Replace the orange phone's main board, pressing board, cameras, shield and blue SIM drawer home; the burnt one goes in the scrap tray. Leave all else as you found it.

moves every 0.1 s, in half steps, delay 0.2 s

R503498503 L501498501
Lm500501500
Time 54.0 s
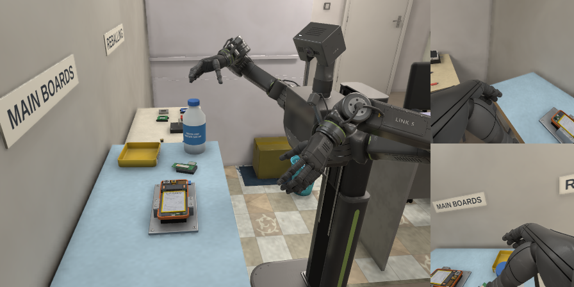C526 R493570520488558420401485504080t513490603i518589604m503590605r489590602l476588586e527579624 L539591406429567520519490598081t513510603i518411604m503411605r489410602l476412586e647583415

Li498500500m500516499r500509501l500502501
Li496500500m500537488r500536496l502520506
Li496500500m501547468r502554473l505545497
R503500500 Li497500500m502536463r502545457l506552473
Lm502517472r502522461l504534460
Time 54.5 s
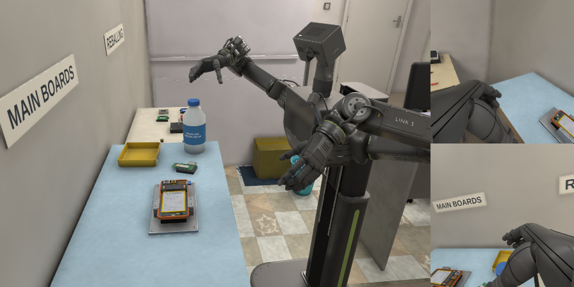C526 R493570520488558420401485504080t513490603i518589604m503590605r489590602l476588586e527579624 L539591406429567520519490598069t513510603i514411604m504447593r489445597l478433591e647583415

Lr501504480
Lm500501494l500500487
Lm500500496r500500498l501500498
Rm500499500 Lr500499496l500500498
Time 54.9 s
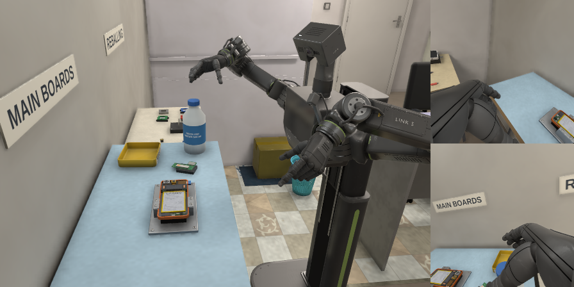C526 R493570520488558420401485504080t513490603i518589604m503590605r489590602l476588586e527579624 L539591406429567520519490598061t513511603i513411604m505464564r492467559l482468552e647583415

Ri498500500m500484499r500491501l500498501 Lr500499497
Ri496500500m500463488r500464495l502480506
Ri496500500m501453468r502446473l505455497
Ri497500500m502464463r502456456l506448473
Rm502483472l504466460
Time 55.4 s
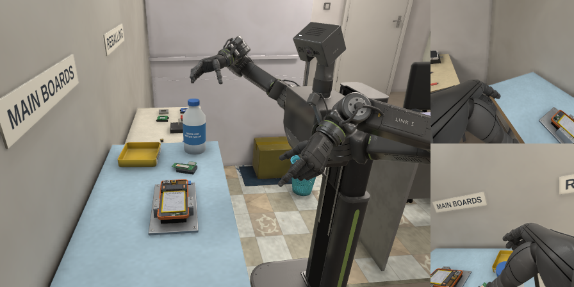C526 R493570520488558420401485504073t513490603i515589604m503563600r489566602l477576590e527579624 L539591406429567520519490598061t513511603i513411604m505463562r492466556l482468550e647583415

hold
Rm500498494l500500487
Rm500500496r500500498l501500498
R503496503r500500498l500500498 L504496502
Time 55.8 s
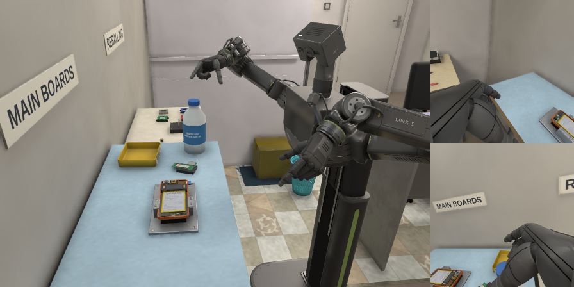C526 R493570520488558420401485504060t513489603i513589604m505536566r491533560l482532553e527579624 L539591406429567520519490598061t513511603i513411604m505463562r492466556l482468550e647583415

R503488503e500490500 L504488502e501490501
R503474503r500500498e500476500 L504476502e501476501
R501460501e500460500 L503462503e500460500
R501448501e500450500 L503448503e500450500
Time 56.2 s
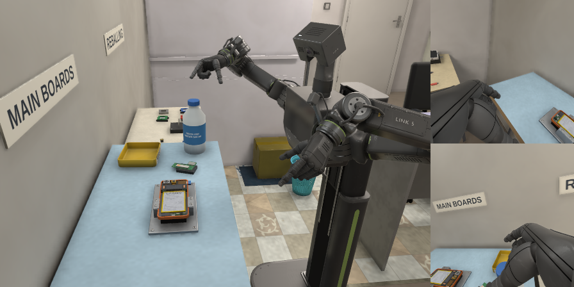C526 R493569520488558420401485504061t513489603i513589604m505537562r491533558l482532551e527578624 L539590406429567520519490598061t513511603i513411604m505463562r492466556l482468550e647582415

R501436501r500500499e500442497 L501436501e499444499
R504434502e500442497 L501432501e496444498
R504440502e499446499 L501440501e499446499
R504442502e500446500 L501440501e499446499
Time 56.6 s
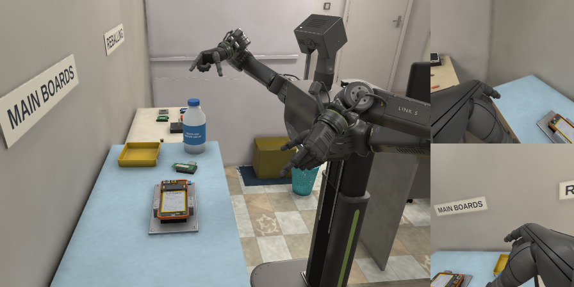C526 R492561520488558420401485504061t513489603i513589604m505537562r491533556l482532550e527570623 L539582406429567520519490598061t513511603i513411604m505463562r492466556l482468550e646574415

R501446501e500446500 L503444503e500448500
R503446503e500448500 L503446503e500448500
R503448503e500448500 L503448503e501448501
R503446503e500448500 L503446503e500448500
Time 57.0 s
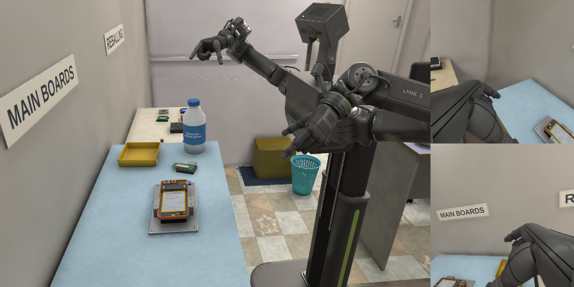C526 R493552520488558420401485504061t513489603i513589604m505537562r491533556l482532550e527561623 L539573406429567520518490598061t513511603i513411604m505463562r492466556l482468550e646565415

R501446501e500448500 L503446500e500448500
R501448501e500448500 L503448500e500448500
R501446501e500446500 L501446501e500448500
R504448502e500448500 L503446503e500448500
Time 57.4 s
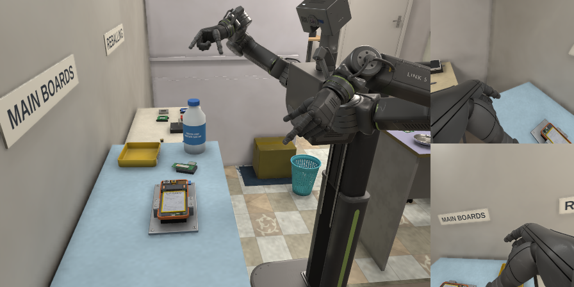C526 R493543520488558420401485504061t513489603i513589604m505537562r491533556l482532550e527553623 L539565406429567520519490598061t513511603i513411604m505463562r492466556l482468550e646557415

R504450502e500450500 L503448503e500448500
R504450502e500450500 L503448503e500450500
R503448503e500450500 L503450503e500450500
R503446503e500448500 L503448503e500450500
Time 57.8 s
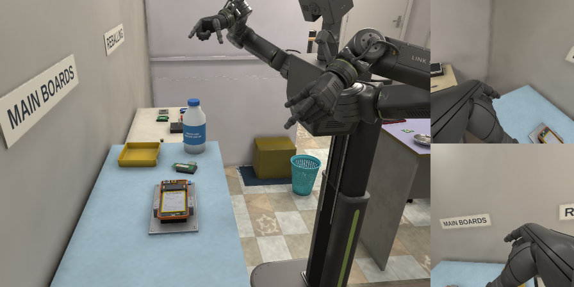C526 R493535520488558420401485504061t513489603i513589604m505537562r491533556l482532550e527545623 L539556406429567520519490598061t513511603i513411604m505463562r492466556l482468550e646549415

R503448503e500448500 L503448500e500448500
R503448503e500448500 L503446500e500446500
R503450503e500448503 L503448500e501446501
R503454503e500448503 L503454503e504446502
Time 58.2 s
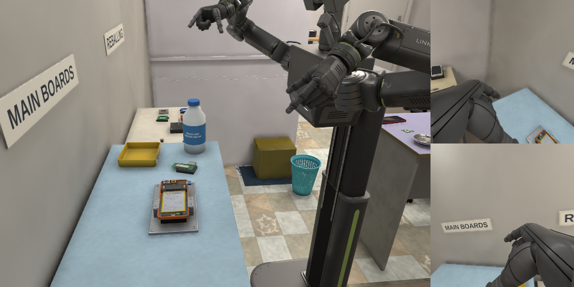C526 R493527520488558420401485504061t513489603i513589604m505537562r491533556l482532550e527536623 L539548406429567520519490598061t513511603i513411604m505463562r492466556l482468550e646540415

R503464503e500458503 L503466503e504458502
L503480503e500474500
Le501488501
R503496500
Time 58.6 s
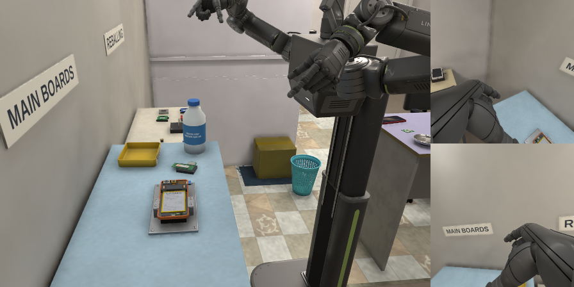C526 R493520520488558420401485504061t513489603i513589604m505537562r491533556l482532550e527529624 L539542406429567520519490598061t513511603i513411604m505463562r492466556l482468550e647533415

hold
hold
hold
hold
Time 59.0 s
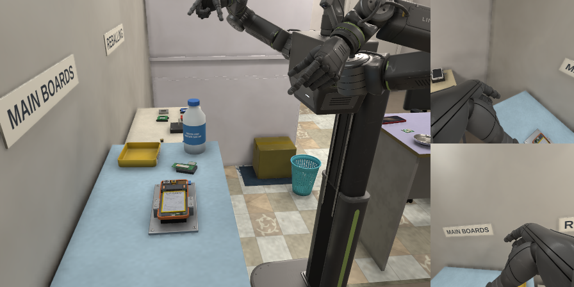C526 R493520520488558420401485504061t513489603i513589604m505537562r491533556l482532550e527529624 L539541406429567520519490598061t513511603i513411604m505463562r492466556l482468550e647533415

R503506506503494506500
R503518511505488511500
R502532517508480517500
R501544521511474523500
R501552524512468527500
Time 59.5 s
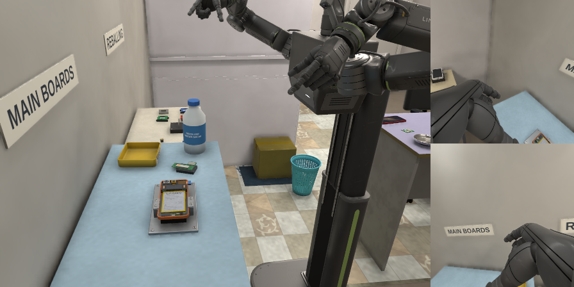C526 R493521521488559420402481500061t513489603i513589604m505537562r491533556l482532550e528532626 L539541406429567520519490598061t513511603i513411604m505463562r492466556l482468550e647533415

R502554526513466529500
R502556526515466530500
R504556524515466530500
R502556523515466530500
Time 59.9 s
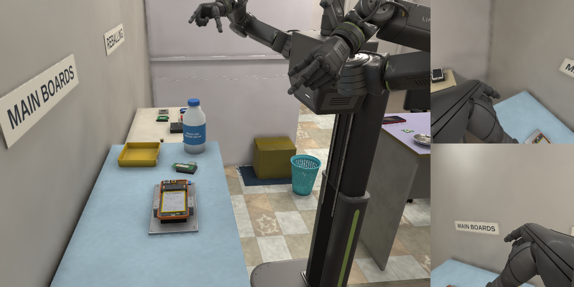C526 R493530524493563423407468482061t513489603i513589604m505537562r491533556l482532550e532539632 L539541406429567520519490598061t513511603i513411604m505463562r492466556l482468550e647533415

R502556523516464529500
R501556524516464529500
R501556524515466530500
R501554524515466530500
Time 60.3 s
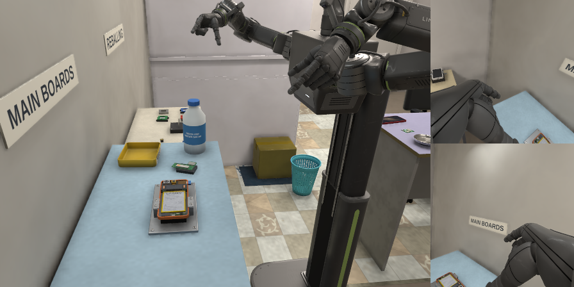C526 R493539528497569428419456462061t513489603i513589604m505537562r491533556l482532550e537545636 L539541406429567520519490598061t513511603i513411604m505463562r492466556l482468550e647533415

R502554523515466530500
R502554523515466530500
R502554523515466530500
R502554523515466530500 L503498500
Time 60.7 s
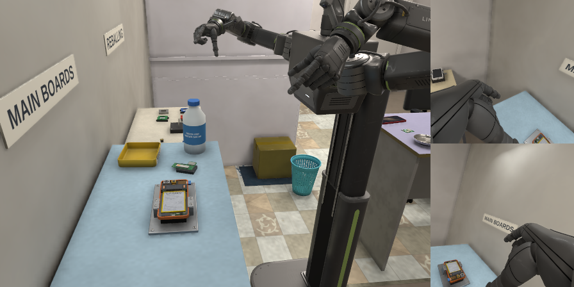C526 R493548532498574433435448444061t513489603i513589604m505537562r491533556l482532550e540550639 L539541406429567520519490598061t513511603i513411604m505463562r492466556l482468550e647533415

R502556523515464530500
R502556523515464530500e504520504
R502556523513464531500e503518500
R504556524515464530500e503514503
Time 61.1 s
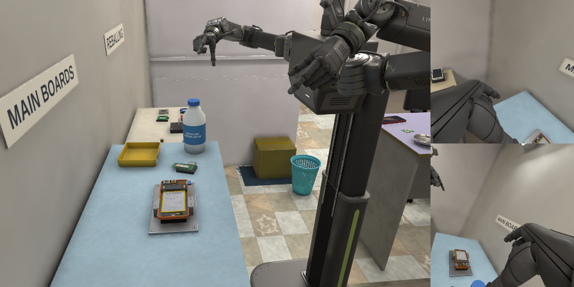C526 R493557535498579439456444429061t513489603i513589604m505537562r491533556l482532550e541554640 L539541406429567520519490598061t513511603i513411604m505463562r492466556l482468550e647533415

R502554523515466530500
R502546520513470526500
R504538516509476521500
R504524510507484513500
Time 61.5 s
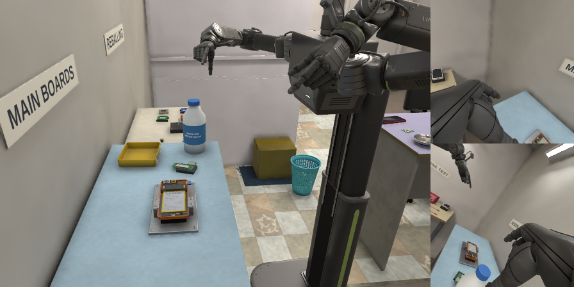C526 R492567539496583444480445419061t513489603i513589604m505537562r491533556l482532550e542556640 L539541406429567520519490598061t513511603i513411604m505463562r492466556l482468550e647533415

hold
hold
hold
hold
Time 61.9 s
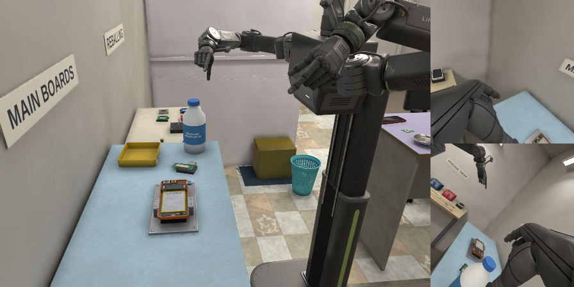C526 R493571541495585447491447416061t513489603i513589604m505537562r491533556l482532550e541557640 L539541406429567520519490598061t513511603i513411604m505463562r492466556l482468550e647533415

hold
hold
hold
R504498502
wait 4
B502506499
B507515498
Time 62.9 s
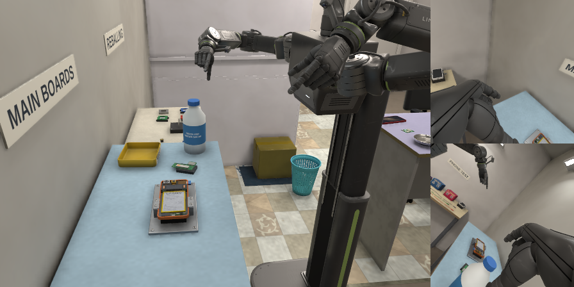C526 R493571541495585447491447416061t513489603i513589604m505537562r491533556l482532550e542557640 L539541406429567520519490598061t513511603i513411604m505463562r492466556l482468550e647533415

B512527496
B516537495
B520546494
B524553493
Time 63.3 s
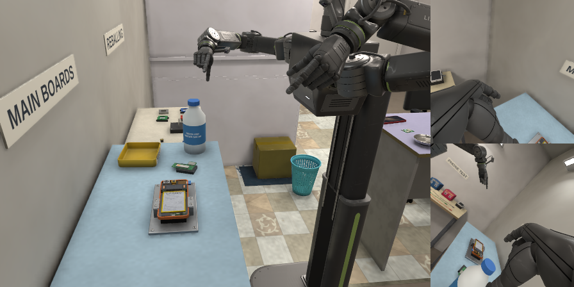C526 R491571533494584447490446416061t513489603i513589604m505537562r491533556l482532550e540557630 L535540398429567520520491598061t513511603i513411604m505463562r492466556l482468550e643533404

B526557493
B526560492
B526560492
B526558492
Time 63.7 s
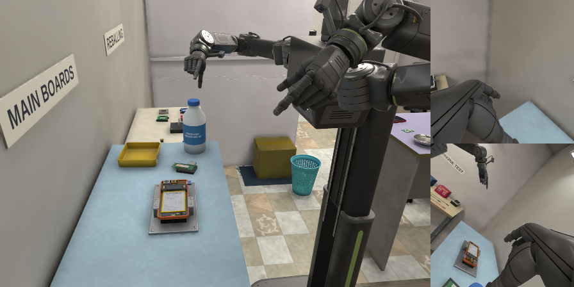C526 R484571509493585447489447416061t513489603i513589604m505537562r491533556l482532550e535557606 L525541373430567522521490597061t513511603i513411604m505463562r492466556l482468550e633533378

B524554493
B521548494
B518540495
B514531496
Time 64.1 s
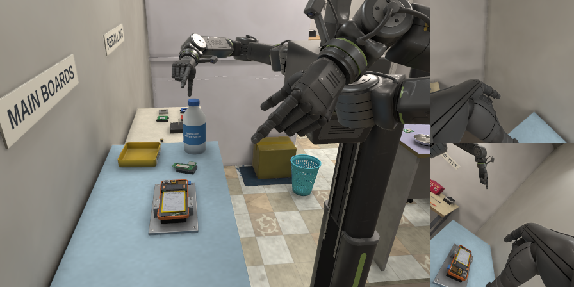C526 R476571486492585448487447416061t513489603i513589604m505537562r491533556l482532550e531557584 L515541349430567524524490597061t513511603i513411604m505463562r492466556l482468550e624533354

B509520497
B503509498
hold
hold
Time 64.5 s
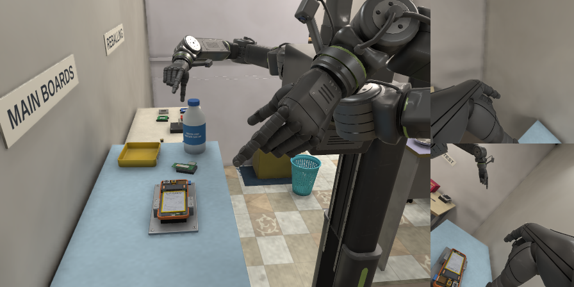C526 R473571477492585448486447416061t513489603i513589604m505537562r491533556l482532550e529557575 L511541340430567525525490596061t513511603i513411604m505463562r492466556l482468550e620533344

hold
hold
hold
hold
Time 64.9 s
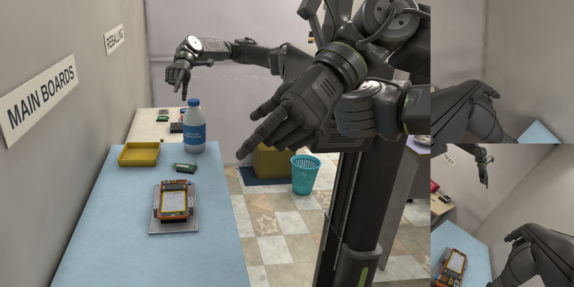C526 R474571480491585447486447416061t513489603i513589604m505537562r491533556l482532550e529557575 L512541342430567524525491596061t513511603i513411604m505463562r492466556l482468550e620533344

hold
hold
R504498504
hold
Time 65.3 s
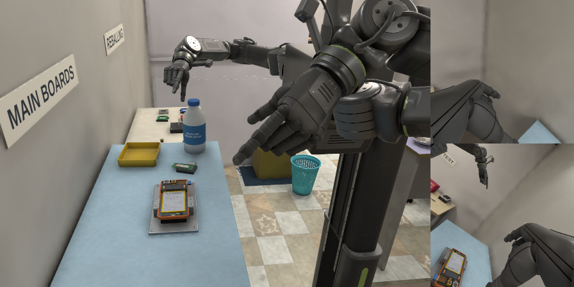C526 R474571478491585448486447416061t513489603i513589604m505537562r491533556l482532550e529557575 L511541341430567525525490596061t513511603i513411604m505463562r492466556l482468550e620533344

hold
hold
hold
L498502504499504499500
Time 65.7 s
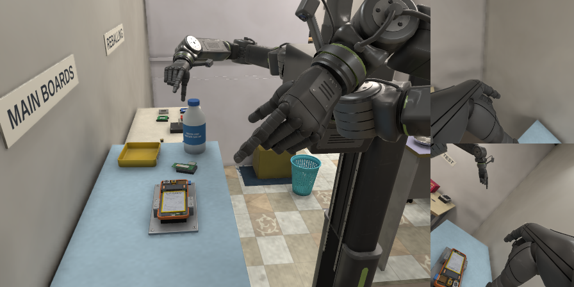C526 R474571479491585448486447416061t513489603i513589604m505537562r491533556l482532550e529557575 L511541341430567524525490596061t513511603i513411604m505463562r492466556l482468550e620533344

L493508510497514494500
L483518517495526489500
L474528525491540484500
L464538534486554480500
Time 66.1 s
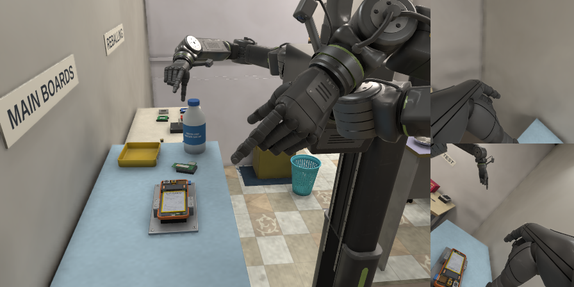C526 R474570479491585448486447416061t513489603i513589604m505537562r491533556l482532550e529557574 L510542343434570528530491595061t513511603i513411604m505463562r492466556l482468550e618533342

L455548543485568478500
L451554552482580478500e433514456
L447562561479592481500e423518454
L446566568479602487500e416526453
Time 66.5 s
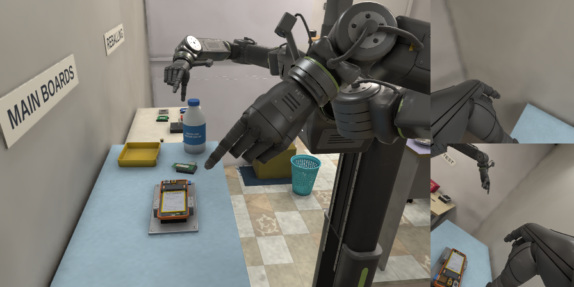C526 R474571479491585448486447416061t513489603i513589604m505537562r491533556l482532550e529557575 L504549349454579541559492580061t513511603i513411604m505463562r492466556l482468550e610535336

L446570574479610495500e404536454
L444572578482614504500e398544456
L444576581483616514500e391546463
L444578586485616525500
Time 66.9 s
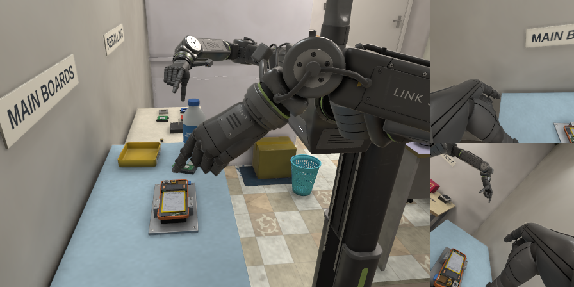C526 R474571479491585448486447416061t513489603i513589604m505537562r491533556l482532550e529557575 L496561361486586549593495535061t513511603i513411604m505463562r492466556l482468550e596540329

L445578588489614535500
L445578591492608544500
L448576591496598551500
L449574592500588555500
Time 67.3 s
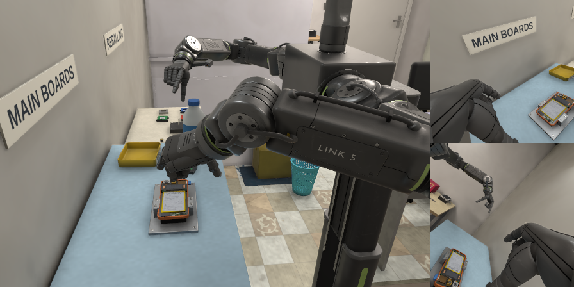C526 R474571479491585448486447416061t513489603i513589604m505537562r491533556l482532550e529557575 L487573374504589546596510473061t513511603i513411604m505463562r492466556l482468550e578549324

L454572591504578560500
L458568587506566558500
L461562581507556557500
L466556574509544553500e439562520
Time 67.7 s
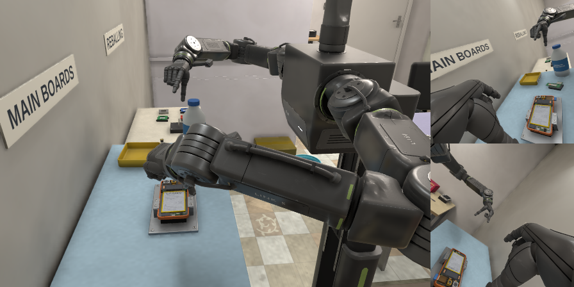C526 R474571479491585448486447416061t513489603i513589604m505537562r491533556l482532550e529557575 L479585388498588547567536435061t513511603i513411604m505463562r492466556l482468550e563561325

L473548567509536547500e446554521
L477540557507526540500e456544520
L483532546506520533500e467538518
L489522535504514524500e477528514
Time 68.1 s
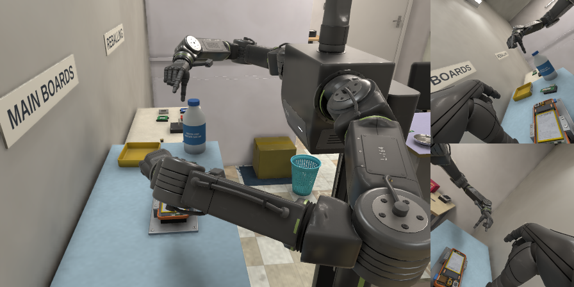C526 R474571479491585448486447416061t513489603i513589604m505537562r491533556l482532550e529557575 L473593400486584552539554425061t513511603i513411604m505463562r492466556l482468550e554570328

L495514521e484518509
L498506510501504507500e493508504
hold
hold
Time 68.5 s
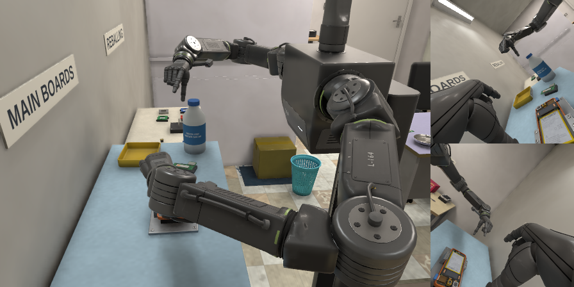C526 R474571479491585448486447416061t513489603i513589604m505537562r491533556l482532550e529557575 L471597404480581555528558424061t513511603i513411604m505463562r492466556l482468550e551573330

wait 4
L506498500
hold
hold
hold
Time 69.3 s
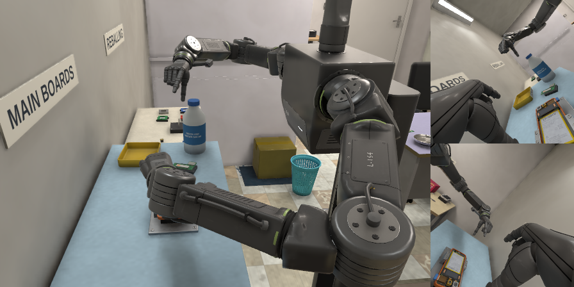C526 R474571479491585448486447416061t513489603i513589604m505537562r491533556l482532550e529557575 L471596404480581555528559424061t513511603i513411604m505463562r492466556l482468550e551573330

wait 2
Re499486501
Re500474500 Le500500500
Re501464501 Le500500500
Re501464499
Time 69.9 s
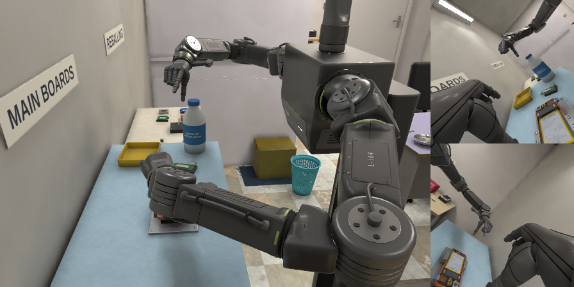C526 R474571479492585448486447416061t513489603i513589604m505537562r491533556l482532550e529555575 L471596404480581555528559424061t513511603i513411604m505463562r492466556l482468550e551573329

Re501462499 Le497500500
Re501464499
Re499464496
Re499468496
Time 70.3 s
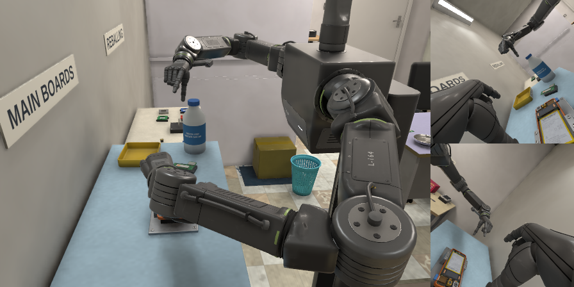C526 R474571479492585448486447416061t513489603i513589604m505537562r491533556l482532550e530549575 L471596404480581555528559424061t513511603i513411604m505463562r492466556l482468550e551573329

hold
hold
hold
hold
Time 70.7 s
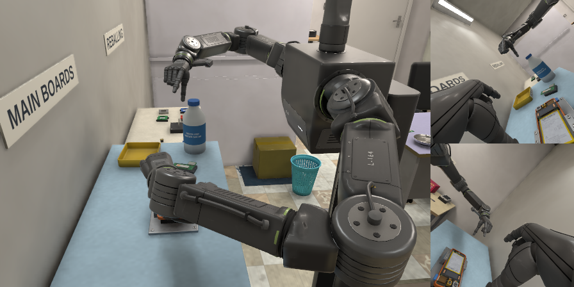C526 R474571479491585448486447416061t513489603i513589604m505537562r491533556l482532550e530546575 L471596404480581555528559424061t513511603i513411604m505463562r492466556l482468550e551573329

hold
R503506494503498500500t500504501i500496501 Lt500496501i500504501
R503516486506498500500t500508501i500491500 Lt500492501i500509500
R505536470511494500500t500511496i500488494 Lt500489496i500512494
R504554455518492499500t500513490i500486487 Lt500487490i500514487
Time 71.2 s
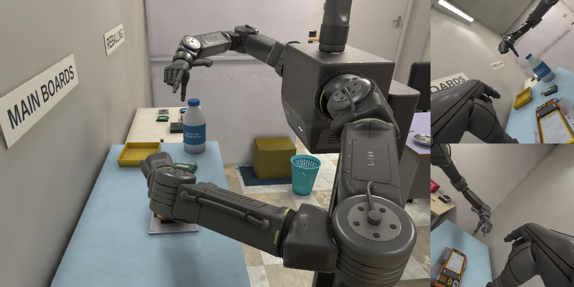C526 R474571479492585448486447416057t513491604i513586605m505537562r491533556l482532550e529545574 L471596404480581555528559424058t513509604i513414605m505463562r492466556l482468550e551572329

R504576438524490499500t500512487i500489488e431472453 Lt500488487i500511488
R505590427530488499500t500510489i500490492e415466437 Lt500490489i500510492
R506600420533486499500t501511494i501492497e406474424 Lt501489494i501510497
R508604415535484500500t500505499m500500499r500501499l501501499e401478410 Lt501489498i501510500
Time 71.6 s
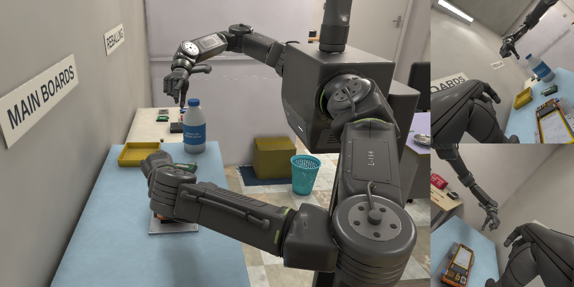C526 R474580471494590456490456411033t513507594i513569593m505537562r491533556l482532550e520542568 L471596404480581555528559424033t513493594i513431593m505463562r492466556l482468550e551573329

R509606414535484500500t500502500i500498500m499500500e400478394 Lt501489499i501507500
R509606414534484501500t500501500i500498500m499500500e404476381 Lt501491500i501505500
R507606414534486501500t500509497i501491497m500500499r500500498l500500499 Lt500499500i500502499
R508604415534486501500t500500499i500499500m501500500r500500501l500499501 Lt499499499i501508497m500500498r500500498l500499498
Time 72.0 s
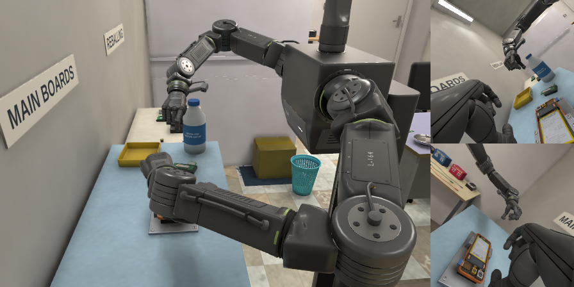C526 R475597458498597474498474403023t513514591i514563591m505537562r491534555l482533550e504538553 L471596404480581555528559424015t514480590i514442592m505463562r492466556l482468550e551573329

R506596422531486501500t500502500i500498500r500500501 Lt500503500i500502500m499500500r500500499l501500500
R507584432528488501500t500498501i499504502m500500501r500500501 Lt500498500m500500501
R507562449520490501500 Lt501493498i501505499m500500499l501500500
R507544466513494502500e478504430 Lt500499500i500499501m500500501r500500501
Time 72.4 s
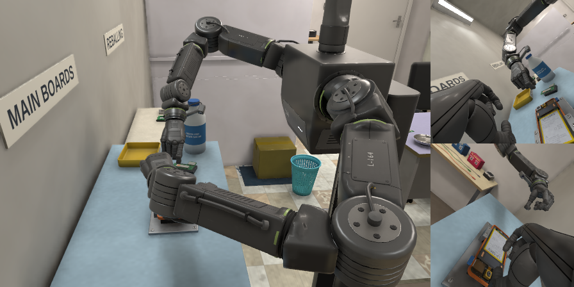C526 R476614446500600492506492401018t513517590i514559591m505537562r492534556l482532550e492537532 L471596404480581555528559424011t514479590i515447590m505464561r492466555l482467550e551573329

Ri500501500 Lt500498499i500502499m500499500
R503510494 Lt500502501i499496501m500500501
R503502500501500501500 Ll500500501
R501500501
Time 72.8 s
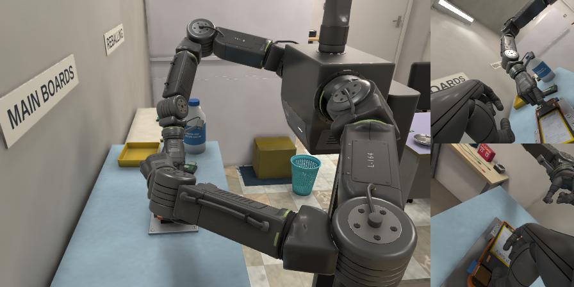C526 R476621440500600499509499400019t513517590i514561592m505537562r492534556l482532550e490537523 L471596404480581555528559424008t514475590i515447591m505463562r492466555l483467550e551573329

hold
hold
hold
R503498503
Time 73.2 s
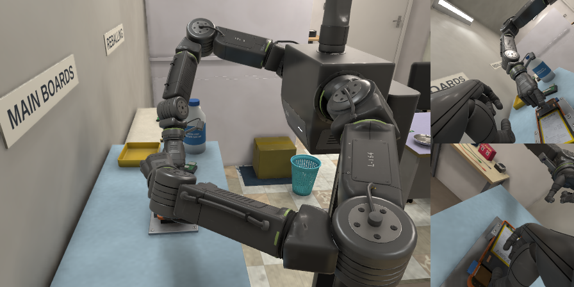C526 R476621440500600500509500400019t513517590i514561591m505537562r492534556l482532550e490537522 L471596404480581555528559424010t514476590i514445591m505464562r492466556l482467550e551573329

L503498506
R503498506
hold
hold
hold
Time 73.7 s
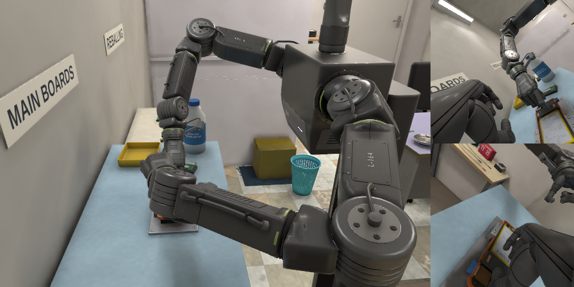C526 R476621440500600500509500400019t513517590i514561591m505537562r492534556l482532550e490537523 L471596404480581555528559424010t514476590i514445591m505464562r492466556l482467550e551573329

L503498503
hold
R501504501
R503514500499500499500
R503524500496500498500
R504528502
R503526503
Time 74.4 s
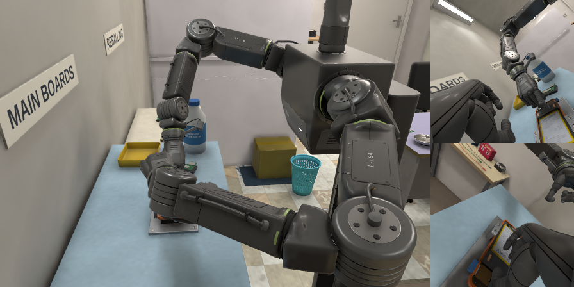C526 R476623440500600500509500400019t513517590i514561591m505537562r492534556l482532550e489538523 L471596404480581555528559424010t514476590i514445591m505464562r492466556l482467550e551573329

R503524503
R501518501
hold
hold
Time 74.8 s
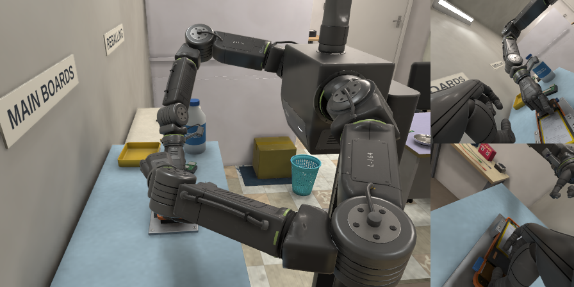C526 R476627440501600498509498400019t513517590i514561591m505537562r492534556l482532550e489542523 L471596404480581555528559424010t514476590i514445591m505464562r492466556l482467550e551573329

Rt500502501i500497500
Rt501504501i501495500
hold
Ri501495500
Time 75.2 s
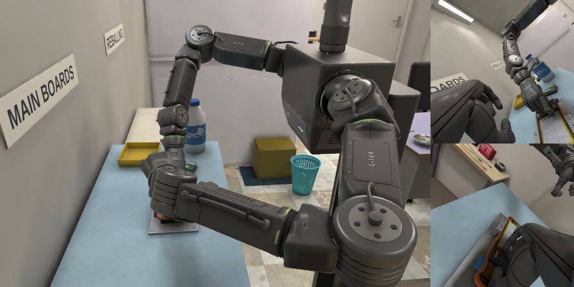C526 R476627440500600499509499400018t513518589i514560591m505537562r492534556l482532550e489542522 L472596404480581555528559424010t514476590i514445591m505464562r492466556l482467550e551573329

Rt501503501i500499500
Ri499500500
Rt501503501
Rt501504501i500501500
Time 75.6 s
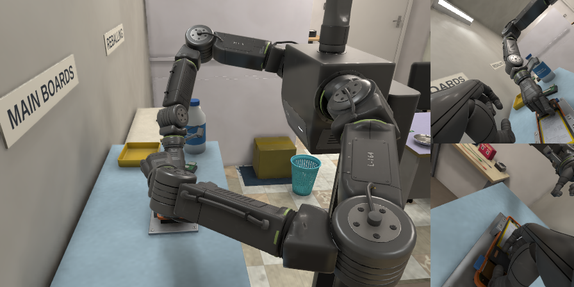C526 R476627440500600499509499400014t514520589i515557592m505537562r492534556l482532550e489542522 L471596404480581555528559424010t514476590i514445591m505464562r492466556l482467550e551573329

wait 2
Rt500501501i500497499m500500499r500500499l500501499
Rt500502500i500495498m500500497r500500497l500500498
Rl501500498
Rt501503500m500500497l501500498
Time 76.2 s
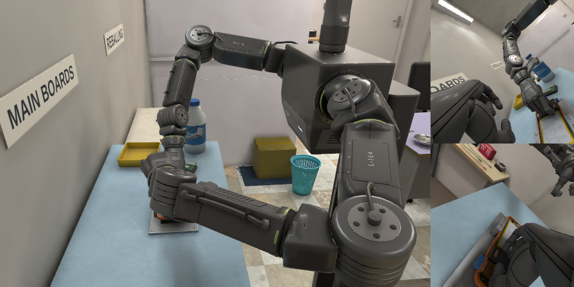C526 R476627440500600499509499400012t514522589i514557591m505537562r492534555l482533550e489542522 L471596404480581555528559424010t514476590i514445591m505464562r492466556l482467550e551573329

Rm500500497r500500498l501500498
Rr500500498l500500498
Rt500503500m500500497r500500498l500500498
hold
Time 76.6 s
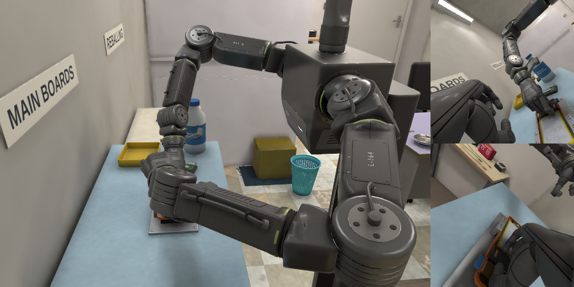C526 R476627440500600498509498400011t514523589i514556591m505537557r492534552l482533547e489542523 L471596404480581555528559424010t514476590i514445591m505464562r492466556l482467550e551573329

Ri500496500m500500498r500500498l500501498
hold
R504502502
hold
R504500502m500501499r500501499l500501499
R504498502
R504496502
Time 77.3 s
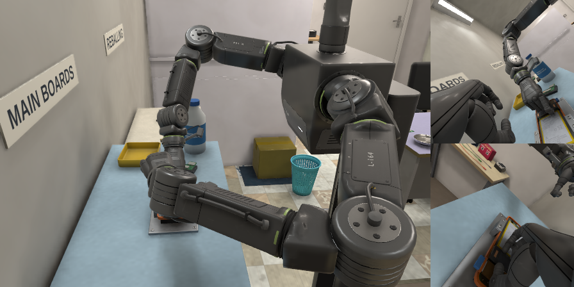C526 R476627440500600498509498400011t514523590i514556591m505537554r492534549l482534544e489542523 L471596404480581555528559424010t514476590i514445591m505464562r492466556l482467550e551573329

R504494502
R504494502r500501499
R504492502t501504498i501495498
R504490502
R504488502t501505498
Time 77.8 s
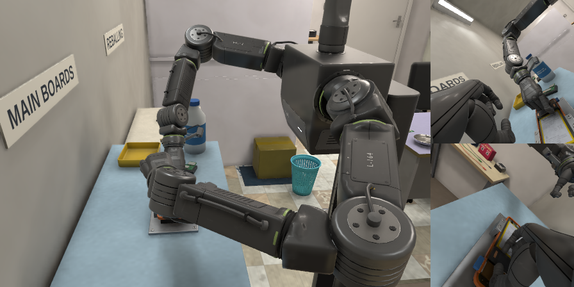C526 R476627440501600498509498400011t514523590i514555592m505538554r492535548l482535544e489541523 L471596404480581555528559424010t514476590i514445591m505464562r492466556l482467550e551573329

R504488502
R503492503
R501494501
hold
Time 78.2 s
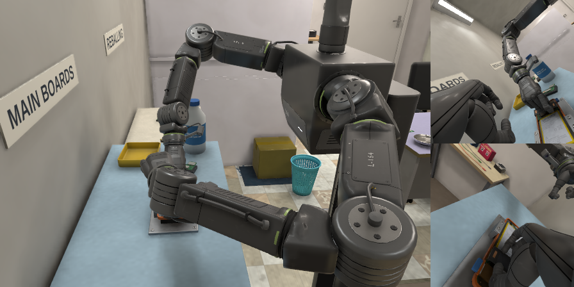C526 R476625440500600498509498400011t514523590i515555592m505538554r492535548l482535544e489541523 L472596404480581555528559424010t514476590i514445591m505464562r492466556l482467550e551573329

R501496501
hold
hold
Rt500502500i500498500
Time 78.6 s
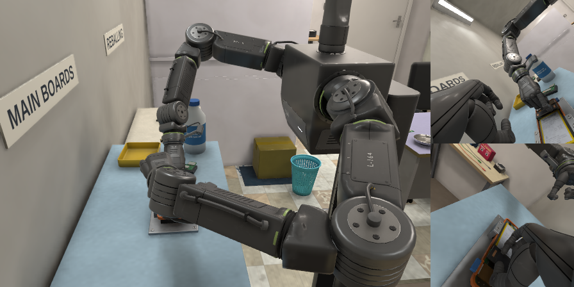C526 R476624440500600498509498400005t515527589i515551590m505538554r492535548l482535544e489540523 L471596404480581555528559424010t514476590i514445591m505464562r492466556l482467550e551573329

Rt500501502i500497502m500499508r500498508l501498507
Rt500502502
Rt499503501i500497501
Rt500504500i501495500
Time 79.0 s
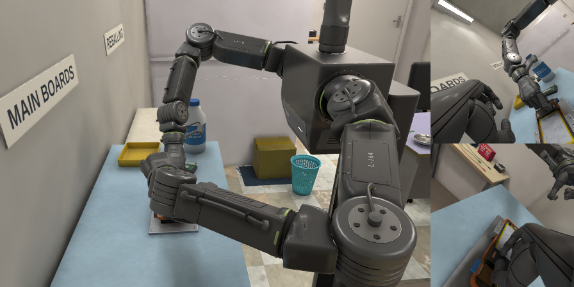C526 R476624440500600498509498400001t515529590i515549592m505536560r492533554l483533549e489540523 L471596404480581555528559424010t514476590i514445591m505464562r492466556l482467550e551573329

Rt500504500i501495500m500500501
R503496503t500494500i499507500
R503490503t499488500i498515499
R503484503501500501500t499486500i498516499
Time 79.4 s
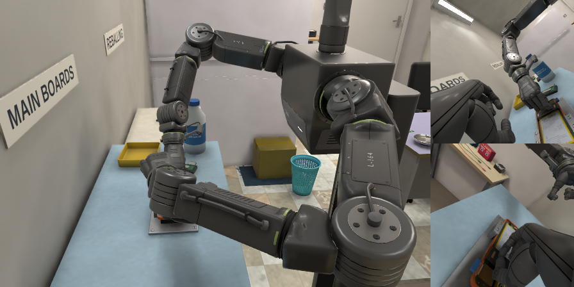C526 R476624440500600498509498400000t515531590i516546592m505536562r492533556l483533550e489540523 L471596404480581555528559424010t514476590i514445591m505464562r492466556l482467550e551573329

R503480503503500500500t499490500
R503482503i499504500
hold
hold
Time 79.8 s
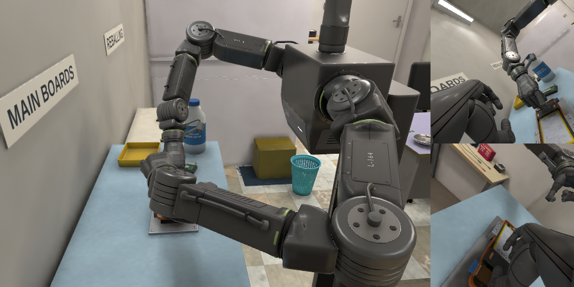C526 R476622440500600499509499400018t514518590i514561591m505536562r492533556l483533550e490538523 L471596404480581555528559424010t514476590i514445591m505464562r492466556l482467550e551573329

hold
hold
R503510500499502501500
R504520499499506501500
R504526499499506501500
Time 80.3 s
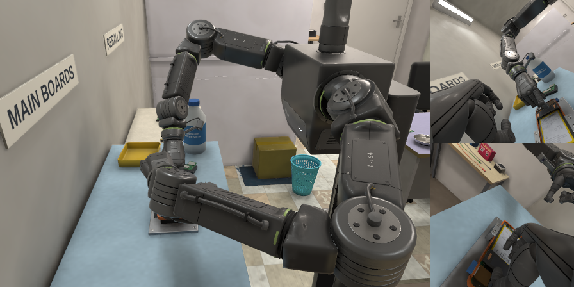C526 R476621440500600500509499400019t513517590i514561591m505536562r492533556l483533550e490538523 L471596404480581555528559424010t514476590i514445591m505464562r492466556l482467550e551573329

R503528500499506501500
R503524500
R501522501
R501514501
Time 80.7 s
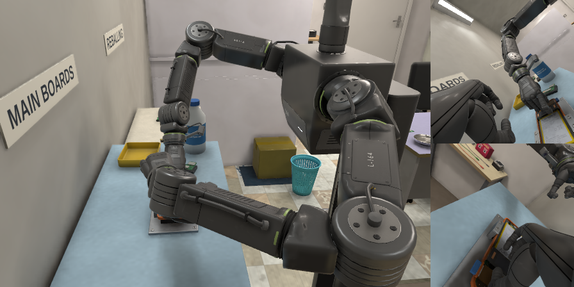C526 R476626439500600499506499400019t513517590i514561591m505536562r492533556l483533550e489539522 L471596404480581555528559424010t514476590i514445591m505464562r492466556l482467550e551573329

hold
hold
hold
Rt501502501i501498500
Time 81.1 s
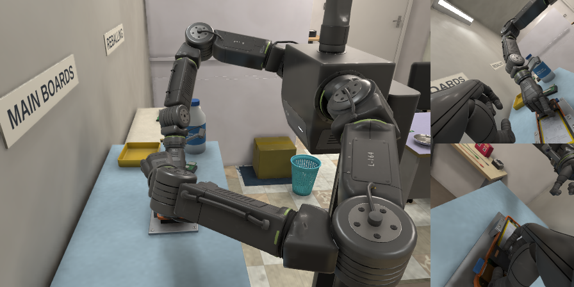C526 R476627439500600499506499400019t513517589i514561591m505536562r492533556l483533550e489540521 L472596404480581555528559424010t514476590i514445591m505464562r492466556l482467550e551573329

Rt501504501i501495500
hold
Ri500495500
Rt501503501i500498500
Ri500501500
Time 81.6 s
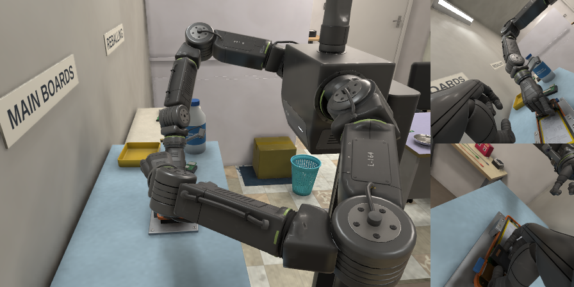C526 R476627440499600499506499400014t514519589i515556591m505536562r492533556l483533550e489540521 L471596404480581555528559424010t514476590i514445591m505464562r492466556l482467550e551573329

Rt500499501i500499500
Rt500501501i500496499m500500498r500501498l500500498
Rt500502500i501494498m500500497r500500497
Rt500503500
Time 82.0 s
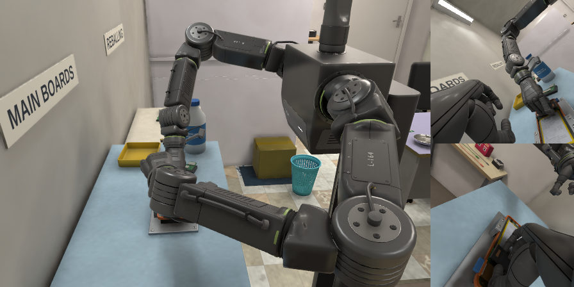C526 R476627439499600499506499400013t514520589i514556591m505536562r492534555l482533550e489540521 L471596404480581555528559424010t514476590i514445591m505464562r492466556l482467550e551573329

Rt500503500m500500497r500500498l501500498
Rt500503501i500497500m500500497r500500498l501500498
Rr500500498
Rt501502501i500497500m500500497r500500498l500500498
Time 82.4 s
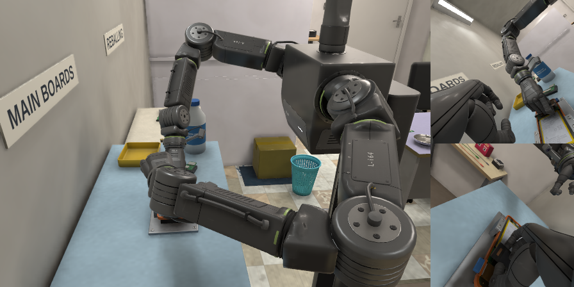C526 R476627439500600499506499400007t514524588i515551590m505536558r492534552l483533547e489540521 L471596404480581555528559424010t514476590i514445591m505464562r492466556l482467550e551573329

Rt501502500r500500498l500500498
R503498503t501502500i501497499
Ri500497499m500501499r500501498l500501499
Rt500502500i500496499l500501499
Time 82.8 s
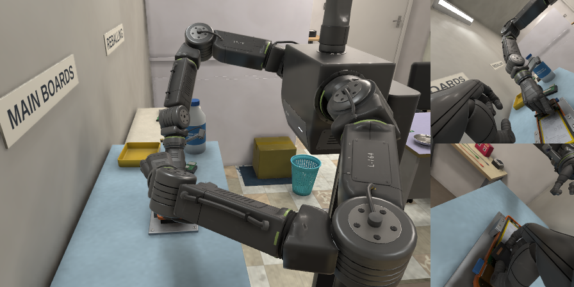C526 R476627439500600499506499400004t514526589i515550590m505536555r492533550l483533545e489540521 L471596404480581555528559424010t514476590i514445591m505464562r492466556l482467550e551573329

R503500503
Rt500502500i501495499r499501499l500501499
hold
R501502504
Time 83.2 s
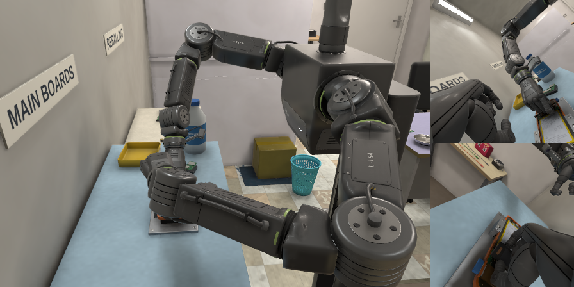C526 R476627439500600499506499400004t514527589i515549591m505537554r492534549l482534544e489540521 L471596404480581555528559424010t514476590i514445591m505464562r492466556l482467550e551573329

R503506506t501502499r500501500
hold
hold
Rt500502500
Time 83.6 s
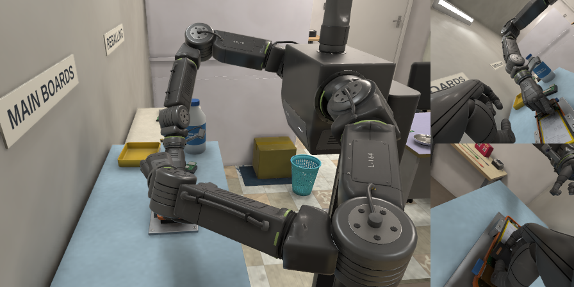C526 R476627439500600499506499400003t514527589i516549591m505537554r492535548l482534544e489540521 L471596404480581555528559424010t514476590i514445591m505464562r492466556l482467550e551573329

hold
hold
R503498506t500501500i500497499
R503488509500498500500i500499500
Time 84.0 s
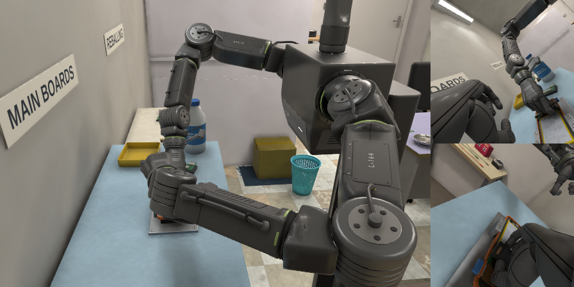C526 R476627439500600499506499400003t514527589i516549591m505537554r492536548l482534544e489540521 L471596404480581555528559424010t514476590i514445591m505464562r492466556l482467550e551573329

R503478509501496499500t500499500i500501500
R503470509501494499500t500498500
R503468506503494500500t500496500i500504499m500500501r500500501l500500501
R503472503t500491502i499510500m500499504r500500503
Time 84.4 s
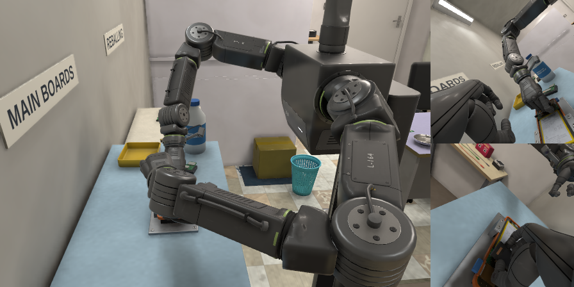C526 R476625440500600499507499400004t514527589i515550591m505537554r492536548l482534544e489540523 L471596404480581555528559424010t514476590i514445591m505464562r492466556l482467550e551573329

R503480503501496501500t499491501i498511500m500499506r500500503l501498503
Rt499493501m500499506r500500503l500499504
Rm500500504r500498503
Rt500499500r500498503l500500503
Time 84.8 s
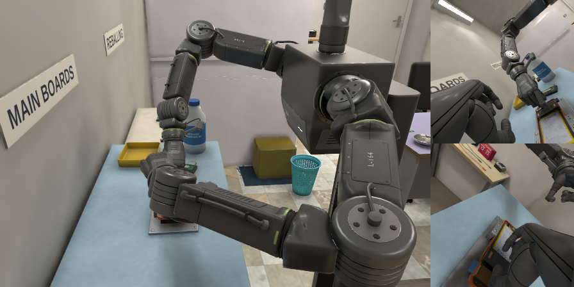C526 R476621440500600500510500400018t514518590i514560591m505536560r492535551l482533547e490538524 L471596404480581555528559424010t514476590i514445591m505464562r492466556l482467550e551573329

Rr500499503
hold
hold
R503510497499506499500
R504520493497512500500
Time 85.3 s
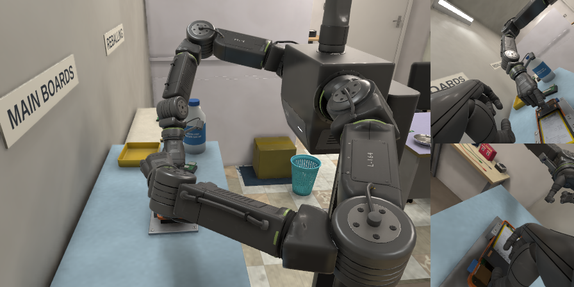C526 R476621440500600500510500400019t514517590i514561591m505536562r492534555l482533550e490538524 L471596404480581555528559424010t514476590i514445591m505464562r492466556l482467550e551573329

R503526492496514498500
R503528494497512500500
R503524497
R503522500
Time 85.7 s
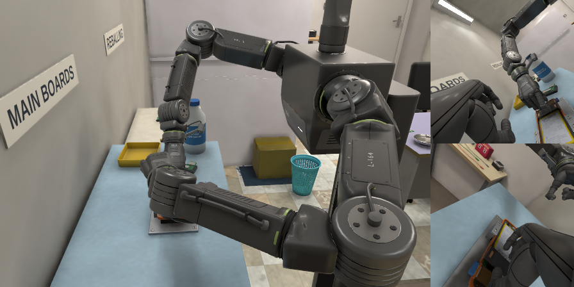C526 R476624439500600499504499400019t514517590i514561591m505536562r492534555l482533550e489539521 L471596404480581555528559424010t514476590i514445591m505464562r492466556l482467550e551573329

hold
R503508503
hold
hold
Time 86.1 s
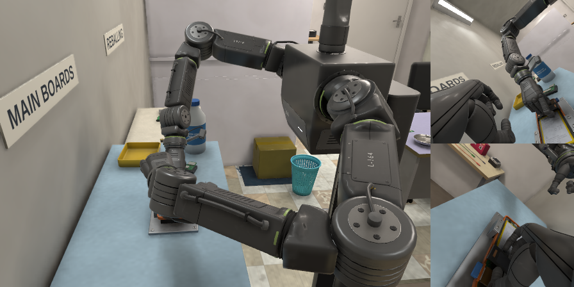C526 R476627439500600498502498400019t514517590i514561591m505536562r492534555l482533550e489539520 L471596404480581555528559424010t514476590i514445591m505464562r492466556l482467550e551573329

Rt501504501i501495500
hold
hold
Ri500495500
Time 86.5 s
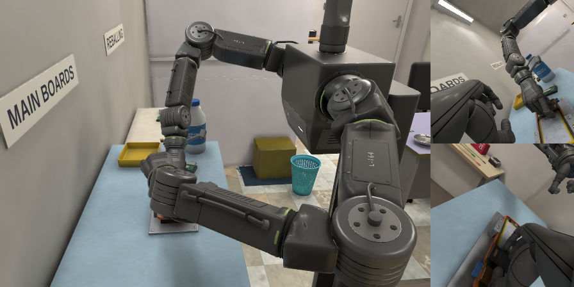C526 R476627439500600499502499400017t514518589i514559591m505536562r492534555l482533550e489539520 L471596404480581555528559424010t514476590i514445591m505464562r492466556l482467550e551573329

hold
Rt500503501i500495500
Rt500500501i500499499
Rt500502500i500497498m500500498r500500498l500500498
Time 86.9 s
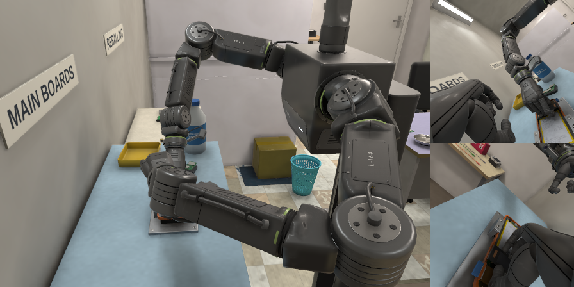C526 R476627439500600499502499400013t514520589i514555592m505536562r492534555l482533550e489539520 L471596404480581555528559424010t514476590i514445591m505464562r492466556l482467550e551573329

Rm500500497
Rt501503500i501495498r500500497l501500498
Rm500500497l501500498
Rr500500498
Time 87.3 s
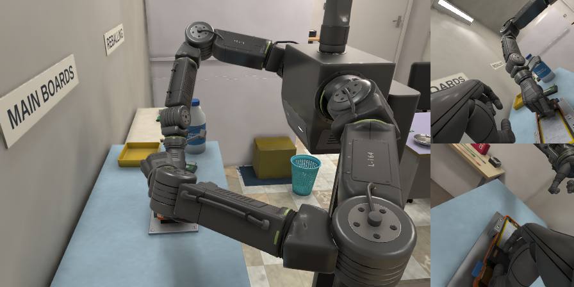C526 R476627439500600499502499400012t514521589i514555591m505537560r492534553l482533548e489539520 L471596404480581555528559424010t514476590i514445591m505464562r492466556l482467550e551573329

Ri501495499m500500497r500500498l500500498
hold
Rt500501500m500500498r500500498l500500498
R504502502
R504498502
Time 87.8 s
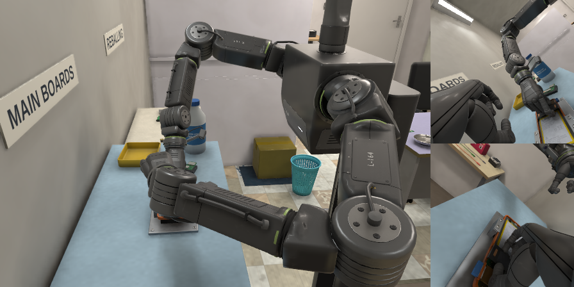C526 R476627439500600498502498400011t515522589i515556592m505537556r492534550l482533545e489539520 L471596404480581555528559424010t514476590i514445591m505464562r492466556l482467550e551573329

R504494502t499501500m500501499r500501499l500501499
R504492502
R504490502
R503488503e501494501
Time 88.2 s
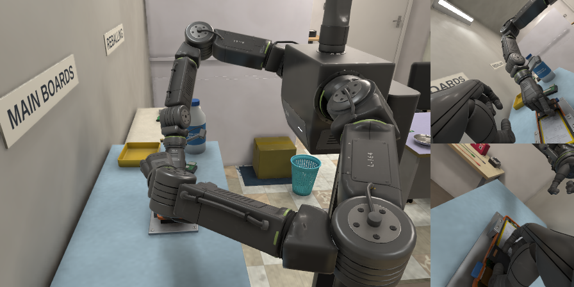C526 R476627438500600499502499400011t514522590i515555592m505537555r492534549l482534544e489539520 L471596404480581555528559424010t514476590i514445591m505464562r492466556l482467550e551573329

R503488503t500502499r499501499e501494501
R503488503e501496501
Re501498504
hold
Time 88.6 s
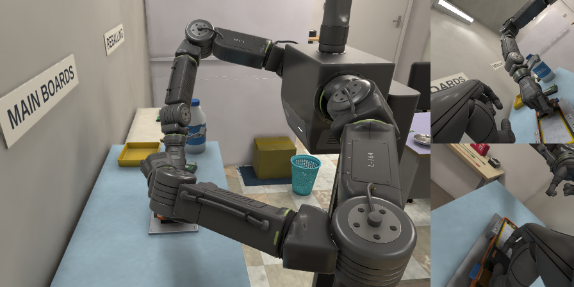C526 R476625439500600498502498400011t514522590i515554592m505538554r491535548l482534544e489537520 L471596404480581555528559424010t514476590i514445591m505464562r492466556l482467550e551573329

hold
hold
R500488500
R496480496
R479480475499498501500
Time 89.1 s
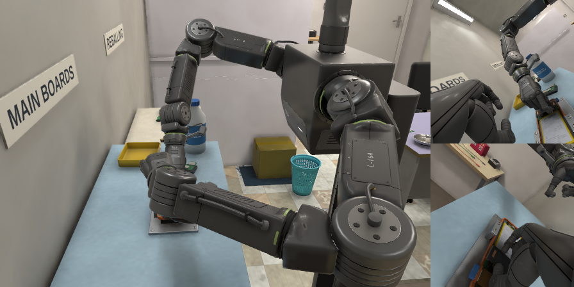C526 R476624439500600498502498400011t514522590i515554592m505538554r491535548l482534544e489537520 L471596404480581555528559424010t514476590i514445591m505464562r492466556l482467550e551573329

R460486449499496501500
R441494423497494500500e482556446
R426498405497494500500
R416498395497494500500
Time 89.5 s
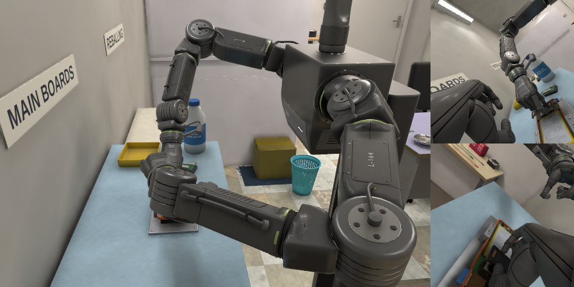C526 R472622434500600498504498400011t514522590i515554592m505538554r491535548l482534544e488541517 L472596404480581555528559424010t514476590i514445591m505464562r492466556l482467550e551573329

R414500392499494501500
R421506399499494501500
R432516410497494503500
R454538437e519588407
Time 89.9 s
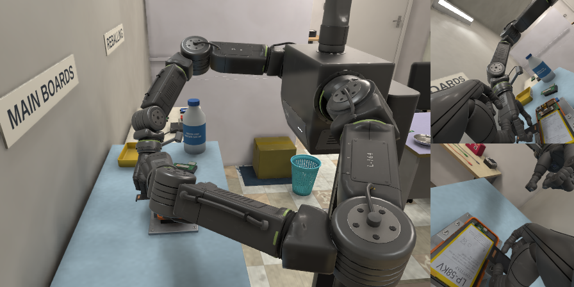C526 R459622417501600498507498400011t514522590i515554592m505538554r491535548l482534544e486553500 L471596404480581555528559424010t514476590i514445591m505464562r492466556l482467550e551573329

R474558464e520588434
R490564487e518580461
R497556497e516564474
R501540501e513546485
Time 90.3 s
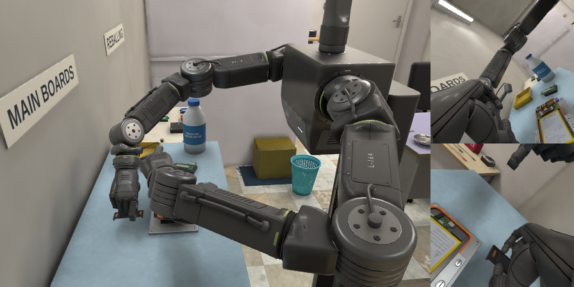C526 R451628407501600497510497401011t514522590i515554592m505538554r491535548l482534544e489566488 L471596404480581555528559424010t514476590i514445591m505464562r492466556l482467550e551573329

R503526503e510532490
R503514503
Ri500497499
Rt500501500i500499500
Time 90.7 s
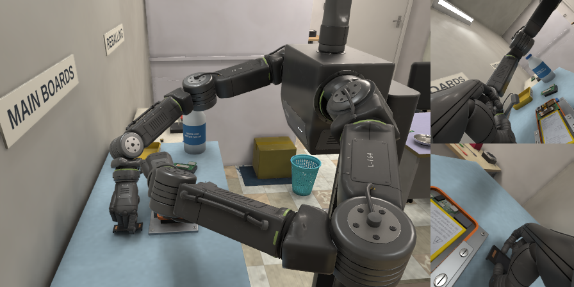C526 R450635406500600497509497401011t514522590i515554592m505538554r491535548l482534544e490572487 L471596404480581555528559424010t514476590i514445591m505464562r492466556l482467550e551573329

Rt500499500i500501500
Rt500498500i500501500
Rt500497500i500502499
Rt500497501i500503500
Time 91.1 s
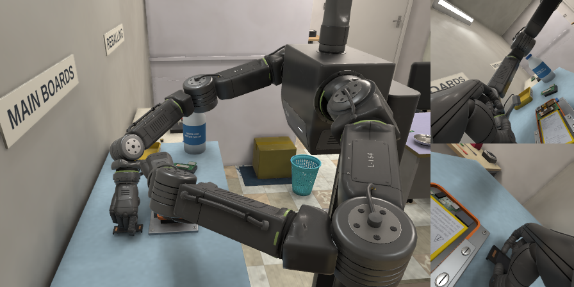C526 R450635406500600497509497400011t514522590i515555592m505538554r491535548l482534544e490572487 L471596404480581555528559424010t514476590i514445591m505464562r492466556l482467550e551573329

Rt499495500i499506500m500500501r500500501l500500501
Rt500498500m500499504
Rt500499500i499503500m500500505r500499505l500499504
Rm500500505
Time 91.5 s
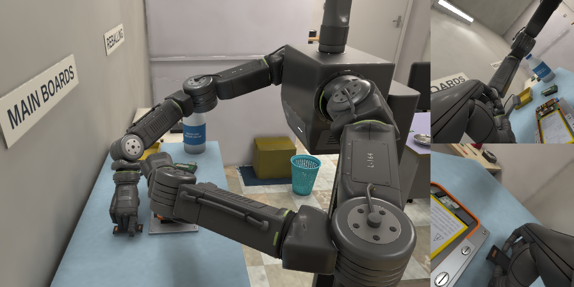C526 R450635406500600497509497400018t513518591i514560592m505538555r491535549l482534544e490572487 L471596404480581555528559424010t514476590i514445591m505464562r492466556l482467550e551573329

Rm500500504r500500503
Rr500500502
Rr500500502l501500501
Rm500500501l501500501
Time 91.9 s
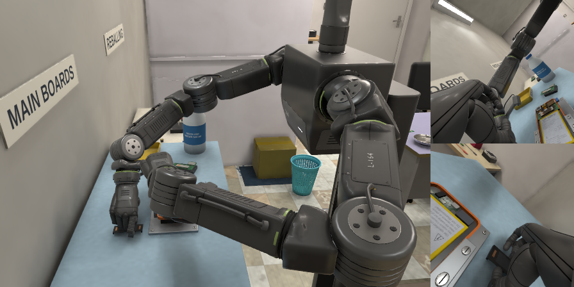C526 R450635406500600497509497400019t514518591i514561592m505537561r491535553l482533548e490572487 L471596404480581555528559424010t514476590i514445591m505464562r492466556l482467550e551573329

Rl500500501
Rl500500501
Rr500499501l500500501
R503492503
R503480503
R504458504e495486513
R505430509e489474524
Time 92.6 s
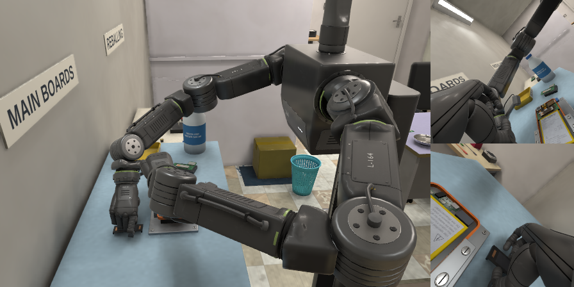C526 R450634406500600497509497400019t514518591i514561592m505537562r491534555l482533550e490572487 L471596404480581555528559424010t514476590i514445591m505464562r492466556l482467550e551573329

R506410530496502501500t501505500i501495500e481460559
R510404565490506504500
R514410599484510507500i501495500
R522420625480512508500
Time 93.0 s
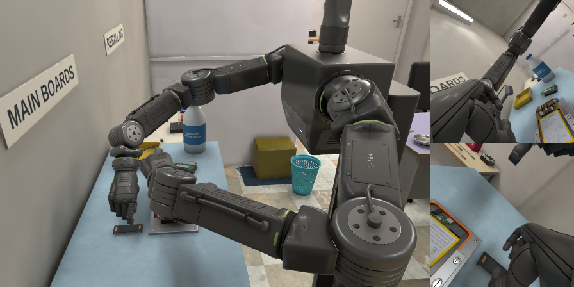C526 R451623409498600495508495400014t514521591i514558592m505537562r491534556l482533550e487566496 L471596404480581555528559424010t514476590i514445591m505464562r492466556l482467550e551573329

R526428638477514508500i500499500e514464674
R526434641477514508500t499500499i500497499m500500499r500500499
R526436641477514508500i499500500m500499500r501500500 L503502506497500500500
R526436641479514507500t500501500 L502506514494502500500
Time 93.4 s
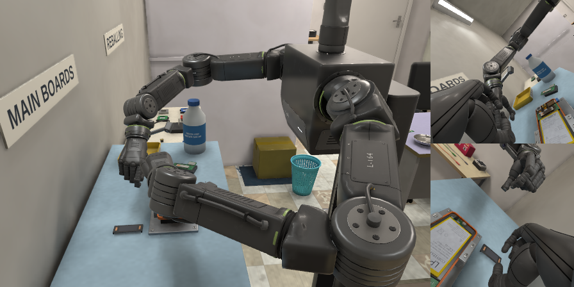C526 R453610429492598484502484401011t515523591i515555592m505537562r491534555l482533550e488559524 L471596405480581555528559424010t514476590i514445591m505464562r492466556l482467550e551573329

R525436642479514507500i500501500m500500501e575490649 L502514531487504498500
R523438643479514509500e586498637 L500526555479508495500
R523438643479512509500r499500500e596502627 L499538578470512492500
R522438642479512509500e604506616 L499548595463514491500
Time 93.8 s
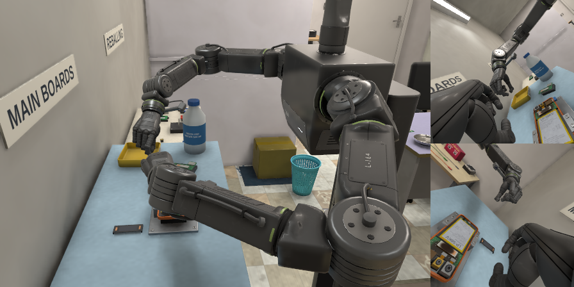C526 R456600451486595473495472404010t514523591i514555592m505536562r492534555l482533550e499557549 L471599408482584551527554420010t514476590i514445591m505464562r492466556l482467550e548573330

R523440641479514509500e612502606 L500552605459516492500
R523440641477514508500e618502595 L500554608456516492500
R523442635480514508500e614498579 L500556608456518492500
R521444624480512508500 L500556608456518492500
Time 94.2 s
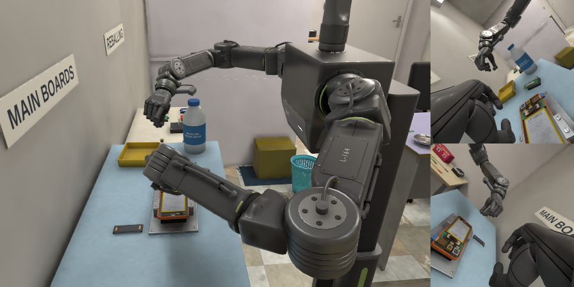C526 R459590473478590463490460409010t514524591i515556591m505537563r491533555l482533550e517558567 L471607423491594534522535409010t514476590i514445591m505464562r492466556l482467550e533573337

R517454602484510507500 L500554602458516493500
R514466575489506505500 L500550596461514493500
R510480548491504503500 L501542582466512496500
R506488524496502501500 L501532559475510496500
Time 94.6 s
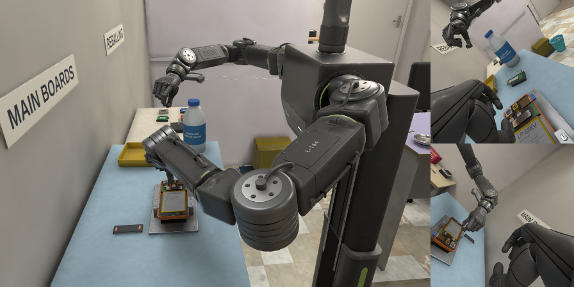C526 R462582490472586456486451414010t514524591i515556591m505537563r491533555l482533550e532557576 L471616439498599512514512402010t514476590i514445591m505464562r492466556l482467550e517573351

L502520537484506498500
hold
hold
hold
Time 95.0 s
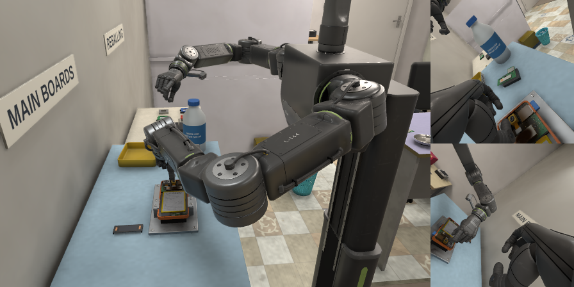C526 R462581493472585455486450415010t514524591i515556591m505537563r491533555l482533550e535557577 L471621447500600500510500400010t514476590i514445591m505464562r492466556l482467550e510573360

hold
L503500500500500500500
R501500499
hold
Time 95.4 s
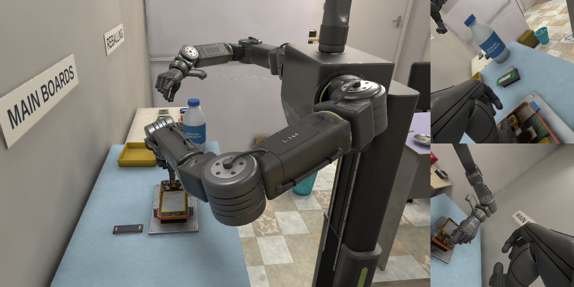C526 R462581493471585455486450415010t514524591i515556591m505537563r491533555l482533550e535557577 L471621447500600500510500400010t514476590i514445591m505464562r492466556l482467550e510573361

R502500496 L503498497
R502500493
hold
hold
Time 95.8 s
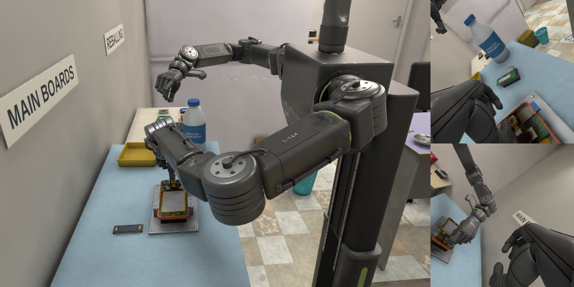C526 R462581493472585455486450415010t514524591i515556591m505537563r491533555l482533550e535557577 L471621447500600500510500400010t514476590i514445591m505464562r492466556l482467550e510573361

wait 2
L503506497
L502512496
L502522496
L503526494
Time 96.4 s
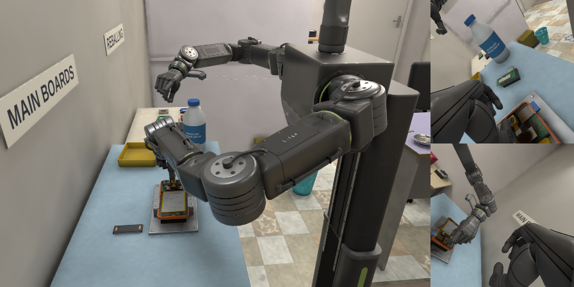C526 R462581493472585455486450415010t514524591i515556591m505537563r491533555l482533550e535557577 L471621447500600500510500400010t514476590i514445591m505464562r492466556l482467550e510573361

L503526494
L502522496
L503518497
L501514499
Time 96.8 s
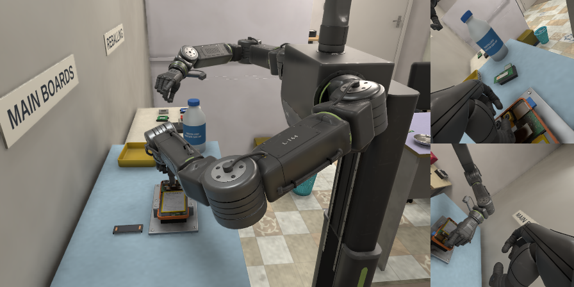C526 R462581493472585455486450415010t514524591i515556591m505537563r491533555l482533550e535557577 L471625447500600500510500400010t514476590i514445591m505464562r492466556l482467550e510576361

L504510499
hold
Lt500498501i500502501
Lt500496501i500504501
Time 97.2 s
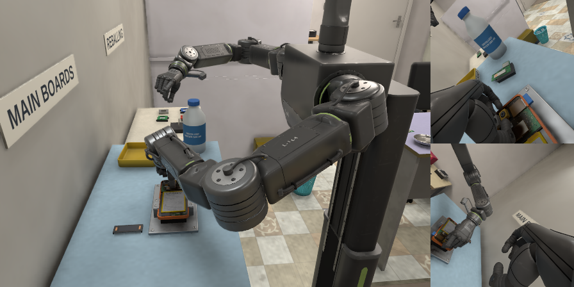C526 R462581493471585455486450415010t514524591i515556591m505537563r491533555l482533550e535557577 L471627447500600500510500400010t514476590i515445591m505464562r492466556l482467550e511576361

hold
Li500505500
Lt500503500i500505500
hold
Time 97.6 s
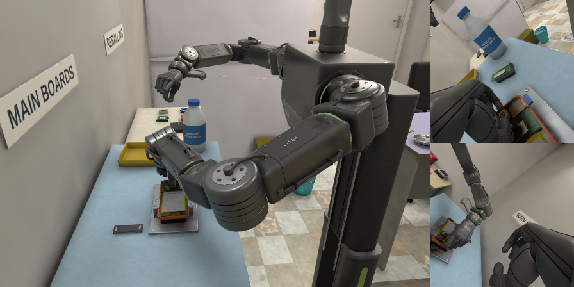C526 R462581493472585455486450415010t514524591i515556591m505537563r491533555l482533550e535557577 L471627447500600500510500400005t514473590i515448591m505464562r492466556l482467550e511576361

Lt501499499i501502499
Lt502490496i502509495m500500498r500500498l500500498
Lt502483491i503515490m500500497
Lt502482490i503517489r500500497
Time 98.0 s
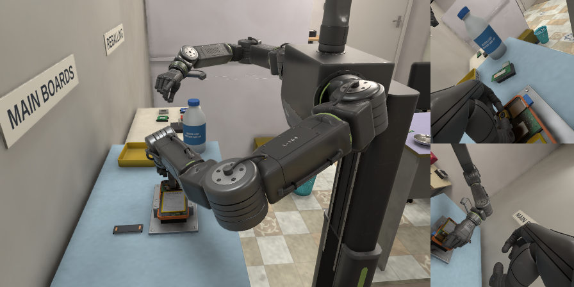C526 R462581493472585455486450415010t514524591i515556591m505537563r491533555l482533550e535557577 L471627447500600500510500400004t514474590i516451591m505464562r492466556l482467550e511576361

Lt502481490i503518488m500500497l501500498
Lm500500497r500500498
Lr500500498l501500498
L503504497m500500497r500500498l500500498
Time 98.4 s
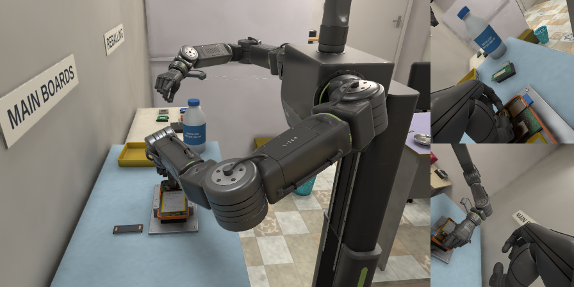C526 R462581493472585455486450415010t514524591i515556591m505537563r491533555l482533550e535557577 L471627447500600500510500400003t515472590i516451591m505464558r492466553l483467548e511576361

hold
Lm500500498r500500498l500500498
Lm500500498r500500498
L503502497
L503498497e497492500
L503494497m500499499r500499499l500499499
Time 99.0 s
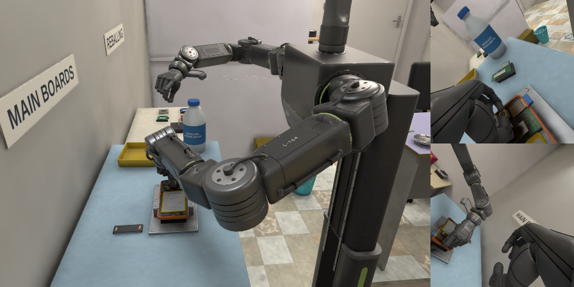C526 R462581493472585455486450415010t514524591i515556591m505537563r491533555l482533550e535557577 L471627447500600500510500400003t515472590i516451591m505463554r492467549l482467545e510576361

L503492497
L503490497
hold
Lt503481488i504519486r499499499l500499499
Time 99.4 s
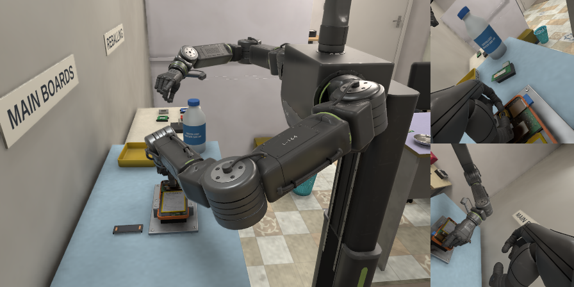C526 R462582493472585455486450415010t514524591i515556591m505537563r491533555l482533550e535557577 L471627447500600500510500400003t515472590i516451592m505463553r492466548l482466544e510575361

L503492497
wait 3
L503492494
Lr500499499
hold
hold
L503494494
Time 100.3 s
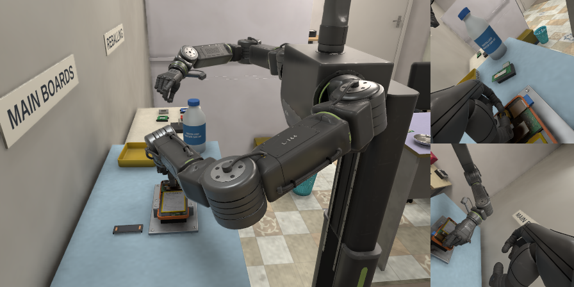C526 R462581493472585455486450415010t514524591i515556591m505537563r491533555l482533550e535557577 L471627447500600500510500400002t515472591i515451593m505463553r491464547l482465543e510575361

L503492492
hold
Lt502482487i505520483
hold
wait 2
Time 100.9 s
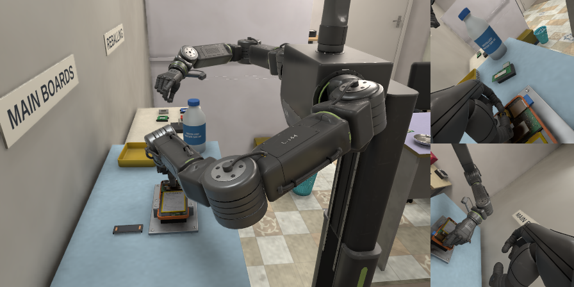C526 R462581493472585455486450415010t514524591i515556591m505537563r491533555l482533550e535557577 L471626446500600500510500400002t515471591i515451593m505463553r491464547l482465543e510575360

L503500494
hold
hold
hold
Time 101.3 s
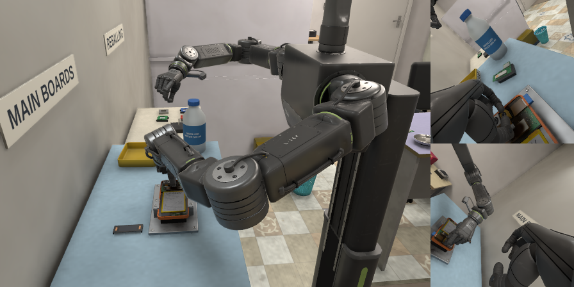C526 R462581492472585455486450415010t514524591i515556591m505537563r491533555l482533550e535557577 L471626445500600500510500400003t515472591i515451592m505463553r491464547l482465543e511574360

hold
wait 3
L503500494
hold
hold
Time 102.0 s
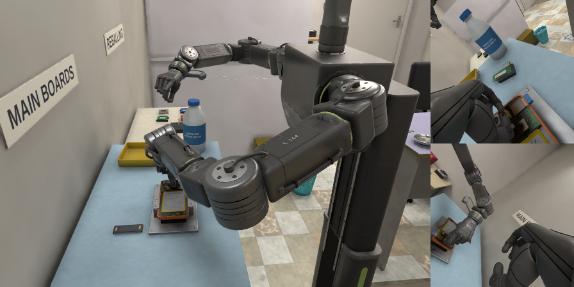C526 R462581493472585455486450415010t514524591i515556591m505537563r491533555l482533550e535557577 L471626445500600500510500400003t515472591i515451592m505463553r491464547l482465543e511574360

hold
hold
L501502501503500500500t501482489
L501502504
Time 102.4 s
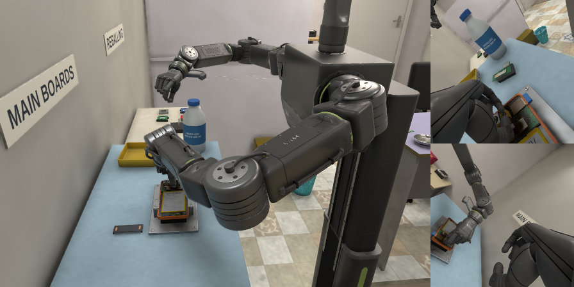C526 R462581493472585455486450415010t514524591i515556591m505537563r491533555l482533550e535557577 L471626445500600500510500400003t515472590i515451592m505463553r491464547l482465543e511574360

L500502506506500500500
L500502506506500500500
hold
L501500501t500486492i503516488
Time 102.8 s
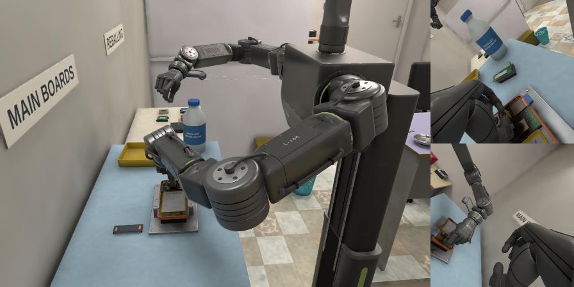C526 R462581493472585455486450415010t514524591i515556591m505537563r491533555l482533550e535557577 L470626446500600502510502400003t515472590i515451593m505463553r491464547l482465543e511575360

L503500500501500501500t500495498i501506497
Lt500501500i500499500
Lt500502500
Lt500502500i499497500
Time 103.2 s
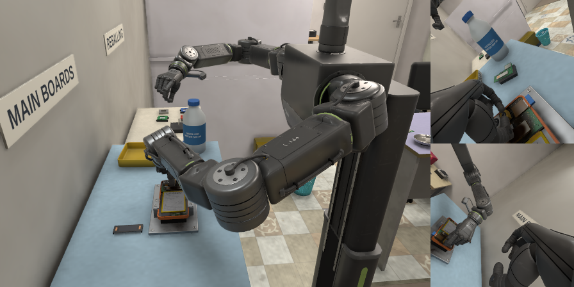C526 R462581493472585455486450415010t514524591i515556591m505537563r491533555l482533550e535557577 L470626446500600503510503401003t515472590i515451593m505463553r491464547l482465543e511576360

Lt500503500i499497500
Lt500505500i499494499m500500501r500501501l500500501
Lt500503500i500496499m500501505r500502503
Lt500501501m500500505r500501505l500502504
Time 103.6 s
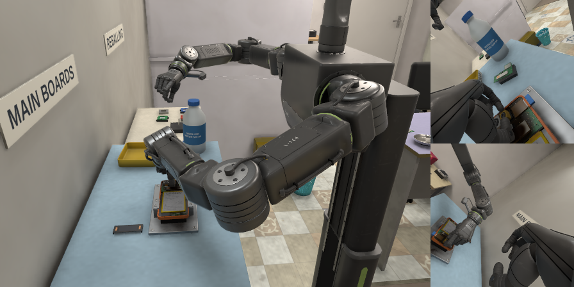C526 R462581493472585455486450415010t514524591i515556591m505537563r491533555l482533550e535557577 L470626446500600503510503401008t515476590i515447592m505463553r492464547l482465543e511576360

Lm500500505l500501503
Lm500500505r500500502l501501505
Lr500499503l501501503
hold
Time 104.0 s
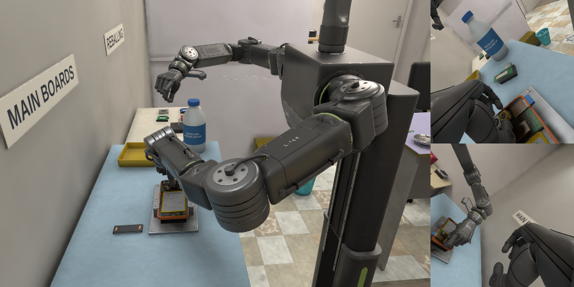C526 R462581493472585455486450415010t514524591i515556591m505537563r491533555l482533550e535557577 L470626446500600503510503401010t515477591i515445592m505463559r492466552l482466547e511576360

Lm500500501r500500502l500500501
Lm500500501r500500501l500500501
hold
Lr500501501
L503500497
L504504496
L506506494t500495500i500505500
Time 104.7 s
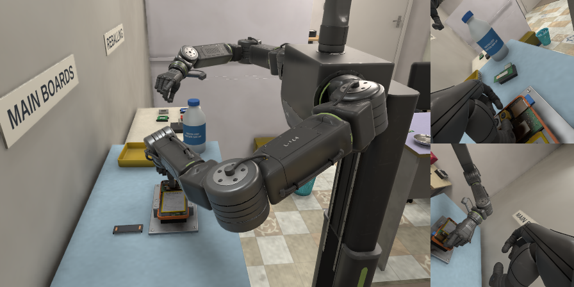C526 R462581493472585455486450415010t514524591i515556591m505537563r491533555l482533550e535557577 L470626446500600503510503401010t515477591i515445592m505463562r492466555l482467550e511576360

hold
Li500505500
hold
Li500500499
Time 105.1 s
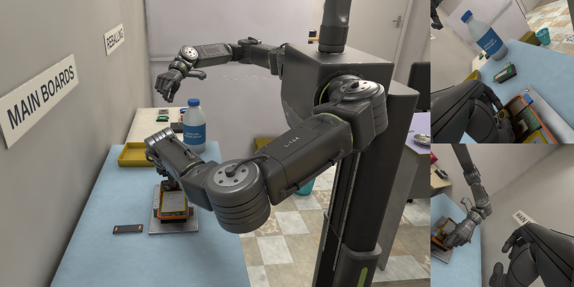C526 R462581493472585455486450415010t514524591i515556591m505537563r491533555l482533550e535557577 L471627446499600503510503401005t515473590i515448592m505463562r492466555l482467550e511576359

Lt500499500i500500499
Lt500497500
Lt500500499i501504499
Lt500497498i501507497m500500498r500500498l500500498
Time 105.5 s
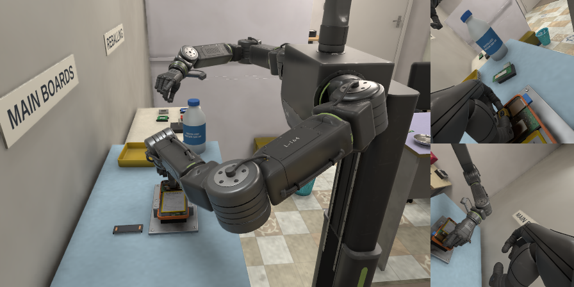C526 R462581493472585455486450415010t514524591i515556591m505537563r491533555l482533550e535557577 L471627446500600503510503401003t515471590i515448592m505463562r492466555l482467550e511576359

Lt501495497i502509496m500500497
Lr500500497l501500498
L503498497i502508496m500500497l501499498
Li501508496r500500498
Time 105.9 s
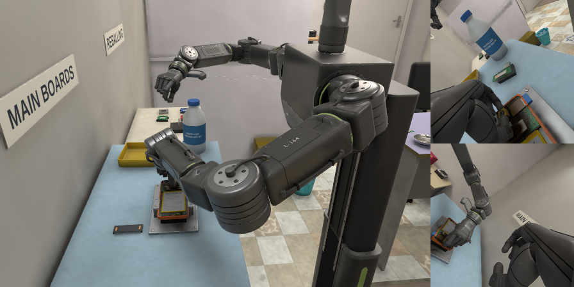C526 R462581493472585455486450415010t514524591i515556591m505537563r491533555l482533550e535557577 L471627446500600503510503401002t515471590i515449592m505463560r492466553l482467548e511576359

Lm500500497r500500498l500500498
Lr500500498l500500498
hold
L503496497t500493497i501509495m500500498r500500498l500499498
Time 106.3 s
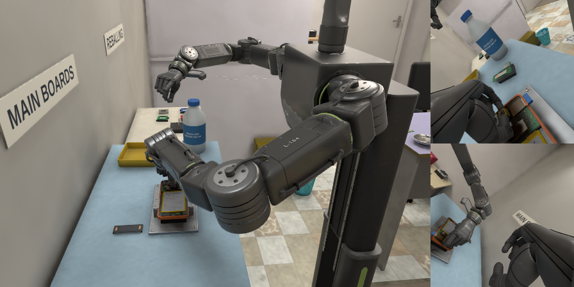C526 R462581493472585455486450415010t514524591i515556591m505537563r491533555l482533550e535557577 L471627446500600503510503401002t515471590i515449592m505463557r492466551l482467546e511576359

L503488497t501492496i502510495m500500498
L499476493i502511495m500500498r500499498
L482472473t501491496m500499498l500499499
L462472448
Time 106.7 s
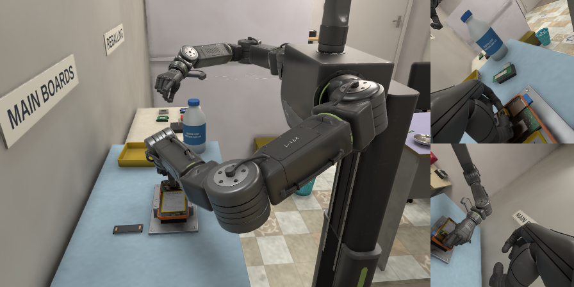C526 R462581493472585455486450415010t514524591i515556591m505537563r491533555l482533550e535557577 L471626446500600503510503401002t515471590i515449592m505463555r492466549l482466544e511576359

L438480421
L423490402i502510494r499499499
L416500395
L419510397
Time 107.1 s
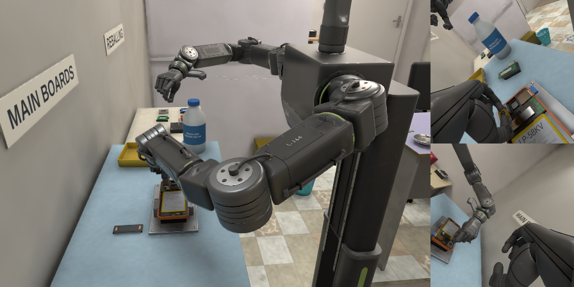C526 R462581493472585455486450415010t514524591i515556591m505537563r491533555l482533550e535557577 L464622438500600503510503401003t515471590i515450592m505462553r492465548l482465543e513574357

L440532422e495508510
L463554450
L485562476
L496556490
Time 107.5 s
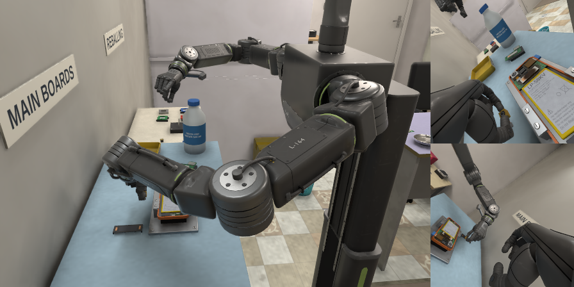C526 R462581492472585455486450415010t514524591i515556591m505537563r491533555l482533550e535557577 L452625423500600504510504401003t515471590i515450592m505462553r491465547l482465543e513575357

L500540497
L501528499
hold
L503506497t500493497i501508496r500499500
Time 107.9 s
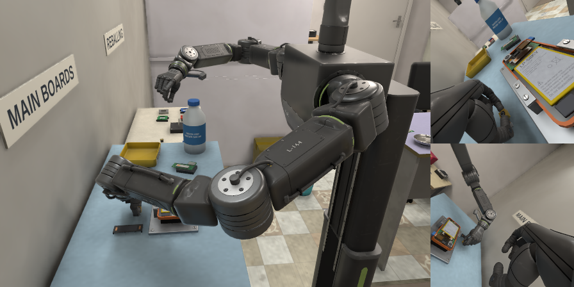C526 R462581493472585455486450415010t514524591i515556591m505537563r491533555l482533550e535557577 L450634421500600504510504401003t515471590i515450592m505462553r491465547l482465543e513579359

L504502499t500498499i500503499r500499500
Lt500501500i500499500r500501500
Lt500502500r500501500
Lt500502500i500498499
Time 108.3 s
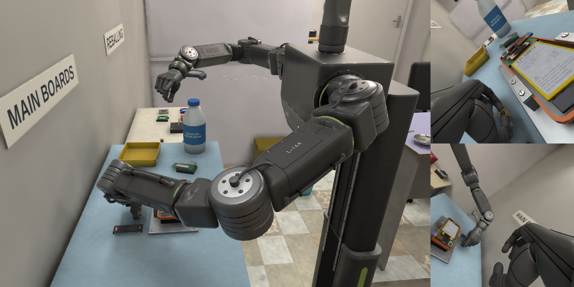C526 R462581493472585455486450415010t514524591i515556591m505537563r491533555l482533550e535557577 L450635421500600503510504401003t515471590i515450592m505462553r491464547l482465543e513579359

Lt500503500i500497499
Lt500504501i499497500
hold
hold
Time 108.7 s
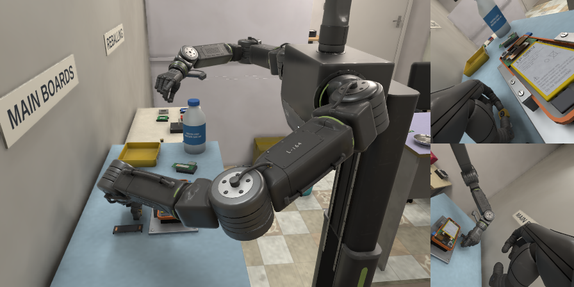C526 R462581493472585455486450415010t514524591i515556591m505537563r491533555l482533550e535557577 L450635421500600503510503401007t515474590i515447592m505462553r491465547l482465543e513579359

Lt500501500
hold
hold
L501488499t500502500i500497500m500501504r500500501l500500502
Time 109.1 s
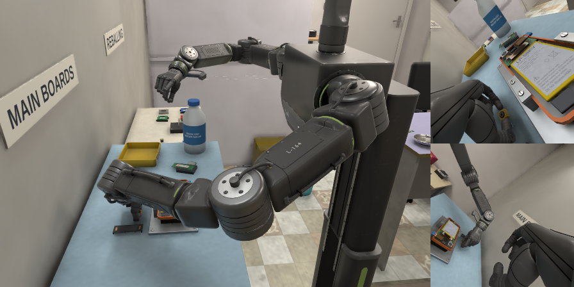C526 R462581493472585455486450415010t514524591i515556591m505537563r491533555l482533550e535557577 L450635421500600503510503401010t515476590i514446592m505462553r491465547l482465543e513579359

L501474499m500500505r500501505l501502504
L503452500m500500505r500501504l500501503
L506436503m500500505l501502504
L516432520i500500499m500501504r500500502l500501503
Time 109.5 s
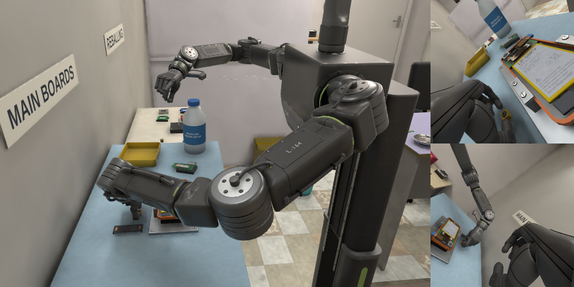C526 R462581493472585455486450415010t514524591i515556591m505537563r491533555l482533550e535557577 L450632421500600503510503401013t515478590i514443592m505463558r491466551l482466546e513578358

L530440540497500500500e493468496
L549458572m500500502r500500502e489476505
L561478594496500498500r500500502l501500501e484484515
L567490602e481492524
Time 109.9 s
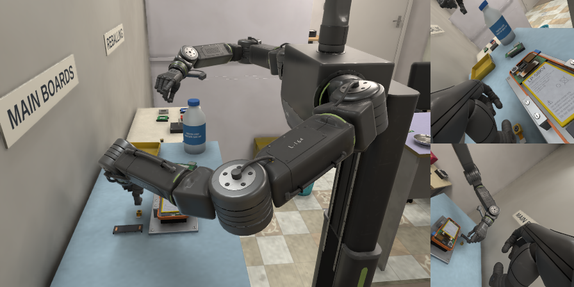C526 R462581492472585455486450415010t514524591i515556591m505537563r491533555l482533550e535557577 L454623427499600502510502401012t515478590i514443591m505464562r491466553l482467549e512573357

L563498595r500500502
L550498573499500499500
L537498550
L522498526
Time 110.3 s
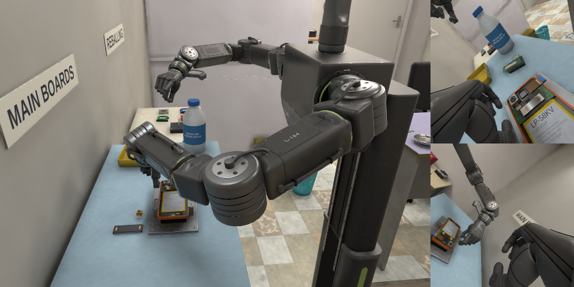C526 R462581493472585455486450415010t514524591i515556591m505537563r491533555l482533550e535557577 L463621442500600500510500400012t515478590i514443591m505463562r492466555l482467550e509572361

hold
hold
hold
hold
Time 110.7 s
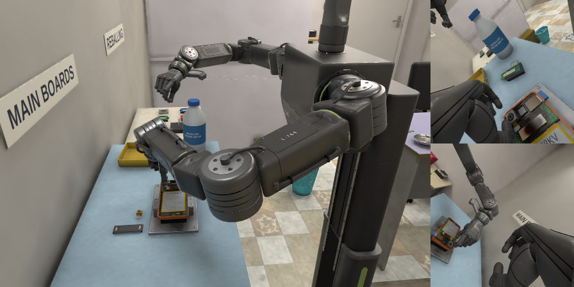C526 R462581493472585455486450415010t514524591i515556591m505537563r491533555l482533550e535557577 L465621446500600500510500400012t515478590i514443591m505463562r492466555l482467550e509572362

L503510500
L504520502
L504528502500502503500
L503528500
L501526499
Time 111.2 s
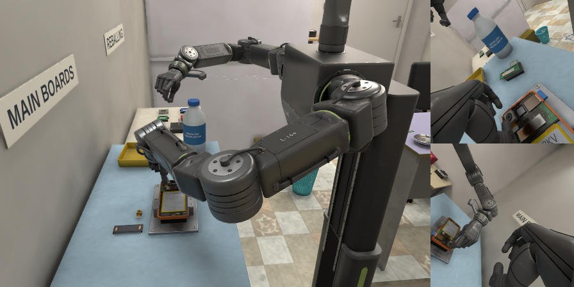C526 R462581493472585455486450415010t514524591i515556591m505537563r491533555l482533550e535557577 L466624446500600500510500400012t515478590i514443591m505463562r492466555l482467550e509574362

L501522499500500500500
hold
hold
hold
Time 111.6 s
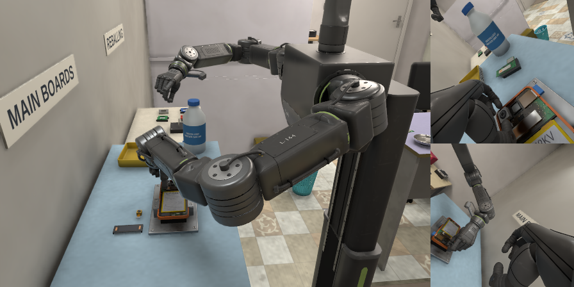C526 R462581493471585455486450415010t514524591i515556591m505537563r491533555l482533550e535557577 L465627446500600500509500400012t515478590i514443591m505463562r492466555l482467550e509575363

Lt500500501
Lt500496501i500504501
hold
Li500504501
L503506497t500502500i501505500
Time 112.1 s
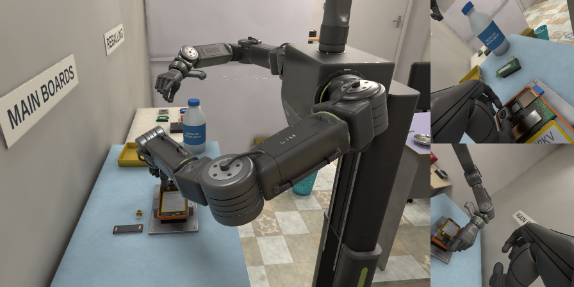C526 R462581493472585455486450415010t514524591i515556591m505537563r491533555l482533550e535557577 L465627446500600500509500400010t514476590i514445591m505463562r492466555l482467550e509575363

Li501505500
Li500501500
Lt501493498i501506497m500500499r500500499l500500499
Lt501485494i502512493m500500497r500500497l500500498
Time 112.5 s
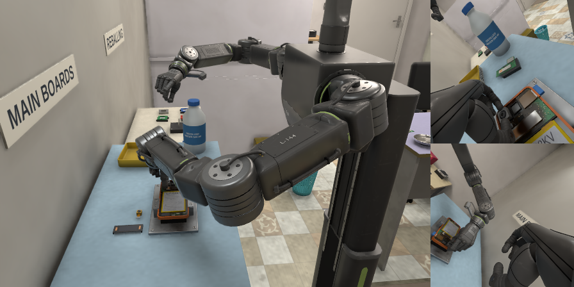C526 R462581493472585455486450415010t514524591i515556591m505537563r491533555l482533550e535557577 L465627446500600500509500400008t514476590i515449591m505463562r492466555l482467550e509576363

Lt502480491i503516490
Li504517489m500500497l501500498
Lt503480490i504519488m500500497r500500498l501500498
Lr500500498
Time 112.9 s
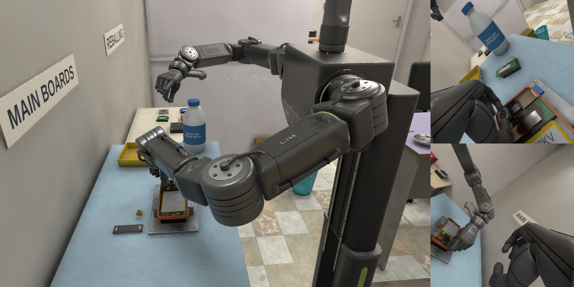C526 R462581493471585455486450415010t514524591i515556591m505537563r491533555l482533550e535557577 L465627446500600500509500400006t514475589i515448591m505463560r492466553l482467548e509576363

Lm500500497r500500498l500500498
hold
Lm500500498r500500498l500500498
Lm500500498r500500498
hold
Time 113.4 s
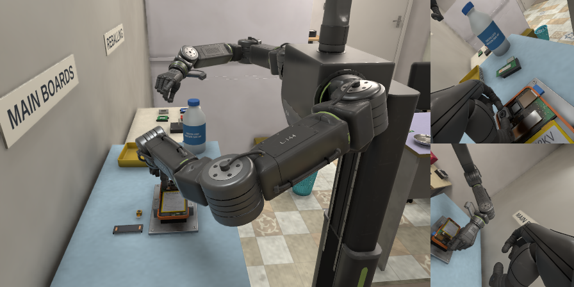C526 R462581493472585455486450415010t514524591i515556591m505537563r491533555l482533550e535557577 L465627446500600500509500400006t515474590i515448591m505463555r492467550l482467545e509576363

L503502497
L503498497m500499498r500499499l500499499
L503494497
L503492497
L503492497
Lr500499499l500499499
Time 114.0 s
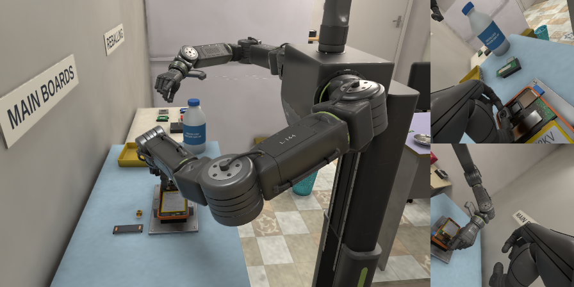C526 R462582493472585455486450415010t514524591i515556591m505537563r491533555l482533550e535557577 L465627446500600500509500400006t515474590i515449592m505462553r492466548l482466543e509575363

hold
hold
L503492497
L504492496t503481488i504519486r499499499
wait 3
L503492494
L504492493
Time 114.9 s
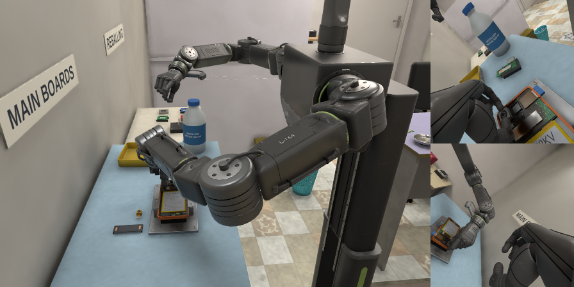C526 R462581493472585455486450415010t514524591i515556591m505537563r491533555l482533550e535557577 L465627446500600500509500400006t515474591i515448593m505462552r491464547l482465542e509575363

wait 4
L503492492
hold
hold
hold
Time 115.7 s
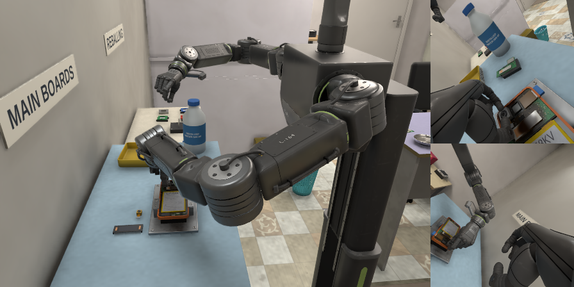C526 R462581493472585455486450415010t514524591i515556591m505537563r491533555l482533550e535557577 L465626446500600500509500400006t516474591i515448593m505462552r491464547l482465542e509575362

hold
hold
hold
L501500501501500501500
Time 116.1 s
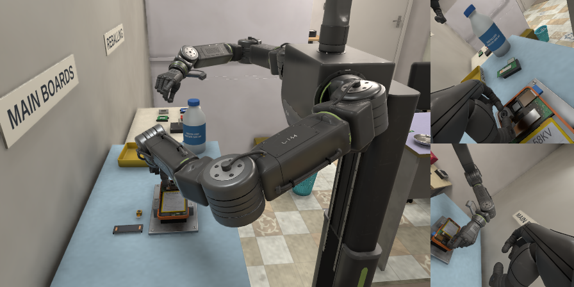C526 R462581492472585455486450415010t514524591i515556591m505537563r491533555l482533550e535557577 L466626445500600500509500400006t517474591i515449592m505462552r491464547l482465542e509575362

L503502503504500502500
L501502504506500500500
L501502504506500500500
L501500504
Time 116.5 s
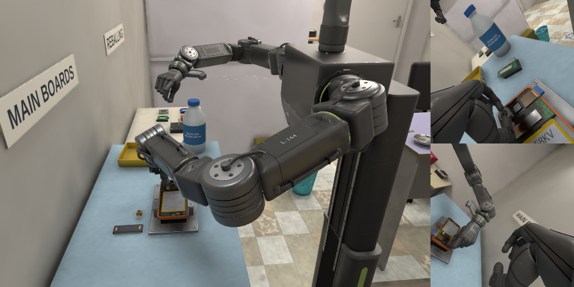C526 R462581493472585455486450415010t514524591i515556591m505537563r491533555l482533550e535557577 L465626446499600501509501400006t517474591i515449592m505462552r491464547l482465542e509575362

Lt499485492i503515490
Lt500495497i501506497
Lt500501500i499500500
Lt501501500i499498500
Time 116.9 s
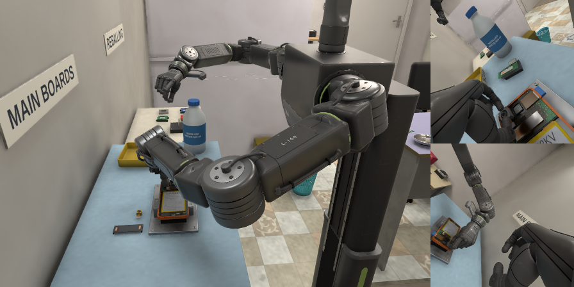C526 R462581493472585455486450415010t514524591i515556591m505537563r491533555l482533550e535557577 L465626446499600503509503400006t516474591i516449592m505462552r491464547l482465542e510576362

Lt500502500i499497500
Lt500503500i499496500
Lt499503500i500495500m500501504r500502502l501502502
Lm500500505r500501505l500501504
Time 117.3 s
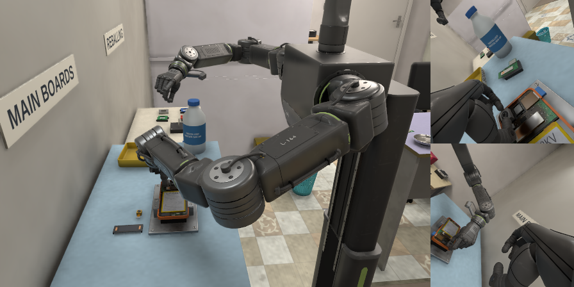C526 R462581493472585455486450415010t514524591i515556591m505537563r491533555l482533550e535557577 L465626446499600503509503400010t516476590i515446592m505462552r491464547l482465542e510576362

Lt498501500i500498499m500500506
Lm500500505r500500503l500500505
Lm500501504r500499503
Lm500501503l501501502
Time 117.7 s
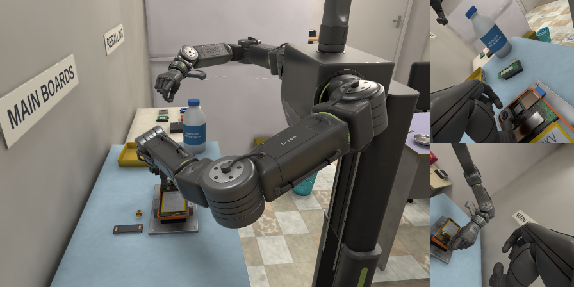C526 R462581493472585455486450415010t514524591i515556591m505537563r491533555l482533550e535557577 L465626446499600503509503400013t515478590i514443591m505463559r491466551l481467547e510576362

Lr500500502l501500501
Lm500500501l501500501
Lm500500501l500500501
Lr500500501
hold
L503500497
L504504496r500501501
L504506496t500495500i500505500
hold
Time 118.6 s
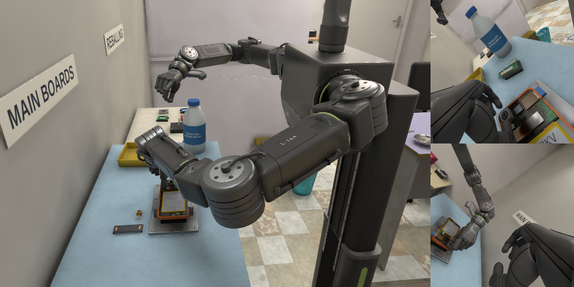C526 R462581493472585455486450415010t514524591i515556591m505537563r491533555l482533550e535557577 L465626446499600503509503400013t514478590i514443591m505464562r491465555l482467550e510576362

hold
Li500505500
Lt500502499i500501499
Lt501499498i501504498m500500498r500500499l501500499
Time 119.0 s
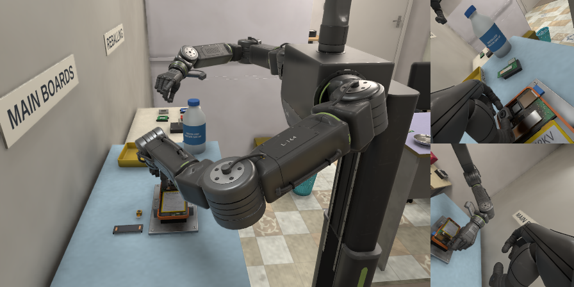C526 R462581493472585455486450415010t514524591i515556591m505537563r491533555l482533550e535557577 L465627446499600503509503400007t514474591i515447592m505464562r491466556l482467550e510576362

Lt501495497i501506496m500500497r500500497l501500498
Lt501494498
Lt500493498i501507498m500500497l501500498
Lm500500497r500500498l501500498
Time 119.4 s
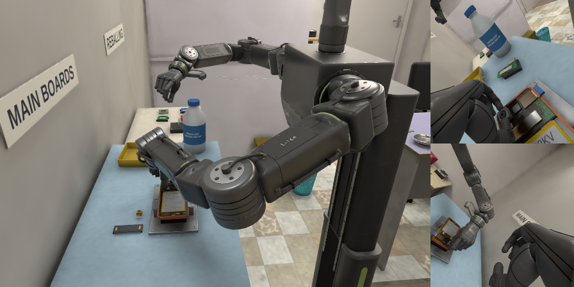C526 R462581493472585455486450415010t514524591i515556591m505537563r491533555l482533550e535557577 L465627446499600503509503400006t515475589i515448591m505464560r491466554l482467549e510576362

Lr500500498
Lt501493497m500500497r500500498l500500498
Li502508496r500500498l500500498
hold
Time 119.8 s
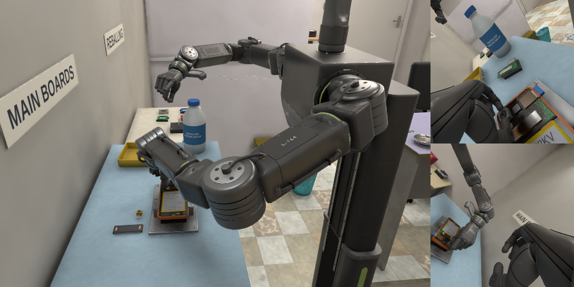C526 R462581493472585455486450415010t514524591i515556591m505537563r491533555l482533550e535557577 L465627446499600503509503400006t514475590i515448592m506464557r492466552l483467546e510576362

L504498499t501492497i502509495m500500498r500500498l500500498
L504488499t500491497i501510495r500499498
L499478496t501490496m500499498l500499499
L478470482i501511495
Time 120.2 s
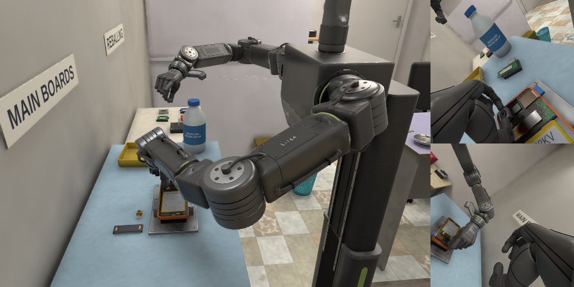C526 R462581493472585455486450415010t514524591i515556591m505537563r491533555l482533550e535557577 L465627446499600503509503400006t515474590i516448592m506463554r492467549l482467544e510576362

L453472468m500499499r500499499
L425484453e487488515
L412500445
L425528453
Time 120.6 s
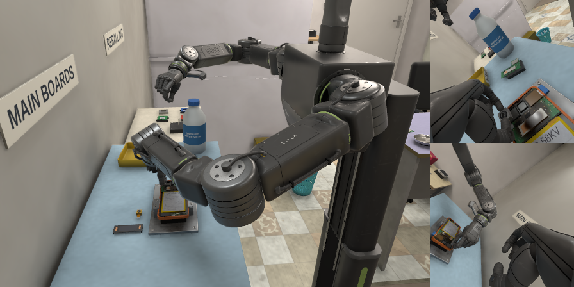C526 R462581493471585455486450415010t514524591i515556591m505537563r491533555l482533550e535557577 L461623443499600503509503400007t515475590i515449592m506462553r492465548l482466544e509574363

L450552468
L478560482
L493556493
L502540496
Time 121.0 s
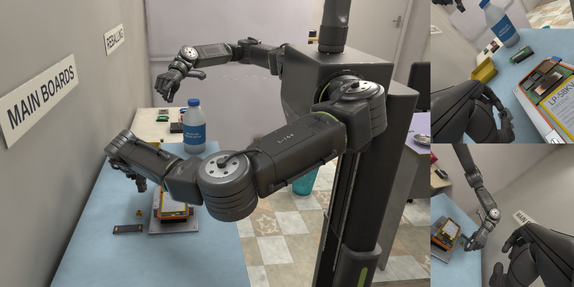C526 R462582493472585455486450415010t514524591i515556591m505537563r491533555l482533550e535557577 L449628437500600503509503400007t515475590i515449592m506462553r492465548l482466544e507577367

L503528497
hold
Lt501492497i502508496r500499499l500499499
Lt500497499i500503499l500499500
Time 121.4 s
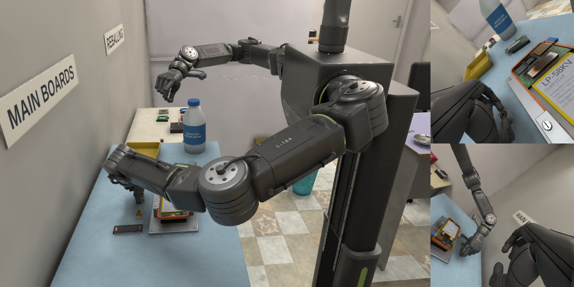C526 R462581493471585455486450415010t514524591i515556591m505537563r491533555l482533550e535557577 L449634436500600503509503400007t515475590i515449592m506462553r492465548l482466544e508580368

Lt500501500i500499500r500501500l500500501
Lt500502500r500501501l500501501
L501500499t500503500i500498500
Lt500503501i500497500
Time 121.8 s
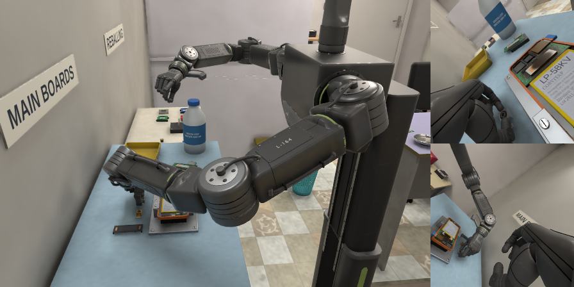C526 R462581493472585455486450415010t514524591i515556591m505537563r491533555l482533550e535557577 L449635436499600503509503400008t515475590i515448592m506462553r492465547l482466544e508580368

Lt500504501
Lt500502500
hold
Lt500499500i500498500m500501504r500500502l500500501
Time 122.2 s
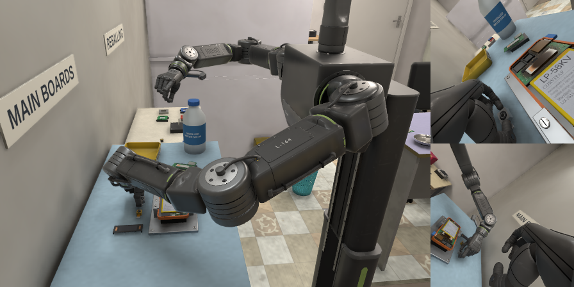C526 R462581493472585455486450415010t514524591i515556591m505537563r491533555l482533550e535557577 L449635436499600503509503400013t515479591i515445592m506462553r492465548l482466544e508580368

Lt500498500m500500505r500500503l501501502
Li500499499m500500505l501501504
Lm500500505r500501505
Lm500501504l500500503
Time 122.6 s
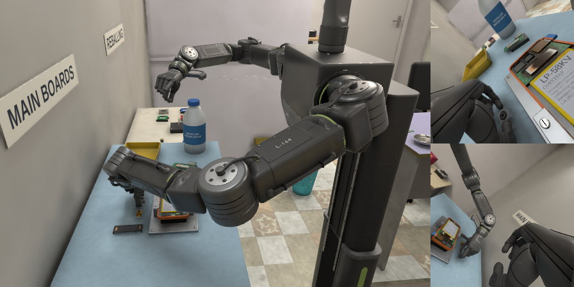C526 R462581493472585455486450415010t514524591i515556591m505537563r491533555l482533550e535557577 L449635436499600503509503400013t515478591i515443592m506463557r492466550l482467545e508580368

Lm500501504l500500502
Lr500500502
L504492499l500500501
L504482499
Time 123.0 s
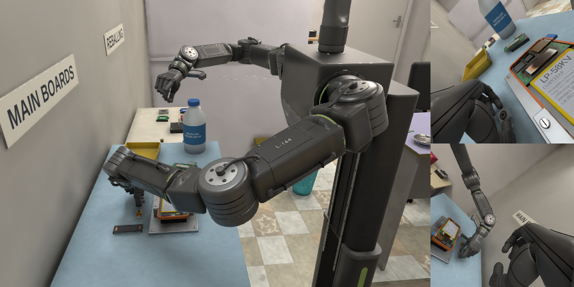C526 R462581493472585455486450415010t514524591i515556591m505537563r491533555l482533550e535557577 L449635436499600503509503400011t515478591i515444591m505464562r492467554l482467549e508580368

L504462499
L503442500
L512432513500504500500e490464495
L527438538500510500500
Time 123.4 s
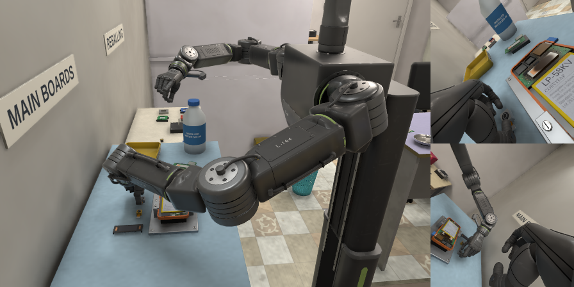C526 R462581493472585455486450415010t514524591i515556591m505537563r491533555l482533550e535557577 L449631436499600503509503400011t515477591i515444591m505464562r492466555l482467550e508578367

L545456568500520500500
L560474595503526500500
L571488612503530500500
L577494622503532500500
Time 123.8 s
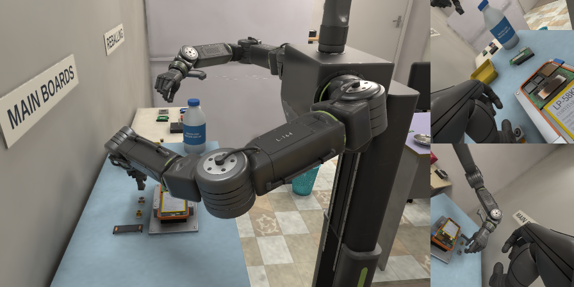C526 R462581493472585455486450415010t514524591i515556591m505537563r491533555l482533550e535557577 L453623443499600503503503400011t515477591i515444591m505464562r492466556l482467550e505574369

L579498624501532499500e474502574
L580498625501534499500
L573504615503530500500
L565514601503526500500
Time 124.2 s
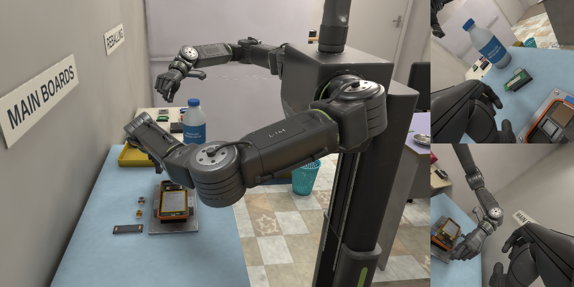C526 R462581493472585455486450415010t514524591i515556591m505537563r491533555l482533550e535557577 L464622462500600504486504401011t515477591i515444591m505464562r492466556l482467550e501575380

L549524572503520500500
L530530540
L515528516
hold
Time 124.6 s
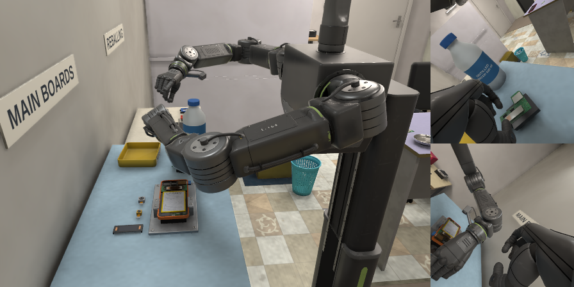C526 R462581493472585455486450415010t514524591i515556591m505537563r491533555l482533550e535557577 L474624478501600505472505404011t515477591i515444591m505464562r492466556l482467550e500578390

hold
hold
hold
hold
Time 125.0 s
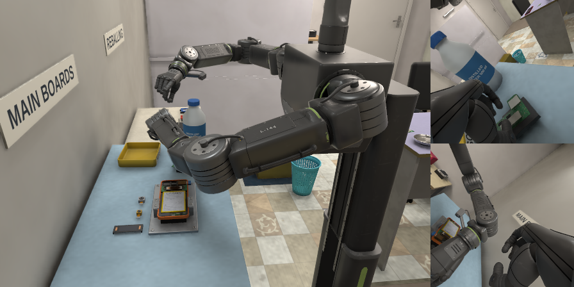C526 R462581493472585455486450415010t514524591i515556591m505537563r491533555l482533550e535557577 L475627479501600505470505405011t515477591i515444591m505464562r492466556l482467550e500579391

L503508497
L503518497
L502526496
L503528497
L503526497
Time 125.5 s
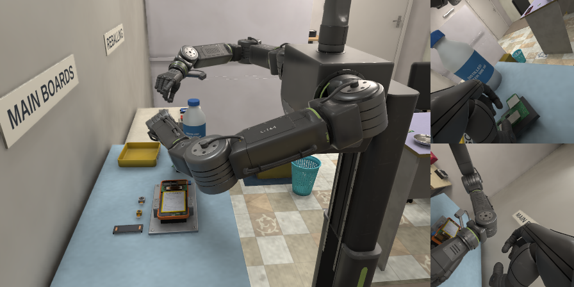C526 R462581493472585455486450415010t514524591i515556591m505537563r491533555l482533550e535557577 L475629479501600505470505405011t515477591i515444591m505464562r492466556l482467550e501580391

L503522497
L503514497500500500500
hold
hold
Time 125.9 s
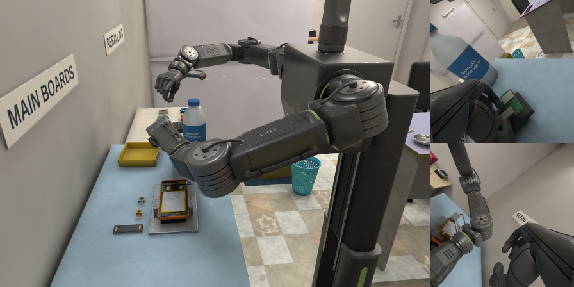C526 R462581493472585455486450415010t514524591i515556591m505537563r491533555l482533550e535557577 L475633479501600505470505405011t515477590i515444591m505464562r492466556l482467550e502582392

Li499500501
Lt500496500i500504501
hold
Lt500499501i501504501
Lt500501500i500504501
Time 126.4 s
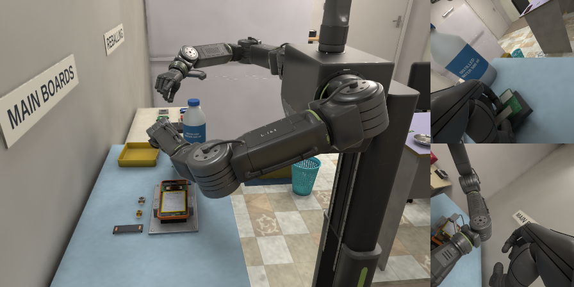C526 R462581493472585455486450415010t514524591i515556591m505537563r491533555l482533550e535557577 L475633479501600505470505405009t514477590i515446591m506464562r492466556l482467550e502582392

Li500504501
Li500504501
Lt500499500i500500501
Lt500495499i500501499m500500499r500500499
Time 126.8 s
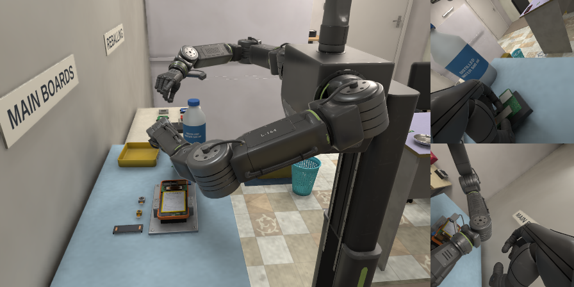C526 R462581493472585455486450415010t514524591i515556591m505537563r491533555l482533550e535557577 L475633479501600505470505405007t514477590i515451591m506464562r492466556l482467550e502582392

Lt501492497i501504497m500500497r500500497l501500498
Lt501491496i501507496
Lm500500497
L503502500t501492497m500500497r500500498l501500498
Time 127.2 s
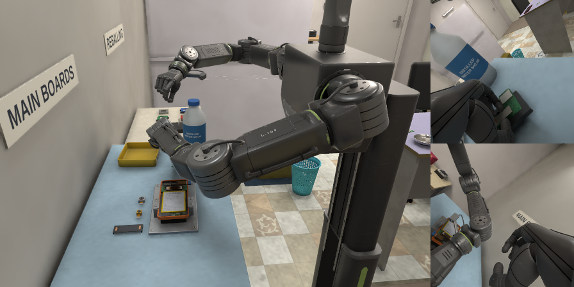C526 R462581492472585455486450415010t514524591i515556591m505537563r491533555l482533550e535557577 L475633479501600505470505405006t514475590i515450591m506464561r492466554l482467549e502582392

Lr500500498
hold
Lm500500497r500500498l500500498
hold
L501500499t501491496i502509496r499500498l500500498
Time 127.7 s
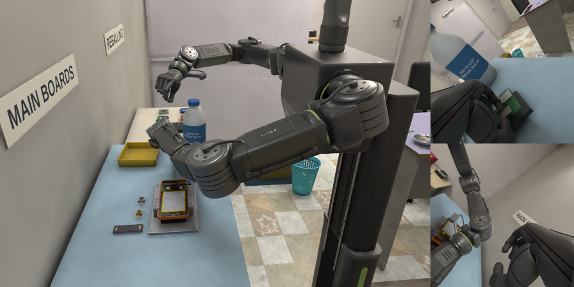C526 R462581493472585455486450415010t514524591i515556591m505537563r491533555l482533550e535557577 L475633479501600505470505405006t514475590i515450591m506464557r492467551l483467546e502582392

L501492499t501490496i502510496m500499498r499499498
L501478499i502510495l500499499
L502456496e492474494
L496436490500498500500e489464488
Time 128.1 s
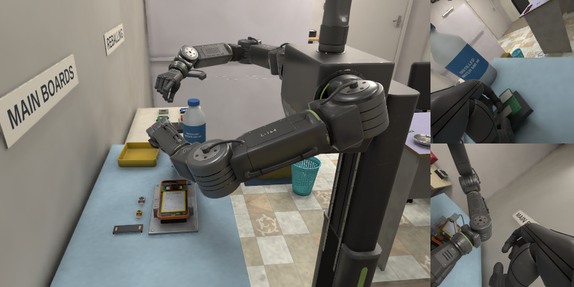C526 R462581493472585455486450415010t514524591i515556591m505537563r491533555l482533550e535557577 L475633479501600505470505405006t514475591i516451592m506463554r492466549l483467544e501582392

L478438471500490500500e491464479
L455450449500480500500t501490495m500499499r500499499l500499499e495470466
L428470427500470500500
L412484413500464500500
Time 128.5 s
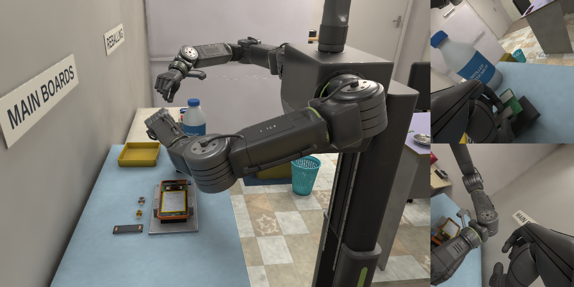C526 R462581493472585455486450415010t514524591i515556591m505537563r491533555l482533550e535557577 L473625477501600505473505404006t514475591i516451591m506463553r492466548l482466544e500577388

L402494403500462500500
L402498400500460500500
L409508407500462500500
L423520419499466501500
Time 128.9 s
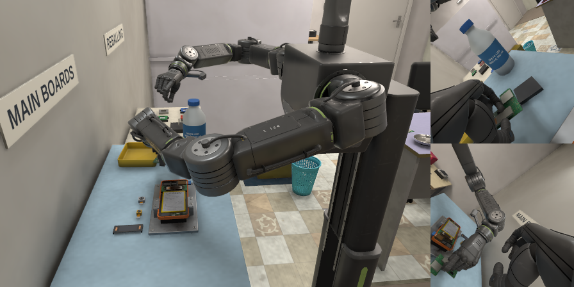C526 R462581493472585455486450415010t514524591i515556591m505537563r491533555l482533550e535557577 L458622464501600505492505400006t514475591i516451591m506462552r492465548l482465543e501575381

L446542443e506512497
L471562467499488501500e505524509
L489564486e505526514
L497554494
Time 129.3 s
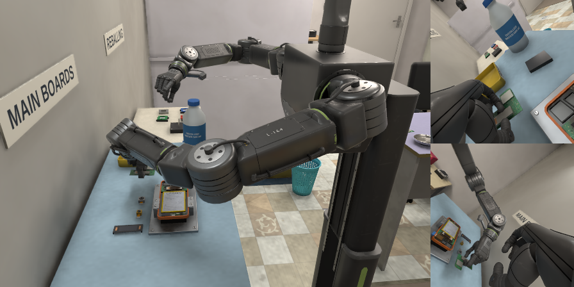C526 R462581493471585455486450415010t514524591i515556591m505537563r491533555l482533550e535557577 L446626452500600505509505400006t514475591i516451591m506462552r492465548l482465543e502577379

L503538497
L503524497t502489494i501509495r500499499
L503514497
L503506497t501492496i501507497
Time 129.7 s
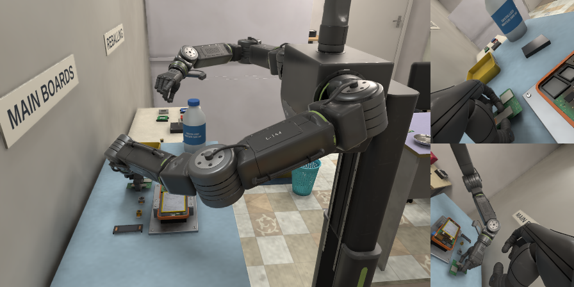C526 R462581493472585455486450415010t514524591i515556591m505537563r491533555l482533550e535557577 L445635451500600505510505401006t514475591i516451591m506462552r492465547l482465543e503580381

Lt500497499i501503499r500500501
Lt499501500i501500500r500501501
Lt499502500i500499500
Lt500503500i500497500
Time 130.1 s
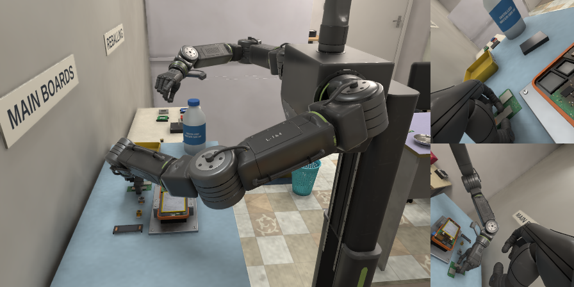C526 R462581493471585455486450415010t514524591i515556591m505537563r491533555l482533550e535557577 L445636451499600505510505401007t514475591i515451592m506462552r492464547l482465543e503581381

Lt500503500
Lt500503500i500496500
hold
Lt499502500i499497500
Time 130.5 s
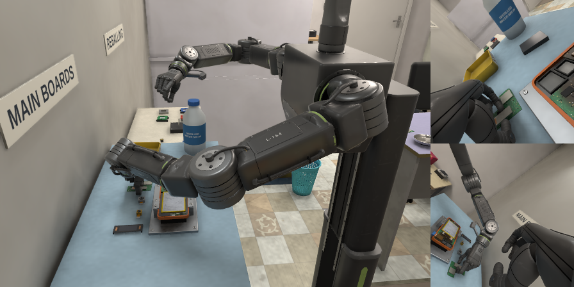C526 R462581493472585455486450415010t514524591i515556591m505537563r491533555l482533550e535557577 L445636451500600504510504401010t514478591i516449591m506462552r492465548l482465543e503581381

Lt500502501
hold
hold
R506502489 L503488497t500503501i500498500m500501502r500500502l500500501
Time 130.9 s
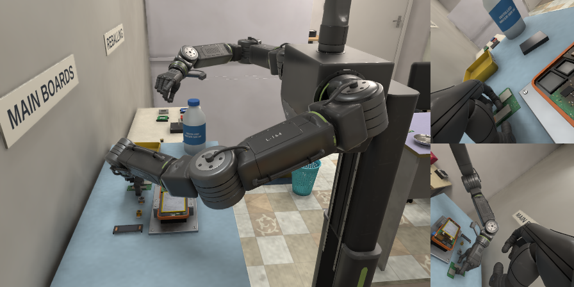C526 R462581493472585455486450415010t514524591i515556591m505537563r491533555l482533550e535557577 L445636451500600504510504401014t514480591i515446591m506462552r492465548l482465543e503581381

R510506479499498499500 L503474497t500502501m500501506l501502502
R518514461497498497500 L503450497t500501500m500502506r500501505l500501504
R524520444496496496500 L509432497501500501500t501497499m500501506r500501503l500501503
R530524433494496494500 L527428496500500508500m500500504
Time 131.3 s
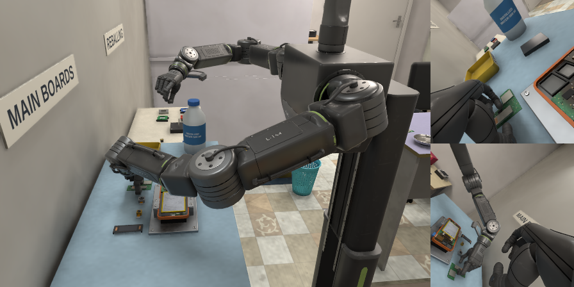C526 R463582490472585454486449415010t514524591i515556591m505537563r491533555l482533550e534557577 L445633451500600504510504401016t514481591i515444591m506463557r492466550l482467545e503579380

R532526429496496493500 L554436493500498517500m500500503r500500502l500500501e515464431
R528522440496496493500 L591458488499498528500l500500501
R521514455 L623478485500498538500t500499500m500500501l500500501
R513506473497498497500 L646492483502498542500r500500502l500500501
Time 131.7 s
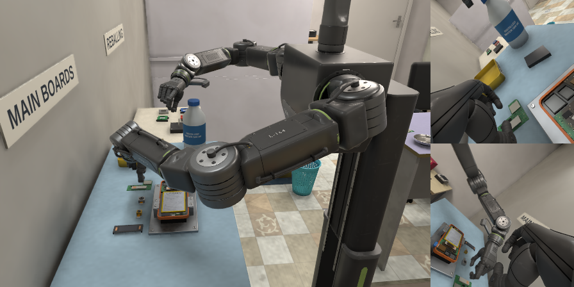C526 R467587480476584452486448416010t514524591i515556591m505537563r491533555l482533550e530559575 L451623450491600503510504401013t515479590i515444591m506464561r492466553l482467547e505574370

R509502486 L656498484502498545500l501500502
L649498488502500542500
L630500492503500538500
L594506494504500527500
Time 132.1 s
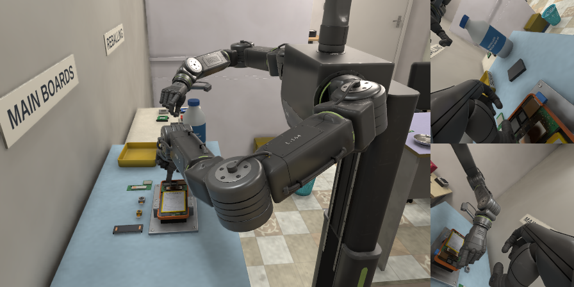C526 R469588477478584450486447416010t514524591i515556591m505537563r491533555l482533550e528560574 L473622448467594502510506401012t515478590i515444591m506463562r492466555l482467549e515574354

L558512494502498517500
L528510498
L513506499500500503500
hold
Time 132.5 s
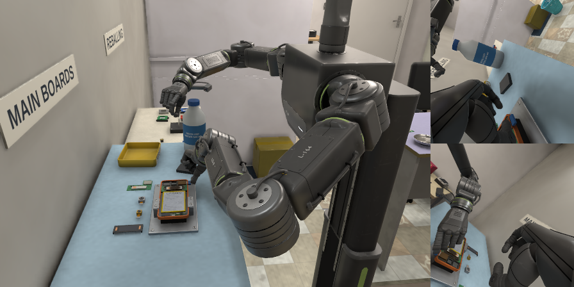C526 R469588477478584450486447417010t514524591i515556591m505537563r491533555l482533550e528560574 L484623447456590503510509401012t515478590i515444591m506463562r492466555l482467549e521580350

hold
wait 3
R504498499
hold
hold
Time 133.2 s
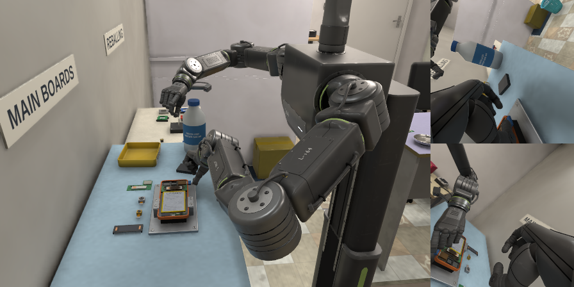C526 R469588477478584450486447417010t514524591i515556591m505537563r491533555l482533550e528560574 L485623447455589503510509401012t515478590i515444591m506463562r492466555l482467549e521580350

hold
L499506499
L494514497
L489520497
L487520498
L487518498
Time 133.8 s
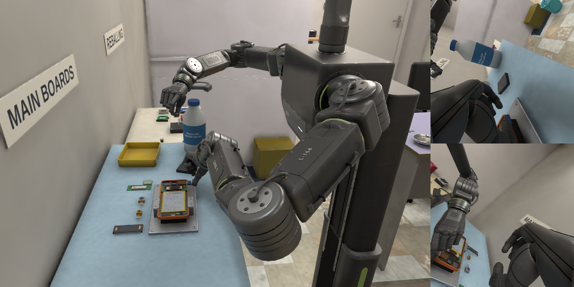C526 R469588477478584450486447417010t514524591i515556591m505537563r491533555l482533550e528560574 L484625447455589503510509401012t515478590i515444591m506463562r492466555l482467549e521581350

L490514498
L494508497
hold
hold
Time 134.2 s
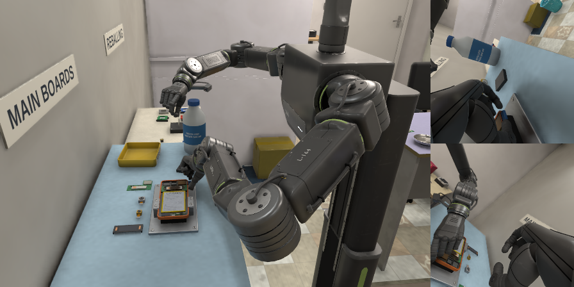C526 R469588477478584450486447417010t514524591i515556591m505537563r491533555l482533550e528560574 L481628447456590503510509401012t515478590i515444591m506463562r492466555l482467549e521582351

hold
R501498499 Lt500495500i500504500
hold
Li500504500
Lt499499500i500504500
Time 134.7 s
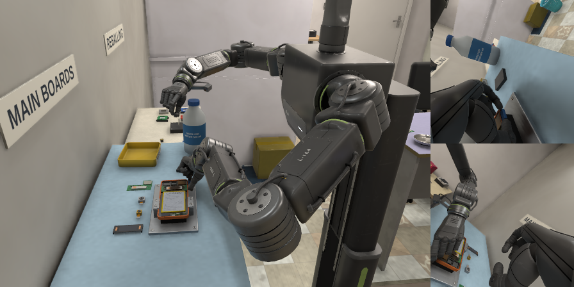C526 R469588477478584450486447416010t514524591i515556591m505537563r491533555l482533550e528560574 L481628447455589503510509401008t515475590i515446591m506463562r492466555l482467549e521582351

Lt500499499i501503499
Lt500491495i502510495m500500498r500500498l500500499
Lt501484491i503515490m500500497l500500498
Lt501489494i502511494r500500497
Lt500491496i501509496m500500497l501500498
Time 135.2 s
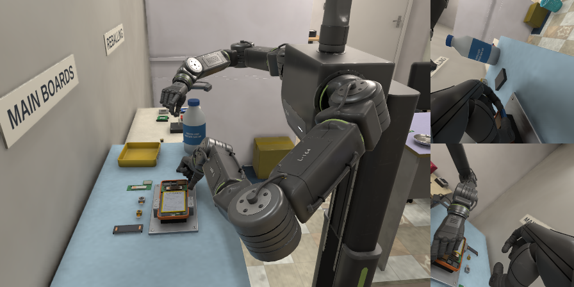C526 R469587477478584450486447417010t514524591i515556591m505537563r491533555l482533550e528560574 L481628447455589503510509401006t515474590i515448591m506463561r492466554l482467549e521582351

Lt501489495i501511495m500500497r500500498l501500498
Lt501491496i501509496r500500498
Lm500500497r500500498l500500498
Lr500500498l500500498
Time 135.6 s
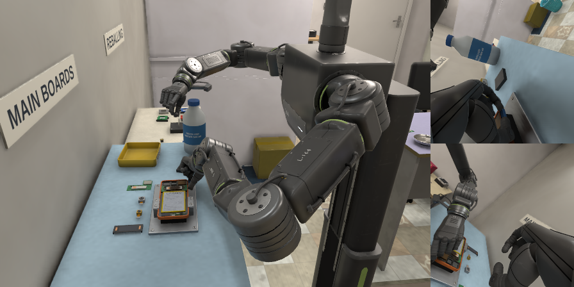C526 R469587477478584450486447417010t514524591i515556591m505537563r491533555l482533550e528560574 L481628447455589503510509401005t515474590i515448591m506463557r492466552l483467546e521582351

Lm500500498r500500498
hold
Lm500499498r500499498l500499499
hold
L503500500
hold
L504500499r499499499l500499499
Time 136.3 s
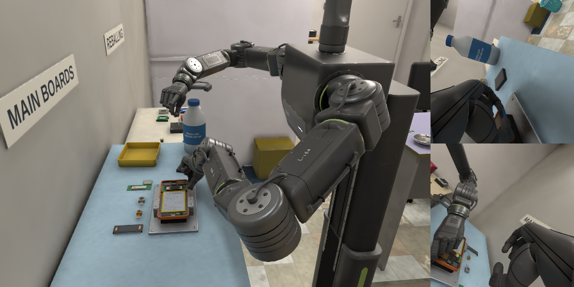C526 R469587477478584450486447417010t514524591i515556591m505537563r491533555l482533550e528560574 L481628447455589503510509401006t515474590i515449591m506462553r492466548l482466544e521582351

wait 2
L506498500
hold
Lt502489495i502511494r500499500
L507498499t502487494i502512493
Lt502485492i503514491
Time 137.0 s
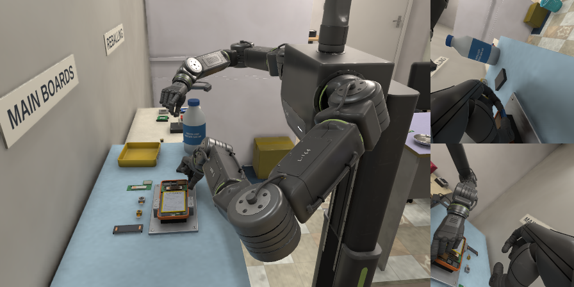C526 R468588477478584450486447417010t514524591i515556591m505537563r491533555l482533550e528560574 L481628447455589503510509401006t515474590i515448591m506462553r491465547l482465543e521582351

Lt503483491i504516490
L508498500t503481489i504518489
Lt503480488i504518488
L511498500t503479487i504519487
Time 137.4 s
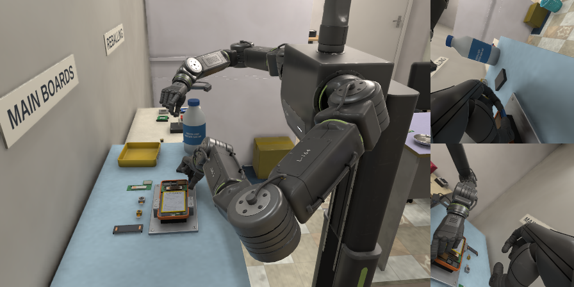C526 R468588477478584450486447417010t514524591i515556591m505537563r491533555l482533550e528560574 L482628447455589503510509401006t515474591i515449591m506462553r492464547l482465543e521582350

L514498500
L517498500
L517498500
L517498500
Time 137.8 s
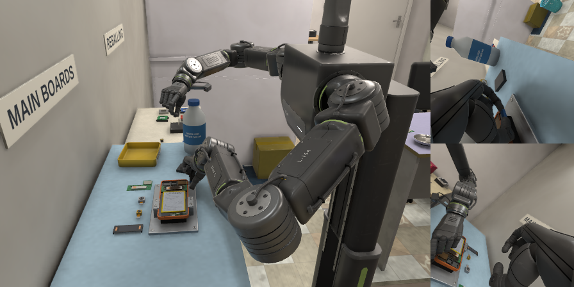C526 R468588477478584450486447416010t514524591i515556591m505537563r491533555l482533550e528560574 L483628447456589503510509401005t515473591i515449592m506462553r492464547l482465543e522582350

hold
Lt502484491i502516491
Lt501494498i501506498
Lt500501500i499500500
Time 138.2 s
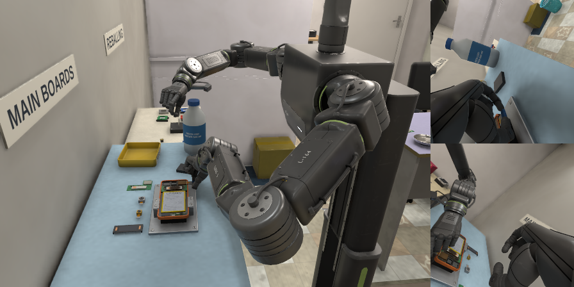C526 R469588477478584450486447416010t514524591i515556591m505537563r491533555l482533550e528560574 L484628447455589503510509401005t515473591i516449592m506462553r492464547l482465543e522583350

Lt500502500i499498500
Lt500502500i499497500
Lt500502500i500497500
Lt500504500i499496500
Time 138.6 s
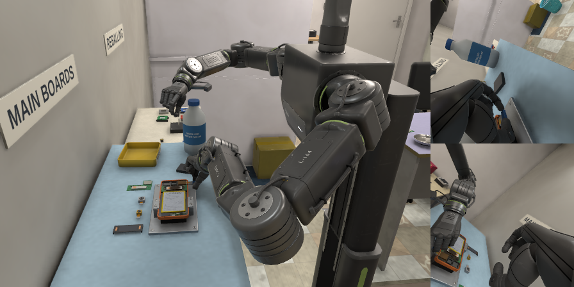C526 R469587477478584450486447417010t514524591i515556591m505537563r491533555l482533550e528560574 L485628447456589503510509401008t515475591i516447592m506462553r492464547l482465543e522583350

hold
Lt500501499m500501504r500500501l500501503
Li500499499m500502506r500502505
Li500500499m500501507r500501504l501502505
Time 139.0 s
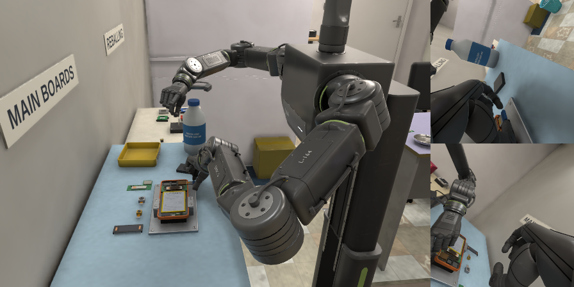C526 R469587477478584450486447416010t514524591i515556591m505537563r491533555l482533550e528560574 L485628447456589503510509401014t515479591i515443592m506463553r492464547l482465543e522583350

Lm500500505l500500503
Lm500499504r500502503l500500502
Lr500502503l500500501
Lr500501503l500500501
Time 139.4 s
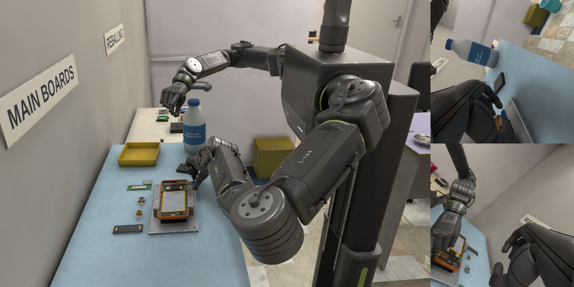C526 R469587477478584450486447416010t514524591i515556591m505537563r491533555l482533550e528560574 L485628447455589503510509401012t515478590i515443591m506464561r492466552l482466548e522583350

Ll500500501
Ll500500501
L501500499499502499500r500499501
L500502500499504499500
L497504500497506497500
L497506500497508497500
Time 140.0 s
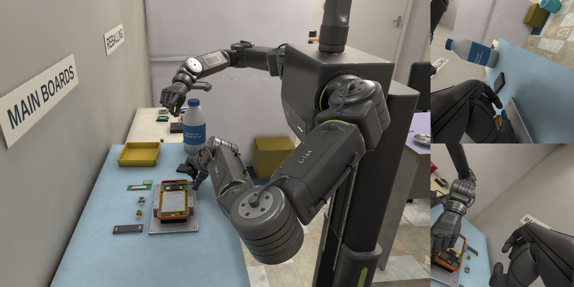C526 R469587477478584450486447416010t514524591i515556591m505537563r491533555l482533550e528560574 L485628447456590503509508401012t515478590i515443591m506463562r492466555l482466549e522582350

L497504500497508497500
hold
L501500499
hold
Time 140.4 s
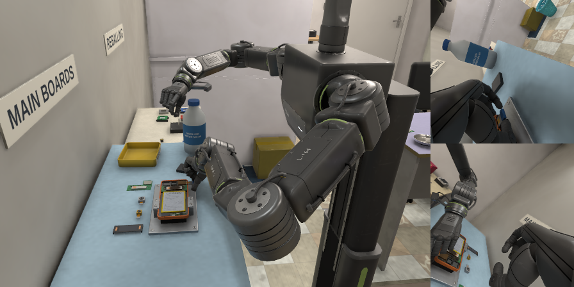C526 R469587477478584450486447417010t514524591i515556591m505537563r491533555l482533550e528560574 L484629447457590504505507400012t515478590i515443591m506463562r492466556l482466549e521581351

hold
Lt500498500i500502500l501501501
Lt500495500i500505500
hold
Li500505500
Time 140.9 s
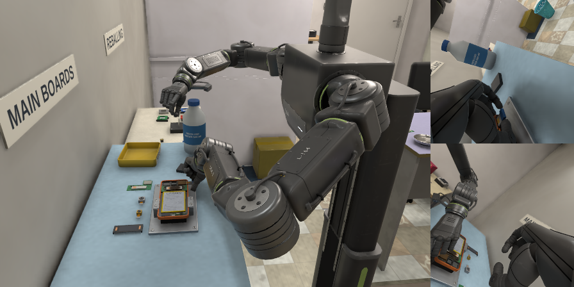C526 R469587477478584450486447416010t514524591i515556591m505537563r491533555l482533550e528560574 L484629447458590504505507400010t515476590i515445591m506463562r492466556l482467550e521581351

Lt500503500i501505500
Lt500499499i501503499
Lt501490495i502510494m500500498r500500498l500500498
Lt502482491i503515489m500500497
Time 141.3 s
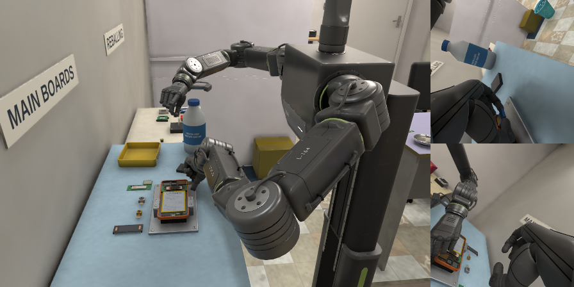C526 R469587477478584450486447417010t514524591i515556591m505537563r491533555l482533550e528560574 L484629447458590504505507400008t514476590i515449592m506463562r492466556l482467550e520581351

Lt502481490i503516489r500500497
Lt503481490i504517489m500500497l501500498
Li503517490m500500497r500500498
Lr500500498l501500498
Lm500500497r500500498l500500498
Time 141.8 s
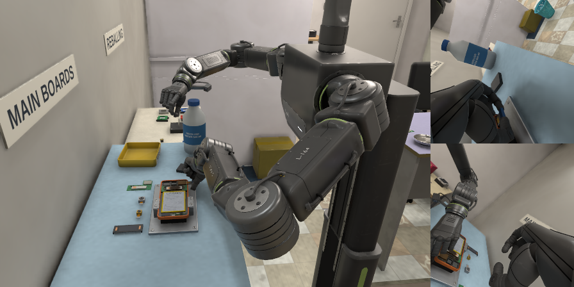C526 R469588477478584450486447416010t514524591i515556591m505537563r491533555l482533550e528560574 L484629447458591504505507400004t515473589i515450590m506463558r492466553l483467547e521581351

hold
Lt502482490i504518488m500500498r500500498l500500498
Lm500500498r500500498
L506500500
L506500500500500497500
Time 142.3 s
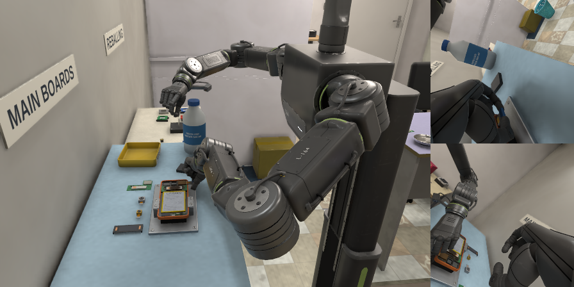C526 R469587477478584450486447416010t514524591i515556591m505537563r491533555l482533550e528560574 L484629447458591504505507400004t515473589i515450591m506463554r492466550l482467545e521581351

L508500500m500499499r500499499l500499499
L508498500
L511498500500498500500
L514498500501498499500
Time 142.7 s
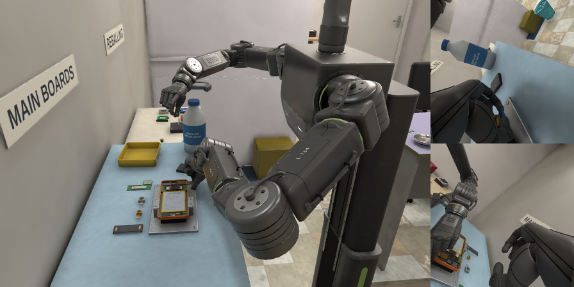C526 R468588477478584450486447416010t514524591i515556591m505537563r491533555l482533550e528560574 L484629447459591504505507400004t515473589i515450591m506462553r492466548l482466544e520581351

L518498502500498497500r499499499l500499499
L520498501500498497500
L520498501500498497500
L518498502
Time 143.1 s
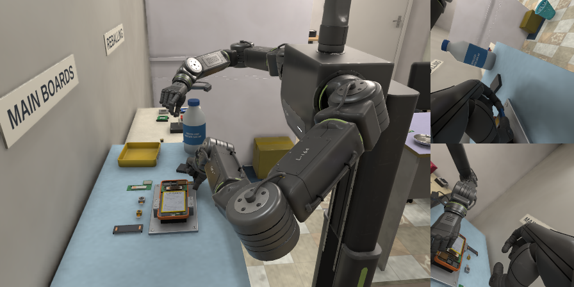C526 R469587477478584450486447416010t514524591i515556591m505537563r491533555l482533550e528560574 L486629447460592504506507400004t514473589i515450591m506462553r491465548l482465543e521581351

L518498502500498497500
L518498502500498497500
L517498500500498497500
L513498499
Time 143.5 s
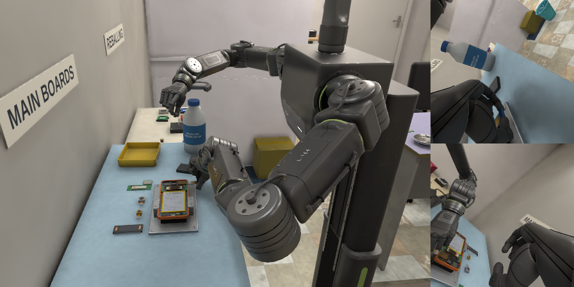C526 R469587477478584450486447417010t514524591i515556591m505537563r491533555l482533550e528560574 L488629448461592503507507400004t514472589i515450591m506462553r491465547l482465543e521582351

hold
hold
hold
hold
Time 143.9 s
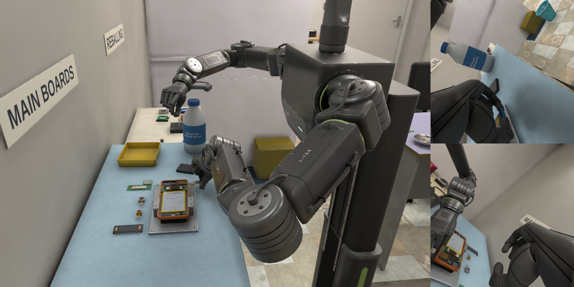C526 R469587477478584450486447416010t514524591i515556591m505537563r491533555l482533550e528560574 L490629448462592503508506401004t514472589i515450591m506462553r491465547l482465543e522582350

hold
Re497490500
Re494476500
Re494468500
Re493464498 Le500500500
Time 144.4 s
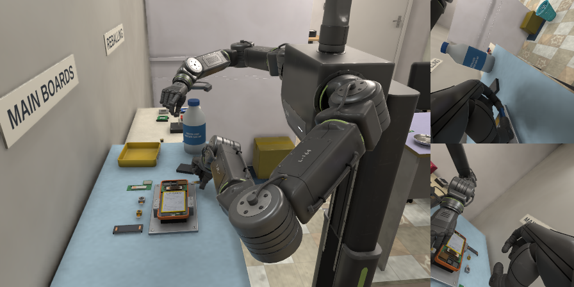C526 R469587477478584450486447417010t514524591i515556591m505537563r491533555l482533550e528558574 L490629448462592503508506401004t514472589i515450591m506462553r491465547l482465543e522582350

Re494464497 L503498500e500500500
Re493462496 Le496496501
Re493466496
hold
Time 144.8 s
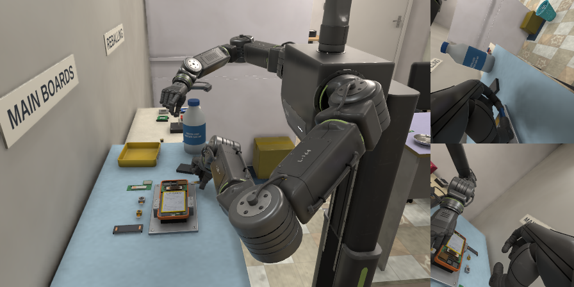C526 R469588477478584450486447417010t514524591i515556591m505537563r491533555l482533550e527553574 L490629448462592503508506401004t515472589i515450591m506462553r491465547l482465543e522582351

hold
hold
hold
hold
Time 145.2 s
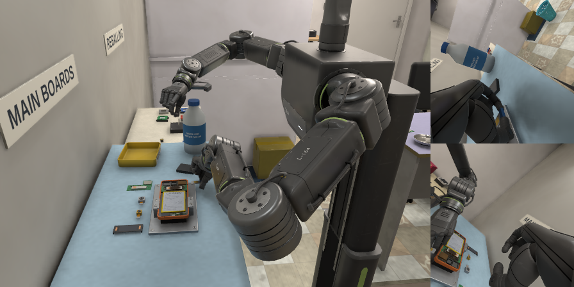C526 R469588477478584450486447417010t514524591i515556591m505537563r491533555l482533550e527550574 L490629448462592503508506401004t515472589i515450591m506462553r491465547l482465543e521581351

R503504492503498500500 L510500499
R503514480507496499500 L518498496
R502528462516492496500 L522498482
R503544442523488495500 L522498465
R503560422531484492500 L520500451
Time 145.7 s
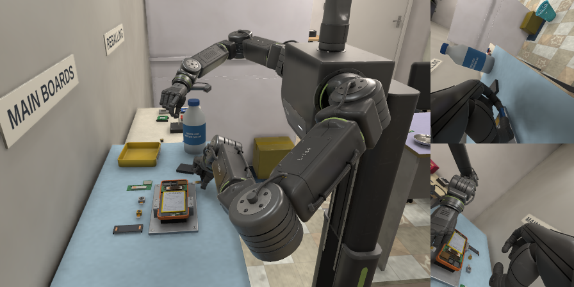C526 R469590475480586453487450415010t514524591i515556591m505537563r491533555l482533550e524549572 L491629447462592503508506401004t515472589i515450591m506462553r491465547l482465543e522582350

R505572410536482491500 L516500444
R504578402538480491500 L514500451
R504580400541480491500 L511498462
R504580400541478491500e399458347 L508498479
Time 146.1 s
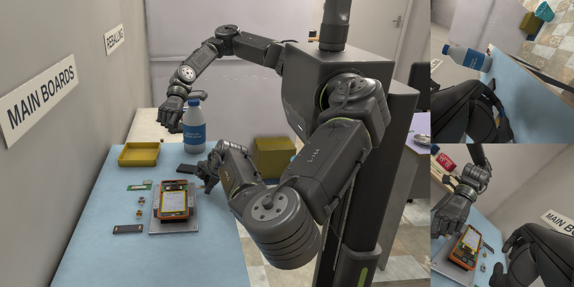C526 R469599464487593465492463407010t514524591i515556591m505537563r491533555l482533550e513544564 L494629441462592503508507401004t515472589i515450591m506462553r491465547l482465543e527580345

R505580401541478491500e412474343 L505498490
R505574410538480491500e429498352
R506566420534484492500e445512370
R504550438524488494500e464514401
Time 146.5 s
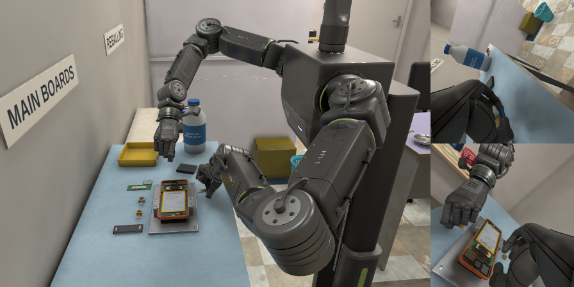C526 R470614447496599488504488401010t514524591i515556591m505537563r491533555l482533550e494538535 L495629437462592503508507401004t515472589i515450591m506462553r491465547l482465543e530578341

R505534456516492496500e476514426
R505518476
hold
hold
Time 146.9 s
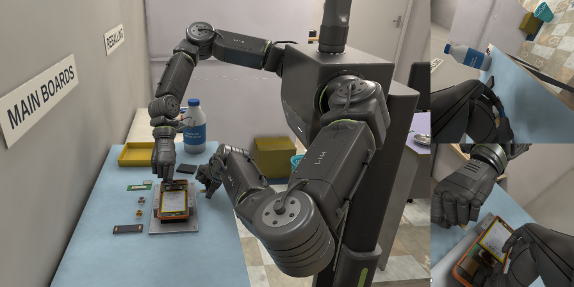C526 R470621439500600499509499400010t514524591i515556591m505537563r491533555l482533550e489539522 L495629436462592503508507401004t515472589i515450591m506462553r491465547l482465543e530578341

hold
hold
hold
hold
hold
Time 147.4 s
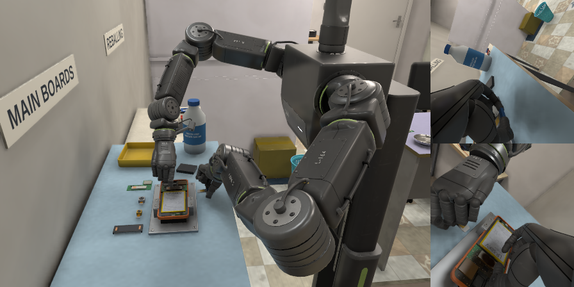C526 R470621438500600500510500400010t514524591i515556591m505537563r491533555l482533550e489540521 L495629437462592503508507401004t515472589i515450591m506462553r491465547l482465543e530578341

R501500504
L503500503
R501500504
hold
R503498503
L501498501
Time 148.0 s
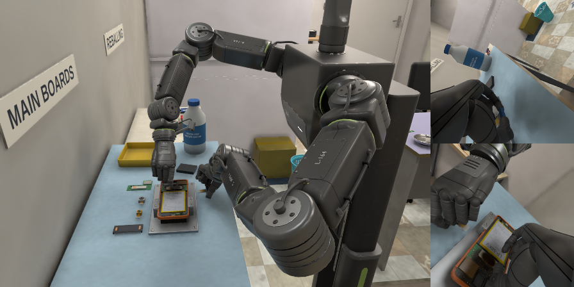C526 R470621439500600500510500400010t514524591i515556591m505537563r491533555l482533550e489540521 L495629437462592503508507401004t515472589i515450591m506462553r491465547l482465543e530579341

hold
R501504501
R503514503494500500500
R503524503493500498500
R503528503493500498500
R503526503494498500500
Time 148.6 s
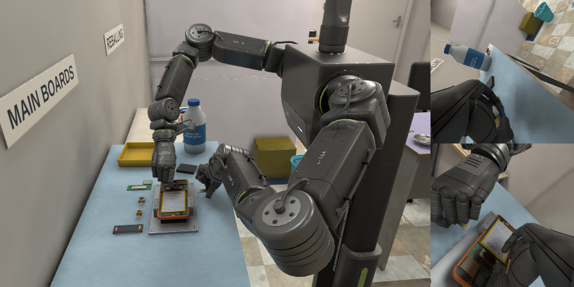C526 R470623439500600498510498400010t514524591i515556591m505537563r491533555l482533550e489542522 L494629437462592503508507401004t515472589i515450591m506462553r491465547l482465543e530578341

R504522502
R504518502
hold
hold
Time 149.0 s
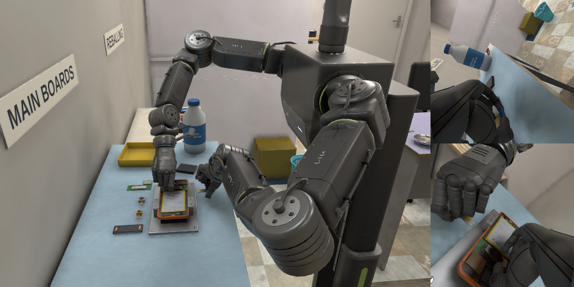C526 R470627439500600495510495401010t514524591i515556591m505537563r491533555l482533550e488546523 L494629437462592503508507401004t515472589i515450591m506462553r491465547l482465543e530578341

Lt504482491r500499499
Rt500502500i500498500
Rt500504500i500496500
R503502500
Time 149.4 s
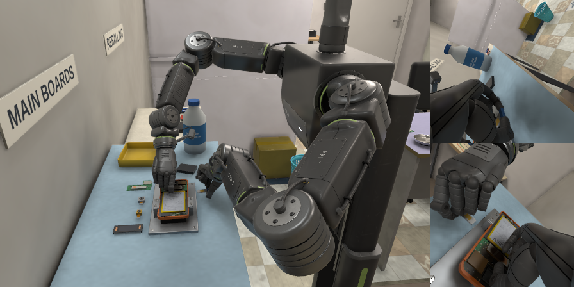C526 R470627439500600495510495401009t514524590i515555591m505537563r491533555l482533550e488547523 L495629437462592503508507401004t516473590i515450591m506462553r491464547l482465542e530578341

Ri500496501
Ri500496501
Rt500502501i500501501
Ri500502500
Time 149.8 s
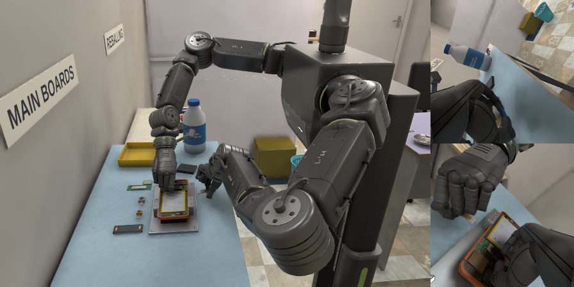C526 R470627439500600495510495401003t514527590i515551592m505537563r491533555l482533550e488547523 L494629437462592503508507401004t517473590i515450591m506462553r491464547l482465542e530578341

Rt500498500i500499500
Rt501501499i501495498m500500499r500500499
Rm500500498r500501498l500500499
Rt501502499
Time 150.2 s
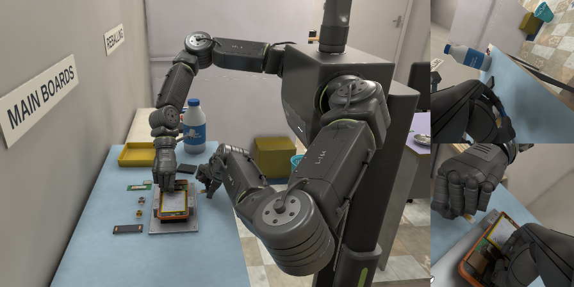C526 R470627439500600495510495401003t514528590i515550591m505537562r491533555l482533550e488547523 L494629437462592503508507401004t517473590i515450591m506462553r491464547l482465542e530578341

Ri500496499m500500498l501500498 Lt501481489
Rt500503499r500500499
hold
Ri501495498m500500499r500500499
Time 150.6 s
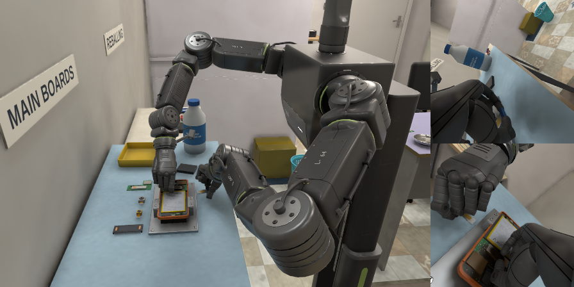C526 R470627439500600495510495401002t515528589i515550591m505537560r491534553l482533548e488547523 L494629437462592503508507401004t516473590i515450591m506462553r491464547l482465542e530578341

R503500503
R503496503t500505498i501494497m500500499r500500499l500500499
Rt500506498i501493497m500500499
R503494503i501492497m500500498r500500499
Rt501507497i502491496r500501499l500501499
Rt501509496i502490495r500501499
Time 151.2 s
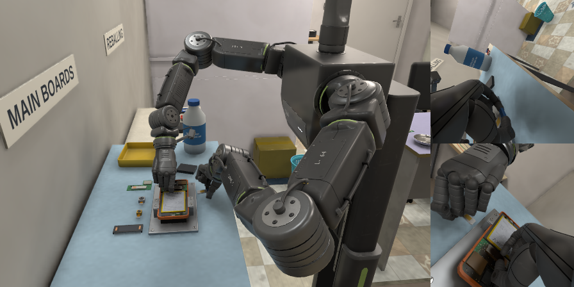C526 R470627439500600495510495401002t515528590i515549592m505537558r492534552l482533547e488547523 L494629437462592503508507401004t516473590i515450591m506462553r491464547l482465542e530578341

Rt501510495i502489494m500500499r500501499
R503496503i502488494r500500499l500500499
Rt501511494i502488493r500500499
Rt502512494i503487492m500500499r500500499
R503496503
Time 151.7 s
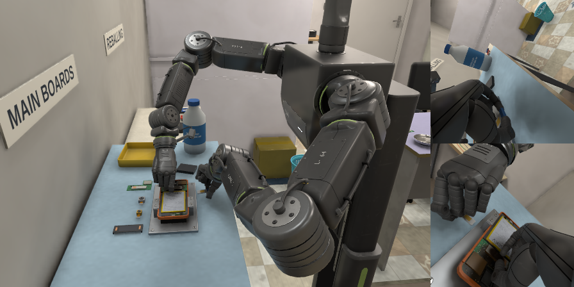C526 R470627439500600495510495401002t514528590i515549593m505537557r492535551l482534546e488546523 L494629437462592503508507401004t516473590i515450591m506462553r491464547l482465542e530578341

R504496504500500500500t501514493i499486491r500501499
hold
Rt502515491i503485490m500501499l500501499
hold
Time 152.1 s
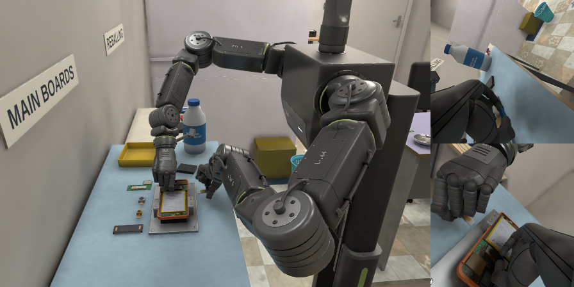C526 R470627439500600495510495401002t514528591i515549593m506537556r492535550l482534545e488546523 L495629437462592503508507401004t516473590i515450591m506462553r491464547l482465542e530578341

R503496503t502516490i503484489m500501499r500500499
hold
Rt502517489i503483488m500500499r500500499l501500499
hold
Rt503518488i504482487m500500499r500500499l500500499
Lt500482490
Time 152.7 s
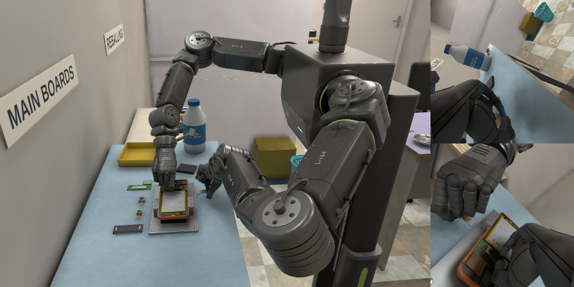C526 R470627439500600495510495401002t514528591i515549593m506538554r492536548l482535544e488546523 L494629437462592503508507401004t516473590i515450591m506462553r491464547l482465542e530578341

hold
hold
R501494504t503520486i504480485m500500499r500501499
hold
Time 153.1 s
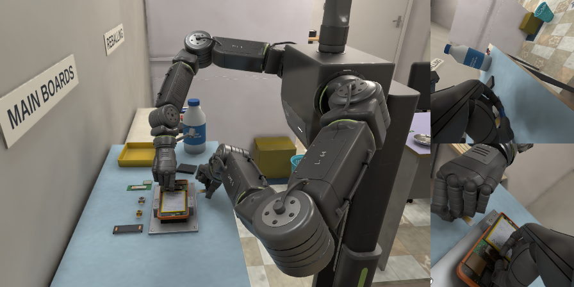C526 R470627439500600495510495401002t514528591i515549593m506538554r492536548l481535543e488546523 L494629437462592503508507401004t514473590i515450591m506462553r491464547l482465542e530578341

Rt504520486
Ri504480484
hold
hold
R501492504
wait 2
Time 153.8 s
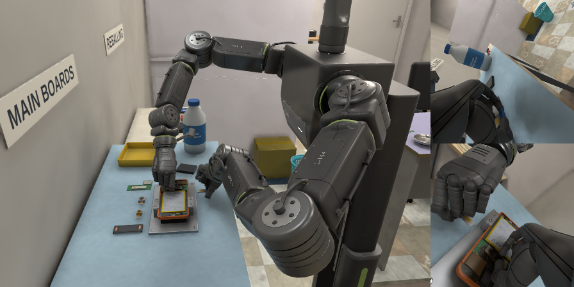C526 R470627439500600496510496401002t515529591i516549593m506538553r492536547l481535543e488546523 L494629437462592503508507401004t513473590i515450591m506462553r491464547l482465542e530578341

R504496504
Lt504482489
hold
hold
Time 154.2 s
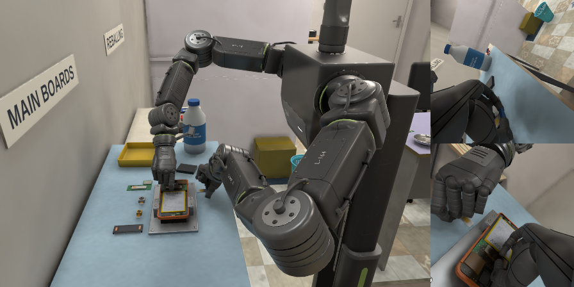C526 R470626439500600495510495401002t515528591i516549593m506538553r492536547l481535543e488546524 L494629437462592503508507401004t513473590i515450591m506462553r491464547l482465542e530578341

R504500502t501516489i503483488
R504502502t501511493i502488492
Rt500504498i500496498
Rt500499500i500501500
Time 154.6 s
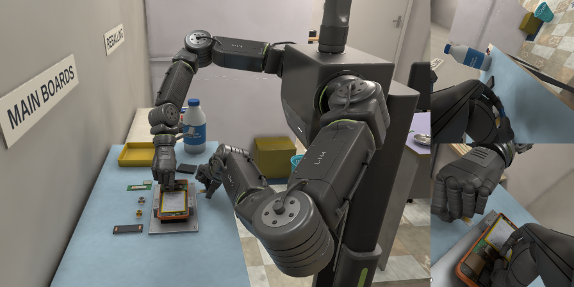C526 R470626439500600495510495401002t515528591i516549593m506538553r492536547l481535543e488546524 L494629437462592503508507401004t515473590i515450591m506462553r491464547l482465542e530578341

hold
Rt500497500i500502500
Rt500496500i499505500m500499502r500500501l500500501
Ri499504499m500499505r500498503
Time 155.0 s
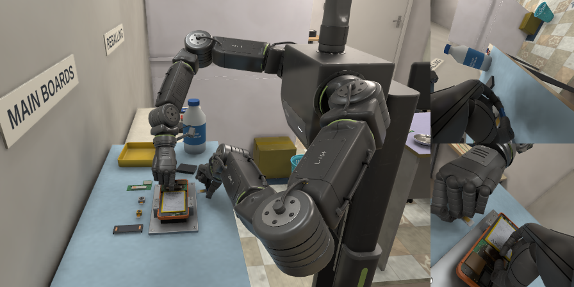C526 R470626439500600495510495401003t515528591i516549593m506538553r492536547l481535543e488546524 L494629437462592503508507401004t515473590i515450591m506462553r491464547l482465542e530578341

Rt500499500r500498506l501498504
Rm500500505r500499503l500499503
Rm500500505r500500502l501498503
Rr500500502l501499502
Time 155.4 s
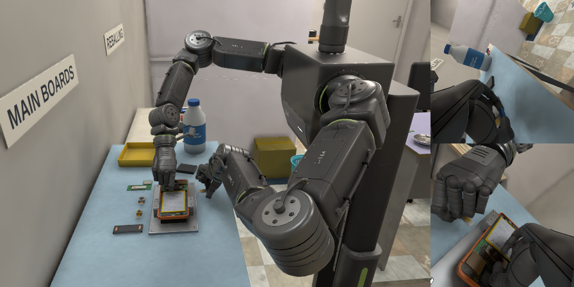C526 R470626439500600495510495401008t515525591i515554592m506537557r492534551l482534546e488546524 L494629437462592503508507401004t515473590i515450591m506462553r491464547l482465542e530578341

Rl501499502
hold
Rm500500501r500500502l500500501
Rl500500501
R507500502
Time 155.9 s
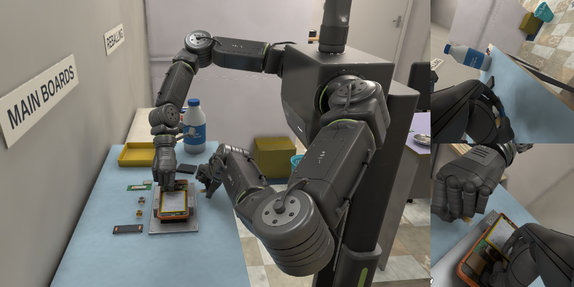C526 R470626439500600495510495401007t515525591i515554592m506536562r492534555l482532549e488546524 L494629437462592503508507401004t515473590i515450591m506462553r491464547l482465542e530578341

R513502502r500499501
R517504503
R517506503
R513506502
hold
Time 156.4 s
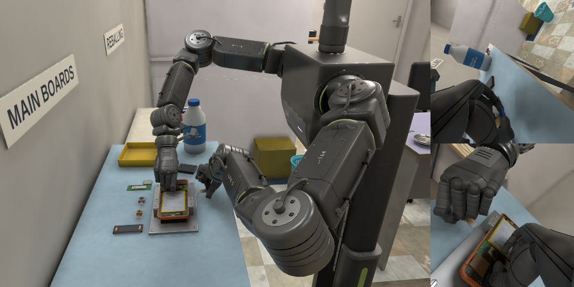C526 R472627439500600495510495401007t515525591i515554592m506536562r492534556l482532550e488545524 L494629437462592503508507401004t515473590i515450591m506462553r491464547l482465542e530578341

hold
R504502502
Rt500504500i501495500
hold
Ri500495500
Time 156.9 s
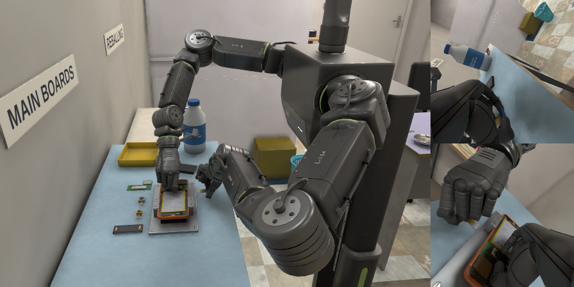C526 R473627439500600495510495401006t514526590i515553592m506536562r492533556l482532550e488545524 L494629437462592503508507401004t515473590i515450591m506462553r491464547l482465542e530578341

Ri499500500
Rt500497500i500498499
Rt501501499i501495498m500500499r500500499
Rm500500497r500500498l500501499
Rt501502499i501495498r500500497l500500498
Rt501503499i501495498m500500497
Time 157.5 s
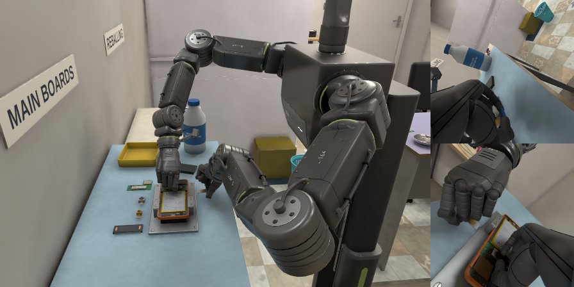C526 R473627439500600495510495401002t514528589i515550592m506536562r492533555l482532549e488545524 L494629437462592503508507401004t515473590i515450591m506462553r491464547l482465542e530578341

Rt501504499i501494498m500500497r500500498l500500498
Rt500505498i501493497r500500498
hold
Rt501506498i502492496m500500498r500500498l501501498
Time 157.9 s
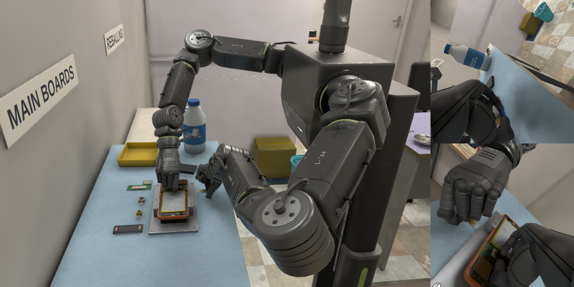C526 R473627439500600495510495401002t514528590i515549592m506537557r492533552l482533547e488545524 L494629437462592503508507401004t515473590i515450591m506462553r491464547l482465542e530578341

R503498503t501507497m500500498
R503494503t501508497i501491495r499501498
R503488503i501490495m500501498l500501499
R501482504t501509496i501490494l500501499
R500466508m500501498r500501498l500501499e504482507
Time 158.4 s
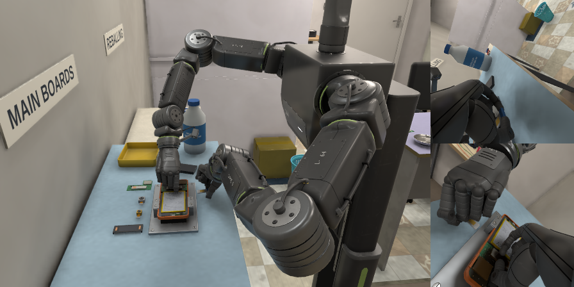C526 R473627439500600495510495401002t514528590i515549592m506537555r492534550l483534545e488545524 L494629437462592503508507401004t515473590i515450591m506462553r491464547l482465542e530578341

R492456518e508476517
R475460546501502501500
R453474575
R436488602503504503500r500501499l500500499
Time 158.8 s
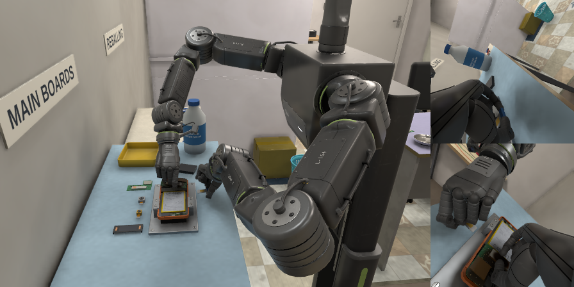C526 R472622440500600495510496401003t515528590i515549592m506538553r492535548l482535544e490541526 L494629437462592503508507401004t515473590i515450591m506462553r491464547l482465542e530578341

R428496618501504504500e528530579
R423498625503506506500e528526570
R422498627503506506500e528524562
R423498625504506504500e524522549
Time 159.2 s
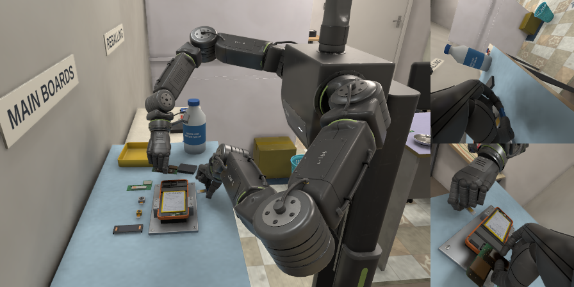C526 R462620456498600496508496400003t515528590i515549592m506538553r492536547l482535543e494545539 L494629437462592503508507401004t515473590i515450591m506462553r491464547l482465542e530578341

R423498625504504504500
R423498625504504504500
R423500622504504504500
R432510611504504504500e504528510
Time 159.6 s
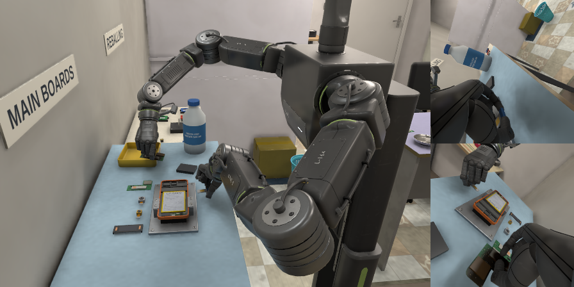C526 R449620476496600498505498400003t515528590i515549592m506538553r492536547l482535543e498549547 L494629437462592503508507401004t515473590i515450591m506462553r491464547l482465542e530579341

R442526593504504504500e499528499
R463546563e492532488
R481564535
R494564511
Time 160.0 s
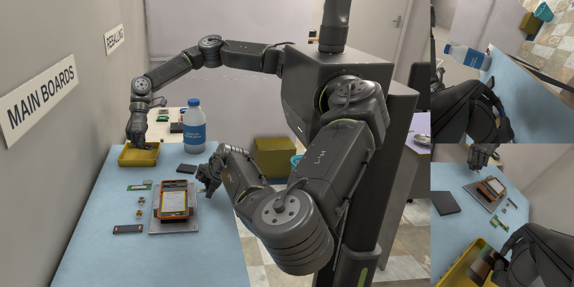C526 R437622493494600499503500400003t515528590i515549592m506538553r492536547l482535543e499554548 L494628437462592503508506401004t515473590i515450591m506462553r491464547l482465542e530578341

R500552503
R503536500t501510494
R503524500
hold
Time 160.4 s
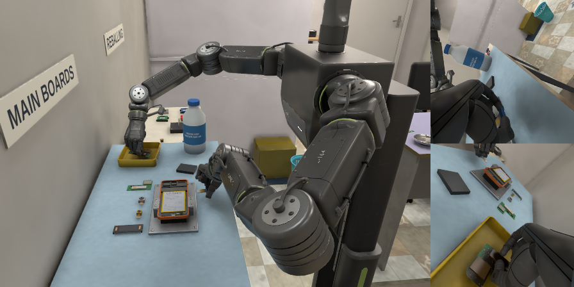C526 R435631496493600500503500400003t515528590i515549592m506538553r492536547l482535543e498559546 L494629437462592503508506401004t515473590i515450591m506462553r491464547l482465542e530578341

Rt500508496i501493496
Rt500503499i500498499
Rt500499500i500501500
Ri500502500
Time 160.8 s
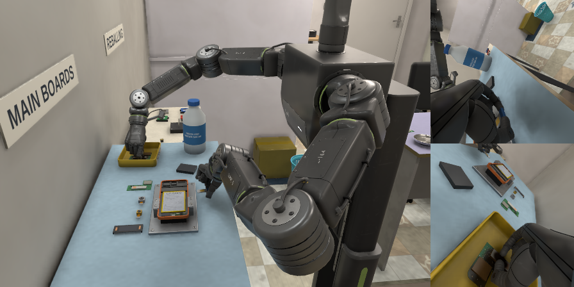C526 R435634496493600500503500400003t514528590i515549592m506538553r492536547l482535543e497560546 L494629437462592503508506401004t515473590i515450591m506462553r491464547l482465542e530578341

Rt500498500i500503500
Rt500495500i499506500m500499502r500500501l500500501
Rt500496500i499506500m500500505r500497503l501498502
Rm500500505r500498505l500498505
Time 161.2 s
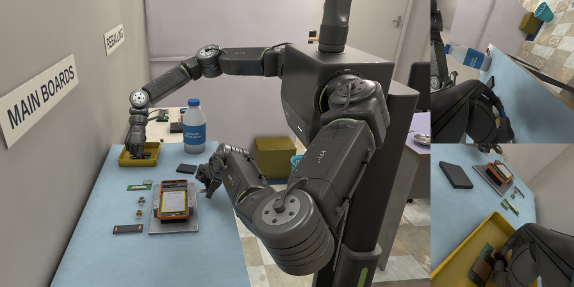C526 R435634496493600500503500400005t514526590i515551592m506538553r492536547l482535543e497560546 L494629437462592503508506401004t515473590i515450591m506462553r491464547l482465542e530578341

Rm500500505r500499503l500499503
Rm500499504r500500502l500500502
Rm500499504r500500502l501500501
hold
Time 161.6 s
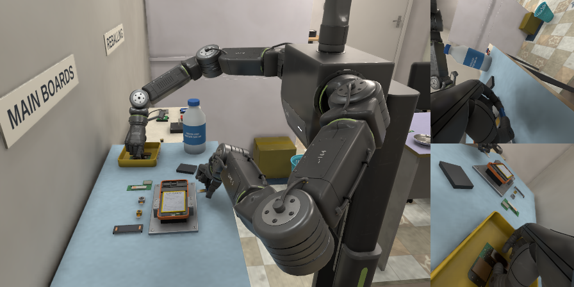C526 R435634496493600500503500400011t514523590i514556592m506537559r492534551l482533547e497560546 L494629437462592503508506401004t515473590i515450591m506462553r491464547l482465542e530578341

Rr500500502l500500501
Rr500500502l500500501
Rl500500501
Rr500500502l500500501
Rl500500502
R503498497
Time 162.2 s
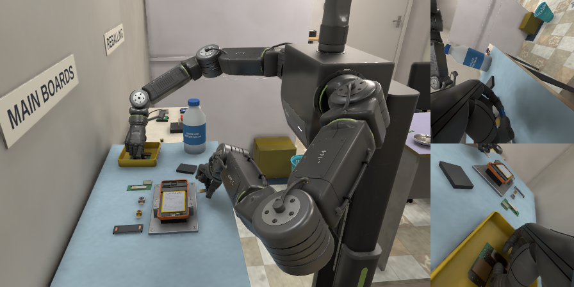C526 R435634496493600500503500400011t514523590i514556592m506536562r492533555l482533550e497560546 L494629437462592503508506401004t515473590i515450591m506462553r491464547l482465542e530578341

hold
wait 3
R503488500
R503472500
R504450499
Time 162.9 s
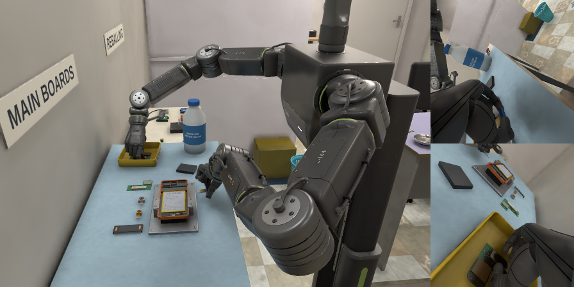C526 R435634496493600500503500400011t514523590i514556592m506536562r492533556l482533550e497560546 L494629437462592503508506401004t515473590i515450591m506462553r491464547l482465542e530578341

R506432494e503460509
R509430472e499456499
R514438445499498499500
R521460409496496496500
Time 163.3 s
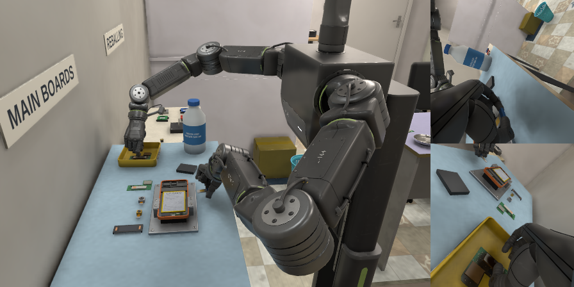C526 R436626495493600500503500400011t514523590i514556592m506536562r492533556l482533550e498555548 L494629437462592503508506401004t515473590i515450591m506462553r491464547l482465542e530578341

R526478382496496493500
R528492364496496493500e468494437
R531496355496496493500e464498427
R532498357494496494500e465498420 Le499498501
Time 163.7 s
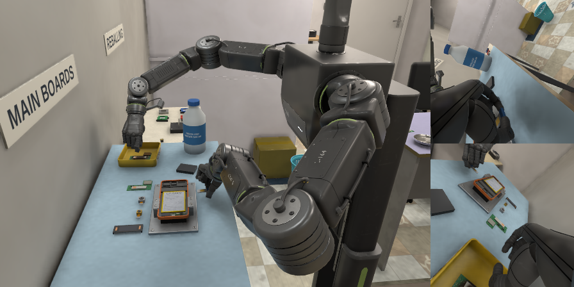C526 R439620481496600499505499400011t514523590i514556592m506536562r492533556l482533550e495552542 L494629437462592503508506401004t515473590i515450591m506462553r491464547l482465542e530578341

R532504365494496494500e470504421
R525524393496496496500e475518430
R519542427e480530441
R511550459
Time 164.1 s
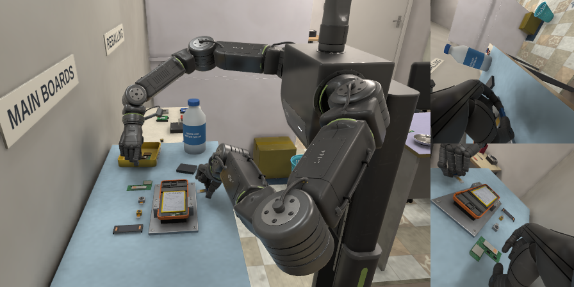C526 R443621459499600497507497400011t514523590i514556592m506536562r492533556l482533550e490552529 L494629437462592503508506401004t515473590i515450591m506462553r491464547l482465542e530578341

R509546483497500500500
R504530496 Lt501482490
hold
hold
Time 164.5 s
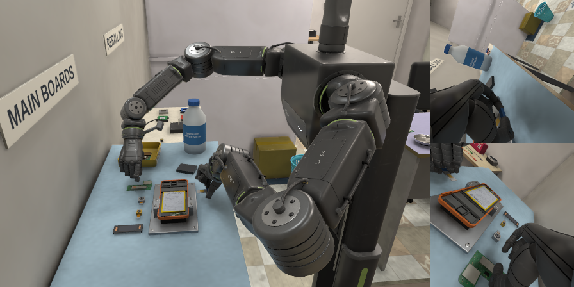C526 R445628451500600496507496400011t514523590i514556592m506536562r492533556l482533550e488557525 L494629437462592503508507401004t515473590i515450591m506462553r491464547l482465542e530578341

hold
hold
R501508501500498500500
R501518501
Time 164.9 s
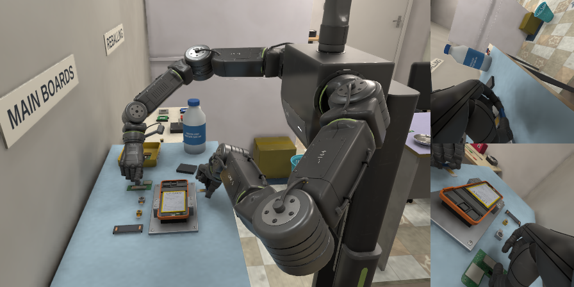C526 R445629451500600495507495400011t514523590i514556592m506536562r492533556l482533550e488557525 L494629437462592503508507401004t513473590i515450591m506462553r491464547l482465542e530578341

R501528501
R501530501500498500500
R503528503
R503522503
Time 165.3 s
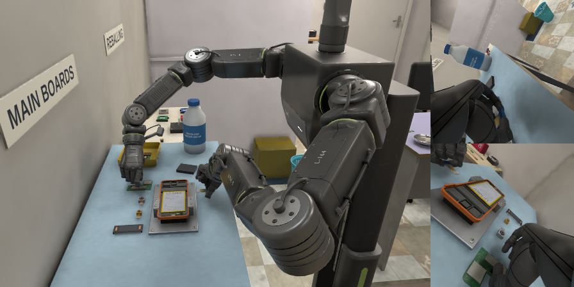C526 R445632451500600495508495400011t514523590i514556592m506536562r492533556l482533550e488560524 L494629437462592503508507401004t513473590i515450591m506462553r491464547l482465542e530578341

R503514503
hold
R503504500
Rt500499501
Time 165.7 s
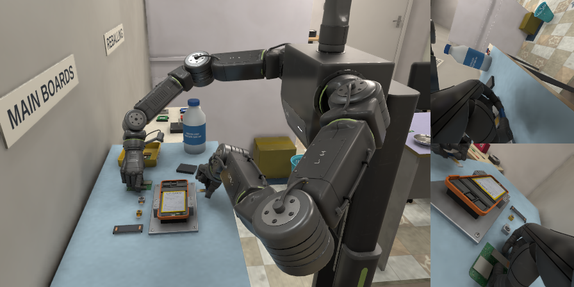C526 R444635452501600495509495401010t514523590i514556592m506536562r492533556l482533550e488562524 L494629437462592503508507401004t513473590i515450591m506462553r491464547l482465542e530578341

Rt500504501i500495500
hold
Ri500495500
Ri500500499
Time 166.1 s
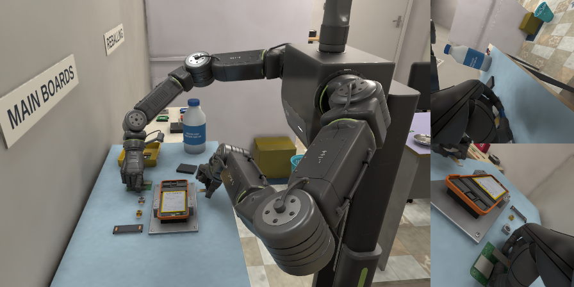C526 R445636451500600495509495401007t514525589i514555592m506536562r492533556l482533550e488562523 L495629437462592503508507401004t513473590i515450591m506462553r491464547l482465542e530578341

Rt500501501
Rt500501501 Lt504482490
Rt500501501
hold
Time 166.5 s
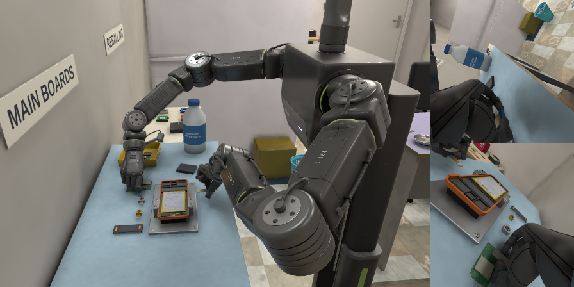C526 R444636451500600495509495401003t514529589i515554591m506536562r492533556l482533550e488562523 L494629437462592503508507401004t513473590i515450591m506462553r491464547l482465542e530578341

Rt500501501
hold
Rt500501501
Rt500501501
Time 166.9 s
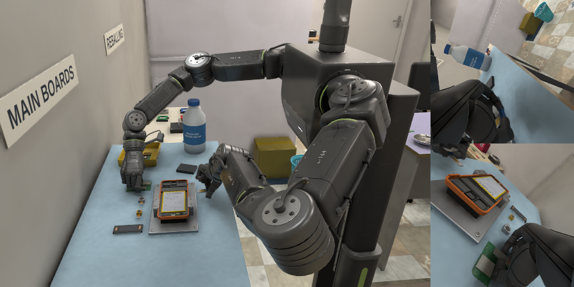C526 R445636452500600495509495401001t514531589i515555591m506536562r492533556l482533550e488562523 L494629437462592503508507401004t515473590i515450591m506462553r491464547l482465542e530578341

hold
Rt500501501
hold
Rt500501501
Rt500498500i500498499
Rt501500499i501496498m500500498r500500498l500500498
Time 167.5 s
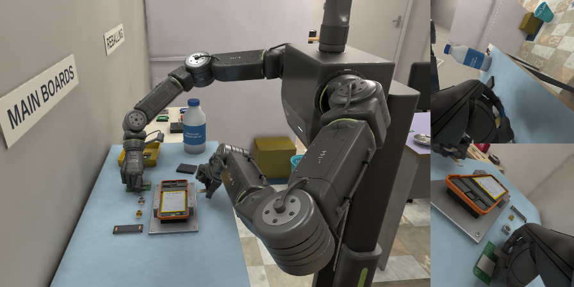C526 R445636452500600495509495401001t514532589i515555591m506536562r492533556l482533550e488562523 L494629437462592503508507401004t515473590i515450591m506462553r491464547l482465542e530578341

Rm500500497
Ri501497499r500500497l501500498
Rt500502500m500500497l501500498
Ri500496499r500500498
Rt501503499m500500497r500500498l500500498
Rt501504499i501495499r500500498l500500498
R503500503t501505498i501494498m500500498r500500498
R503492503t501506498m500500498r500501498l500501498
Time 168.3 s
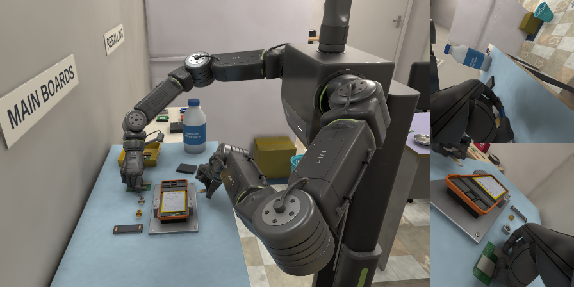C526 R444636451500600495509495401001t514532589i515554591m506536556r492533551l482533546e488563523 L494629437462592503508507401004t515473590i515450591m506462553r491464547l482465542e530578341

R503480503i501493497
R501458501t501507497m500501498r500501498
R504440499
R514430495i501493497l500501499
R531432487
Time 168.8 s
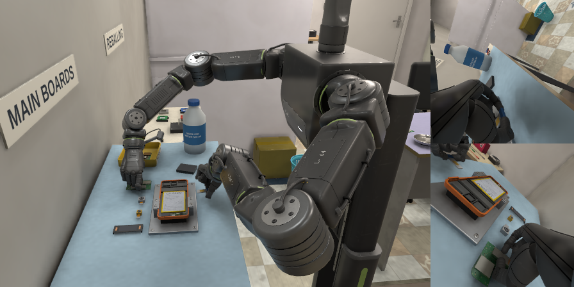C526 R444632452500600495509495401001t515532590i515553591m506537554r492534549l482534544e488560525 L494629437462592503508507401004t515473590i515450591m506462553r491464547l482465542e530578341

R560450476m500500499r499501499l500501499e504452516 Le497500503
R587470464e503452509
R609488455499498499500e503454503
R617496449
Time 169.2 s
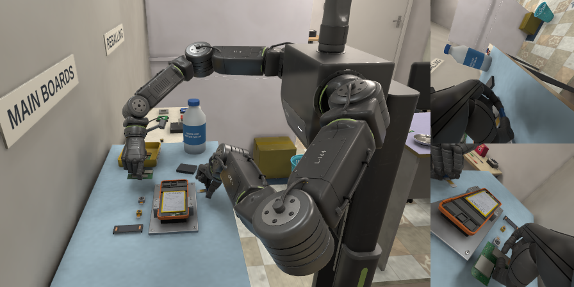C526 R450623449500600495509495400001t515532590i515553591m506537553r492535548l482535543e489552528 L494629437462592503508507401004t515473590i515450591m506462553r491464547l482465542e530578341

R609502452
R593506461501498499500
R563514476
R534518487
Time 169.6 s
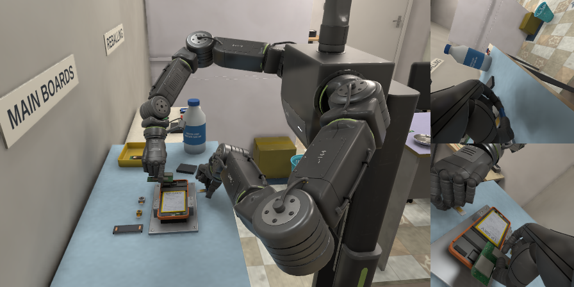C526 R467622441500600495510495401001t515532590i515553591m506537553r491535547l482535543e489544526 L494629437462592503508507401004t515473590i515450591m506462553r491464547l482465542e530578341

R516516496
hold
hold
hold
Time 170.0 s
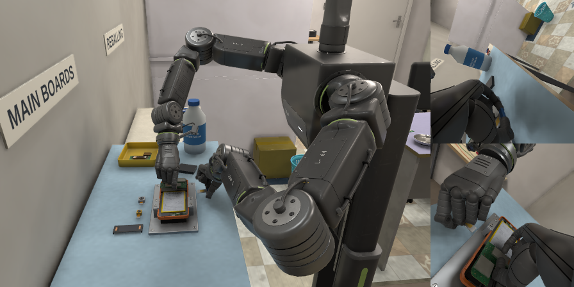C526 R472625439501600496510496401001t515532590i515553591m506537553r491535547l482535543e489544524 L494629437462592503508507401004t515473590i515450591m506462553r491464547l482465542e530578341

hold
R503502503500502497500
R503506506502504496500
R503508506502504496500
R503510506
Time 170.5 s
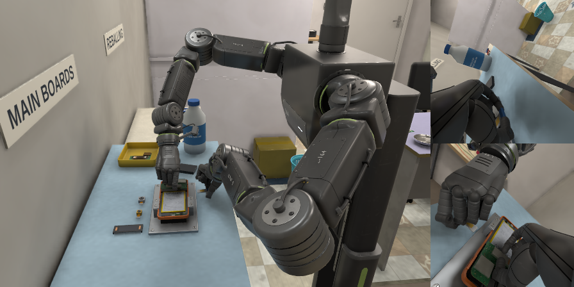C526 R473625439501600496510496401001t515532590i515553591m506537553r491535547l482535543e489545524 L494629437462592503508507401004t515473590i515450591m506462553r491464547l482465542e530578341

R503510503
R503508503
hold
R503502500t501506497i501494498r500501499
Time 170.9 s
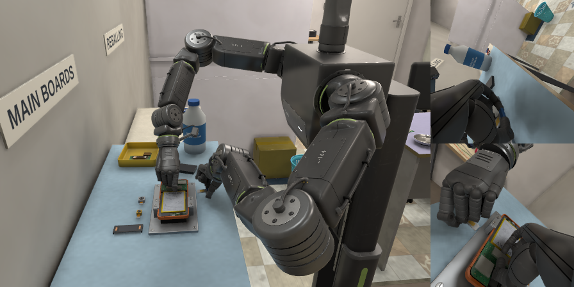C526 R473627440503600496508496400001t515532590i515553591m506537553r491535547l482535543e488546524 L494629437462592503508507401004t515473590i515450591m506462553r491464547l482465542e530578341

Rt500502499i500498499r500501500
Rt500499500i500501500r500499500
Rt500498500r500499500
Rt500497500i500502500
Rt500497501i500503500
Rt500497501
Rt500497501i499503500
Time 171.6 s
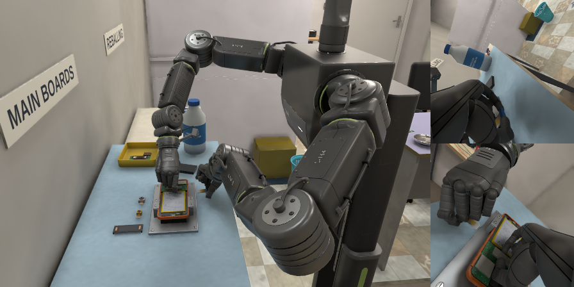C526 R473627440503600496508496400003t515530589i515554591m506537553r491535547l482535543e488546524 L494629437462592503508507401004t515473590i515450591m506462553r491464547l482465542e530578341

Rt500496501
Ri499502500
hold
Rt500497502i500501501
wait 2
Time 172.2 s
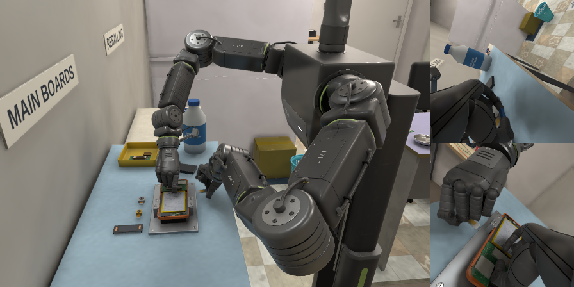C526 R473627439503600496508496400008t515527589i514558591m506537553r491535547l482535543e488546524 L494629437462592503508507401004t515473590i515450591m506462553r491464547l482465542e530578341

R503496503
R503490503t500499502i500498501m499499510r500499508l501498507e501488499
R503476503t500502501i500495500e503480500
R501466501e503480500
R503466500i501494500
R503472500i501495500
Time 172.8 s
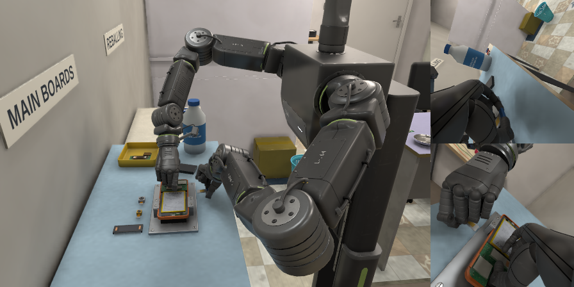C526 R473625440503600496508496400005t515528591i514555592m505536562r492534555l482533550e489543524 L494629437462592503508507401004t515473590i515450591m506462553r491464547l482465542e530578341

R503482500i501495500
Rt500496500i501494500
Rt500495500i500494500
Rt500496500i500494500
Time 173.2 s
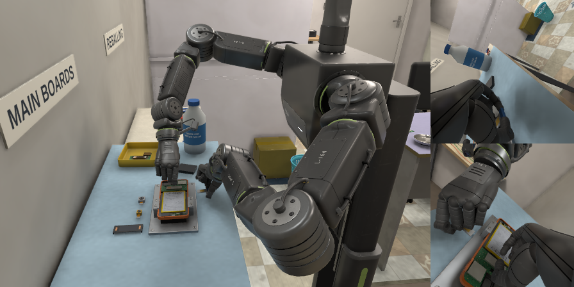C526 R473621440503600496508496400001t515529591i516549592m505536563r492534555l482533550e489541524 L494629437462592503508507401004t515473590i515450591m506462553r491464547l482465542e530578341

R503498503t500501500i500499499
Rt501506498i501497497m500500499r500500499l500500499
Rt500505500i500498499m500501500r500500501l500499500
Rt500505500
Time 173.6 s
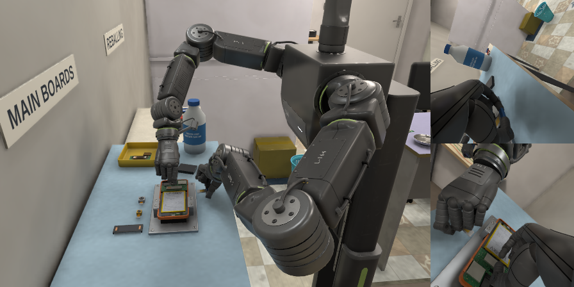C526 R473621440503600496508496400001t515527590i516545591m505536562r492534555l482533550e489541525 L494629437462592503508507401004t515473590i515450591m506462553r491464547l482465542e530578341

Rt500504501r500500501l500500501
Rt500504500i500499500
Rt500504500
R503500503t500505500
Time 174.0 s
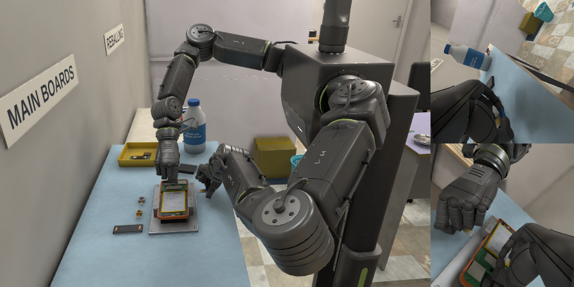C526 R473621440503600496508496400000t515532591i516543592m505537562r492534556l482533550e489541525 L494629437462592503508507401004t515473590i515450591m506462553r491464547l482465542e530578341

Rt500503498i501497498r500500499l500500499
Rt500502498i501496498m500500498r500500498l500500498
Rm500500497r500500497
Rl501500498
Rm500500497r500500498l501500498
R501504499r500501498
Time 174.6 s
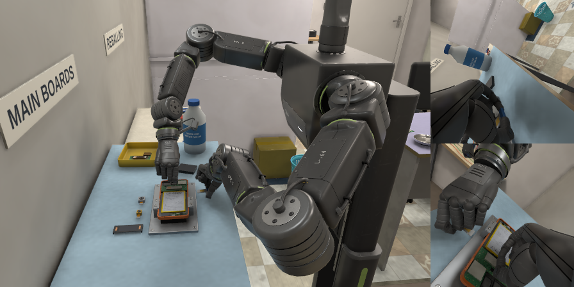C526 R473621440503600496508496400000t514533590i516542591m505537560r492534553l482533548e489541525 L494629437462592503508507401004t515473590i515450591m506462553r491464547l482465542e530578341

R501512499500498503500l500501499
R500520497l500501499
R500526497501498504500r500500499
R500526497i500498499
R501524499500498503500
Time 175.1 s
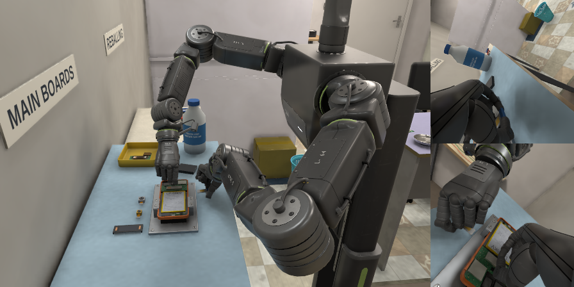C526 R473623440502600497509496400000t514533590i516542591m505537558r492535551l482534547e489543524 L494629437462592503508507401004t515473590i515450591m506462553r491464547l482465542e530578341

R503520500t500502499
R503518503
R503520503t501503499i501497499
R503524503t501506497i501494497m500500499l500500499 L501500501
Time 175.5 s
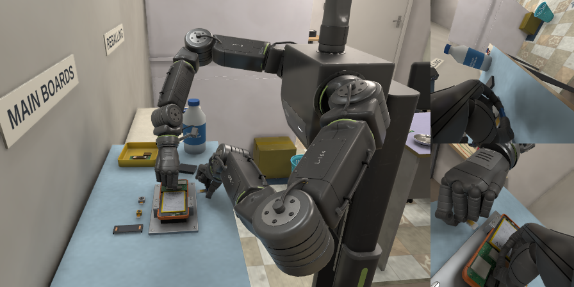C526 R472626439501600497510496401000t514533590i516542591m505537558r492534551l482534546e488545523 L494629437462592503508507401004t515473590i515450591m506462553r491464547l482465542e530578341

R501524501t501509496i501492496m500500497r500501498l500500498
R503524503
Rt501508498r500500498
Rm500500498r500501498l500501499
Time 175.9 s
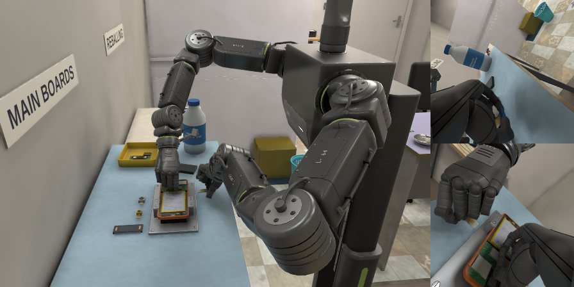C526 R472627439500600496510496401000t514533588i517542589m505537556r492535550l482534545e488546523 L495628437462592503508507401004t515473590i515450591m506462553r491464547l482465542e530578341

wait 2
R501514501
R501504501
R497484500m500501499r500500499l500500499e501484499
R489466500
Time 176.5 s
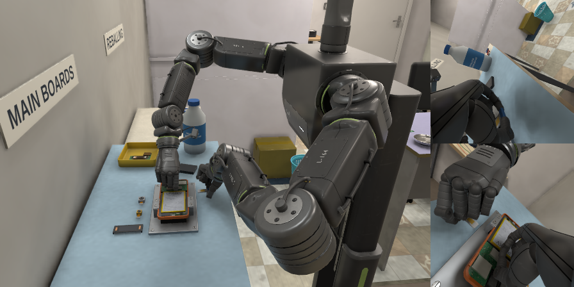C526 R472627439501600496510496401000t514534588i517542589m505537554r492536548l482535544e488546523 L495629437462592503508507401004t515473590i515450591m506462553r491464547l482465542e530578341

R460460496
R432464493499500501500
R407480489t501503498i500498498m500499502r500499501l500500501e491542476
R396492486497500500500t500494500i498508500m500498506r500499503l500499502e490552463
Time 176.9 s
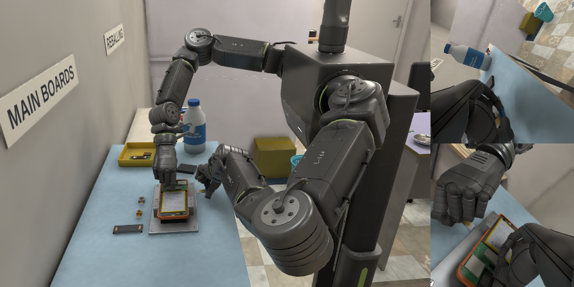C526 R468623438501600497510497401000t514534590i517541591m505538553r492536547l482535543e488545523 L494629437462592503508507401004t515473590i515450591m506462553r491464547l482465542e530578341

R406512488t500488501i498515501m500500507r500498507l501498506
R428526491t500488501i498515501m500500508r500499505l500499504
R459532495m500500504
R483530500499502501500i499504500m500500503r500500502l500500501
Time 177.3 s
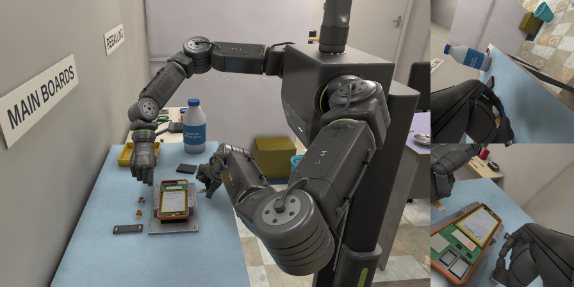C526 R453622436501600496510496401004t514527590i515551591m505537559r492534552l482533546e487553517 L494629437462592503508506401004t515473590i515450591m506462553r491464547l482465542e530578341

R496520501m500500501r500500503l501499502
hold
R501504501
Rl500500501
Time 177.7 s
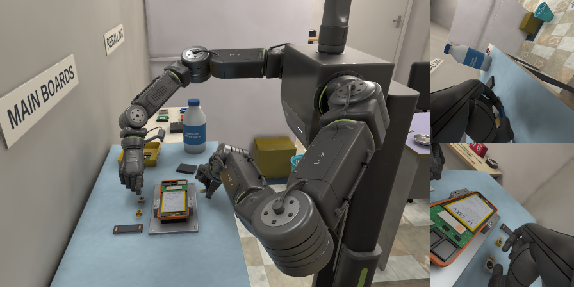C526 R449627436501600495510495401013t514521591i514558592m505537562r492534555l482533549e486557515 L495629437462592503508507401004t515473590i515450591m506462553r491464547l482465542e530578341

hold
hold
R506508503499498501500
R506518503
R504526504
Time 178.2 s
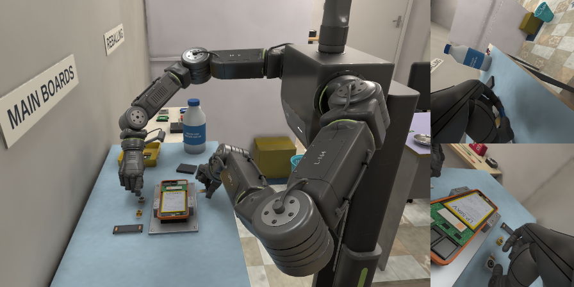C526 R449627436501600495510495401013t514521591i514558592m505537562r492534556l482533550e486558515 L494629437462592503508507401004t515473590i515450591m506462553r491464547l482465542e530578341

R503528503500498500500
R503528503
R503522500
R503514500
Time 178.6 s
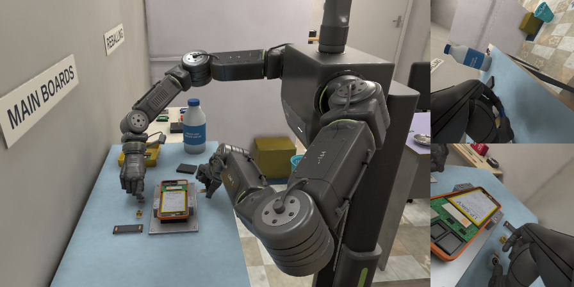C526 R449631436501600495511495401013t514521591i514558592m505537562r492534556l482533550e487561515 L494629437462592503508507401004t515473590i515450591m506462553r491464547l482465542e530578341

R504508502
hold
R503500503
hold
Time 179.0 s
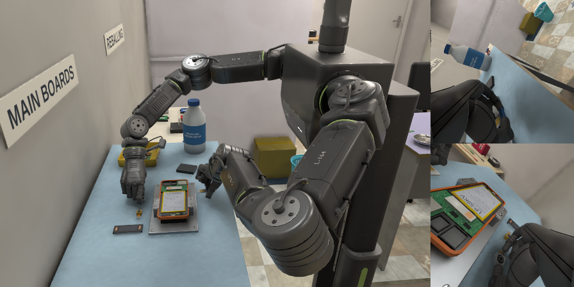C526 R449634436501600495511495401013t514521591i514558592m505537562r492534556l482533550e487563514 L494629437462592503508507401004t515473590i515450591m506462553r491464547l482465542e530578341

Rt500505500i500495500
hold
Ri500495500
Ri501495500
Rt500501500i500495500
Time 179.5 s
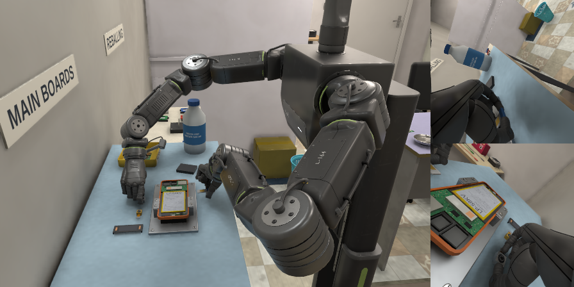C526 R449634436501600495511495401008t514525591i515554592m505537562r492534556l482533550e487563514 L494629437462592503508507401004t515473590i515450591m506462553r491464547l482465542e530578341

Rt500498500i500499500
Rt500500498i500498498m500500499r500500499l500500499
Rt501503498i501497498m500500497r500500497l500500498
Rt501504498i501495498
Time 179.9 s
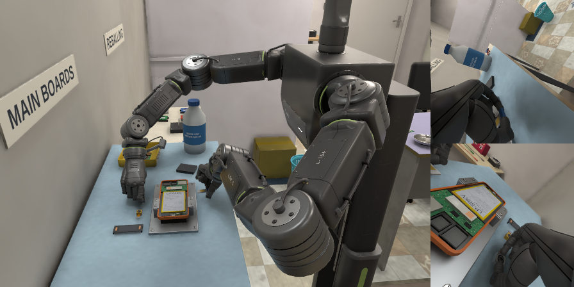C526 R449634436501600495511495401007t514525591i515552592m505537562r492534556l482533550e487563514 L494629437462592503508507401004t515473590i515450591m506462553r491464547l482465542e530578341

Rt501504499m500500497l501500498
Rt501505499i501494498m500500497r500500498l501501498
Rt500506498i501493497r500500498
Rt500507497m500500497r500500498l500500498
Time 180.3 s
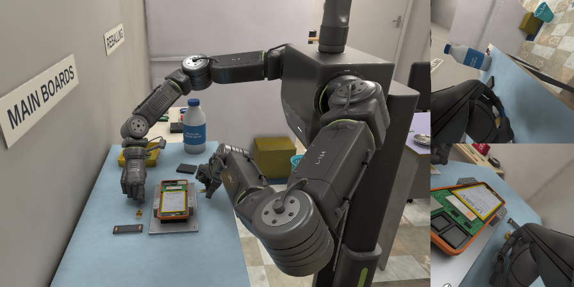C526 R449634436501600495511495401006t515525590i515551592m505537559r492534553l482533548e487563514 L494629437462592503508507401004t515473590i515450591m506462553r491464547l482465542e530578341

hold
R501498501i501492496m500500498r500500498l500500498
R501488501m500500498r500500498
R504474502e499480501
R506452503m500501498r500501498l500501499e498464507
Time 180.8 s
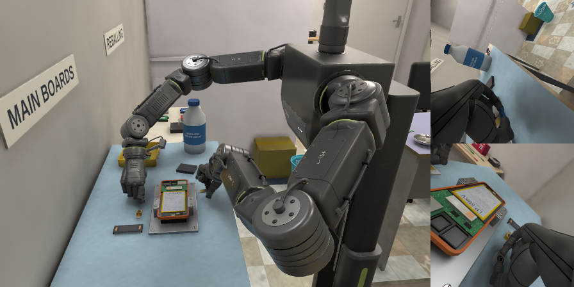C526 R449634436501600495511495401006t514525591i515551592m505537555r492534550l482533545e487562514 L494629437462592503508507401004t515473590i515450591m506462553r491464547l482465542e530578341

R513436507e500452517
R536438521e505444540 Le500500500
R564452538
R584470550500502500500r499501499l500501499
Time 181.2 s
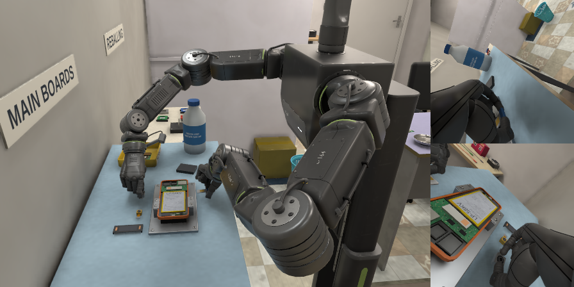C526 R450627436500600495511495401007t514525591i515551592m505538553r492535548l482534544e487555517 L494629437462592503508507401004t515473590i515450591m506462553r491464547l482465542e530578341

R591486555
R571502543
R547512527
R525514512
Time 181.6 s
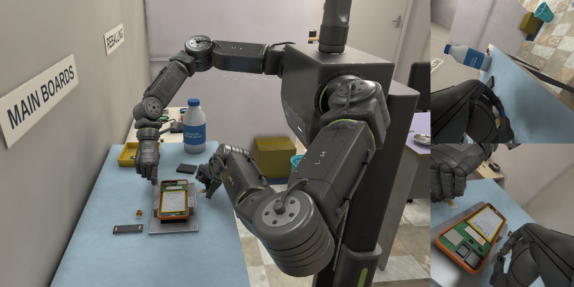C526 R462622444500600495510495401007t514525591i515551592m505538553r491536547l482535543e490548529 L495629437462592503508507401004t515473590i515450591m506462553r491464547l482465542e530578341

Lt504481489i504517489
hold
hold
hold
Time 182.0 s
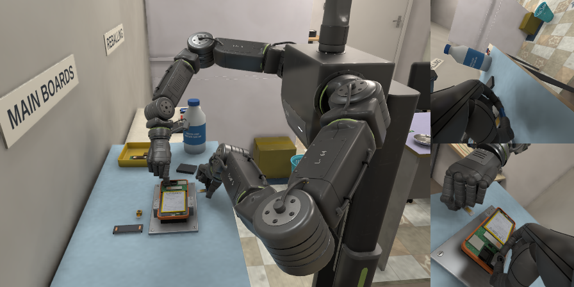C526 R466624446500600495510495401007t514525591i515551592m505538553r491536547l482535543e490548530 L494629437462592503508507401004t516473590i515450591m506462553r491464547l482465542e530578341

R501500501502498496500
R501502501502496493500
R501506499502496493500
R501508499
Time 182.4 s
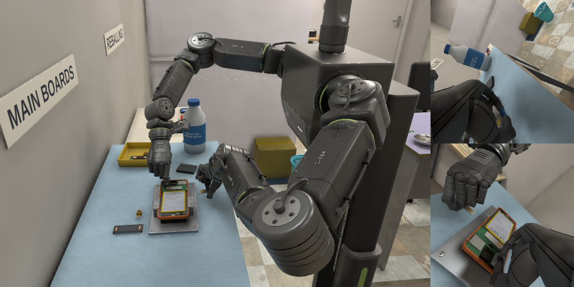C526 R466624446501600495511495401007t514525591i515551592m505538553r491536547l482535543e490549530 L495629437462592503508507401004t517473590i515450591m506462553r491464547l482465542e530578341

R501508499 Lt500482490
R504508502
R504506502
Rt500506497i501494497
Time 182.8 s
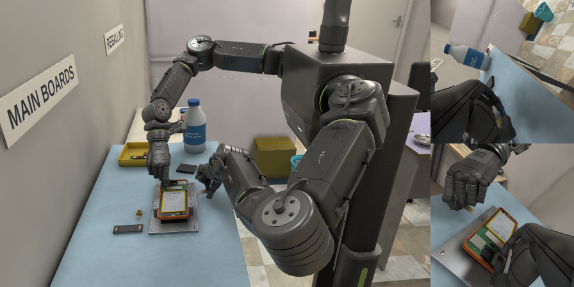C526 R466625446504600496512495401007t514525591i515551592m505538553r491536547l482535543e490550529 L494629437462592503508507401004t517473590i515450591m506462553r491464547l482465542e530578341

Rt500502499i500498499
Rt500499500i500501500
Rt500498500i500501500
Rt500497500i500502500
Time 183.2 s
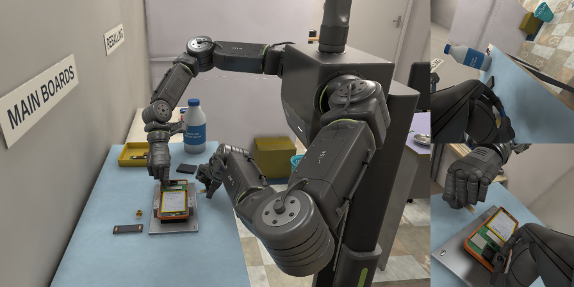C526 R466626446504600496512495401007t514525590i515551592m505538553r491536547l482535543e490551529 L494629437462592503508507401004t516473590i515450591m506462553r491464547l482465542e530578341

Rt500497500i500503500
Rt500497500i500504500
Rt500499500i499504500m500499503r500500501l500499502
Rm500499506r500499505l501498503
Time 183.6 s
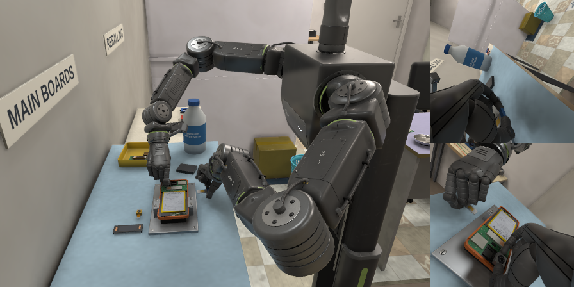C526 R466626446504600496512495401011t514522590i515553592m505538553r491536547l482535543e490551529 L494629437462592503508507401004t516473590i515450591m506462553r491464547l482465542e530578341

Rt500501500m500499506l500498505
Rm500500505r500499503l500499502
Rm500500504r500500502l500500501
Rr500500502l501500501
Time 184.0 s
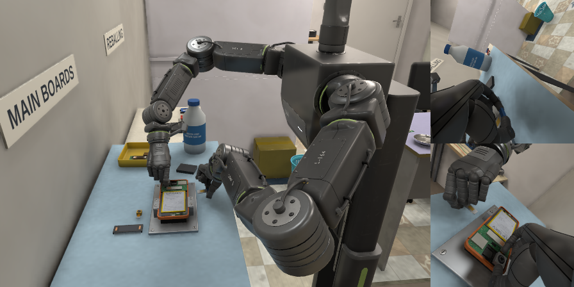C526 R466626446504600496512495401012t514521590i514557592m505536559r491534552l482533547e490551529 L494629437462592503508507401004t516473590i515450591m506462553r491464547l482465542e530578341

Rl500500502
Rr500500502
R501496501l500500501
R501490501l501500501e499494496
R501480501t501505500i501495500r500499501l501500501e499488496
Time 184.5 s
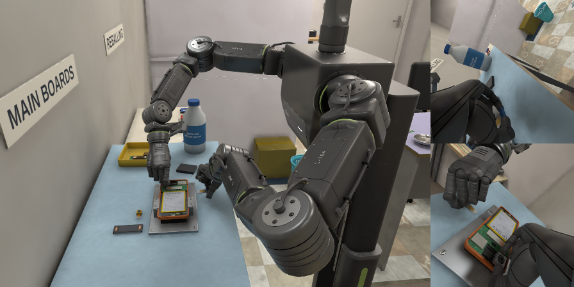C526 R466626446504600496512495401012t514522590i514557592m505536562r491534554l481533549e490551529 L494629437462592503508507401004t516473590i515450591m506462553r491464547l482465542e530578341

R504470502e503478503
R504464502t500504500i500495500
R504468502t500502500i501495500
R503476500i501495500
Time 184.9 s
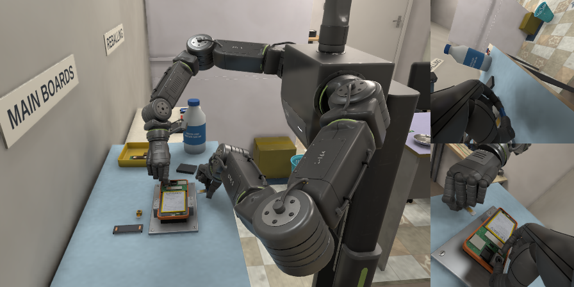C526 R466624446504600496512495401007t515525590i515554592m505536562r492534555l482533550e490549529 L494629437462592503508507401004t516473590i515450591m506462553r491464547l482465542e530578341

Rt500501500i501495500
Rt500502500i500495500
Rt500503500i500495499
Rt500504500i500495499
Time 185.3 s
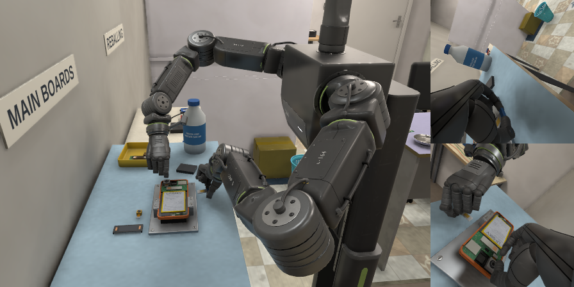C526 R466620446504600496512495401002t515527590i516547592m505536562r492533555l482533550e490546530 L494629437462592503508507401004t516473590i515450591m506462553r491464547l482465542e530579341

Rt500504500
Rt500504500
Rt500504500
R501500501t500505500
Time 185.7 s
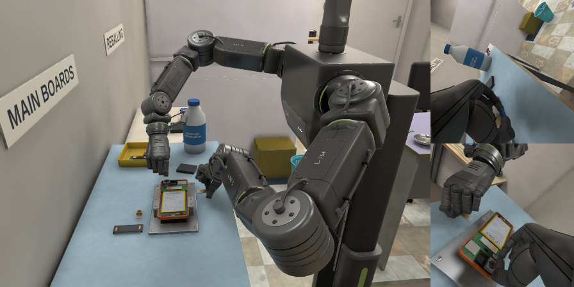C526 R466620446504600496512495401000t515531591i516543591m505536562r492533555l482533550e490546530 L494629437462592503508507401004t516473590i515450591m506462553r491464547l482465542e530579341

R501506499t500501499
R501514499500502503500t500502498i500497498m500500499r500500499l500500499
R502522496501504504500i501496498m500500498r500500498l500500498
R502526496501504507500m500500497r500500497
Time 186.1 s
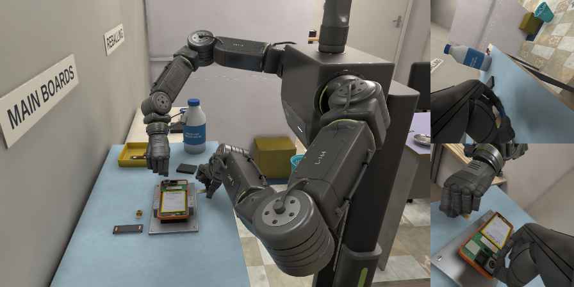C526 R466620446504600496512495401000t514533591i516543592m505536562r492533555l482533550e490547530 L494629437462592503508507401004t516473590i515450591m506462553r491464547l482465542e530579341

R502524496l500500498
R501522499m500500498r500501498l500501498
R501518501m500500498
R501518501r500501499 Lt500482490i504518488
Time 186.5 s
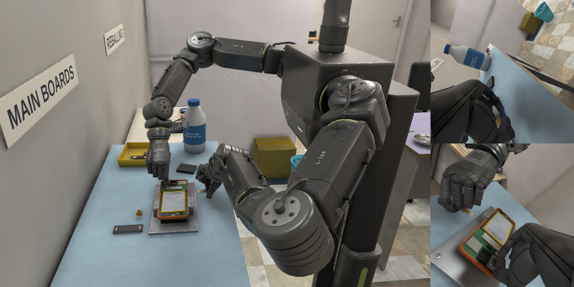C526 R465624445501600496510496401000t514533590i517542591m505536559r492533553l482533547e490548528 L494629437462592503508507401004t516473590i515450591m506462553r491464547l482465542e530579341

R501516501i500498499
R501520501t501506498i501495498
Rt501509497i501493496m500501498r500501498l501500499
Rm500500498l500501498
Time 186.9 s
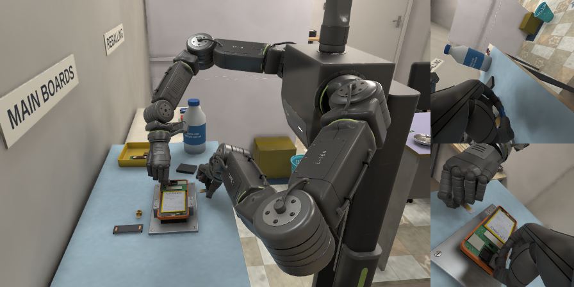C526 R465626445500600496510496401000t514533589i517542590m505537557r492534551l482534546e489549528 L495628437462592503508507401004t514473590i515450591m506462553r491464547l482465542e530579341

Rm500500497r500500498
Rm500500498r500500498l500500498
Rm500500498l500500498
Rm500501498r500501498
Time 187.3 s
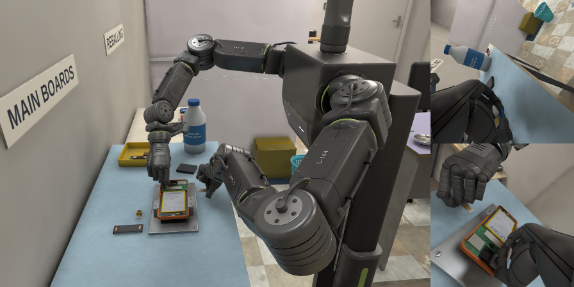C526 R465626445500600496510496401000t513534588i517542590m505537555r492535549l482535545e489549528 L495629437462592503508507401004t513473590i515450591m506462553r491464547l482465542e530579341

R503518503
R503522503
R503524503
R503526503
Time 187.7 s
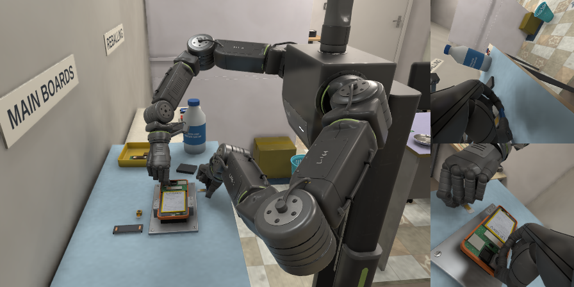C526 R465626445500600496510496401000t513534588i517542590m505538553r492536547l481535543e489549528 L495629437462592503508507401004t513473590i515450591m506462553r491464547l482465542e530579341

R503526503
hold
R503526503501500499500
Re497504491 Lt505482490
hold
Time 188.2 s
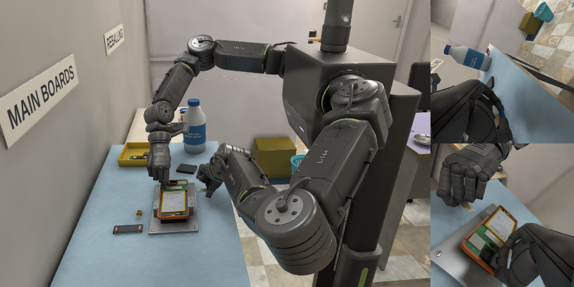C526 R465626445500600496510496401000t513534587i517542589m505538553r492536547l481535543e489550528 L495629437462592503508507401004t513473590i515450591m506462553r491464547l482465542e530579341

Rt501501503i499500502m500499510r500498508l501498507
hold
hold
R501516501
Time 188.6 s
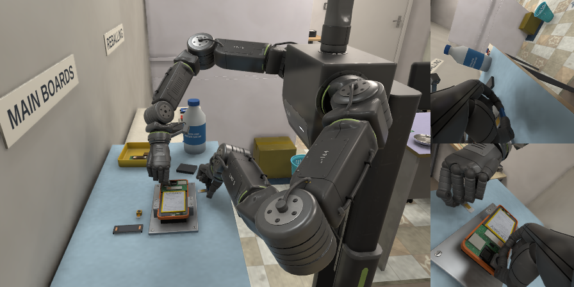C526 R465626445501600496510496401000t513534587i517542589m505536560r492534553l482533548e489549527 L495629437462592503508507401004t515473590i515450591m506462553r491464547l482465542e530579341

R501504501
R497484494
R489468483t502498502i500500502
R471466455499500501500t502503499i501496498m500500497r500500498l500500498
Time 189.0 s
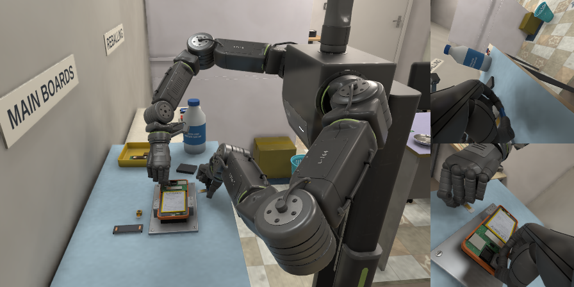C526 R465626445501600497510497401000t513535589i516543590m505537562r492534555l482533550e489548527 L495629437462592503508507401004t516473590i515450591m506462553r491464547l482465542e530579341

R455472429t502506497i502493496m500500498
R444484409t501502498i500498498l500500499
R438494399497500500500t500495501i499507500m500500501r500500501l500500501
R444510409t500490502i498513501m500500502r500500502
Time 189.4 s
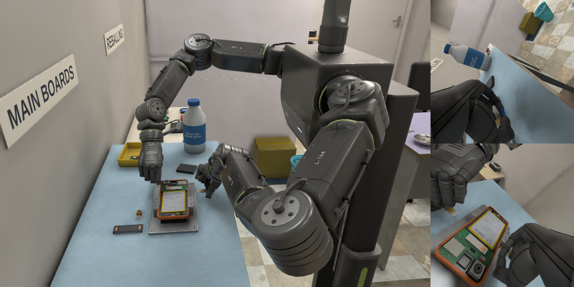C526 R459622436501600496510496401000t514534590i516542591m505537560r492534553l482533548e487549519 L494628437462592503508506401004t516473590i515450591m506462553r491464547l482465542e530579341

R457524428t500489502i498512501
R474532458t500493501i499508501l500500501
R491532481t500497499
R499522496
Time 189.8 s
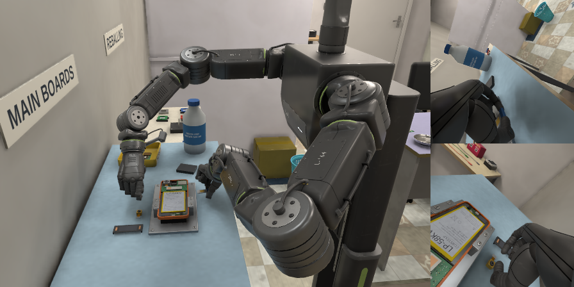C526 R451624423502600496510495401009t514524591i515555591m505537562r492534555l482533549e486557505 L494629437462592503508507401004t516473590i515450591m506462553r491464547l482465542e530579341

hold
hold
hold
hold
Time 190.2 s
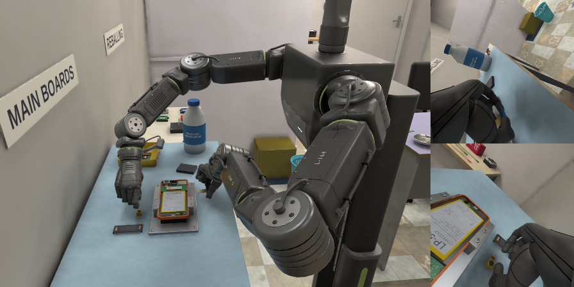C526 R450627422501600495510495401010t514523590i515556592m505537562r492534555l482533550e486560503 L495629437462592503508507401004t516473590i515450591m506462553r491464547l482465542e530579341

R501510501499506501500
R504520502499508501500
R504528502499510501500
R503528500499508501500
R503526500499506501500
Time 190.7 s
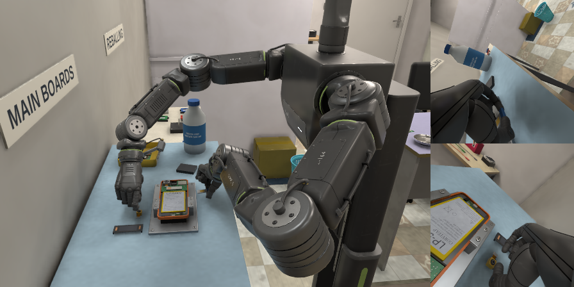C526 R450630422501600495506495400010t514523590i515556592m505537562r492534555l482533550e486561504 L494629437462592503508507401004t516473590i515450591m506462553r491464547l482465542e530579341

R503524500
hold
hold
hold
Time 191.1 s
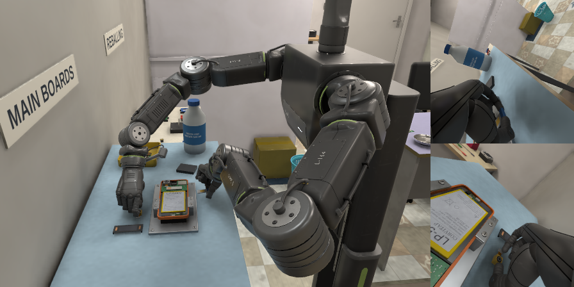C526 R450634421500600494504494400010t514523590i515556592m505537562r492534555l482533550e486563503 L494629437462592503508507401004t516473590i515450591m506462553r491464547l482465542e530579341

R503500503
Rt500504500i500495500
hold
Ri500495500
Rt500502500i501495500
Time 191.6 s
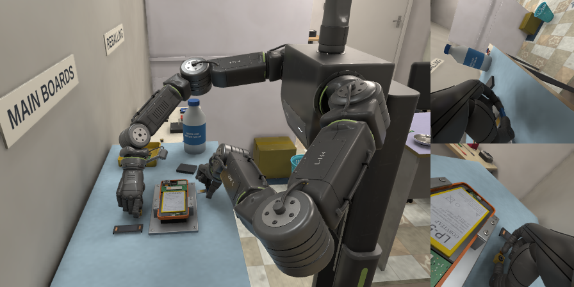C526 R450634421500600494504494400006t514525590i515553592m505537562r492534555l482533550e486564503 L494629437462592503508507401004t516473590i515450591m506462553r491464547l482465542e530579341

Rt500502500i501495500
Ri501495500
Rt500499500i500499499
Rt500502498i500497497m500500499r500500499l500500499
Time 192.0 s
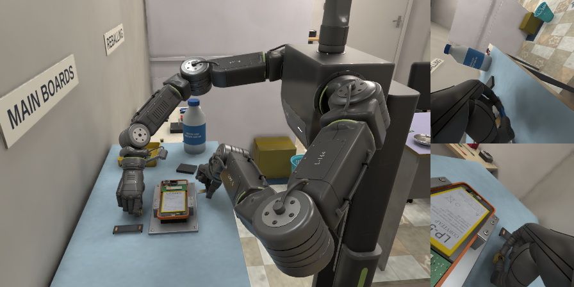C526 R450634421500600494504494400003t514527590i516548592m505537562r492534555l482533550e486563503 L494629437462592503508507401004t516473590i515450591m506462553r491464547l482465542e530579341

Rt501503498m500500497r500500498l501500498
Rt501505498i501496498
Ri501495499m500500497r500500497l501500498
Rt501506498i501494498m500500497l500500498
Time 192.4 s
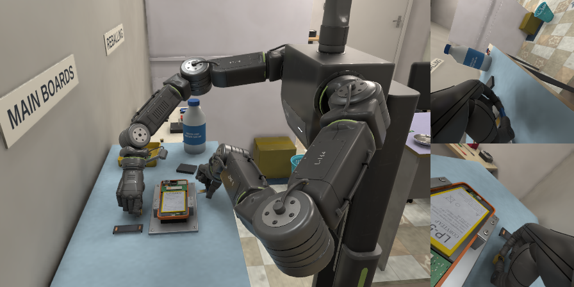C526 R450634421500600494504494400003t515527590i515548591m506537560r492534554l482533548e486563503 L494629437462592503508507401004t516473590i515450591m506462553r491464547l482465542e530579341

Rr500500498
Rt501507498i501493497m500500497r500500498l500500498
R501498501
R503488503t500507497m500500498r500500498l501501498
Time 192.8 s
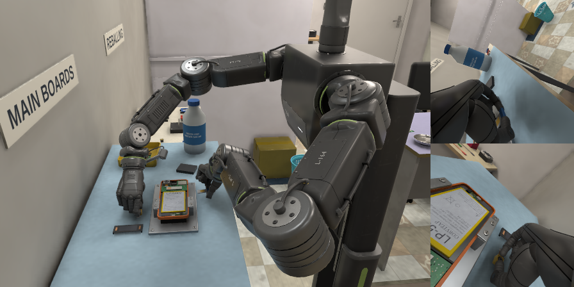C526 R450634421500600494504494400003t515527590i515548592m506537557r492534551l482533546e486563503 L495629437462592503508507401004t516473590i515450591m506462553r491464547l482465542e530579341

R503476503m500500498r500500498
R504452504
R511434512m500501498r500501498l500501499
R530436535500498500500
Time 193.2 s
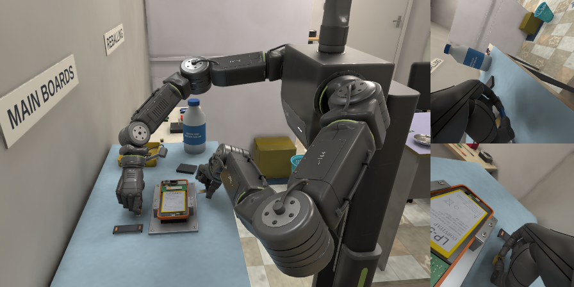C526 R450631422500600494504494400003t514527590i515548592m506537554r492534549l483534544e486561504 L494629437462592503508507401004t516473590i515450591m506462553r491464547l482465542e530579341

R552452561500496500500e504444576 Le500500500
R573472588500494500500e510450598
R585486604500494500500t501507497i501493496r499501499l499501499e520452611
R586494606499494499500e525462608
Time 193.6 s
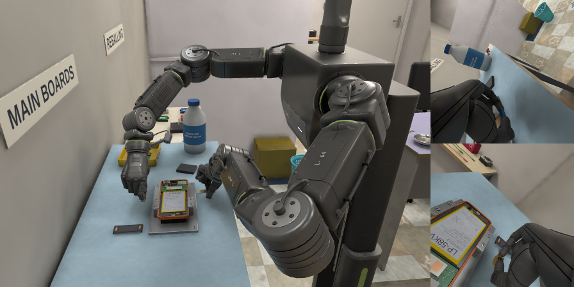C526 R456623429499600494505494400003t514527590i515548592m506538553r492535548l482534543e486552515 L494629437462592503508507401004t516473590i515450591m506462553r491464547l482465542e530579341

R582500596499494499500
R560508570
R540516542 Lt501482490
R519516520
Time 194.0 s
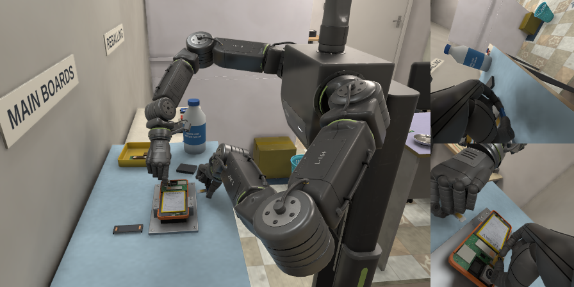C526 R468622444499600493508493401003t515527590i515548592m506538553r491535547l481535543e490546531 L495629437462592503508507401004t516473590i515450591m506462553r491464547l482465542e530579341

R510510507501498499500
hold
hold
hold
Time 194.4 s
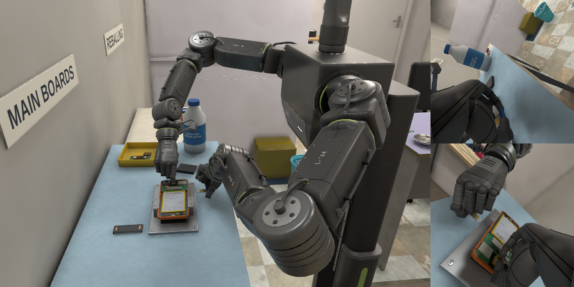C526 R470624446500600494509494401003t515527590i515548592m506538553r491535547l481535543e491547533 L494629437462592503508507401004t514473590i515450591m506462553r491464547l482465542e530579341

R503500500500498494500
R503500497500498489500
R503502497
R504506499
R503508500
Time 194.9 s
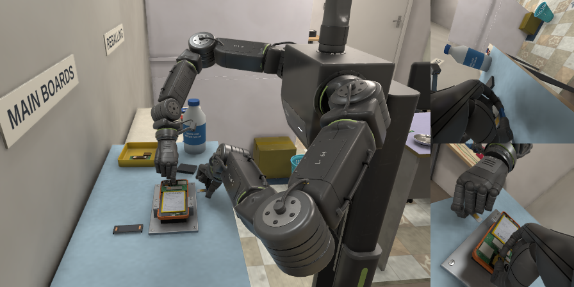C526 R471625446503600494510494401003t515527590i515548592m506538553r491535547l481535543e491549532 L495629437462592503508507401004t514473590i515450591m506462553r491464547l482465542e530579341

R503508500
hold
Rt501506498i501495497r500501500
Rt500502499i500498499r500501500
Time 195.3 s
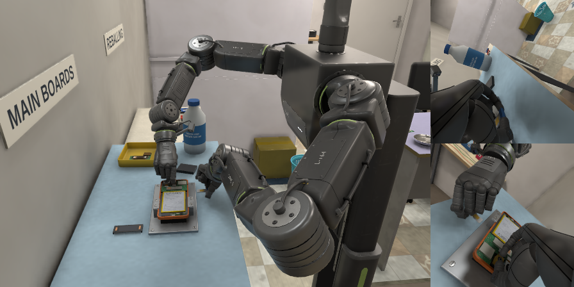C526 R471626446505600494510494401003t515527590i515548592m506538553r491535547l481535543e491551532 L494629437462592503508507401004t514473590i515450591m506462553r491464547l482465542e530579341

Rt500499500i500501500r500499500
Rt500498500r500499500
Rt500497500i500503500
Rt500497500i500503500
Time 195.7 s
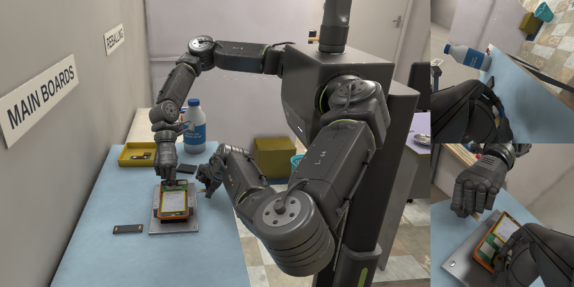C526 R471626446505600494510494401004t515526590i515548592m506538553r491535547l481535543e491551532 L494629437462592503508507401004t514473590i515450591m506462553r491464547l482465542e530579341

Rt500496500i499507500m500499503r500500501l500499502
Rt500499500m500500505r500499503l500499503
Ri499503499m500500505r500499506
Rt500501500m500500505l501499504
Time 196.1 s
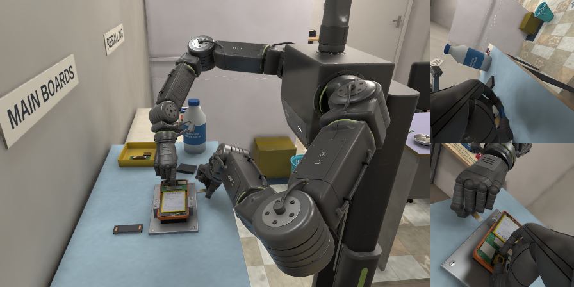C526 R471626446505600494510494401011t514522590i515554592m506537555r491535548l481535544e491551532 L494629437462592503508507401004t514473590i515450591m506462553r491464547l482465542e530579341

Rt500501500m500499504r500500504
Rm500499504r500500503
Rl500500501
Rl500500501
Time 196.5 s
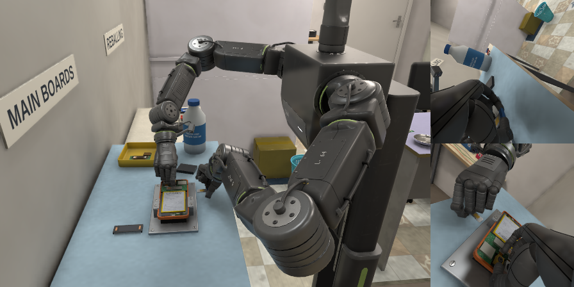C526 R471626446505600494510494401009t514524590i515555591m506536562r491534554l482534548e491551532 L494629437462592503508507401004t514473590i515450591m506462553r491464547l482465542e530579341

Rl500500501 Lt504482489
hold
hold
R504494502
R504488502t500502500i500498500l501499501
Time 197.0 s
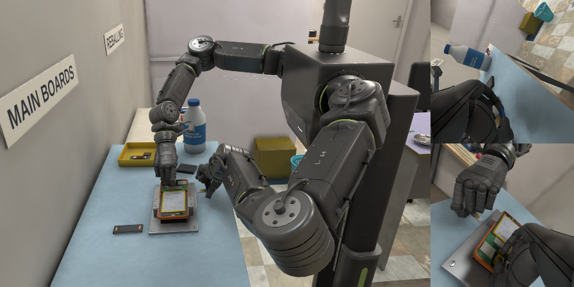C526 R471626446505600494510494401009t514524590i515555591m506536562r491534555l482534549e491551532 L494629437462592503508507401004t515473590i515450591m506462553r491464547l482465542e530579341

R504476502t500505500i500495500
R503466500
R501466501i500495500
R501472501i501495500
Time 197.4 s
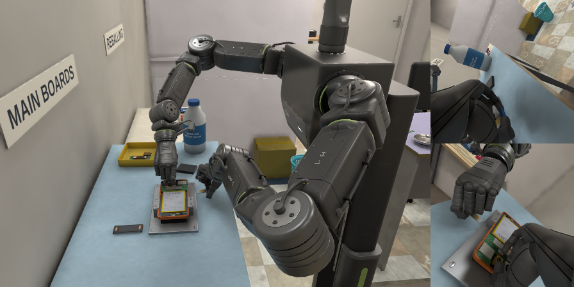C526 R471624446505600494510494401005t514527590i515552592m506536562r491534555l482533550e491549533 L494629437462592503508507401004t516473589i515450591m506462553r491464547l482465542e530579341

R501482501t500501500i501495500
Rt500502500i501495500
Rt500503500i500495500
Rt500504500
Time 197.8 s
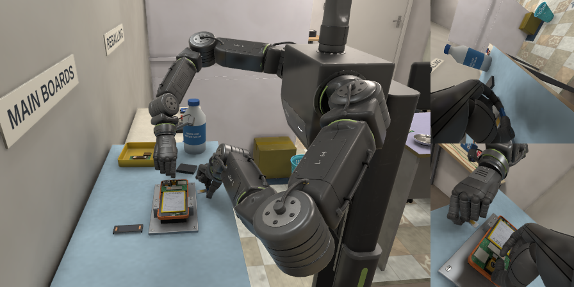C526 R471620446505600494510494401000t515529590i516546592m506536562r492534555l482533550e491547533 L494629437462592503508507401004t516473589i515450591m506462553r491464547l482465542e530579341

Rt500504500
Rt500504500
Rt500504500
Rt501501499i501497498
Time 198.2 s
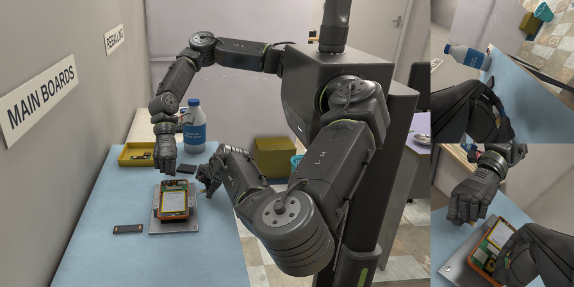C526 R471620446505600494510494401000t514533591i516543592m506536562r492534555l482533550e491547533 L494629437462592503508507401004t516473589i515450591m506462553r491464547l482465542e530579341

R503504500501500501500t501502498m500500498r500500498l500500498
R503514497503500506500m500500497 Lt501482491
R503524497504500507500i500497498r500500497l500500498e493496481
R503528497504500507500m500500497l500501498
R501528499503500506500r500501498
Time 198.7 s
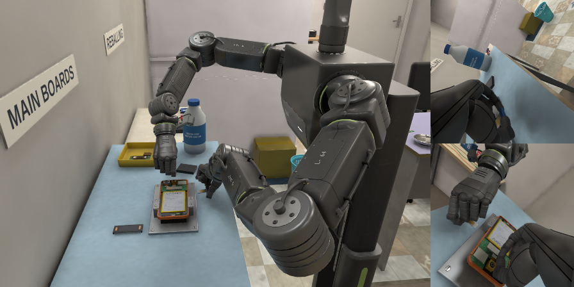C526 R471620446504600495510494401000t515533590i517543592m506536561r492534554l482533548e491547533 L494629437462592503508507401004t516473590i515450591m506462553r491464547l482465542e530579341

R503524500
R503522500
R501518501 Lt503481489
R503518503t500504499i501496499
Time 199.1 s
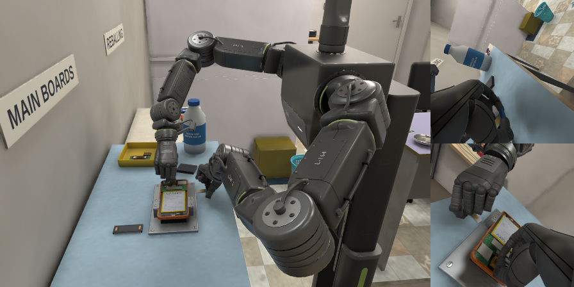C526 R471625445501600496510496401000t515533590i516542591m506536558r492534552l482534547e490548531 L494629437462592503508507401004t514473590i515450591m506462553r491464547l482465542e530579341

Rt500507498i501494497m500500499r500500499l500500499
Rt501509497i502492496m500500498r500500498l500500498
Ri501492496m500500497
R501516501t501508497r500500498l500501498
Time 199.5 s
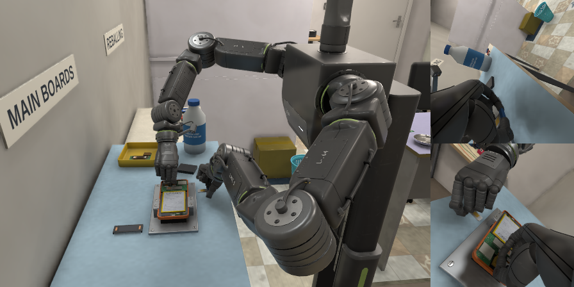C526 R471626445500600496510496401000t515534589i517542590m506536557r492534551l482534546e490548530 L495629437462592503508507401004t514473590i515450591m506462553r491464547l482465542e530579341

Rm500500498r500501498
R501516501m500501498
R501518501l500501499
R501522501r500501499
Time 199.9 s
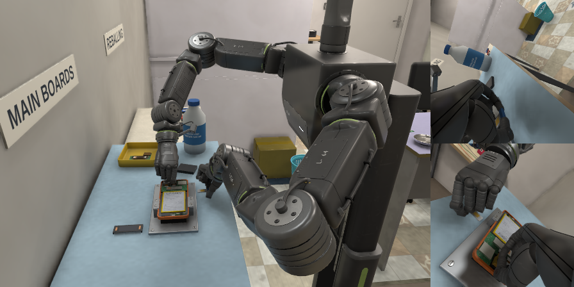C526 R471626445500600496510496401000t514534589i516542590m506537554r492535548l482535544e490548530 L495629437462592503508507401004t514473590i515450591m506462553r491464547l482465542e530579341

R501524501
R501526501
Ri501493498
hold
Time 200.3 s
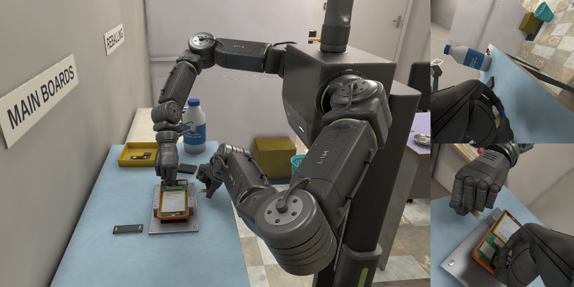C526 R471626445500600496510496401000t514533588i516542589m506538553r492536547l481536543e490549530 L495628437462592503508506401004t514473590i515450591m506462553r491464547l482465542e530579341

hold
R501514501
R501500499
R495482489
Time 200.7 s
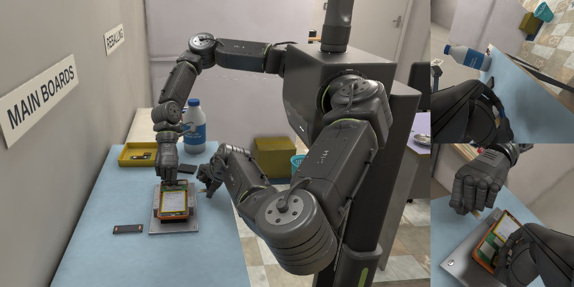C526 R471626445500600496510496401000t514533588i517542589m506538553r492536547l481536543e490549530 L495629437462592503508507401004t514473590i515450591m506462553r491464547l482465542e530579341

R487466471i501493497
R472464438i501493496e486490447
R468474426499500501500e482500432
R477486441
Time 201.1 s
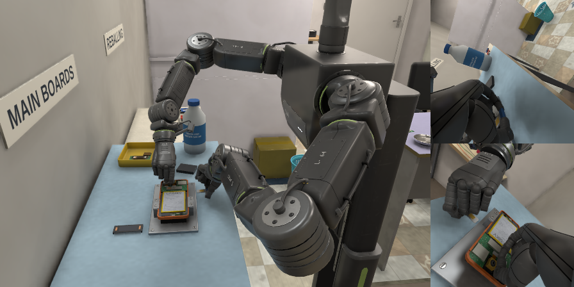C526 R468623442501600497510496401000t514534590i516541591m506537553r492536547l481536543e489547527 L494629437462593503508506401004t514473590i515450591m506462553r491464547l482465542e530579341

hold
hold
Rt502505497i501495497m500501498r500501498l500500499
Rt501502499i500499499m500500499r500500499
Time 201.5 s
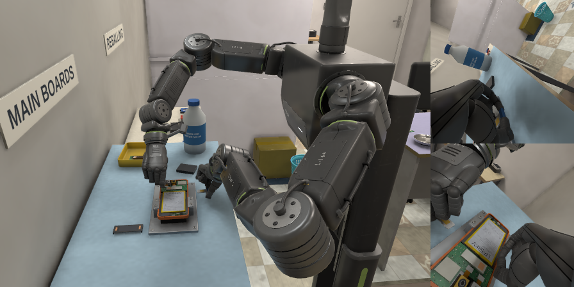C526 R465621434501600496510496401000t514534590i516541591m506537553r492536547l481536543e487548520 L495629436462592503508507401004t514473590i515450591m506462553r491464547l482465542e530579341

Rm500500502r500499501l501499501
R503500500t501502499m500499504r500499503l501499503
R501498499r500499503l501499503
R497498491t501501499m500500502
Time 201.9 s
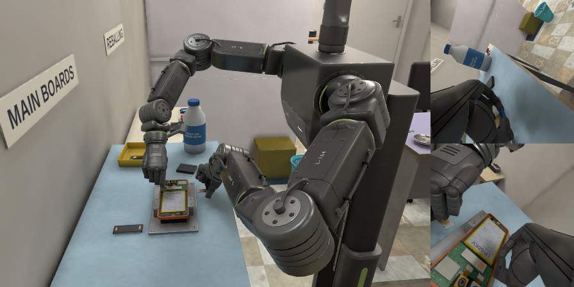C526 R465621434500600496510496401000t514533590i516542591m506537554r492535548l482535544e487548520 L494629437462592503508507401004t514473590i515450591m506462553r491464547l482465542e530579341

R488498473i500499499m500500502r500500501
R472500438t500495501i500506501r500500502l500500501
R454500405t499488501i498516501r500498503
R442500381497500500500t499483501i498520501m499500502r500498503l501498503e495546375
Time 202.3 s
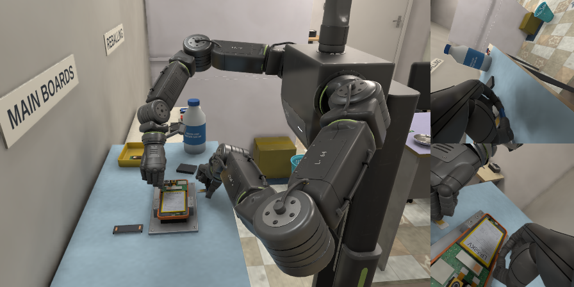C526 R463621430501600496510496401000t515532590i516543591m506537557r492535550l482534545e487549517 L495629437462592503508506401004t514473590i515450591m506462553r491464547l482465542e530579341

R442504378t499487500m499500505r500499503
R453518398t500492500l500499503
R468532426i499502499r500500502
R484540460t500499500
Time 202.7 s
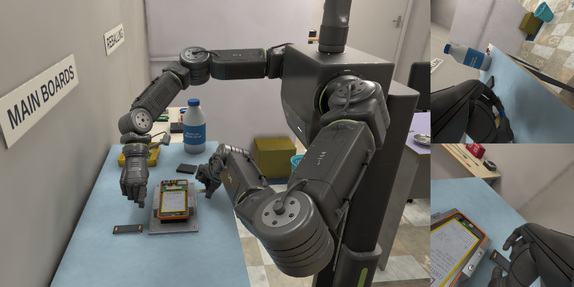C526 R454622412501600496510495401021t513516591i514563592m505537561r492533554l483533548e486557497 L494629437462592503508507401004t514473590i515450591m506462553r491464547l482465542e530579341

R493536484r500500501l500500501e512548466 Lt504481489i504517489
R500524497t500501500
hold
hold
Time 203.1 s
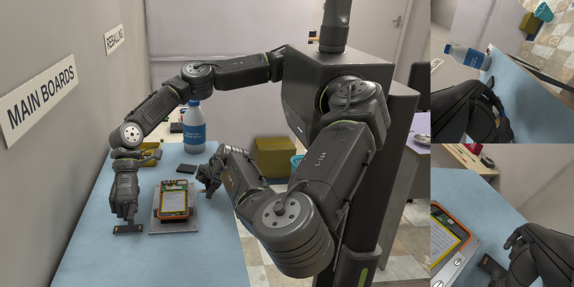C526 R451628407501600495510495401022t514516591i514563591m505537562r492533555l482533550e488564489 L495629437462592503508507401004t516473590i515450591m506462553r491464547l482465542e530579341

hold
hold
R503498503
hold
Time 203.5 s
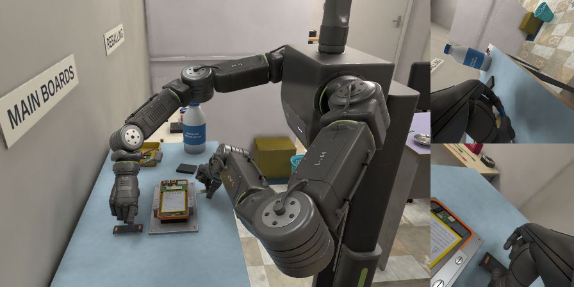C526 R451629406501600495510495401021t514516591i514563591m505537562r492533555l482533550e488565489 L494629437462592503508507401004t516473590i515450591m506462553r491464547l482465542e530579341

R501498504
R503498506
R503498506
hold
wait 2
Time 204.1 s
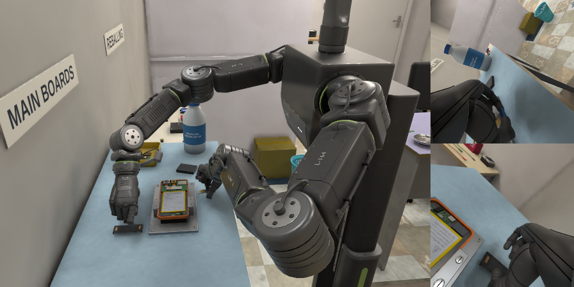C526 R451629407501600495510495401021t514516591i514563591m505537562r492533555l482533550e488565489 L494629437462592503508507401004t516473590i515450591m506462553r491464547l482465542e530579341

R503506503
R501516501500502500500
R501526501
R501528501e510534490
R503526503499500501500
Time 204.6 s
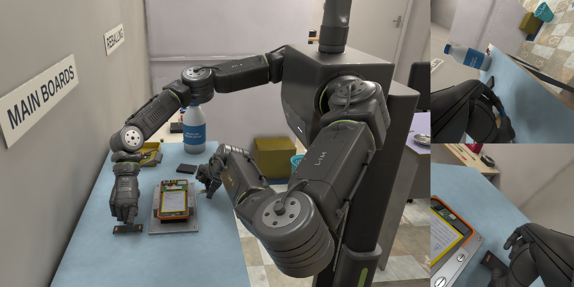C526 R451631407501600495509495401021t514516591i514563591m505537562r492533555l482533550e489567489 L494629437462592503508507401004t516473590i515450591m506462553r491464547l482465542e530579341

R503522503
R503514503
hold
R503502503
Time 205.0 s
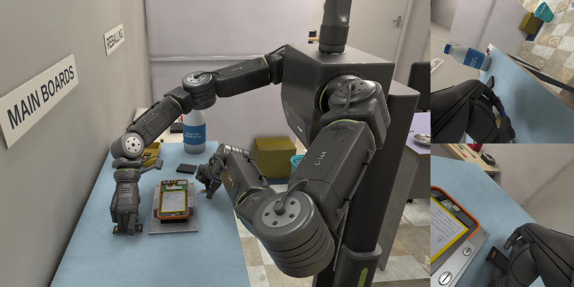C526 R451635407501600495509495401021t514516591i514563591m505537562r492533555l482533550e490571488 L494629437462592503508507401004t516473590i515450591m506462553r491464547l482465542e530579341

hold
Rt500503499i500497500
Rt500505499i500495500
Rt500504500
Rt500503500i500495500
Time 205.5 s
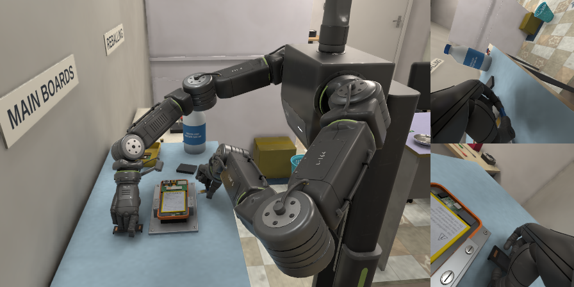C526 R451635407500600495509495401019t514517590i514562591m505537562r492533555l482533550e490571488 L494629437462592503508507401004t516473590i515450591m506462553r491464547l482465542e530579341

Ri500495500
Rt501502500i501495500
Rt500502500i500497500
Rt500500499i500499499
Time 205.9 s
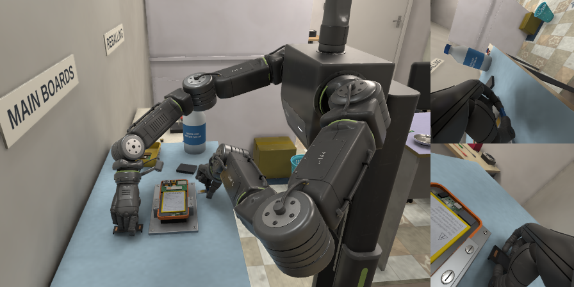C526 R451635407500600495509495401013t514521590i514556592m505537562r492533555l482533550e490571488 L494629437462592503508507401004t516473590i515450591m506462553r491464547l482465542e530579341

Rt500503498i501497498m500500499r500501498l500500499 Lt501482490i504517488
Rm500500497r500500498l500500498
Rt500504499i500496499r500500497
Rt500502500i500495499m500500497l501500498
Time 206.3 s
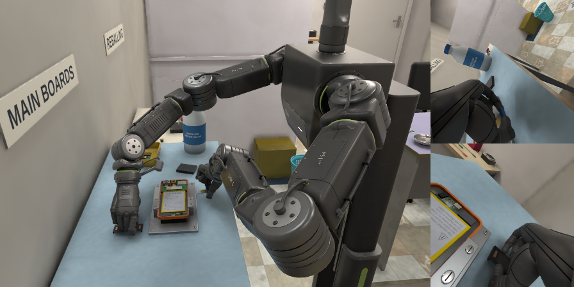C526 R451635407500600494509494401011t514522589i515555591m505537561r492534554l482533549e490571488 L494629437462592503508507401004t516473590i515450591m506462553r491464547l482465542e530579341

Rm501500497r500500498l501501498
hold
hold
R503488503r499501499l500500499
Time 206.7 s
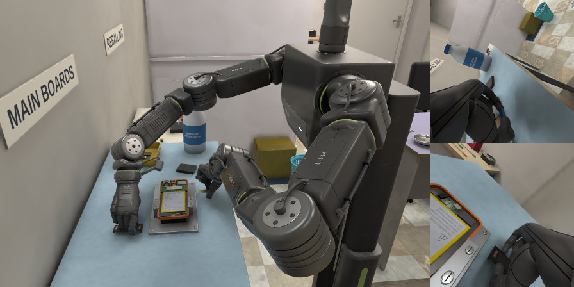C526 R451635407500600495509495401011t514523590i514555592m506537557r492534551l483534547e490571488 L495629437462592503508507401004t516473590i515450591m506462553r491464547l482465542e530579341

R503474503e497498506
R504450504e493486515
R507432507 L503498503
R520430527
R540442553
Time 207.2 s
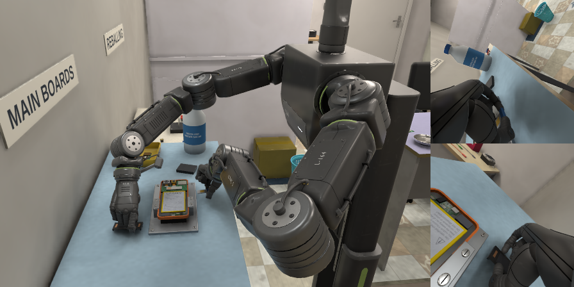C526 R451631407500600495509495401011t514522591i514555592m506537557r491534551l482534546e489569491 L494629437462592503508507401004t516473590i515450591m506462553r491464547l482465542e530579341

R561462582
R579480604
R589492617e505462639
R594498620e516466636
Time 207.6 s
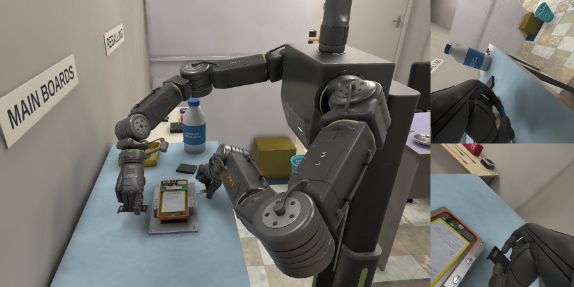C526 R457622415499600495509495401011t514522591i514555592m506537557r491534551l482534546e486562507 L494629437462592503508507401004t516473590i515450591m506462553r491464547l482465542e530579341

R588498613e521464618
R579502598e526476603
R559510571
R537516545
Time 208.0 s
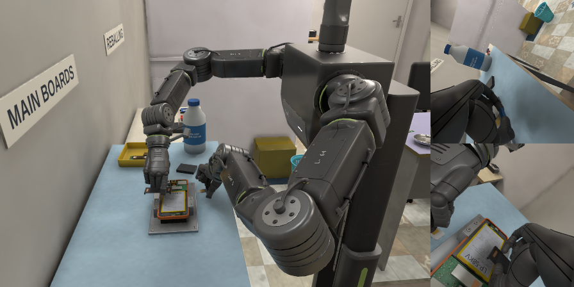C526 R468621431499600494509494401011t514522591i514555592m506537557r491534551l482534546e488557523 L494628437462592503508507401004t516473590i515450591m506462553r491464547l482465542e530578341

R518516522
hold
hold
hold
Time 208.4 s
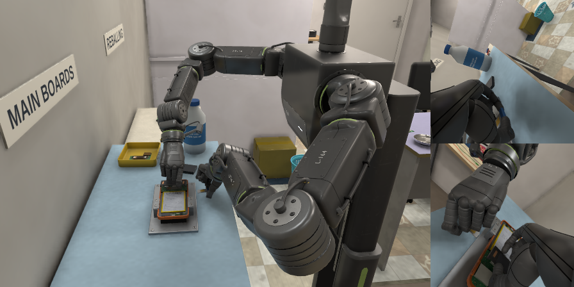C526 R476624440500600494509494401011t514522591i514555592m506537557r491534551l482534546e491556533 L494629437462592503508507401004t516473590i515450591m506462553r491464547l482465542e530579341

hold
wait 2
R504500499
hold
hold
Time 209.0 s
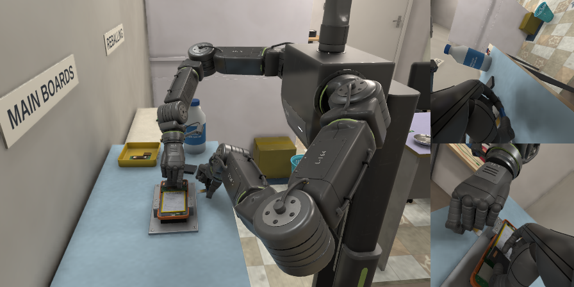C526 R476624440500600494509494401011t514522591i514555592m506537557r491534551l482534546e491556533 L494629437462592503508507401004t516473590i515450591m506462553r491464547l482465542e530579341

R503500500
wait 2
R503500500496492504500
R501500499493486507500
R500504500493484507500
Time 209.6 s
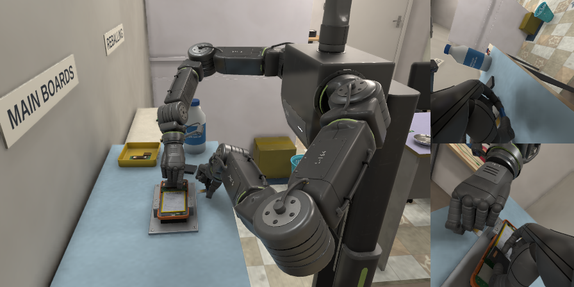C526 R476624440500600494510494401011t514522591i514555592m506537557r491534551l482534546e491557532 L494629437462592503508507401004t516473590i515450591m506462553r491464547l482465542e530579341

R500506500496488504500
R501510501
R503510500
hold
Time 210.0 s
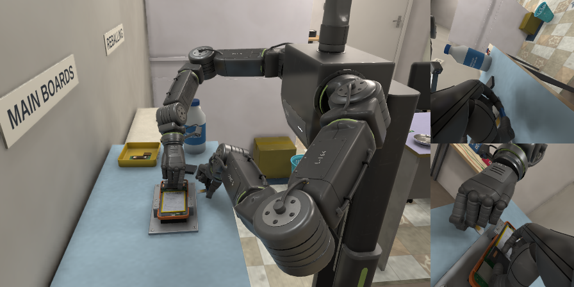C526 R476625440498600491518492402011t514522591i514555592m506537557r491534551l482534546e491560533 L494629437462592503508507401004t516473590i515450591m506462553r491464547l482465542e530579341

Rt499502499i501497498
Rt499501500i500499500
Rt500499500i500501500
Rt500498500
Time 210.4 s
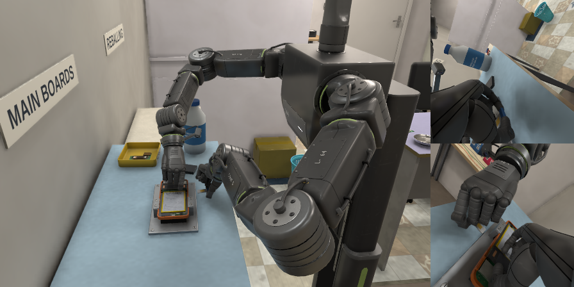C526 R476626440498600491518492402011t515522590i515555592m506537557r491534551l482534546e491560533 L495629437462592503508507401004t516473590i515450591m506462553r491464547l482465542e530579341

Rt500497500i500502500
Rt500497500i500503500
Rt499495500i499506500m500500501r500500501l500500501
Rm500500503r500500502 Lt501481489
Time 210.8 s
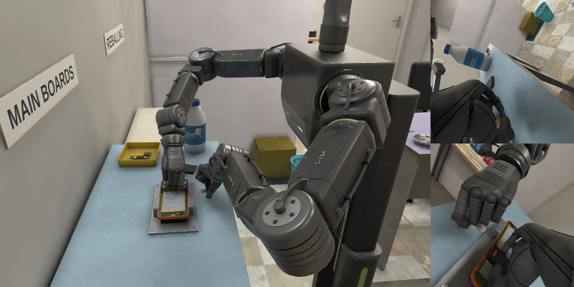C526 R476626439498600491518492402014t514520590i514557592m506537557r491534551l482534546e491560533 L494629437462592503508507401004t516473590i515450591m506462553r491464547l482465542e530579341

Rt499496500m500500504r500500503
Rm499500504r500500502l500500501
Rr500500502l500500501
Rr500500502l500500501
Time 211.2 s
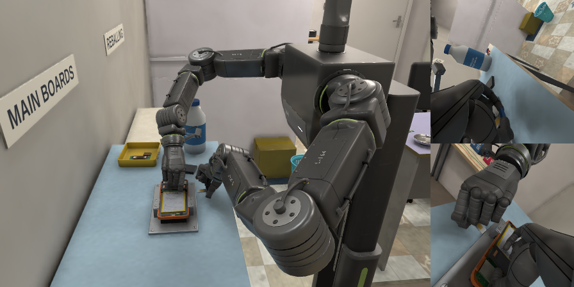C526 R476626439498600491518492402021t513515590i514562592m506537560r491534553l482534547e491560533 L494629437462592503508507401004t514473590i515450591m506462553r491464547l482465542e530579341

Rm500500501l500500501
Rl500500501
Rt500500501l500500501
Rt500501501
Rl501500501
R503496503
R503492503
R503482500t501505500i501495500l500499501
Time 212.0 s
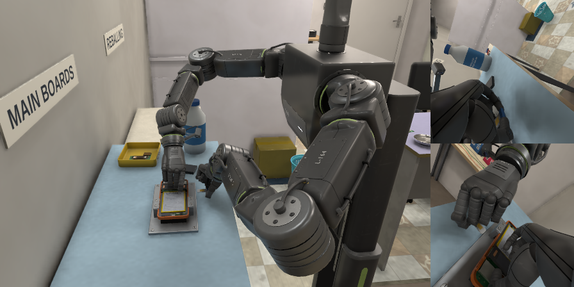C526 R476626440498600491518492402021t513516591i514562592m505537562r491534555l482533549e491560533 L494629437462592503508507401004t514473590i515450591m506462553r491464547l482465542e530579341

R503470500
R503464500i501495500
R503468500t500503500i500495500
R501478501i500495500
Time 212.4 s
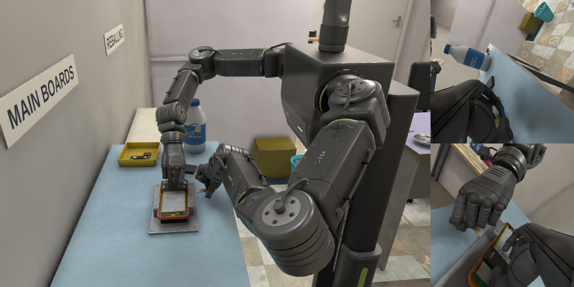C526 R476623440498600491518492402014t514520591i515557592m505537562r491534555l482532550e491559533 L494629437462592503508507401004t514473590i515450591m506462553r491464547l482465542e530579341

R503488503t500502500i500495500
Rt501503500i501494500
Rt501504500i501494500
R503498500i501494500
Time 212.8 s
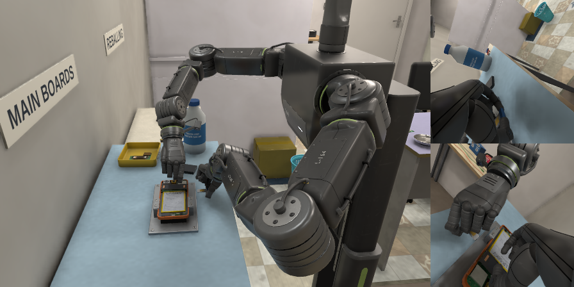C526 R476620440498600491518492402008t514523591i515551592m505537562r491534555l482532550e491557534 L494629437462592503508507401004t514473590i515450591m506462553r491464547l482465542e530579341

Rt500504499i501494499
Rt500503499i501495499
Rt499503499i500496499
Rt500504500i500498500
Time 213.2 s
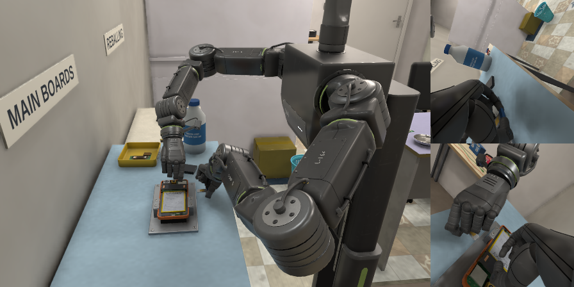C526 R476620440498600491518492402001t515527591i516544592m505537562r491534555l482532550e491557534 L494629437462592503508507401004t514473590i515450591m506462553r491464547l482465542e530579341

R501500501t500504500
R496504501506502500500t500504500e493488484
R490512501516506499500t500505500e488478470
R482520501527510499500e483472453
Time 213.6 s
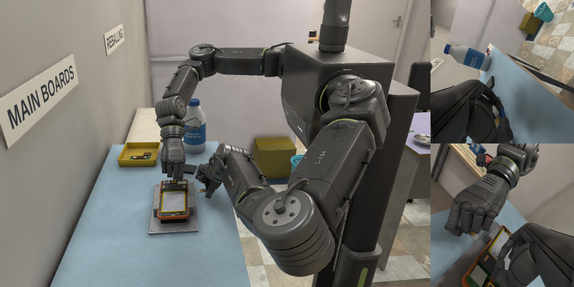C526 R475620440498600491518492402000t515531590i516543592m505537562r491534555l482532550e491557534 L494629437462592503508507401004t514473590i515450591m506462553r491464547l482465542e530579341

R479524501535514500500t500505500
R479524501531512501500t500502498i500496498l501500499
R487522501523508501500m500500498r500500498l501501498
R493520501514504500500t501502498i501496498m500500497l501500498
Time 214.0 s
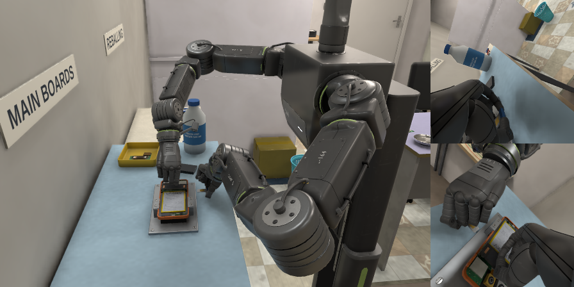C526 R473623440499600505513505401000t514534591i516544592m505537562r491534555l482532550e489553528 L494629437462592503508506401004t514473590i515450591m506462553r491464547l482465542e530579341

R500520503506502500500r500500498l500500498
R501520504m500500497r500500498l500500498
R503522503r500500498
R503526503l500501499
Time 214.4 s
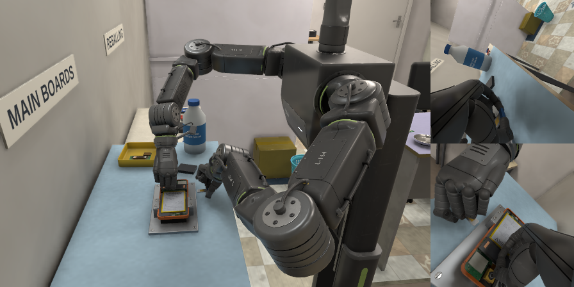C526 R471626440499599513510513401000t515533590i517542591m505537559r491534553l482533548e488552523 L495628437462592503508507401004t514473590i515450591m506462553r491464547l482465542e530579341

R503528506t500503499i500499500l500501499
R503528506t500503500r500501499
R503528506t500503500
hold
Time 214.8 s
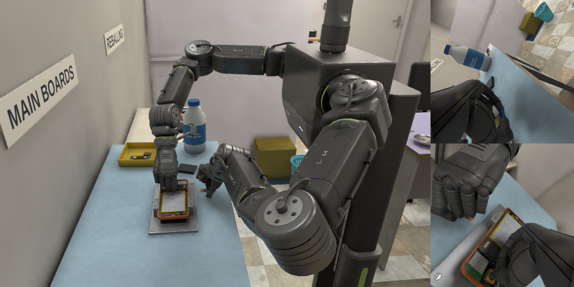C526 R471627440499599512510512401000t515532589i517541589m505537558r492534551l482534546e488553523 L495628437462592503508507401004t514473590i515450591m506462553r491464547l482465542e530579341

Ri500500502
Rt500503501
hold
R504520507 L497500506
R504512507 L497498514t504481489i504517489
R504492507 L492498527
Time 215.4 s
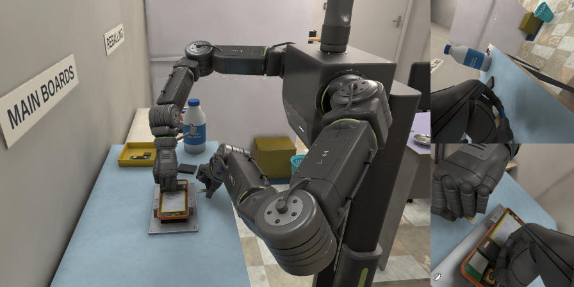C526 R471627440499599512510512401000t515532588i517541588m505537557r492535551l482534546e488554523 L495629437462592503508507401004t514473590i515450591m506462553r491464547l482465542e530579342

R504464507 L490498542
R502438517497502503500e508464526 L489498552
R502418531487506504500e518456554 L489498555
R503418550476510506500t500499502i499502502 L487498545
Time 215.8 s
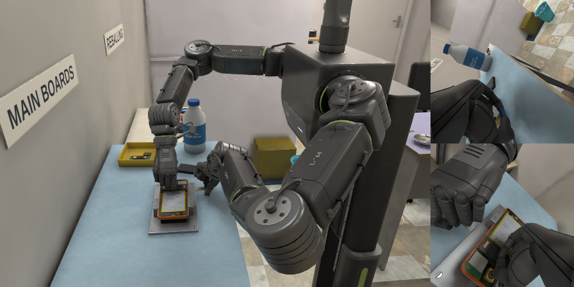C526 R470623441499599513510513401000t515533590i517542591m505537557r492535551l482534546e488551525 L493629442462593503508507401004t516473590i515450591m506462553r491464547l482465542e526581346

R502424567466512508500t501483513i497518513m500500502r500500502l500500501 L484498529
R501430576462516509500t498465515i496539515m500500504r500498503l500500502 L484498515
R498434582459516509500t499460510i497543508m500500505
R499438583459518509500m500500503r500499503
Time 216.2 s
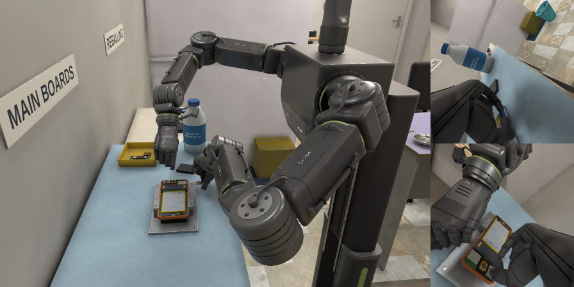C526 R470610449495600497503497400017t515518602i514560604m505537559r492534553l482534547e495547540 L490628448462592503508506401004t516473590i515450591m506462553r491464547l482465542e521582351

R499438583457516510500t499486497l500500501
R501438582457518510500l500500501
R499438581457516510500e594532593
R499440581459516509500l501499502e594526579
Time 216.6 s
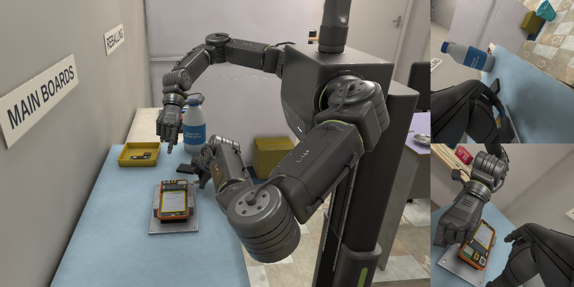C526 R470600462488596475495474404060t513490603i513589604m505537562r492533555l482534548e508552560 L489628448462592503508507401004t516473590i515450591m506462553r491464547l482465542e521582351

R498442576462516509500e593526566
R500450566466514508500l500499501
R500462550473512506500
R501476533
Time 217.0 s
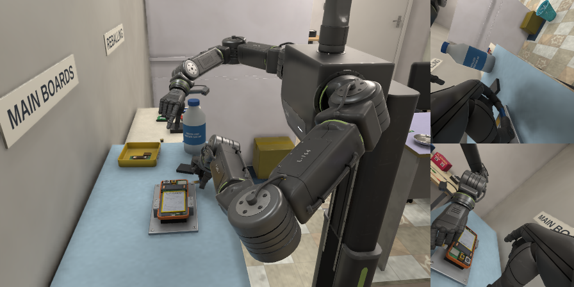C526 R469591473481588456488453412061t513489603i513589604m505537562r492533556l482533550e523556571 L489628448462592503508506401004t516473590i515450591m506462553r491464547l482465542e521582351

R501488516491504503500
Rl501500500
R501498499
hold
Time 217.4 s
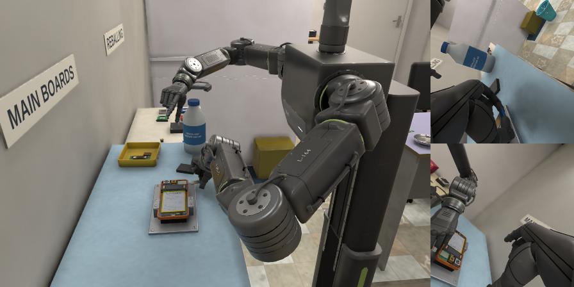C526 R469588478478584450486447416061t513489603i513589604m505537562r492533556l482533550e528557574 L489628448462592503508506401004t516473590i515450591m506462553r491464547l482465542e521582351

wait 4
R504498496 L503500497
hold
hold
R503500497
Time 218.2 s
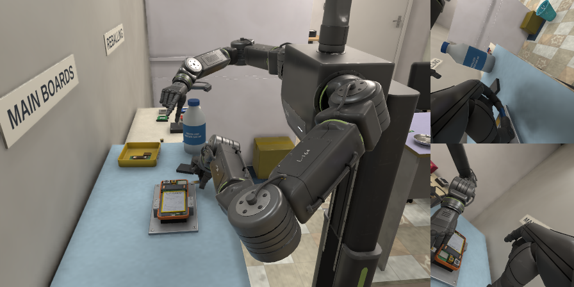C526 R469588477478584450486447417061t513489603i513589604m505537562r492533556l482533550e528557574 L489629448462592503508506401004t516473590i515450591m506462553r491464547l482465542e521582351

hold
hold
L499498499500500503500
L497498497501500504500
L496498498501500507500
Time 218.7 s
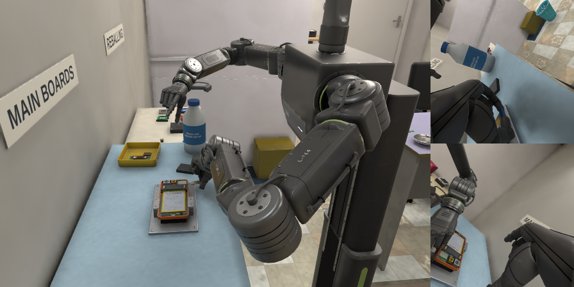C526 R469588477478584450486447417061t513489603i513589604m505537562r492533556l482533550e528557574 L489629448462592503508506401004t516473590i515450591m506462553r491464547l482465542e521582351

L496500498
L496500498
L496500498500500503500
L496498498
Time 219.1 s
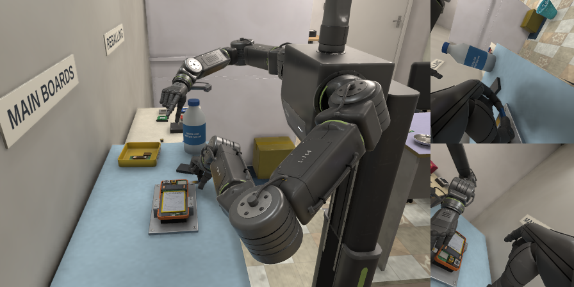C526 R469588477478584450486447417061t513489603i513589604m505537562r492533556l482533550e528557574 L488629448459591503508507401004t516473590i515450591m506462553r491464547l482465542e522583350

L494498500
L493498498
hold
L497500497
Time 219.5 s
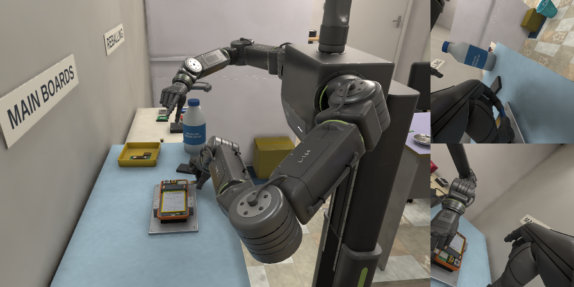C526 R469588477478584450486447417061t513489603i513589604m505537562r492533556l482533550e528557574 L487628448459591503508507401004t516473590i515450591m506462553r491464547l482465542e522583351

hold
hold
hold
L499500499
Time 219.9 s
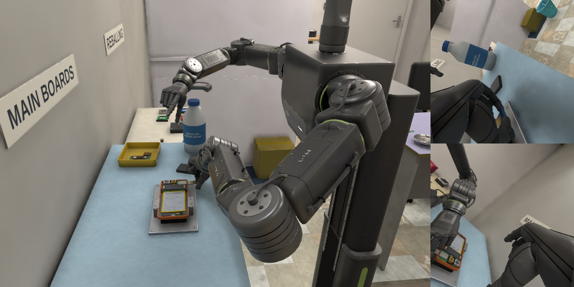C526 R469588477478584450486447417061t513489603i513589604m505537562r492533556l482533550e528557574 L487628448459591503508507401004t516473590i515450591m506462553r491464547l482465542e521582351

L496500498
L493498498
L493498498
hold
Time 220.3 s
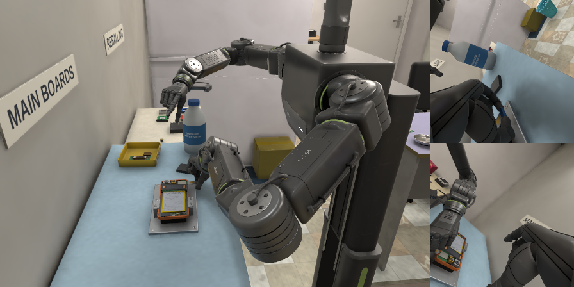C526 R469588477478584450486447417061t513489603i513589604m505537562r492533556l482533550e528557574 L486628447458591503508507401004t517473590i515450591m506462553r491464547l482465542e521582351

L494500497t500481489
hold
hold
L497502497
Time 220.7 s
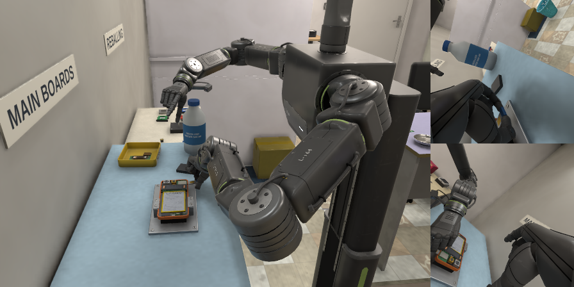C526 R469588477478584450486447417061t513489603i513589604m505537562r492533556l482533550e528557574 L486628448458591503508507401004t517473589i515450591m506462553r491464547l482465542e521582351

L499502499t499486493i503514492
Lt500495498i501505498
Lt500501500i500500501
Lt500501500i500499500
Lt500502500i500499500
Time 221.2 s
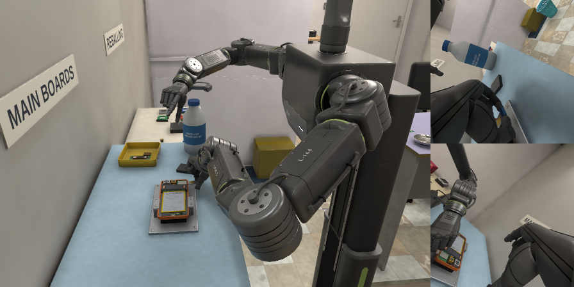C526 R469588477478584450486447417061t513489603i513589604m505537562r492533556l482533550e528557574 L486628448458591503508507401005t517473589i515450591m506462553r491464547l482465542e521582351

R503498497 Lt499503500i500499499
Lt499505501i499497499
Lt499503500i499497499
Lt500501500
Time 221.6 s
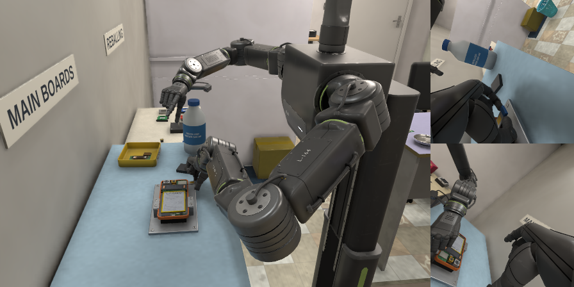C526 R468588477478584450486447417061t513489603i513589604m505537562r492533556l482533550e528557574 L485629448458591503508507401009t517476590i515447591m506462553r491464547l482465542e521582351

L504498499t499499500i500498501m500501504r500501504l501502502
Lt498499501m500500505r500501503l500501504
Lm500500505r500502506l500501503
Lm499500505r500500503l500501505
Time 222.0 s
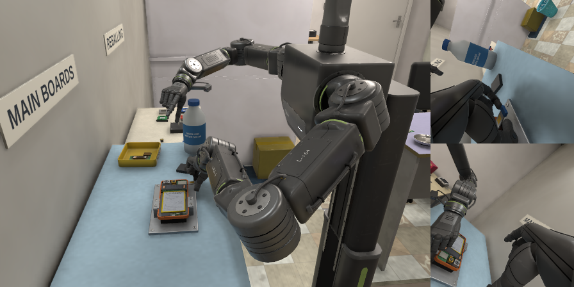C526 R469588477478584450486447417061t513489603i513589604m505537562r492533556l482533550e528557574 L485629447459591503508507401012t516478590i515444591m506463555r491465549l482466543e521582351

Lt499500500r500500503
Lm500501504r500500502
hold
Lr500500501l500500501
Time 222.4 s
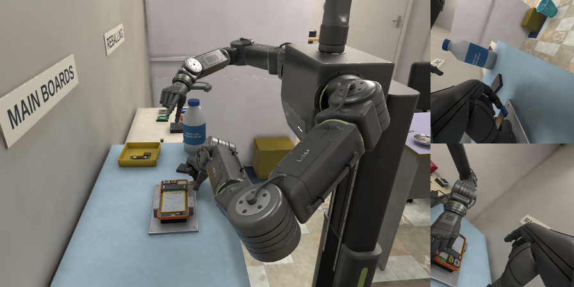C526 R469588477478584450486447417061t513489603i513589604m505537562r492533556l482533550e528557574 L485629447459591503508507401012t514478591i515444592m505463562r492466554l482468549e521582351

L504498499500500494500r500500501
L507498499500500486500
L510500502499500476500
L513500502501500466500r500501501
L513500502500500459500
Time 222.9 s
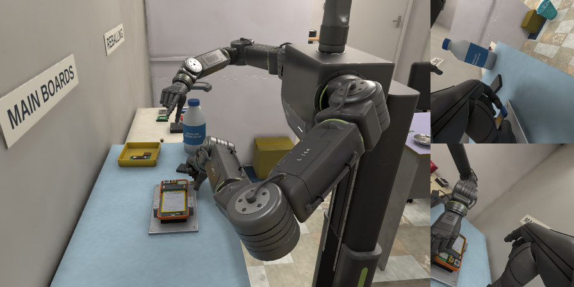C526 R469588477478584450486447417061t513489603i513589604m505537562r492533556l482533550e528557574 L486629448464593503508507401012t514478591i515444592m506464563r492466555l482468550e520581351

L516500502501500455500
L516498502500500456500
L516498502501500460500
L513498502499500470500
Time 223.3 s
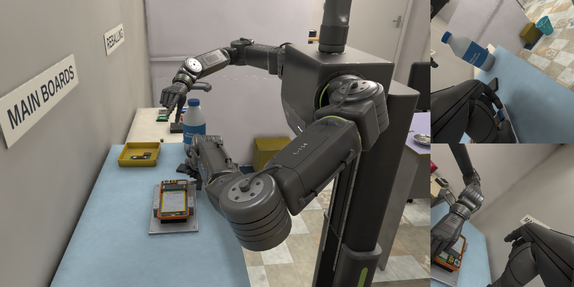C526 R469588477478584450486447417061t513489603i513589604m505537562r492533556l482533550e528557574 L489629448486599503510505401012t514478591i515444592m506464563r492467556l482468550e517577353

hold
hold
hold
Lt500495500i500505500
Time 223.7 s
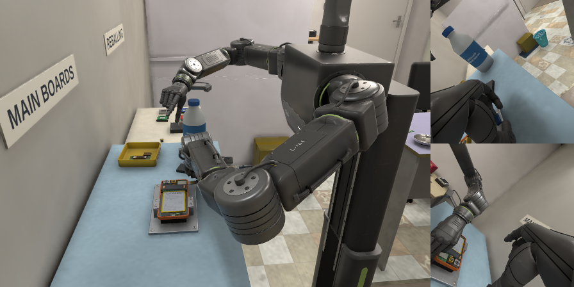C526 R469588477478584450486447417061t513489603i513589604m505537562r492533556l482533550e528557574 L490629448499600503510503401012t514478591i515444592m506464563r492467556l482468550e516577354

hold
Li500505500
Li500505500
Lt500499500i501505500
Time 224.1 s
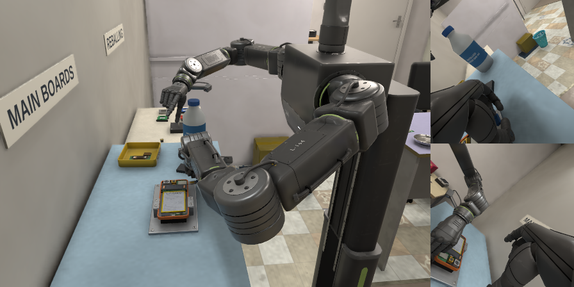C526 R469588477478584450486447417061t513489603i513589604m505537562r492533556l482533550e528557574 L490629448500600503510503401005t514473591i515448592m506464562r492467556l482468550e516576354

Lt500499500i501505500
Lt500498500i501505500
Lt500496500i500505500
Lt500496500
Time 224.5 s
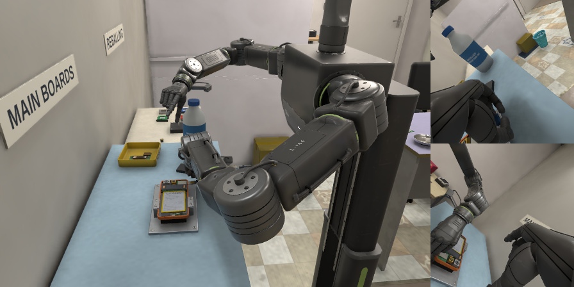C526 R469588477478584450486447417061t513489603i513589604m505537562r492533556l482533550e528557574 L490629448500600503510503401001t514472591i516454592m506464563r492467556l482468550e516577354

Lt500496500
Lt500496499
Lt500495499i500501499
Lt500497499
Lt501498499i501504498m500500499r500500499l501499499
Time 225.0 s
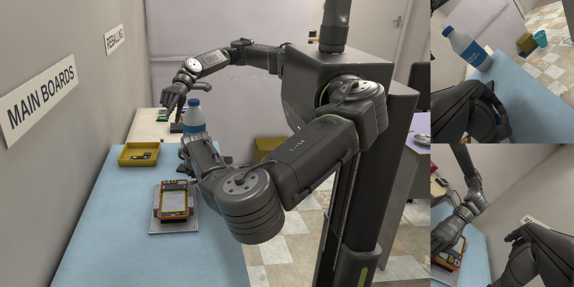C526 R469588477478584450486447417061t513489603i513589604m505537562r492533556l482533550e528557574 L491629448499600503510503401000t515467591i516457592m506464562r492467556l482468550e516577354

Li501504498m500500497r500500498l501499498
Lt500498498r500500497
L501500499m500500497l500500498
L499500499m500500498r500500498l500500498
L493498498m500500498r500499498
L489498497
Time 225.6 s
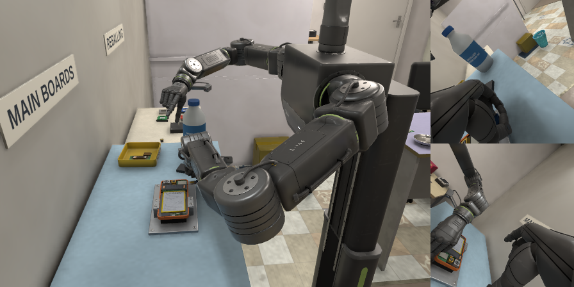C526 R469588477478584450486447417061t513489603i513589604m505537562r492533556l482533550e528557574 L490629448499600503510503401000t515467590i516458592m506463559r492467553l482467547e516577354

L486498497e494492503
L483498497t500495498i501505497
L482500495t499492496i501508495m500499498r500499498l500499499
L479500495t499491496m500500497l500499498
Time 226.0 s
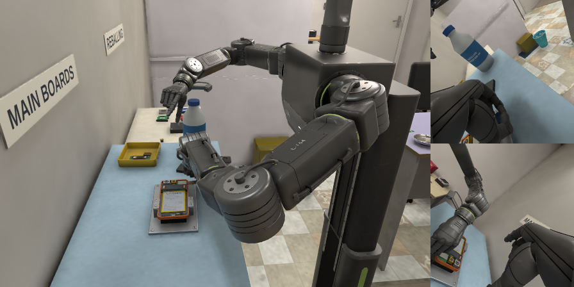C526 R469587477477584450486447417061t513489603i513589604m505537562r492533556l482533550e528557574 L489629448499600503510503401000t517467590i517458591m506463558r492466551l482467546e515576355

L479500495r500500498
L477498497m500500498r500499498l500499498
L479498498m500499498
L480498497t498491495r500499498
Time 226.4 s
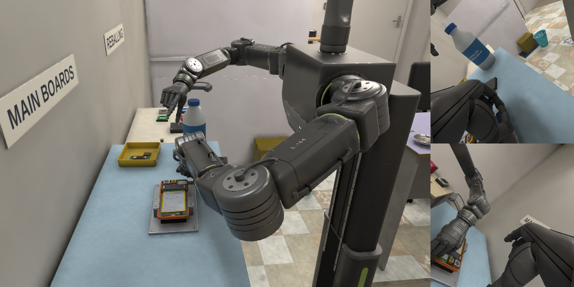C526 R469588477478584450486447416061t513489603i513589604m505537562r492533556l482533550e528557574 L487629448499600503510503401000t518467590i517458592m506463555r492465549l482466544e515576355

L482500498l500500499
L486500497m500500499
hold
hold
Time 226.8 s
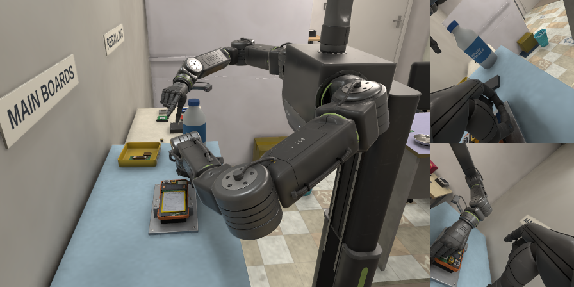C526 R469587477477584450486447416061t513489603i513589604m505537562r492533556l482533550e528557574 L484629447499600503510503401000t518467591i517459591m506462553r492464547l481465543e514575356

hold
hold
L493498498
L489498497
L486498497
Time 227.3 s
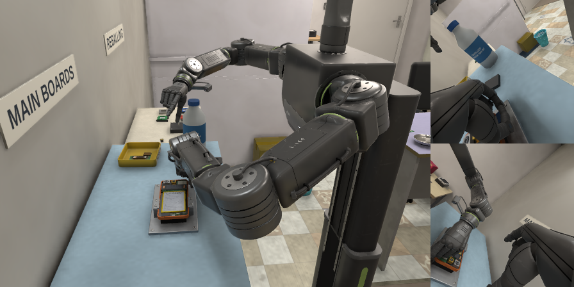C526 R469587477477584450486447417061t513489603i513589604m505537562r492533556l482533550e528557574 L484629447499600503510503401000t518467591i517459591m506462553r492464547l481465543e514575356

L486498497
L487498498
hold
hold
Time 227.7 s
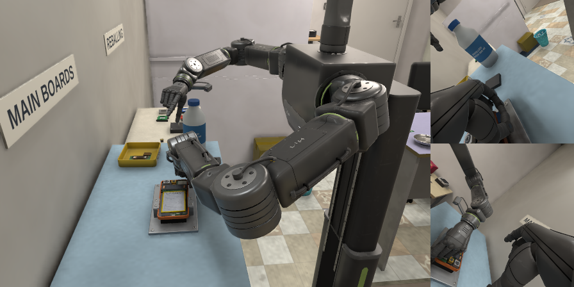C526 R469587477477584450486447417061t513489603i513589604m505537562r492533556l482533550e528557574 L483629447499600503510503401000t518467591i517459591m506462553r492464547l481465543e514575356

hold
L501500499
L511496497503500500500
L519488491508498500500
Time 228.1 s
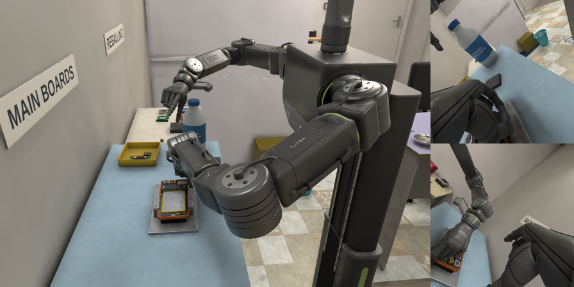C526 R469587477477584450486447417061t513489603i513589604m505537562r492533556l482533550e528557574 L483629447499600503510503401000t518467591i517459591m506462553r492464547l481465543e514575356

L523474481516494502500
L518456464527490505500i501507495
L510442449535486508500t500492496
L500434439542482510500t500500505i499498505m500500502r500500501l500500501
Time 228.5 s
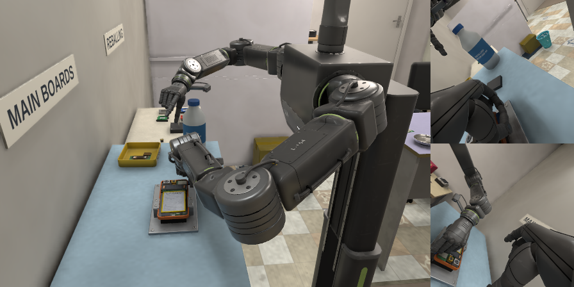C526 R468588477478584450486447417061t513489603i513589604m505537562r492533556l482533550e528557574 L485626445498599510512510401000t515467590i517459591m506462553r492464547l481465543e518575351

L492430436545482510500t499522515i496473516m500501503r500501503l500501502
L488430435545480510500t495538513i495455512m500502507r500501505l501502506
L483432436546480511500t499538507i498460505m500501508r500501504l501501504
L486432436546480511500t499526499i500476497
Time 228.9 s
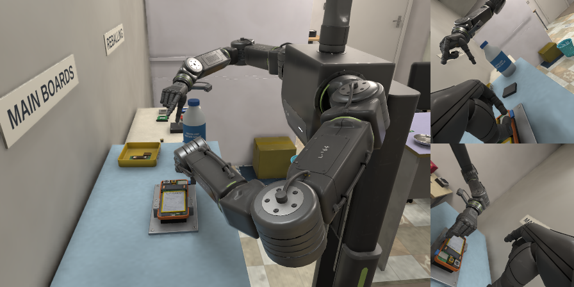C526 R469588477477584450486447417061t513489603i513589604m505537562r492533556l482533550e528557574 L484615436491594532520533408022t514484604i512435607m506464556r492465550l482466545e532574339

L487434440544482511500t501513498r500500502l500500501
L490446449537484509500l500500501
L494458462528488506500r500500502
L495476477l500500501
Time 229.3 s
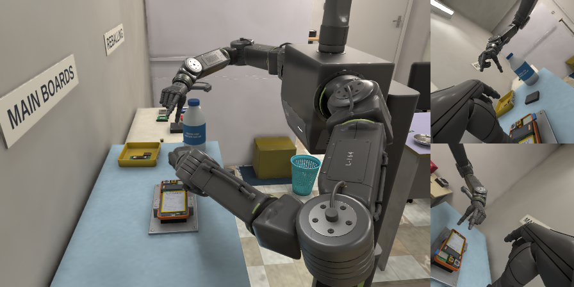C526 R469588477478584450486447417061t513489603i513589604m505537562r492533556l482533550e528557574 L482604428481583552526555421061t513510603i512411604m506464562r492465553l482467548e545575332

Ll500500501
Lr500500501
L501498499501500501500
L503498500r500501501
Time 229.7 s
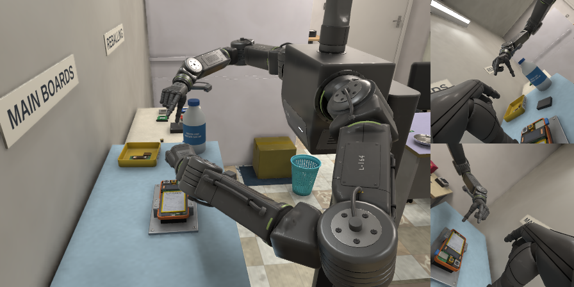C526 R469588477478584450486447416061t513489603i513589604m505537562r492533556l482533550e528557574 L481601425479579557528561426061t513511603i512411604m506464562r492465554l482467549e548576331

hold
Ll501501501
hold
hold
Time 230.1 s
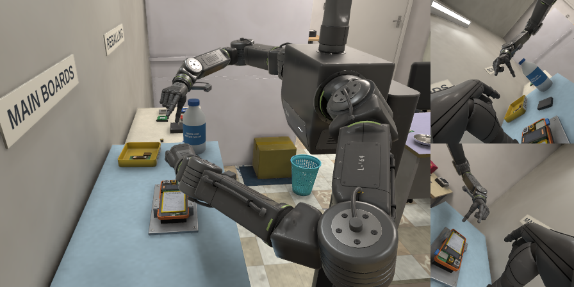C526 R469588477478584450486447416061t513489603i513589604m505537562r492533556l482533550e528557574 L481601425478579558528562426061t513511603i512411604m506464562r492466555l482467550e548576331

hold
hold
hold
hold
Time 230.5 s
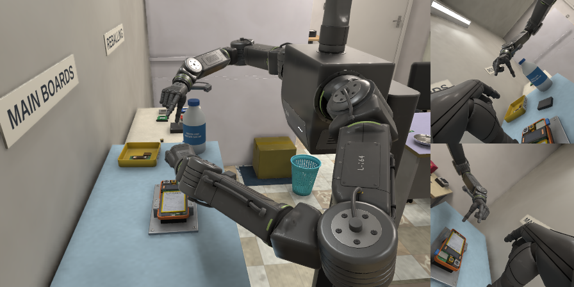C526 R469588477478584450486447416061t513489603i513589604m505537562r492533556l482533550e528557574 L481601425478579558528562426061t513511603i512411604m506464562r492466555l483468550e548576331

hold
hold
hold
hold
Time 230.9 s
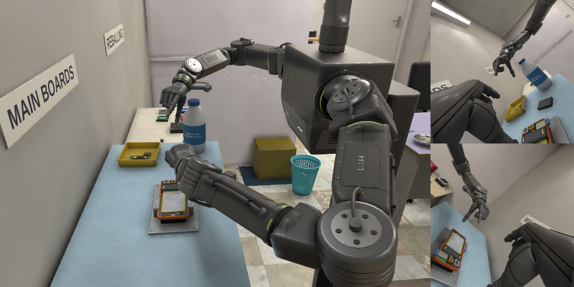C526 R469588477478584450486447416061t513489603i513589604m505537562r492533556l482533550e528557574 L481601425478579558528562426061t513511603i512411604m506464562r492466555l483468550e548576331

done
